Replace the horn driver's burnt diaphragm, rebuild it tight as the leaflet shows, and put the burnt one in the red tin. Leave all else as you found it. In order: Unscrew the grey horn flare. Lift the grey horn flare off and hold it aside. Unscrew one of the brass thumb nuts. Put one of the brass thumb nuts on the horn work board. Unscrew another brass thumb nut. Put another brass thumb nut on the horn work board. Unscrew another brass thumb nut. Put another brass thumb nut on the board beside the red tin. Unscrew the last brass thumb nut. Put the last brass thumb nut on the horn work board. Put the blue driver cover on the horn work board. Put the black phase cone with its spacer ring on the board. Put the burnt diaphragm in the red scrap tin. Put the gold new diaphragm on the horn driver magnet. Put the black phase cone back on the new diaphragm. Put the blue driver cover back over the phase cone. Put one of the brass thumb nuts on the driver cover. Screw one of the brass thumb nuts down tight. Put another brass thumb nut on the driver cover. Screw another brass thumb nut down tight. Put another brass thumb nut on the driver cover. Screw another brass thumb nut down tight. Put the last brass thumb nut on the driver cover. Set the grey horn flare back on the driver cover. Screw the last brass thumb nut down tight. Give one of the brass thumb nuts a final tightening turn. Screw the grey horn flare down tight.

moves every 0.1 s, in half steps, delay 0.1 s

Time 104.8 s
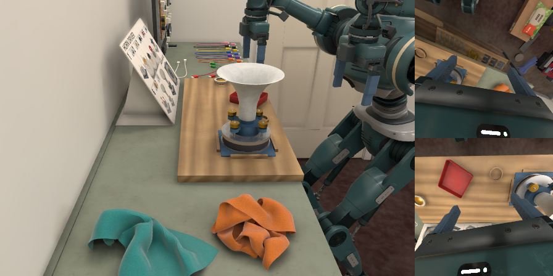C529 R540587524501600500524500403110e557543596 L592582451499600500525500403110e662533423

hold
R500496500 L500496500
R500486500e500486500 L500486500e500486500
R500470500e500470500 L500470500e500470500
R500456500e500458500 L500456500e500458500
R500448500e501454498 L500448500e501454503
R500448500e501454498 L500448500e501454503
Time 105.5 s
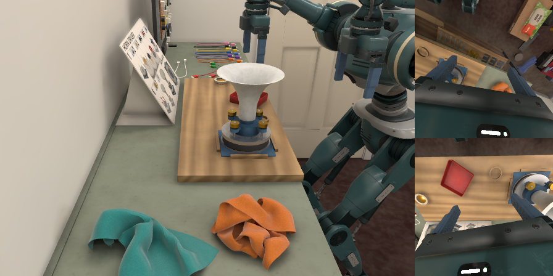C529 R540580524501600500524500403110e557535596 L592575451499600500525500403110e662525423

R500456500e501456498 L500456500e500456500
R500460500e500458500 L500460500e500458500
R500460500e500458500 L500460500e500458500
R500460500e500460500 L500460500e500460500
R500460500e500460500 L500460500e500460500
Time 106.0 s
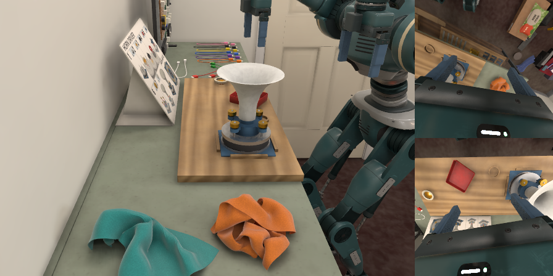C529 R540568524501600500524500403110e557524596 L592563451499600500525500403110e662514423

R500460500e500460500 L500460500e500460500
R500460500e500460500 L500460500e500460500
R500462500e500460500 L500462500e500460500
R500464500e499460502 L500464500e499460497
R500470500e496462502 L500470500e498462496
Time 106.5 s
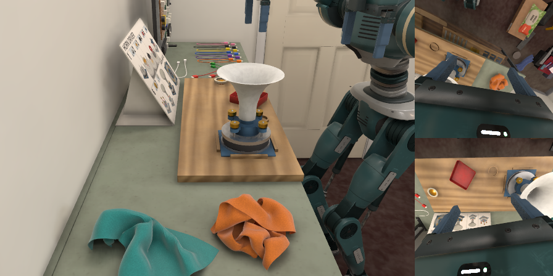C529 R540559524501600500524500403110e557516596 L592554451499600500525500403110e662505423

R500484500 L500484500e499478497
hold
hold
hold
hold
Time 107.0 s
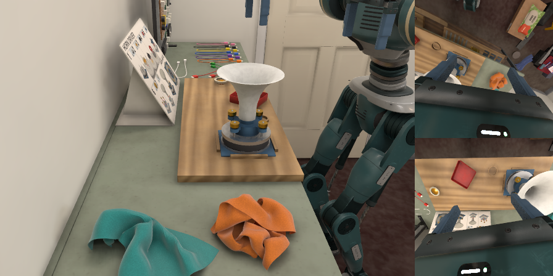C529 R540555524501600500524500403110e557511596 L592550451499600500525500403110e662501423

hold
B501502499
L500500500 B502506496
B504512493
B507517489
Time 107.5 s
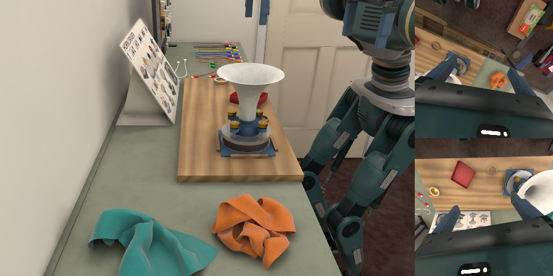C529 R540555523501600500523500403110e557511595 L591550449499600500524500403110e660501420

B509522486
B511527483
B512531480
B513534478
B514535477
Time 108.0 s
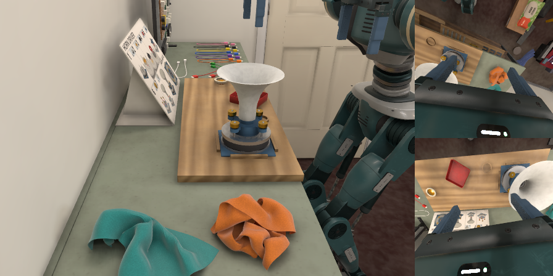C529 R537555516501600500517500402110e558511588 L584550439499600500518500402110e652500409

B515537477
B515537476
B514537476
B514536477
B513534479
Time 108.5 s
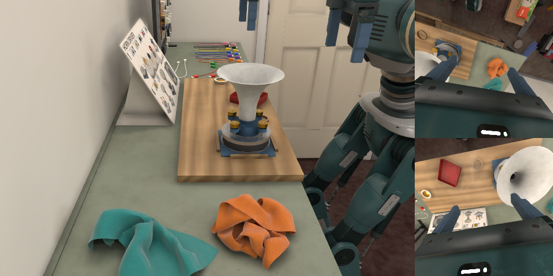C529 R531555505501600500509500400110e559511576 L572550425499600500510500400110e638501389

B512531481
B511526483
B509521486
B507517489
B504512492
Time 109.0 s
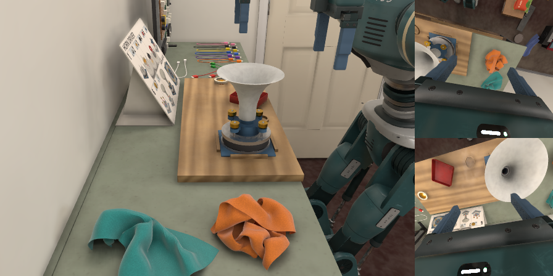C529 R527555498501600500503500400110e559511566 L562550416499600500504500400110e625501374

B502506496
hold
R501500503
hold
hold
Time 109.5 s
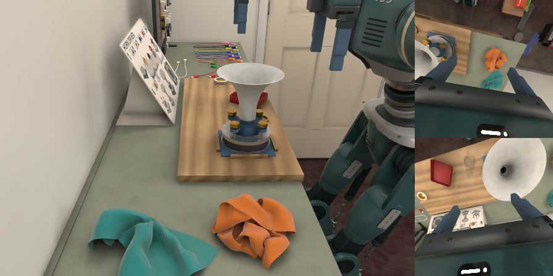C529 R526555497501600500502500400110e558511564 L560550414499600500502500400110e622501371

hold
E490502
E465505
E435510
E416513
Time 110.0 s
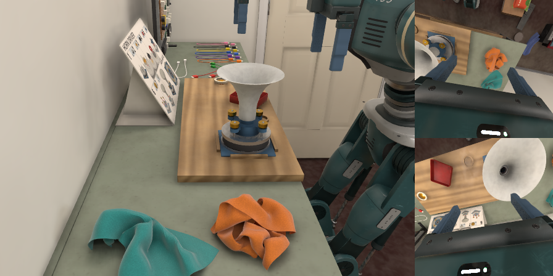C529 R526555497501600500502500400110e558511564 L560550414499600500502500400110e622501371

E420512
E445508
hold
hold
hold
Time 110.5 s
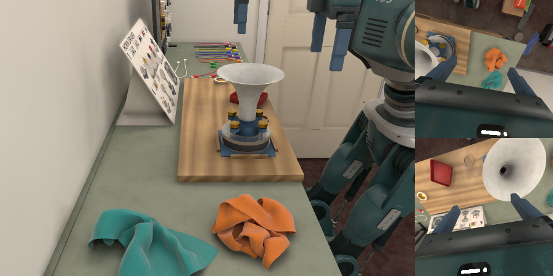C529 R526555497501600500502500400110e558511564 L560550414499600500502500400110e622501371

hold
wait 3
L498500500
L494502498500502504500
L488502496500502508500
L482504497500504512500
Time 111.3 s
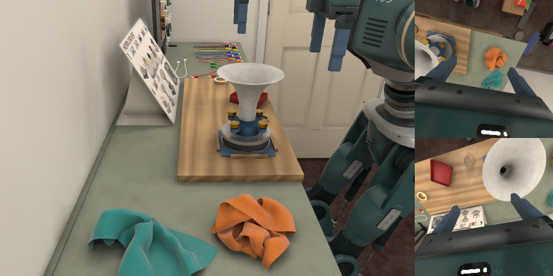C529 R526555497501600500502500400110e558511564 L559550414498600500502500400110e622501371

L474504495498506516500
L468502493499506520500
L460500493499508524500
L454500493499510528500
L450498493499514534500
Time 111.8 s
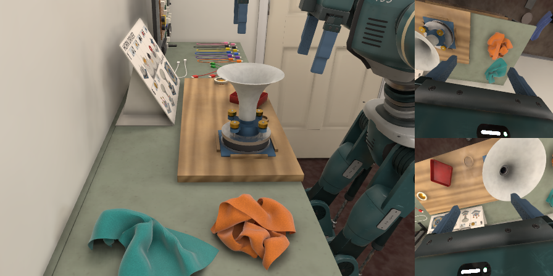C529 R526555497501600500502500400110e558511564 L550551412478598500495499400110e623504369

L446492492497516538500
L440486492495516540500
L436478496493518544500
L434470500493522548500
L436462502491524552500
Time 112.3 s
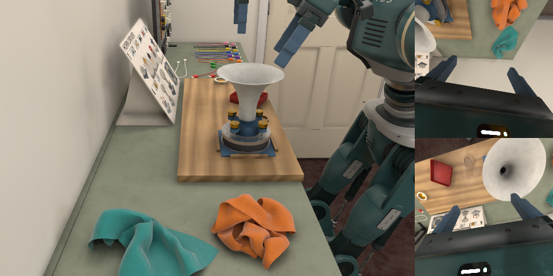C529 R526555497501600500502500400110e558511564 L536547411447585502483491402110e624510366

L440452504490526554500
L444442510486528558500
L452434515484528560500
L463428523482530563500
L473418529478532565500
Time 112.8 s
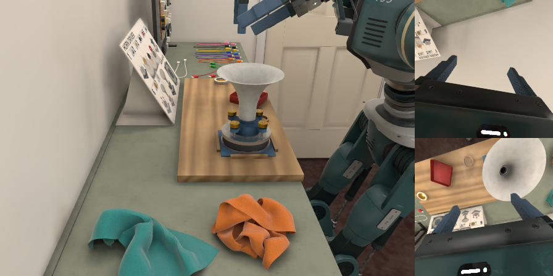C529 R526555497501600500502500400110e558511564 L521533413414549511470467410110e626520362

L487414534474532567500
L501412542470532569500
L517416550468532569500
L534420555466532569500
L550428561462532571500
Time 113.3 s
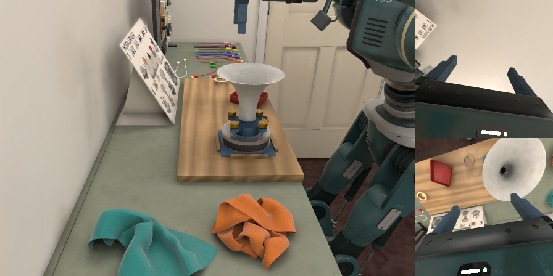C529 R526555497501600500502500400110e558511564 L521511424405498532479429433110e627532359

L564438564456530573500
L576452566452528575500
L580466566446526578500
L578482560436518584500
L563498546428508590500
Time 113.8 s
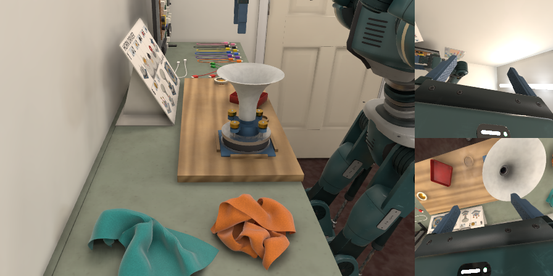C529 R526555497501600500502500400110e558511564 L541497442436461566533408477110e627548359

L531508525432496586500e478540505
L498508504442486578500e474522505
L480506493450482571500e472510505
L474510493454484567500e470506505
L480514503452488569500e466508505
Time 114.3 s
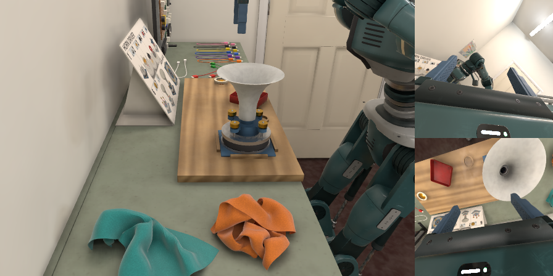C529 R526555497501600500502500400110e558511564 L543499445453462580581445521110e622554360

L492524516448494575500e462510507
L505536534444502582500e456510509
L515548548442510586500e448510513
L524560557440518588500e444508516
L528572559438524590500e437502522
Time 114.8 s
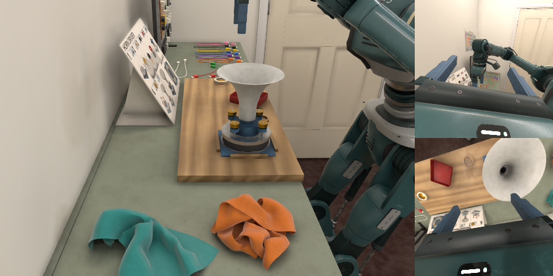C529 R526555497501600500502500400110e558511564 L543508453476479595592526529110e611556362

L530580557438532590500e435498524
L527586549440538586500e435490526
L523588539442542582500e439484526
L519588527444544580500e443478528
L510584516446548574500e443474530
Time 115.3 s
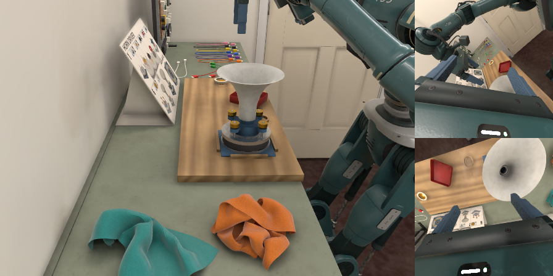C529 R526555497501600500502500400110e558511564 L550532467508532595537587468110e591554370

L504578504446550568500e447468530
L498570492448550559500e453462529
L494562484450550555500e457460531
L489552476451548547500e463464527
L485542470451546541500e463464527
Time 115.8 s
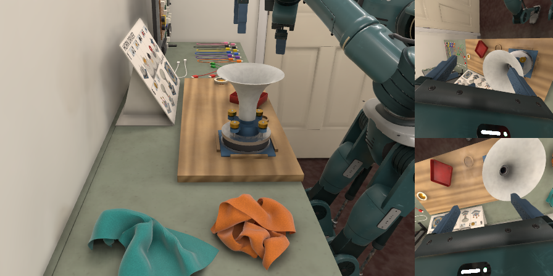C529 R526555497501600500502500400110e558510564 L550548466515573567474568431110e581547376

L481530467453544535500e469462529
L481520467457540529500e475456527
L483514466461536523500e481462523
L483506466463532519500e485468518
L483502468466528515500e485472520
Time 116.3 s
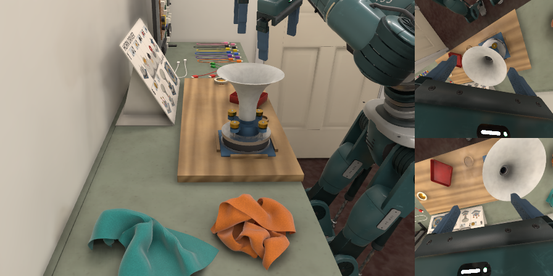C529 R526555497501600500502500400110e559511564 L545555458508596528433526430110e574537383

L485498472470522513500e489472518
L489496476474518511500
L491494480480514507500
L494496484484512504500
L494496490490508502500
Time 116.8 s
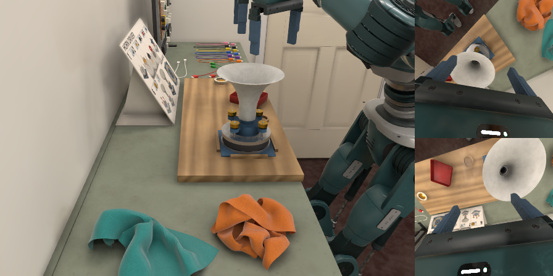C529 R526555497501600500502500400110e558511564 L542554451501600504420503440110e571531387

L498498496494504502500
hold
L500500500
hold
hold
R500506508500524500460 L492508516500500500460e496486508
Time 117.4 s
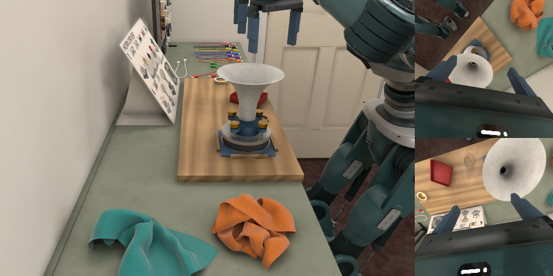C529 R526555497501600500502500400110e558511564 L541554450500600500419500442110e571530388

R502510516500550500460 L481518535500500500460e491476518
R503516528500576500460 L470528557500500500460e481468537
R503520534500596500460 L462536571500500500460e469482551
R503522536498606500460 L460538577500500500460e462498561
R505522536498608500460 L460538575500500500460
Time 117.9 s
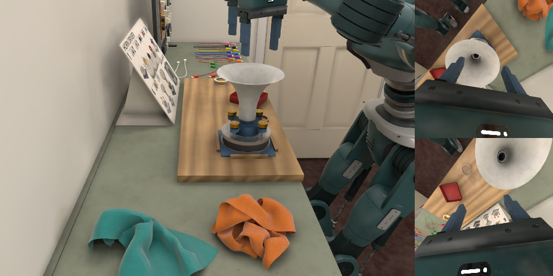C529 R527558503500600500445500417078e560510569 L535560463500600500418500442076e567525395

R505524538500608500460 L466532563500500502460
R503522538500610500500 L475524547502500502460
R503522536500610500500e519486529 L487514524502498500460
R505522534500610500500e521484525 L496506508500500500466
R505522536500608500500e521486525 L500500500
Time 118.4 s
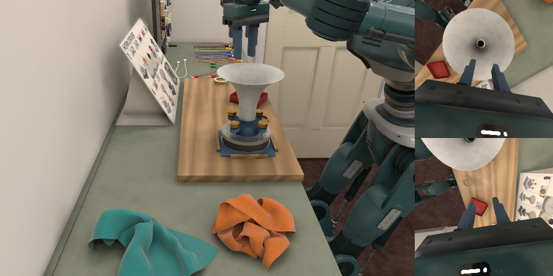C529 R528565512500600500400500500033e564508577 L528566475501600500419500442031e560527408

R505522536500610500500e519490525
R505522536498608500500e519490525
R505522536498610500500e519488523
R505522536500610498500e519488519
R503522536500610498500e518488517
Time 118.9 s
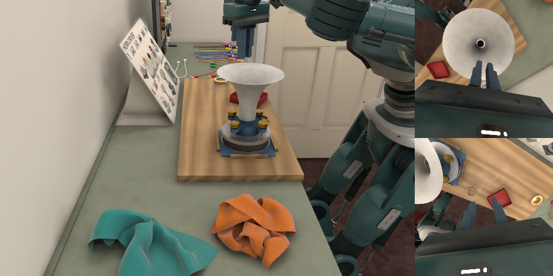C529 R529570522500600500445500583033e569504584 L528566475500600500418500442010e560527408

R503524536500608500500e520488517
R503522536500608500500
R505522536500610500500
R505522536500610500500e513508526
R505522536500610500500e507526536
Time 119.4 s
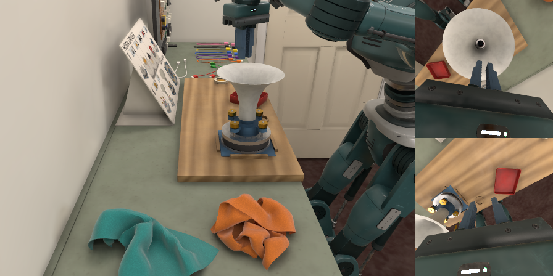C529 R530577532500600500548500588033e575502590 L528566475500600500418500442010e560527408

R505524538500608498500e507526534
R503524538500608500500e509524532
R503522534500604500500e511518528
R503518528500588500500e509522526
R503512522500566500500e507518520
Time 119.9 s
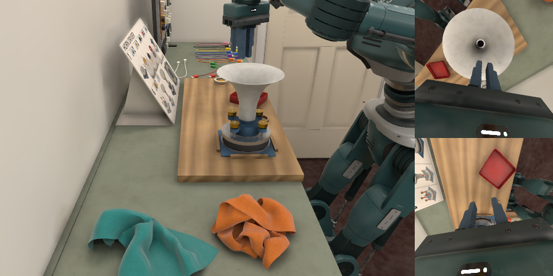C529 R532583541500600500599500515033e577508598 L528566475500600500418500442010e560527408

R502508512500536500500
R500502504500514500500
hold
hold
L504520500500502500500
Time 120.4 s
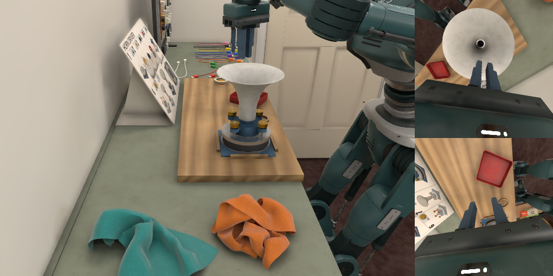C529 R532584543500600500600500498033e578510600 L528566475500600500418500442010e560527408

L512540502500506500500
L518566501500510500500
L520580501500512500500
L516592500500510500500
L510590500502506500500
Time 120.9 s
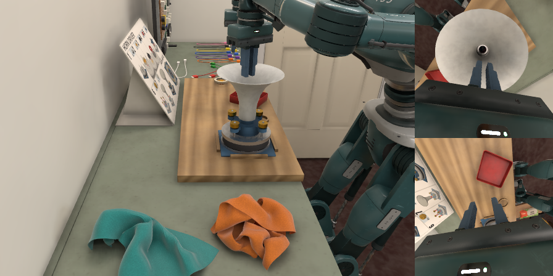C529 R532584543500600500600500498033e578510600 L532581475500600500415500448010e559534406

L506578500
L504564500500502500500
L500546500e500514500
L500532502
L500516500
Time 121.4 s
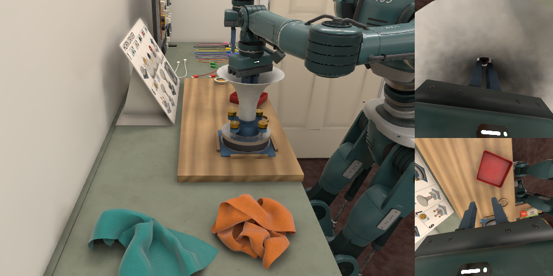C529 R532584543500600500600500498033e578510600 L533598475500600500413500450010e559543404

hold
hold
hold
L500498500500496500537
L500500500500494500500
L500500500500492500500
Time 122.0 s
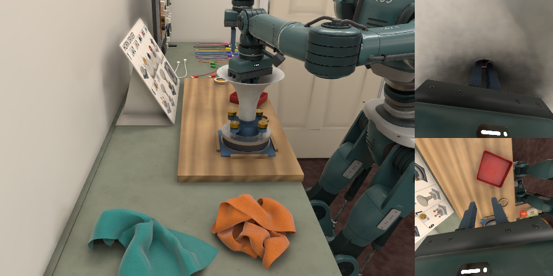C529 R532584543500600500600500498033e578510600 L533599475500600500414500449012e559543404

L500500502500486500500
L500500502500450500500
L500500502500410500500
L500500502498386500500
L500500502498382502500
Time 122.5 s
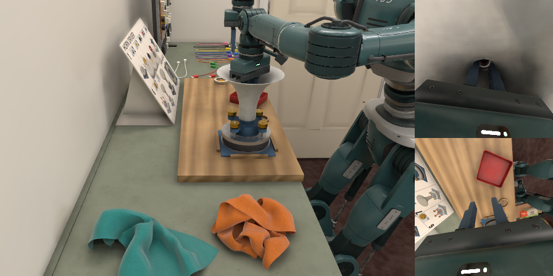C529 R532584543500600500600500498033e578510600 L533599475500600500436500423021e560543404

R500500500 L500500502498382502500
L500500502496384502500
L500500502496386502500
L500500500496386502500
L500500500496384500500e498490502
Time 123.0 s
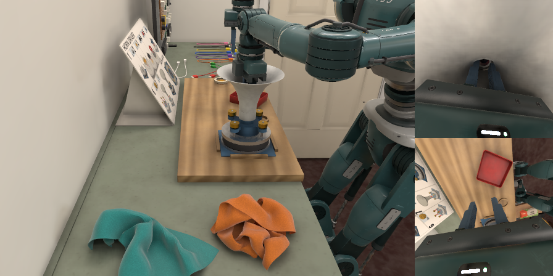C529 R532583543500600500600500498033e578510599 L533599475500600502534501406021e560544404

L500500500494386500500
L500500502494386500500
L500500502494386500500
L500500502494386498500
L500500500494386498500
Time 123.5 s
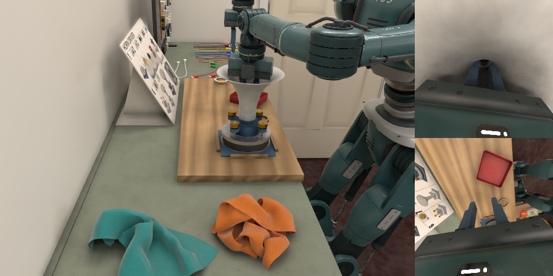C529 R532583543500600500600500498033e578510599 L533599475499600502598501482021e560543403

L500500500494388498500
L502500500494388498500
L502500502496386498500
L502500502496386496500
L500500502496386496500
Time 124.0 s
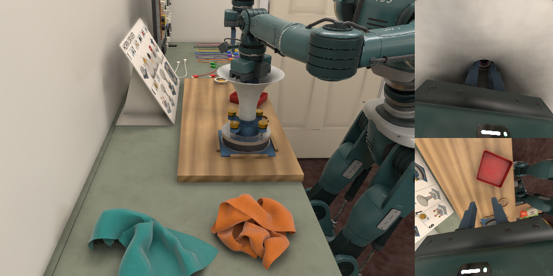C529 R532584543500600500600500498033e578510599 L533599475498600502559500581021e560544403

L502500502496386496500
L502500502496386496500
L502500502496386496500e496492506
L502500502496386496500
L502500502498386496500
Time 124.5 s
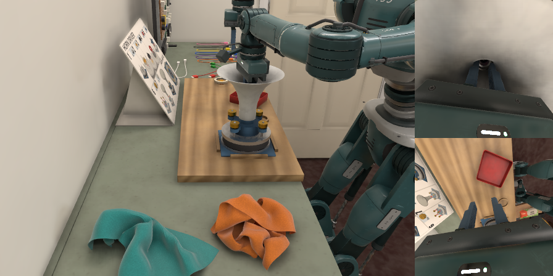C529 R532584543500600500600500498033e578510599 L533599475498600501470498595021e560544404

L502500502498386496500
L502500502498388496500
L500500502498386498500
L500500502498392498500
L500500502498432496500
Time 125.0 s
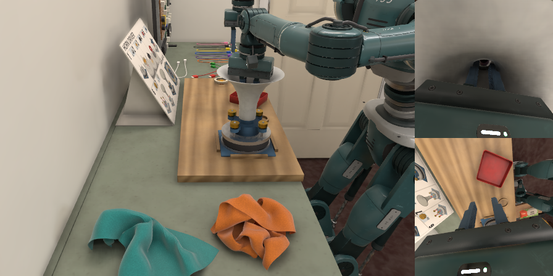C529 R532583543500600500600500498033e578510599 L533599475498600501403498523021e560544404

hold
hold
L500500502498502496490
hold
hold
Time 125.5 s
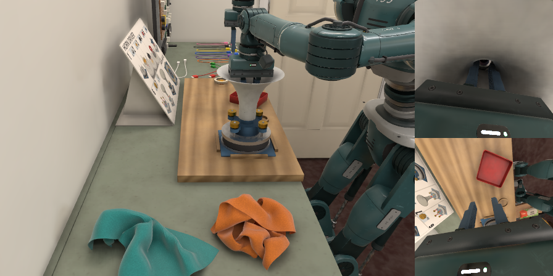C529 R532583543500600500600500498033e578510599 L533599475499600500400499492017e560544404

L502500498500500498500
L502500498500508500500
L500500500500546500500
L500500500502588498500
L500500500502610498503
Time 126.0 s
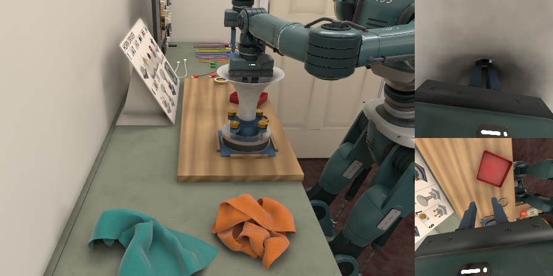C529 R532583543500600500600500498033e578510599 L533599475500600500400500506011e559544405

L500500498502616500500
L500500500502616500500e500492498
L500500500502616498496
L500500500500616498500
L500500500502616500500
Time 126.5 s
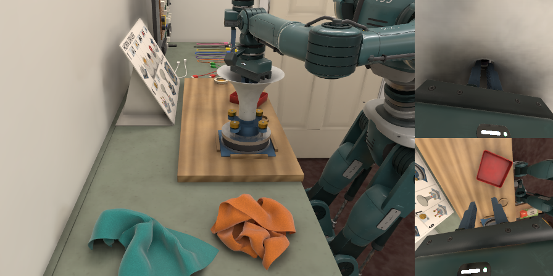C529 R532583543500600500600500498033e578510599 L533599475500600500453500588011e560543404

L500500500502616500500
L500500500502616500500
L500500500502616498500
L500500500502614498500
L500500500502616500500
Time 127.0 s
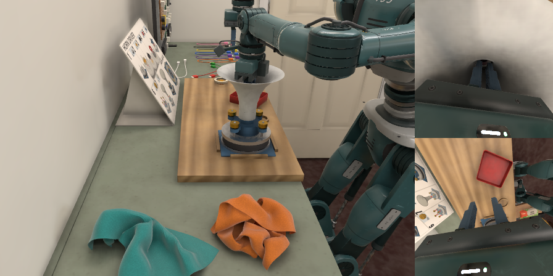C529 R532584543500600500600500498033e578510599 L533599475500600500552500586010e560544404

L500500500502616500500
L500500500500616500500
L500500500500616498500e498492502
L500500500502616498500
L498500500502616498500
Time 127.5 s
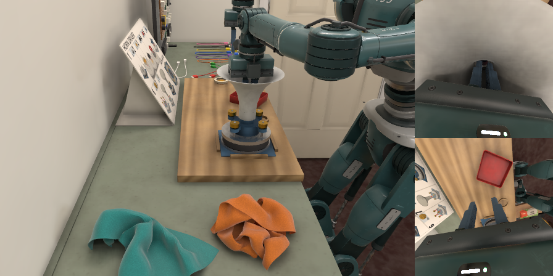C529 R532584543500600500600500498033e578510599 L533599475500600500600500498010e559544404

L500500500502616500500
L500500500502616500500
L500500500502616498500
L500500500500614498500
L500500500500616498500
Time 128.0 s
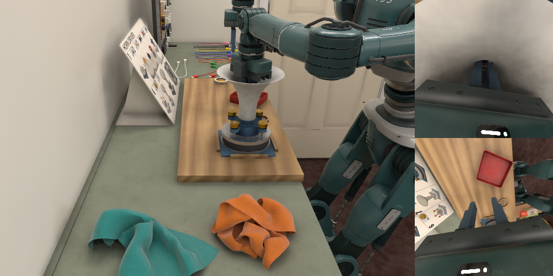C529 R532583543500600500600500498033e578510599 L533599475500600500540500408010e559544404

L500500500502616500500
L500500500502614500500e500492498
L500500500502616498500
L500500500500616498500
L500500500502606498500
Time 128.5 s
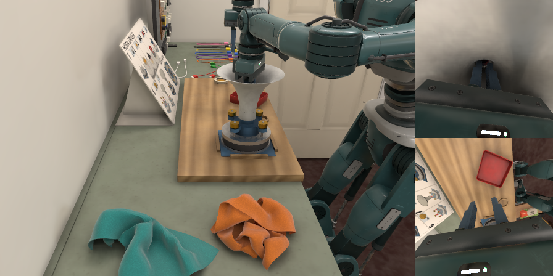C529 R532583543500600500600500498033e578510599 L533599475500600500449500414010e560543404

L500500500502570500500
L500500500500528500500
hold
hold
L500500500500496500538
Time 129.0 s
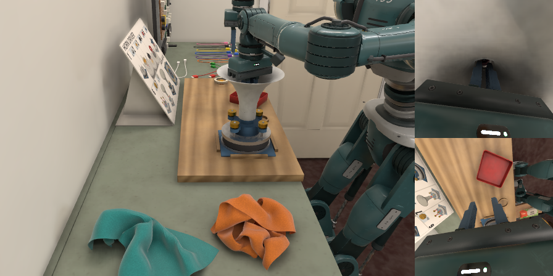C529 R532584543500600500600500498033e578510599 L533599475500600500413500450010e559543404

L500500500500494500500
L500500500500494500500
L502500500500486500500
L502500500500450500500
L502500500500410500500
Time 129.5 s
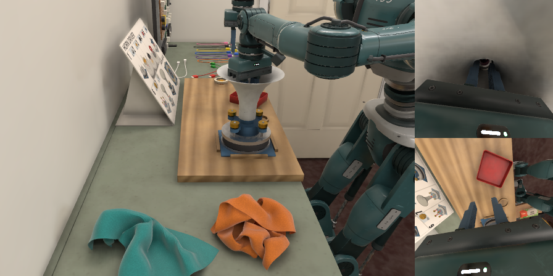C529 R532584543500600500600500498033e578510599 L533599475500600500417500445020e559543404

L502500500498388502500
L502500500498384502500
L502500500498384502500
L502500500496386502500
L502500500496384500500e496490504
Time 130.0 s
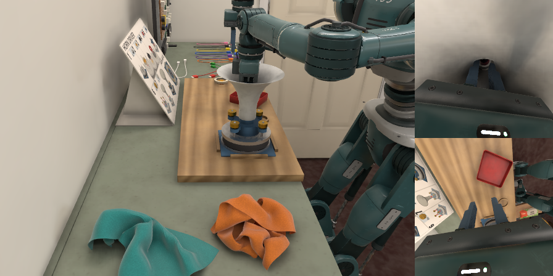C529 R532584543500600500600500498033e578510599 L532599475500600501493501400021e560544404

L502500500496384500500
L502500502494384500500
L502500502494386500500
L502500502494388500500
L502500502494386498500
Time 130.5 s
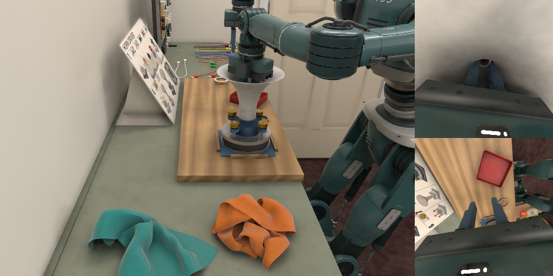C529 R532583543500600500600500498033e578510599 L532599475499600502583502444021e560543404

L502500502496386498500
L502500502496386498500
L502500502496386498500
L500500502496386498500
L500500502496386498500
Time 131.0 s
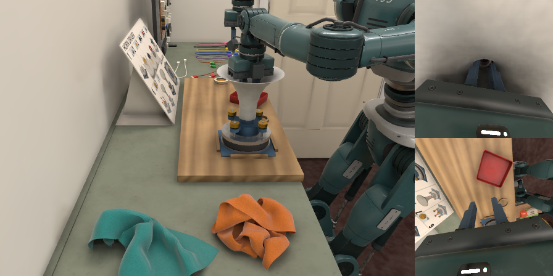C529 R532583543500600500600500498033e578510599 L533599475499600502591500542021e560544403

L500500502496386498500
L500500502496386498500e496492506
L500500502496386496500
L500500502496386496500
L500500502496386498500
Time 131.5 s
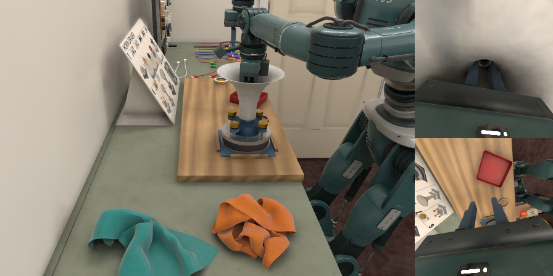C529 R532583543500600500600500498033e578510599 L533599475499600501511499599021e560543404

L500500502496386498500
L500500502496388498500
L500500502496384498500
L500500500496386498500
L500500500496386498500
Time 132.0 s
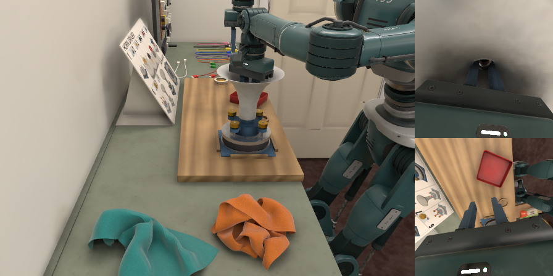C529 R532583543500600500600500498033e578510599 L533599475499600501420498560021e560544404

L500500500498394498500
L500500500498432498500
hold
L500500500498496498500
L500500500498500498490
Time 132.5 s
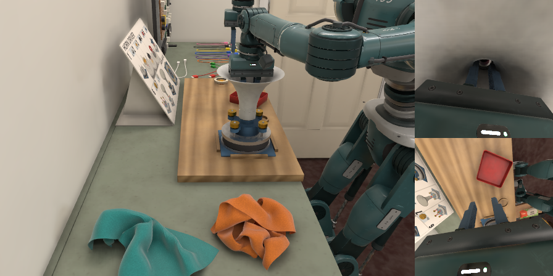C529 R532583543500600500600500498033e578510599 L533599475499600501400499493021e560544404

hold
hold
hold
L500500500500508498500
L500500500500546498500e498492502
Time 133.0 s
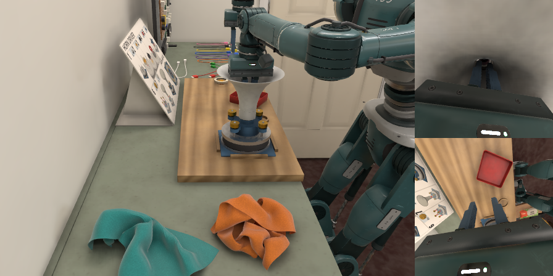C529 R532584543500600500600500498033e578510599 L533599475500600500400500493011e560544404

L500500500500588498500
L500498500502610500503
L500498500502614500500
L500500498502616500496
L500500500500616498500
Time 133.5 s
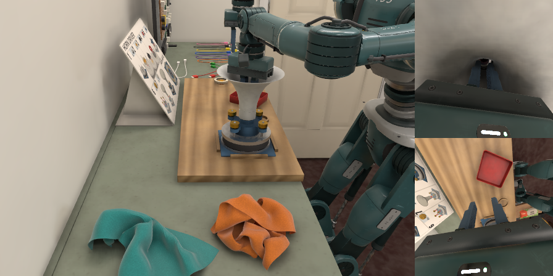C529 R532584543500600500600500498033e578510599 L533599475500600500421500561014e559543404

L500500500500616498500
L500500500502614498500
L500500500502616500500
L500500500502616500500
L500500500502616498500e498492500
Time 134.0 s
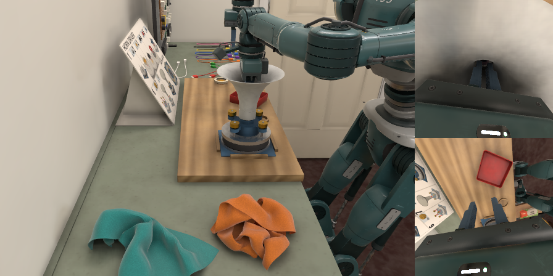C529 R532584543500600500600500498033e578510599 L533599475500600500513500599010e559544404

L500500500502616498500
L500500500502616498500
L500500500502614500500
L500500500502614500500
L500500500502616498500
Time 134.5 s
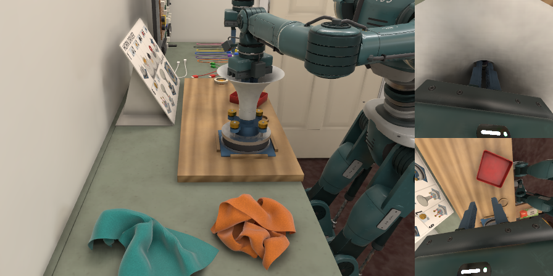C529 R532584543500600500600500498033e578510599 L533599475500600500592500539010e559543404

L500500500500614498500
L500500500502614500500
L500500500502614500500
L500500500502616498500
L500500500500616498500
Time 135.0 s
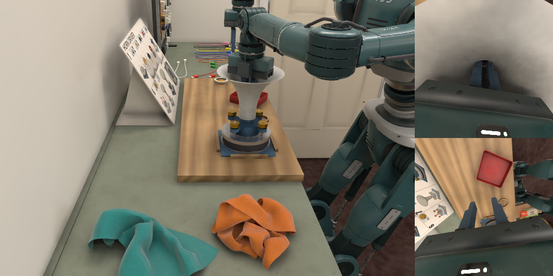C529 R532584543500600500600500498033e578510599 L533599475500600500574500432010e560544404

L500500500500616498500e498492500
L500500500502616500500
L500500500502614500500
L500500500502614498500
L500500500500616498500
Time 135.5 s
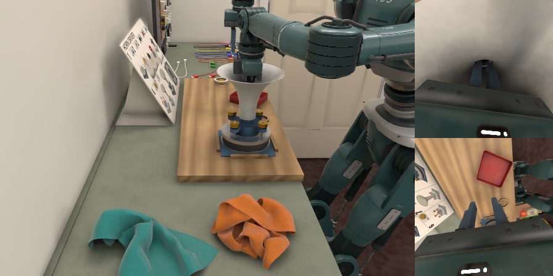C529 R532584543500600500600500498033e578510599 L533599475500600500479500402010e560543404

L500500500500616498500
L500500500502608500500
L500500500502570500500
hold
hold
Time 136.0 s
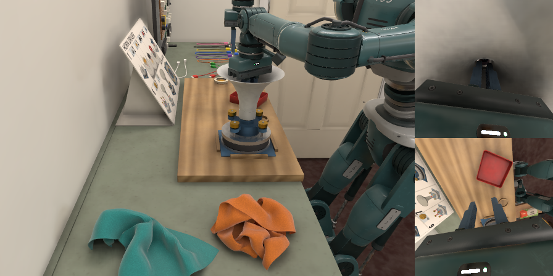C529 R532584543500600500600500498033e578510599 L533599475500600500414500448010e560544404

hold
L500500500500498500538
L500500500500494500500
L500500500500492500500
L500500500500486500500
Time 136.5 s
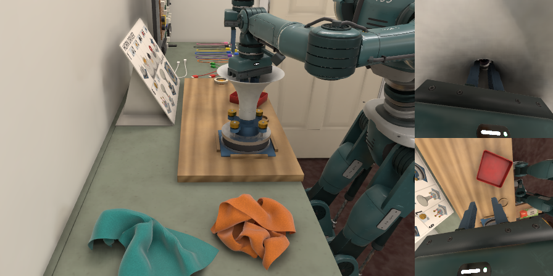C529 R532584543500600500600500498033e578510599 L533599475500600500415500447020e560544404

L500500500498450500500
L500500500498410500500
L500500500498388500500e498494502
L502500500498386500500
L502500500496386500500
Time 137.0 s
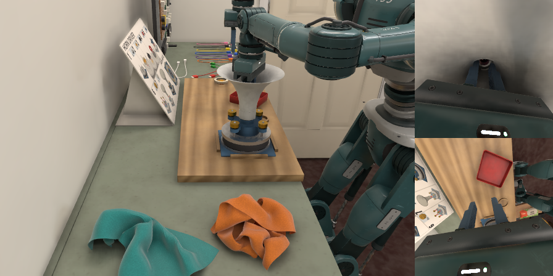C529 R532584543500600500600500498033e578510599 L532599475500600501464501407021e560544404

L502500500496388500500
L502500500496386500500
L502500502496386500500
L502500502494386500500
L502500502494386500500
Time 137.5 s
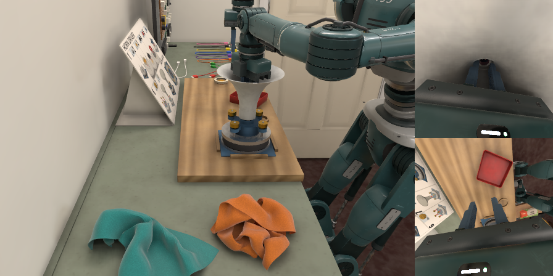C529 R532583543500600500600500498033e578510599 L532599475500600502562502421022e560544403

L502500502494386498500
L502500502494388498500
L502500502494388498500e496492506
L502500502496388498500
L502500502496386498500
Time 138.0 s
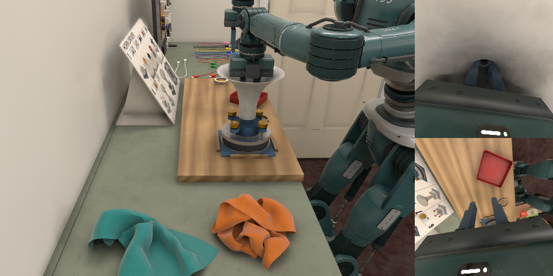C529 R532583543500600500600500498033e578510599 L533599475499600502598501522022e560543403

L500500502496384498500
L500500502496386496500
L500500502496388496500
L500500502496386496500
L500500502496386498500
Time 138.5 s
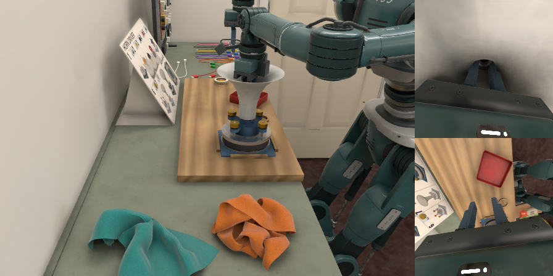C529 R532583543500600500600500498033e578510599 L533599475499600501541499591022e560544404

L500500502496386498500e496492506
L500500502496386498500
L500500502498388498500
L500500502498386498500
L500500502498386498500
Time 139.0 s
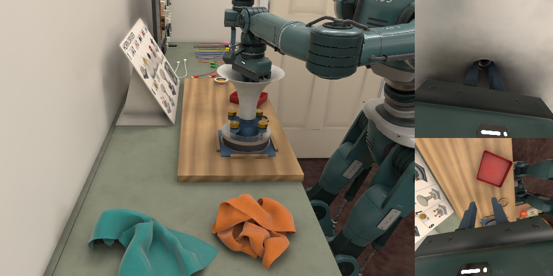C529 R532584543500600500600500498033e578510599 L533598475499600501443498582022e560543404

L500500500498386498500
L500500500498386498500
L500500500498392498500
L500500500498432498500
L500500500498474498500
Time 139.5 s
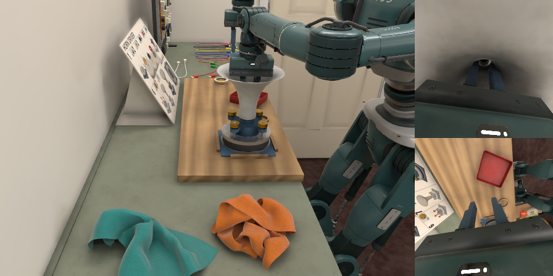C529 R532584543500600500600500498033e578510599 L533598475499600501400499497022e560544404

hold
L500500500498500498490
L500500500498502498490
hold
L502500500500500498500
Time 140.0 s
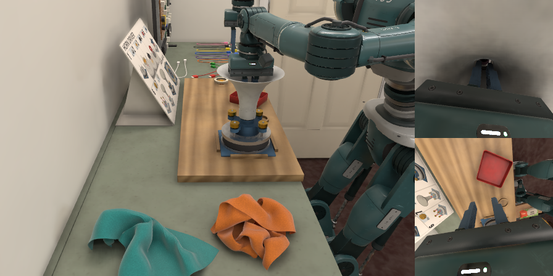C529 R532584543500600500600500498033e578510599 L533598475499600500400499493012e560544404

L500500500500506498500
L500500500500544500500e498494502
L500500500500584500500
L500500500502606498503
L500500500502608498500
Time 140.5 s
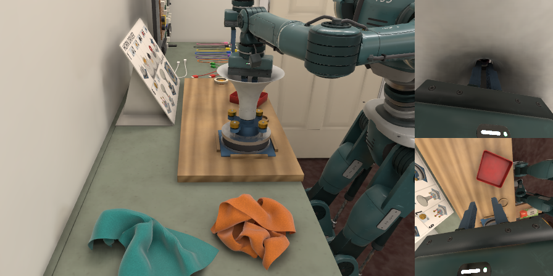C529 R532584543500600500600500498033e578510599 L533598475500600500405500532012e559543404

L500500500502608498500
L500500500502610500495
L500500500502610500500
L500500500500610500500
L500500500500610500500e500494498
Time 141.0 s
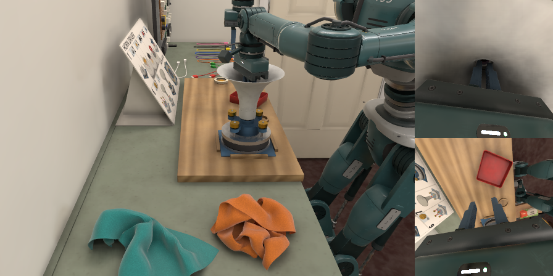C529 R532583543500600500600500498033e578510599 L533598475500600500474500597010e560544404

L500500500502602498500
L500500500502564498500
L500500500500526500500
hold
L500500500500500500500
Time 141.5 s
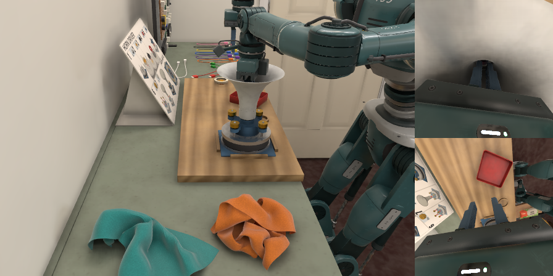C529 R532584543500600500600500498033e578510599 L533599475500600500532500595010e559543404

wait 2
L500500500500496500538
L500500500500494500500
L500500500500494500500
L500500502500486500500
L500498502500452500500
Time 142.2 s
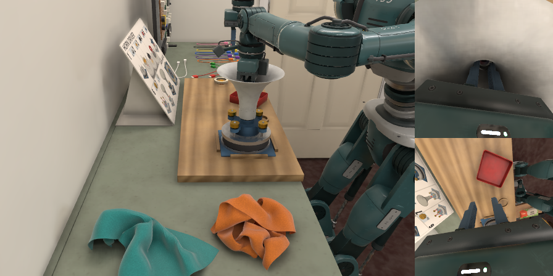C529 R532584543500600500600500498033e578510599 L533599475500600500529500596020e559543404

L500498502498416502500
L500498502498398502500
L500496502498394502500
L500496502498394502500
L500496502496394502500
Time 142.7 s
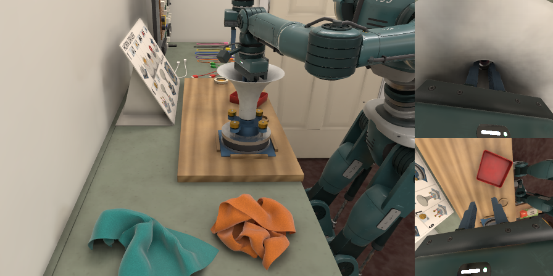C529 R532584543500600500600500498033e578510599 L533598475500600501461499592020e560544404

L500496502496394502500e496492504
L500494502496394500500
L500494500496396500500
L500494500494402500500
L500496500496438500500
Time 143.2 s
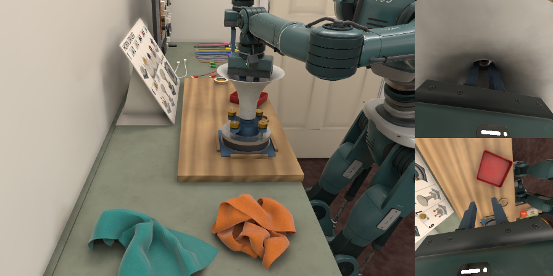C529 R532583543500600500600500498033e578510599 L533598475500600502402499521021e560543404

L500500500498476500500
hold
hold
L502480500
L500464498
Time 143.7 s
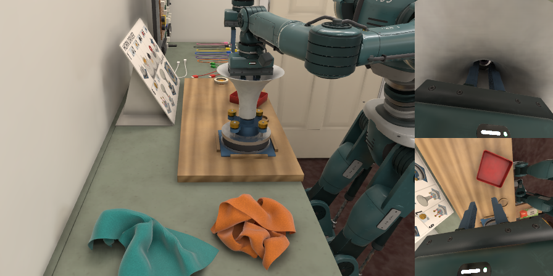C529 R532584543500600500600500498033e578510599 L533598475500600500400500493021e560543404

L500462486
R502500496 L501472470
R505506476500498500500 L504482444
R509512450 L506492420
R514520422500496500500 L507498402
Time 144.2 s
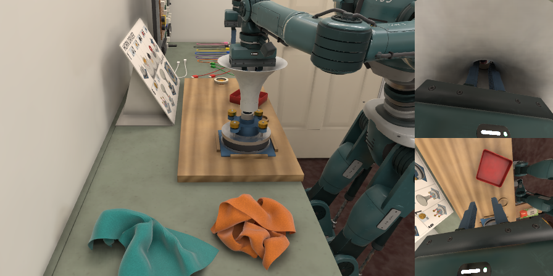C529 R532584541500600500600500499033e577509598 L533591469500600500400500493021e562540399

R517526403500496500500 L507498400e556496424
R521530395500494500500 L507496400e560494428
R521530393 L507496398
R519528393498496500500 L509496398500500498500
R519530393498494500500 L509498398
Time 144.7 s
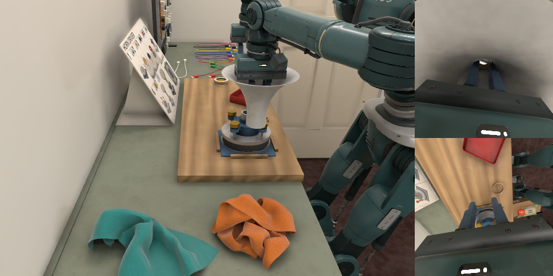C529 R536591516500600501600500503033e565508580 L534590443499600500400499493021e577540380

R521528393500494500500 L507496400
R521528395500494500500 L507496400
R516524412 L507496400
R512518436498498500500 L507498404
R507508466498498500500 L506498420
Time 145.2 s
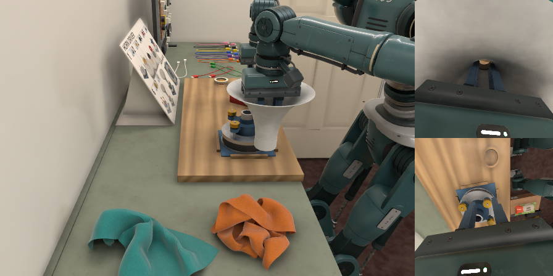C529 R541598490500600501600500507033e557512556 L536589416500600500400500493021e594541367

R502502488 L504498442
L501496468
hold
hold
hold
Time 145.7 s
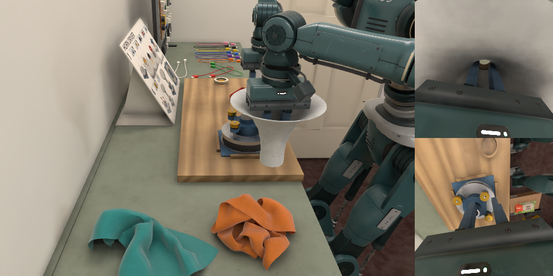C529 R542599485500600500600500508033e556513553 L537589403500600500400500493021e601541364

hold
hold
hold
hold
hold
L500500500
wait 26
R502520498500498500500
R502538494500494500500
R502546494500494500500
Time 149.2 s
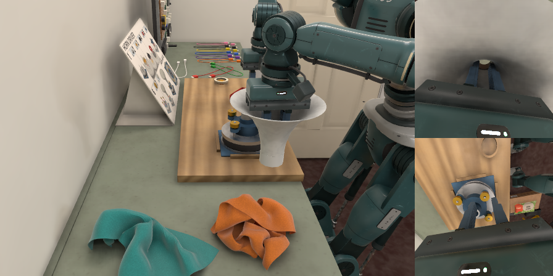C529 R542600485500600500600500509033e556513552 L537589403500600500400500493021e601541364

R502542494500494500500
R502538498
R500532500
R500518500
R500506500
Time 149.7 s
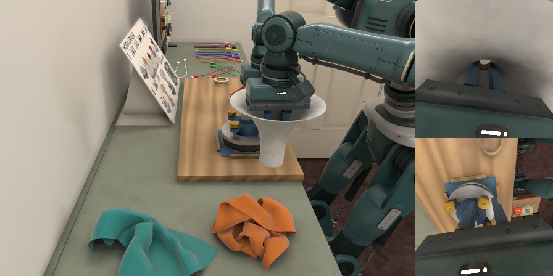C529 R542612484500600500599500513033e554520549 L537589403500600500400500493021e601541364

hold
R500500500
hold
hold
hold
R500500500500500500483
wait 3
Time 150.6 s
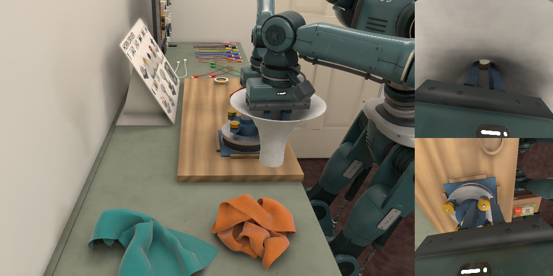C529 R542612484500600500599500513025e554520549 L537589403500600500400500493021e601541364

R500500500500496500500
R500500500500458500500
R500500500500414500500
R500500500500388500500
R500500500500386502500e498510506
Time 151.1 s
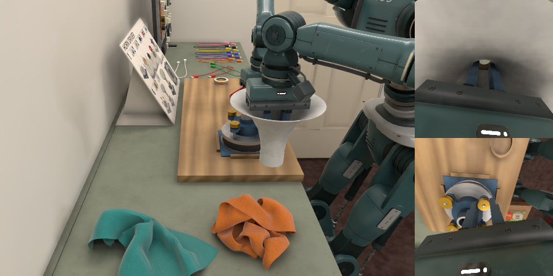C529 R542612484500600500591500541025e553521550 L537589403500600500400500493021e601541364

R498500500500384502500
R498500500500382502500
R498500500500384500500
R498500500500384500500
R498500500500384502500
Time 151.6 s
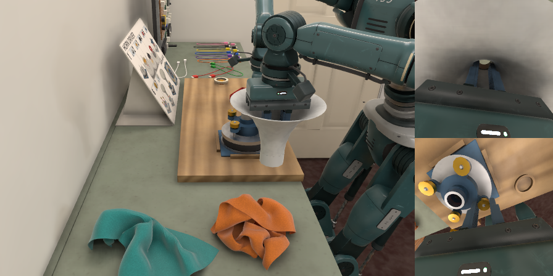C529 R542612484500600500500500600025e552527552 L537589403500600500400500493021e601542364

R498500500500384502500
R498500500500384500500
R498498500500384500500e498510504
R498498500500384500500
R498498500500384502500
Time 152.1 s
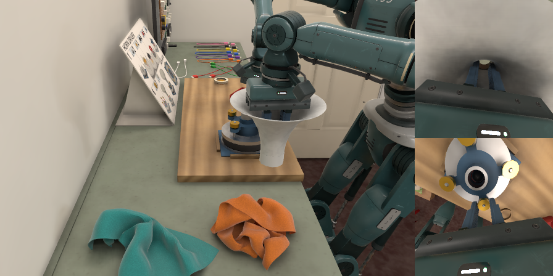C529 R542612484500600500419500559025e551530554 L537589403500600500400500493021e601542364

R498498500500382502500
R498498500500384502500e500502502
R498498500500384502500
R498498500500384502500
R498498500500382502500
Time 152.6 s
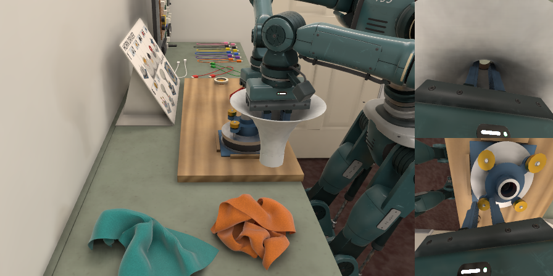C529 R542612484500600500408500460025e551532555 L537589403500600500400500493021e601542364

R498498500500382502500
R498498500500384502500
R498498500500384502500
R498498500500384502500e500500502
R498498500500384500500
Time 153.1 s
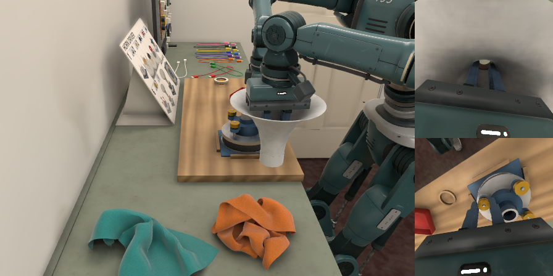C529 R542612484500600500489500401025e551535556 L537589403500600500400500493021e601542364

R498498500500384500500
R498498500500386502500
R498498500500384502500
R498498500500388502500e500500500
R498498500500424500500
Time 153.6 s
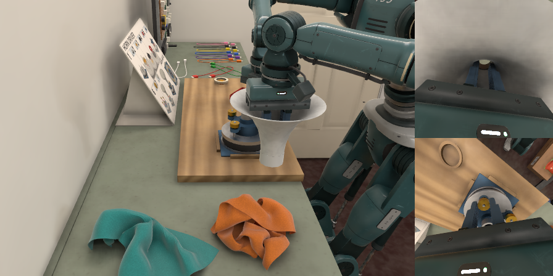C529 R542612484500600500580500440025e551536556 L537589403500600500400500493021e601542364

hold
hold
hold
R500500500500500500500
hold
hold
hold
R500500500500500500500
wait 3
R500500500500500500510
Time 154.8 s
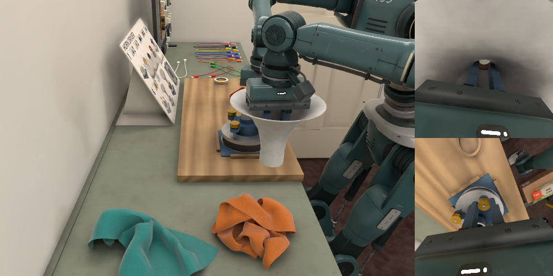C529 R542612484501600500596500471025e551536556 L537589403500600500400500493021e601542364

R500500500500500500508
hold
hold
R500500500500506500500
R500500500500542500500
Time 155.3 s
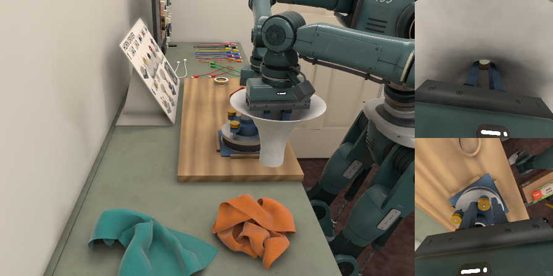C529 R542612484500600500595500469033e551536556 L537589403500600500400500493021e601542364

R500500500500586500500
R500498500500610500500
R500498500500616500500
R500500500500618500500
R500500500498618500500e502488500
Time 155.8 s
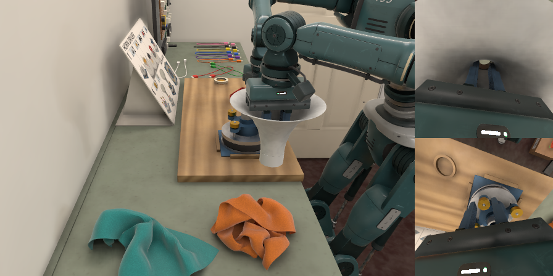C529 R542612484500600500534500406033e551536556 L537589403500600500400500493021e601542364

R500500500498616500500
R500500502500616500500
R500500500500616500500
R500500500500618500500
R500500500500616500500
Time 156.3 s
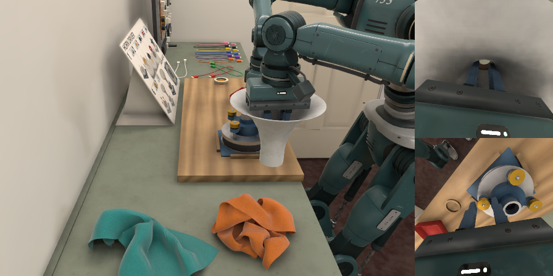C529 R542612484500600500444500417033e551534555 L537589403500600500400500493021e601542364

R500500502498616500500
R500500502498616500500
R500500500500618498500e500488494
R502500498500616498500
R500500500500616500500
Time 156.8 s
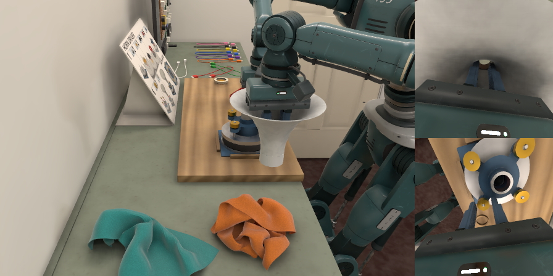C529 R542611484500600500402500518033e551531554 L536589403500600500400500493021e601541364

R500502502500616500500
R500498500500616500500
R500498500500616500500e504482494
R502500500500618500500
R502500500500616500500
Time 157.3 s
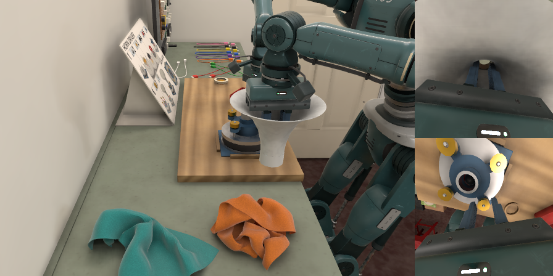C529 R542612484500600500457500590033e552529554 L537589403500600500400500493021e601542364

R500500500500616500500
R500500500500616500500
R500500500500616500500
R500500500500616500500
R500500500500616500500
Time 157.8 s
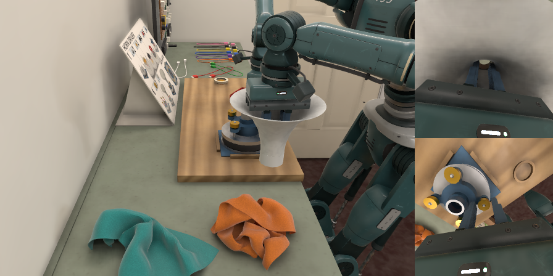C529 R542612484500600500556500583033e552525552 L537589403500600500400500493021e601542364

R500500500500616500500e506476490
R500500500500610500483
R500500500500572500500
hold
R500500500500506500500
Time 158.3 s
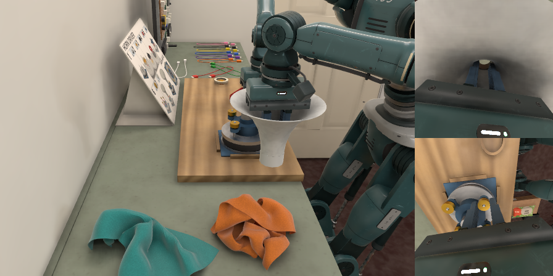C529 R542612484500600500599500513024e554521549 L537589403500600500400500493021e601542364

R500500500500496500500
R500500500500458500500
R500500500500414500500
R500500500500390500500
R500500500500384500500
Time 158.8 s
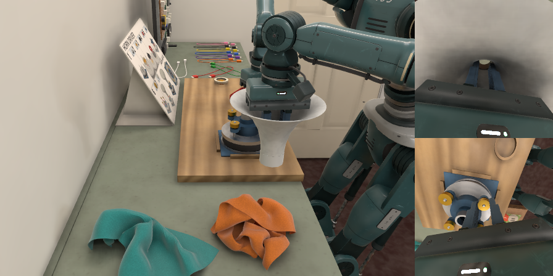C529 R542612484500600500587500550024e553522550 L537589403500600500400500493021e601542364

R500498500500384500500
R500498500500384500500
R500498500500382500500
R500498500500384500500e498510504
R500498500500384500500
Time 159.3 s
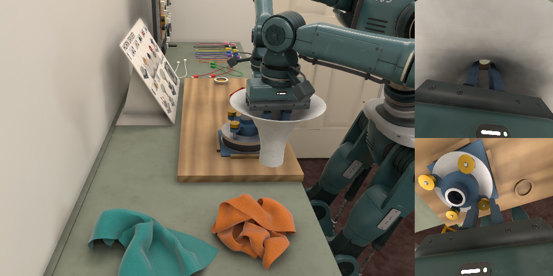C529 R542612484500600500490500600024e552528553 L537589403500600500400500493021e601542364

R500498500500382500500
R500498500500384502500
R500498500500384502500
R500498500500384502500
R500498500500382502500e500502502
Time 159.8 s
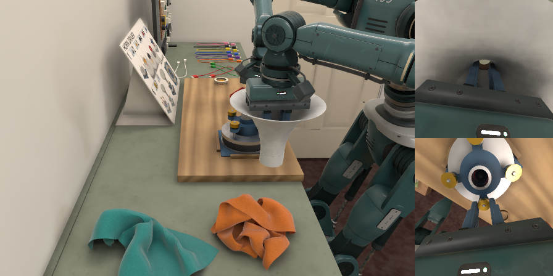C529 R542612484500600500409500541024e551531555 L537589403500600500400500493021e601542364

R500498500500382502500
R500498500500384502500
R500498500500384502500
R500498500500384502500
R500498500500384502500
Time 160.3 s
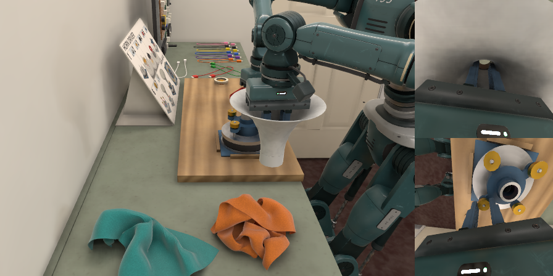C529 R542612484500600500413500450024e551533555 L537589403500600500400500493021e601542364

R500498500500384502500
R500498500500384500500e500500502
R500498500500384500500
R500498500500384500500
R498498500500384502500
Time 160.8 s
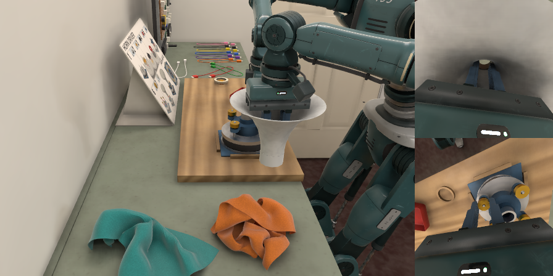C529 R543612484500600500510500400024e551535556 L537589403500600500400500493021e601542364

R498498500500384502500
R498498500500384502500
R498498500502384502500
R500498500502390502500e500498498
R500498500500424502500
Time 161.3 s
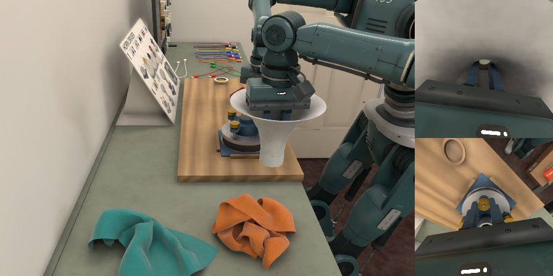C529 R543611484501600500590499457024e551537556 L537589403500600500400500493021e601542364

R500498500500468502500
hold
hold
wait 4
R500496500500500500510
R500496500500500500509
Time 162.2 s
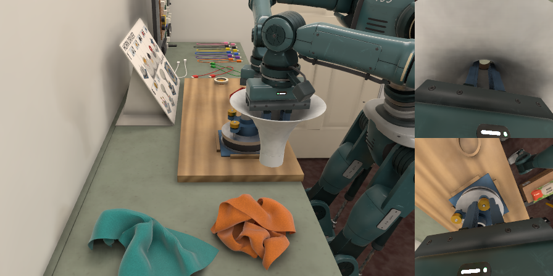C529 R543611484500600500595500470024e551537556 L537589403500600500400500493021e601542364

hold
hold
R500502500500518500500
R500502500500560500500
R500500500500598500500
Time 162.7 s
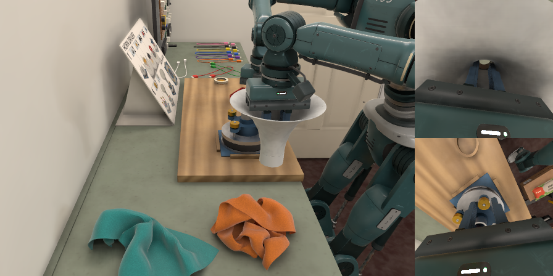C529 R542611484500600500592500461033e551536556 L537589403500600500400500493021e601542364

R500500500500614500500
R500500500500614500500e500492496
R500500500500616500500
R500500500498616500500
R500500500498618500500e502490500
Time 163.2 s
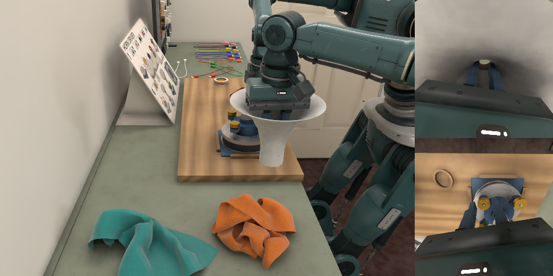C529 R542611484500600500516500401033e551535556 L537589403500600500400500493021e601541364

R500500502500616500500
R500498500500616498500
R500498500498616500500
R500500500498616500500
R500500500500618500500e502486498
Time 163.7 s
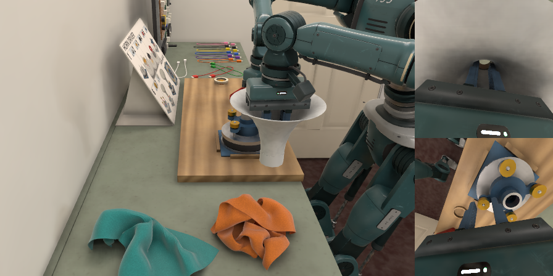C529 R542611484500600500416500446033e551533556 L537589403500600500400500493021e601542364

R500500500500616500500
R500500500500616500500
R502500500498616500500
R500500500498618500500
R500500502500616498500
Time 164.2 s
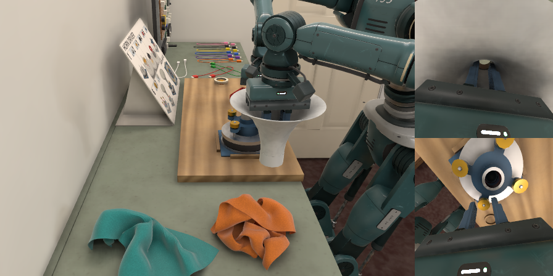C529 R542611484500600500407500536033e551531555 L537589403500600500400500493021e601542364

R500500500500616498500e502486492
R500500500500616500500
R500500500500614500500
R502500500500618500500
R500500500500616500500
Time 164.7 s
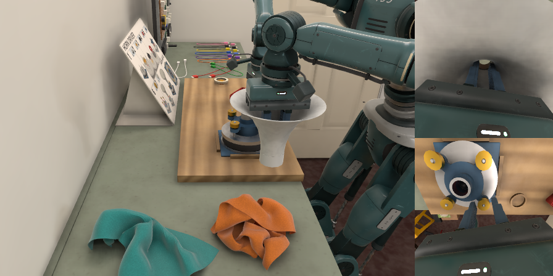C529 R542611484500600500484500599033e552528553 L537589403500600500400500493021e601542364

R500500500500616500500e504482492
R500500500500616500500
R500500500500616500500
R500500500500616500500
R500498500498614500500
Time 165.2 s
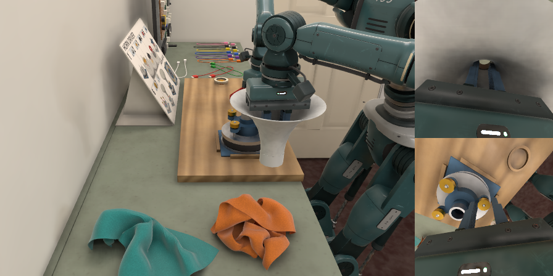C529 R542611484500600500584500554033e553523551 L537589403500600500400500493021e601542364

R500500500498596500483
R500500502500554500500
hold
R500500500500502500500
R500500500500482500500
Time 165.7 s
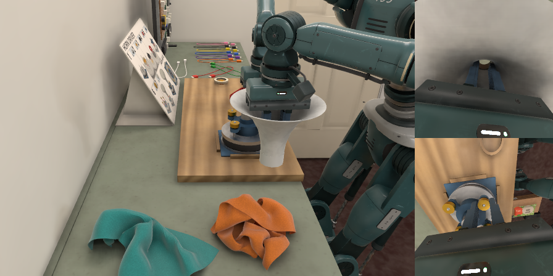C529 R542611484500600500599500513024e553521550 L537589403500600500400500493021e601542364

R500500500500440500500
R500500500500402500500
R500500500500388500500e496514506
R500500500500384500500
R500500500500382500500
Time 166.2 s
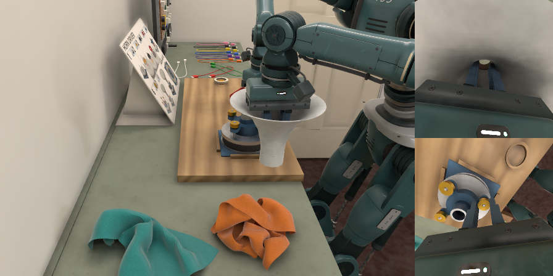C529 R542611484500600500569500573024e553524552 L537589403500600500400500493021e601542364

R500500500500384500500
R500500500500386500500
R500498500500384502500
R500498500500382502500
R500498500500384502500e498508502
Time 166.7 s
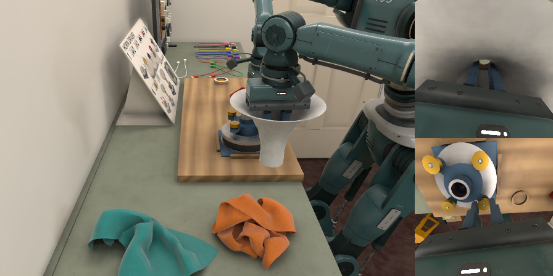C529 R542611484500600500471500596024e552528554 L537589403500600500400500493021e601542364

R500498500502386500500
R500498500502384500500
R500498500500384500500
R500498500500384502500
R500498500500384502500e500504502
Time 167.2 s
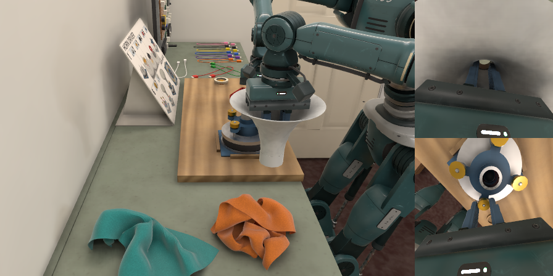C529 R542611484500600500403500523024e551531555 L537589403500600500400500493021e601541364

R500498500500384500500
R500498500500384500500
R500498500500386502500
R498498500500384502500
R498498500500384500500e500502502
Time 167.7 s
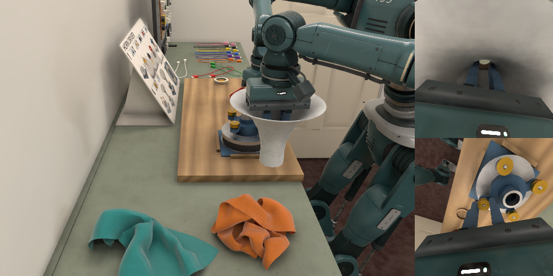C529 R543611484500600500431500428024e551533555 L537589403500600500400500493021e601542364

R498498500500384500500
R498498500500382502500
R498498500500382502500
R498498500500384502500
R498498500500384502500
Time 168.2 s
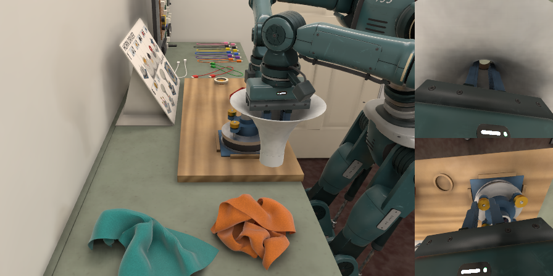C529 R543611484500600500528500404024e551535556 L537589403500600500400500493021e601542364

R498498500500384502500e500498500
R498498500500384500500
R498498500500402500500
R498498500500442502500
hold
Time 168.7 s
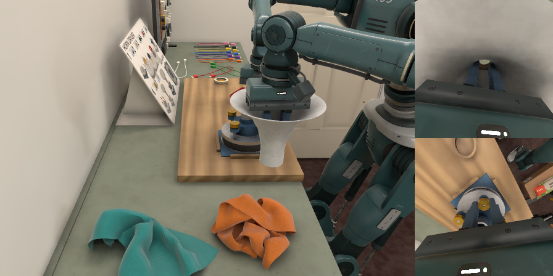C529 R543611484501600500595499469024e551537557 L537589403500600500400500493021e601542364

hold
R500500500500500500510
R500500500500502500509
hold
hold
hold
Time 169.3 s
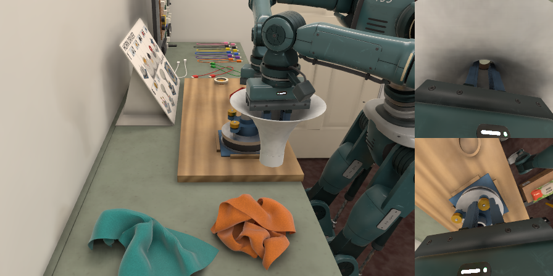C529 R543611484500600500595500470024e551537557 L537589403500600500400500493021e601542364

hold
R500500500
hold
R500500500500502500500
R500500500500536500500
R500500500500582500500
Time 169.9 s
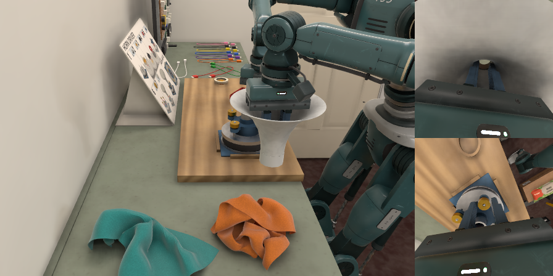C529 R542611484500600500595500467033e551537557 L537589403500600500400500493021e601542364

R500500500500608500500
R500500500500616500500e500492496
R500500500500616500500
R500498500498618500500
R502500500498618500500e502488500
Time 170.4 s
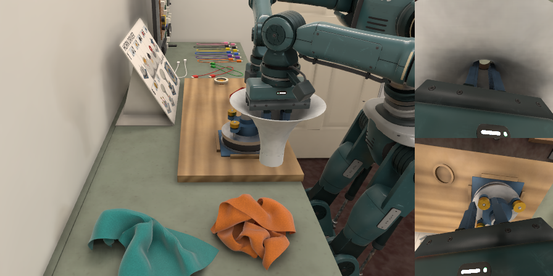C529 R542611484500600500526500403033e551535556 L537589403500600500400500493021e601541364

R500500500500616500500
R500500500500614498500
R500498500498616498500
R500500502498616500500
R500500500500616500500
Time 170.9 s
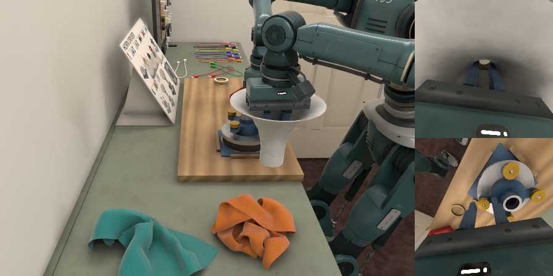C529 R542611484500600500422500437033e551533556 L537589403500600500400500493021e601542364

R500500500500616500500
R500500500500616500500e502486494
R500500500500616500500
R500500500500616500500
R500500500500616500500
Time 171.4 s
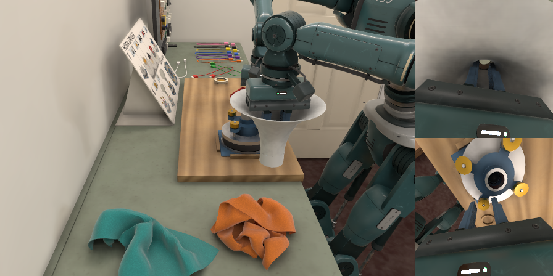C529 R542611484500600500407500536033e551530554 L537589403500600500400500493021e601542364

R500500500498616500500
R502500500498616500500
R502500500500616500500e502486494
R500500500500616498500
R500500500500616500500
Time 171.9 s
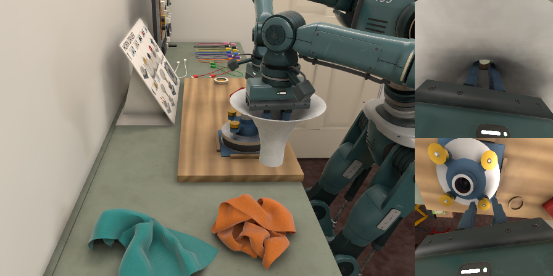C529 R542611484500600500474500597033e552528554 L537589403500600500400500493021e601542364

R500500502500616500500e504482492
R502498500500616500500
R500498500500612500500
R500500500498602500483
R498500500500568500500
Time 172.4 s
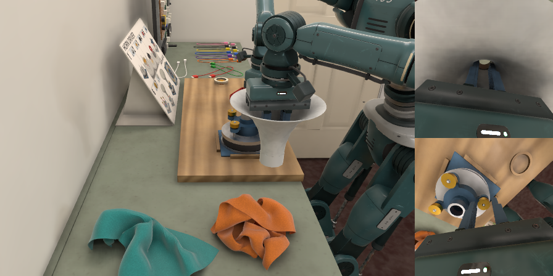C529 R542611484500600500569500572033e553524552 L537589403500600500400500493021e601542364

R500500500500528500500
hold
R500500500500498500500
R500500500500462500500
R500500500500418500504
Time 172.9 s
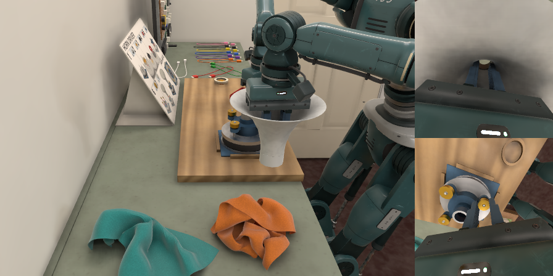C529 R542611484500600500577500564023e553524552 L537589403500600500400500493021e601542364

R500500500500392500500
R502500500500386500500
R502500500500386500500e498510504
R502500500500384500500
R502500500500386500500
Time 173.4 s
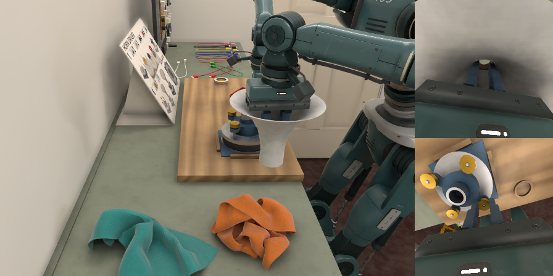C529 R542611484500600500487500599023e552527553 L537589403500600500400500493021e601542364

R500500500500386500500
R500500500502386500500
R500500502500384502500
R500500502500384502500
R500500502502384502500e500502502
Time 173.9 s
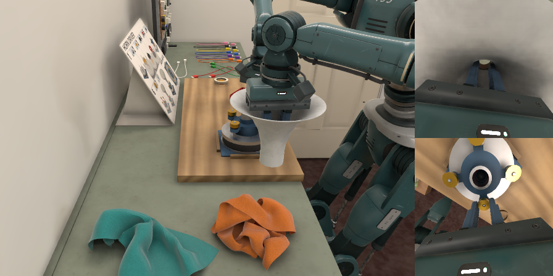C529 R542611484500600499413500549023e551530555 L537589403500600500400500493021e601542364

R500500502502384500500
R500500502502386502500
R500500502500386502500
R498500502500386500500
R498500502500386502500
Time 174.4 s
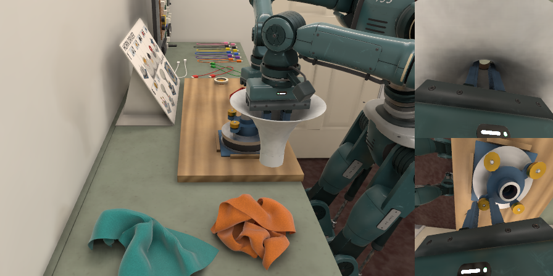C529 R543611484500600500413500450023e551533555 L537589403500600500400500493021e601542364

R498500502500384502500e500500502
R498500502502384502500
R498500500502384502500
R498500500500386502500
R498500500500386500500
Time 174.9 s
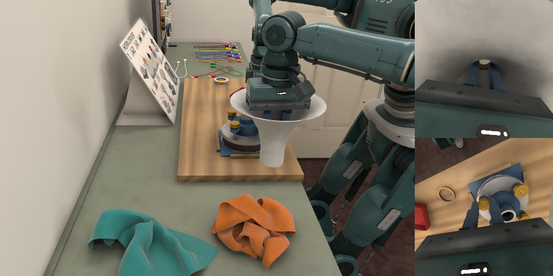C529 R543611484500600500498500400023e551534556 L537589403500600500400500493021e601542364

R498500500500384502500
R498500500500386502500
R498498500500384502500e500498498
R498496500502388500500
R500496500500422500500
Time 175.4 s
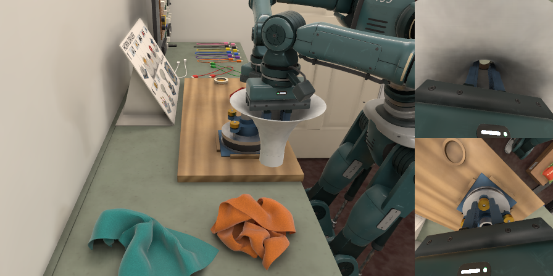C529 R542611484500600500585500448023e551536557 L537589403500600500400500493021e601542364

R500498498500466500500
hold
R500500500
hold
R500492500
R498474500
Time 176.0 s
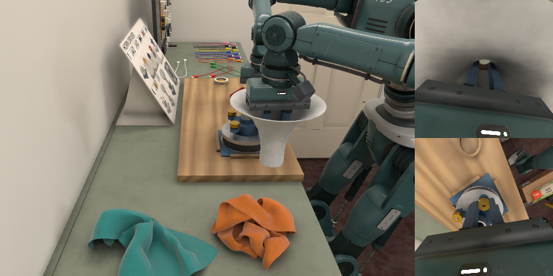C529 R542610484501600500596499471023e551536557 L537589403500600500400500493021e601542364

R494464504500508502500
R486468510500526502500
R477482521500550500500
R463496529498578498500
R457504535498598500500
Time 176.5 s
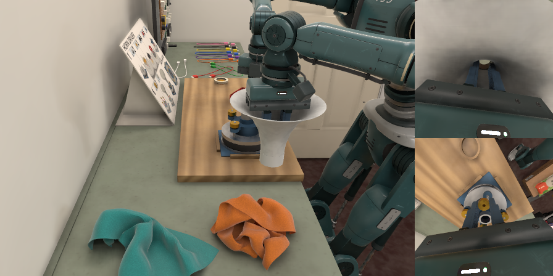C529 R539604487500600500585500448023e552533560 L537589403500600500400500493021e601542364

R455512537500608500500e503498520
R455516535500608500500e502500516
R453518535500610500500e502502516
R455522537498610500500e503506518
R455522537498610500500
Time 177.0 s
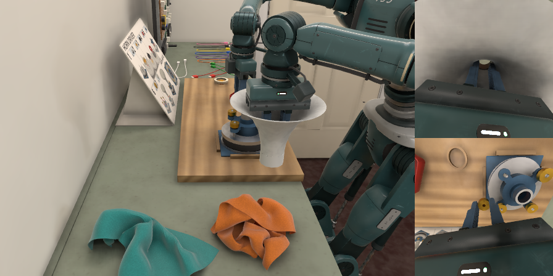C529 R528607496500600500515500401023e552533564 L537589403500600500400500493021e601542364

R457524535500610500500
R457524533500610500500
R457526533500610500500
R457528533498610500500
R459528533498610500500
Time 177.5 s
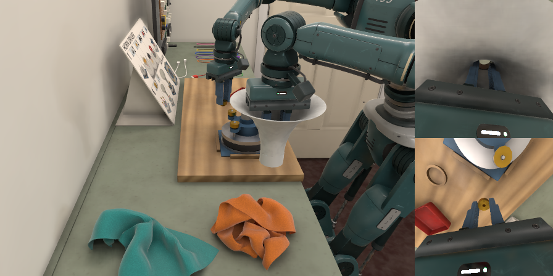C529 R517613505500600500425500434023e552536567 L537589403500600500400500493021e601542364

R459530533500610500500e500510500
R459530533500610500500e498508494
R459532531500610500500
R463532529500602500500
R469532525500590500500
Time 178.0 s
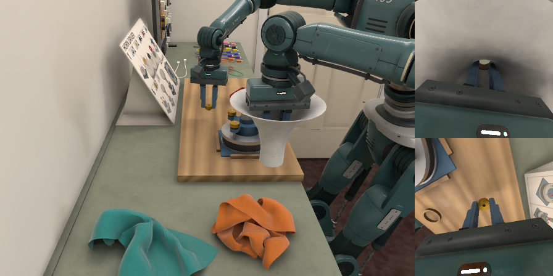C529 R505622515500600500407500536023e552541567 L537589403500600500400500493021e601542364

R477528519500564502500
R486528512500532500500
R492522506500508500500
hold
hold
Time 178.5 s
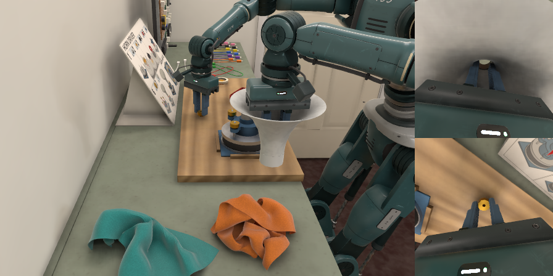C529 R500629518500600500427500568023e552545565 L537589403500600500400500493021e601542364

hold
R500500500500500500510
hold
hold
hold
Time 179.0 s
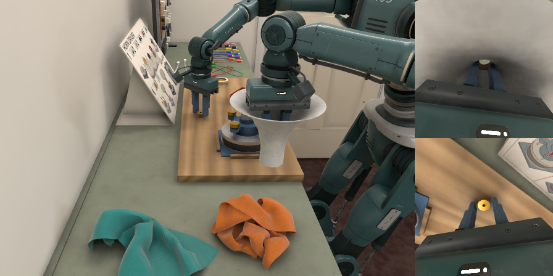C529 R500629518500600500427500568033e552545565 L537589403500600500400500493021e601542364

R502496500500502500500
R504478496500508500500
R506458490500520500500
R513442470500550500500
R523436449500582500500
R530438435500600500500
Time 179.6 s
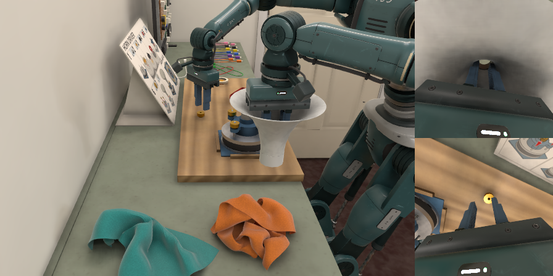C529 R502620514500600500447500585033e552541565 L537589403500600500400500493021e601542364

R532446429500606498500e501454462
R534452425498606498500
R536456421500606500500
R538464419500606500500
R538468417500608498500
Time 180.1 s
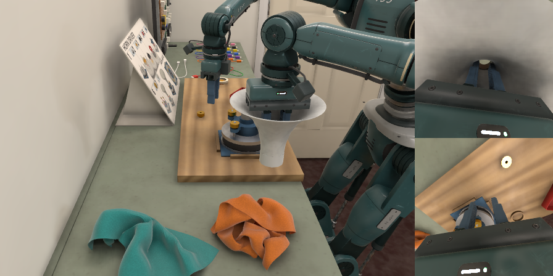C529 R511607494500600500537500593033e552530555 L537589403500600500400500493021e601542364

R538474415498608498500
R540480415500606500500
R540494415500604500500
R536506419500602500500
R526526437498582500500
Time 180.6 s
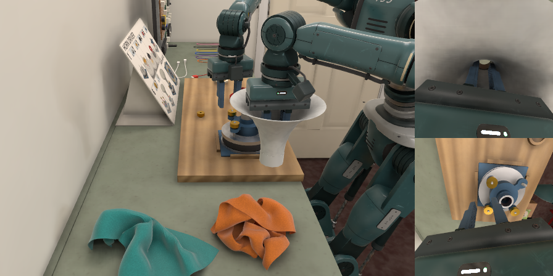C529 R521603470500600501599500515033e555524533 L537589403500600500400500493021e601542364

R519540457498558500500
R509542480498530498500
R504536494
R500522500500502500500
hold
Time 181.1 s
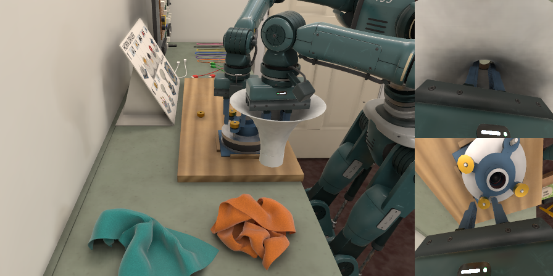C529 R524611464501600500599499488033e555529528 L537589403500600500400500493021e601542364

hold
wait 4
R500500500500500500483
hold
hold
hold
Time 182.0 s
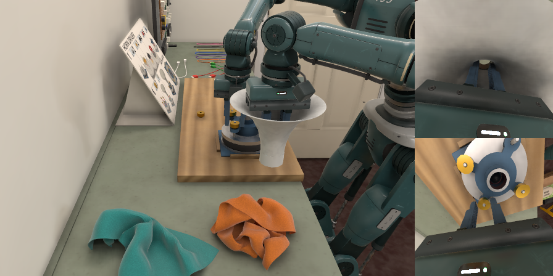C529 R524612464500600500599500488025e555529527 L537589403500600500400500493021e601542364

R500500500500498500500
R500500500500466500500
R500500500500422500500
R500500500500392502500
R500500500500384502500
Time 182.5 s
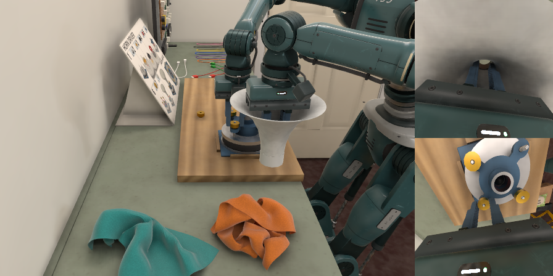C529 R524612464500600500597500523024e554531528 L537589403500600500400500493021e601542364

R498500500500384500500
R498500500500384500500
R498500500500384502500e498504502
R498500500500384502500
R498500500500384502500
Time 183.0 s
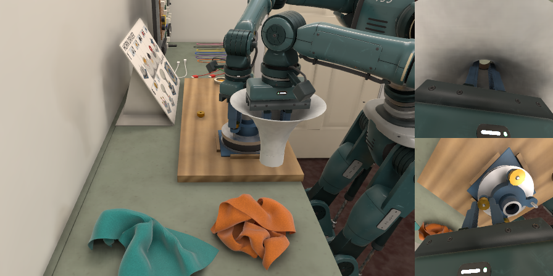C529 R524612464500600500538499592024e554533529 L537589403500600500400500493021e601542364

R498500500500384500500
R498500500500384500500
R498500500500386500500
R498500500500384500500
R498498500500384502500
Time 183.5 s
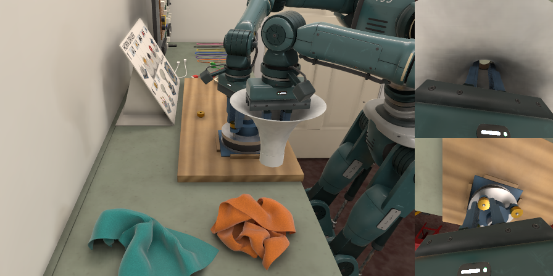C529 R524612464500600500439500579024e553536531 L537589403500600500400500493021e601542364

R498498500500384502500
R498498498500384500500
R498498498500384500500
R498498498500384502500
R498498498498384500500
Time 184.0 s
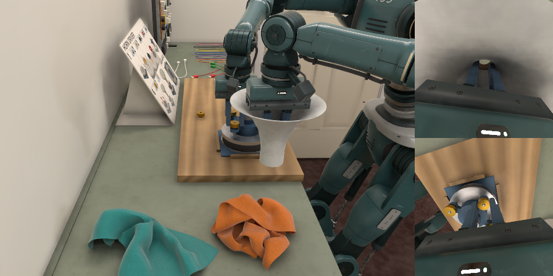C529 R524612464500600501401500487024e553539532 L537589403500600500400500493021e601542364

R498498498498384500500
R498498498500384502500
R500498500500384502500
R500498500500384502500
R500498500500384500500e500496498
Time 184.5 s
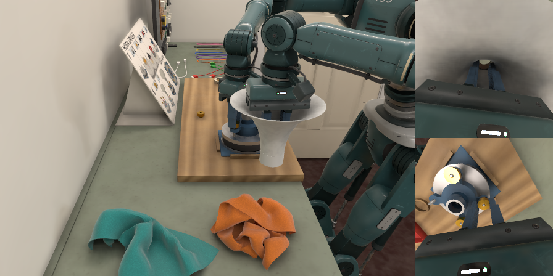C529 R524612464500600500461500408024e552541532 L537589403500600500400500493021e601542364

R500498500500384500500
R500498500500384500500
R500498500500382500500
R500498500500384500500
R498498500500418500500
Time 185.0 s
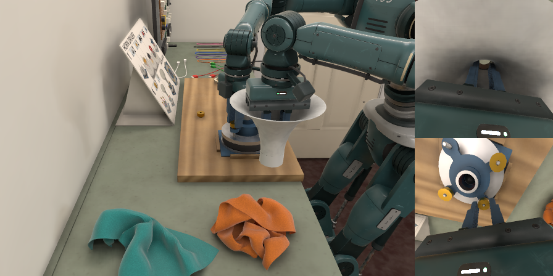C529 R524611464500600500561500420024e552542533 L537589403500600500400500493021e601542364

R498498500500462500500
hold
hold
hold
R500500500500500500500
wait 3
R500500500500500500510
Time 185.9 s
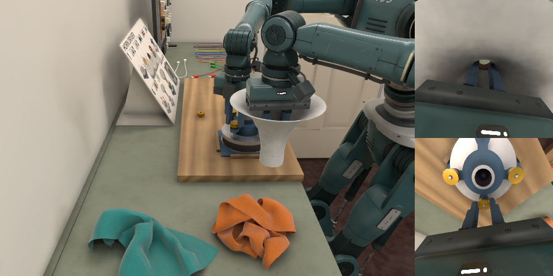C529 R524611464500600500586500448024e552542533 L537589403500600500400500493021e601542364

R500500500500500500509
hold
hold
R500500500500518500500
R500500500500560500500
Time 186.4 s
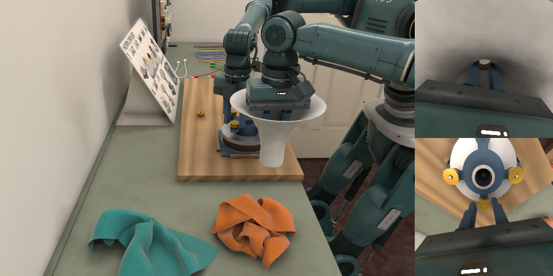C529 R524611464500600500585500447033e552542533 L537589403500600500400500493021e601542364

R500498500500598500500
R500498500500614500500
R500500500500618500500
R500502500498618500500
R500500500498616500500
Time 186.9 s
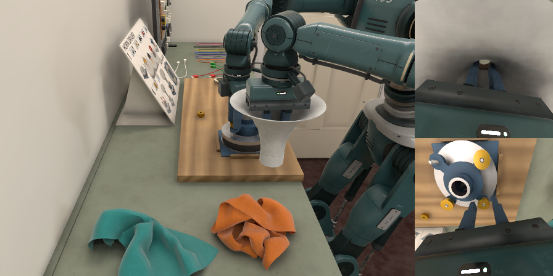C529 R524611464500600500501500400033e552541532 L537589403500600500400500493021e601542364

R500500500500616500500
R500500500500616500500
R502500500500616500500
R500500500498616500500
R500500500498616500500e500490498
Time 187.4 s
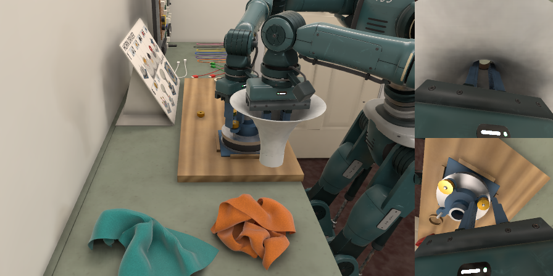C529 R524611464500600500420500440033e552540532 L537589403500600500400500493021e601542364

R500500502500616498500
R502498500500616498500
R502500500500616500500
R500500500500616500500
R500500500500616500500e504484496
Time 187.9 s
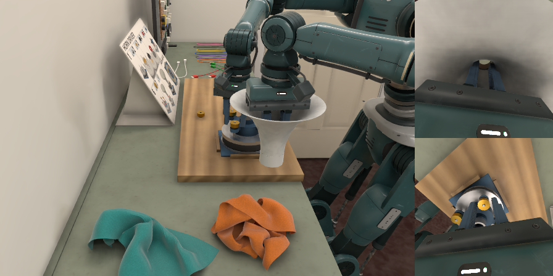C529 R524611464500600500408500539033e553538532 L537589403500600500400500493021e601541364

R500500500500616500500
R500498500500616500500
R500498500500618500500
R500500502500616500500
R500502500500616500500
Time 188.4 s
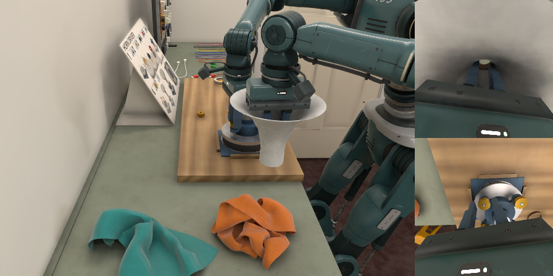C529 R524611464500600500488500599033e553535530 L537589403500600500400500493021e601542364

R500500500500616500500
R500500500500616500500
R500500500500616500500
R502500500500616500500
R500500500498616500500
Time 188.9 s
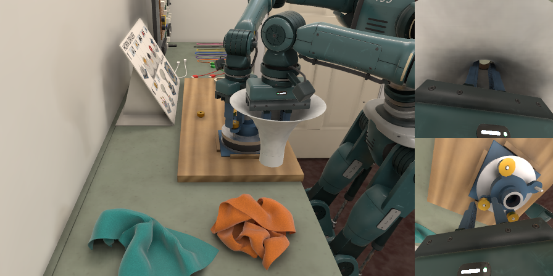C529 R524611464500600500586500551033e554532529 L537589403500600500400500493021e601542364

R500500500498616500500
R500500502500598500482
R502500500500554498500
hold
R500500500500502500500
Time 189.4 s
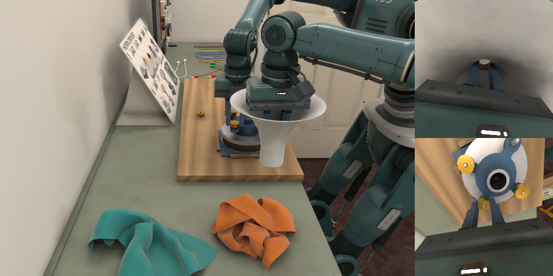C529 R524611464500600500599500488024e555530528 L537589403500600500400500493021e601542364

hold
hold
R500500500500482500500
R500500500500440500500
R500500500500402500500
R500498500500386500500
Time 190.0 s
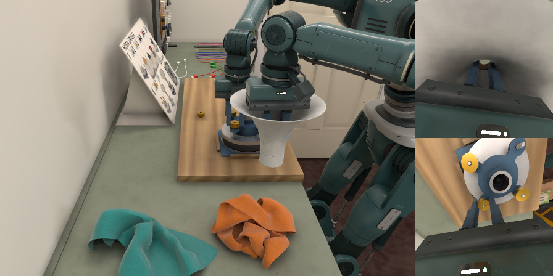C529 R524611464500600500600500506024e555530528 L537589403500600500400500493021e601542364

R500498500500384500500
R500498500500386502500
R500498500500384502500
R500498500500384502500
R500498500500384500504
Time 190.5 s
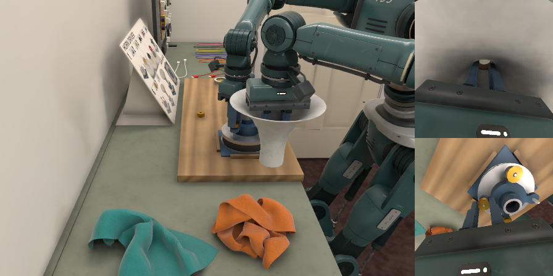C529 R524611464500600500546500589023e554534530 L537589403500600500400500493021e601542364

R500498500500382500500
R500498500500384500500
R500498500500384500500e500500502
R500498500500384500500
R500498500500384502500
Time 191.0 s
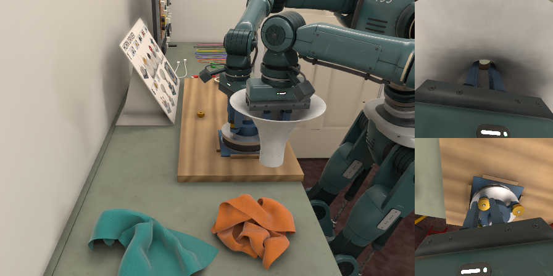C529 R524611464500600500446500584023e553536531 L537589403500600500400500493021e601542364

R500498500500384502500
R500498500500384500500
R500498500500384500500
R500498500500384500500
R500498500500384502500
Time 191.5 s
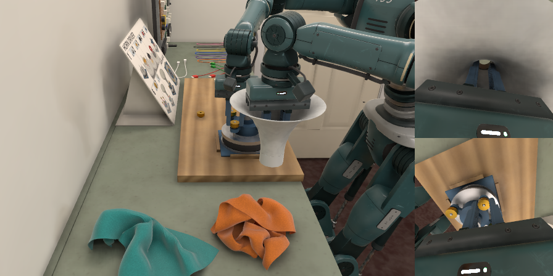C529 R524611464500600500400500495023e553539532 L537589403500600500400500493021e601542364

R500498500500384502500
R500498500500384502500
R500498500500384502500
R500498500500384502500
R500498500500382502500
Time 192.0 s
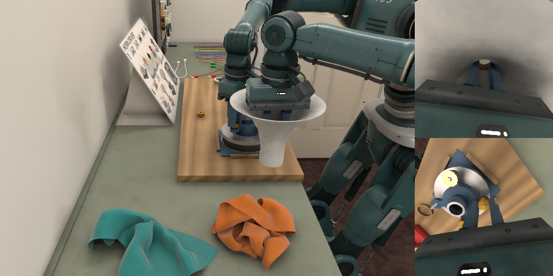C529 R524611464500600500462500407023e552541533 L537589403500600500400500493021e601542364

R500498500500382502500
R500498500500384500500
R500498500500384500500
R500498500500384502500
R500498500500402502500
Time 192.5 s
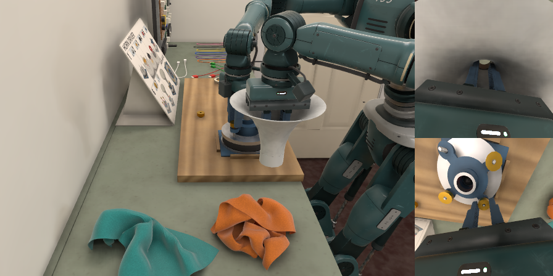C529 R524611464500600500553499415023e552543533 L537589403500600500400500493021e601542364

R500498500500444502500
R500498500502480500500
hold
hold
R500498500500502500510
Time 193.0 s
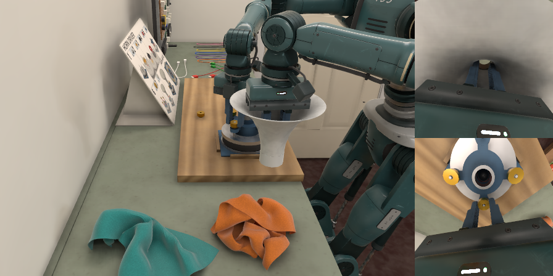C529 R524611464501600500586500448023e552543533 L537589403500600500400500493021e601542364

hold
hold
hold
R500500500500514500500
R500500500500554500500e500492500
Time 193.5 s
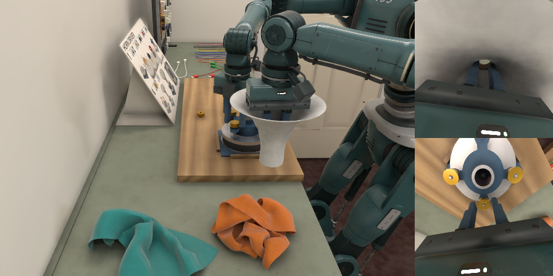C529 R524611464501600500585499448033e552543533 L537589403500600500400500493021e601542364

R500500500500594500500
R500500500500612500500
R500502500500616500500
R500500500500616500500
R500500500500616500500
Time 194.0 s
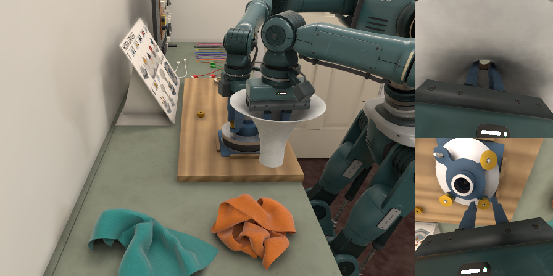C529 R524611464500600500524500403033e552542533 L537589403500600500400500493021e601541364

R500498500500616500500
R500500500498616500500e500490498
R500500500498618500500
R500500500498618500500
R500498500500618498500
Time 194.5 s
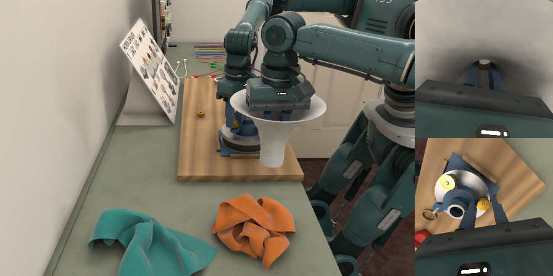C529 R524611464500600500428500430033e552540532 L537589403500600500400500493021e601542364

R502500500500614498500
R502500500500616500500
R500500500500616500500
R500500500500616500500
R500500500500618500500
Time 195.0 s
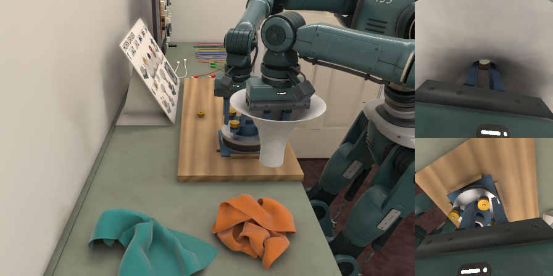C529 R524611464500600500404500527033e553538532 L537589403500600500400500493021e601542364

R500500500500616500500
R500500502500616500500e502486496
R500500502498616500500
R500500500498618500500
R500500500500618500500
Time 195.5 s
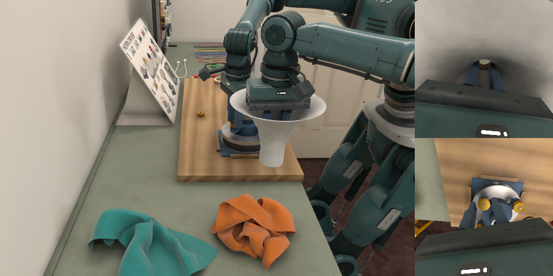C529 R524611464500600500475500597033e553536531 L537589403500600500400500493021e601542364

R500500500500616500500
R500500500500614498500
R502500500500616498500
R502500500500616500500
R500500500500616500500
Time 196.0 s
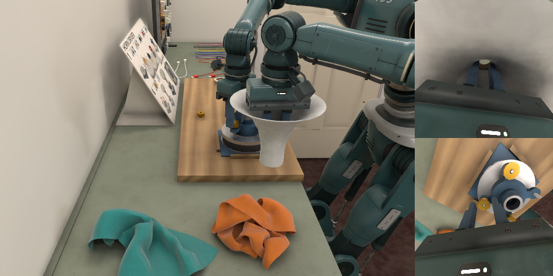C529 R524611464500600500579500561033e554532529 L537589403500600500400500493021e601542364

R500500500500614500500
R500500500500600500483e506482490
R500500500500560500500
R500498500
hold
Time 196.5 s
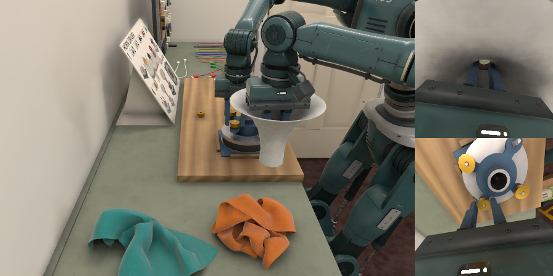C529 R524611464500600500599500488025e555529528 L537589403500600500400500493021e601541364

hold
hold
R500500502500486500500
R500498502500444500500
R500498500500404500500
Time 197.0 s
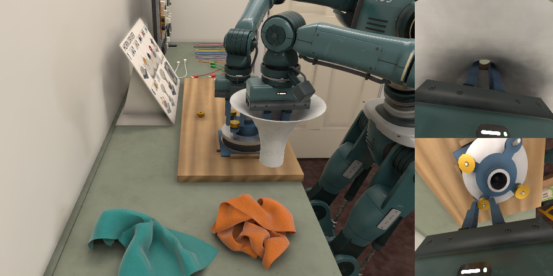C529 R524611464500600500600500495025e555530528 L537589403500600500400500493021e601541364

R500498500500386500500
R500498500500384500500
R500498500500384500500
R500498500500384500500
R500498500500382500500
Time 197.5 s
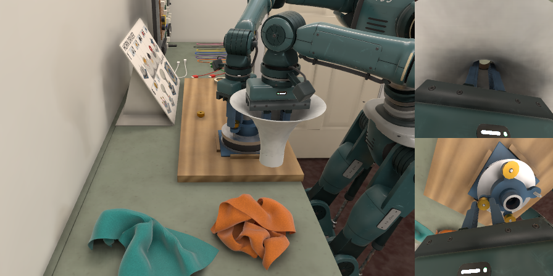C529 R524611464500600500557500582025e554533530 L537589403500600500400500493021e601541364

R500498500500384502500
R500498500500384502500
R498498500500384502500
R498498500500384500500
R498498500500384502500
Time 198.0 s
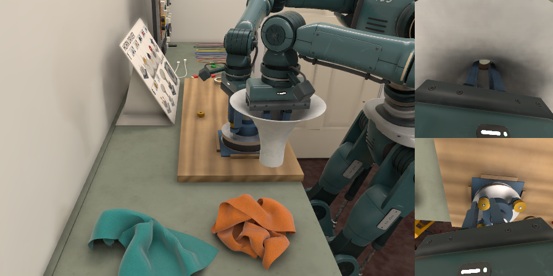C529 R524611464500600500457500590025e553536531 L537589403500600500400500493021e601541364

R500498500500384502500
R500498500500384502500
R500498500500384502500
R500498500500382502500
R500498498500382502500
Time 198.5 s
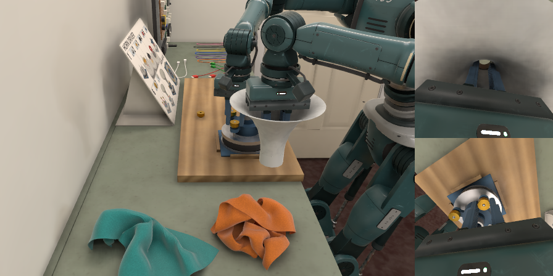C529 R524611465500600500400500508025e552539532 L537589403500600500400500493021e601541364

R500498498500384502500
R500498500500384502500
R500498500500384502500e500496500
R500498500500384502500
R500498500500384502500
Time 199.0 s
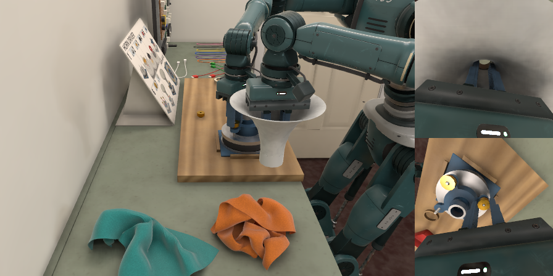C529 R524611464501600500443500418025e552540532 L537589403500600500400500493021e601541364

R500498500500384502500
R500498500500382500500
R500498500500382500500
R500498500500384500500
R500498500500384500500
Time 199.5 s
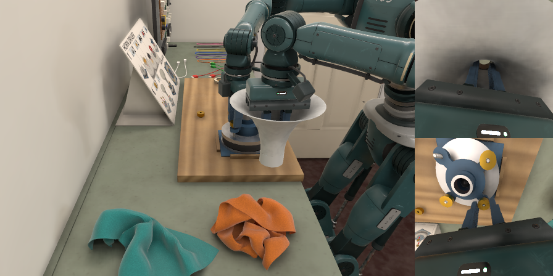C529 R524611464500600500543500409025e552542533 L537589403500600500400500493021e601541364

R500498500500398500500
R500498500500440500500
R500498500500478500500
hold
hold
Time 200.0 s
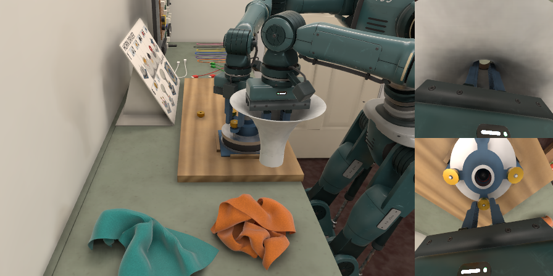C529 R524611464500600500585500448025e552543533 L537589403500600500400500493021e601541364

R500498500500500500510
R500498500500500500508
hold
hold
R500500500500512500500
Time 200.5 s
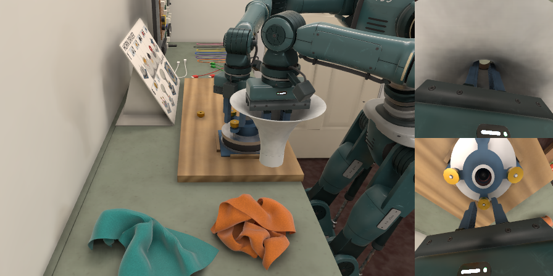C529 R524611464500600500585500448033e552543533 L537589403500600500400500493021e601541364

R500500500500552500500
R500500500500592500500
R500500500500610500500
R500500500498616500500
R500500500498618500500
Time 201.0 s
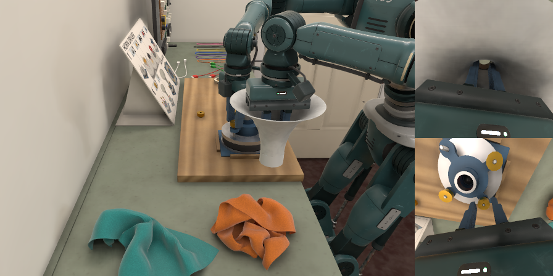C529 R524611464500600500536500407033e552542533 L537589403500600500400500493021e601541364

R500500502500616500500e500488500 Le500500502
R500500500500616500500
R502500500500618500500
R502500500498616498500
R500500500498616498500
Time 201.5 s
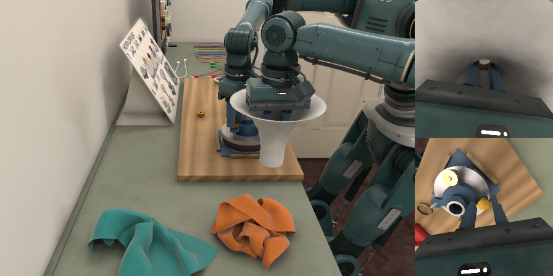C529 R524611464500600500437500422033e552540532 L537589403500600500400500493021e601541364

R500500500500616500500
R500500500500616500500
R500498500500616500500
R500500502500616500500
R502500500500616500500
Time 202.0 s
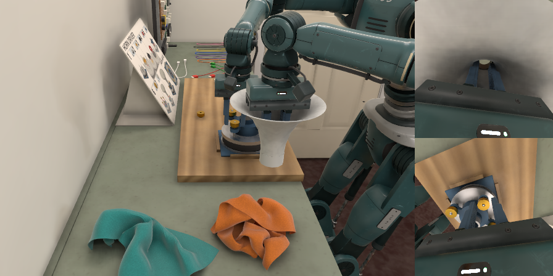C529 R524611464500600500401500515033e553539532 L537589403500600500400500493021e601541364

R502500500498616500500e502484498
R500500500498616500500
R500500500500616498500
R500498500500618498500
R500500500500616500500
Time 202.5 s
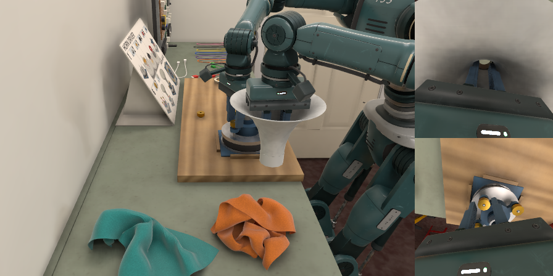C529 R524611464500600500464500593033e553536531 L537589403500600500400500493021e601542364

R500500500500614500500
R500500500500616500500
R500500500500616500500
R500500500500614500500
R502500500500608498500
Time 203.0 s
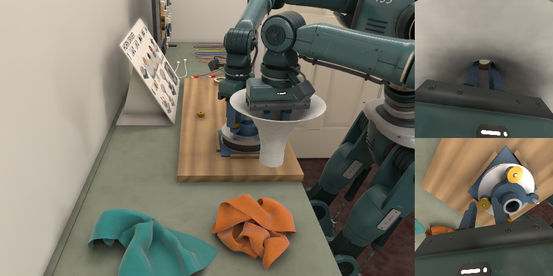C529 R524611464500600500563500578033e554534530 L537589403500600500400500493021e601542364

R500500500500592500483
R500500500500556500500
R500500502500520500500
hold
R500500500500490500500
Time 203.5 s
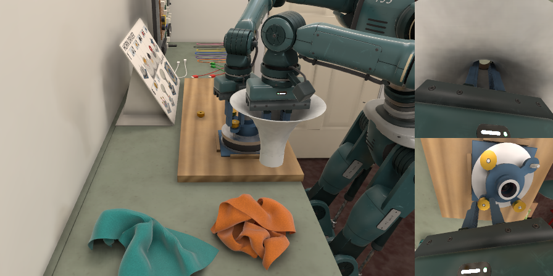C529 R524611464500600500594500534024e554532529 L537589403500600500400500493021e601542364

R500498500500450500500
R500498500500408500500
R500498500500388500500
R500498500500386500500
R500498500500386500500
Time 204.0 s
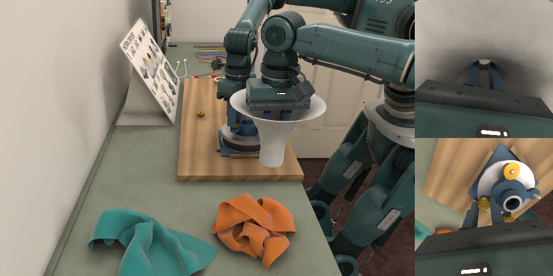C529 R524611464500600500554500584024e554534530 L537589403500600500400500493021e601542364

R500498500500384500500
R500498500500384500500
R500498500500386500500
R498498500500386502500e498504502
R498498500500386502500
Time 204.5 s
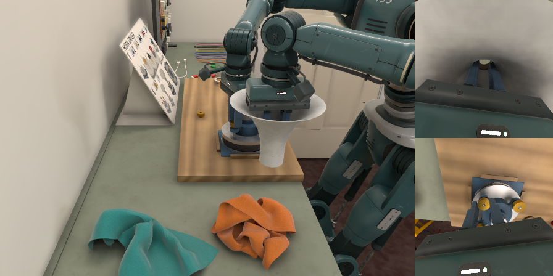C529 R524611464500600500456500590024e553537531 L537589403500600500400500493021e601542364

R500498500500384502500
R500498500500384502500
R500498500500386500500
R500498500500386500500
R500498500500386502500
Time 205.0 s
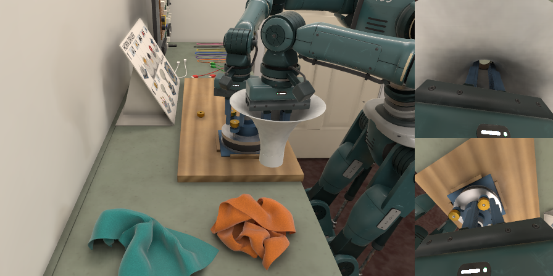C529 R524611465500600500400500508024e552539532 L537589403500600500400500493021e601542364

R500498500500386502500
R500498500500386502500
R500498500500386502500
R500498500500384502500
R500498500500384502500
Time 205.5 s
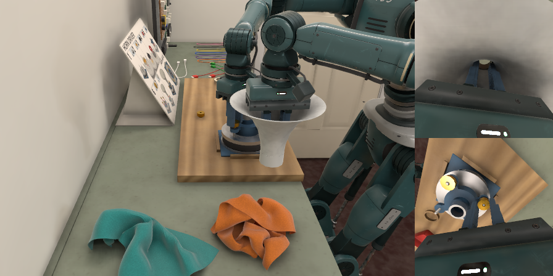C529 R524611464500600500442500418024e552541533 L537589403500600500400500493021e601542364

R500498500500386502500
R500498500500384500500
R500498500500386500500
R500498500500386500500
R500496500500384502500e502494498
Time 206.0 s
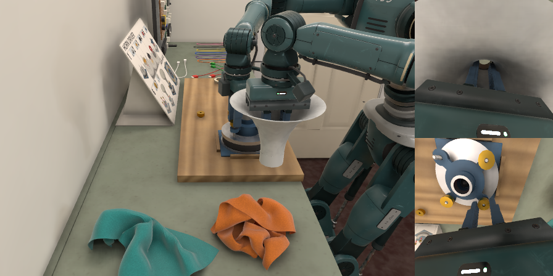C529 R524611464500600500550500413024e552543533 L537589403500600500400500493021e601542364

R500496500500394502500
R500498500500436500500
R500500500500476500500
hold
hold
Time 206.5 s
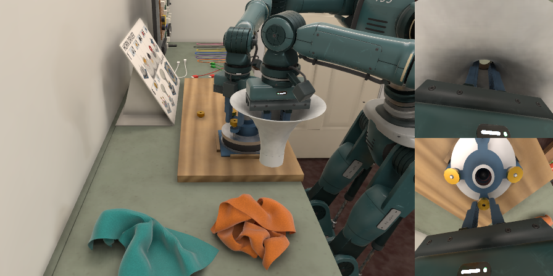C529 R524610464500600500585500448024e552542533 L537589403500600500400500493021e601542364

R500496500
R500478502
R500458506500504500500
R497454520500524500500
R489462536500552498500
R482478559500580498500
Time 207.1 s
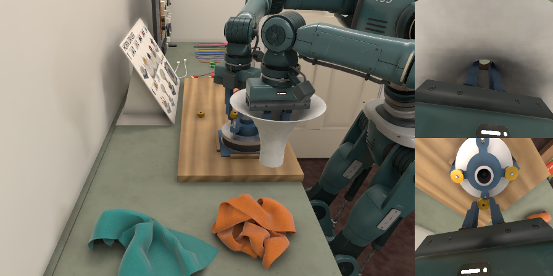C529 R524604466500600500582500442024e552538535 L537589403500600500400500493021e601542364

R478490575500602498500
R478504583500610500500
R476512583500612500500
R476518581500612500500
R476522581500612498500
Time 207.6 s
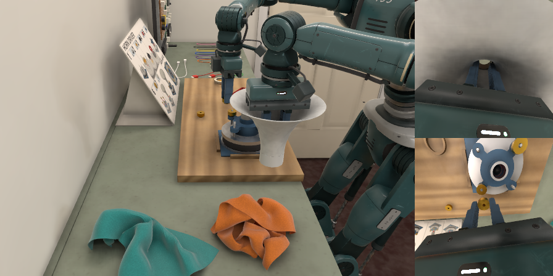C529 R518602485500600500508500400024e551535552 L537589403500600500400500493021e601542364

R476526581498612498500e506500560
R476530579498612500500
R478532577500612500500
R480534575500612498500
R478538575500614500500
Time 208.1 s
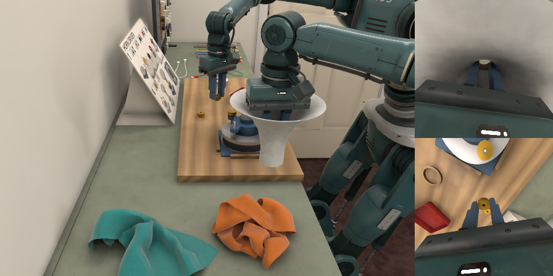C529 R512609505500600500420500440024e552536567 L537589403500600500400500493021e601542364

R478540573500612500500
R478544571500612500500
R480546567500608500500e509512528
R484548558500596500500
R485546544500576500500
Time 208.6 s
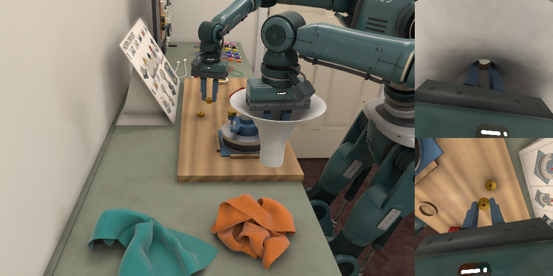C529 R507620524500600500407500536024e555540577 L537589403500600500400500493021e601542364

R491540526500544500500
R496532512
R500516504500502502500
hold
hold
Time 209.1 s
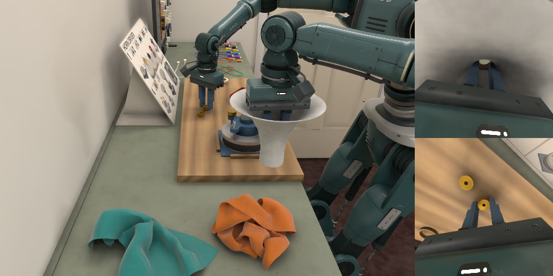C529 R505630531500600500426500567024e556544578 L537589403500600500400500493021e601541364

hold
R500500500
R500500500500500500510
R500500500500500500509
hold
hold
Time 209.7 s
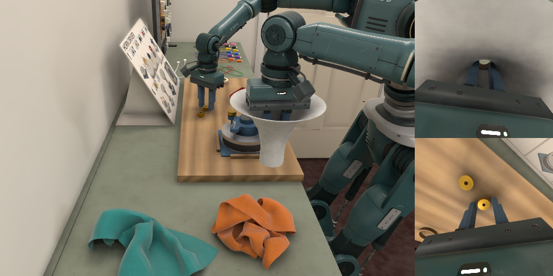C529 R505629531500600500426499567033e556544579 L537589403500600500400500493021e601541364

R502492496500502500500
R506472490500506500500
R515454476500520500500
R529442455500548498500
R540442435500572498500
R544444423498582500500
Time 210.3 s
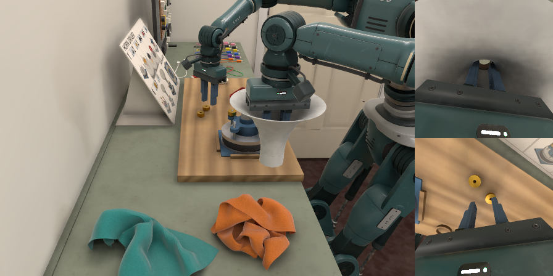C529 R508621526500600500438500578033e555540578 L537589403500600500400500493021e601541364

R548450421500584500500e493456462
R550456419500584498500
R550460417500584498500
R550464417500584500500
R552468417500584500500
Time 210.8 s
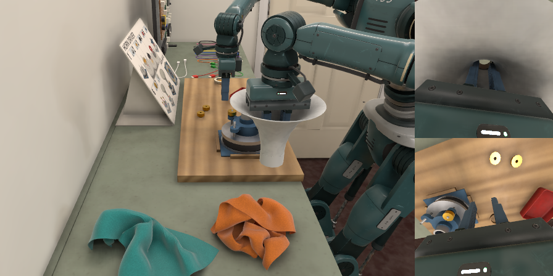C529 R520608505500600500508500600033e553530568 L537589403500600500400500493021e601542364

R552472413498584498500
R552476413498584498500
R552482413500584500500
R552492413500582500500
R552504415500580500500
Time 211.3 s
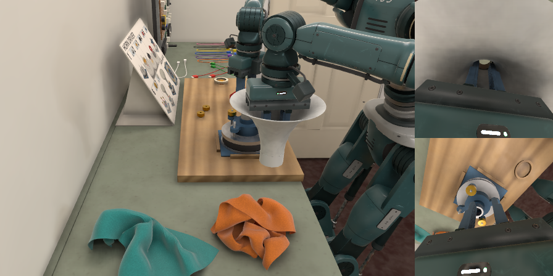C529 R533601482500600500574500567033e553523551 L537589403500600500400500493021e601542364

R544520425498572498500
R531536449498552500500
R517546472500532500500
R508544488500514500500
R500530496
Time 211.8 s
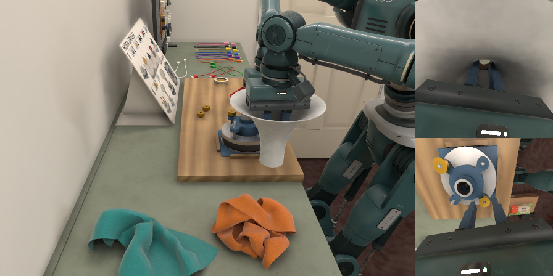C529 R543608465500600501598500520033e554524534 L537589403500600500400500493021e601542364

R500514500
hold
hold
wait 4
R500500500500500500483
hold
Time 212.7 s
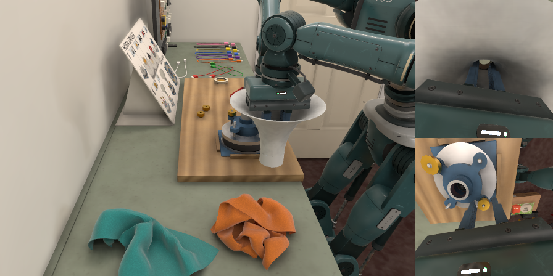C529 R543612465500600500598500518033e554527533 L537589403500600500400500493021e601542364

hold
hold
R500500500500496500500
R500500500500458500500
R500500500500414500500
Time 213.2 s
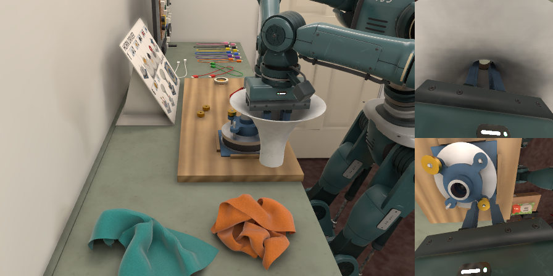C529 R543612465500600500598500519024e554527533 L537589403500600500400500493021e601542364

R500500500500390500500
R500500500500384500500
R500500500500384500500e498508502
R500500500500382500500
R500500500500384500500
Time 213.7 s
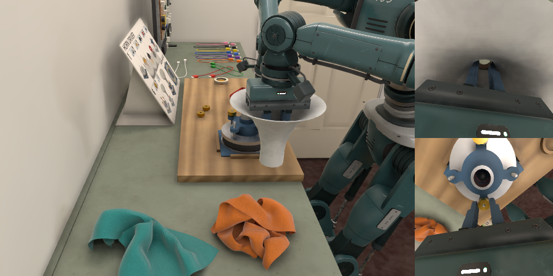C529 R543612465500600500545500589024e553530535 L537589403500600500400500493021e601542364

R500500500500384500500
R500500500500384500500
R500500500500384502500
R500500500500384502500
R500500500500384500500
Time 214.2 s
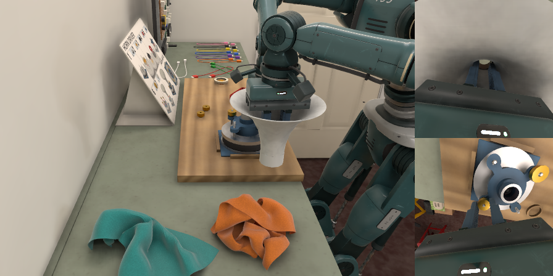C529 R543612465500600500445500584024e552534536 L537589403500600500400500493021e601542364

R500500502502384500500
R500500502502384502500
R500500500500384502500
R500500500500384502500
R500500500500384502500
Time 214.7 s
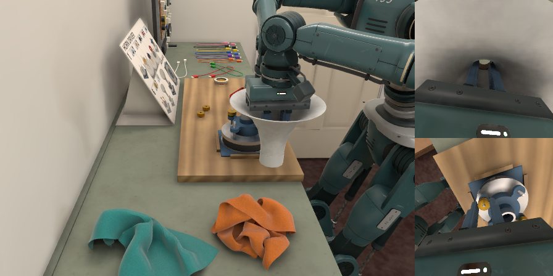C529 R543612465500600500401500485024e552537537 L537589403500600500400500493021e601542364

R500500500500384502500
R500500500500384502500e500498500
R500500500500384502500
R500500500500382502500
R500500500500384500500
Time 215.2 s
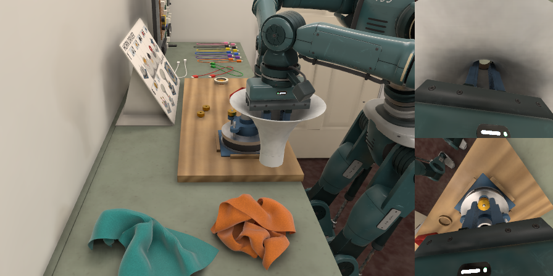C529 R543612465500600500454500411024e551538538 L537589403500600500400500493021e601542364

R500500500500384500500
R500500500500384500500
R500500500500384500500
R500500500500384502500
R500500500500384502500
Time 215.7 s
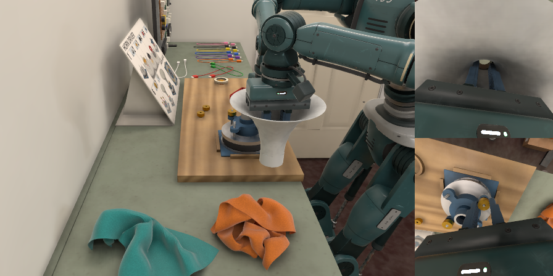C529 R543611465500600500562500422024e551540538 L537589403500600500400500493021e601542364

R500500500500388500500
R500500500502426500500
R500500500500468500500
hold
hold
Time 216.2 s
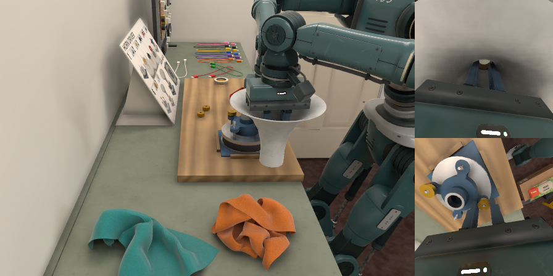C529 R543611465501600500597499475024e551541538 L537589403500600500400500493021e601542364

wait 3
R500502500
hold
hold
R500502500500500500510
R500502500500500500509
hold
hold
R500498500500518500500
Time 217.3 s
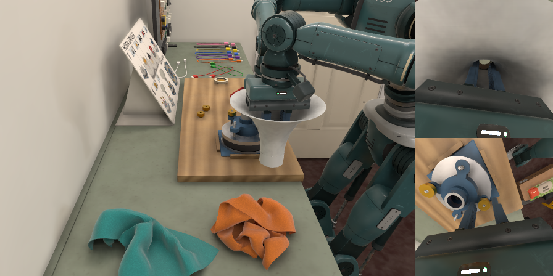C529 R543612465500600500597500476033e551541538 L537589403500600500400500493021e601542364

R500500500500560500500
R500500500500596500500
R500500500500612500500e502486498
R500498500500618500500 Le500498500
R500498500500618500500e500494498
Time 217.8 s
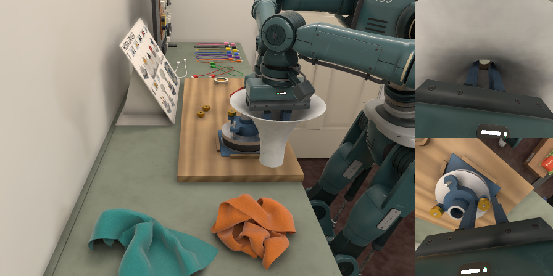C529 R543612465500600500559500420033e551539538 L537590403500600500400500493021e601543364

R500498500498616500500
R502504502498616500500
R498500500500618500500
R500498500500616498500
R500500500500616498500
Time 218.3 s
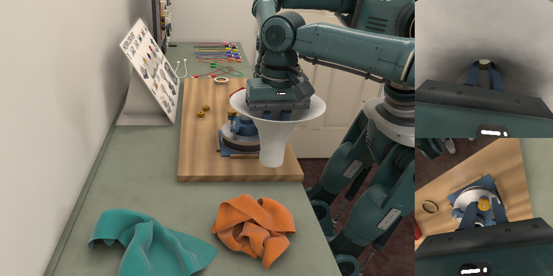C529 R543612465500600500469500405033e551539538 L537589403500600500400500493021e601541364

R500500500500616500500e502488498
R500500500500616500500
R500500500500616500500
R500500500500616500500
R500500500500616500500
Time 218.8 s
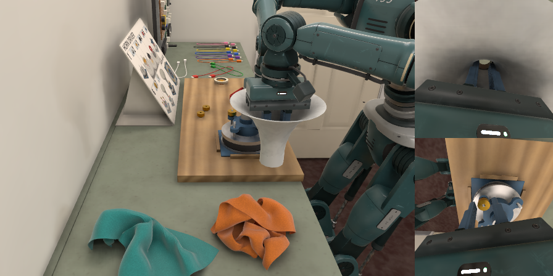C529 R543612465500600500401500490033e552536537 L537589403500600500400500493021e601542364

R502500500498616500500
R502500500498616500500
R500500502500616500500
R500500500500616500500e504480490
R500500500500616500500
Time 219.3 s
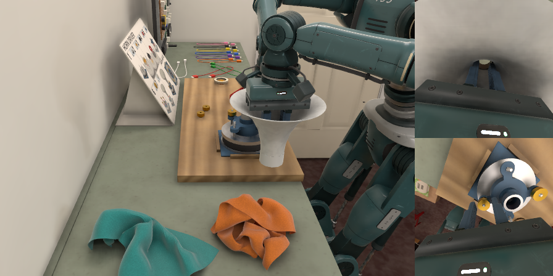C529 R543612465500600500433500574033e552535537 L537589403500600500400500493021e601542364

R500500500500616500500
R500500500500616500500
R500500500500616500500
R500500500500616500500
R500500500500616500500
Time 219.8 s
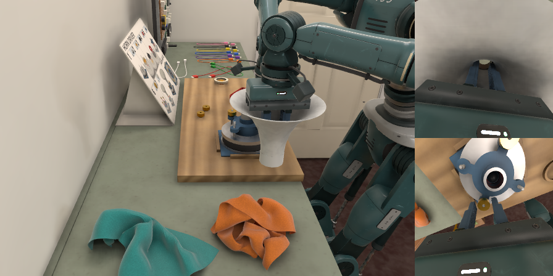C529 R543612465500600500541500591033e553530535 L537589403500600500400500493021e601542364

R500500500498614498500
R500498500498614500500
R500498502500598500483
R502500500500554500500
R500500500500518500500
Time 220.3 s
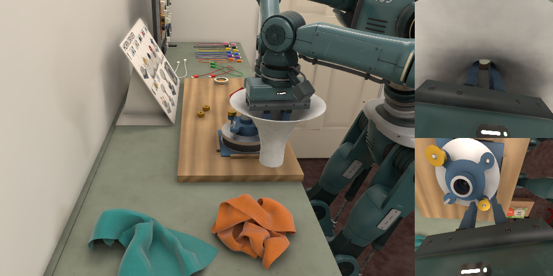C529 R543612465500600500598500521025e554526533 L537589403500600500400500493021e601542364

hold
R500500500500482500500
R500500500500440500500
R500500500500402500500
R500500500500386500500
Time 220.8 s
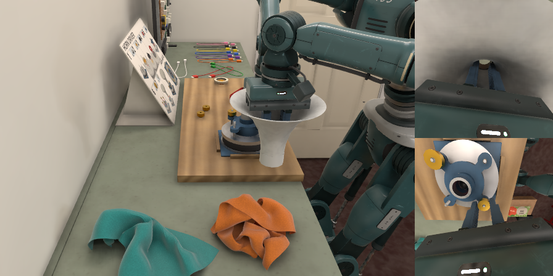C529 R543612465500600500594500535024e554527534 L537589403500600500400500493021e601542364

R502500500500384500500
R502500500500384500500
R502500500502384500500
R502500500502384500500
R502500500500382500500
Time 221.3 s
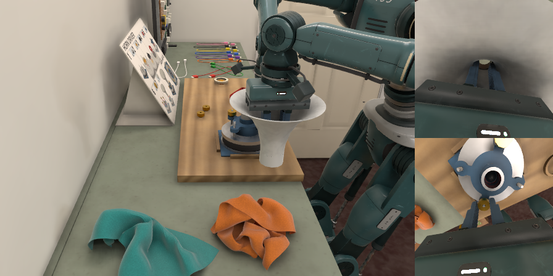C529 R543612465500600500518500598024e552532536 L537589403500600500400500493021e601542364

R502500500500384500500
R502500502500384500500
R502500502500382500500
R500500502500384502500
R500500502500384502500
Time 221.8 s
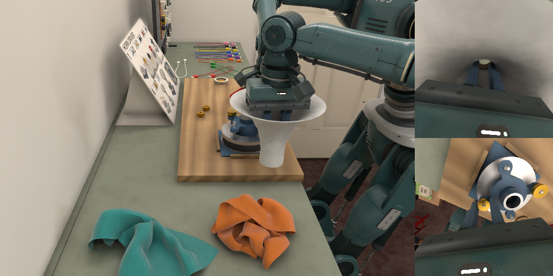C529 R543612465500600500423500564024e552535537 L537589403500600500400500493021e601542364

R500500502502384502500e500502500
R500500502502384502500
R500500502500386502500
R500500502500384502500
R500500502500384502500
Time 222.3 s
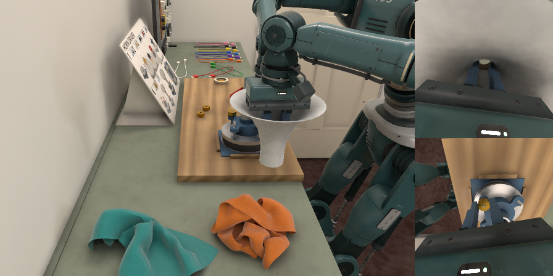C529 R543612465500600500406500466024e552537537 L537589403500600500400500493021e601542364

R500500502500384502500
R500500502500384502500
R498500500500384500500
R498500500500384500500
R498500500500384502500
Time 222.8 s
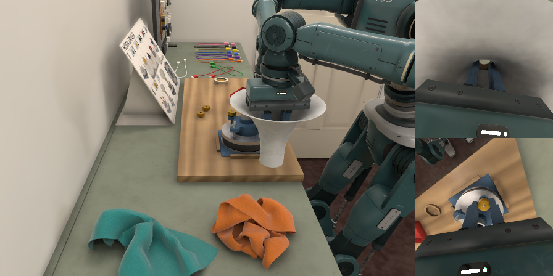C529 R543612465500600500482500402024e551539538 L537589403500600500400500493021e601542364

R498500500500384502500
R498500500500382502500
R498500500500382502500e500498498
R498500500500384502500
R500500500500402502500
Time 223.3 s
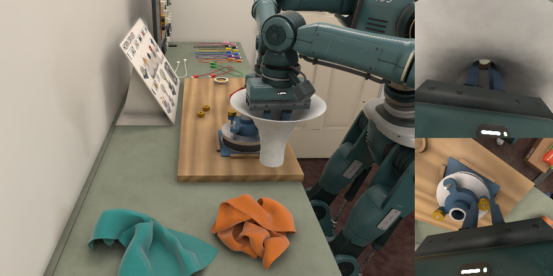C529 R543612465500600500577499436024e551541538 L537589403500600500400500493021e601541364

R500500500500446502500
R500500500500482502500
hold
hold
R500500500500500502510
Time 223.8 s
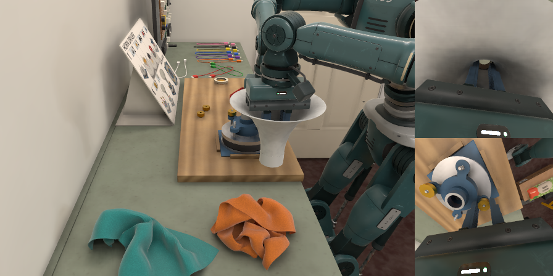C529 R543612465501600500597499476024e551541539 L537589403500600500400500493021e601541364

R500500500500500502508
hold
hold
R500500500500512500500
R500500500500552500500
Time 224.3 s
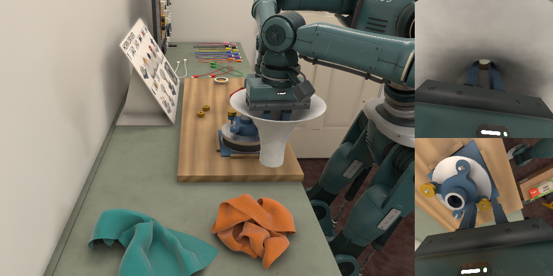C529 R543612465500600500597500475032e551541539 L537589403500600500400500493021e601541364

R500500500500592498500
R500498500500612498500
R500498500500616500500
R500500500500616500500
R500500500500616500500
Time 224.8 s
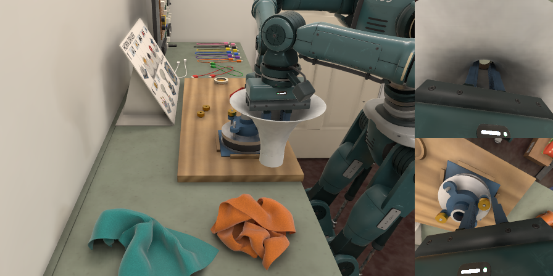C529 R543611465500600500554500416032e551540538 L537589403500600500400500493021e601541364

R500500500500618500500e502488496
R500500500500616500500
R500500500498616500500
R500498500498616500500
R500500502500618500500
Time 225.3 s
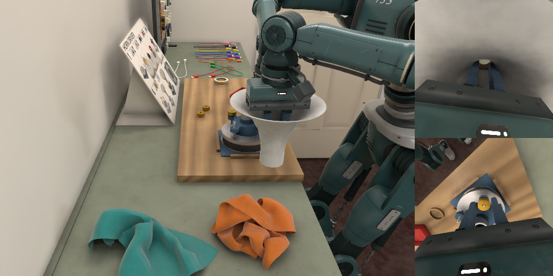C529 R543611465500600500445500416032e552538538 L537589403500600500400500493021e601542364

R500500500500616498500
R500500500500616500500
R500500500500616500500
R500500500500616500500
R500500500498614500500
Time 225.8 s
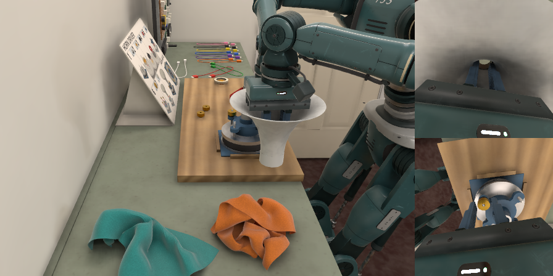C529 R543611465500600500400500496032e552536537 L537589403500600500400500493021e601542364

R500500500498618500500
R502500500500616500500
R502500500500616500500
R500500500500618500500
R500500500500616500500
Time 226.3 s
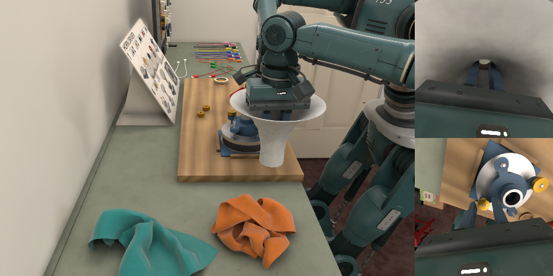C529 R543611465500600500455500589032e552534536 L537589403500600500400500493021e601542364

R500500500500616500500e504480492
R500500500500616500500
R500500500498616500500
R500500502500616500500
R500500500500616498500
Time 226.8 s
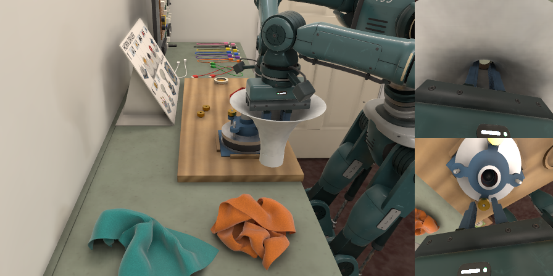C529 R543611465500600500555500583032e553530535 L537589403500600500400500493021e601542364

R500500500500614498500
R500500500500604500483
R500500500500566500500
R502500500
hold
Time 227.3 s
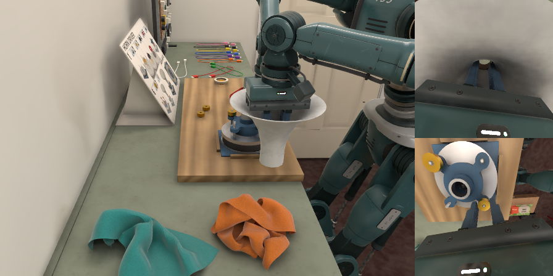C529 R543611465500600500598500518024e554527533 L537589403500600500400500493021e601542364

R500500500500488500500
R500500500500448500500
R500498500500408500504
R500498500500388500500
R500498500500386500500
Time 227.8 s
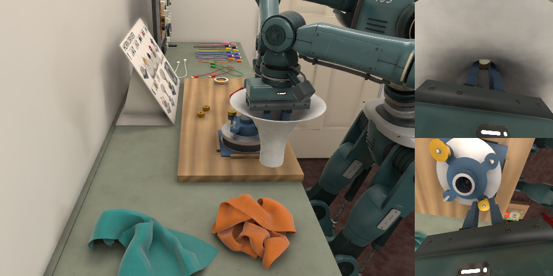C529 R543611465500600500587500550023e553529534 L537589403500600500400500493021e601542364

R500498500500384500500
R500498500500384500500
R500498500500382500500
R500498500500384500500
R500498500500384500500
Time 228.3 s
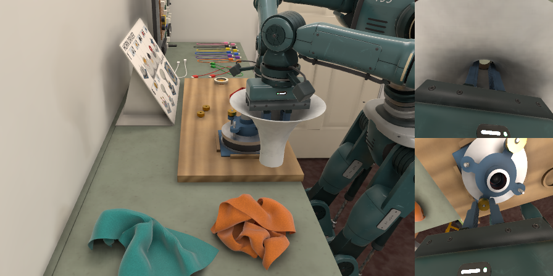C529 R543611465500600500501500600023e552533536 L537589403500600500400500493021e601542364

R500498500500384500500
R500498500500384502500e498506506
R500498500500384502500
R500498500500382500500
R500498500500384500500
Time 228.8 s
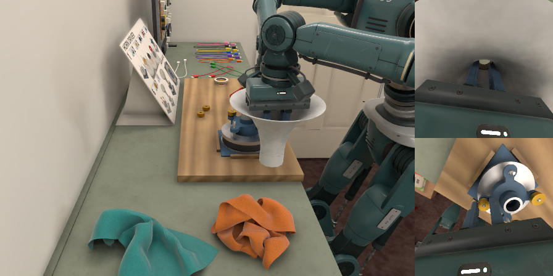C529 R543611465500600500414500551023e552536537 L536589403500600500400500493021e601541364

R500498500500384500500
R500498500500384500500
R500498500500384502500
R500498500500382502500
R500498500500384500500
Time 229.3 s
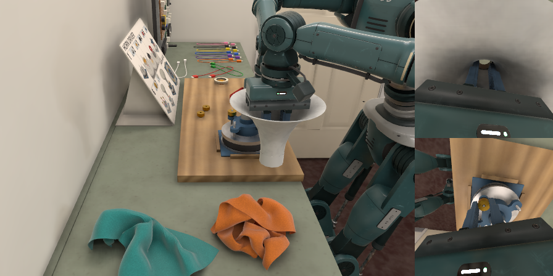C529 R543611465500600500418500442023e551539538 L537589403500600500400500493021e601541364

R500498500500384500500
R500498500500382502500e500500500
R500498500500384502500
R500498500500382502500
R500498500500382500500
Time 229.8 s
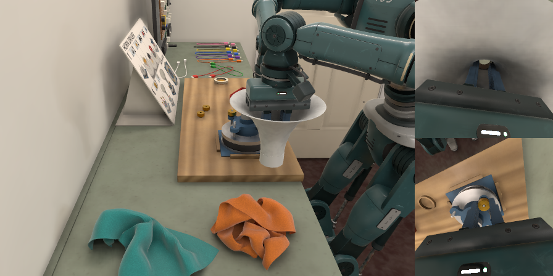C529 R543611465500600500498500400023e551539538 L537589403500600500400500493021e601542364

R500498500500384500500
R500498500500384502500
R500498500500384502500
R500498500500394500500
R500498500500434500500
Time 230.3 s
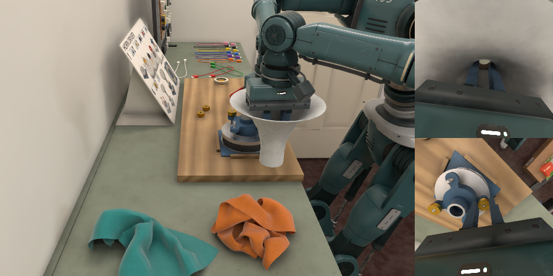C529 R543611465500600500586500448023e551541538 L537589403500600500400500493021e601542364

R500498500500476502500
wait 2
R500498500500500500500
hold
R500498500500500500510
hold
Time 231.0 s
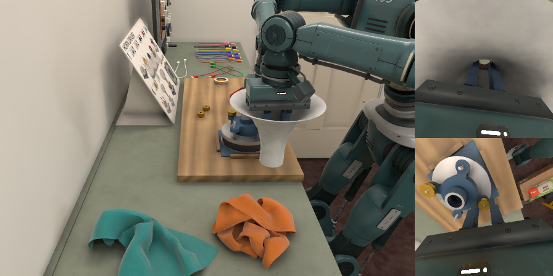C529 R543611465500600500597500475023e551542538 L537589403500600500400500493021e601542364

hold
hold
R500502500500524500500
R500500500500568500500e500492498
R500500500500602500500 Le500500500
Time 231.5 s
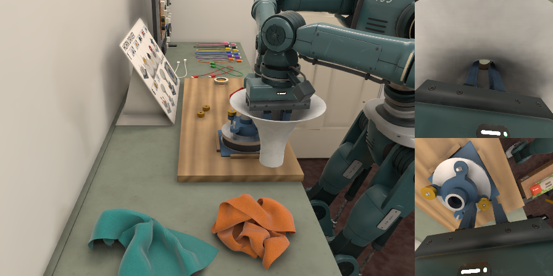C529 R543611465500600500593500464033e551541538 L537589403500600500400500493021e601542364

R500500500500616500500e502488498
R500502500500618500500 Le500508500
R500496500500616500500e500494500
R502498502500616500500
R502504502498618498500
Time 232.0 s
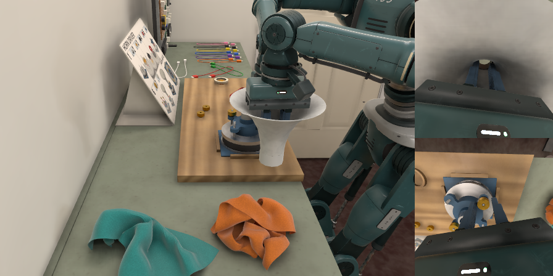C529 R543611465500600500518500402033e551539538 L537589403500600500400500493021e601541364

R498500500498618500500
R498500500500616500500
R500500500500614500500e502486496
R502500500500616500500
R502498500500616500500
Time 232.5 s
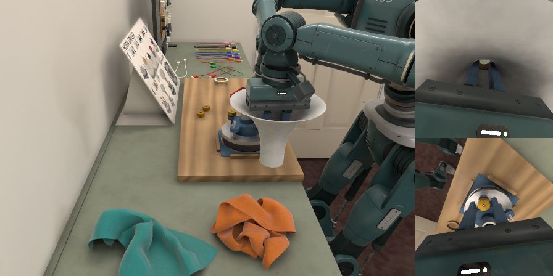C529 R543611465500600500423500436033e551538538 L537589403500600500400500493021e601542364

R500500500500618500500
R500500500498616500500
R500500500498616500500
R500500500500616500500
R500500500500614500500
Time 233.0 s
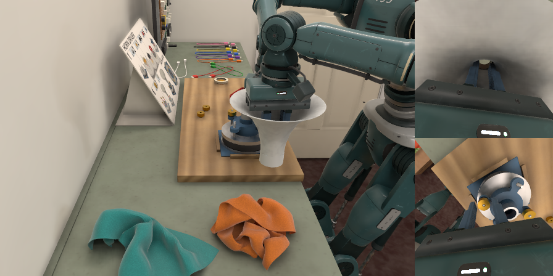C529 R543611465500600500406500535033e552536537 L537589403500600500400500493021e601542364

R500500500500614500500
R500500500498616500500
R500500500498618500500
R500500500500618500500
R502500500500616498500e504482492
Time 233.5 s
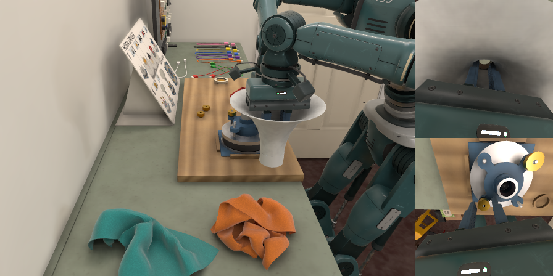C529 R543611465500600500483500599033e552534537 L537589403500600500400500493021e601542364

R502500500500616498500
R500498500500612500500
R498500502500606500500
R500500500500582500483
R502500500500540500500
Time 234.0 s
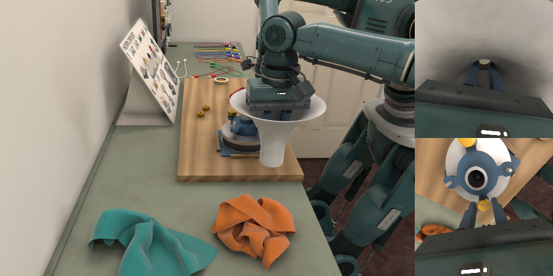C529 R543611465500600500573500568032e553530535 L537589403500600500400500493021e601542364

hold
hold
R500498500500474500500
R500498500500432500500
R500498500500398500500
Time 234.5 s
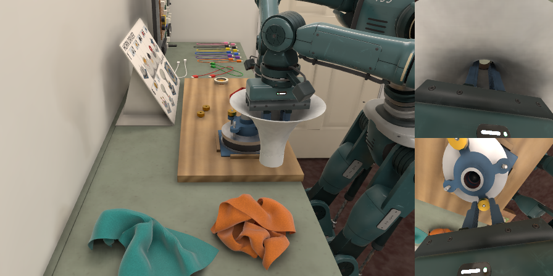C529 R543611465500600500571500570024e553529535 L537589403500600500400500493021e601542364

R500498500500386500500
R500498500500386500500
R500498500500384500500
R500498500500386500500
R500498500500386502500
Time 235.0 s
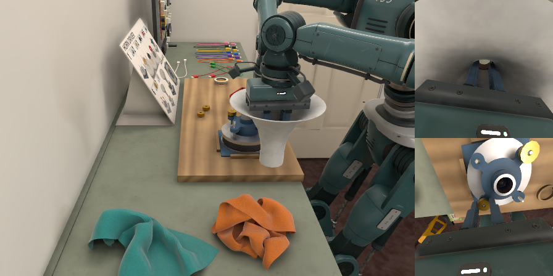C529 R543611465500600500468500595024e552534536 L537589403500600500400500493021e601542364

R500498500500386502500
R500498500500386500500
R500498500500386500500
R500498500500384502500
R500498500500386502500
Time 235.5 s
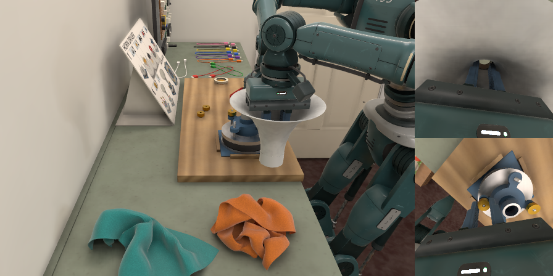C529 R543611465500600500405500531024e552536537 L537589403500600500400500493021e601542364

R500498500500384502500
R500498500500384500500e500498502
R500498500500384500500
R500498500500384502500
R500498500500386502500
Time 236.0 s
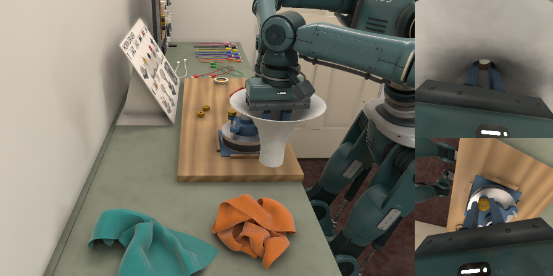C529 R543611465500600500425500434024e552537538 L537589403500600500400500493021e601541364

R500498500500386500500
R500498500500386500500
R500498500500384500500
R500498500500384502500
R500498500500384502500
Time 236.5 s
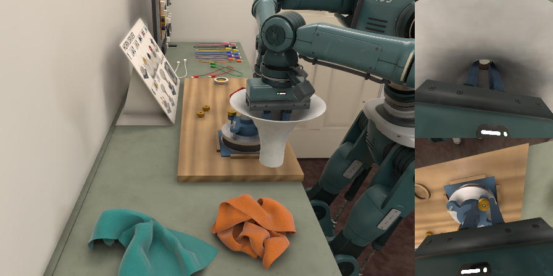C529 R543611465500600500518500402024e551540538 L537589403500600500400500493021e601541364

R500498500500384500500
R500496500502384500500
R500496500502384502500
R500498500500410502500
R500500502500454500500
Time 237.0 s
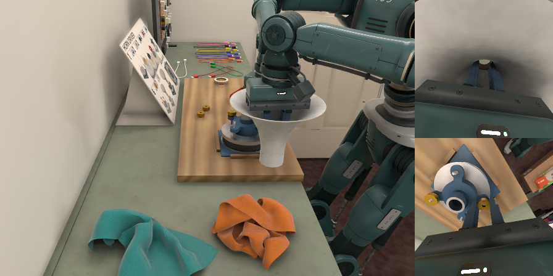C529 R543610465500600500594500465024e551541538 L537589403500600500400500493021e601541364

hold
hold
hold
R500480500
R500458504500504500500
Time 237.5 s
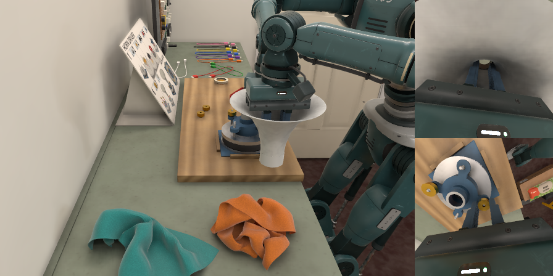C529 R543609465500600500597500476024e551540539 L537589403500600500400500493021e601541364

R495450518500522500500
R487456536500548500500
R478472559500576500500e498472554
R470484573500596498500e500474570
R466500581500606498500
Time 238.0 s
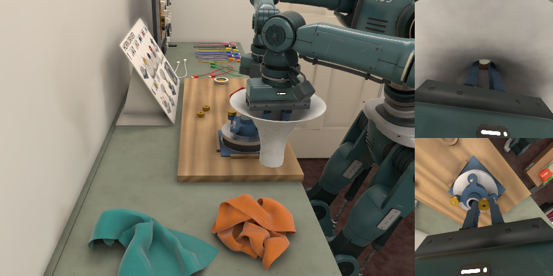C529 R540600474500600500579500439023e551535546 L537589403500600500400500493021e601541364

R468510583500610498500
R468516583500610500500
R468518581500608500500
R468522579500608500500
R468526579500608500500
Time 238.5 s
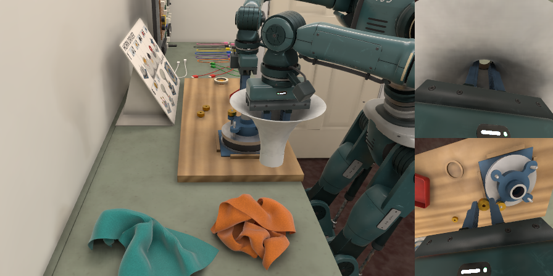C529 R531603496500600500493500400023e552533565 L537589403500600500400500493021e601542364

R468528579500608500500
R470530577500608500500e515504550
R470532577500610500500
R468532577500610500500
R468536575498610500500
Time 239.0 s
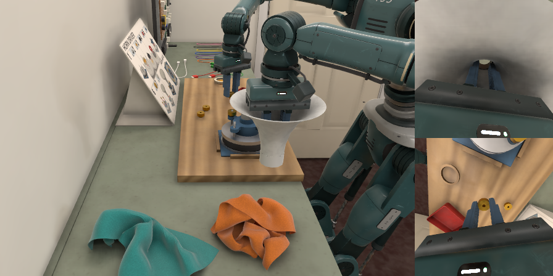C529 R523612518500600500409500459023e557536582 L537589403500600500400500493021e601542364

R470540575498610500500
R470540573500608500500
R472542571500606500500e513514526
R476544563500590500500
R479544551500570500500
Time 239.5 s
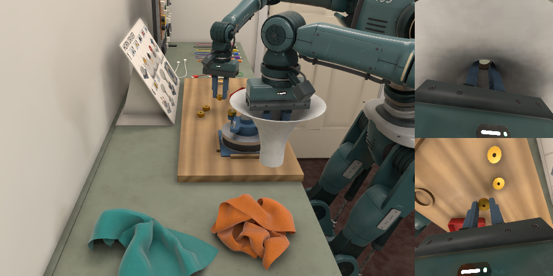C529 R516622535500600500410500544023e561540589 L537589403500600500400500493021e601542364

R487538532500540500500
R492528514
R498516504
R500504500500500502504
hold
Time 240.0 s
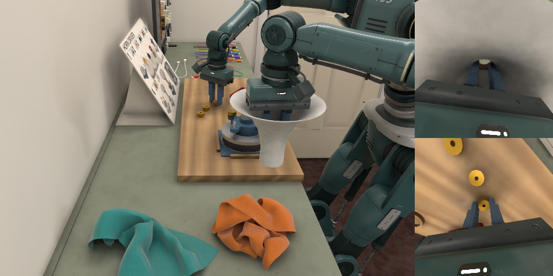C529 R514630541500600500423500564023e562544591 L537589403500600500400500493021e601542364

R500498500500500500500
hold
hold
hold
R500500500500500500510
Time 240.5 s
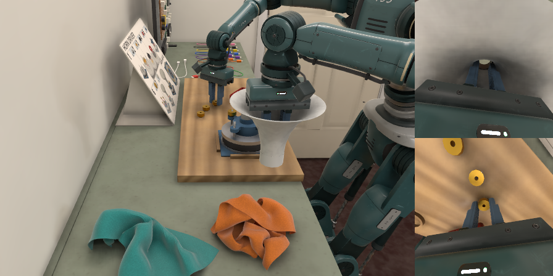C529 R514630541500600500424500564023e562544591 L537589403500600500400500493021e601542364

hold
hold
hold
R502498500
R502482492500506500500
R503466482500518500500
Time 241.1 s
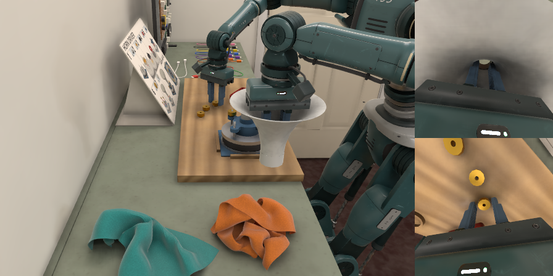C529 R514629541500600500424500565033e562544591 L537589403500600500400500493021e601542364

R507454462500548500500
R512452444500580498500
R512452430500600498500e481468461
R516456424500606500500
R516460420500608500500
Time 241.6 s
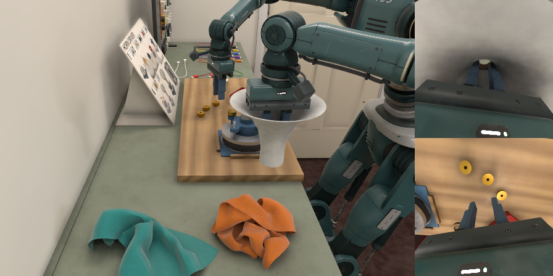C529 R516617528500600500475500597033e559538586 L537589403500600500400500493021e601542364

R516464418498610500500
R516468418498610498500
R516468416498610498500
R516470414500610500500
R516476416500608500500
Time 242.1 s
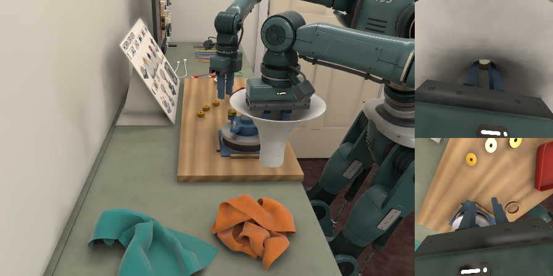C529 R520608506500600500567500575033e554533572 L537589403500600500400500493021e601542364

R516484414500608500500e490482422
R514492416500604500500e494484422
R514508432498582498500
R509520452498554500500
R503530476500526500500
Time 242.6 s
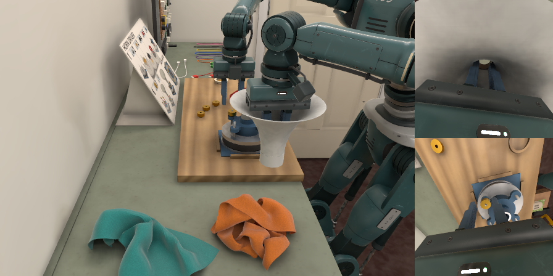C529 R523607485500600500600500496033e551530551 L537589403500600500400500493021e601541364

R502532490500510500500
R500522500
hold
R500500500
hold
hold
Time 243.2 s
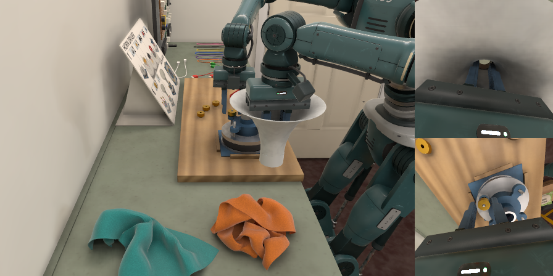C529 R523612483500600500600500492033e551532549 L537589403500600500400500493021e601541364

hold
hold
R500500500500500500483
hold
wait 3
R500500500500470500500
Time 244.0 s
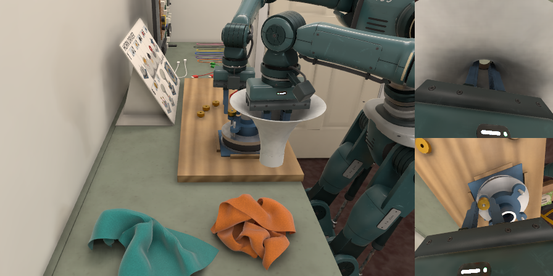C529 R523612483500600500600500492025e551532549 L537589403500600500400500493021e601541364

R500500500500426500500
R500500500500394500500
R500500500500384500500
R500500500500384502500
R500500500500384502500
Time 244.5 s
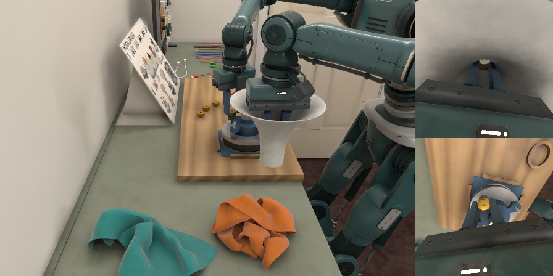C529 R523612483500600500584500554025e551534550 L537589403500600500400500493021e601541364

R500500500500384500500
R500500500500384500500
R498500500500384502500
R498500500500384502500
R498500500500384502500
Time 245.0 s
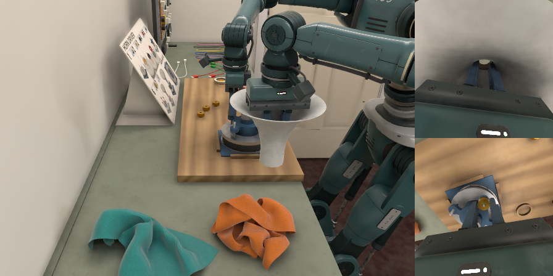C529 R524612484500600500496500600025e550537551 L537589403500600500400500493021e601541364

R498500500500384500500
R498500498500384502500e500502500
R498500498500384502500
R500500498500382502500
R500500498500382502500
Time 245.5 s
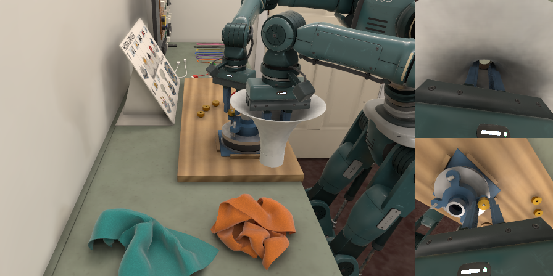C529 R523612484500600500411500547024e550539552 L537589403500600500400500493021e601542364

R500500498500382502500
R500500498500386502500
R500500498500384502500
R500500498500384502500
R500500498500384502500
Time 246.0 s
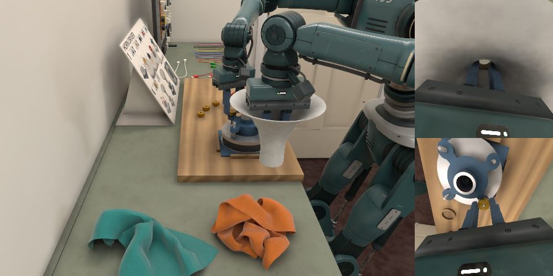C529 R523612484500600500415501447024e550541552 L537589403500600500400500493021e601542364

R500500498500384500500
R500500498500382500500e500500500
R500500498500384500500
R500500500500384500500
R500500500500384500500
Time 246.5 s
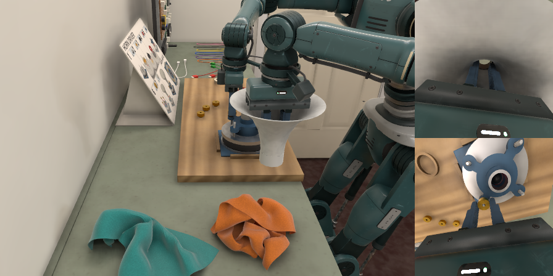C529 R523612484500600500504500400024e550541552 L537589403500600500400500493021e601541364

R500500500500384500500
R500500500500384500500
R500500500500412500500
R500500500500458500500
hold
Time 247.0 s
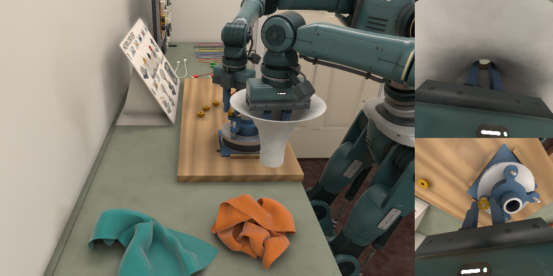C529 R523612483501600500587500450024e550543552 L537589403500600500400500493021e601541364

hold
R500500500500500500510
R500500500500500500508
hold
hold
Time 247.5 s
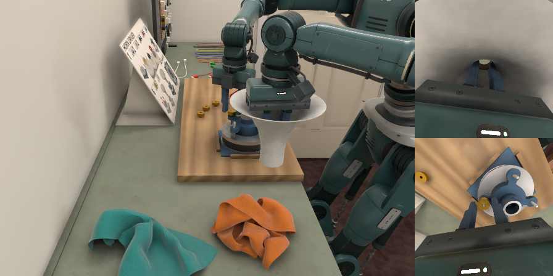C529 R523612483500600500587500451032e550543552 L537589403500600500400500493021e601541364

R500500500500506500500
R500500500500542500500
R500500500500586500500
R500498500500610500500e500490500 Le500500502
R500498500500616500500
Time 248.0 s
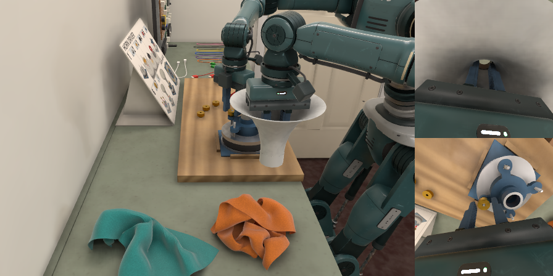C529 R523612483500600500561500421032e550542552 L537589403500600500400500493021e601541364

R502500500500616500500
R502500500498616500500
R500500502498616500500
R498500502500616500500
R500500500500618498500
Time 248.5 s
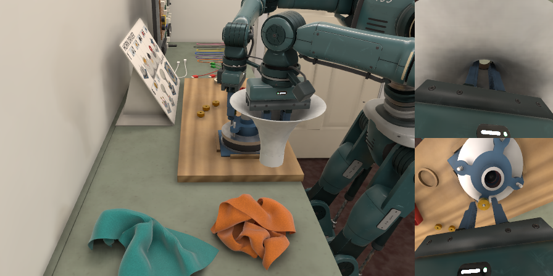C529 R523612484500600500463500407032e550541552 L537589403500600500400500493021e601541364

R500500500498616498500
R500500500498614500500
R500500500500616500500e500490496
R500500500500616500500 Le498504500
R500500500500618500500
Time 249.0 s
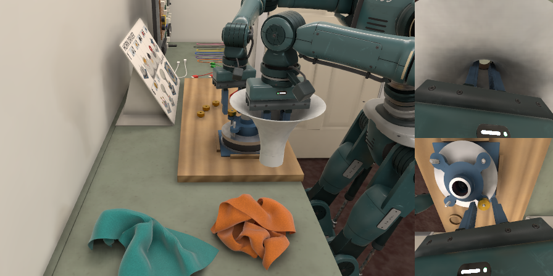C529 R523611483500600500400500496032e550539552 L537589403500600500400500493021e601541364

R502500500500618500500
R500498500500616500500e502488500
R500500500498616500500
R500500500498616500500
R500500500500616498500
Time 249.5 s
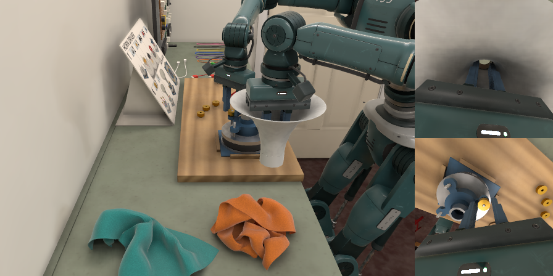C529 R523612483500600500439500579032e550538551 L537589403500600500400500493021e601542364

R500500502500616498500
R500500500500616500500
R502500500500616500500
R502500500500616500500e502486498
R500500500500618500500
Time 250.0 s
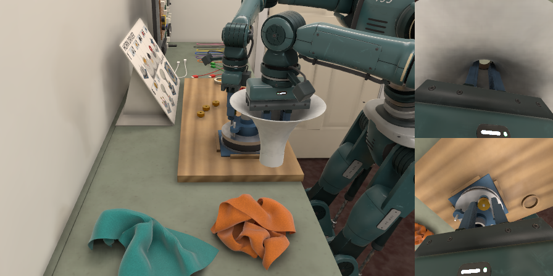C529 R524612484500600500547500588032e551536551 L537589403500600500400500493021e601542364

R500500500500616500500
R500500500498616498500
R500500500498614500500
R500500502500610500483
R502500500500572500500
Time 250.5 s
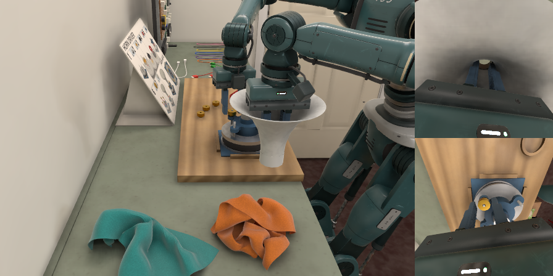C529 R523612484500600500599500515032e551534550 L537589403500600500400500493021e601542364

R500498500500530500500
hold
R500500500500494500500
R500500500500458500500
R500500500500414500504
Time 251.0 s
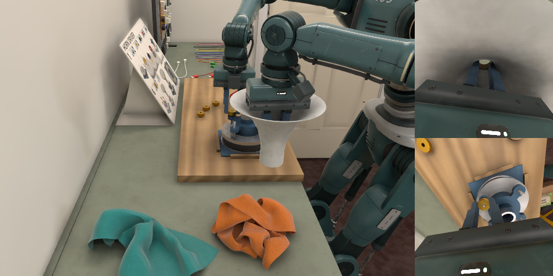C529 R523612484500600500600500496023e551533550 L537589403500600500400500493021e601542364

R500500500500390500500
R500500500500386500500
R500500500502384500500
R500500500502384500500e500504498
R500500500500384502500
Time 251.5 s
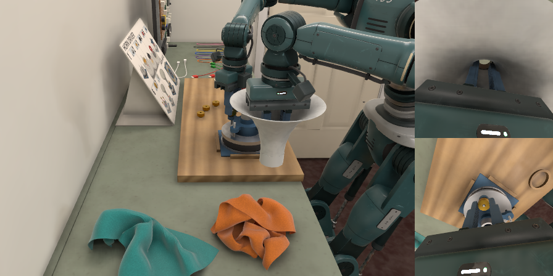C529 R523612484500600500559500581023e551536551 L537589403500600500400500493021e601542364

R500498500500382502500
R500498500500382500500
R500500500500384500500
R500498500500384502500
R500498500500384502500
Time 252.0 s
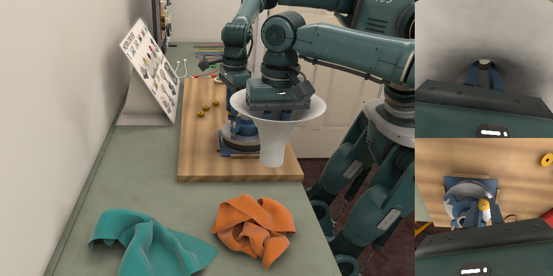C529 R523612484500600500459500591023e550538551 L537589403500600500400500493021e601542364

R500498500500384502500
R500498500500384500500
R500498502502384502500e500498500
R500498502502384502500
R500498502502384502500
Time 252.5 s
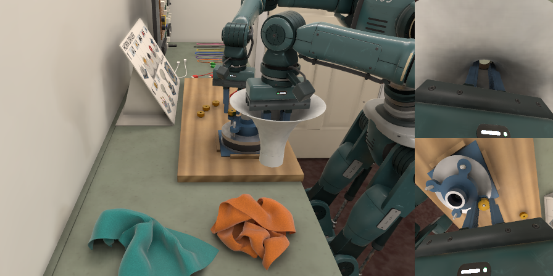C529 R523612483500600500400500510023e550539552 L536589403500600500400500493021e601542364

R500498500500384500500
R500498500500384500500
R500498500500384502500
R500498500500384502500
R500498500500384502500
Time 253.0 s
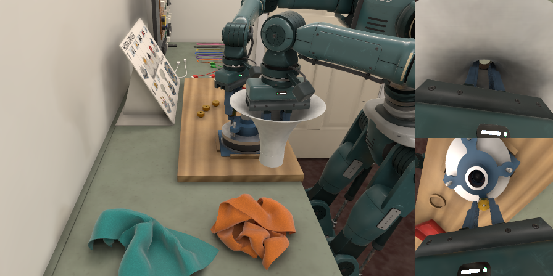C529 R524611483500600500441500419023e550541552 L537589403500600500400500493021e601541364

R500498500500384502500
R500498500500384502500
R500498500500384502500
R500498500500384502500
R500498500500384502500
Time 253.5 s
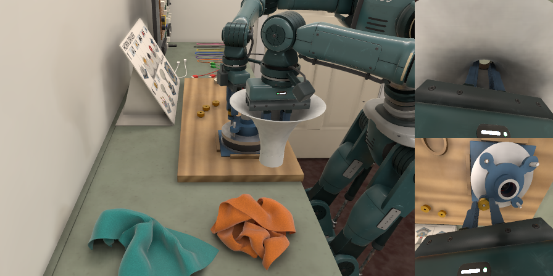C529 R524611484500600500541500409023e550542553 L537589403500600500400500493021e601541364

R500498500502390502500
R500498500502426500500
hold
R500500500500494500500
hold
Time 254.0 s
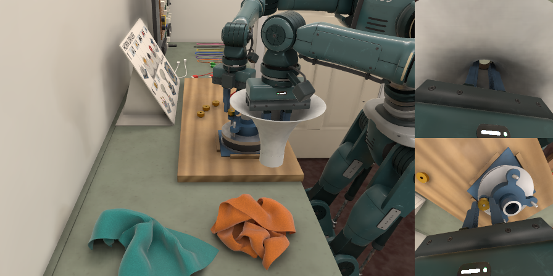C529 R524611484501600500587500451023e550543553 L537589403500600500400500493021e601541364

hold
R500500500500500500510
hold
hold
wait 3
R500500500500506500500
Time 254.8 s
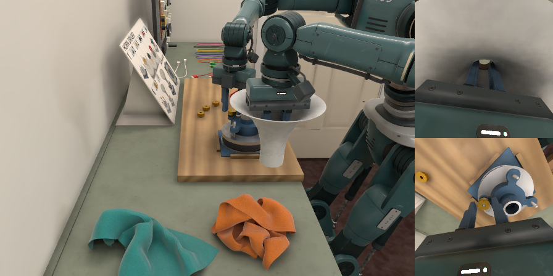C529 R523611484501600500587500452033e550543553 L537589403500600500400500493021e601541364

R500500500500542500500e500490500 Le502500500
R500500500500586500500
R500498500500610500500
R500498500500614500500
R500500500500616500500
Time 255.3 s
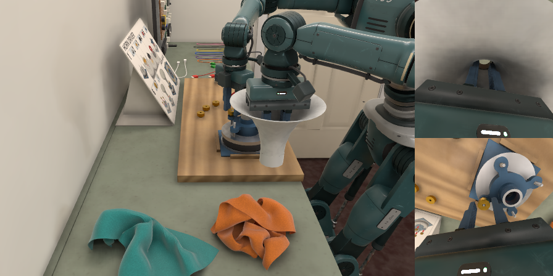C529 R523611484500600500553500415033e550541552 L537589403500600500400500493021e601541364

R502500500498616500500
R500500500498616500500
R500500502500616500500
R500500500500616498500
R500500500498616500500
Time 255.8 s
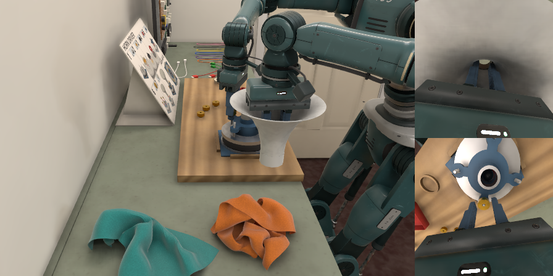C529 R523611484500600500453500412033e550541552 L537589403500600500400500493021e601541364

R500500500498618500500e500488498
R500500502500618500500
R500500500500616498500
R500500500500616500500
R500500500500616500500
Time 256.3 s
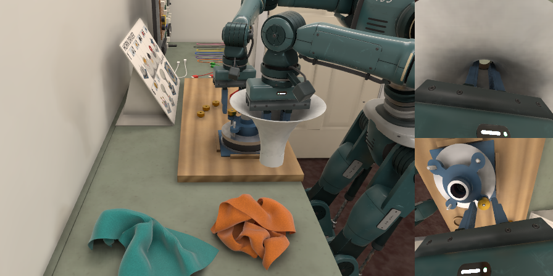C529 R523611484500600500400500507033e550539552 L537589403500600500400500493021e601542364

R502500500500616500500
R500500500498616500500
R500500500498616500500
R500498500500616500500
R500498500500616500500
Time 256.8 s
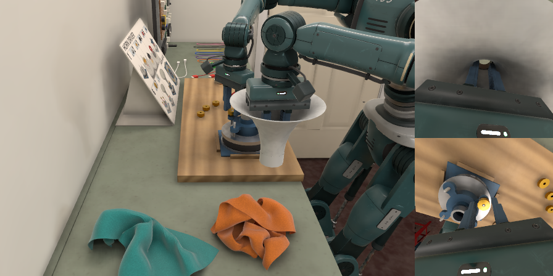C529 R523611484500600500447500585033e550538552 L537589403500600500400500493021e601542364

R500500500500616500500
R500502500500616498500e502488496
R500500500500616498500
R500498500500616500500
R502500500500618500500
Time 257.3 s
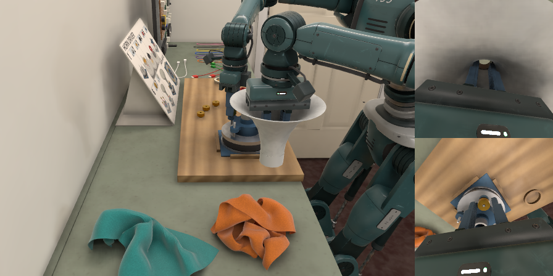C529 R523611484500600500547500588033e551535550 L537589403500600500400500493021e601542364

R502500500498616500500
R500500500498614500500
R500500502500610500483
R500500500500574498500
R500500500500530500500
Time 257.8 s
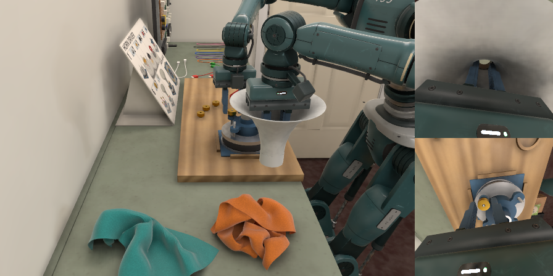C529 R523611484500600500600500505027e551533550 L537589403500600500400500493021e601542364

hold
R500500500500494500500
R500500500500456500500
R500500500500414500500
R500500500500390500500
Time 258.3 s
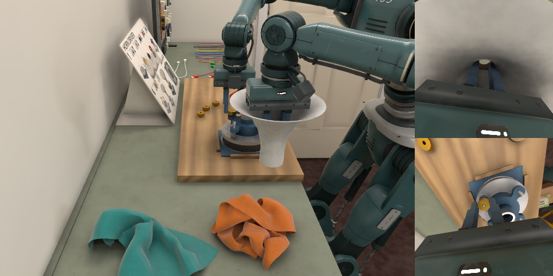C529 R523611484500600500600500504024e551533550 L537589403500600500400500493021e601542364

R500500500500384500500
R500500500500384500500
R500500500502386502500
R502500500500384502500
R502500500500384502500
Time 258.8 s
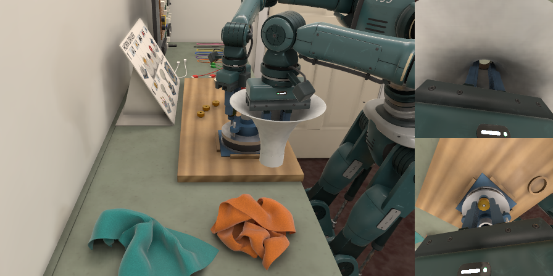C529 R523611484500600500550500587024e551536551 L537589403500600500400500493021e601542364

R502500500500384500500e500502502
R502500500500384500500
R502500500500384500500
R500498500500382500500
R500498502502382500500
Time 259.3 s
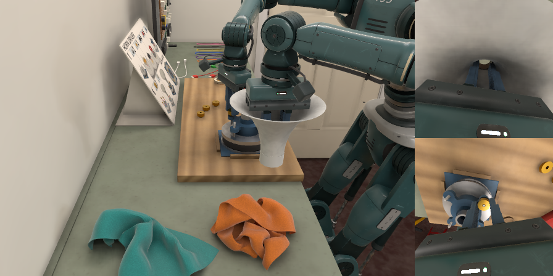C529 R523611483500600500450500587024e550538552 L537589403500600500400500493021e601542364

R500498502502384502500
R500498502500386502500
R500498502500384502500
R500498502502382502500
R500498502502384502500
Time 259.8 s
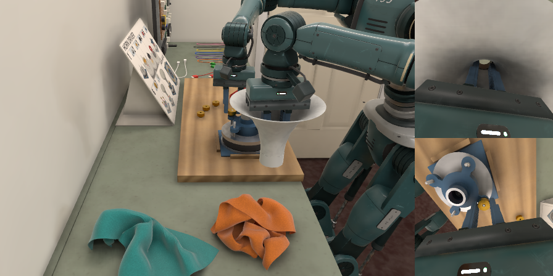C529 R523611483500600499400500500024e550540552 L537589403500600500400500493021e601542364

R500498502502386502500e500496498
R500498502500384502500
R500498500500382502500
R500498500500382502500
R500498500500384502500
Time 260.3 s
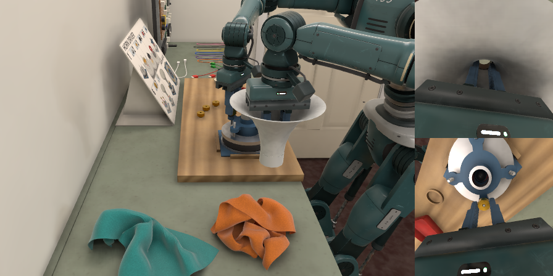C529 R524611483500600500450500413024e550541552 L537589403500600500400500493021e601542364

R500498500500384500500
R500498500500384500500
R500498500500384502500
R500498500500384502500
R500498500500388500500
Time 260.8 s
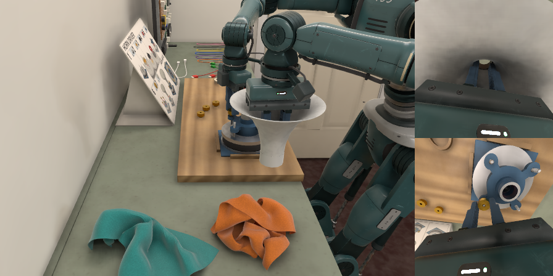C529 R524611484500600500550500413024e550542553 L537589403500600500400500493021e601542364

R500498500500424500500
hold
hold
hold
hold
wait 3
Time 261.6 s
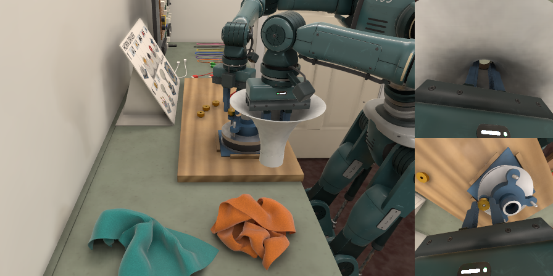C529 R524611484500600500587499451024e550543553 L537589403500600500400500493021e601542364

R500498500500500500510
R500498500500500500509
hold
hold
R500500500500516500500
R500500500500560500500
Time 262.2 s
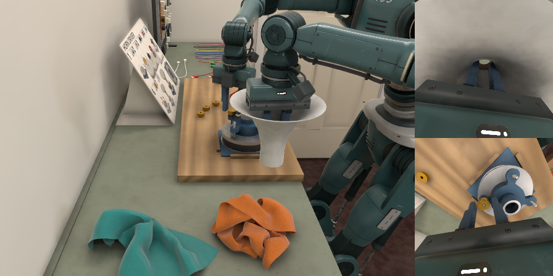C529 R523611484500600500587499451033e550543553 L537589403500600500400500493021e601542364

R500500500500598500500e500490496
R500500500500614500500
R500498500500616500500
R502500502500614498500
R500500500500616498500
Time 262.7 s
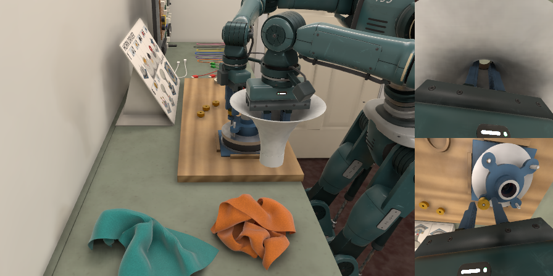C529 R523611483500600500526500404033e550541552 L537589403500600500400500493021e601542364

R500500500500616500500
R500500500500616500500
R500500500498616500500
R500500502498616500500
R500500500500616500500
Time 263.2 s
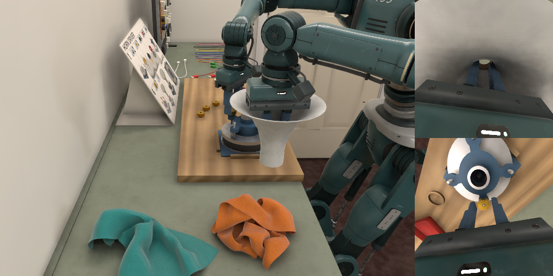C529 R523611483500600500430500429033e550541552 L537589403500600500400500493021e601542364

R500500500500616500500e500488494
R500500500500618500500
R500500500498616500500
R500500500498616500500
R500500500500616500500
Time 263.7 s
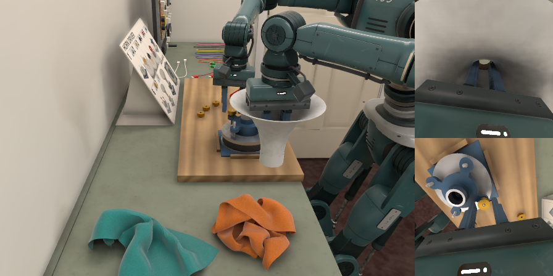C529 R523611483500600500403500526033e550539552 L537589403500600500400500493021e601542364

R502500500500616498500
R502500500500614498500
R500500500500616500500
R500500500500616500500
R500498500500618500500e502486498
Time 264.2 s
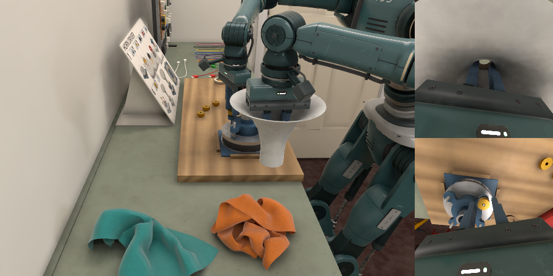C529 R524611484500600500473500596033e550537551 L537589403500600500400500493021e601542364

R500500500500616500500
R500500500500616500500
R500500500498614500500
R500500500498608500500
R502500502500588500482
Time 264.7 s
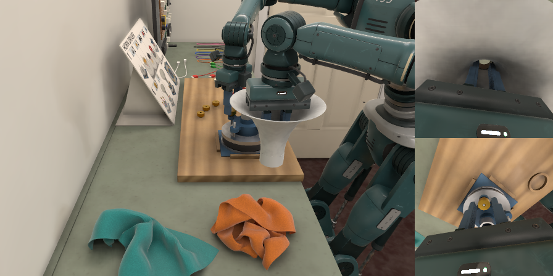C529 R523611483500600500570500572033e551535551 L537589403500600500400500493021e601542364

R500500500500548500500
R500500500
hold
R500500500500482498500
R500500500500440500500
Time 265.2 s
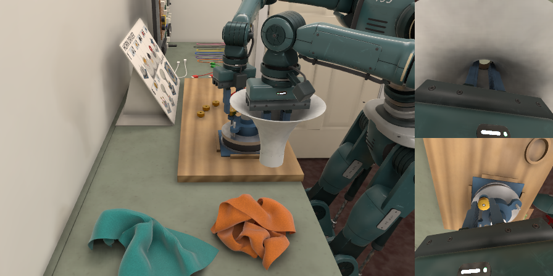C529 R523611484500600500592500539023e551534551 L537589403500600500400500493021e601542364

R500500500500404500500
R500500500500388500500
R500500500500386502500
R500500500500384502504
R500500500500386502500e500500502
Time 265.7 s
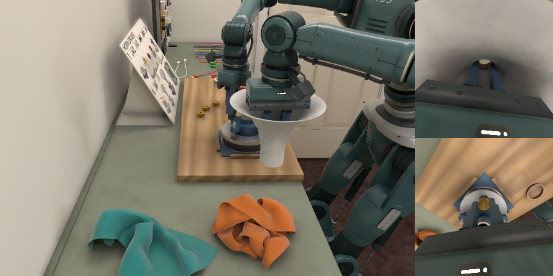C529 R523611484500600500538500593023e551536551 L537589403500600500400500493021e601542364

R500500500500384500500
R500500500502386500500
R500500500500384502500
R500500500500384502500
R500500500500386502500
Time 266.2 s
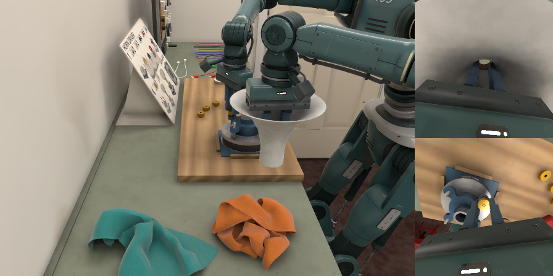C529 R523611484500600500440500580023e550538552 L537589403500600500400500493021e601542364

R500500500502386500500
R500500500502384500500
R500500500500384502500
R500500500500386502500
R500500500500386502500
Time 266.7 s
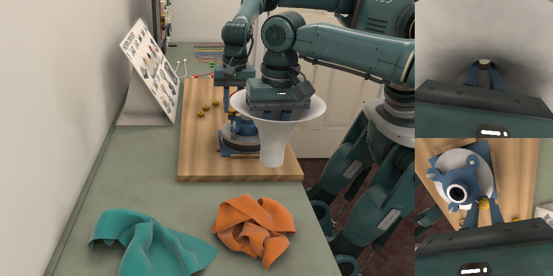C529 R523611483500600500401500489023e550540552 L537589403500600500400500493021e601542364

R500500500500386502500
R500498500500384500500
R500498500500386502500e500494500
R500498500500386502500
R500500500502386502500
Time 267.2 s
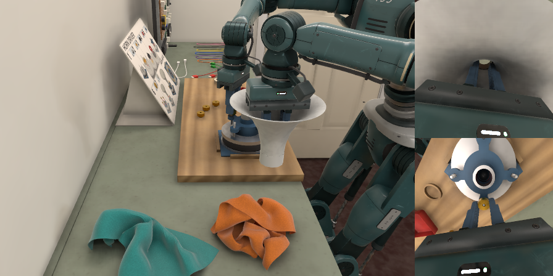C529 R523611484500600500459500409023e550541553 L537589403500600500400500493021e601542364

R500498500500386500500
R500498500500384500500
R500498500502384500500
R500496500500384502500
R500498500500402502500
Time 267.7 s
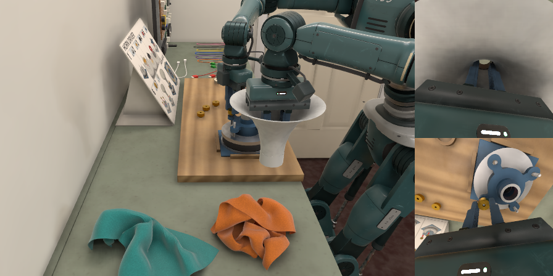C529 R523611484500600500557500418023e550541553 L537589403500600500400500493021e601541364

R500498500500442500500
hold
hold
hold
hold
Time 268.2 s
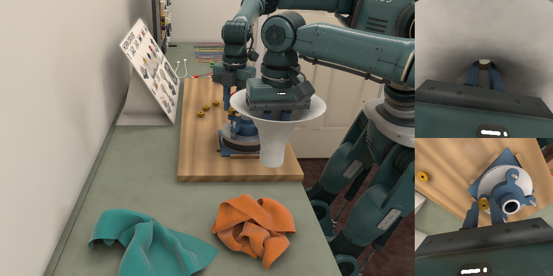C529 R523610483500600500587500452023e550542553 L537589403500600500400500493021e601541364

hold
R500482502
R498466506500502500500
R494466516500514500500
R489480530500534500500
R481490547500564500500
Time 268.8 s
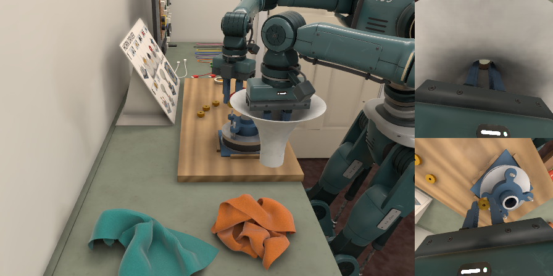C529 R523605486500600500584500446023e550539554 L537589403500600500400500493021e601541364

R476496559500588500500
R474504565500604500500
R474508567500608500500e507492544
R474512567500610498500
R472514567498610498500
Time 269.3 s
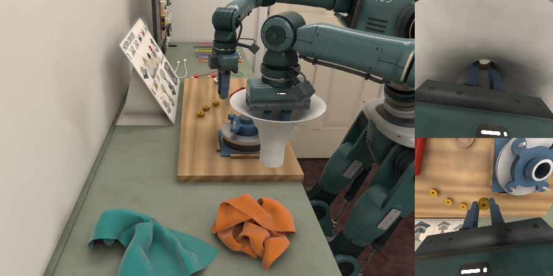C529 R516605501500600500515500401023e552538565 L537589403500600500400500493021e601542364

R472518567498610500500
R472518565500610500500
R474520563500610500500
R474522563500610500500
R476526563500610500500
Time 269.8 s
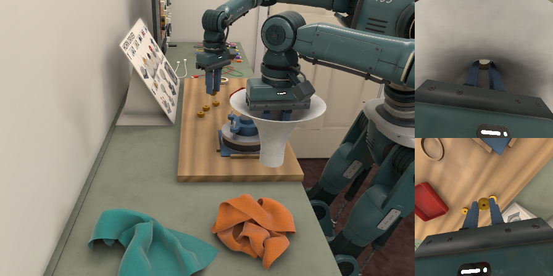C529 R510610518500600500425500434023e555539576 L537589403500600500400500493021e601542364

R476526563500610500500e511508528
R476530563500610500500e509506522
R474532559498610500500e507510518
R476538557498610500500e506514516
R477540553500606500500e506518512
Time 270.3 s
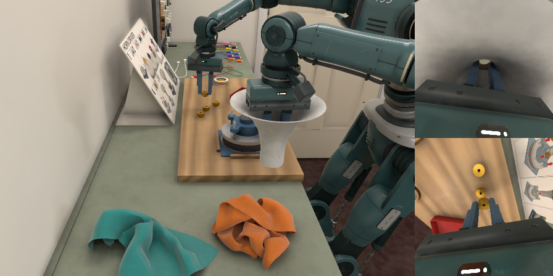C529 R503618535500600500404500527023e557542582 L537589403500600500400500493021e601542364

R483542542500590500500e504524508
R487540530500570500500e502520502
R492536516500540500500
R498528506
R500518502500502500500
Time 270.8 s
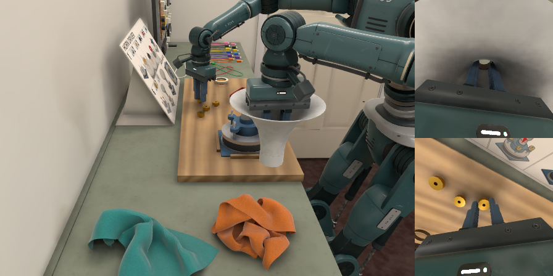C529 R500628543500600500437500577023e558547584 L537589403500600500400500493021e601541364

hold
hold
hold
R500502500500500500510
hold
hold
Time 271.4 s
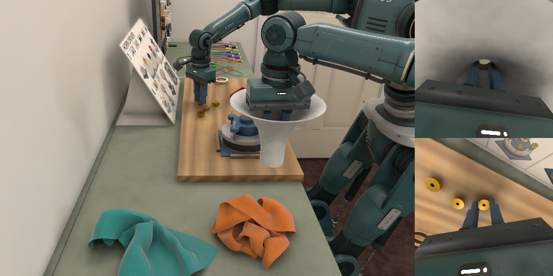C529 R500630543500600500437500578032e558548583 L537589403500600500400500493021e601541364

hold
R500498500
R504484494
R508464486500496500500
R519450463500486500500
R530444441500474500500
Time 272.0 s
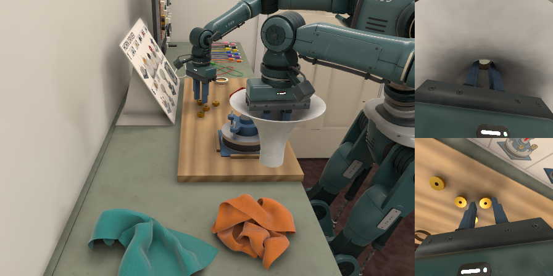C529 R501626542500600500436500577033e558546584 L537589403500600500400500493021e601541364

R540446423500466500500
R542452417500464500515
R544458415500464500500
R544462413500464500500
R546466413500466500500
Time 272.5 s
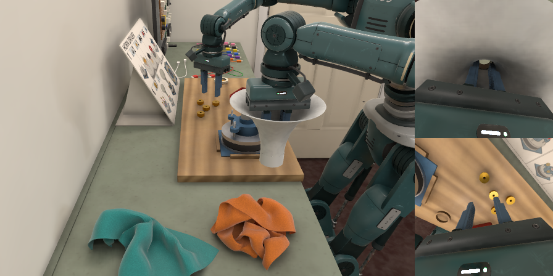C529 R510613523500600500417500556046e556539579 L537589403500600500400500493021e601541364

R546468411500466500500
R546472411500466500500e486478444
R545474409500464498500
R545478409500464500500
R545482409500464500500
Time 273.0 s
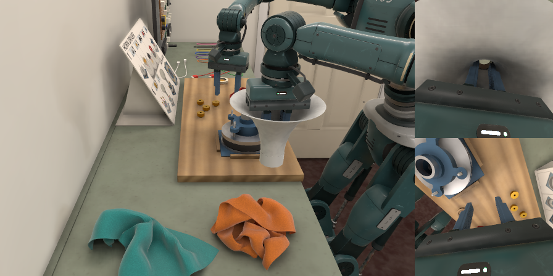C529 R521605499500600500404500527048e552534566 L537589403500600500400500493021e601542364

R546490411500466500500
R544498413500468500500
R534512433500476500500
R521524457500488500500
R509532482500496500500
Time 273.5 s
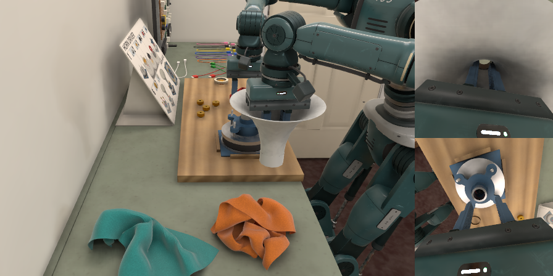C529 R533604476500600500400500498048e551535547 L537589403500600500400500493021e601542364

R504530494
R500520498
R498508500
hold
hold
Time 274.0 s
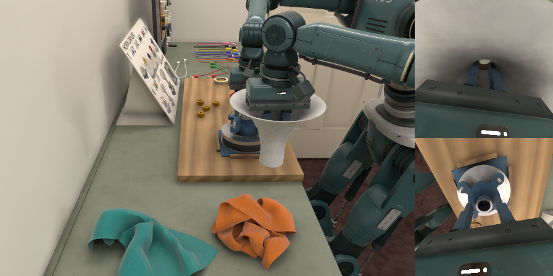C529 R533609474500600500400500497048e551538546 L537589403500600500400500493021e601542364

hold
hold
R500500500
R500502500
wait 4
R500500500500500500478
hold
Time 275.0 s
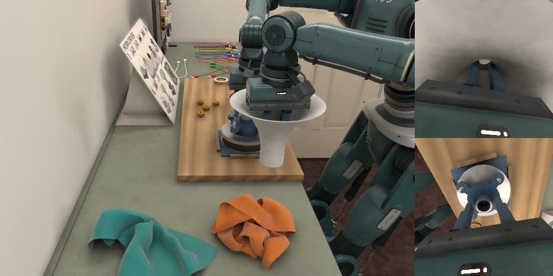C529 R533610474500600500400500497047e551538546 L537589403500600500400500493021e601542364

hold
hold
hold
hold
R500492502
R500476502
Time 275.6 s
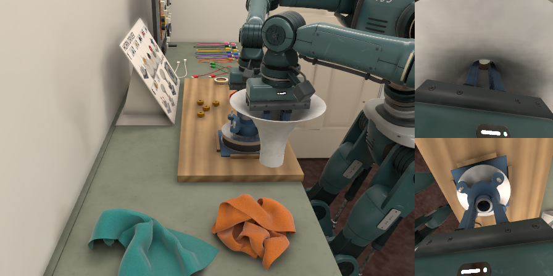C529 R533610474500600500400500497034e551538546 L537589403500600500400500493021e601542364

R500456500
R500440502
R500434510
R495432526
R491440548
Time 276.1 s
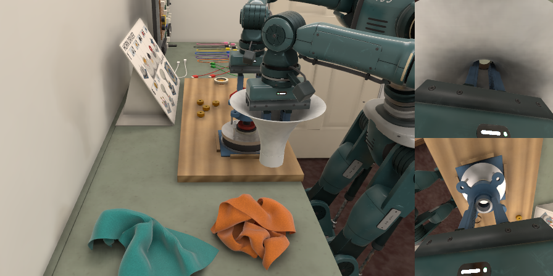C529 R533597476500600500400500497034e551532548 L537589403500600500400500493021e601542364

R484460572
R481486591
R479512597
R481532597
R481550591e516520576
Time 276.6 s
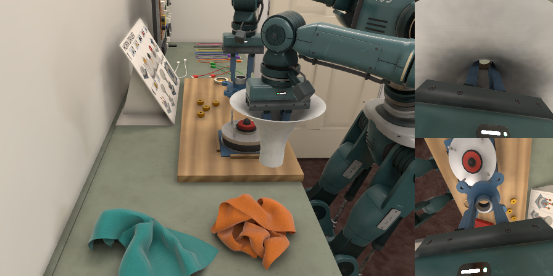C529 R528593499500600500400500497034e554530570 L537589403500600500400500493021e601542364

R482562581e516522562
R484572570
R488580558
R491580540
R495570524
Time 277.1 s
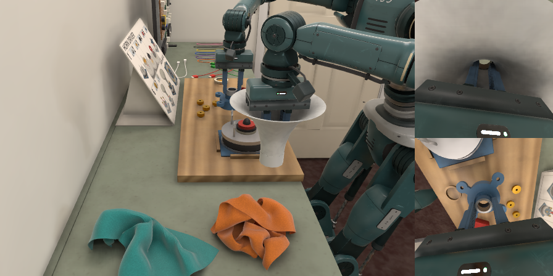C529 R525613516500600500400500497034e557539582 L537589403500600500400500493021e601542364

R496548510
R498528502
hold
R502502500
hold
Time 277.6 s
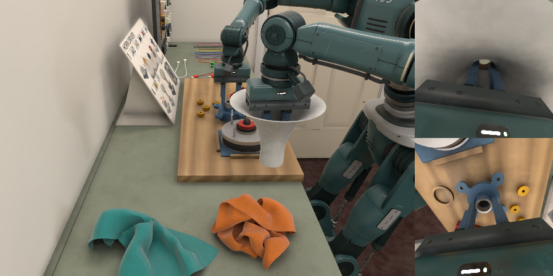C529 R524620518500600500400500497034e557543582 L537589403500600500400500493021e601542364

hold
R500500500500500500514
hold
hold
hold
R500498500
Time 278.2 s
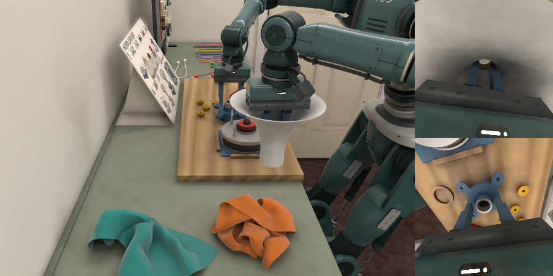C529 R524620518500600500400500497048e557543582 L537589403500600500400500493021e601542364

R502482496
R504460490
R507442466
R514438440
R520444417
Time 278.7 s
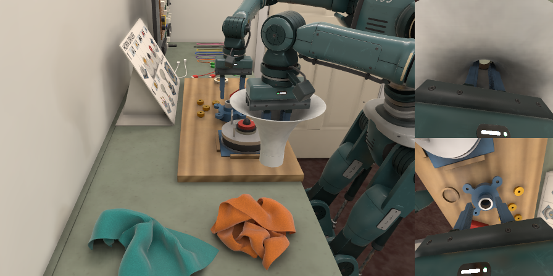C529 R525612513500600500400500497048e556539580 L537589403500600500400500493021e601542364

R521458405500500500486
R521472397
R521486397e483492408
R521502399e489496410
R521520405
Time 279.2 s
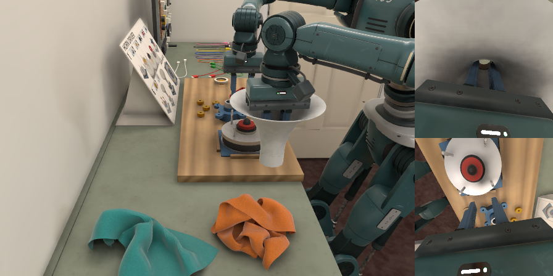C529 R530603487500600500400500497034e551535561 L537589403500600500400500493021e601541364

R516538430
R509546458
R502546484
R500536496
R500522500
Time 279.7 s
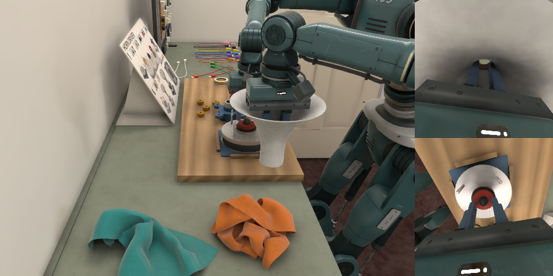C529 R533613474500600500400500497034e550540546 L537589403500600500400500493021e601542364

hold
hold
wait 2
R500500500500500500480
hold
hold
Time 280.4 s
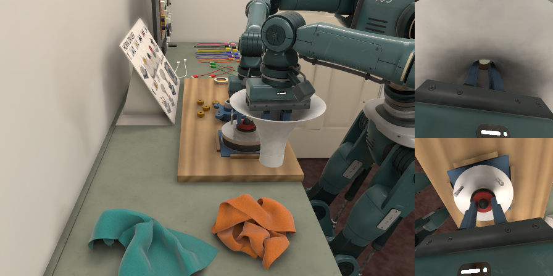C529 R533615474500600500400500497026e550542545 L537589403500600500400500493021e601542364

hold
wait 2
R500488500
R500468502
R492444508
R482428516
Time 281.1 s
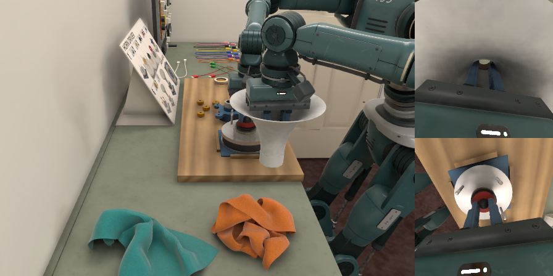C529 R533611475500600500400500497020e550538547 L537589403500600500400500493021e601542364

R467432531
R449454545
R436484556
R428510562
R428534564
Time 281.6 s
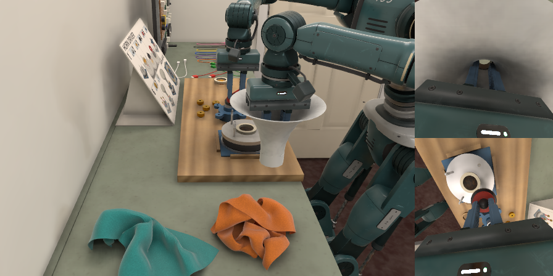C529 R521600485500600500400500497020e551535555 L537589403500600500400500493021e601542364

R430550560
R436562556
R443572550
R453576541
R467574529
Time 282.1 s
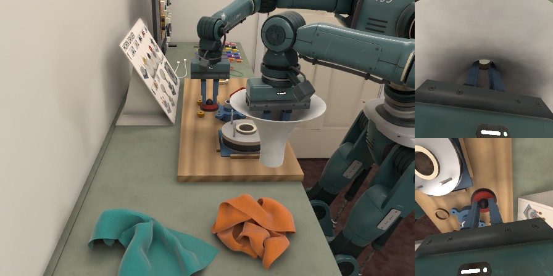C529 R506613499500600500400500497020e551543558 L537589403500600500400500493021e601542364

R478564517
R490546506
R498524500
hold
hold
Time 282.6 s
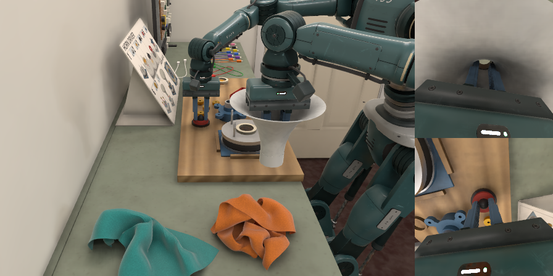C529 R501627503500600500400500497020e551551556 L537589403500600500400500493021e601542364

hold
R500500502500500500514
hold
R500500500
hold
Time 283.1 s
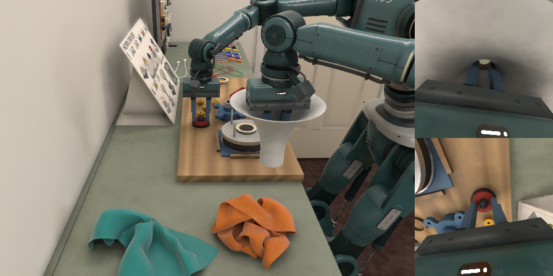C529 R501627503500600500400500497034e551551556 L537589403500600500400500493021e601542364

hold
R502484500
R502460500
R504428498
R508406494500500500540
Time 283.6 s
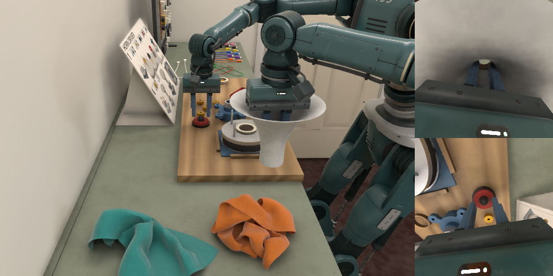C529 R501620503500600500400500497034e551547557 L537589403500600500400500493021e601542364

R514394490
R522392483
R531398473
R541404465
R555420452e506450486
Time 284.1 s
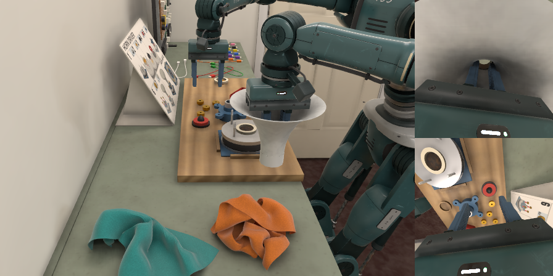C529 R506595498499600500400499497067e551535559 L537589403500600500400500493021e601542364

R568442442e505458480
R574478436e503476474
R574512436
R568546440
R559574448
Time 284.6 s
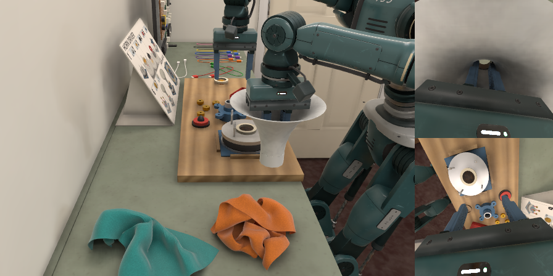C529 R524587483499600500400499497074e552527553 L537589403500600500400500493021e601542364

R545594461
R529602473
R518600484
R508586492
R504566496
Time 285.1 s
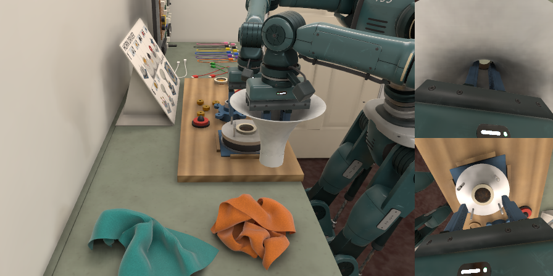C529 R533614475500600500400500497074e550541545 L537589403500600500400500493021e601542364

R500546500
R500528500
hold
hold
hold
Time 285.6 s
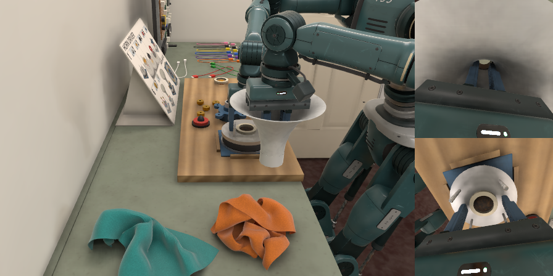C529 R533620474500600500400500497074e550544545 L537589403500600500400500493021e601542364

hold
R500498502
R500498502500500500477
hold
hold
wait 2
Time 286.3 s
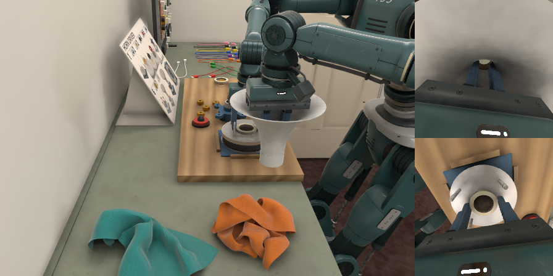C529 R533620475500600500400500497057e550544545 L537589403500600500400500493021e601542364

hold
R500496500
R500476500
R502452502
R502426510500498500500
R505408522500496498500
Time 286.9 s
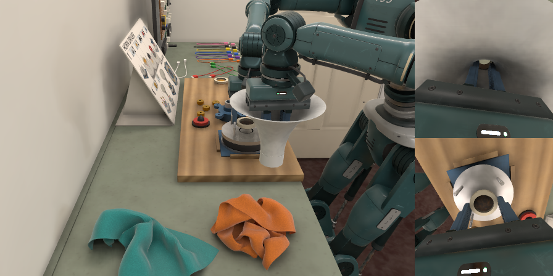C529 R533611475499600500400499496057e550539547 L537589403500600500400500493021e601542364

R505406542500494500500
R508418562500494500500
R510440584500494500500
R511466598502494498500
R513492606502494498500e523488597
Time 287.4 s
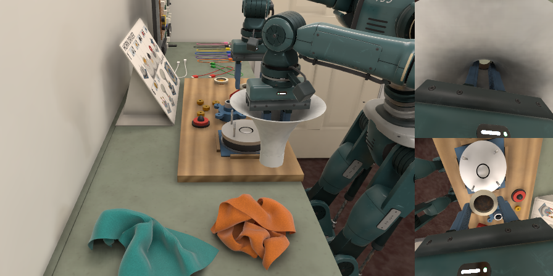C529 R535593490499600499400499492057e552530561 L537589403500600500400500493021e601542364

R513510608502494498500e529498599
R513524608500494500500e535508599
R513534604500494500500
R511542602500494500500
R511546600502494498500
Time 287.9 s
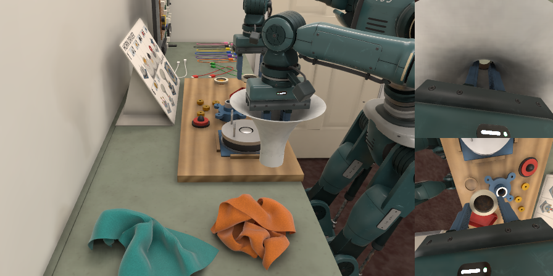C529 R539598517499600499401499486057e560530586 L537589403500600500400500493021e601542364

R511550598502494500500
R511554596500494500500
R511558592500494500500
R510558586500494500500e556520556
R508550570
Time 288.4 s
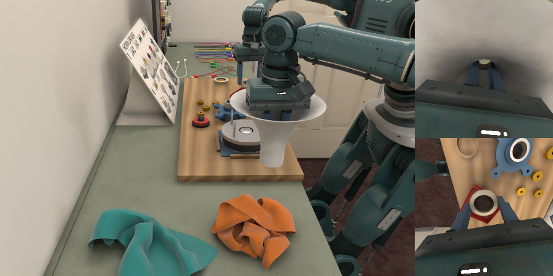C529 R542613545500600500402500480057e577539609 L537589403500600500400500493021e601542364

R505540550500498500500
R503524526
hold
hold
hold
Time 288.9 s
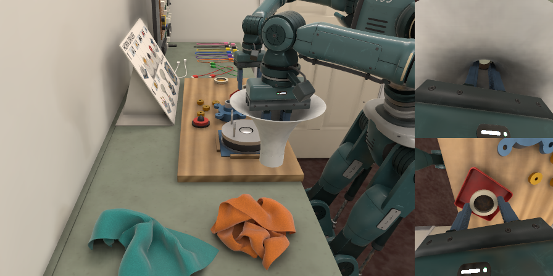C529 R543619551500600500402500479057e581541612 L537589403500600500400500493021e601542364

hold
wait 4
R502514506
R504528510
R504538508
R502540502
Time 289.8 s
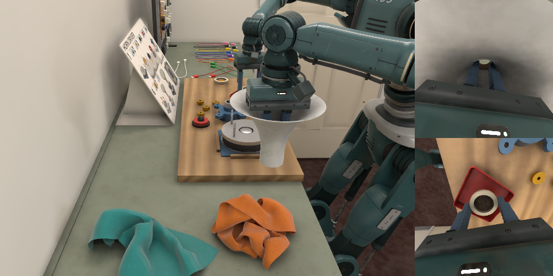C529 R543622552500600500402500479057e582542613 L537589403500600500400500493021e601542364

R500532500
R500520500
R500510500
hold
hold
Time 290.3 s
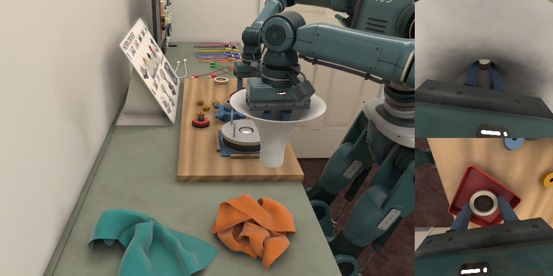C529 R543628553500600500402500479057e581545612 L537589403500600500400500493021e601542364

R500502500500500500510
R500502500500500500509
hold
hold
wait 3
R500484502
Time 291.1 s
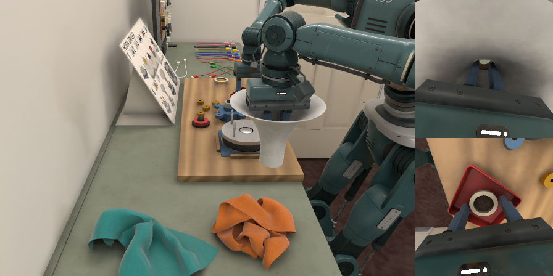C529 R543629553500600500402500479066e581545612 L537589403500600500400500493021e601542364

R498466506
R491452520500504500500
R481448539500506500500
R468456559500508500500
R458470575500508500508
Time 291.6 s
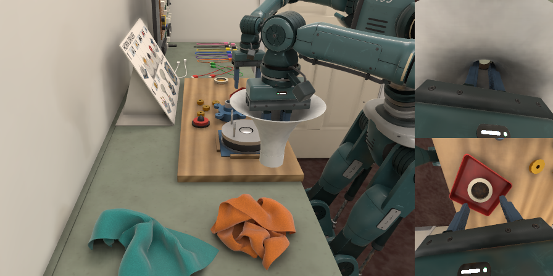C529 R541619558500600499402500482066e584542615 L537589403500600500400500493021e601542364

R454488585500510500500e526490515
R452498587500510500500
R452508587502510500500
R454514587502510500500
R454520585500510500500
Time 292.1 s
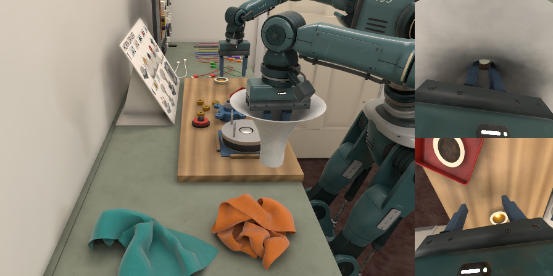C529 R528618583500600500400500491074e590541618 L537589403500600500400500493021e601542364

R454526583500510500500
R462526569
R471526551500504502500
R485518528
hold
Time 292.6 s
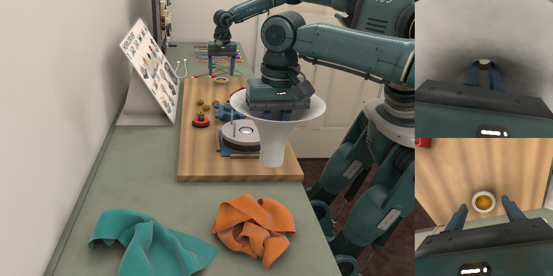C529 R520624598500600499400500497074e588544617 L537589403500600500400500493021e601542364

hold
R500498500
hold
R500502502
R504512504
R506522506
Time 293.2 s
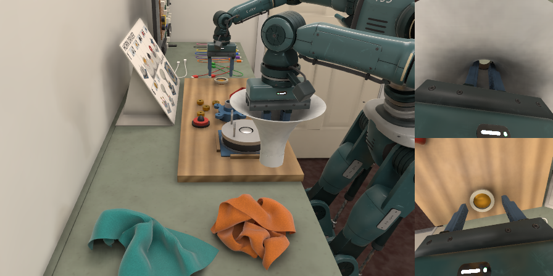C529 R519624599500600500400500497074e588544617 L537589403500600500400500493021e601542364

R506528506
R504526504
R502516502
hold
hold
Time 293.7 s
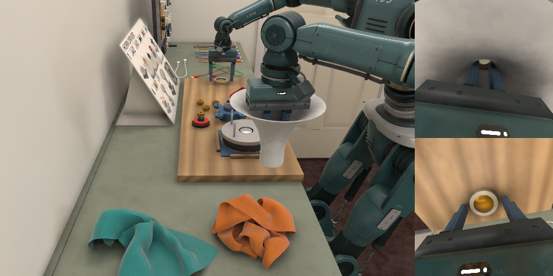C529 R521630600500600500400500497074e588546617 L537589403500600500400500493021e601542364

hold
hold
R500500500500500500477
hold
hold
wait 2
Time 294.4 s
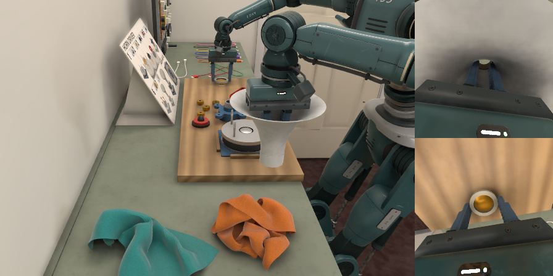C529 R521630600500600500400500497056e588546617 L537589403500600500400500493021e601542364

hold
R500494494
R502480484
R505466464
R508454438e494478498
R510448416e488476490
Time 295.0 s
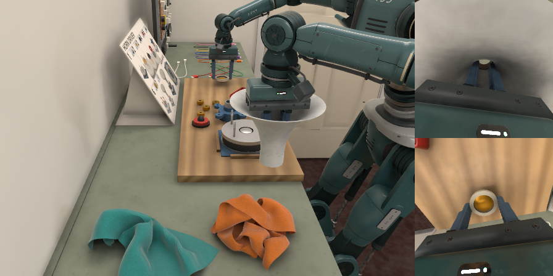C529 R521625595500600500400500497056e589545617 L537589403500600500400500493021e601542364

R511448406e480476487
R513450402
R511448400
R513452400
R513454398500500498500
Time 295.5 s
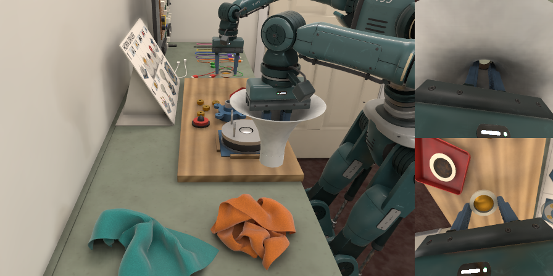C529 R524611570499600500400499497056e584539614 L537589403500600500400500493021e601542364

R511454398
R511458398
R513460398e453474449
R513462396
R513464396
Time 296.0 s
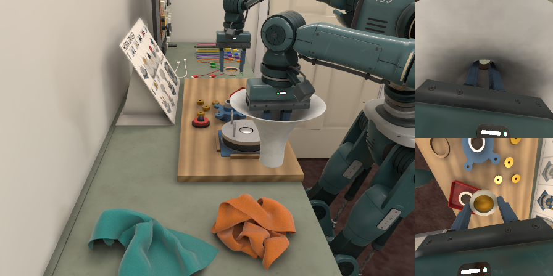C529 R527599540500600500400500497056e570532601 L537589403500600500400500493021e601542364

R511468394500500500500
R511472394
R511476394
R513482394e462482413
R513488390
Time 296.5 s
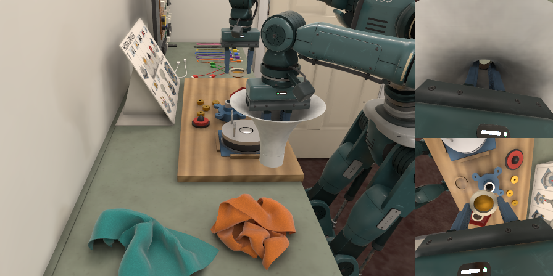C529 R529593515500600500400500497056e560529586 L537589403500600500400500493021e601542364

R513498390
R513508392
R511524396
R509544402
R508566418
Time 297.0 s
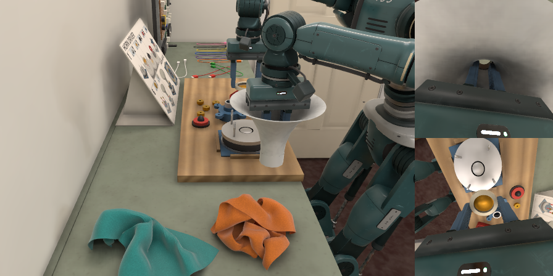C529 R532595487500600500400500497056e552528561 L537589403500600500400500493021e601542364

R506586438
R503590462
R501580480
R500554494
R500526500
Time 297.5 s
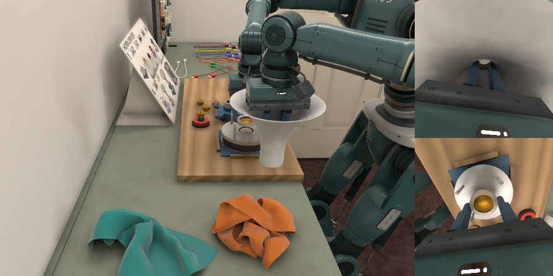C529 R533615474500600500400500497056e550540545 L537589403500600500400500493021e601542364

hold
hold
hold
R500502500
R500508502
R500510502
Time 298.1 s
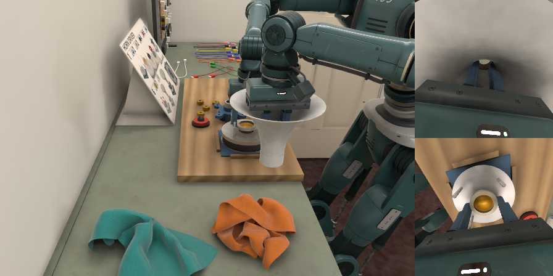C529 R533617474500600500400500497056e550542545 L537589403500600500400500493021e601542364

R500508502
R500506500
R500506500
R500508500
R500508500
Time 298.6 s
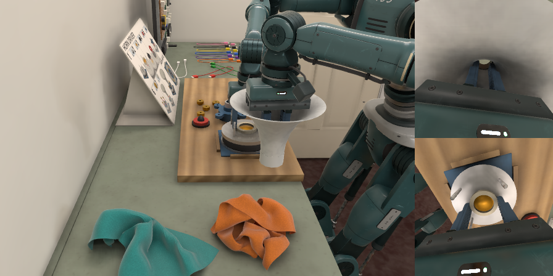C529 R533620475500600500400500497056e550543545 L537589403500600500400500493021e601542364

R500506500
hold
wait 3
R500502500500500498510
hold
hold
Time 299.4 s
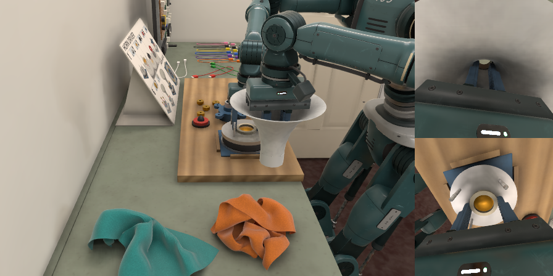C529 R533620474500600500400500497060e550544545 L537589403500600500400500493021e601542364

hold
R500488502
R500468502
R498442502
R496418504e502446510
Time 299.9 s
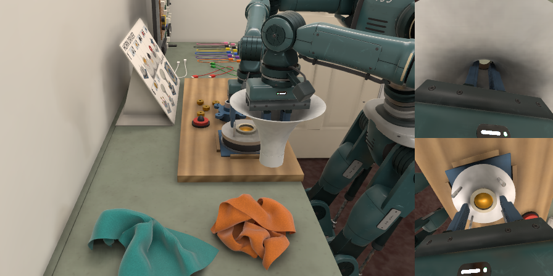C529 R533616475500600500400500497066e550542545 L537589403500600500400500493021e601542364

R490408510e504442514
R484402514e504450516
R475412523500500500468
R461428533
R449458543
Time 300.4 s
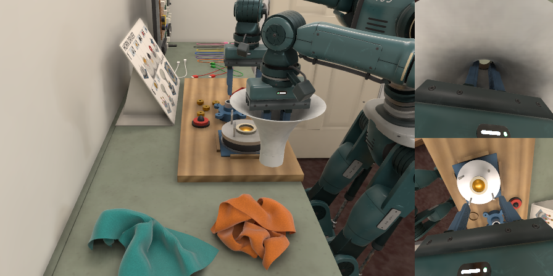C529 R529593479500600499400500497058e551530550 L537589403500600500400500493021e601542364

R439488554
R436518558
R436542556
R437560552
R443570548
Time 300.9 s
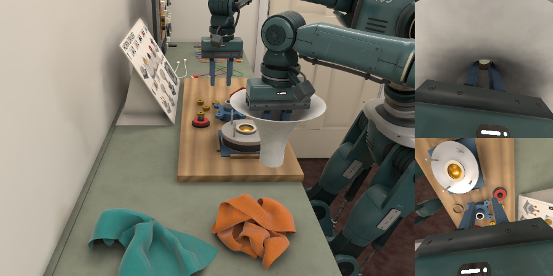C529 R513595493500600500400500497034e551531557 L537589403500600500400500493021e601542364

R449576543
R455582539
R465578529
R478562517
R490540508
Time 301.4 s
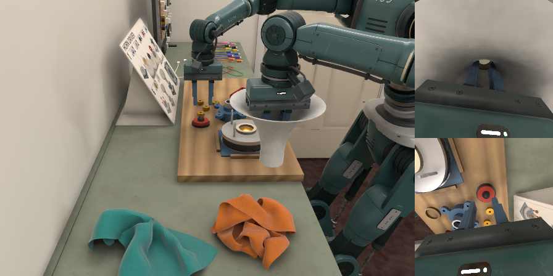C529 R502615503501600500400501497034e551543558 L537589403500600500400500493021e601542364

R496518504
hold
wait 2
R500512500
R498524500
R498530500
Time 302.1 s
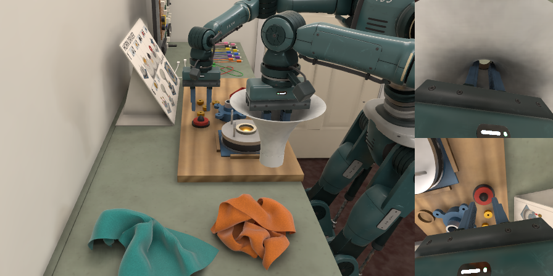C529 R501620503500600500400500497034e551546557 L537589403500600500400500493021e601542364

R500528500
R500526500
R500524500
R500514500
hold
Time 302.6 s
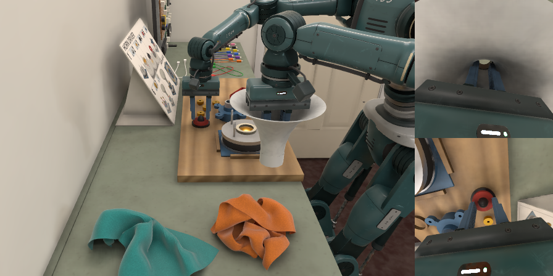C529 R501627503500600500400500497034e551550555 L537589403500600500400500493021e601542364

hold
hold
hold
R502498498500500500480
hold
hold
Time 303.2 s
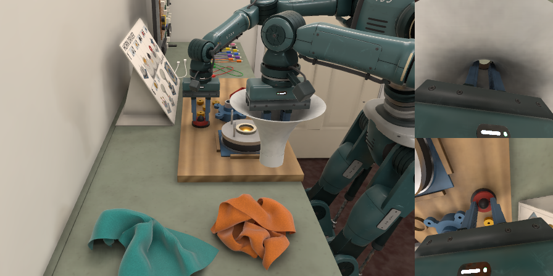C529 R501627503500600500400500497023e551551555 L537589403500600500400500493021e601542364

R500500500
R500496500
R502476498
R508452494
R523428481
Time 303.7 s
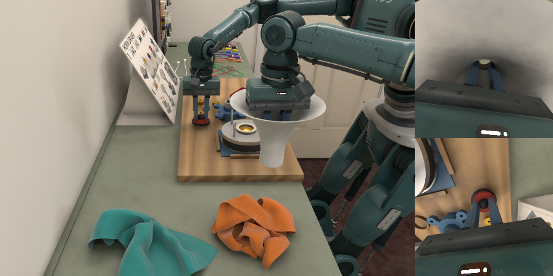C529 R501624503500600500400500497020e551550556 L537589403500600500400500493021e601542364

R539416469
R553414455
R563424448e500448488
R568438442
R572450436
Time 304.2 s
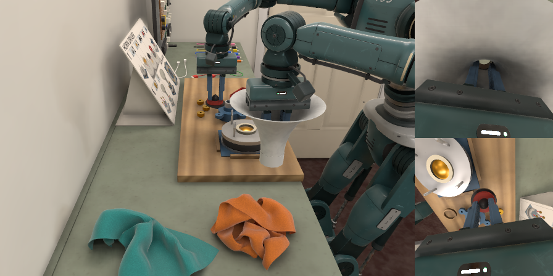C529 R513604492500600500400500497020e551538557 L537589403500600500400500493021e601542364

R578474434
R574498436
R561530446
R545554461
R527564477
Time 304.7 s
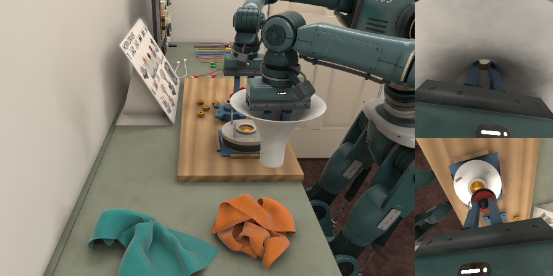C529 R531603477500600500400500497020e551533549 L537589403500600500400500493021e601542364

R512556490
R504536498500500500500
hold
R500500500
hold
R500500500
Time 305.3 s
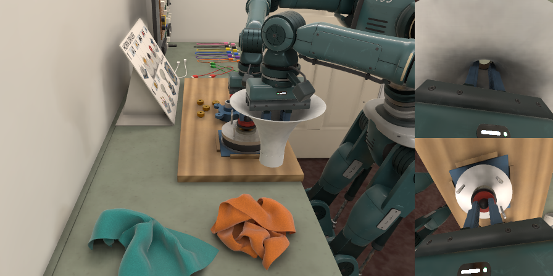C529 R533613474500600500400500497020e550539546 L537589403500600500400500493021e601542364

R500504500
R500508498
R500508500
R500506500
R500506500
R500506500
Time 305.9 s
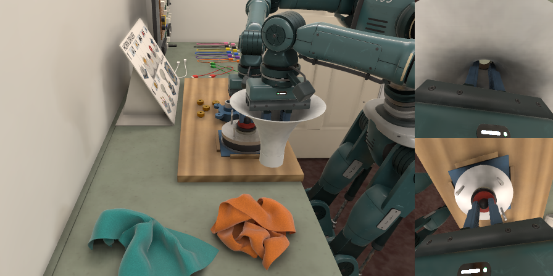C529 R533614474500600500400500497020e550540545 L537589403500600500400500493021e601542364

hold
hold
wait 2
R500500500500500500514
hold
hold
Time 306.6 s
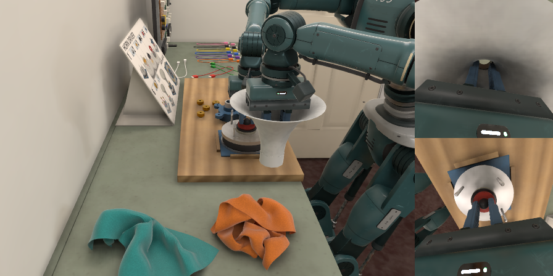C529 R533615474500600500400500497021e550541545 L537589403500600500400500493021e601542364

hold
R500492502
R500472504
R496452514
R493444532
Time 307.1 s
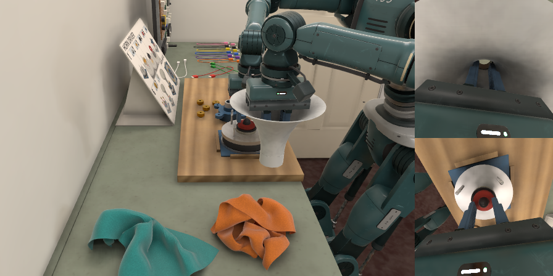C529 R533613475500600500400500497034e550539546 L537589403500600500400500493021e601542364

R488452556
R482474583
R481496597500500500514
R479516603
R479528603e516508582
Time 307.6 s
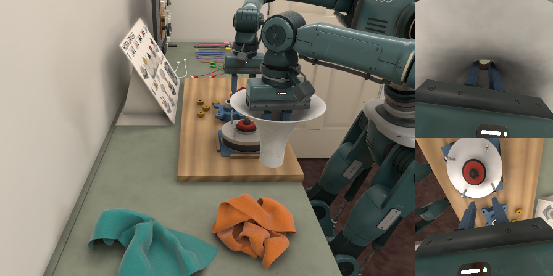C529 R530604491500600500400500497038e552534562 L537589403500600500400500493021e601542364

R479536599e520508575
R480536589
R484532570
R489524550
R495512522
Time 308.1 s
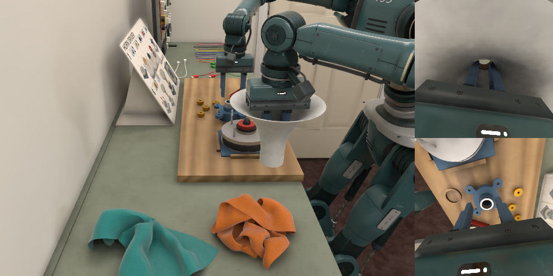C529 R525612515500600500400500497048e557537580 L537589403500600500400500493021e601542364

hold
R500500500
hold
R500504500
R500516498
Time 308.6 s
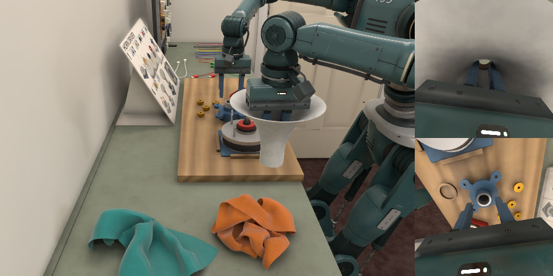C529 R524613518500600500400500497048e557538582 L537589403500600500400500493021e601542364

R498528498
R498532500
R500528500
R502518500
R500506500
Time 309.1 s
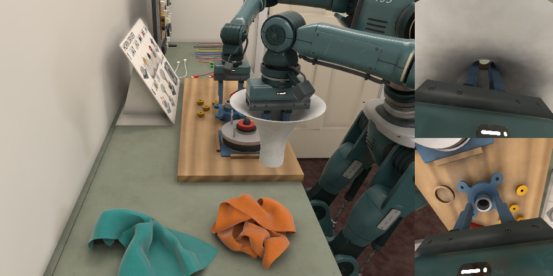C529 R524620518500600500400500497048e557541581 L537589403500600500400500493021e601542364

hold
hold
hold
R500500500500500500478
hold
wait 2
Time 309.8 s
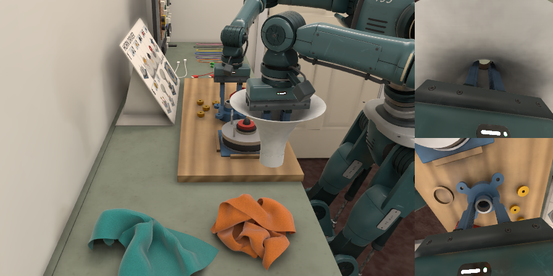C529 R524621518500600500400500497034e557541581 L537589403500600500400500493021e601542364

hold
hold
R500488500
R500468498
R502440490
R505416478
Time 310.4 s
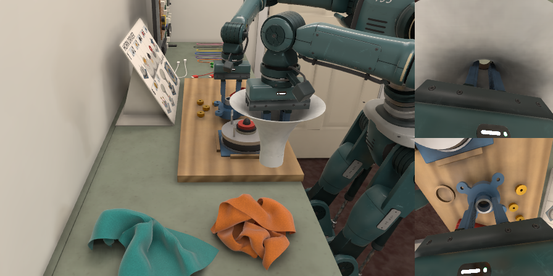C529 R524615517500600500400500497034e557539582 L537589403500600500400500493021e601542364

R511406460
R514410442
R518424425e486458444
R520440415e484464428
R521456405e486472422
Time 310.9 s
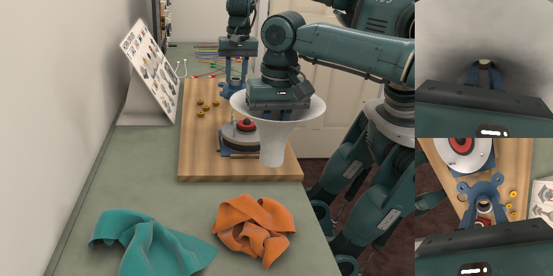C529 R528594501500600500400500497034e554528571 L537589403500600500400500493021e601541364

R523474397
R521498401
R519522409
R516540430
R511548456
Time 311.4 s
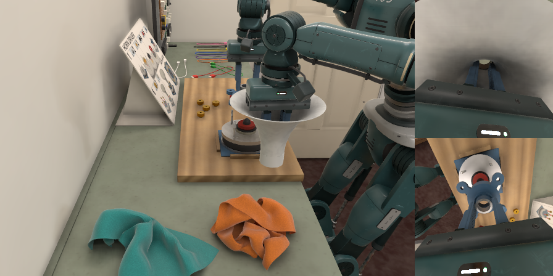C529 R532594478500600500400500497034e552528552 L537589403500600500400500493021e601542364

R503542480
R502522496
hold
R500498500
hold
hold
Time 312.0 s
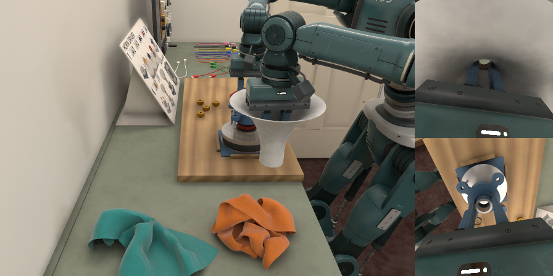C529 R533601474500600500400500497034e551532547 L537589403500600500400500493021e601542364

R500500500
R500504500
R500508498
R500506498
R500504500
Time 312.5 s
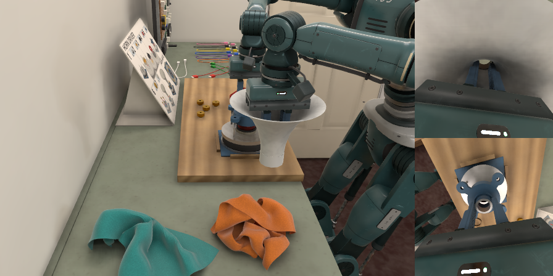C529 R533602474500600500400500497034e551533546 L537589403500600500400500493021e601542364

R500506500
R500510500
R500510500
R500510500
R500510500
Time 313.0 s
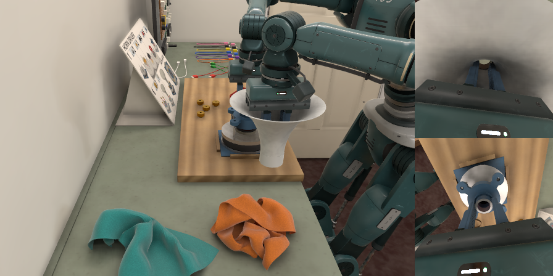C529 R533605474500600500400500497034e551534546 L537589403500600500400500493021e601542364

R500510500
R500508500
R500508500
R500508500
R500498500 L500500500
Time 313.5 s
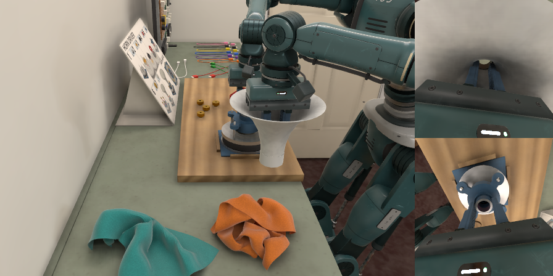C529 R533607474500600500400500497034e551536546 L537589403500600500400500493021e601542364

hold
hold
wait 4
R502500502
R504502502
R504504502
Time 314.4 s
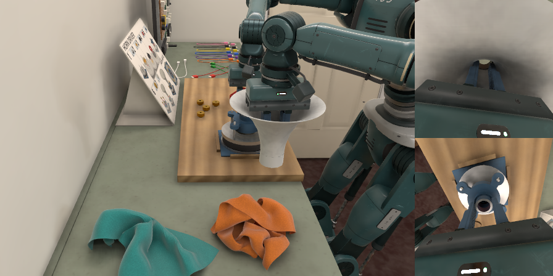C529 R533607474500600500400500497034e551536546 L537589403500600500400500493021e601542364

R500504502
R498506502
R498506502
R498506500
R498506498
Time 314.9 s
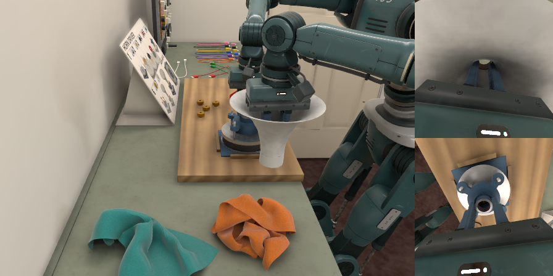C529 R533609474500600500400500497034e551536546 L537589403500600500400500493021e601542364

R500506498
R500504498
R502506498
R504506498
R504504500
hold
R502504502
R502504504
hold
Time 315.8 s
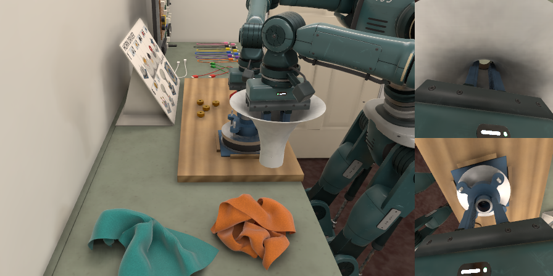C529 R533610474500600500400500497034e551537545 L537590403500600500400500493021e601542364

R500504500
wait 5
R500502500
R500502500500500500514
hold
hold
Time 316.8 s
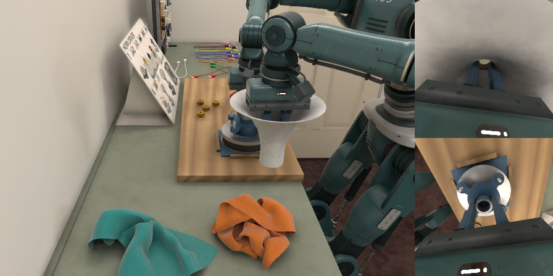C529 R533610474500600500400500497034e551537546 L537589403500600500400500493021e601542364

hold
R500496500
R498480504
R492462512
R477462531
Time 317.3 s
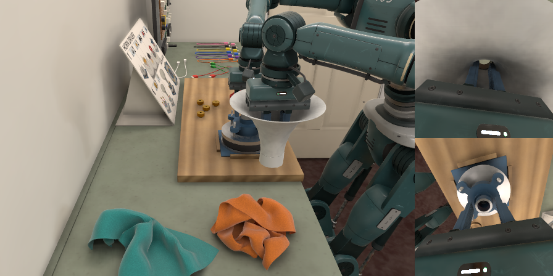C529 R533607475500600500400500497048e551535547 L537589403500600500400500493021e601542364

R459472551
R446494570
R438512582500500500490
R438528584
R438534582
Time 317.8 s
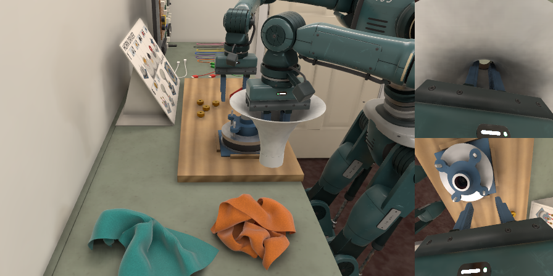C529 R522604489500600500400500497044e551535557 L537589403500600500400500493021e601542364

R438540580
R440546578
R442552576
R446554570
R458550555
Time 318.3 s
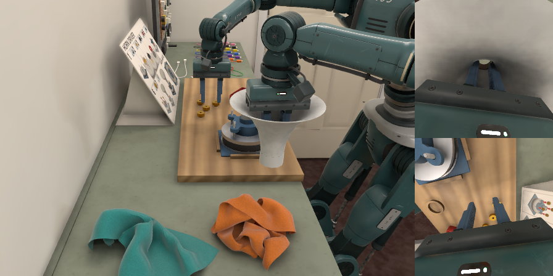C529 R507615510500600500400500497038e552542567 L537589403500600500400500493021e601542364

R471542537
R486524516
R496508504
hold
hold
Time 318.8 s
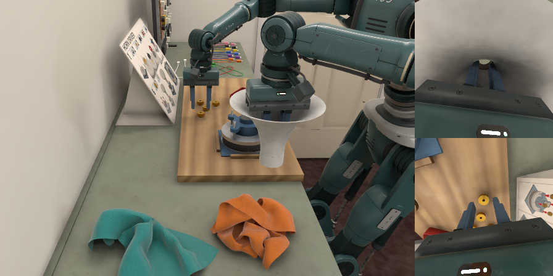C529 R500624518500600500400500497038e552547568 L537589403500600500400500493021e601542364

R500512500
R500526500
R500532500
R500526500
R500516502
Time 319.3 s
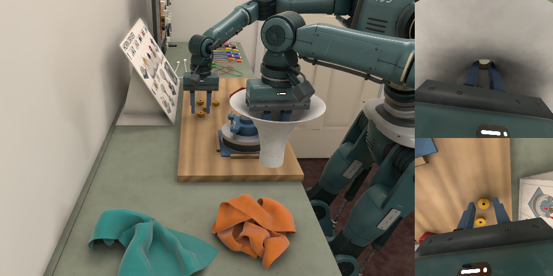C529 R501629518500600500400500497038e552550567 L537589403500600500400500493021e601542364

hold
R500500500
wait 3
R500498500500500500478
hold
hold
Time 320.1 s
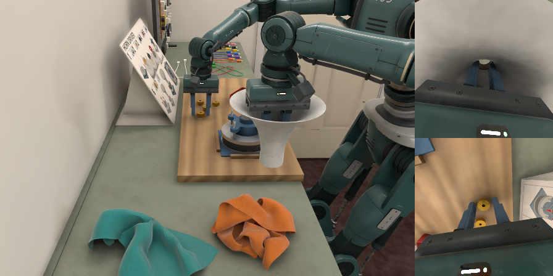C529 R501630518500600500400500497027e552550567 L537589403500600500400500493021e601542364

hold
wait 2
R502498500
R506484496500496500504
R514470490500486500500
R523462481500456500500
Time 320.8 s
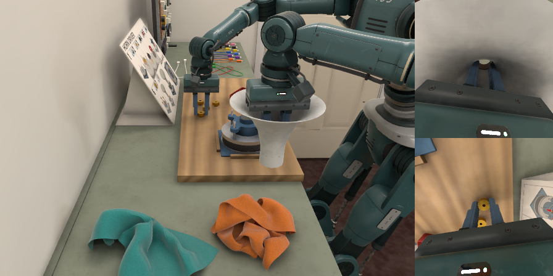C529 R501629518500600500400500496023e553550568 L537589403500600500400500493021e601542364

R535462473500426500500
R545462465500404500500e498470502
R551462461502392500500
R555462456502388500500
R555462456500386500500
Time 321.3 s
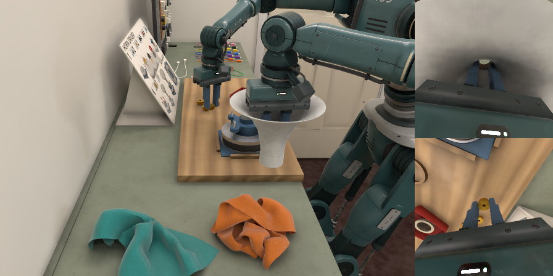C529 R510619510500600500424500435023e553543569 L537589403500600500400500493021e601542364

R555466456500388500500
R555468456502388500500
R557468454502388500500
R557470454500388500500
R559474454500388500500e497480478
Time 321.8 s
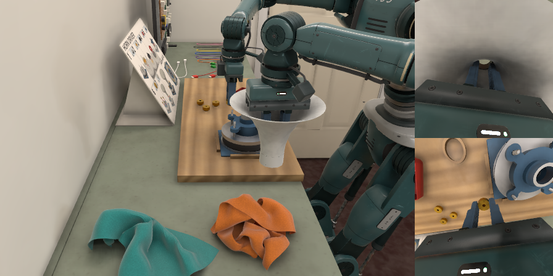C529 R525610498499600500517500401023e552539567 L537589403500600500400500493021e601542364

R557476454502388500500e497482474
R557480454502392500500e495492466
R551488459502404498500e495500468
R537502471500436500500e497500478
R527514481500466500500
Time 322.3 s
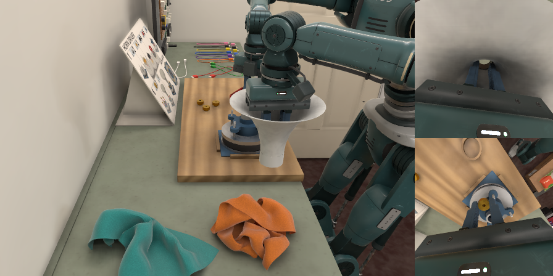C529 R539604487500600500591500458023e551536560 L536589403500600500400500493021e601541364

R514512490500486500500
hold
hold
hold
hold
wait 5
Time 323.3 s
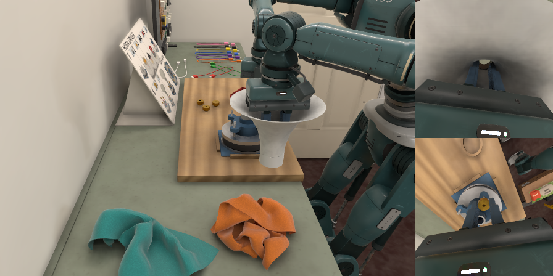C529 R542606484500600500596500472023e551536557 L537589403500600500400500493021e601542364

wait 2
R500504500
R500510500
R500510500
R500508500
R500508500
R500500500 L500500500
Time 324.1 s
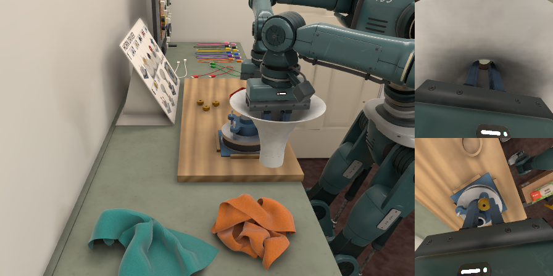C529 R542607484500600500596500472023e551538557 L537589403500600500400500493021e601542364

hold
hold
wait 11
R498502500
R498504502
R498508500
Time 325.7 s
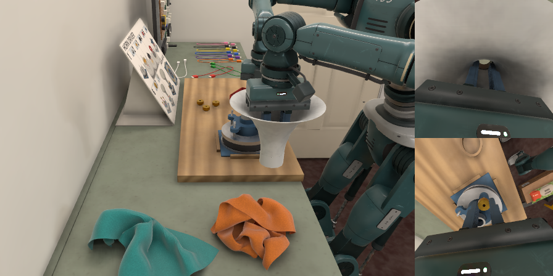C529 R542608484500600500596500473023e551537557 L537590403500600500400500493021e601542364

R498508498
R498506498
R498506496
R500504496
R500502498
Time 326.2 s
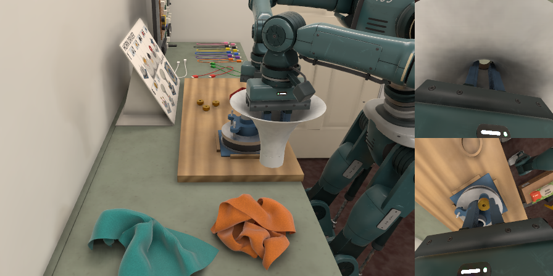C529 R542609484500600501596500472023e551538557 L537589403500600500400500493021e601542364

R502502500
R502504500
R500504502
hold
R498504502
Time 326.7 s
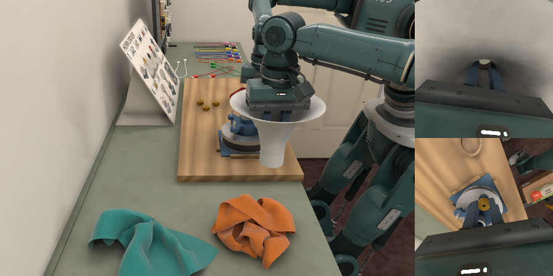C529 R542610484500600500596500472023e551539557 L537590403500600500400500493021e601542364

R498506500
R498506498
R496506498
R496506498
R498506496
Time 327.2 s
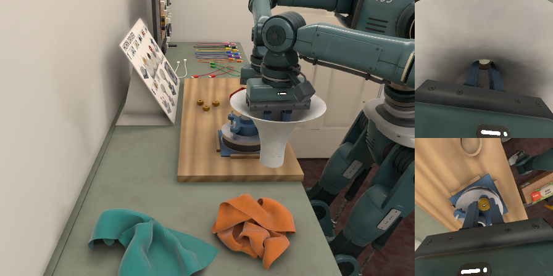C529 R543611484500600500596500473023e551539557 L537589403500600500400500493021e601542364

R498506498
hold
hold
R498504498
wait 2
R498504498498546500500
R498504498498594500500
R498504498500616500500
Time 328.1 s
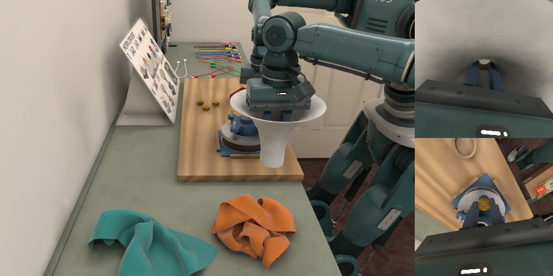C529 R543611484500600500588500453023e551539557 L537589403500600500400500493021e601542364

R498504498500616500500
R498504498498618500500
R498504498498618500500
R498504500500618500500
R498504500500618500500e500496496
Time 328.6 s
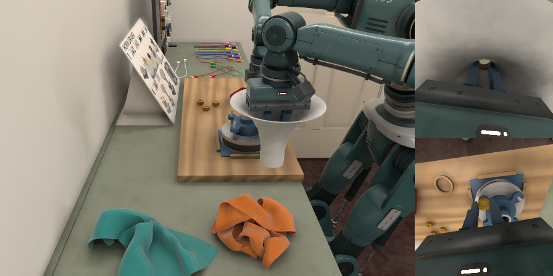C529 R543611484500600500504500400023e551539557 L537589403500600500400500493021e601542364

R498504500498616500500
R498504500498618500500
R498504500500618500500
R498504500500618500500
R498504500500616500500
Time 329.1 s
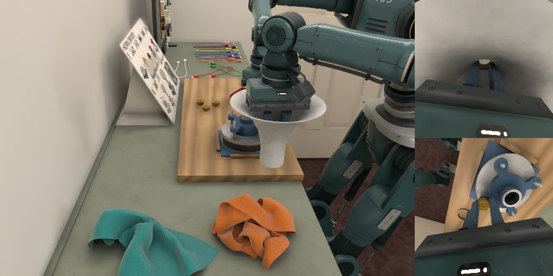C529 R543611484500600500410500456023e551539557 L537589403500600500400500493021e601542364

R498504500500618500500e500496496
R498504500500618500500
R500504500500616500500
R500504500500616500500
R500504500500618500500
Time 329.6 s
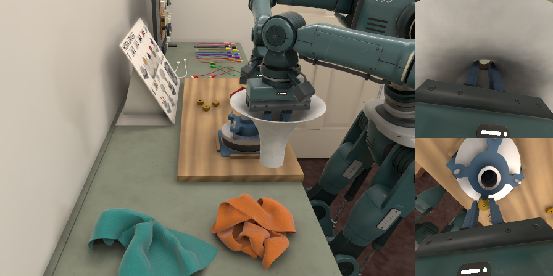C529 R542611484500600500411500546023e551538556 L537590403500600500400500493021e601542364

R500504500500618500500
R500504500498618500500e500494496
R500504500498618500500
R500504500498616500500
R500504500500618500500
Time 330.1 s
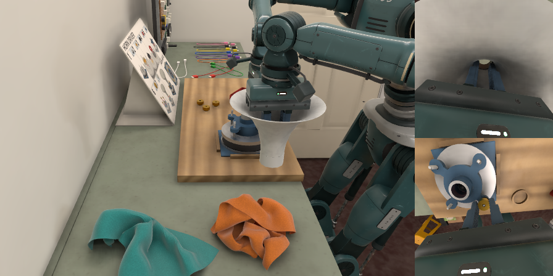C529 R542611484500600500495500600023e551537556 L537589403500600500400500493021e601541364

R500504500498618500500
R500504500498618500500e500496496
R500504500498618498500
R500504498498618498500
R500504498500610500500
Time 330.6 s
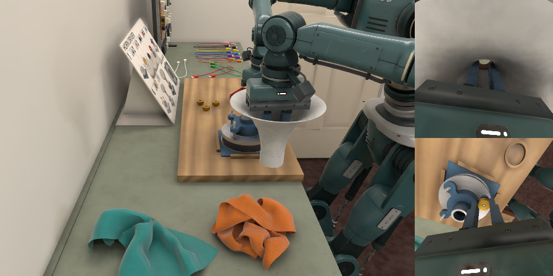C529 R542611484500600500584500554023e551535556 L537589403500600500400500493021e601541364

R500504498500570500500
R500504498500528500500
hold
hold
R500500500
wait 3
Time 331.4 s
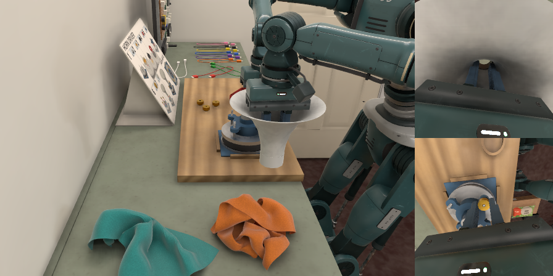C529 R542611484500600500599500515023e551535556 L537590403500600500400500493021e601541364

R500500500500500500510
hold
hold
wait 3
R500500500500498500500
R500502500500468500500
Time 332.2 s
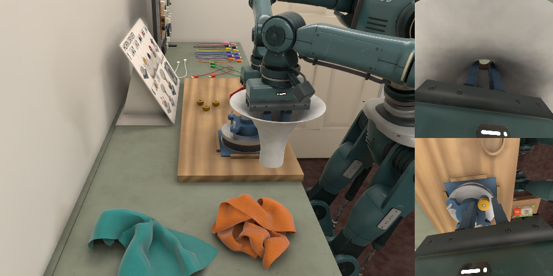C529 R542611484500600500599500515033e551535556 L537590403500600500400500493021e601541364

R500504498500424500500
R500504498500394500500
R500502500500384500500
R500500500500384500500
R500498500500384500500
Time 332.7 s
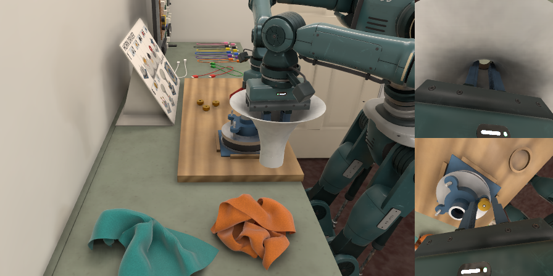C529 R542612484500600500560500580033e551537556 L537590403500600500400500493021e601541364

R500500500500384500500
R500500502500384502500
R500500500500384502500e500498498
R500500500500384500500
R500500500500382500500
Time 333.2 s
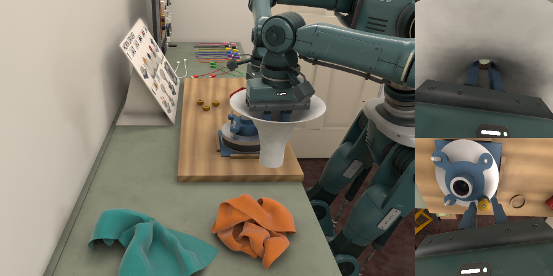C529 R542612484500600500461500592033e551538557 L537590403500600500400500493021e601541364

R500500500500384500500
R500500500500384502500
R500500500500386502500
R500500500500382500500
R500498500502384500500
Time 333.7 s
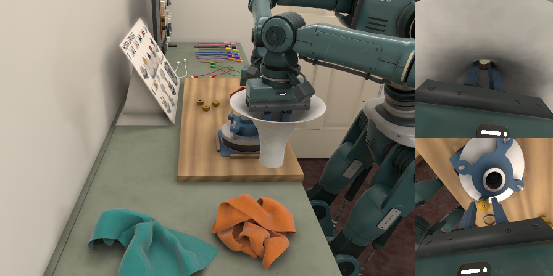C529 R542612484500600500400500501033e551539557 L537590403500600500400500493021e601541364

R500498502502384500500e500496496
R500500500500384500500
R500500500500384500500
R500500500500386500500
R500500500500382500500
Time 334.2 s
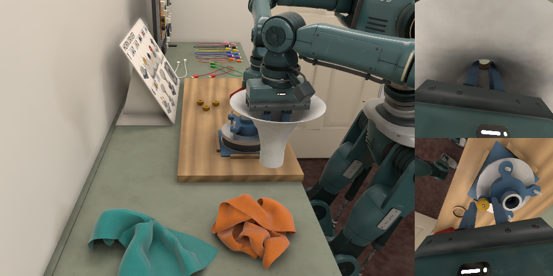C529 R542611484500600500440500420033e551539557 L537590403500600500400500493021e601541364

R500500500500384500500
R500500500500384502500e500496498
R500500500500384502500
R500500500500384500500
R500500502502384500500
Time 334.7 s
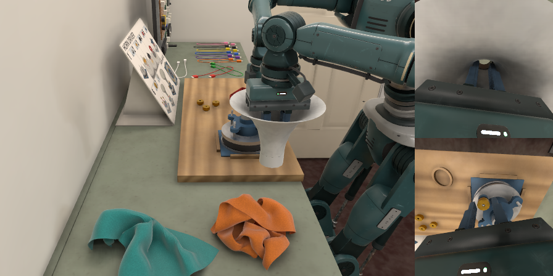C529 R542611484500600500549500413033e551539557 L537590403500600500400500493021e601541364

R500498502502384500500
R500498500500386500483
R500500498500420500500
R500500500500464502500
hold
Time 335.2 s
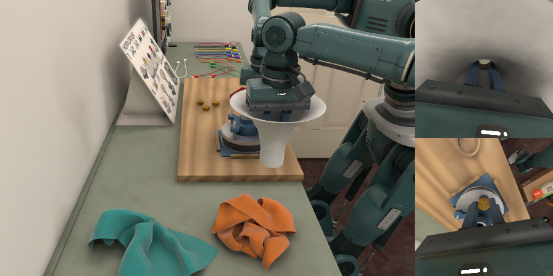C529 R542611484500600500596500472025e551540557 L537590403500600500400500493021e601541364

R500500500500502500500
R500500500500534500500
R500500500500578500500
R500500500500608500500e500494496
R500500500500616500500
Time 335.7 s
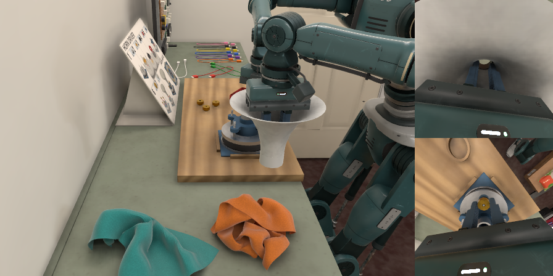C529 R542611484500600500574500433024e551540557 L537590403500600500400500493021e601541364

R500500500500616500500
R500500500498616500500
R500500500498616500500
R500500500500616500500
R500500500498618500500e500494496
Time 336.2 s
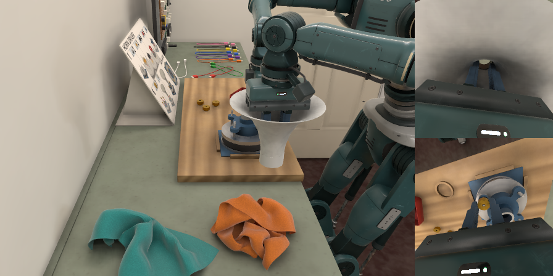C529 R542611484500600500489500401024e551539557 L537590403500600500400500493021e601541364

R500500500498616500500
R500500500498616500500
R500500500498616500500
R500500498498616500500
R500500498498616500500
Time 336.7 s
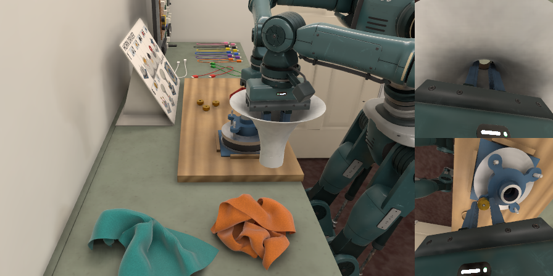C529 R542611484500600501405500469024e551539557 L537590403500600500400500493022e601541364

R500500498498616500500
R500500498498616500500e500494498
R498500498498618500500
R498502498498616500500
R498500498498616500500
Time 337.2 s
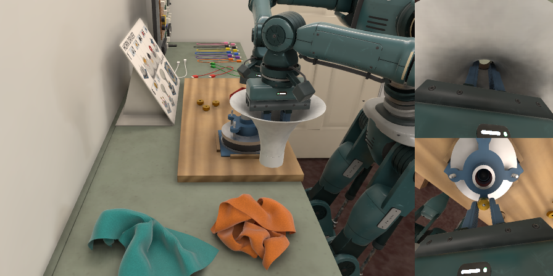C529 R543611484500600500419500559024e551538557 L537589403500600500400500493022e601541364

R498500498498616500500
R498500498500616500500e500494496
R498500498498618500500
R498502500498616500500
R498502500498616500500
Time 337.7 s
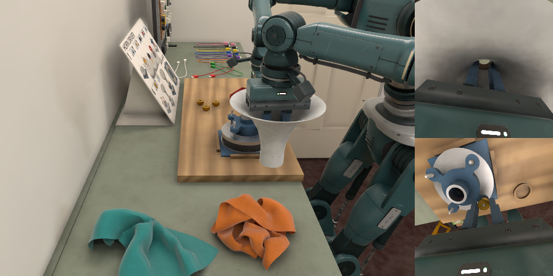C529 R543611484500600500511500599024e551537556 L537589403500600500400500493022e601541364

R498502500498616500500
R498502500498616500500e502488500
R498502500500616500500
R498502500500616500500
R498502500500584500500
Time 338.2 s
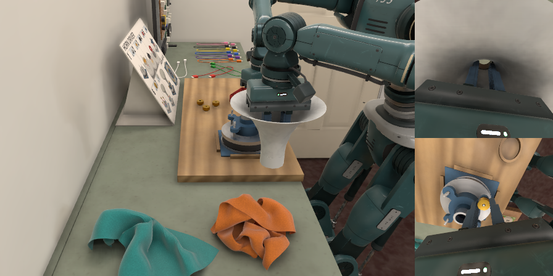C529 R542611484500600500595500531024e551535556 L537589403500600500400500493022e601542364

R498500500500538500500
hold
hold
R500500500500500500510
R500500500500500500508
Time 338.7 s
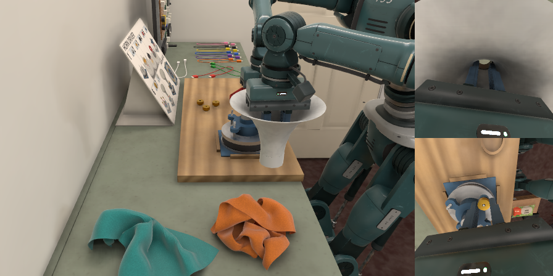C529 R542611484500600500599500514025e551535556 L537590403500600500400500493022e601542364

hold
hold
R500500502500492500500
R500502500500452500500
R500502500500410500500
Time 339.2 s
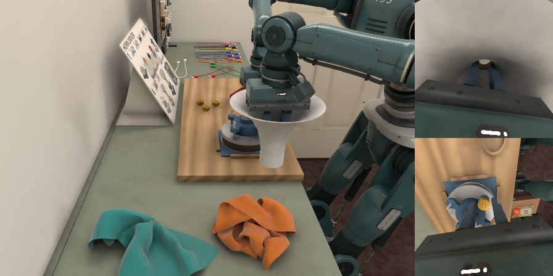C529 R542611484500600500596500527032e551535556 L537590403500600500400500493022e601542364

R500500500500388502500
R500498500500386502500
R500500500500384500500
R500500500500384500500
R500500500500384500500
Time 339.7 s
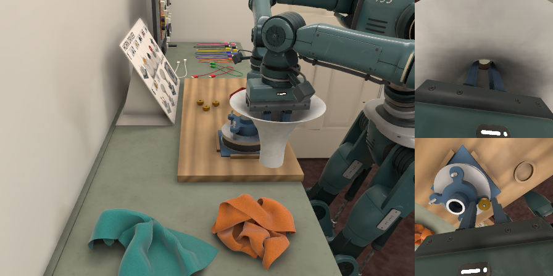C529 R542612484500600500537500593032e551537556 L537590403500600500400500493022e601542364

R500500500500384502500e500496500
R500500500500384502500
R500500500500382502500
R500500500502384500500
R500500502502384500500
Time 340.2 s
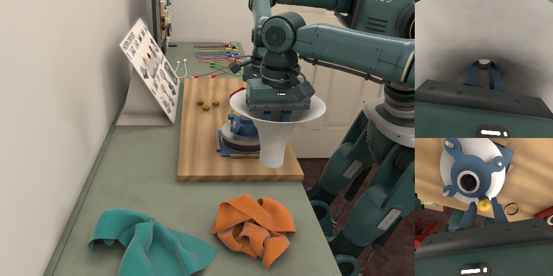C529 R542612484500600500437500578032e551538557 L537590403500600500400500493022e601542364

R500500500500384500500
R500500500500384500500
R500500500500384500500
R500500500500384500500
R500500500500382500500e500496500
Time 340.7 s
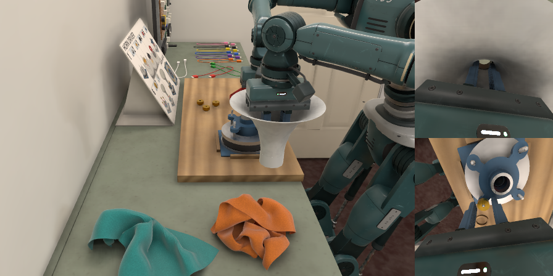C529 R542612484500600500403500475032e551539557 L537590403500600500400500493022e601542364

R500500500500384502500
R500500500500384502500
R502500500500384500500
R500500500502384500500
R500500502502384500500
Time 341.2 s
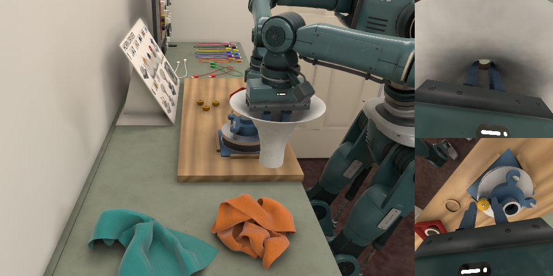C529 R542611484500600500463500407032e551539557 L537590403500600500400500493022e601541364

R500500500500384500500
R500500500500384500500
R500500500500384500500
R500500500500384502500
R500500500500384502500e500496496
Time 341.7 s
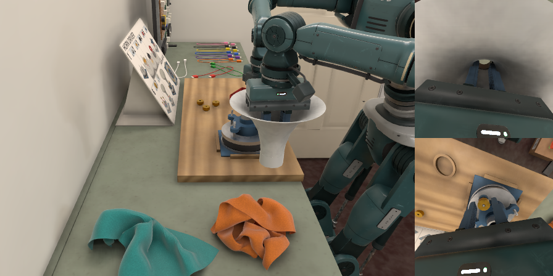C529 R542612484500600500563500422032e551540557 L537590403500600500400500493022e601541364

R500500500500394500483
R500498500502432500500
hold
hold
R500500500500508500500
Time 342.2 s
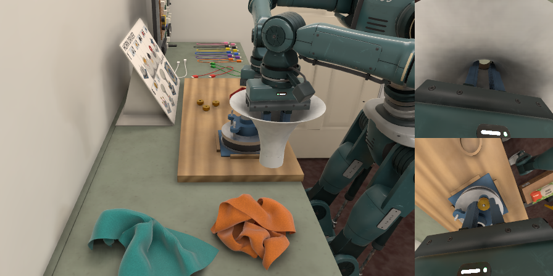C529 R542612484500600500596500473024e551540557 L537590403500600500400500493022e601541364

R500500500500546500500
R500500500500590500500
R500500500498612500500
R500500500498616500500
R500500500498616500500
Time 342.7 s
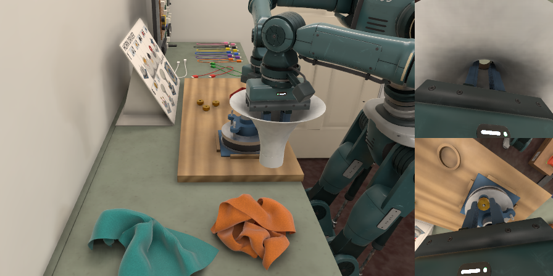C529 R542612484500600500553500415024e551540557 L537590403500600500400500493022e601541364

R500500500498616500500e500496498
R500500500498616500500
R500500500498616500500
R500500500498616500500
R500500500498616500500
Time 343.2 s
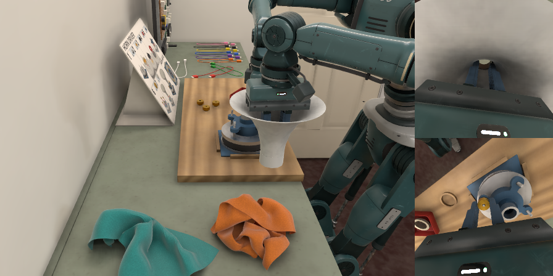C529 R542612484500600501462501407024e551539557 L537590403500600500400500493022e601541364

R500500498498616500500e500496498
R500500498498618500500
R500500498498616500500
R500500498498616500500
R500500498498614500500
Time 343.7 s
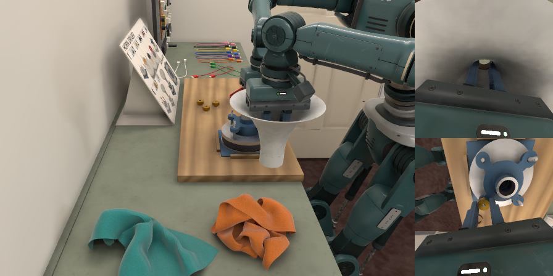C529 R542612484500600501401501486024e551539556 L537590403500600500400500493022e601541364

R500500498498616500500e500494498
R498500498498616500500
R498500498498616500500
R498500498498616500500
R498500498498616500500
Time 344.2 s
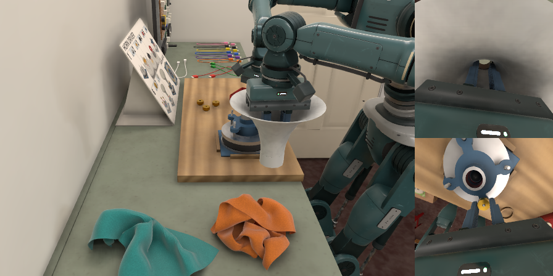C529 R543612484501600500446500584024e551538557 L537590403500600500400500493022e601541364

R498500498498618500500
R498500498500616500500
R498500500500616500500e500492496
R498500500498616500500
R498500500500616502500
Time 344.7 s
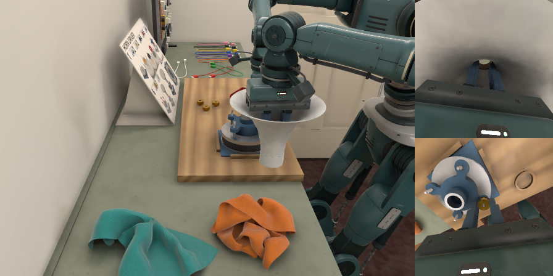C529 R543612484501600500547500589024e551537556 L537589403500600500400500493022e601540364

R498500500500616500500
R498500500500618500500
R498500500500608500500
R498500500500570500500
R498500500500528500500
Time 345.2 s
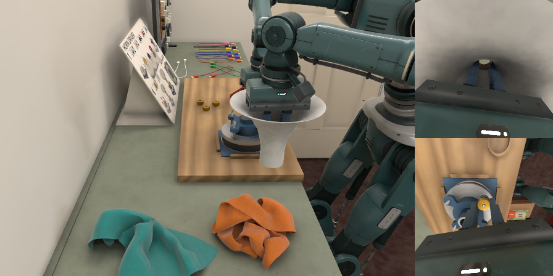C529 R543612484500600500598500520024e551537556 L537590403500600500400500493022e601540364

hold
hold
R498500502500498500510
R498500502500498500509
R500500500
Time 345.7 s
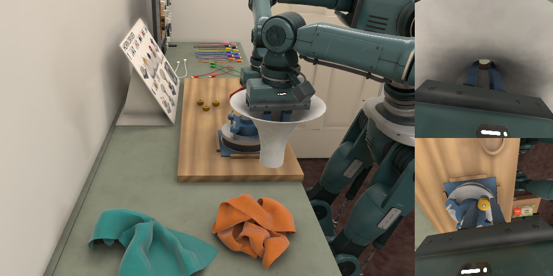C529 R542612484500600500599500515031e551537556 L537590403500600500400500493022e601540364

R502500500500500500500
R502500500500496500500
R500500500500458500500
R500500500500414500500
R500500500500388500500
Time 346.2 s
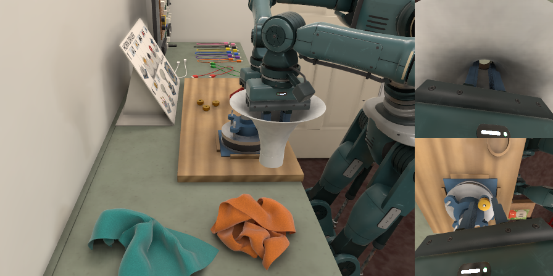C529 R542612484500600500594500534033e551537556 L537590403500600500400500493022e601540364

R502500500500386502500
R500500500500384502500
R500500500500384500500
R500500500500384500500
R500500500500384500500
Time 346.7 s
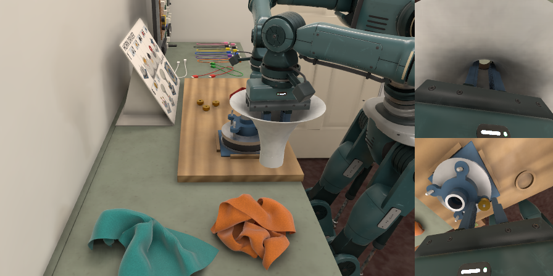C529 R542612484500600500518500598033e551538557 L537590403500600500400500493022e601540364

R500498500500384502500e500494496
R500500500500384502500
R500500500500382500500
R500500500502384500500
R500498500500384500500
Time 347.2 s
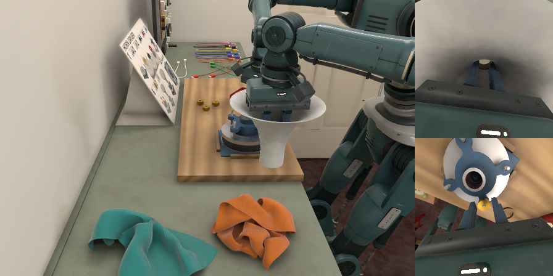C529 R542612484500600500424500565033e551538557 L537590403500600500400500493022e601540364

R502500500500382500500
R500500502500384500500
R500500500500384502500
R500500500500384502500
R500500500500384500500
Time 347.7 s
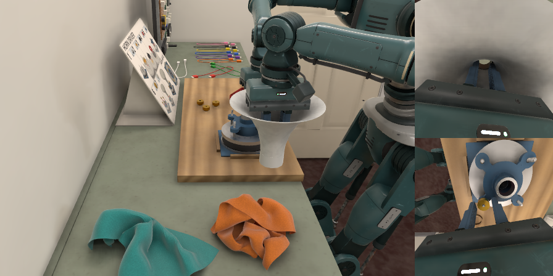C529 R542612484500600500406500467033e551539557 L537590403500600500400500493022e601540364

R500500502502384500500e500494496
R500500502502386500500
R500500500500398500500
R500500498500416500483
R500500500500450500500
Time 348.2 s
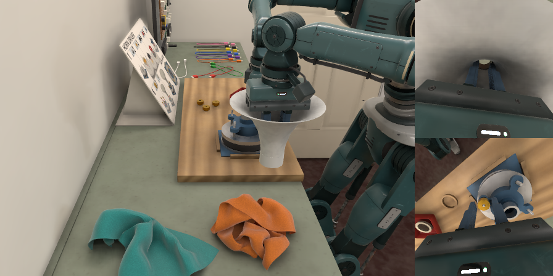C529 R542612484500600500481500402028e551539557 L537590403500600500400500493022e601540364

R500500500500480500500
hold
R500500500500506500500
R500500500500542500500
R500500500498582500500
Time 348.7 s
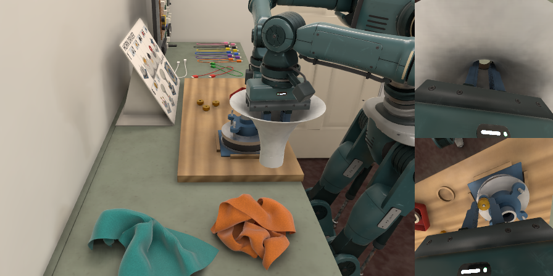C529 R542612484500600500486500401025e551539557 L537590403500600500400500493022e601540364

R500500500498606500500
R500500500500612500500
R500500500498614500500
R500500500498614500500e500496498
R500500500500612500500
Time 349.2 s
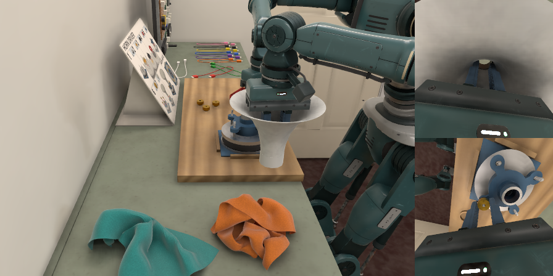C529 R542612484500600500411500455025e551539557 L537590403500600500400500493022e601540364

R500500498500610500500
R500500498500612500500
R500500498498612500500
R500500500498614500500
R498500500500614500500e500494496
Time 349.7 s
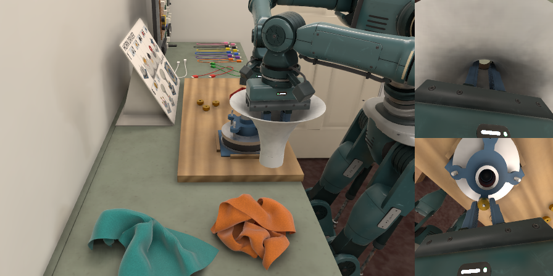C529 R543612484500600500414500551025e551539557 L537590403500600500400500493022e601540364

R498500500500612500500
R498500500498612500500
R498500500498612500500
R498500500498614500500
R498500500498614500500
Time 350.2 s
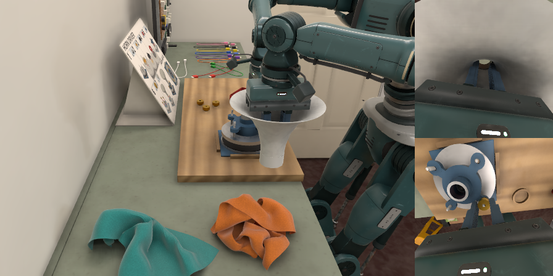C529 R543612484500600500498500600025e551538557 L537590403500600500400500493022e601540364

R498500500498612500500
R498500500498612500500e500496498
R498500500498612500500
R498500500498612500500
R498500500498608500500
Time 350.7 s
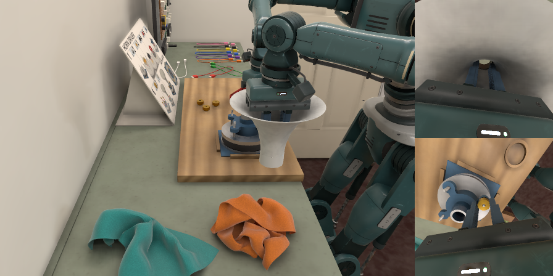C529 R543612484500600500589500546025e551538556 L537590403500600500400500493022e601540364

R498500500498574500500
hold
R500500500500506500500
hold
hold
hold
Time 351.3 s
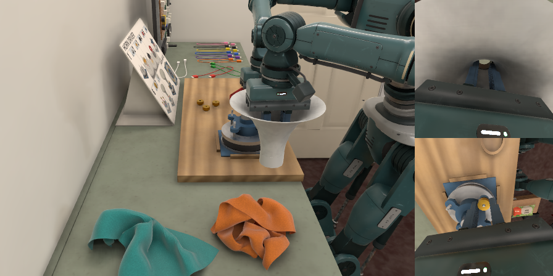C529 R543612484500600500599500514025e551538557 L537590403500600500400500493022e601540364

hold
R498500500500500500510
R500500500500500500508
R500500500
hold
R500494502500496500500
R498474502500490500500
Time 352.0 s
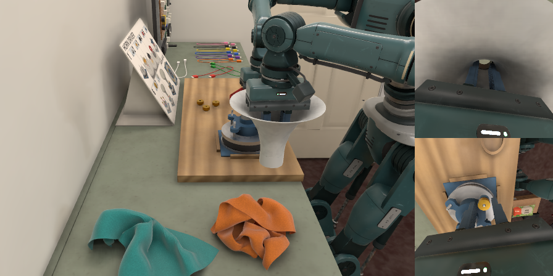C529 R542612484500600500599500514033e551538557 L537590403500600500400500493022e601540364

R494454508500480500500
R485444520500456500500
R471452539500432500500
R454472555500416500500
R442496570500406500505e512498558
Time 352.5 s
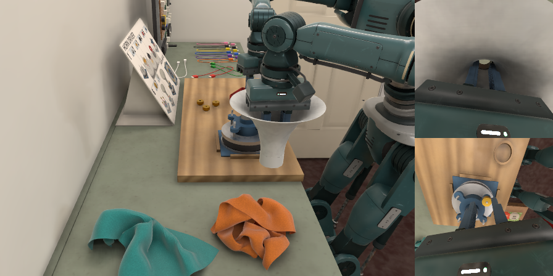C529 R539602488500600500590500544033e551533562 L537590403500600500400500493022e601540364

R438516576500400500500
R438530576500398502500
R438540576500396502500
R438544574500396502500
R440548572500396502500
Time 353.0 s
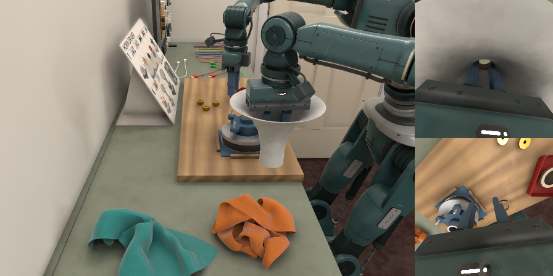C529 R524606507501600500523500597038e554537575 L537590403500600500400500493022e601541364

R442552572502396502500
R444554570502396502500
R448552563500406500500
R457544551500434500500
R469532537500462502500
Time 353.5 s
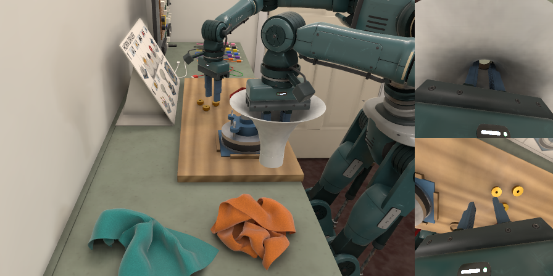C529 R509619526501600500438501578038e556545580 L537590403500600500400500493022e601541364

R485516518
hold
hold
hold
hold
R500512500
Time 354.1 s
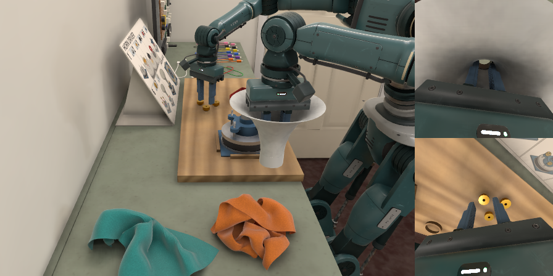C529 R505624531501600500426500567038e557548581 L537590403500600500400500493022e601541364

R500524500
R500532498
R500526498
R500516500
hold
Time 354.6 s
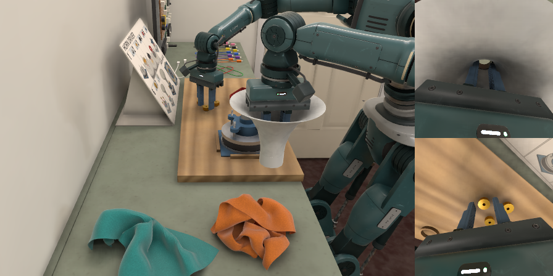C529 R505629531501600501426500567038e557550580 L537590403500600500400500493022e601541364

hold
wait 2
R500500500500500500478
hold
hold
R502500500
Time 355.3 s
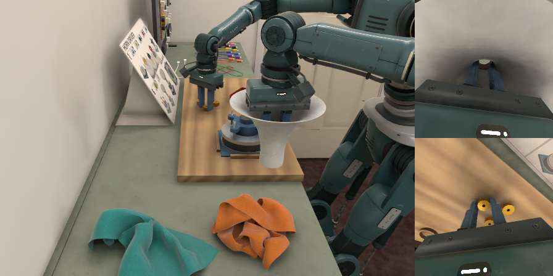C529 R505630531501600500426500567025e557551580 L537590403500600500400500493022e601541364

hold
hold
R500496500500498500500
R502482494500494500500e496484496
R505466482500484500500
R511456464500450500500
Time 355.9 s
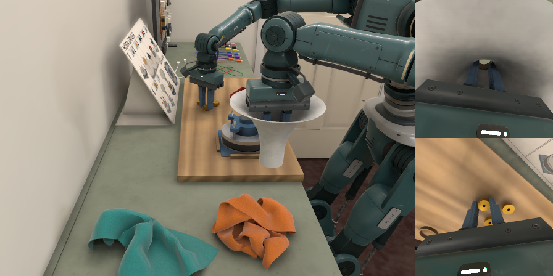C529 R505627530500600500424500565024e556548579 L536589403500600500400500493022e601540364

R517454448500416500500
R518454437502396500500
R520456429502388500500
R522458427500386500500
R524462427500388500500
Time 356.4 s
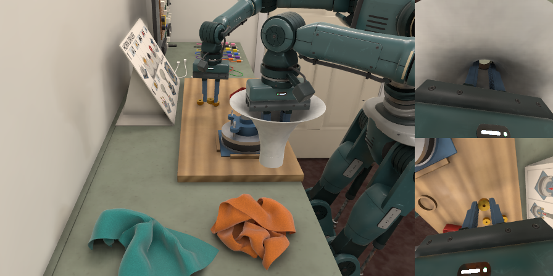C529 R509617517500600501400500499024e554544574 L537590403500600500400500493022e601540364

R522464425500388500500
R522468423500388500500
R522470423500388500500
R524470423500388502500
R524472423500386502500
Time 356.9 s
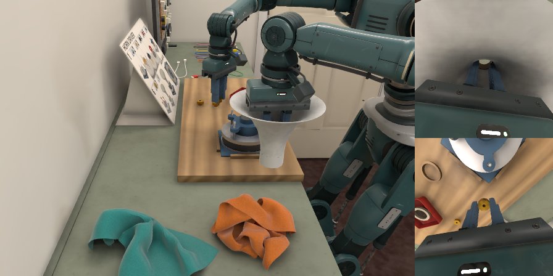C529 R515608497500600500449500414024e551541561 L537590403500600500400500493022e601540364

R522476421500386500500
R522480419502386500500
R524484419500386502500
R524494423500392502500
R520504431500404500500
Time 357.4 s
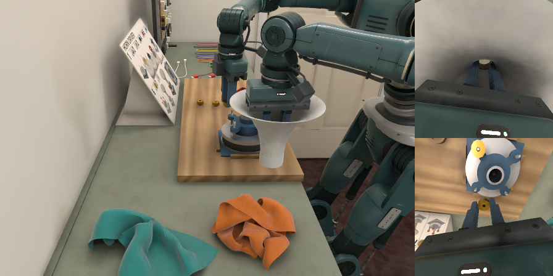C529 R521601474499600500556500417024e551539541 L537590403500600500400500493022e601540364

R515518450500432500500
R509526470500464500500
R504520486500486502500
R502508496
hold
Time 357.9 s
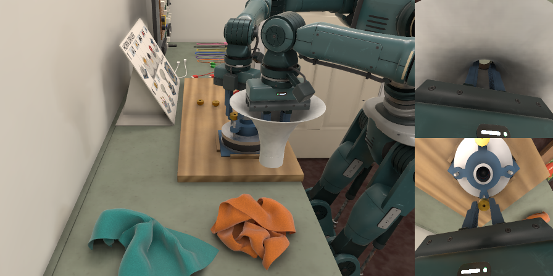C529 R524606464500600500585500447024e552542534 L537590403500600500400500493022e601540364

hold
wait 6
R500500500
R500502500
R502508502500498498500
R502510502
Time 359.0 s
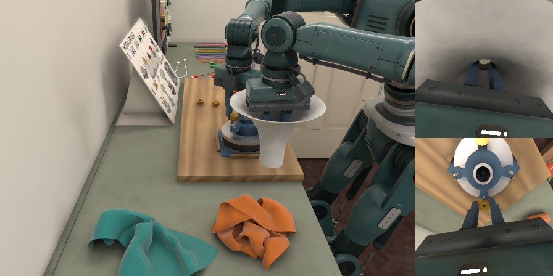C529 R524606464499600500585501448024e552542534 L537590403500600500400500493022e601540364

R500510502500500500500
R500508502
R502508500
R502512500
R500500500
hold
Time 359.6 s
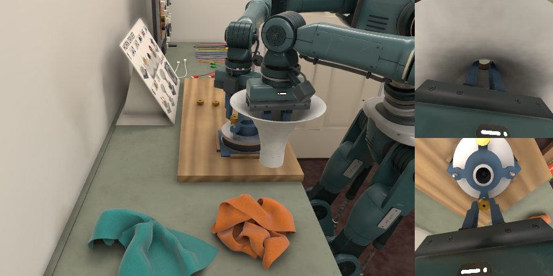C529 R524607464499600499585500448024e552543534 L537589403500600500400500493022e601540364

R500500500
hold
hold
hold
L500500500
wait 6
R502502502
hold
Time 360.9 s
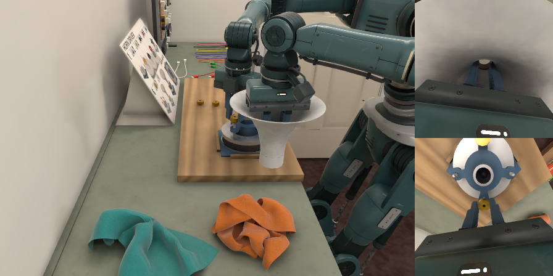C529 R524607464500600500585500448024e552543534 L537590403500600500400500493022e601540364

R502504504
R500504502
R498506502
R498506500
R498506498
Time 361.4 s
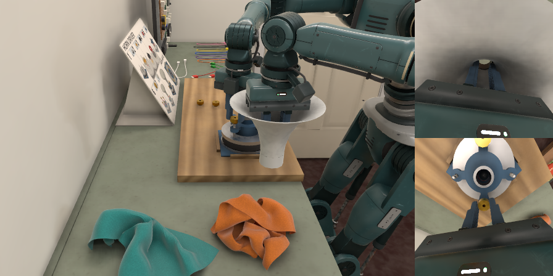C529 R524609465500600499585500448024e552544535 L537590403500600500400500493022e601540364

R498506498
R500506498
R500508498
R502508498
R502506500
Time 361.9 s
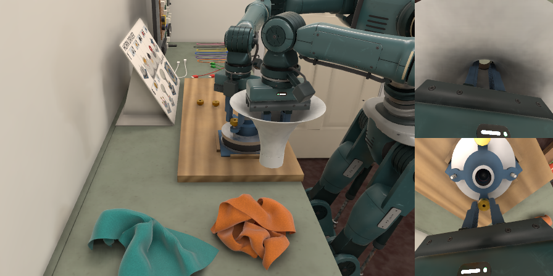C529 R524610465500600500585500448024e552545534 L537590403500600500400500493022e601540364

R502504500
R502504502
R502506502
R500506502
R498506502
hold
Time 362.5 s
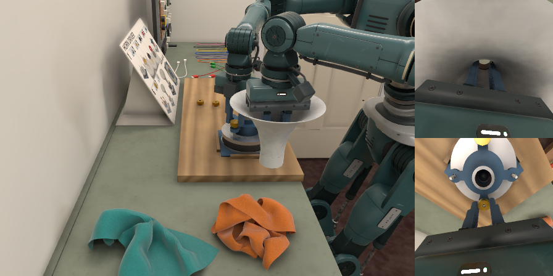C529 R524611465499600499585500448024e552545534 L537590403500600500400500493022e601540364

R498506500
hold
R500506500
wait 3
R500508500500546500500
R500508500500594500500
R500508500500614498500
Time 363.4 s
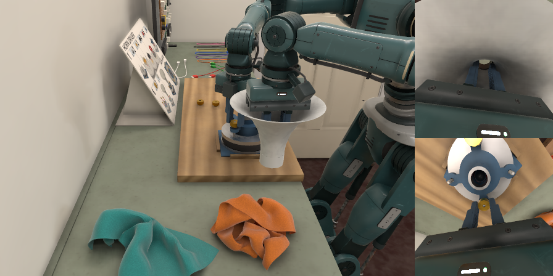C529 R524611465499600500565501424024e552545534 L537590403500600500400500493022e601540364

R500508500498616498500
R498508500498616500500
R498508502498618500500
R498508502500618500500
R498508502500618498500
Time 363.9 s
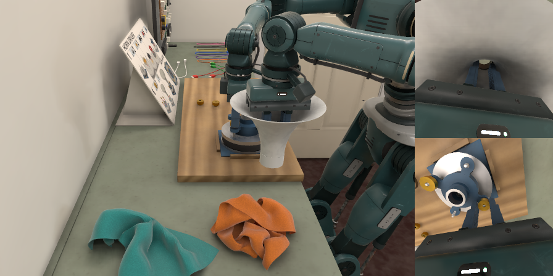C529 R524611464499600500477500403024e552545534 L537590403500600500400500493022e601540364

R500506502500618498500
R500506504500618500500
R500506504500618500500
R500506504500616498500
R500506504500618498500
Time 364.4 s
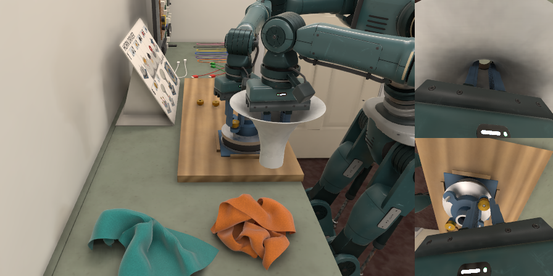C529 R524611464500600500404500470024e552545533 L537590403500600500400500493022e601540364

R500506504500618498500
R502506504500618498500
R502506504500620498500
R502506504500618498500
R502506504500618498500
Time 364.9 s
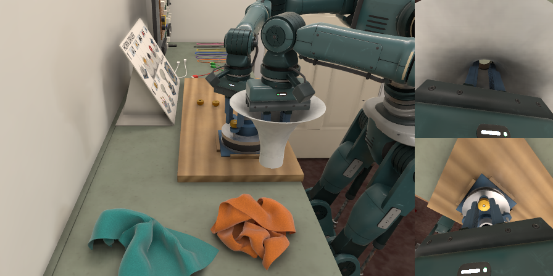C529 R524611464500600500427500568024e552545533 L537590403500600500400500493022e601540364

R504506504500616498500
R504506502498618498500
R504506502498618496500
R504506502498616496500
R504506502500616498500
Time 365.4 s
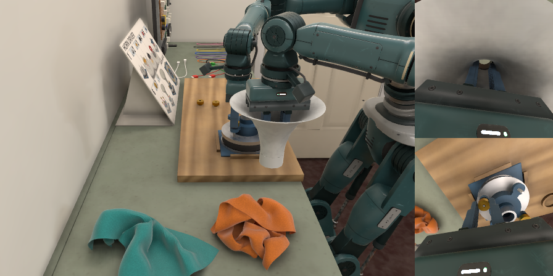C529 R524611465500600500522500597024e552545533 L537590403500600500400500493022e601540364

R504506502500618498500
R504506500500616498500
R504506500498618498500
R502506500498618498500
R502506500500610498500
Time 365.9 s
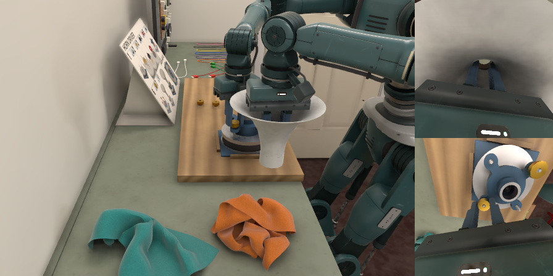C529 R524611465500600499598501519024e552545534 L537590403500600500400500493022e601540364

R502506500500570498500
hold
R502506500500506500500
hold
hold
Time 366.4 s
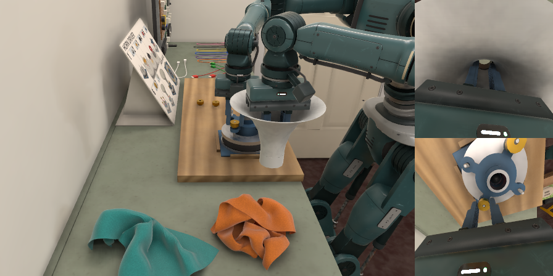C529 R524611465499600499599501488024e552544534 L537590403500600500400500493022e601540364

R500500500
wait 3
R500500500500500500510
R500500500500500500509
hold
hold
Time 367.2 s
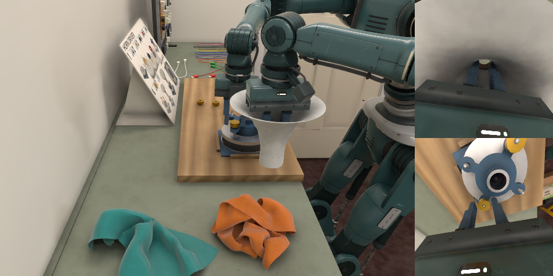C529 R524611465499600499599501488033e552544534 L537590403500600500400500493022e601540364

R500500500500498500500
R500502500500466500500
R502504500500422500500
R502504500500392500500
R500502500502384500500
R500500500502384500500
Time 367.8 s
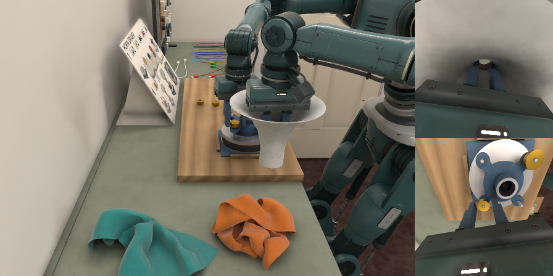C529 R524612465500600499590500543033e552545534 L537590403500600500400500493022e601540364

R502500500500384500500
R500500500500384500500
R498500500500384502500
R500500500500384502500
R500500500500384500500
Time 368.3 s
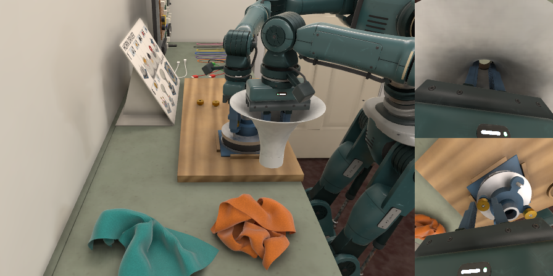C529 R524612465501600500518500598033e552545533 L537590403500600500400500493022e601540364

R500500500500382500500
R500500500500384500500
R500500502500384502500
R500498502500384502500
R500498500500382500500
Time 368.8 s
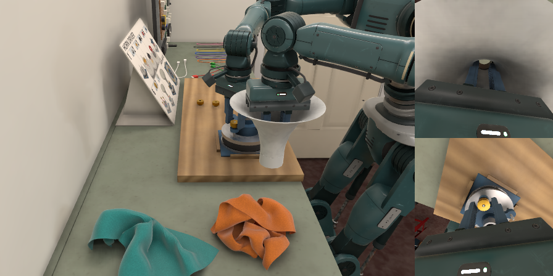C529 R524612465501600500424500565033e552546533 L537590403500600500400500493022e601540364

R500500500502384500500
R500500500500384500500
R500500500500382502500
R500500500500384502500
R500500500502384500500
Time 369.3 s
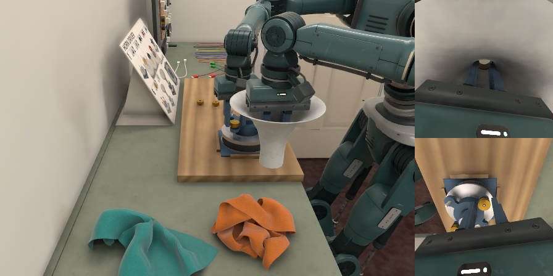C529 R524612465500600501406500466033e552546533 L537590403500600500400500493022e601540364

R500500500502384500500
R500500500500384500500
R500500500500384500500
R500498500500384500500
R500498500500382500500
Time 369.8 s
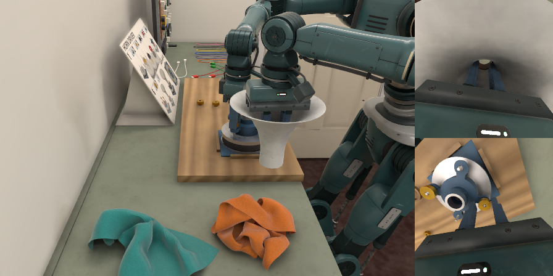C529 R524612465499600500482500402033e552546534 L537590403500600500400500493022e601540364

R500500500500384500500
R500500500500384502500
R500500500500388502483
R500500500502420500500
R500500500502464500500
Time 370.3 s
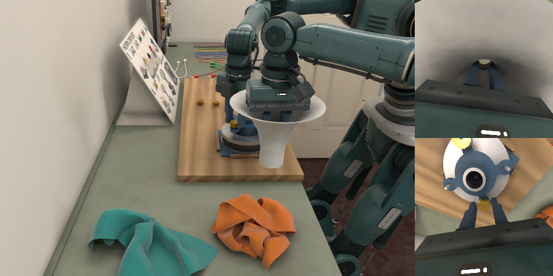C529 R524612465499600499576500435028e552546535 L537590403500600500400500493022e601540364

R500500500
hold
R500500500500534500500
R500500500500578500500
R500500500498606500500
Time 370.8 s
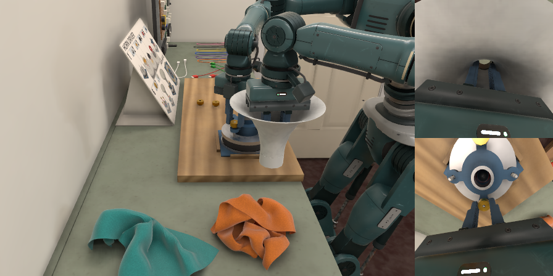C529 R524612465500600500576500435023e552546534 L537590403500600500400500493022e601540364

R500500500498616500500
R500500500500616500500
R500500502500616498500
R500500502498616500504
R500500502498616500500
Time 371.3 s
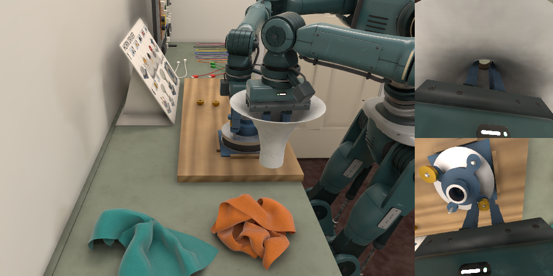C529 R524612464499600500483500401023e552545533 L537590403500600500400500493022e601540364

R500500502498616500500
R500500502498616498500
R500500504498616498500
R500500504500616500500
R500500504500618500500
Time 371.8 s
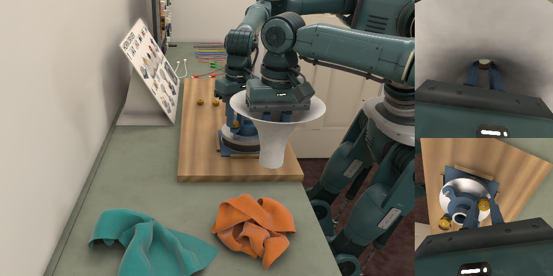C529 R524612464500600500411500455023e552546533 L537590403500600500400500493022e601540364

R500500504500618500500
R502500504500616498500
R502500504500616498500
R502500504500614498500
R502500504500614498500
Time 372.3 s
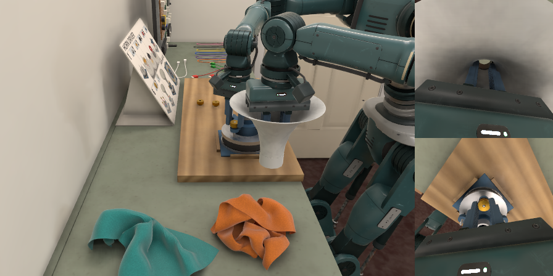C529 R524612464500600500423500564023e552546533 L536590403500600500400500493022e601540364

R502500504500618498500
R504500502500616498500
R504500502498616498500
R504500502498618498500
R504500502498618498500
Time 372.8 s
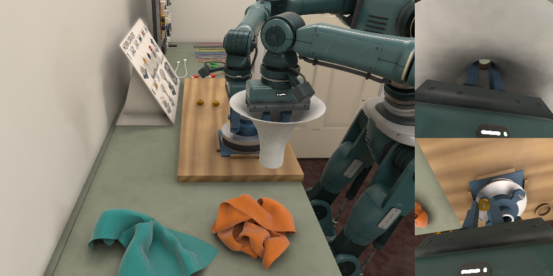C529 R524612464500600500506500600023e552546533 L536590403500600500400500493022e601540364

R504500502498616498500
R502500500498616498500
R502500500498614498500
R502500500498616498500
R502500500498614498500
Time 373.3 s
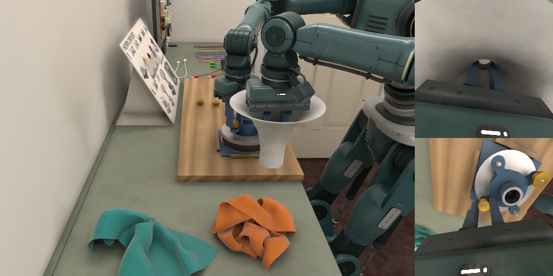C529 R524612465500600500590500545023e552546534 L537590403500600500400500493022e601540364

R502500500500582500500
R502500500500538500500
hold
hold
hold
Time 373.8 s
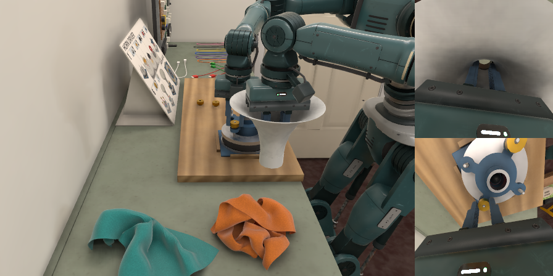C529 R524612465500600500599500488023e552545534 L537590403500600500400500493022e601540364

R502500500500500500510
hold
R500500500
hold
R498500500500474500500
R500500500500430500500
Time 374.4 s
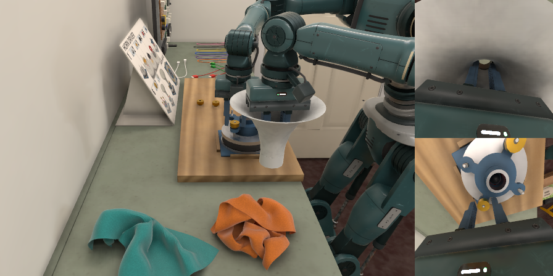C529 R524612465500600500599500488033e552545534 L537590403500600500400500493022e601540364

R500500500500398500500
R500500500500386500500
R500500500500384500500
R502500500500382502500
R500500500500384502500
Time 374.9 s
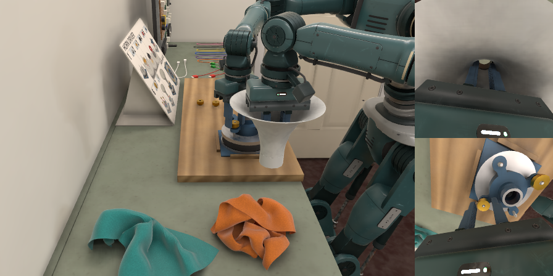C529 R524612465501600499575500566033e552546534 L537590403500600500400500493022e601540364

R500500502500384502500
R500500500502384500500
R500500500502384500500
R500500500500384500500
R500500502500384500500
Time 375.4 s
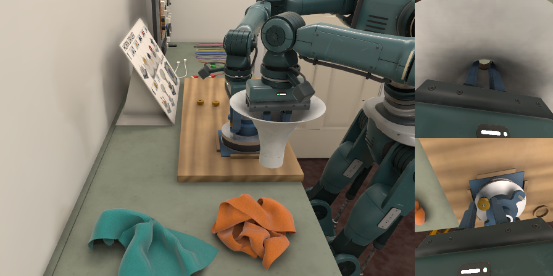C529 R524612464501600500480500598033e552546533 L537590403500600500400500493022e601540364

R500500502500384502500
R500500500500384502500
R498498500500384500500
R500498500500382500500
R500500500500384500500
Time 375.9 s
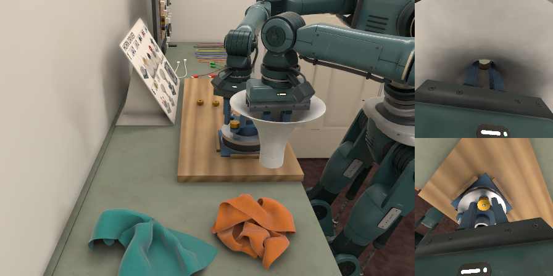C529 R524612465500600501405500532033e552546533 L537590403500600500400500493022e601540364

R500500500500384502500
R500500500500384502500
R500500500502384500500
R500500500502384500500
R500500500500384500500
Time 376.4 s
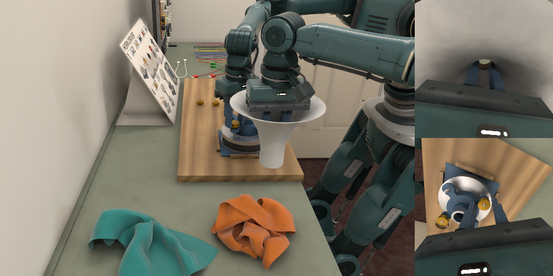C529 R524612465500600501432500427033e552546533 L537590403500600500400500493022e601540364

R500500502500384500500
R500500500500384500500
R502500498500384500500
R500500500500384502500
R500500500500384502500
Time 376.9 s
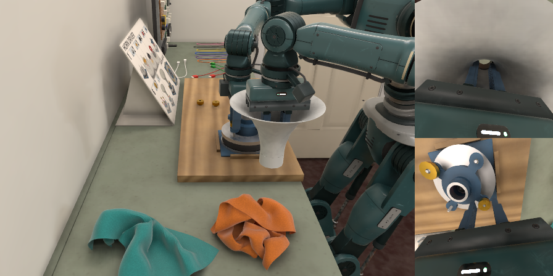C529 R524612465500600500519500402033e552546534 L537590403500600500400500493022e601540364

R500500500502386502500
R500500500502410500483
R500500500500454500500
R500500500500486500500
hold
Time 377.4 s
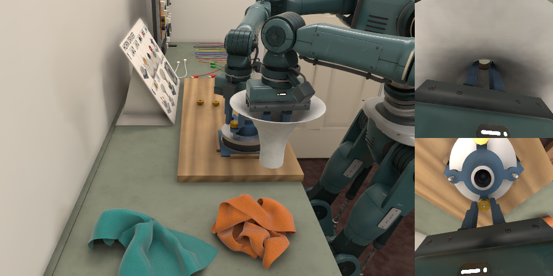C529 R524612465500600499585500447025e552546534 L537590403500600500400500493022e601540364

hold
hold
R500500500500526500500
R500500500500570500500
R500500500500604500500
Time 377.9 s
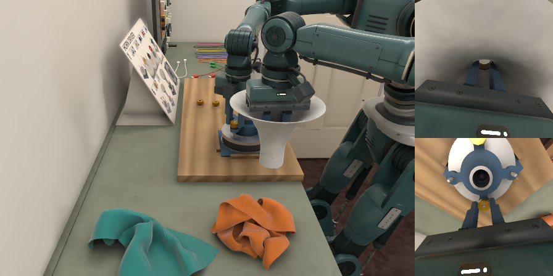C529 R524612465499600500578500438025e552546534 L537590403500600500400500493022e601540364

R500500500500614500500
R500500500498616500500
R500500502498616500500
R500500502498616498500
R500500502498618498500
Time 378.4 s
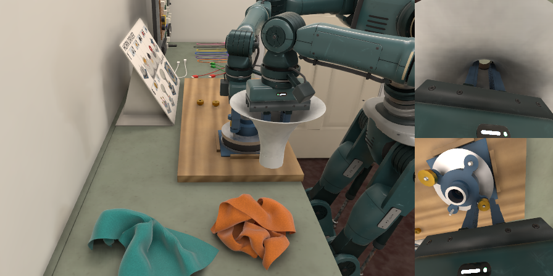C529 R524612464499600501487501401025e552546534 L537590403500600500400500493022e601540364

R500500502498616500500
R500500502498616500500
R500500502498616500500
R500500504498616500500
R500500504500618500500
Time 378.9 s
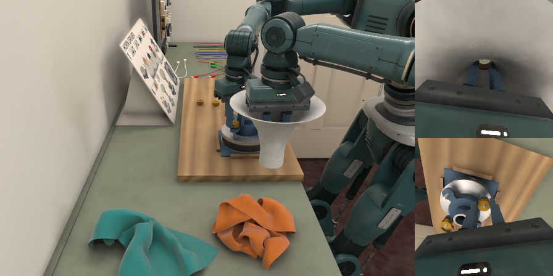C529 R524612464500600501408500461025e552546533 L537590403500600500400500493022e601540364

R500500504500616500500
R502500504500616500500
R502500504500616498500
R502500504500618498500
R502500504500616498500
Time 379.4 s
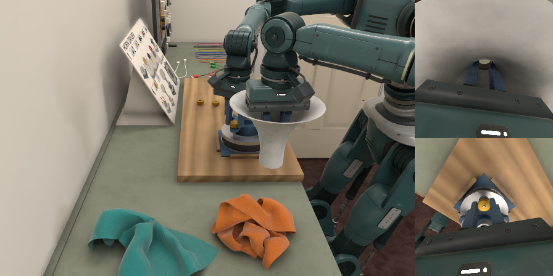C529 R524612464500600501427500568025e552546533 L537590403500600500400500493022e601540364

R502500502498616498500
R502500502498616498500
R504500502498616498500
R504500502498616498500
R504500502498618498500e498494504
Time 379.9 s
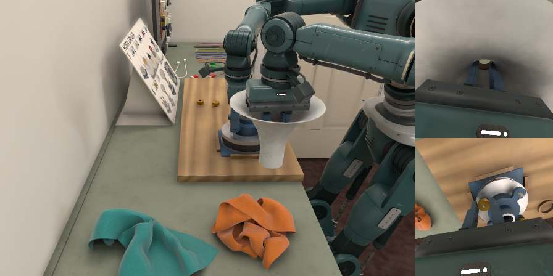C529 R524612464500600500512500599025e552546533 L536590403500600500400500493022e601540364

R502500502498618498500
R502500500498616498500
R502500500498616498500
R502500500498616500500
R502500500498618500500
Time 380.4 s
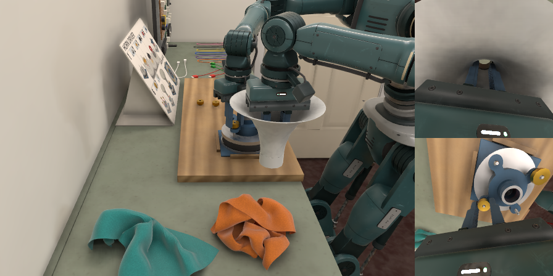C529 R524612465500600500592500539025e552545534 L537590403500600500400500493022e601541364

R502500500498590500500
R502500500498548500500
hold
hold
hold
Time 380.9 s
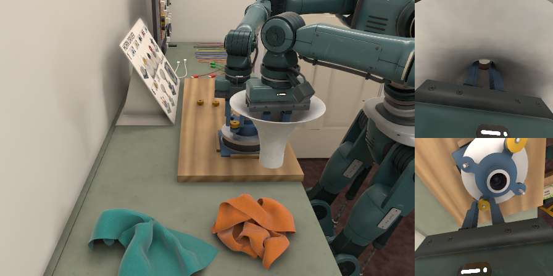C529 R524612465500600499599500488025e552545534 L537590403500600500400500493022e601541364

R500500500500500500510
R500500500500500500508
hold
hold
R500500500500474500500
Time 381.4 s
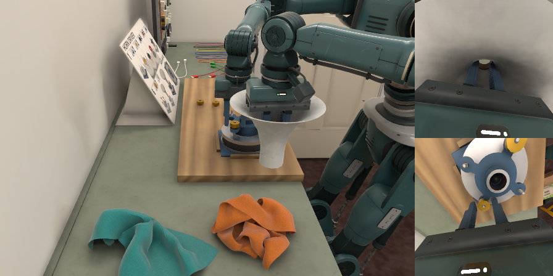C529 R524612465500600499599500488033e552545534 L537590403500600500400500493022e601541364

R500500500500430500500
R502498500500398500500
R502498500500384500500
R500500500500382502500
R500500500500384502500
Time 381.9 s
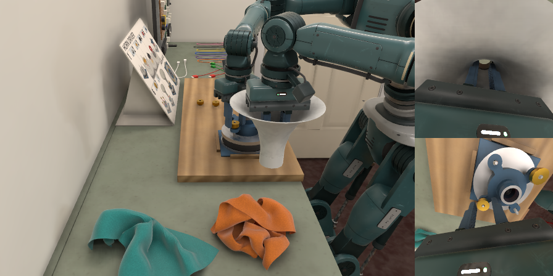C529 R524612465501600499575500566033e552545534 L537590403500600500400500493022e601541364

R500500500500384502500
R500500500502384500500
R500500500502382500500
R500500500500384500500
R500500502500384502500
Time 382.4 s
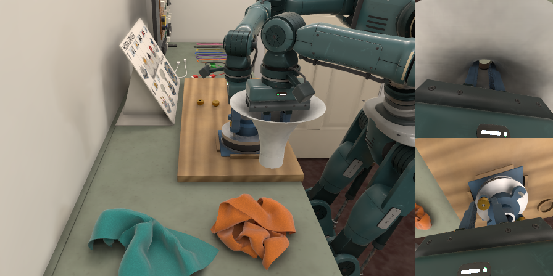C529 R524612465501600500491500600033e552546533 L537590403500600500400500493022e601541364

R500500502500384502500
R498500500500382500500
R498500500500382500500
R500500500500384500500
R500500500500384502500
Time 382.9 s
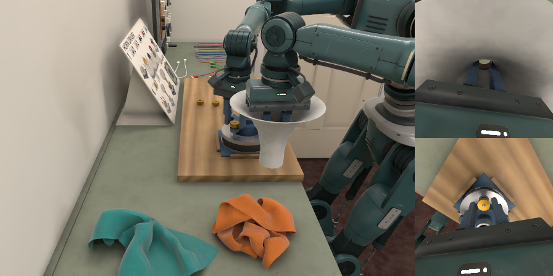C529 R524612465501600501409500541033e552546533 L537590403500600500400500493022e601541364

R500500500500384502500
R500500500500384500500
R500500500502384500500
R500500500502384500500
R500500500500384500500
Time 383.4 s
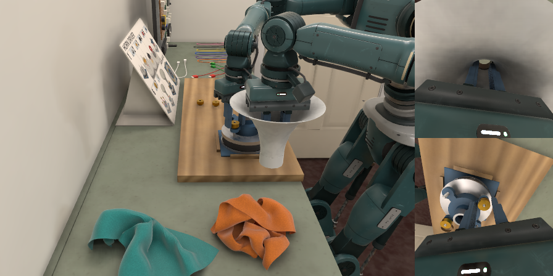C529 R524612465500600501418500442033e552546533 L537590403500600500400500493022e601541364

R500498500500384500500
R500500502500386500500
R500500500500386502500
R500500500500384502500
R502500500500382500500
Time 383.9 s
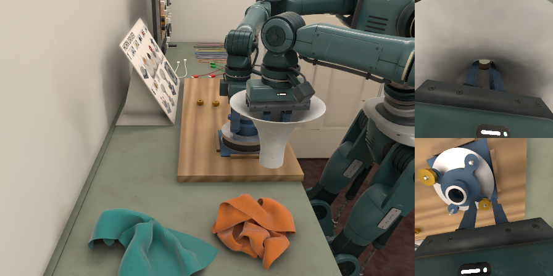C529 R524612465499600500509500400033e552546534 L537590403500600500400500493022e601541364

R500500500502384500500
R500500500502386500500
R500500500500410500483
R500500500500454500500
hold
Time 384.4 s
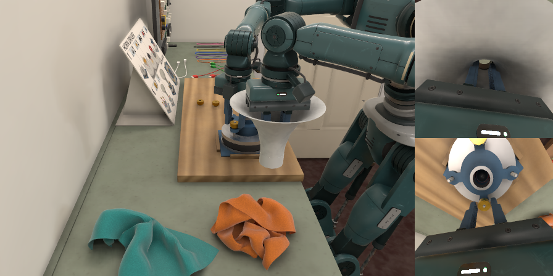C529 R524612465500600499585500447026e552546534 L537590403500600500400500493022e601541364

R500500500
hold
hold
R500500500500524500504
R500500500500568500500
R500500500500604500500
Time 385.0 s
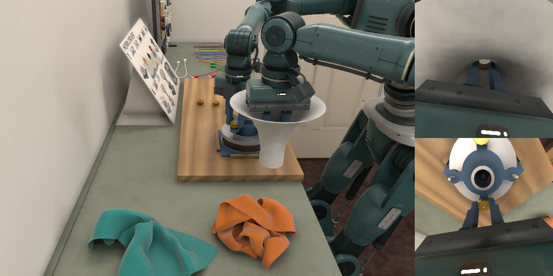C529 R524612465500600500582500443023e552546534 L537590403500600500400500493022e601541364

R500500500500616500500
R500500500498616500500
R500500502498614500500
R500500502498614500500
R500500502498616500500
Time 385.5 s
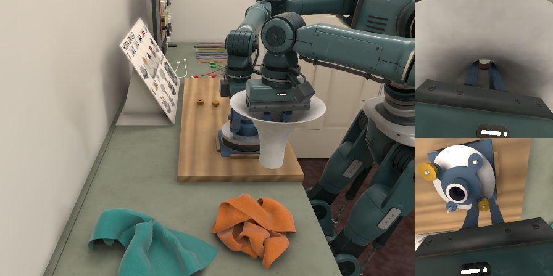C529 R524612464499600500498500400023e552546534 L537590403500600500400500493022e601541364

R500500502498616500500
R500500502498616500500
R500500502498616500500
R500500504498616498500
R500500504498616498500
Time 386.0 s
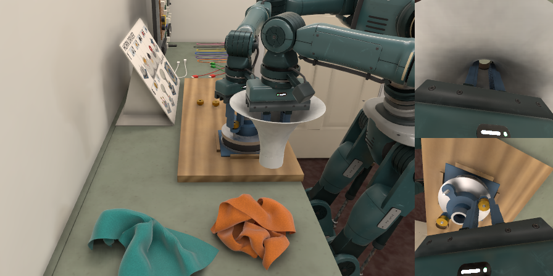C529 R524612464499600501413500451023e552546533 L537590403500600500400500493022e601541364

R500500504500616498500
R502500504500616498500
R502500504500614498500
R502500504500616498500
R502500504500616498500
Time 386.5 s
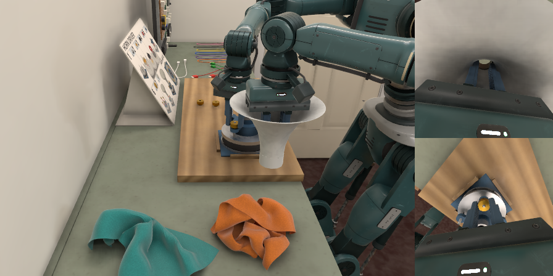C529 R524612464500600500414500550023e552546533 L536590403500600500400500493022e601541364

R502500504500616498500
R502500502498616498500
R504500502498604498500
R504500502498588498500
R504500502498572498500
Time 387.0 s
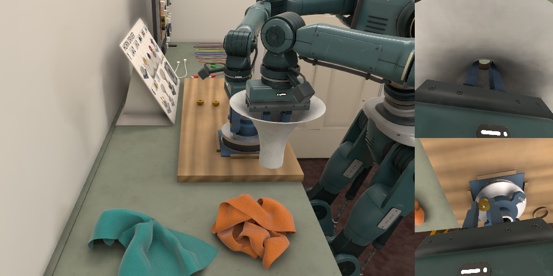C529 R524612464500600500498500600023e552546533 L537590403500600500400500493022e601541364

R504500502498568498500
R504500502498566498500
R504500500498568498500
R502500500498568498500
R502500500498568498500
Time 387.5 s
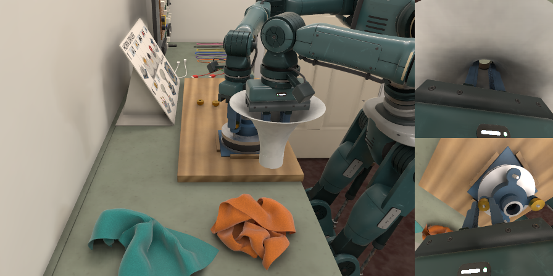C529 R524612465500600500562500579023e552546534 L537590403500600500400500493022e601541364

R502500500500558500500
R502500500500542500500
R500500500500498500500 L500500500
hold
hold
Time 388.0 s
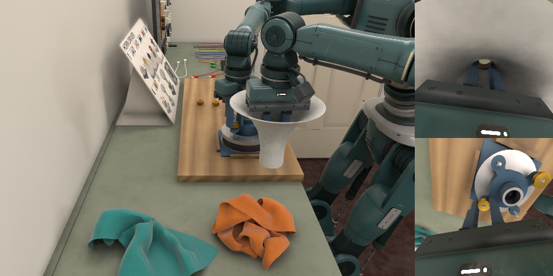C529 R524612465500600500581500559023e552546534 L537590403500600500400500493022e601541364

hold
hold
hold
R500500500500498500510
hold
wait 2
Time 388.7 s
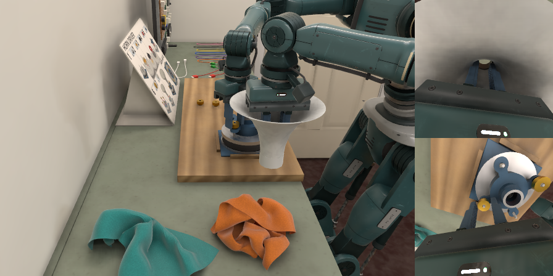C529 R524612465500600499580500560033e552546534 L537590403500600500400500493022e601541364

hold
R500484502500498500500
R500462504500496500500
R498440514500480502500
R497426528500460502500
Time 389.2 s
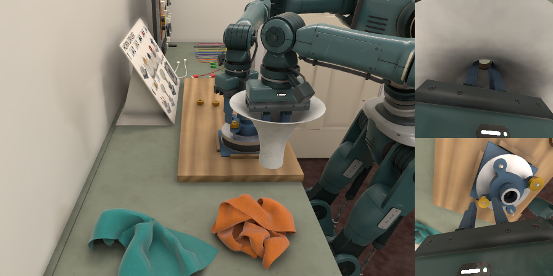C529 R524607465500600500578500562033e552544534 L537590403500600500400500493022e601541364

R493432552500448500500
R490452572502444500505
R489480590502442500500
R487500598500440500500
R485516600500438500500
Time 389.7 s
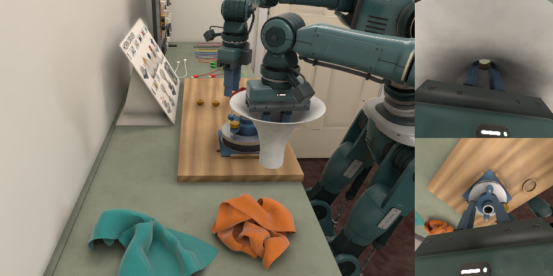C529 R522595482499600500541501591038e550537550 L537590403500600500400500493022e601541364

R485528600502438500500
R487536596502438500500
R487540594502438500500
R487544592500438500500
R485548590500438500500
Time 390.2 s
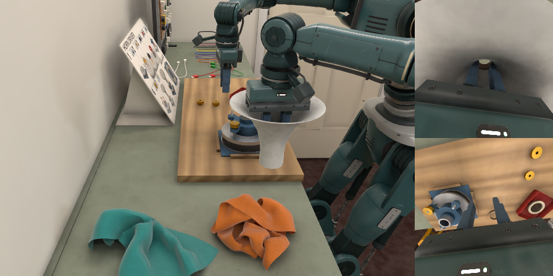C529 R518603508500600500485500599038e553541572 L537590403500600500400500493022e601541364

R486550588502438500500
R486550588502438500500
R488554588500438500500
R486554584500440500500
R490548572500454502500
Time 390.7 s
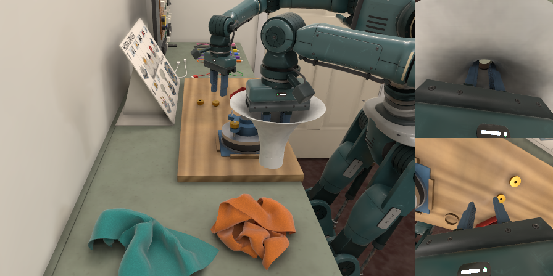C529 R515618533501600500431501573038e561548590 L537590403500600500400500493022e601541364

R492536554500474502500
R495522532500488500500
R496508514
hold
hold
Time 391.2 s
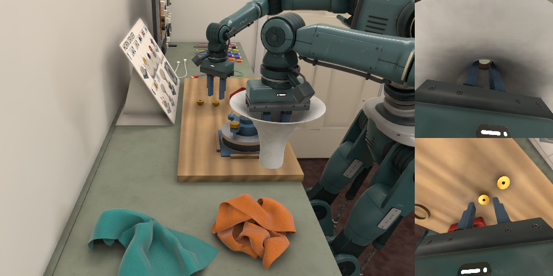C529 R514624541500600500423501563038e564550594 L537590403500600500400500493022e601541364

hold
R500512500
R500526500
R500532500
R500526500
R500516500
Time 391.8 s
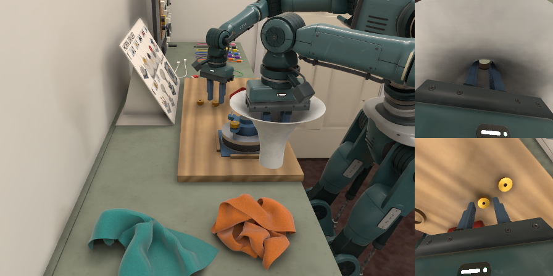C529 R514629541500600500423500564038e564552593 L537590403500600500400500493022e601541364

hold
hold
hold
R500498500500500500478
hold
hold
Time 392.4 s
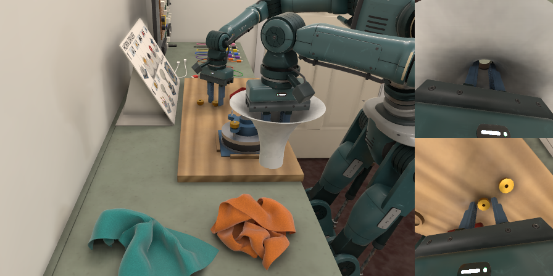C529 R514630541500600500423500564028e564553593 L537590403500600500400500493022e601541364

hold
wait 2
R502496498500500500504
R506484488500498500500
R509472474500486500500
R517464454500452500500e486476482
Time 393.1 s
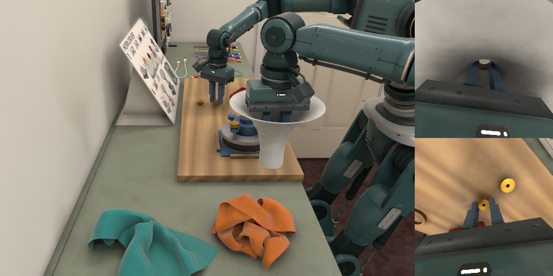C529 R514628540500600500422500562023e564552593 L536590403500600500400500493022e601541364

R524462441502420500500
R528458433502400502500
R530458427500392500500
R532460425500390500500
R532462425500390500500
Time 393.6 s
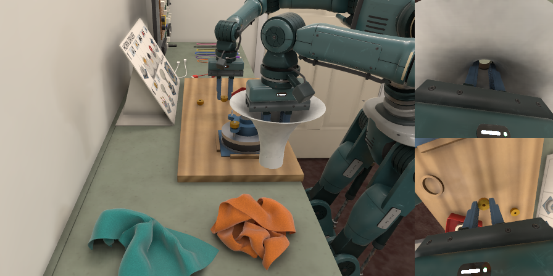C529 R520617523500600500401500489023e559547587 L537590403500600500400500493022e601541364

R532462423500390500500
R532464423500390500500
R532466423500390500500
R532468423500392500500e480480443
R530468423502390500500e484476438
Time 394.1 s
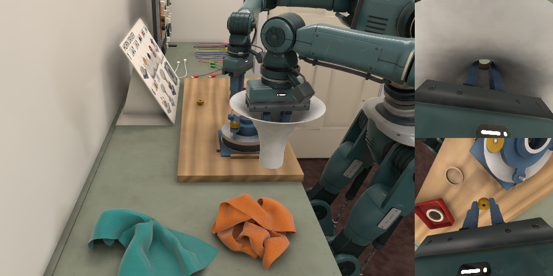C529 R529608503500600500455500410023e554543575 L537590403500600500400500493022e601541364

R530470423502392500500
R532474421500392500500
R534476419498390500500
R534480419500388502500
R532488419500392502500
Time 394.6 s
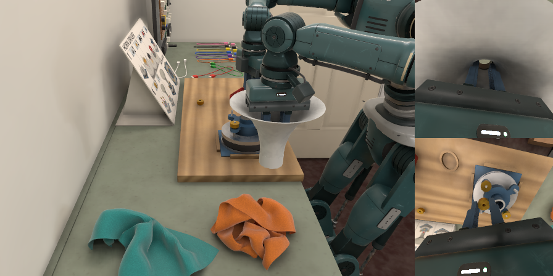C529 R537601482500600500550500414023e551539557 L537590403500600500400500493022e601541364

R530502421500396500500
R526516433500408500500
R519530455500438500500
R509534478500470500500
R504522492
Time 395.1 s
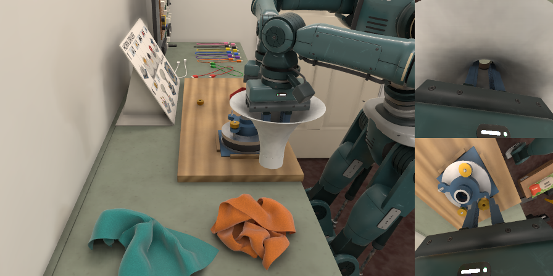C529 R543604466500600501596500471023e551541540 L537590403500600500400500493022e601541364

hold
hold
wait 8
R500502500
R500506498
R500508498
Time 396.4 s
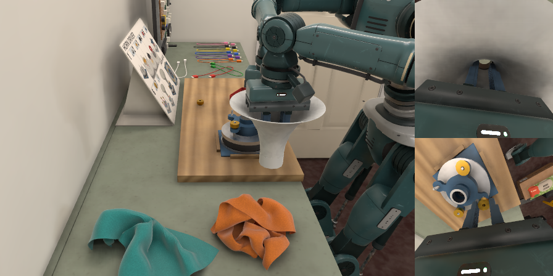C529 R543606465500600500596500473023e551542539 L537590403500600500400500493022e601541364

R500508500
R500508500
R500510500
R500510500
R500510500
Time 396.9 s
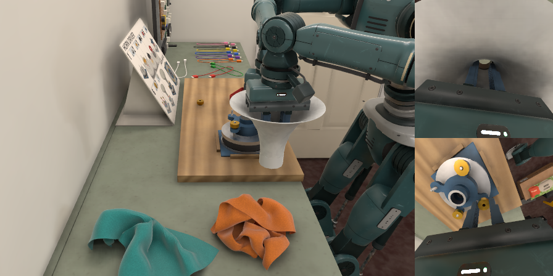C529 R543608465500600500596500473023e551544539 L537590403500600500400500493022e601541364

R500510500
R500512500
R500508500
hold
R500500500 L500500500
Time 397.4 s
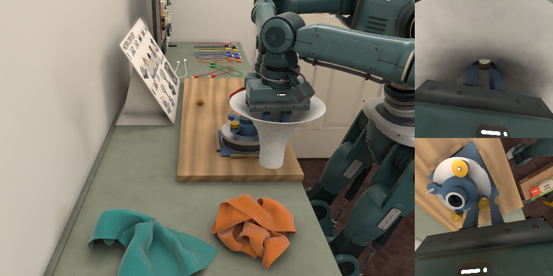C529 R543611465500600500596500473023e551545539 L537590403500600500400500493022e601541364

hold
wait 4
R500500500498546500500
R500500500498592500500
R500502500500614500500
R500502500500614500500
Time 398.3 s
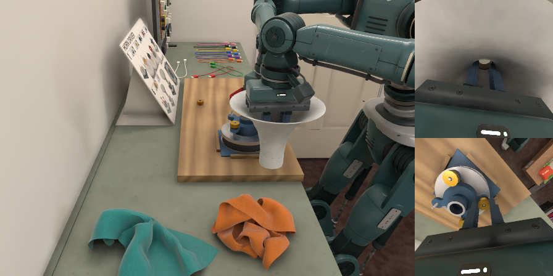C529 R543611465500600500570500429023e551545539 L537590403500600500400500493022e601541364

R500502500500616500500
R500502500498616500500
R500502500498616500500
R500502500498616500500
R500500500498616498500
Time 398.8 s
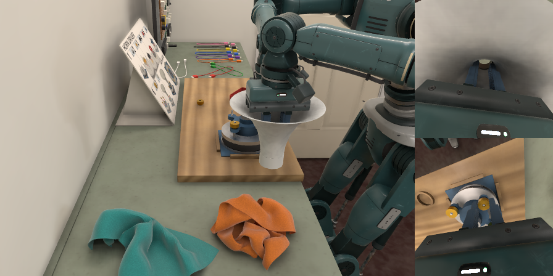C529 R543611465500600500483500401023e551546539 L537590403500600500400500493022e601541364

R500500500498616498500
R500500500498618500500
R500500500500616500500
R500500500498616500500
R500500500498614500500
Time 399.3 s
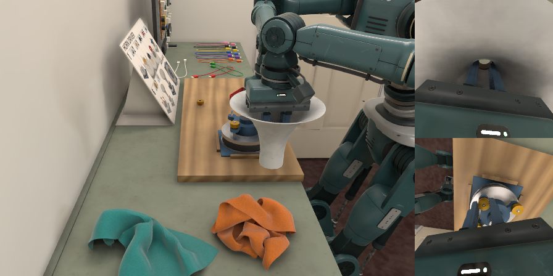C529 R543611465500600500406500465023e551546539 L537590403500600500400500493022e601541364

R500500500498616500500
R500500500500616500500
R500500500498616498500
R500500500498616500500
R500500500500616498500
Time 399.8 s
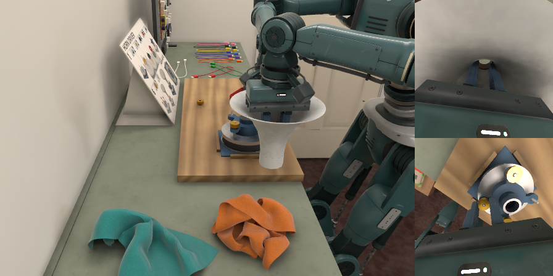C529 R543611465500600500422500563023e551547539 L537590403500600500400500493022e601541364

R500500500500616498500
R500500500498616500500
R500500500498618500500
R500500500498618498500
R500500500498616498500
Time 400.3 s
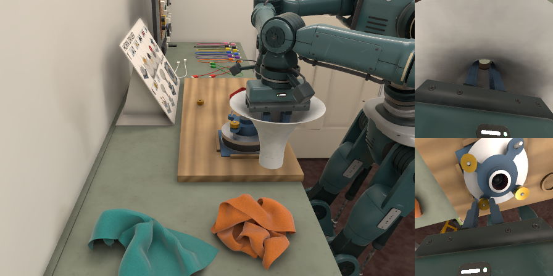C529 R543611465500600500516500599023e551548539 L537590403500600500400500493022e601541364

R500500500498616498500
R500500500498616500500
R500500500498616500500
R500500500498608498500
R500500500498568500500
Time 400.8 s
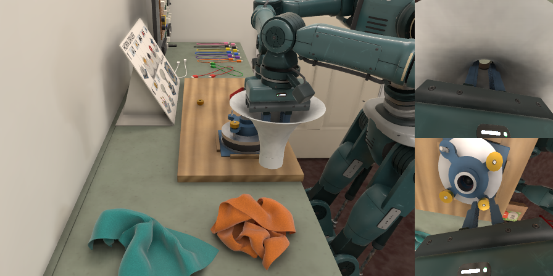C529 R543611465500600500596500528023e551550540 L537590403500600500400500493022e601541364

R500500500500528500500
hold
hold
R500500500500500500510
hold
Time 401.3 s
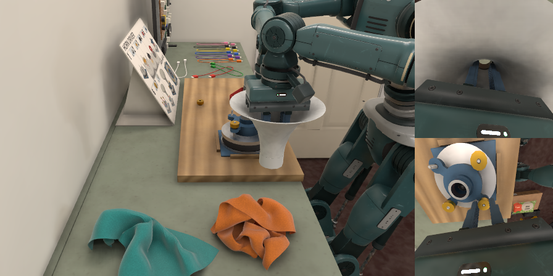C529 R543611465500600500599500516023e551550540 L537590403500600500400500493022e601541364

hold
hold
R500500500500496500500
R500500500502462500500
R500500500502418500500
R500500500500392500500
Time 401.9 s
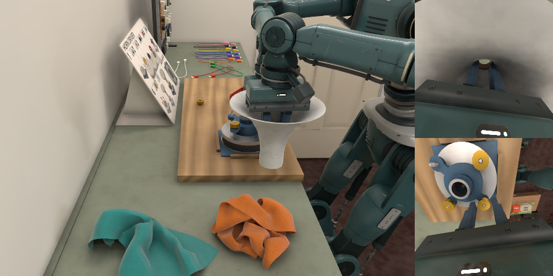C529 R543611465500600500597500525033e551550540 L537590403500600500400500493022e601541364

R500500500500386500500
R500500500500384500500
R500500500500382502500
R500500500500382502500
R500500500500382500500
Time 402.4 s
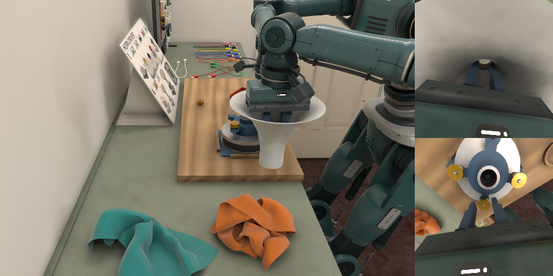C529 R543611465500600500530500595033e551549539 L537590403500600500400500493022e601541364

R500500500500384500500
R500500500500384500500
R502500500500384502500
R502500500500384502500
R500500500500382500500
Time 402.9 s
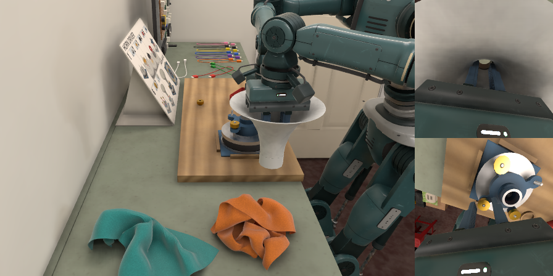C529 R543611465500600500425500566033e551547539 L537590403500600500400500493022e601541364

R500500500502386500500
R500500500502384500500
R500500500500384500500
R500500500500384500500
R500500500500384500500
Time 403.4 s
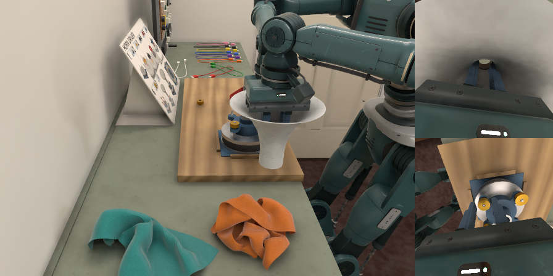C529 R543611465500600500402500478033e551547539 L537590403500600500400500493022e601541364

R500500500500384500500
R500500500500384500500
R500500500500386502500
R500500500500384502500
R500500500500384500500
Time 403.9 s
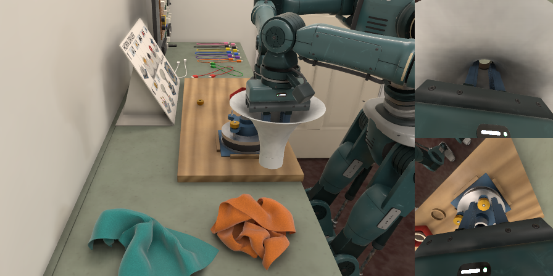C529 R543611465500600500471500404033e551546539 L537590403500600500400500493022e601541364

R500500500502382500500
R500500500502384500500
R500500500500384500500
R500500502500384500500
R500500502500388500483
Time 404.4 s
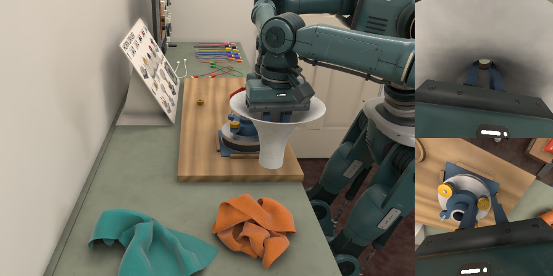C529 R543611465500600500575500434033e551545539 L537590403500600500400500493022e601541364

R500500500500422500500
hold
R500500500500494502500
R500500500500502502500
R500500500500538500500
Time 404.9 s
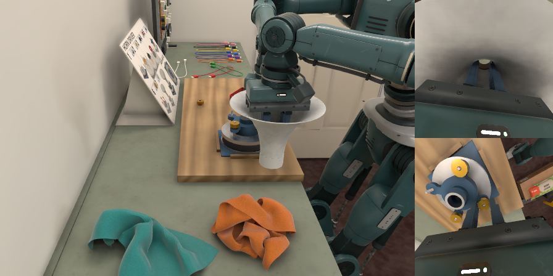C529 R543611465500600500596500473025e551545539 L537590403500600500400500493022e601541364

R500500500500582500500
R500500500500608500500
R500500500500616500500
R500500500500616500500
R500500500500616500500
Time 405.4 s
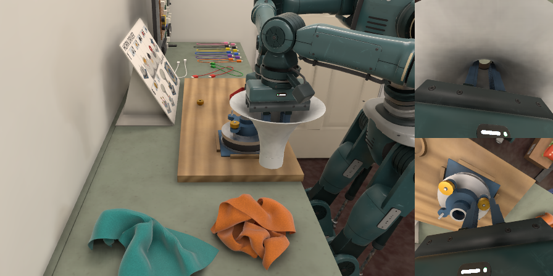C529 R543611465500600500557500418025e551545539 L537590403500600500400500493022e601541364

R500500500498618500500
R500500500498616500500
R500500500498616498500
R500500500498614498500
R500500500498616500500
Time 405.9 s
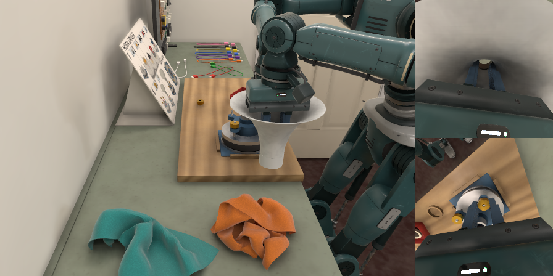C529 R543611465500600501458501409025e551546539 L537590403500600500400500493022e601541364

R500500500498616500500
R500500500498618500500
R500500500500616500500
R500500500500616500500
R500500500500616500500
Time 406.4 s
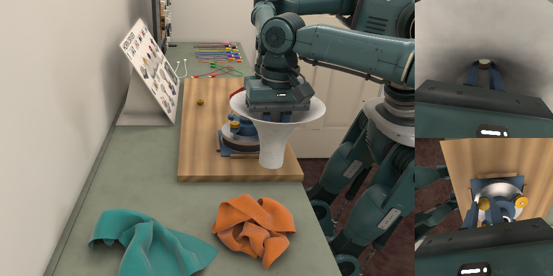C529 R543611465501600500400501491025e551547539 L537590403500600500400500493022e601541364

R500500500500616500500
R500500500498616500500
R500500500498618500500
R500500500500618500500
R500500500500616500500
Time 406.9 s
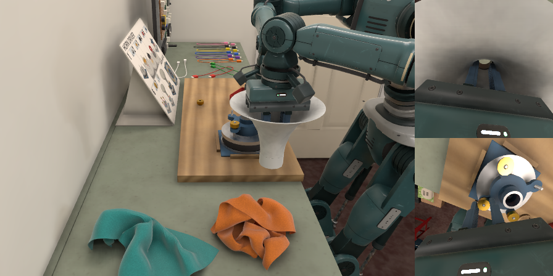C529 R543611465500600500442500582025e551548539 L537590403500600500400500493022e601541364

R500500500498614500500
R500500500498618500500
R500500500498616498500
R500500500498616498500
R500500500498616500500
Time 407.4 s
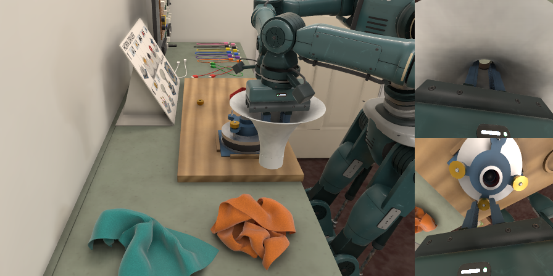C529 R543611465500600500542500591025e551549539 L537590403500600500400500493022e601541364

R500500500498616500500
R500500500498612500500
R500500500500578500500
R500500500500534500500
hold
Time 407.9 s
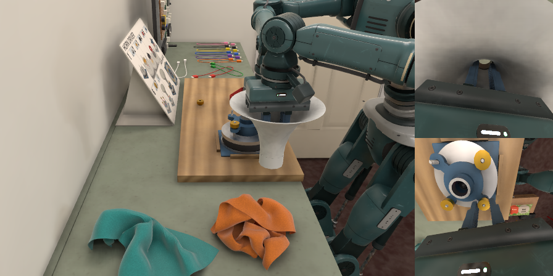C529 R543612465500600500599500517025e552551539 L537590403500600500400500493022e601541364

hold
R500498500500500500510
R500498500500500500508
hold
R500500500
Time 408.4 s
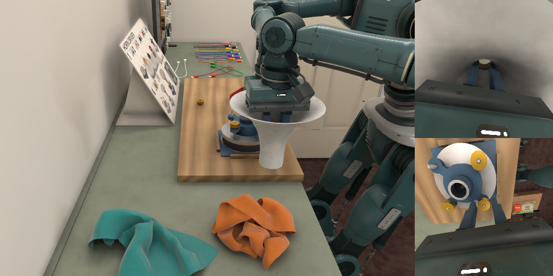C529 R543611465500600500599500516033e552550539 L537590403500600500400500493022e601541364

R500500500500498500500
R500500500500462500500
R500500500500418500500
R500500500500392500500
R500500500500386502500
R500500500500384502500
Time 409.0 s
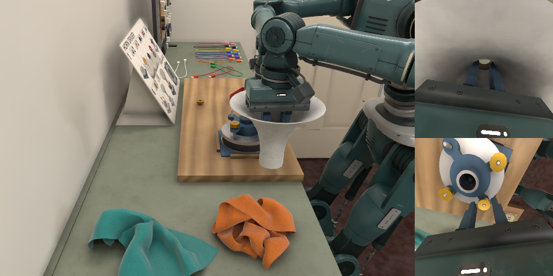C529 R543611465500600500580500560033e551550539 L537590403500600500400500493022e601541364

R500500500500384500500
R500500500500384500500
R500500500500384500500
R500500500500384502500
R500500500500384502500
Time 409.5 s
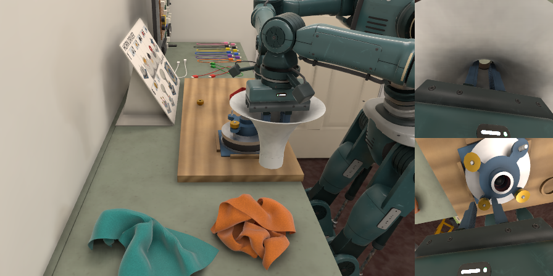C529 R543611465500600500488500599033e551548539 L537590403500600500400500493022e601541364

R502500500502384500500
R502500502502384500500
R500500500500384500500
R500500500500384500500
R500500500500384500500
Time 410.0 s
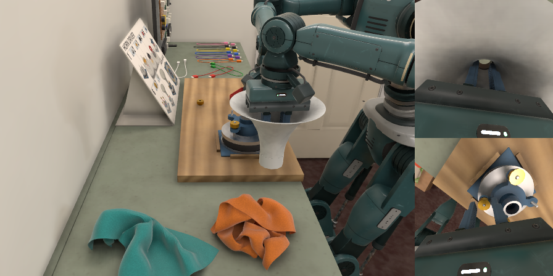C529 R543611465500600500408500539033e551547539 L537590403500600500400500493022e601541364

R500500500500384502500
R500500500500384500500
R500500500500384500500
R500500500500384500500
R500500500500382500500
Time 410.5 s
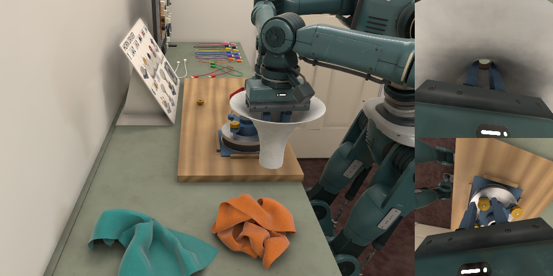C529 R543611465500600500420500440033e551546539 L537590403500600500400500493022e601541364

R500500500500384500500
R500500500500384502500
R500500500500384502500
R500500500502382500500
R500500500502386500500
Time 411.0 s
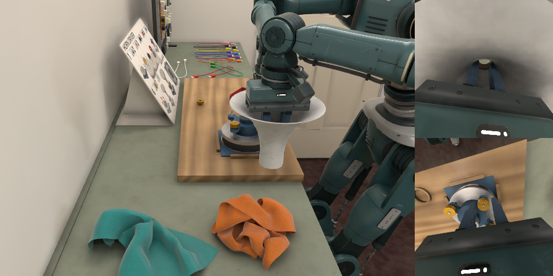C529 R543611465500600500512500401033e551546539 L537590403500600500400500493022e601541364

R500500500500384500500
R500500502500384500500
R500500502500388502483
R500500500500422502500
R500500500500466500500
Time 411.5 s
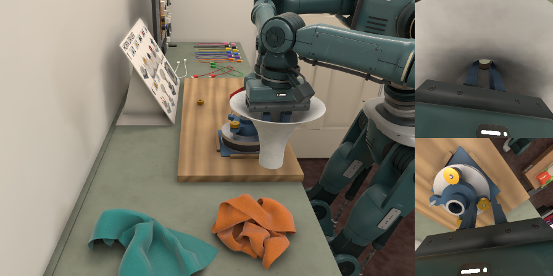C529 R543611465500600500591500459026e551545539 L537590403500600500400500493022e601541364

hold
R500500500500502500500
R500500500500538500500
R500500500500582500500
R500500500500608500500
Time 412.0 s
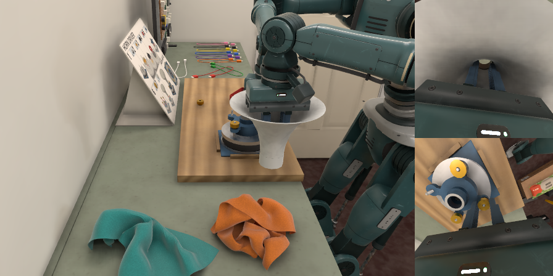C529 R543611465500600500593500464024e551545539 L537590403500600500400500493022e601541364

R500500500500616498500
R500500500500616498500
R500500500500618500500
R500500500498618500500
R500500500498616500500
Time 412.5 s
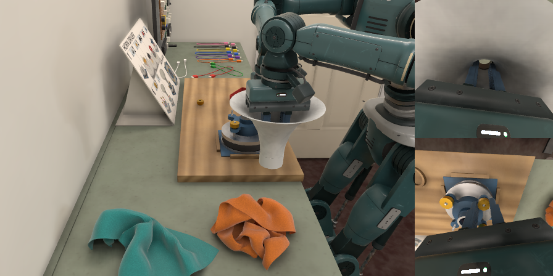C529 R543612465500600501509501400024e551546539 L537590403500600500400500493022e601541364

R500500500498616500500
R500500500498616500500
R500500500498616500500
R500500500498616500500
R500500500498616500500
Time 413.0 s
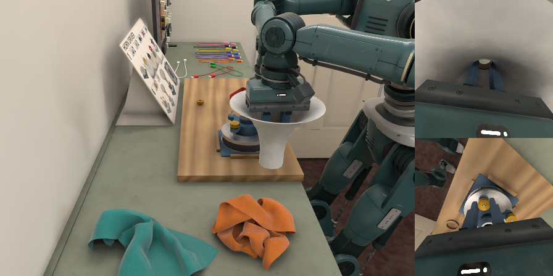C529 R543612465500600501425501434024e551546539 L537590403500600500400500493022e601541364

R500500500498616500500
R500500500500618500500
R500500500500618500500
R500500500500616500500
R500500500500616500500
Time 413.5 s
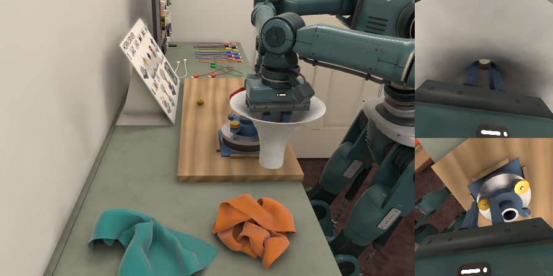C529 R543612465500600500409500542024e551548539 L537590403500600500400500493022e601541364

R500500500500616500500
R500500500498616500500
R500500500498616500500
R500500500498616500500
R500500500498616500500
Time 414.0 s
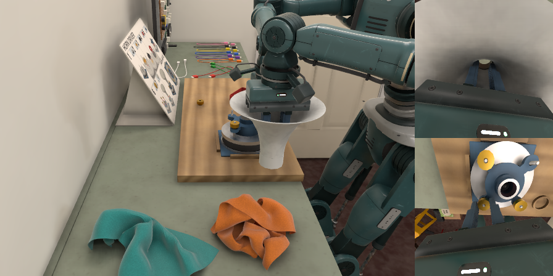C529 R543612465500600500481500598024e551548539 L537590403500600500400500493022e601541364

R500500500498616500500
R500500500498616500500
R500500500498616500500
R500500500498616500500
R500500500498612500500
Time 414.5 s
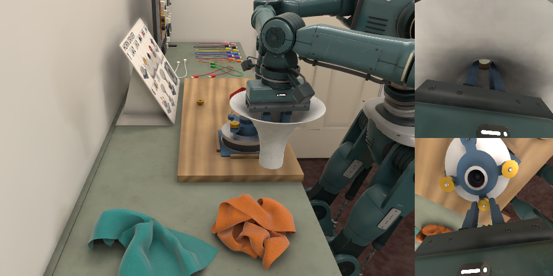C529 R543612465500600501575500566024e551550539 L537590403500600500400500493022e601541364

R500500500498580500500
R500498500500536500500
hold
hold
R500498500500500500510
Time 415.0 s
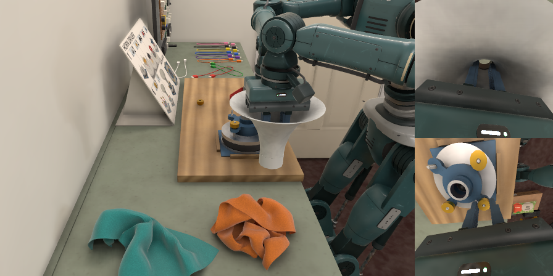C529 R543612465500600500599500515024e552551539 L537590403500600500400500493022e601541364

R500498500500500500509
hold
R500500500
R500502500500498500500
R500502500500470500500
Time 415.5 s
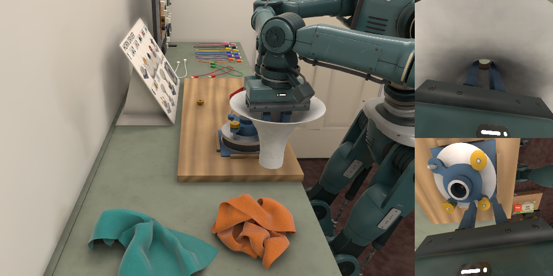C529 R543612465500600500599500515033e552551539 L537590403500600500400500493022e601541364

R500500500500426500500
R500498500500396500500
R500500500500384502500
R500500500500384502500
R500500500500382500500
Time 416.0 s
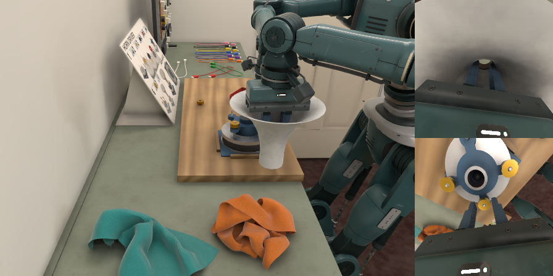C529 R543612465500600500561500579033e551550539 L537590403500600500400500493022e601541364

R502500500502382500500
R500500500500384500500
R500500500500386500500
R500500502500386500500
R500500500500382502500
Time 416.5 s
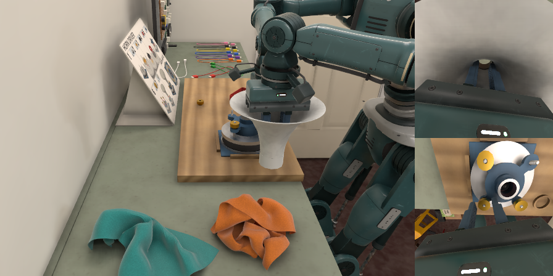C529 R543612465500600500462500593033e551548539 L537590403500600500400500493022e601541364

R500500500500384502500
R500500500500384500500
R502500500500384500500
R500500500500384500500
R500500500500384502500
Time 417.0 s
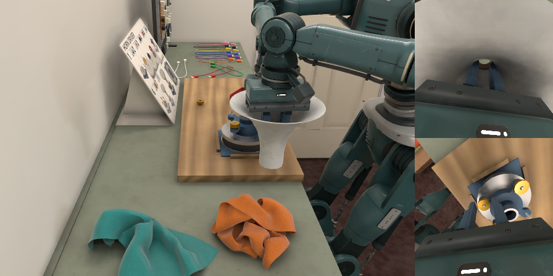C529 R543612465500600500401500513033e551547539 L537590403500600500400500493022e601541364

R500500500500384502500
R500500500502384500500
R500500500502382500500
R500500500500384500500
R500500500500384500500
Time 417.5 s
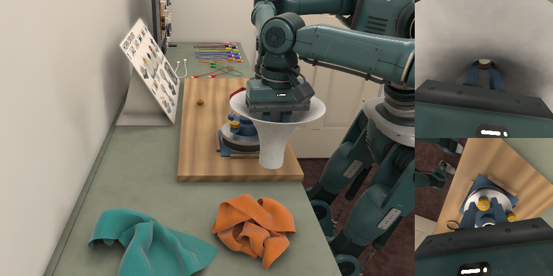C529 R543612465500600500447500415033e551546539 L537590403500600500400500493022e601541364

R500500502500384500500
R500500500500384500500
R500500500500384500500
R500498500500382502500
R500498500500384502500
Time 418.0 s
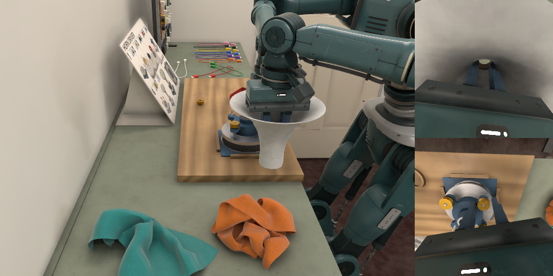C529 R543612465500600500538500407033e551546539 L537590403500600500400500493022e601541364

R500500500502384502500
R500502500502386500483
R500500500500414500500
R500500500500460500500
hold
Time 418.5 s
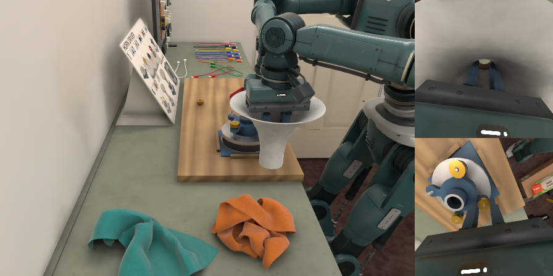C529 R543612465500600500596500472024e551545539 L537590403500600500400500493022e601541364

hold
R500500500500528500500
R500500502500572500504
R500500500500604500500
R500500500500614500500
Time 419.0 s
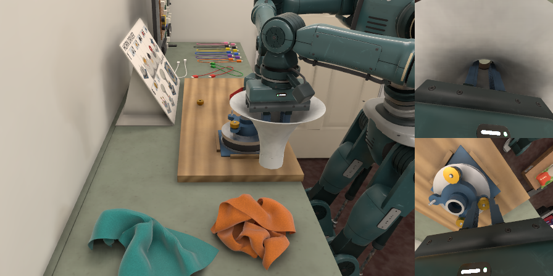C529 R543612465500600500576500435023e551546539 L537590403500600500400500493022e601541364

R500500500500616500500
R502500500498616500500
R502500500498616500500
R502500500498614498500
R502500500498616498500
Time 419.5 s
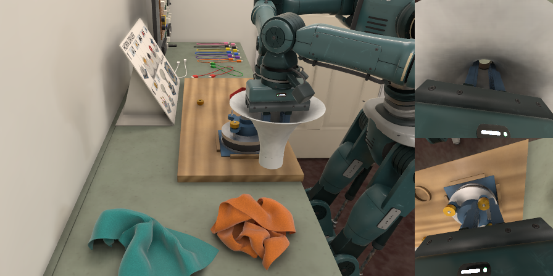C529 R543612465500600501493501400023e551546539 L536590403500600500400500493022e601541364

R502500500498616498500
R502500500498616500500
R502500498498616500500
R502500498498616500500
R500500498498616500500
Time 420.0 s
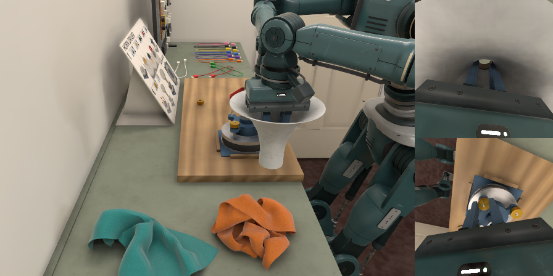C529 R543612465500600501406500466023e551547539 L536590403500600500400500493022e601541364

R500500498498614500500
R500500498498616500500
R500500498498616500500
R500500498498616500500
R500500498498616500500
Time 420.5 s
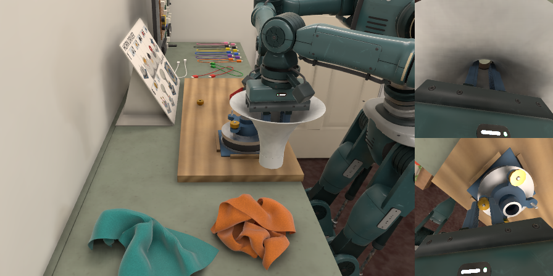C529 R543612465500600501423500563023e551548539 L537590403500600500400500493022e601541364

R500500498498616500500
R498500498498604500500
R498500498498586500500
R498500500498572500500
R498500500498568500500
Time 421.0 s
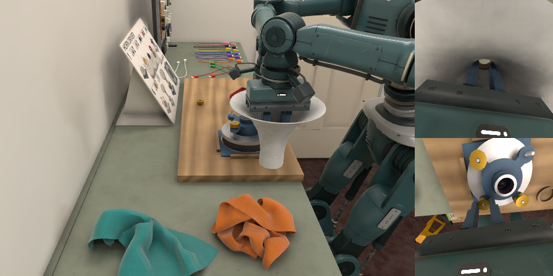C529 R543612465500600500492500600023e551548539 L537590403500600500400500493022e601541364

R498500500498566500500
R498500500498566500500
R498500500498568500500
R498500500500568500500
R498500500500568500500
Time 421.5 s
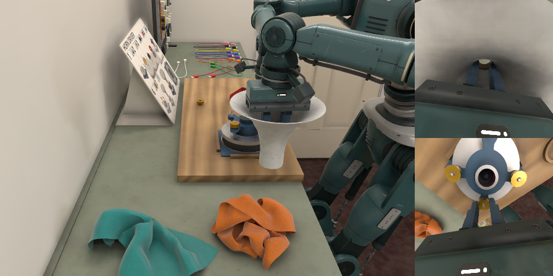C529 R543612465500600500554500584023e551549539 L537590403500600500400500493022e601541364

R498500500500568500500
R500500500500558500500
R500500500500542500500
R500500500500488500500 L500500500
hold
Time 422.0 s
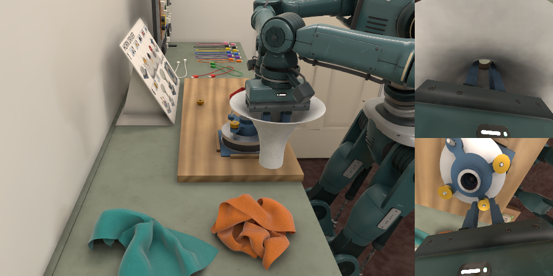C529 R543612465500600500582500557024e551550539 L537590403500600500400500493022e601541364

hold
R500500500500500500500
hold
hold
R500500500500500500510
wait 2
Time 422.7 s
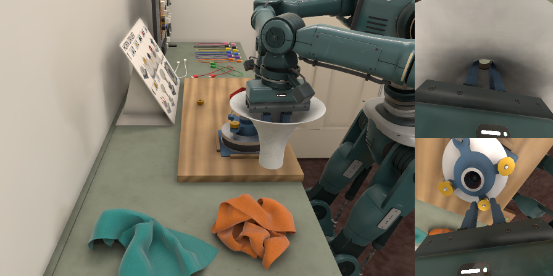C529 R543612465500600500575500566032e551550539 L537590403500600500400500493022e601541364

hold
R500496500
R500476502500498500500
R496452508500492500500
R487436526500478502500
R473436547500464502505
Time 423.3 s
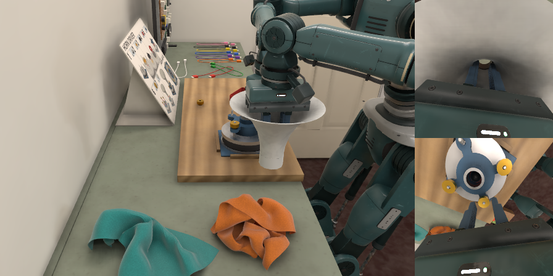C529 R543607466500600500574500567033e551547540 L537590403500600500400500493022e601541364

R460452571500454500500
R452474585500450500500
R447494594500448500500
R445508598500448500500
R447520596500448500500
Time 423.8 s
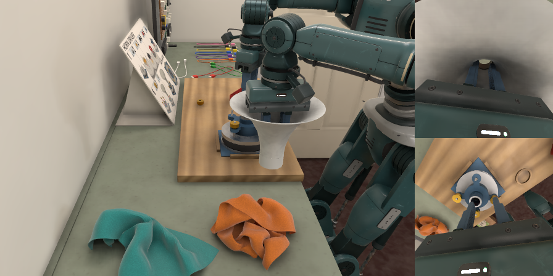C529 R532597484500600500542501591038e551542557 L537590403500600500400500493022e601541364

R447526594502448500500
R447530592502448500500
R447536594500448500500
R449540591500448502500
R449542591500446502500
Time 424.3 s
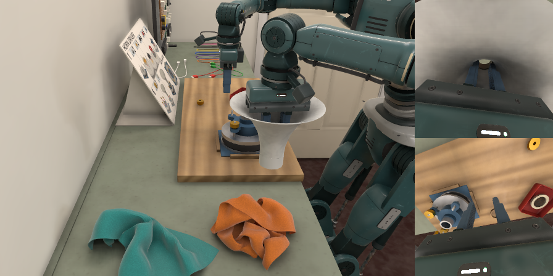C529 R519604509501600499496501600038e554545575 L537590403500600500400500493022e601541364

R448544587500446502500
R450546587502448500500
R450548585502448500500
R452550581500452502500
R462544567500464502500
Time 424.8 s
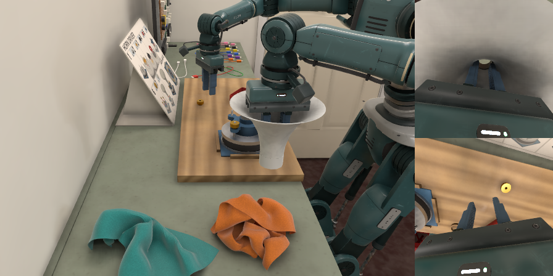C529 R506616532501600500451500587038e559550584 L537590403500600500400500493022e601541364

R473536549500480502500
R485520524
R494508508
hold
hold
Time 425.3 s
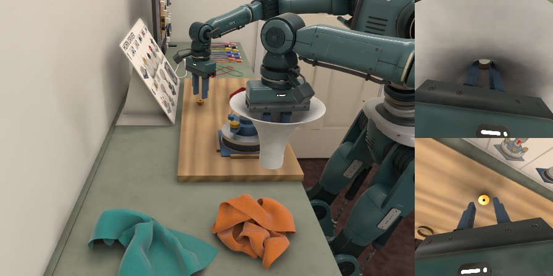C529 R500624543500600500437500577038e560553586 L537590403500600500400500493022e601541364

hold
R500512500
R500526500
R500532500
R500526500
R500516500
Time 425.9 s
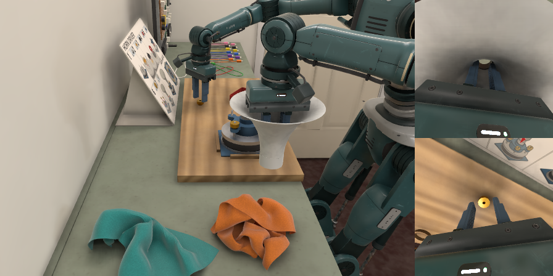C529 R500628543500600500437500577038e560555585 L537590403500600500400500493022e601541364

R500506500
hold
hold
R500500500500500500478
hold
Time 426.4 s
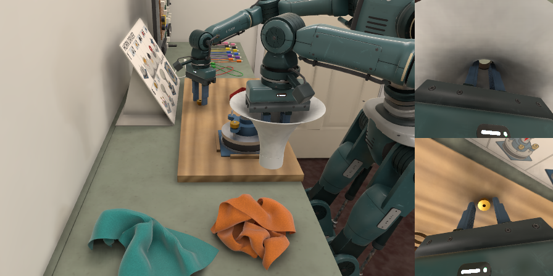C529 R500630543500600500437500577038e560556585 L537590403500600500400500493022e601541364

hold
hold
hold
hold
R502496498
R506484490500496500504
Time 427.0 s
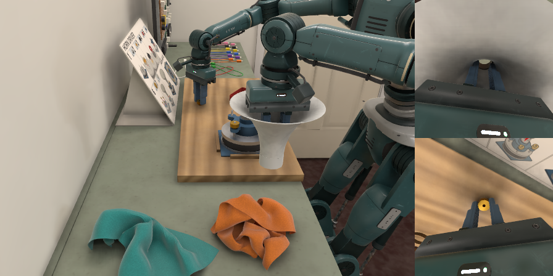C529 R500630543500600500437500577023e560556585 L537590403500600500400500493022e601541364

R509474480500484500500
R513470468500456500500
R517472458502428500500
R521472449502406500500
R524470445500396500500
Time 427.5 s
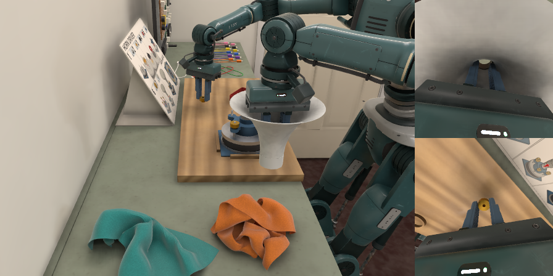C529 R503623534500600500408500540023e558553583 L537590403500600500400500493022e601541364

R524470441500392500500
R524470441500392500500
R524470441502390500500e485478470
R524472441502390500500
R524472441500392500500
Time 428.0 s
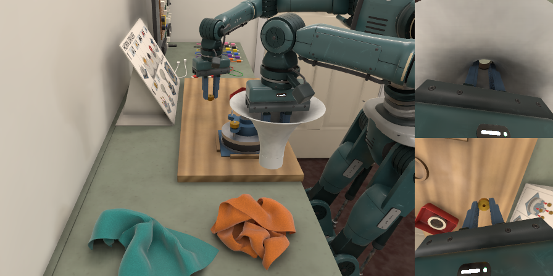C529 R509616520500600501411500454023e556550579 L537590403500600500400500493022e601541364

R526474441500392500500
R524474441500392500500
R524474439500390500500
R526476439500390500500
R526478439500390500500
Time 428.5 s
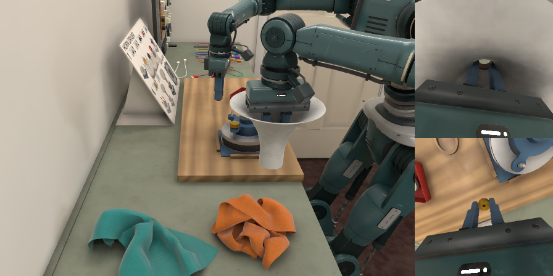C529 R516608503500600500499500400023e552545568 L537590403500600500400500493022e601541364

R526478439500392502500
R524480439500394502500
R524486441502398500500
R523494447502412500500
R517504460500442500500
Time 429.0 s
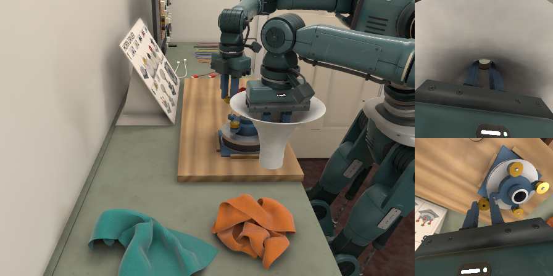C529 R522604487500600501579500439023e551544556 L537590403500600500400500493022e601541364

R509512472498472500500
R506510486498490500500
hold
hold
hold
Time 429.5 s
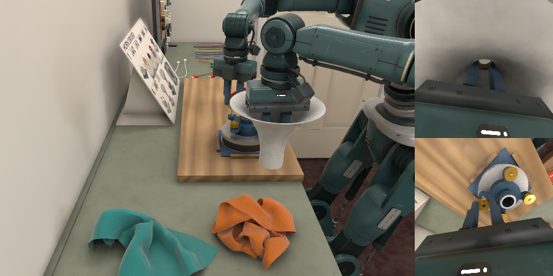C529 R524606483500600500586500450023e550545554 L537590403500600500400500493022e601541364

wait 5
R500502500
R500508502
R498512502
R498510502
R500506500
R500508500
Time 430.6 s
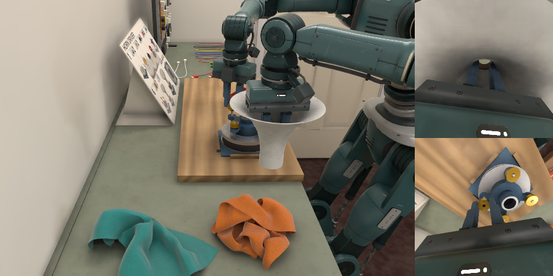C529 R523607484500600500586500449023e550545554 L537590403500600500400500493022e601541364

R500512500
R500514498
R500510498
R500510498
R500510500
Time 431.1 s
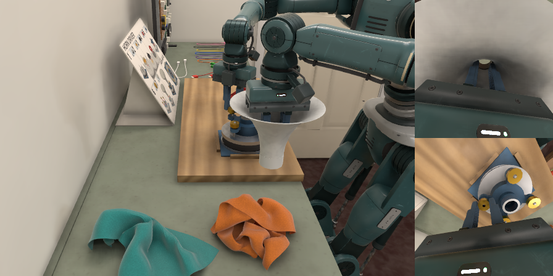C529 R524610484500600500586500449023e550547554 L537590403500600500400500493022e601541364

R500508500
R500500500500500500500 L500500500
hold
hold
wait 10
R498500498500546500500
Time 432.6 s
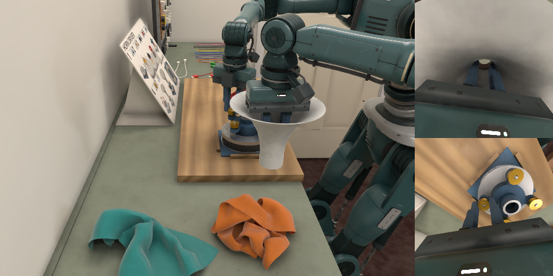C529 R524611484500600500586500449023e551547554 L537590403500600500400500493022e601541364

R498500498500592500500
R498500498500614500500
R498500498500616500500
R498500500498618500500
R498500500498618500500
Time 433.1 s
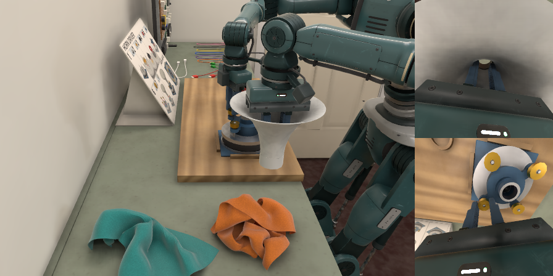C529 R524611484500600501532500405023e551548553 L537590403500600500400500493022e601541364

R498500500500618500500
R498500500498618500500
R498500500498618500500
R498500500498618500500
R498500502500618500500
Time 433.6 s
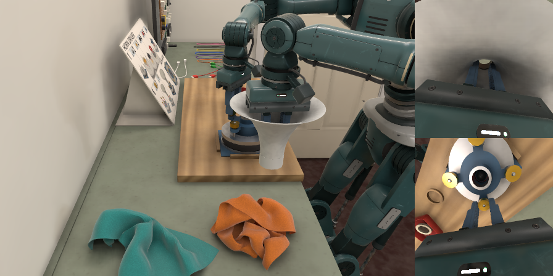C529 R524611483500600500433500426023e551549553 L537590403500600500400500493022e601541364

R498500502500616500500
R498500502498616500500
R500500502498616500500
R500500502500616500500
R500500502500618498500
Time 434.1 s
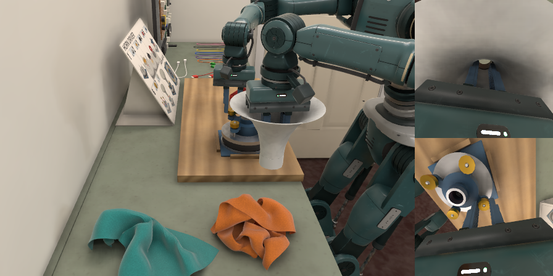C529 R524611483500600500402500520023e551550553 L537590403500600500400500493022e601541364

R500500502500618498500
R500500502498616498500
R502500502498614500500
R502500500500616498500
R502500500500616498500
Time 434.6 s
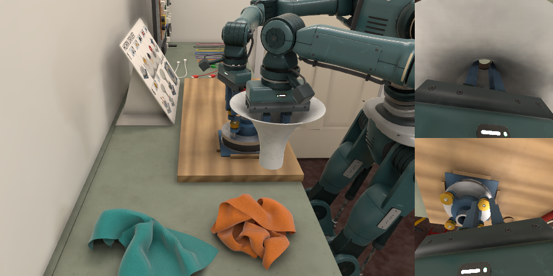C529 R523611483499600500479500598023e551552554 L536590403500600500400500493022e601541364

R502500500498616498500
R502500500498614500500
R502500500498616500500
R500500500498616500500
R500500498498616498500
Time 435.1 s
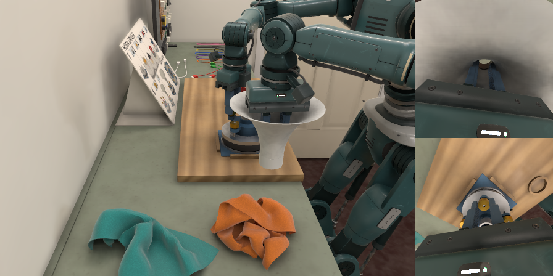C529 R523611484500600500567500574023e551553554 L536590403500600500400500493022e601541364

R500500498498616500500
R500500498498608500500
R500500498498570500500
hold
R500500498498504500500
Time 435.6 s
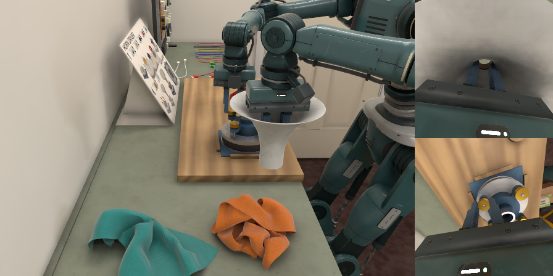C529 R524611484500600501600500490023e552555553 L537590403500600500400500493022e601541364

hold
R498500498498500500510
hold
hold
hold
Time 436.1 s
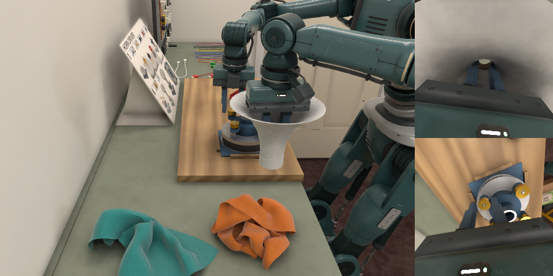C529 R523611483500600500599500490033e552555553 L537590403500600500400500493022e601541364

R502500500500494500500
R502500500500458500500
R500500500500414502500
R500500502500390502500
R500500502502386500500
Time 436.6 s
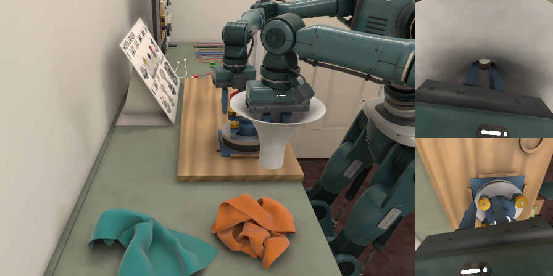C529 R523611483500600499595501530033e551555554 L537590403500600500400500493022e601541364

R500500500502384500500
R500500498500382502500
R500500500500384502500
R500500502502384500500
R500500500502382500500
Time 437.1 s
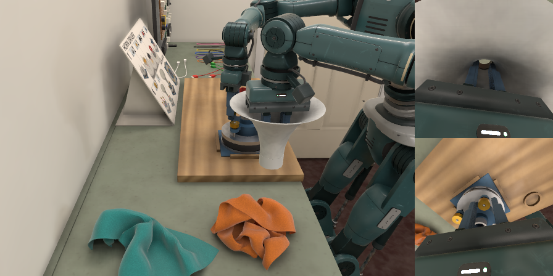C529 R524611484500600500522500597033e551553554 L537590403500600500400500493022e601541364

R500500500500384500500
R500500500500384500500
R500500500500384502500
R500500500500384502500
R500500500500384500500
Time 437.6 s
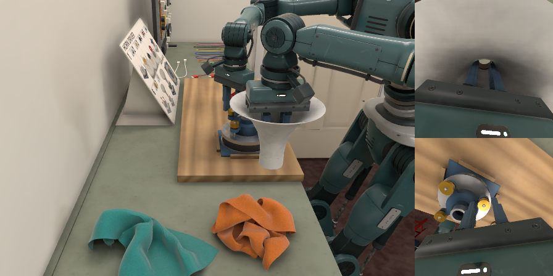C529 R524612483500600500426500568033e551551553 L537590403500600500400500493022e601541364

R500498500500384500500
R500498500500384500500
R500500500500384502500
R500500500502384502500
R500500500502382500500
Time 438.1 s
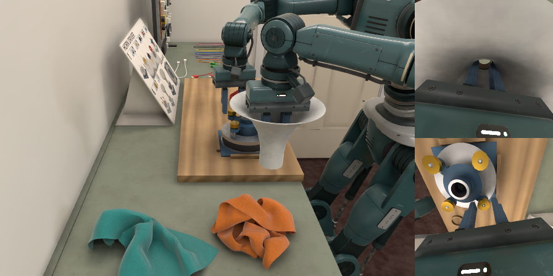C529 R523611483500600500404500471033e551549553 L537590403500600500400500493022e601541364

R500500500500384500500
R500500500500384500500
R502500502500382500500
R502500500502382500500
R500500500500384502500
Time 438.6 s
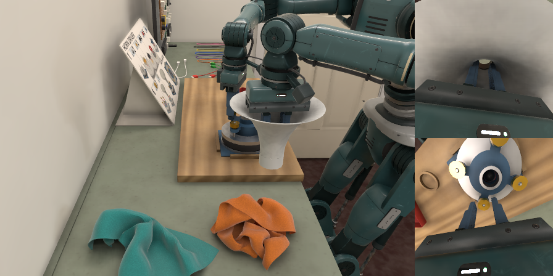C529 R524611484500600500478500402033e551548553 L537590403500600500400500493022e601541364

R500500500500384502500
R500500502502384500500
R500500500502384500500
R500500500500392500483
R500500500500428500500
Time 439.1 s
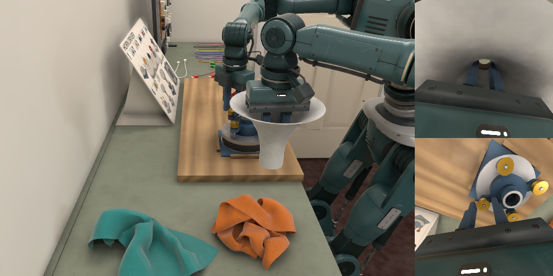C529 R524611483500600500573500432033e551547553 L537590403500600500400500493022e601541364

R500500500500470500500
hold
hold
hold
hold
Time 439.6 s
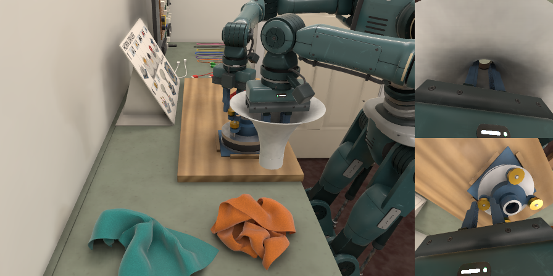C529 R524611484500600500587500450025e551547553 L537590403500600500400500493022e601541364

hold
R500500500500506500500
R500500500500542500500
R500500500500586500500
R500500500500610500500
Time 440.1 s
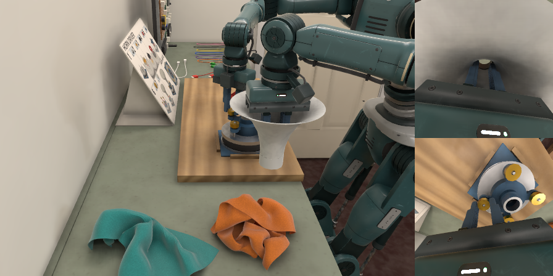C529 R524611484500600500575500434025e551547553 L537590403500600500400500493022e601541364

R500500500500616500500
R500500500498616500500
R500500500498616500500
R500500500498616500500
R500500500498616500500
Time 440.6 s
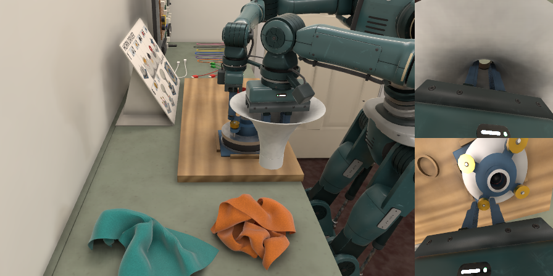C529 R524612484500600501471501404025e551548553 L537590403500600500400500493022e601541364

R500500500498616500500
R500500500498616500500
R500500500498616500500
R500500500498616500500
R500500500498616500500
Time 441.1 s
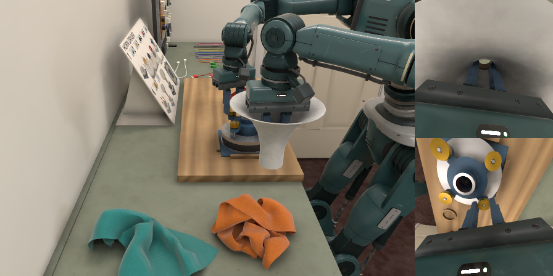C529 R524612484500600501405501467025e551549553 L537590403500600500400500493022e601541364

R500500500498616500500
R500500500498616500500
R500500500498616500500
R500500500498618500500
R500500500498618500500
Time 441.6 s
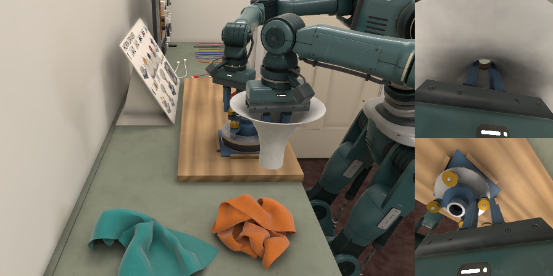C529 R524612484500600500432500573025e551551554 L537590403500600500400500493022e601541364

R500500500498616500500
R500500500498616498500
R500500500498616498500
R500500500498616498500
R500500500498618500500
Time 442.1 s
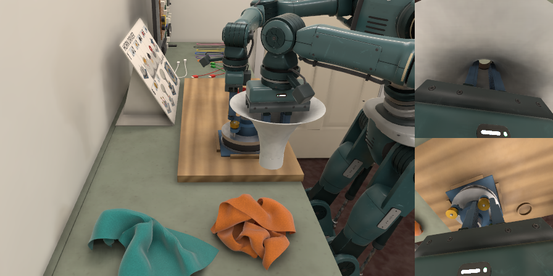C529 R524612484500600500518500598025e551552553 L537590403500600500400500493022e601541364

R500500500498616500500
R498500500498616500500
R498500500498616500500
R498500500498616500500
R498500500498610500500
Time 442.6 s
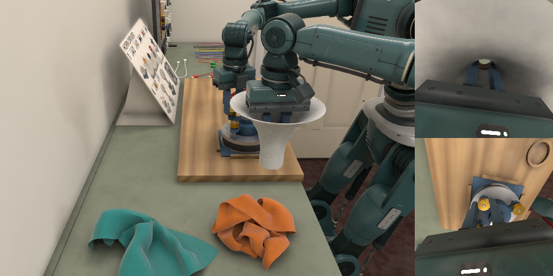C529 R524612484500600500594500533025e551554553 L537590403500600500400500493022e601541364

R500500500498574500500
R500500500498532500500
hold
hold
R500500500500500500510
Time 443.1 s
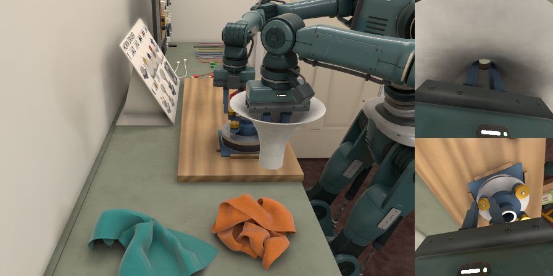C529 R524612484500600500599500490025e552556553 L537590403500600500400500493022e601541364

R500500500500500500508
R500500500500498500500
R500500500500466500500
R500498500500422502500
R500498500500392502500
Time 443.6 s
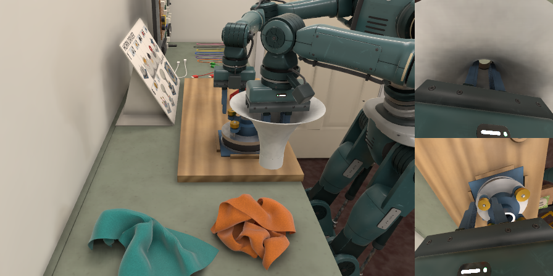C529 R523612484500600500599500515033e551555553 L537590403500600500400500493022e601541364

R500500500502384500500
R500500500502384500500
R500500500500384500500
R502500500500384500500
R500500500500384502500
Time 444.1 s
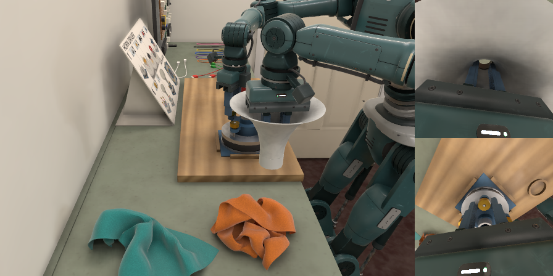C529 R523612484500600500546500589033e551553553 L537590403500600500400500493022e601541364

R500500500500384502500
R500500500500386500500
R500500500500384500500
R500500500500384502500
R500500500502384502500
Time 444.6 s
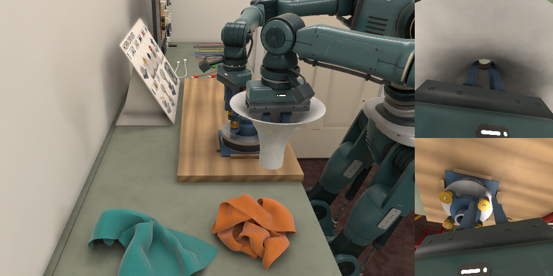C529 R523612483500600499446501584033e551552553 L537590403500600500400500493022e601541364

R500500500502384500500
R500500500500382500500
R500500500500382500500
R502498502500384502500
R502498500500386500500
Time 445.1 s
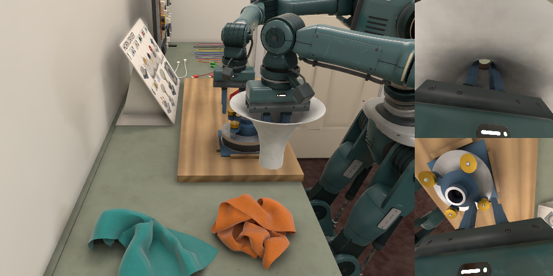C529 R523612483500600500400500495033e551550553 L537590403500600500400500493022e601541364

R500500500500384500500
R498502500502382500500
R500500500500382502500
R500500500500384502500
R500500500500384500500
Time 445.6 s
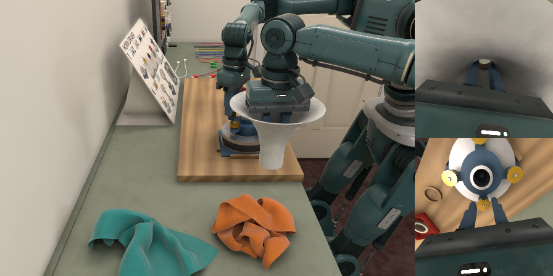C529 R524612483500600500455500411033e551549553 L537590403500600500400500493022e601541364

R500500500502384500500
R500500500502384500500
R502500500500386502500
R500500500500384500500
R500500502502386500483
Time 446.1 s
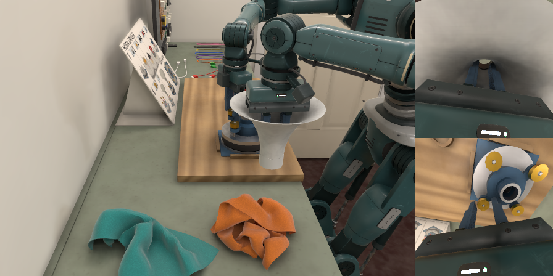C529 R524612483500600500563500422033e551548553 L537590403500600500400500493022e601541364

R500500500500420500500
R500498500500464502500
hold
R500498500500500500500
R500498500500534500500
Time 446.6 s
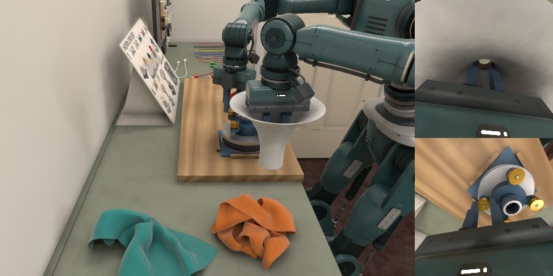C529 R524612484500600500586500450024e551547553 L537590403500600500400500493022e601541364

R500498500500578500500
R500498500500608500500
R500498500498616500500
R500498500498616500500
R500498500498616498500
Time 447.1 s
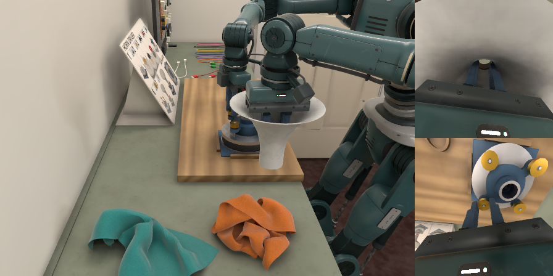C529 R524612484500600501526501403024e551548553 L537590403500600500400500493022e601541364

R500498500498614498500
R500500500498616500500
R500498500498616500500
R500498500498616500500
R500498500498616500500
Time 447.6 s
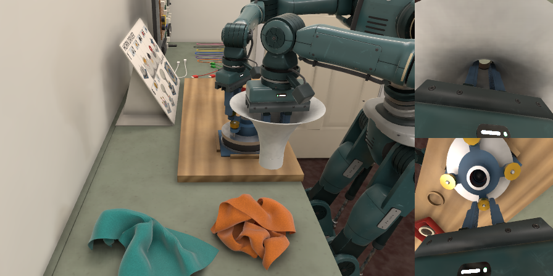C529 R524612484501600500430501429024e551549553 L537590403500600500400500493022e601541364

R500498500500616500500
R500498500500616500500
R500498500500616500500
R500498500500616500500
R500498500498616500500
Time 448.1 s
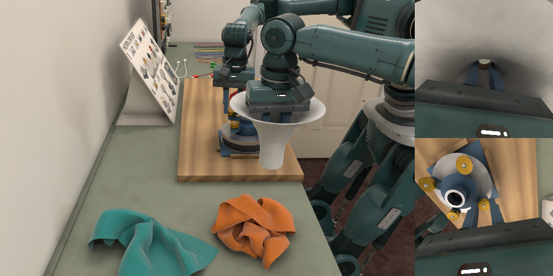C529 R524612484500600500403500524024e551550553 L537590403500600500400500493022e601541364

R500498500498618500500
R500498500498618500500
R500498500498618498500
R500498500498614498500
R500498500498616498500
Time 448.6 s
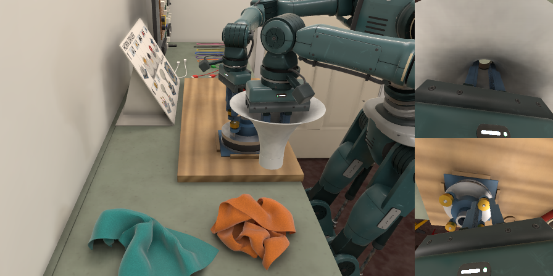C529 R524612484500600500483500599024e551552553 L537590403500600500400500493022e601541364

R500498500498616500500
R500498500498616500500
R500498500500616500500
R500498500500618500500
R500498500498616500500
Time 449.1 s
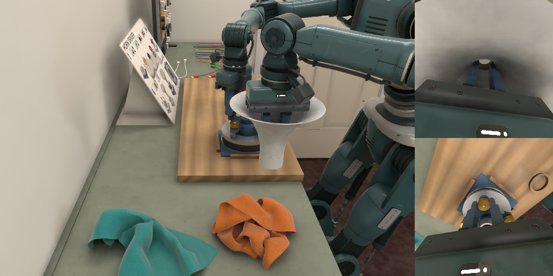C529 R524612484500600500570500571024e551554553 L537590403500600500400500493022e601541364

R500498500498614500500
R500498500498614500500
R500498500500582500500
R500498500500538500500
R500498500500510500500
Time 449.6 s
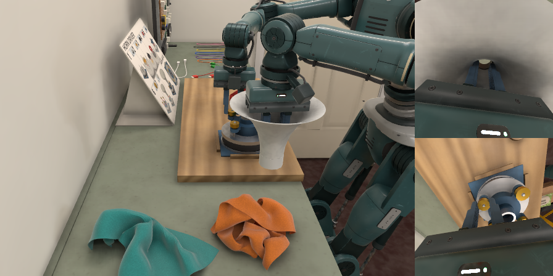C529 R524612484500600500600500492024e552556553 L537590403500600500400500493022e601541364

hold
R500498500500500500510
R500498500500500500509
hold
hold
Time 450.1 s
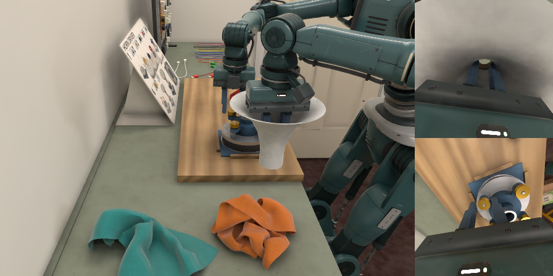C529 R524612484500600500599500490033e552556553 L537590403500600500400500493022e601541364

hold
R500502500500470500500
R500500500500426500500
R500500500500396500500
R500500500500384500500
R500500502502382502500
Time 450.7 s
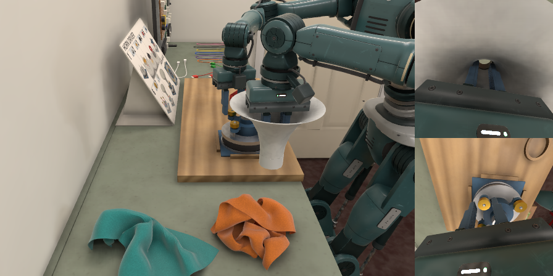C529 R524612483500600500585500552033e551555553 L537590403500600500400500493022e601541364

R500500502502384502500
R500500500500384500500
R500500500500384500500
R500500500500384500500
R500500500500382502500
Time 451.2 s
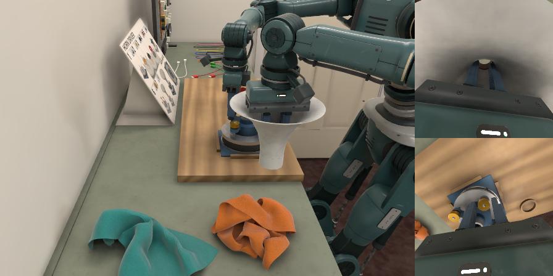C529 R523612484500600500508500600033e551553554 L537590403500600500400500493022e601541364

R500498500500382502500
R502498500502384502500
R502500500502384500500
R500502500500384500500
R498500500500384500500
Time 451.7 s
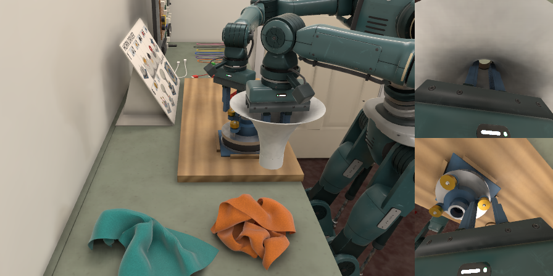C529 R524612484500600500418500557033e551551553 L537590403500600500400500493022e601541364

R500500500500384500500
R502498500500384500500
R500500500500382502500
R500500500500384502500
R500500500502384500500
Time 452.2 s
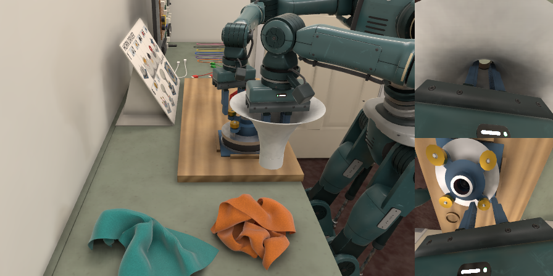C529 R524612484500600500415500448033e551549553 L537590403500600500400500493022e601541364

R500500500502384500500
R500500500500384500500
R500500500500384500500
R500500500500384502500
R500500500500384502500
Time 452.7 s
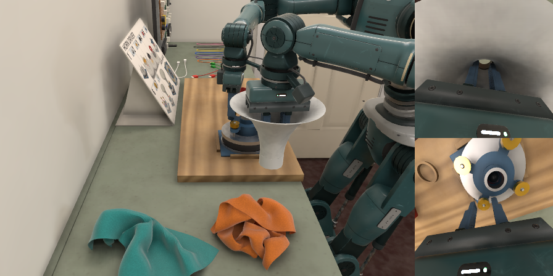C529 R523612484500600500492500400033e551549553 L537590403500600500400500493022e601541364

R500500502502382500500
R500500500502382500500
R500500500500386500483
R500498500500414500500
R500498500500460500500
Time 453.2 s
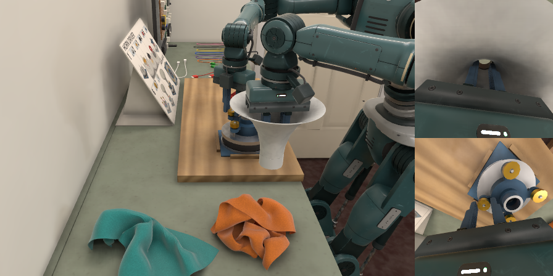C529 R524612484500600500584500446024e551548553 L537590403500600500400500493022e601541364

hold
hold
R500498500500530502500
R500498500500574500500
R500498500500606500500
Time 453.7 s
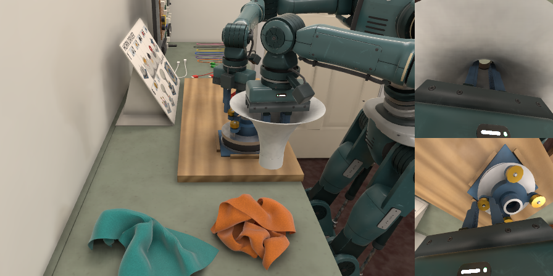C529 R524612484500600500578500438024e551548553 L537590403500600500400500493022e601541364

R500500500498614500500
R500500500498616500500
R500500500498614500504
R500500500498616498500
R500500500498616498500
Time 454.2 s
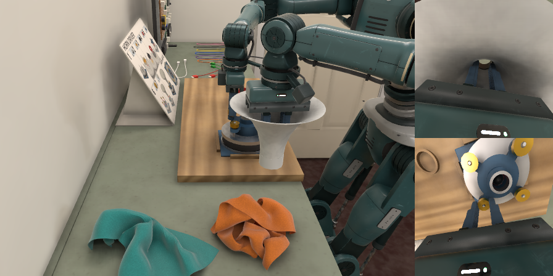C529 R524612484500600501488501401023e551548553 L537590403500600500400500493022e601541364

R500500500498616500500
R500500500498614500500
R500500500498614500500
R500500500498616500500
R500500500498616500500
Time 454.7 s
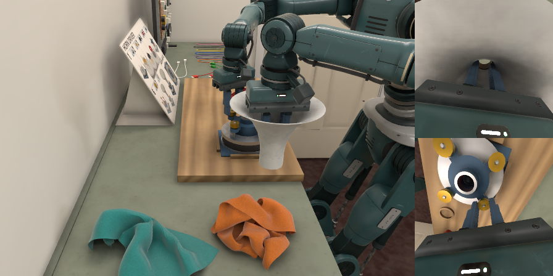C529 R524612484500600501408501460023e551549553 L537590403500600500400500493022e601541364

R500500500498616500500
R500500500498616500500
R500498500498616500500
R500498500498616500500
R500498500500616500500
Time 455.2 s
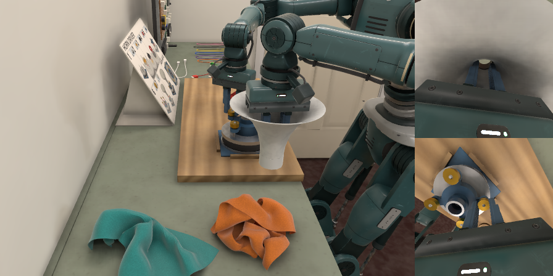C529 R524612484500600500426500567023e551551554 L537590403500600500400500493022e601541364

R500498500500618500500
R500498500498618498500
R500498500498604498500
R500498500498584500500
R500498500500572500500
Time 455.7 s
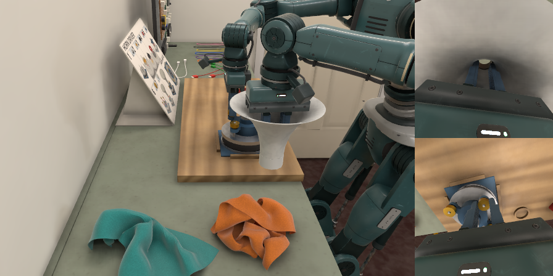C529 R524612484500600500505500600023e551553554 L537590403500600500400500493022e601541364

R500498500500568500500
R500498500498566500500
R500498500498566500500
R500498500498568500500
R500498500498568500500
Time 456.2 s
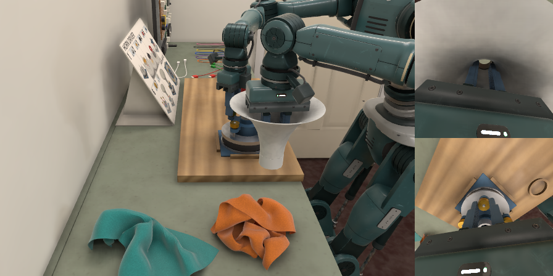C529 R524612484500600500565500576023e551554554 L537590403500600500400500493022e601541364

R500498500500568500500
R500500500500570498500
R500500500500560500500
R500500500500480500500 L500500500
hold
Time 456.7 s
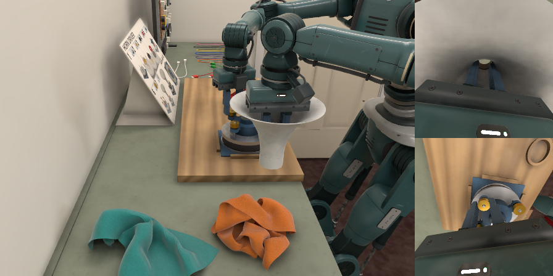C529 R524612484500600500592500540024e551555553 L537590403500600500400500493022e601541364

hold
R500500500500498502500
hold
hold
R500500500500498500510
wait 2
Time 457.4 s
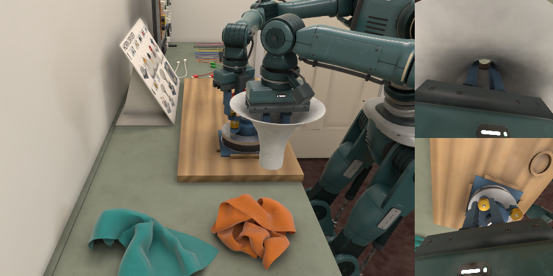C529 R524612484500600500583500555026e551555553 L537590403500600500400500493022e601541364

hold
R500492500500496502500
R502478500500486502500
R504464500500464500500
R508456502500438500500
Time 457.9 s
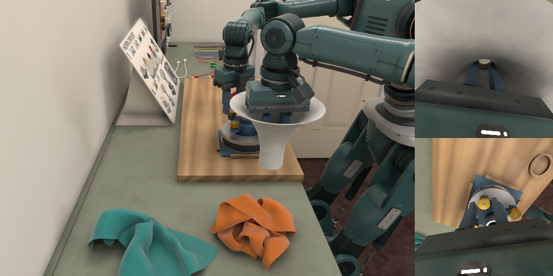C529 R524610483499600500581501559033e551553554 L536590403500600500400500493022e601541364

R516456502500418500500
R526454501500404500500
R538462501502400500500
R546474503502398500500
R552492503500398500500
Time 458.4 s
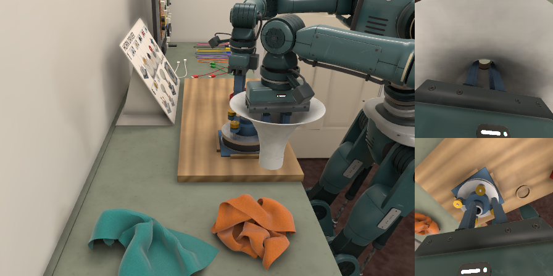C529 R530598484499600500511500599033e551546557 L537590403500600500400500493022e601541364

R550510503500398500500
R546528501502398500500
R536538501502398500500
R524542501500412500500
R514540502500430500500
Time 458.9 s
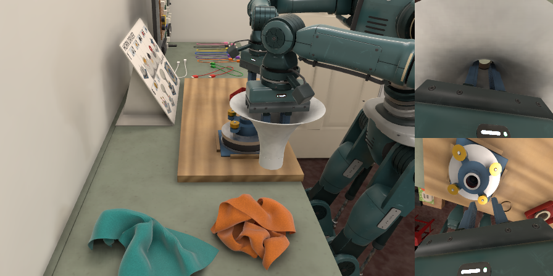C529 R541603484500600500428500569033e551549559 L537590403500600500400500493022e601541364

R506538500500454500500
R502534498
R500526500
R500514500500500500500
hold
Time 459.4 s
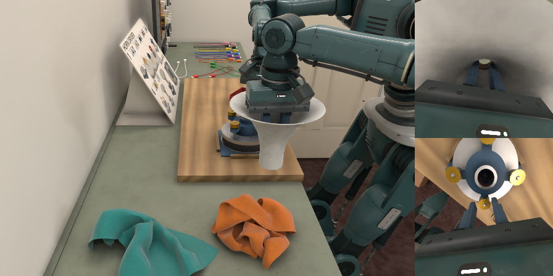C529 R543612484500600500412500547033e552553559 L537590403500600500400500493022e601541364

hold
hold
R500498500500500500483
hold
hold
hold
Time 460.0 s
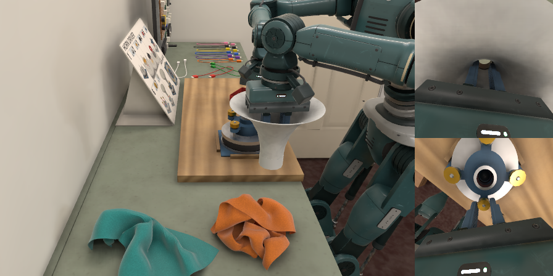C529 R543612484500600500412500547025e551553559 L536590403500600500400500493022e601541364

hold
hold
R500500500500514500500
R500500500500540500500
R500500500498562498500
R500500500498568498500
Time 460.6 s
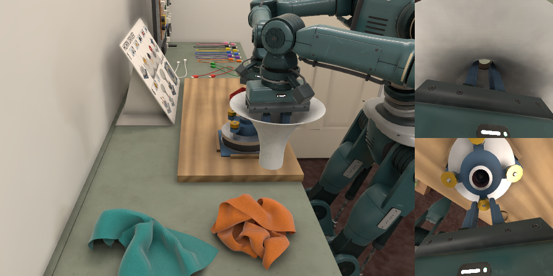C529 R543612484500600500422500562025e552553559 L537590403500600500400500493022e601541364

R500500500498568500500
R500500500500568500500
R500500500500560498500
R500500500500544500500
R500500500500530500500
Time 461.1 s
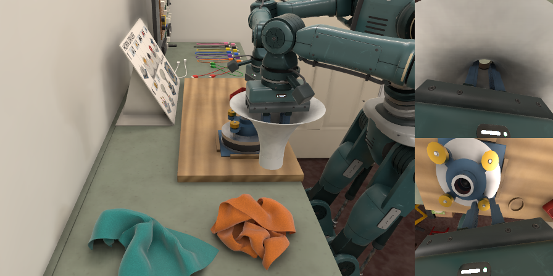C529 R543612484500600500467500594024e552555559 L537590403500600500400500493022e601541364

R500500500500522500500
R500500500500522500500
R502500500498522500500
R502500500498532500500
R502500500500552500500
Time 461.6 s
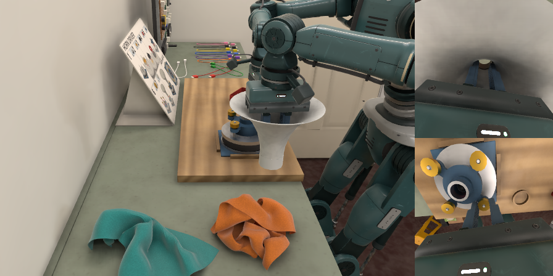C529 R543612484499600499491500600023e552556559 L536590403500600500400500493022e601541364

R500500500500556500500
R500500500500490500500 L500500500
hold
hold
hold
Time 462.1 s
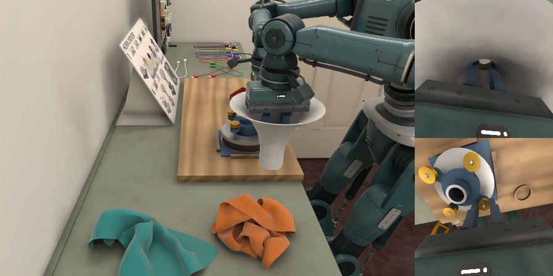C529 R543612484499600500498500600023e552556559 L536591403500600500400500493022e601541364

hold
R500500500500496500504
R500500500500496500510
hold
hold
hold
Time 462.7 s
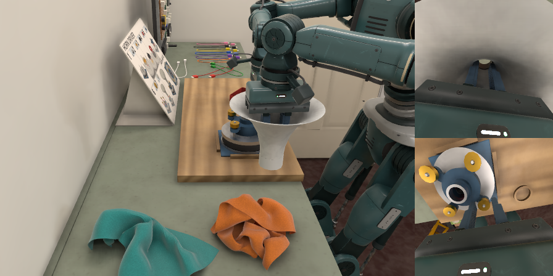C529 R543612484499600500496500600033e552556559 L536591403500600500400500493022e601541364

R500494502
R500478508500502500500
R499460520500504500500
R495446542500510500500
R492440564500514500500
R490446580500516498500
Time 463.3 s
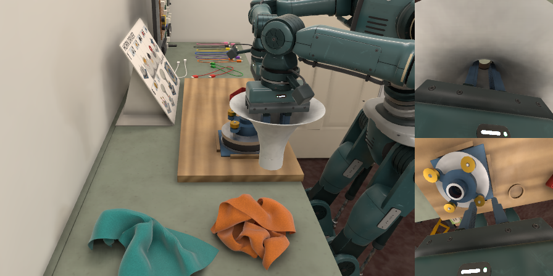C529 R542605488499600500500500600033e552552563 L536591403500600500400500493022e601541364

R490452586500516498500 L500498508
R490458588500518500500 L499498530
R488462588500518500500 L498496558
R489466592500516500500 L494496584
R489468592502516500500 L493496602
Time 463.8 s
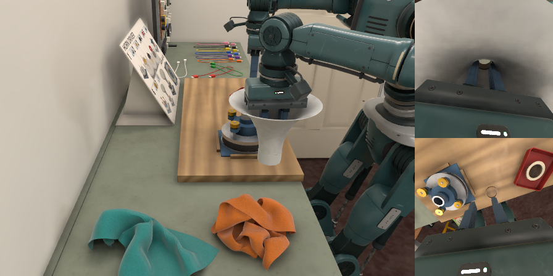C529 R540592510499600499515501599033e558547583 L536590409500600500400500493022e598541365

R489472590502516500500 L493494612
R490476586500514498500 L493494612
R492488568500510498500 L493494610e429490554
R493496546 L491496612
R497500522 L491494612
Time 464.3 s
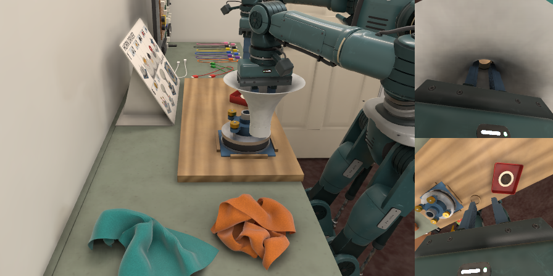C529 R537586533500600499528501596033e568544600 L535589437500600500400500493022e580541377

L491496610
L491494610500500502500
L493496604
L494498588
L496506562
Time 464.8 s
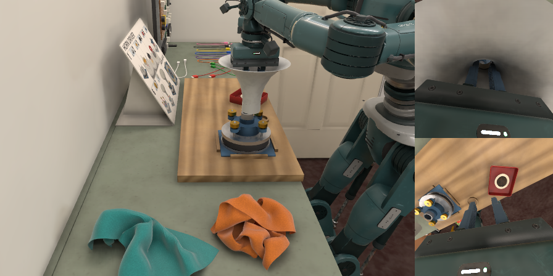C529 R537586536500600500528500596033e570544602 L533588467500600500400500493022e563540397

L497522534
L500530512
L500520502
hold
L500498500
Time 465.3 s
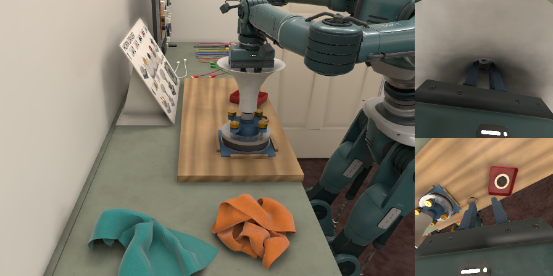C529 R537586535500600500528500596033e570544602 L533593475500600500400500493022e559542405

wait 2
L500502500
L500506500
L502510502
L502508502
L500506500
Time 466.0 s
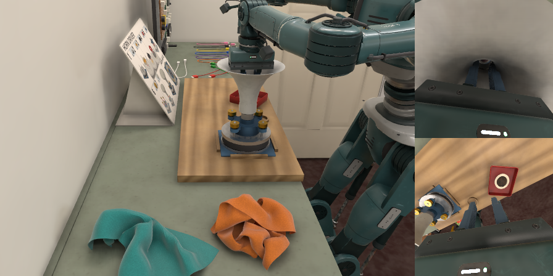C529 R537586535500600500528500596033e570544602 L533595476500600500400500493022e559543405

L500506500
L500508500
L500508500
L500508500
L500508500
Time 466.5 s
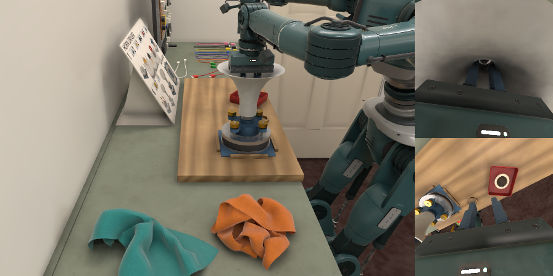C529 R537586536500600500528500596033e570544602 L533597476500600500400500493022e559544405

L500508500
hold
hold
hold
hold
L500504500500546498500
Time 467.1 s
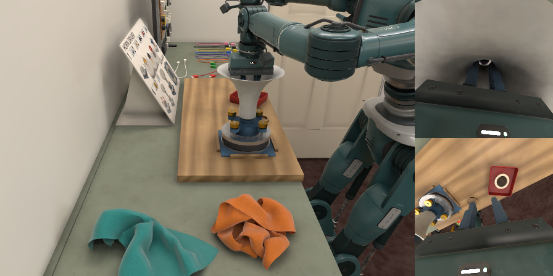C529 R537586535500600500528500596033e570544602 L533598476500600501400500493022e560544404

L500504500500592498500
L502504500500614498500e498490502
L500504500500616500500
L500504502500618500500
L500502502500616500500
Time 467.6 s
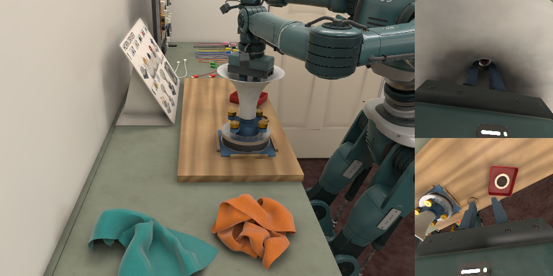C529 R537586535500600500528500596033e570545602 L533598475500600501420500561022e560543404

L500502504500618498500
L500502504502616498500
L500502504502616498500
L500502504502616498500
L500502504502616496500
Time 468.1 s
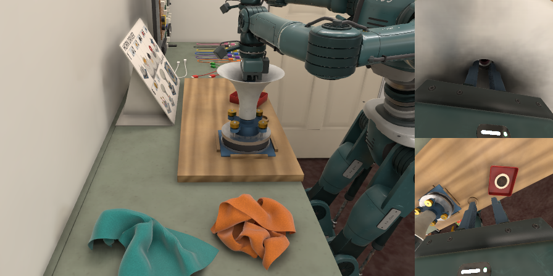C529 R537586535500600500528500596033e570544602 L533598475499600500512500599022e560544404

L502502504502616496500
L502502504502616496500e498494504
L502502504502616494500
L502502504500616494500
L502502504500616494500
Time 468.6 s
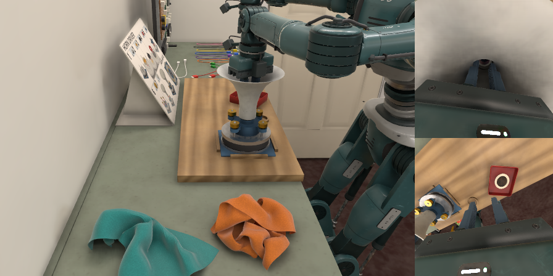C529 R537586535500600500528500596033e570544602 L533598475498600500592502540022e560543404

L502502504500616494500
L502502504500616494500
L504502504498616494500
L504502504498618494500
L504502504498616494500
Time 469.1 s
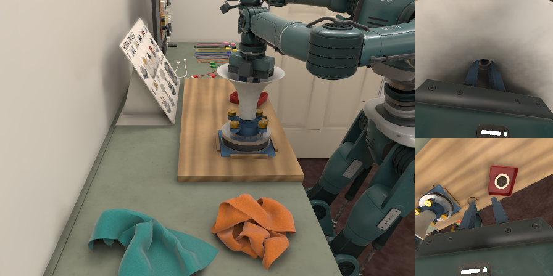C529 R537586535500600500528500596033e570544602 L532598475497600501581503442022e560543404

L504502502496616494500
L504502502496616494500e494492512
L504502502496616494500
L502502502496616496500
L502502502496616496500
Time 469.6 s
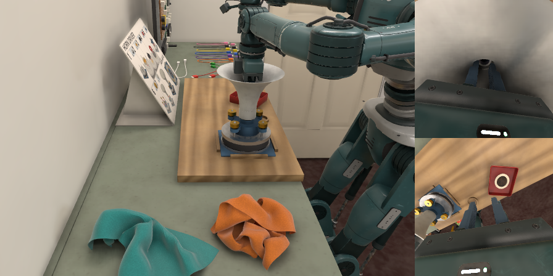C529 R537586535500600500528500596033e570544602 L532598475498600502480502402022e560543403

L502502502496616496500
L502502502496610498500
L502502502496570498500
hold
hold
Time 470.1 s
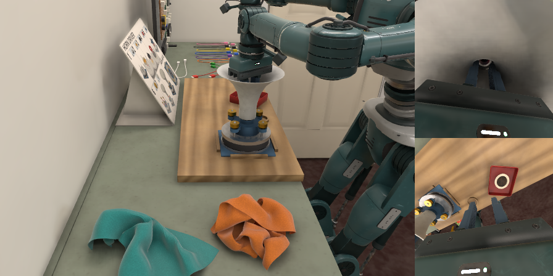C529 R537586535500600500528500596033e570544602 L533598475499600502415501447022e560543404

hold
L502502502496500498490
L502502502496500498490
L498502500496500500500
L498502500
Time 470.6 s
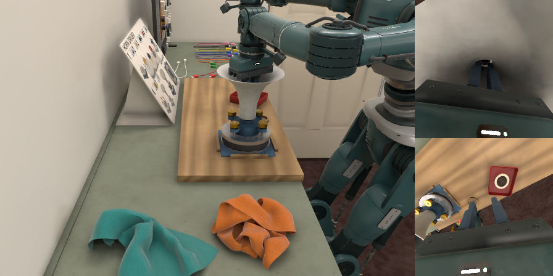C529 R537586536500600500528500596033e570544602 L533598476500600501414501448012e560543404

L500500500498480500500
L500498500498436500500
L500498500498400500500
L500500498498386502503
L500500498498386502500e500496500
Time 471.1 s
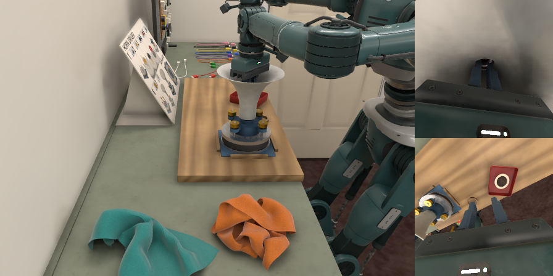C529 R537586536500600500528500596033e570544602 L533598476500600500441500419012e559543405

L500498500500384502500
L500498502500386502495
L500500500498386500500
L500500500498384500500
L500500500498384502500
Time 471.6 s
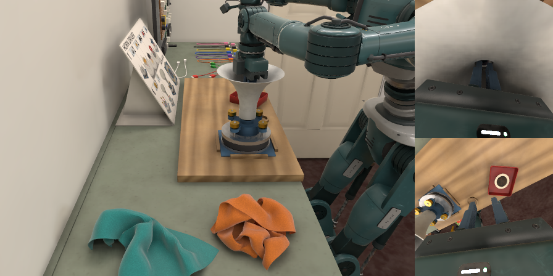C529 R537586535500600500528500596033e570544602 L533598476500600500539500408010e559543405

L500500500500386502500e500498500
L500500500500386502500
L500500500498384502500
L500500500498384500500
L500500500500384500500
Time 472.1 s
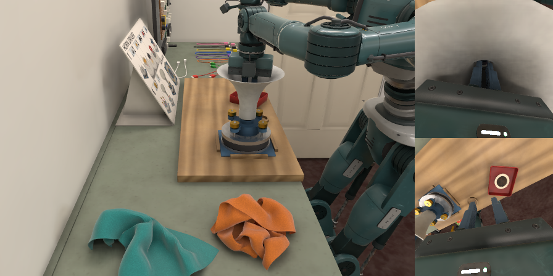C529 R537586536500600500528500596033e570544602 L533598476500600500600500497010e559543405

L500500500498384502500
L500500500498386502500e500492498
L500500500498386502500
L500500500498384502500
L500500500498384502500
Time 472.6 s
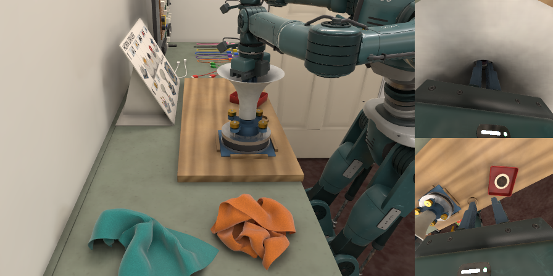C529 R537586536500600500528500596033e570544602 L533598476500600500562500579010e559543404

L500500500500384500500
L500500500500386500500
L500500500498384502500
L500500500498384502500
L500500500498384500500
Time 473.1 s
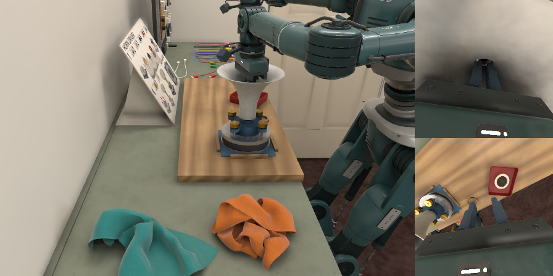C529 R537586535500600500528500596033e570544602 L533598476500600500454500589010e559543404

L500500500498384500500
L500500500498384502500
L500500500498386502500
L500500500500408500538
L500500500500452500500
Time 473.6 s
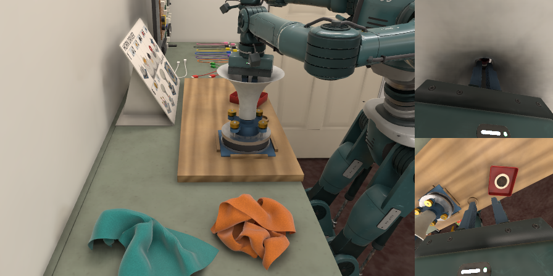C529 R537586536500600500528500596033e570544602 L533598476500600500401500516010e559544405

L500500500500490500500
L500500500500506500500
L500500500500528500500
L500500498500568500500
L500500498502600498500
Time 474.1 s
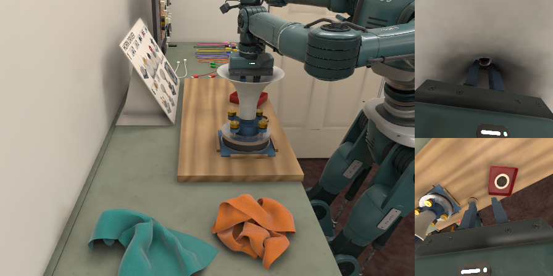C529 R537586536500600500528500596033e570544602 L533598476500600500400500508021e559544405

L500500500502614498500e500494500
L500500500502614498500
L498500500502612498500
L498500500502612498500
L498500500502614496500
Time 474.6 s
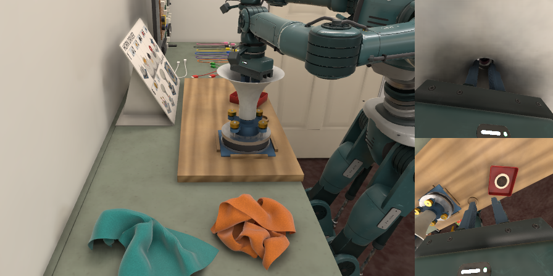C529 R537586535500600500528500596033e570544602 L533598475499600500445500584021e560543404

L498500502502614496500
L498500502502612496500
L498500504502614496500
L498500504502614496500
L498500504502614496500e498496504
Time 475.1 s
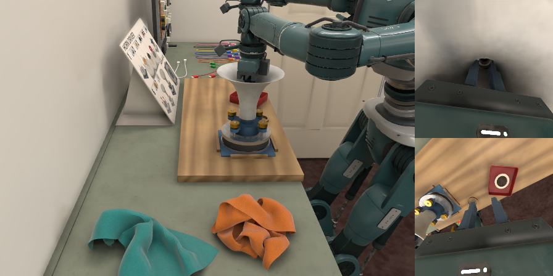C529 R537586535500600500528500596033e570544602 L533598475499600500544501590022e560544404

L500500504502614496500
L500500506502614496500
L500500506502614494500
L502500506502614494500
L502500506502614494500
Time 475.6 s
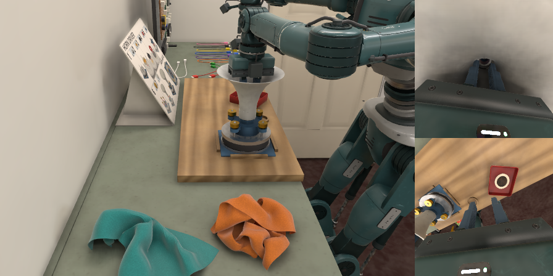C529 R537586535500600500528500596033e570544602 L532598475498600500600502509022e560543404

L502500506500614494500
L504500506500614492500
L504500504500614492500e496496508
L504500504498614492500
L506500504498614492500
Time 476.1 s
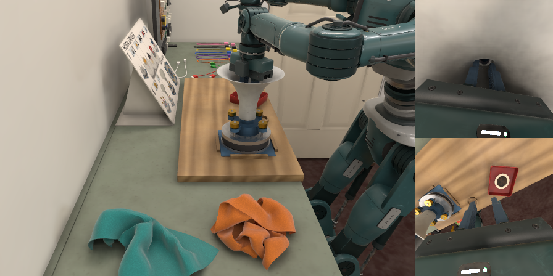C529 R537586535500600500528500596033e570544602 L532599475497600501559502420022e560543404

L506500502498614494500
L506500502496614494500
L504500502496614494500
L504500500496614494500
L504500500496614496500
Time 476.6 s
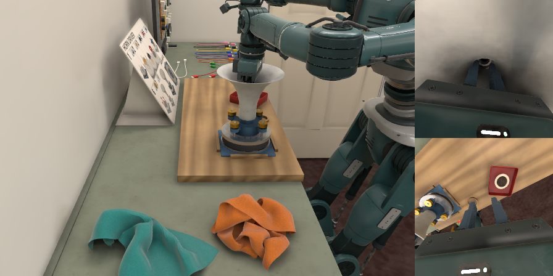C529 R537586535500600500528500596033e570544602 L532599476498600502462501408022e560544403

L504500500496594496500
L504500498494550496500
hold
L502500498
L502500498496500498500
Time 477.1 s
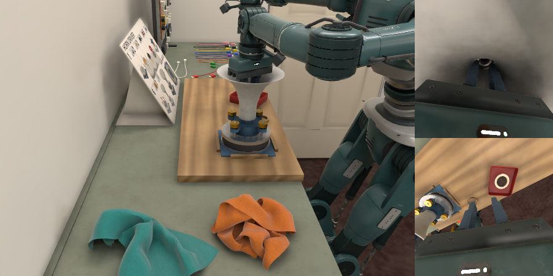C529 R537586536500600500528500596033e570544602 L532599476499600502414500449022e560544404

hold
hold
L502500498496498498490
L502500498496498498490
L502500498496500498490
L500500500498500500497
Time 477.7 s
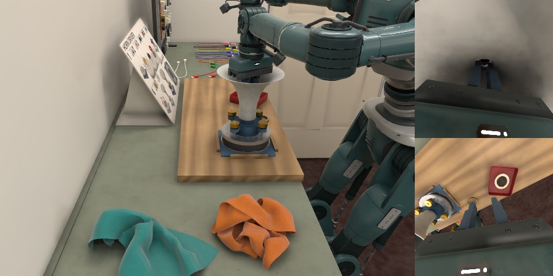C529 R537586535500600500528500596033e570544602 L533599476500600501414500449012e560544404

L500500500498482500500e498494504
L500500500498440500500
L500500500498402500500
L500500500498386500500
L498500500498384502500
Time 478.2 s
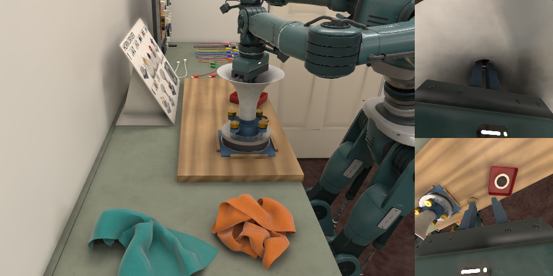C529 R537586536500600500528500596033e570544602 L533599476500600500448500414010e559543405

L500500500498386502500
L500500500500384502500e500494498
L500500500500384502500
L500500498498384502500
L500498500498384500500
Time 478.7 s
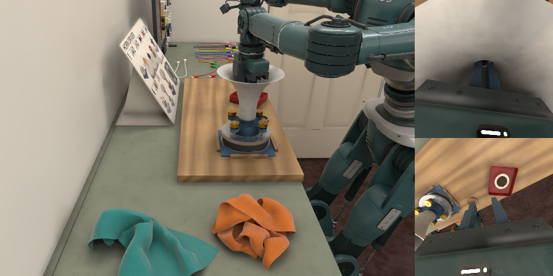C529 R537586536500600500528500596033e570545602 L533599476500600500547500412010e559543405

L500500500500386500500
L500500500500384502500
L500500500498386502500
L500500500498386502500
L500500500498386502500
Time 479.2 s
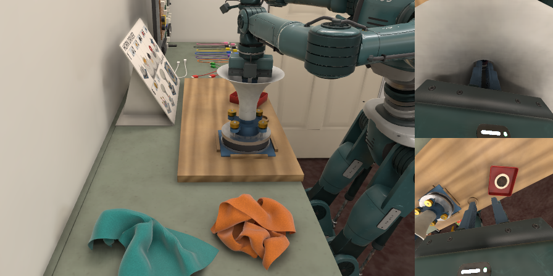C529 R537586535500600500528500596033e570544602 L533599476500600500600500496010e559543405

L500500500498386502500
L500500500500384500500
L500500500500384500500
L500500500498384502500
L500500500498386502500e500496500
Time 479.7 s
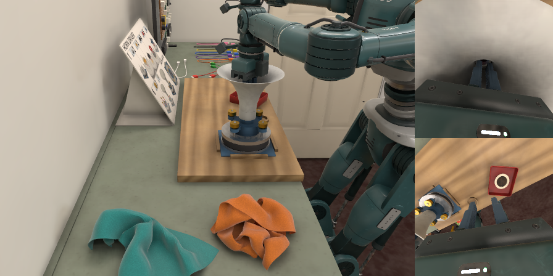C529 R537586535500600500528500596033e570544602 L533599475500600500545500589010e559544404

L500500500498386502500
L500500500498384500500
L500502500498384500500
L500500500498384502500
L500500500498386502500
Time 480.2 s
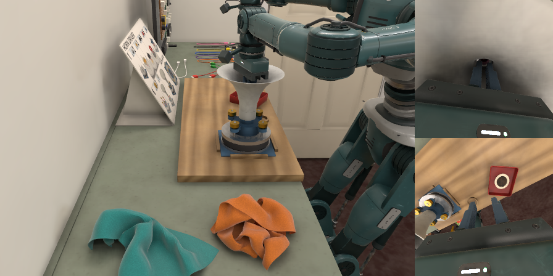C529 R537586536500600500528500596033e570544602 L533599476500600500455500590010e559544405

L500500500500384502500
L500500500500384502500e500496500
L500500500498384500500
L500500500498404500538
L500500500500448500500
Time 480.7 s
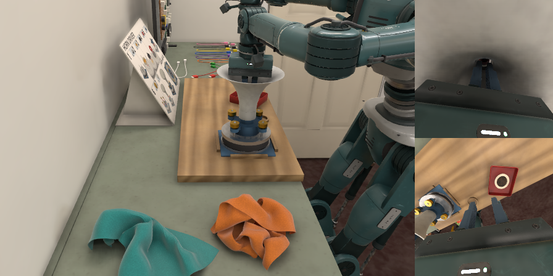C529 R537586536500600500528500596033e570544602 L533599475500600500400500501011e559544405

L500500500500488500500
L500500500500506500500
L500498500500524500500
L500500500500564500500
L500500500502598498500
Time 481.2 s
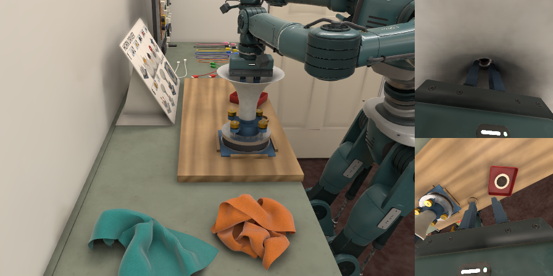C529 R537586536500600500528500596033e570544602 L533599476500600500400500507021e559544405

L500500500502612498500
L500500500502614498500
L500500500502614498500
L500500500502614496500
L498500500502614496500
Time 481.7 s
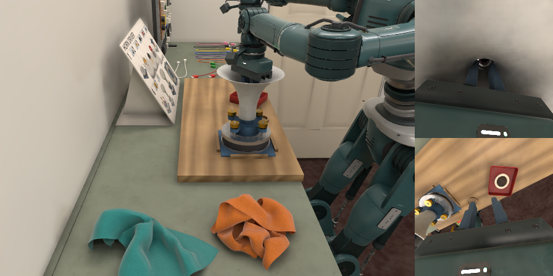C529 R537586535500600500528500596033e570544602 L533599475499600500453500588021e560544404

L498500502502612496500e498494504
L498500502502612496500
L498500502502616496500
L500500502502614496500
L500500504502612496500
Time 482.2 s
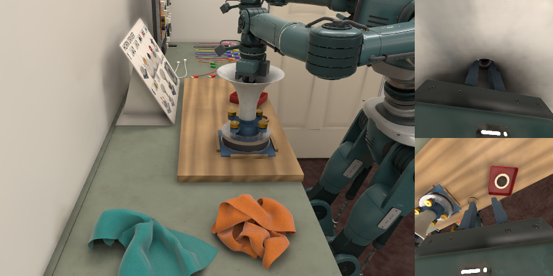C529 R537586535500600500528500596033e570544602 L533599475498600500551501586021e560543404

L500500504500614494500
L500500504500614494500
L500498504500614494500
L502498504500614494500
L502498504500612494500
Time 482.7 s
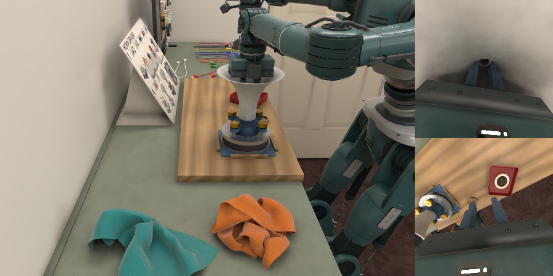C529 R537586535500600500528500596033e570544602 L532599475498600500600502501022e560544404

L502498504500614494500
L502498504500614494500
L504498504498614494500e496490506
L504498502498614494500
L504498502498614494500
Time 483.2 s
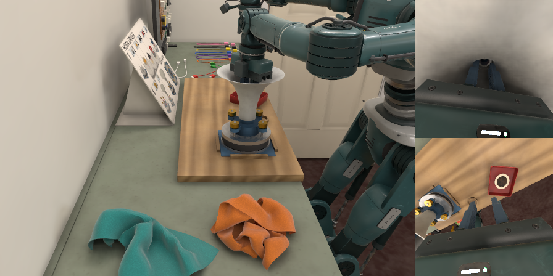C529 R537586535500600500528500596033e570544602 L532599475497600501543502410022e560543403

L504498502496614494500
L504498502496614494500
L504498500496614494500
L504498500496614496500
L504500500496614496500
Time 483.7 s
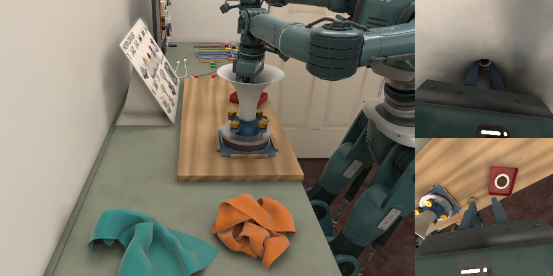C529 R537586535500600500528500596033e570544602 L532599476498600502454501411022e560543403

L502498500496596496500
L502498500496554498500
L502498500496518498500
hold
hold
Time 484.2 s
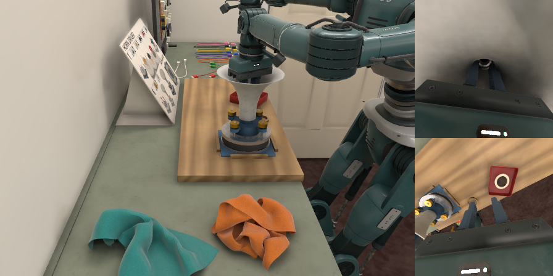C529 R537586535500600500528500596033e570544602 L533599476499600502414500448022e560544404

L502498498496500498490
L502498498496500498490
L500498498496500498490
hold
L500502500498488500500
L500500500498450500500
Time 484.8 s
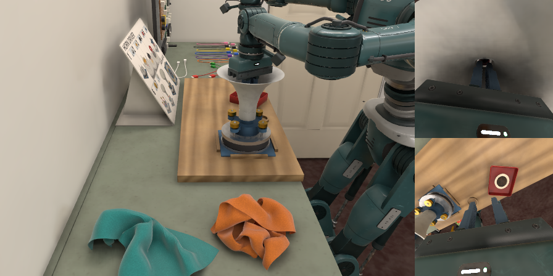C529 R537586536500600500528500596033e570544602 L533599476500600501414500449009e560544404

L500500500498414500500e498494504
L500500500498396500500
L500500500498394502500
L500500500498394502500
L500500500500396502500
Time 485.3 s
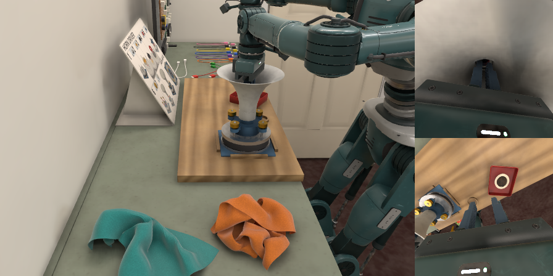C529 R537586536500600500528500596033e570544602 L533599476500600500469500405009e559543405

L500500500500396502500
L500500498500394500500
L500500500498394500500
L500500500498394500500
L500500500498394502500
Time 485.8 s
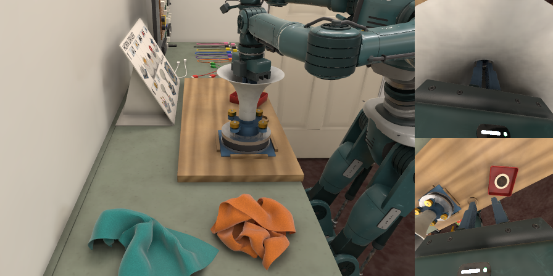C529 R537586535500600500528500596033e570544602 L533599475500600500559500419009e559544405

L500500498498394502500e500496500
L500500500500394502500
L500500500500408502539
L500502500500450500500
hold
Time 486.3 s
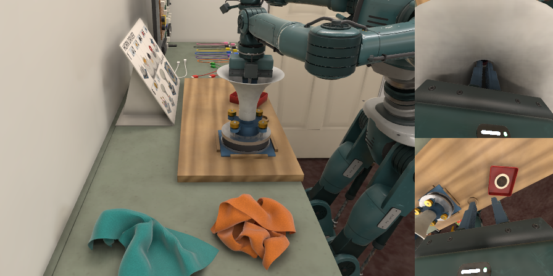C529 R537586536500600500528500596033e570544602 L533599475500600500600500498009e560544404

L500500500500504500500
L500500500500518500500
L500500500500550500500
L500500500500578498500
L500500500500590498500
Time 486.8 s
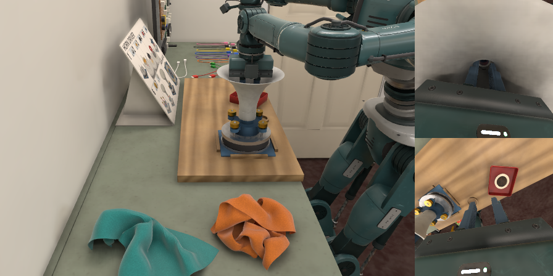C529 R537586536500600500528500596033e570544602 L533599475500600500598500481022e559544404

L500500502502580498500
L500500502500548498500
hold
hold
L500500502500502498500
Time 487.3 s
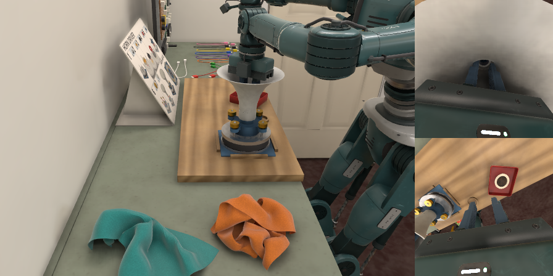C529 R537586535500600500528500596033e570544602 L533599475499600500580500440022e559544405

L500500502500514498500
L500500502500528498500
L500500502502536498500
L500500502502538498500
L500500502500540498500
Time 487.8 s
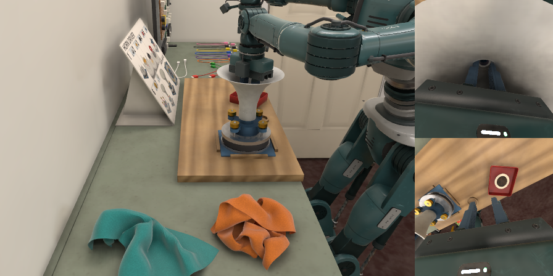C529 R537586535500600500528500596033e570544602 L533599475499600500568500427022e560544404

L500500502500540496500
L500500502502538496500
L500500502500538496500
L500500502500538496500
L500500502500538496500
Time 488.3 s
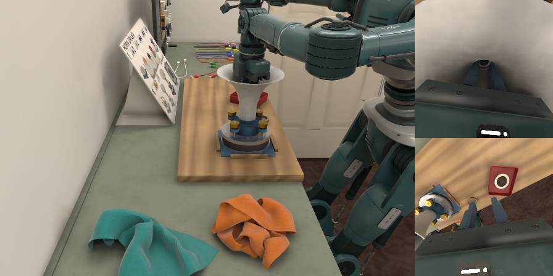C529 R537586535500600500528500596033e570544602 L533599475499600500539500408022e560544404

L500500502500538496500e498494504
L500500502500538496500
L500500502500538496500
L500500502500538496500
L500500502500538496500
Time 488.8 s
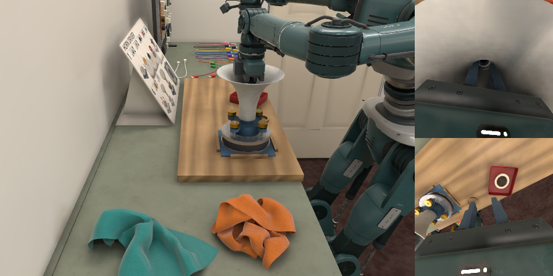C529 R537586535500600500528500596033e570544602 L533599475498600500505500400022e560543404

L500500502500540496500
L500500502500540496500
L500500502500540496500
L500500502500532496500
L502500502500524496500
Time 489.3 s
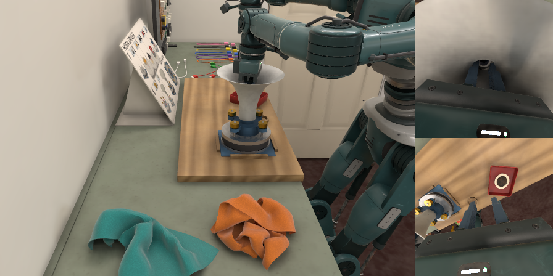C529 R537586535500600500528500596033e570544602 L533599475498600500473500404022e560543404

L500500500500494502500
hold
hold
hold
hold
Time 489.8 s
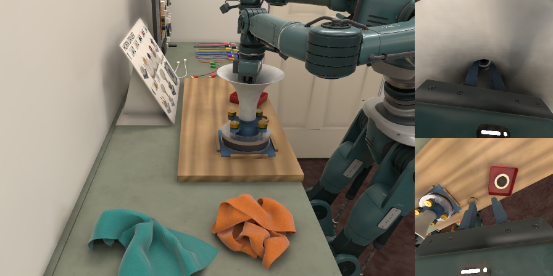C529 R537586536500600500528500596033e570544602 L533599475499600500474500403022e560543404

L500500500500504502490
L500500500500504502490
L500500500500502500490
hold
L500490500500498500500
L500468500500494500500
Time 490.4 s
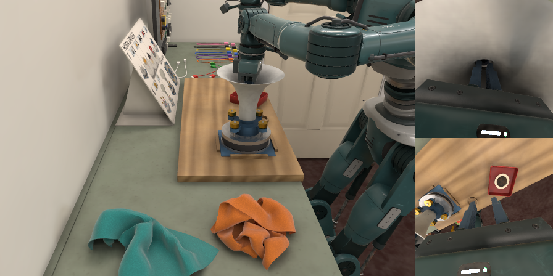C529 R537586536500600500528500596033e570544602 L533599475499600500473500404011e560543404

L500442500500486500500
L498416500500480500500
L500402500500476500503
L500400500500476498500
L504412492500476498496
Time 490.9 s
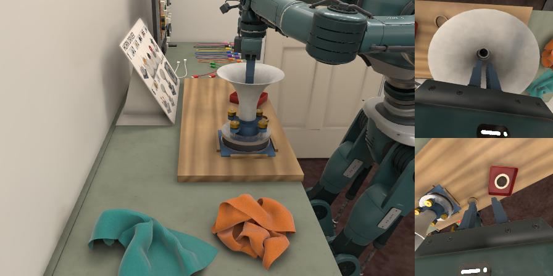C529 R537586536500600500528500596033e570544602 L533580475499600500489500401014e560533405

L511434474500478500500
L521460451498478500500
L532478427500478500500
R500500500500500500540 L540486411500478500540
R500500500500500500540 L543490405500478500540e562496416
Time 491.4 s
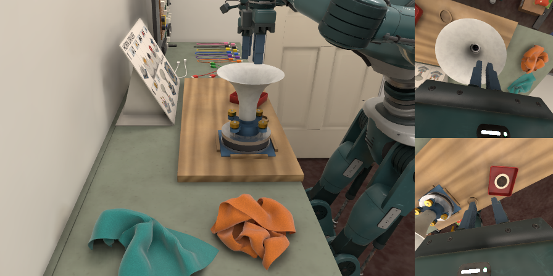C529 R537586536500600500528500596033e570544602 L538567463499600500509500400011e567529392

R500500500500500500540 L545492403498476498540
R500500500500500500540 L545492403498476498540
R500500500500500500540 L543492405500476498540
R500500500500500500540 L543492405500476500540
R500500500500500500536 L542492413500478500540
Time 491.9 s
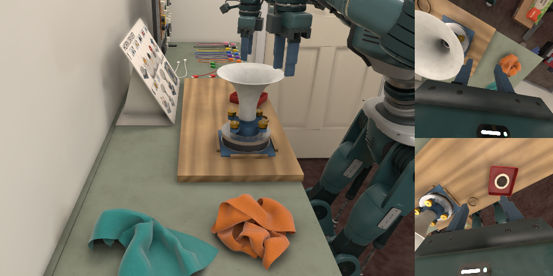C529 R537586536500600500528500596078e570544602 L549565438499600500530501405056e587531372

L532494431500482498540
R500500500 L521496453498488498540
L509498478
hold
hold
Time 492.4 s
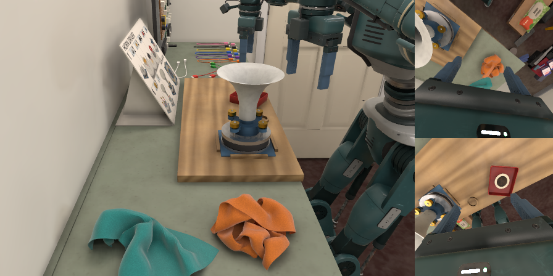C529 R537586536500600500528500596109e570544602 L555563425499600500541500409096e597532366

hold
hold
hold
hold
hold
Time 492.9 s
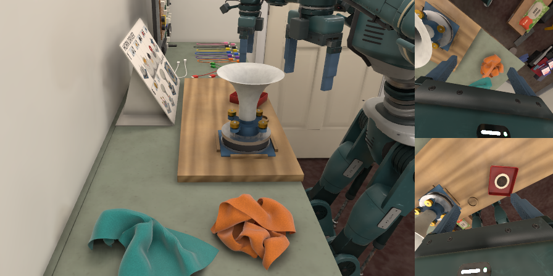C529 R537586536500600500528500596109e570544602 L555563425500600499541500409109e597532366

hold
hold
hold
hold
hold
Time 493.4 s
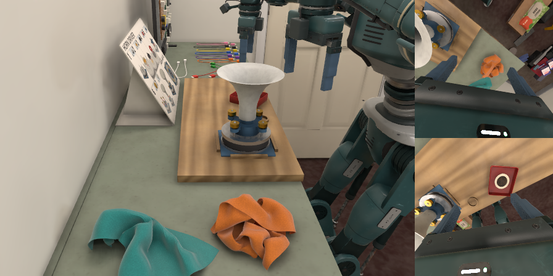C529 R537586536500600500528500596109e570544602 L555563425500600499541500409109e597532366

done
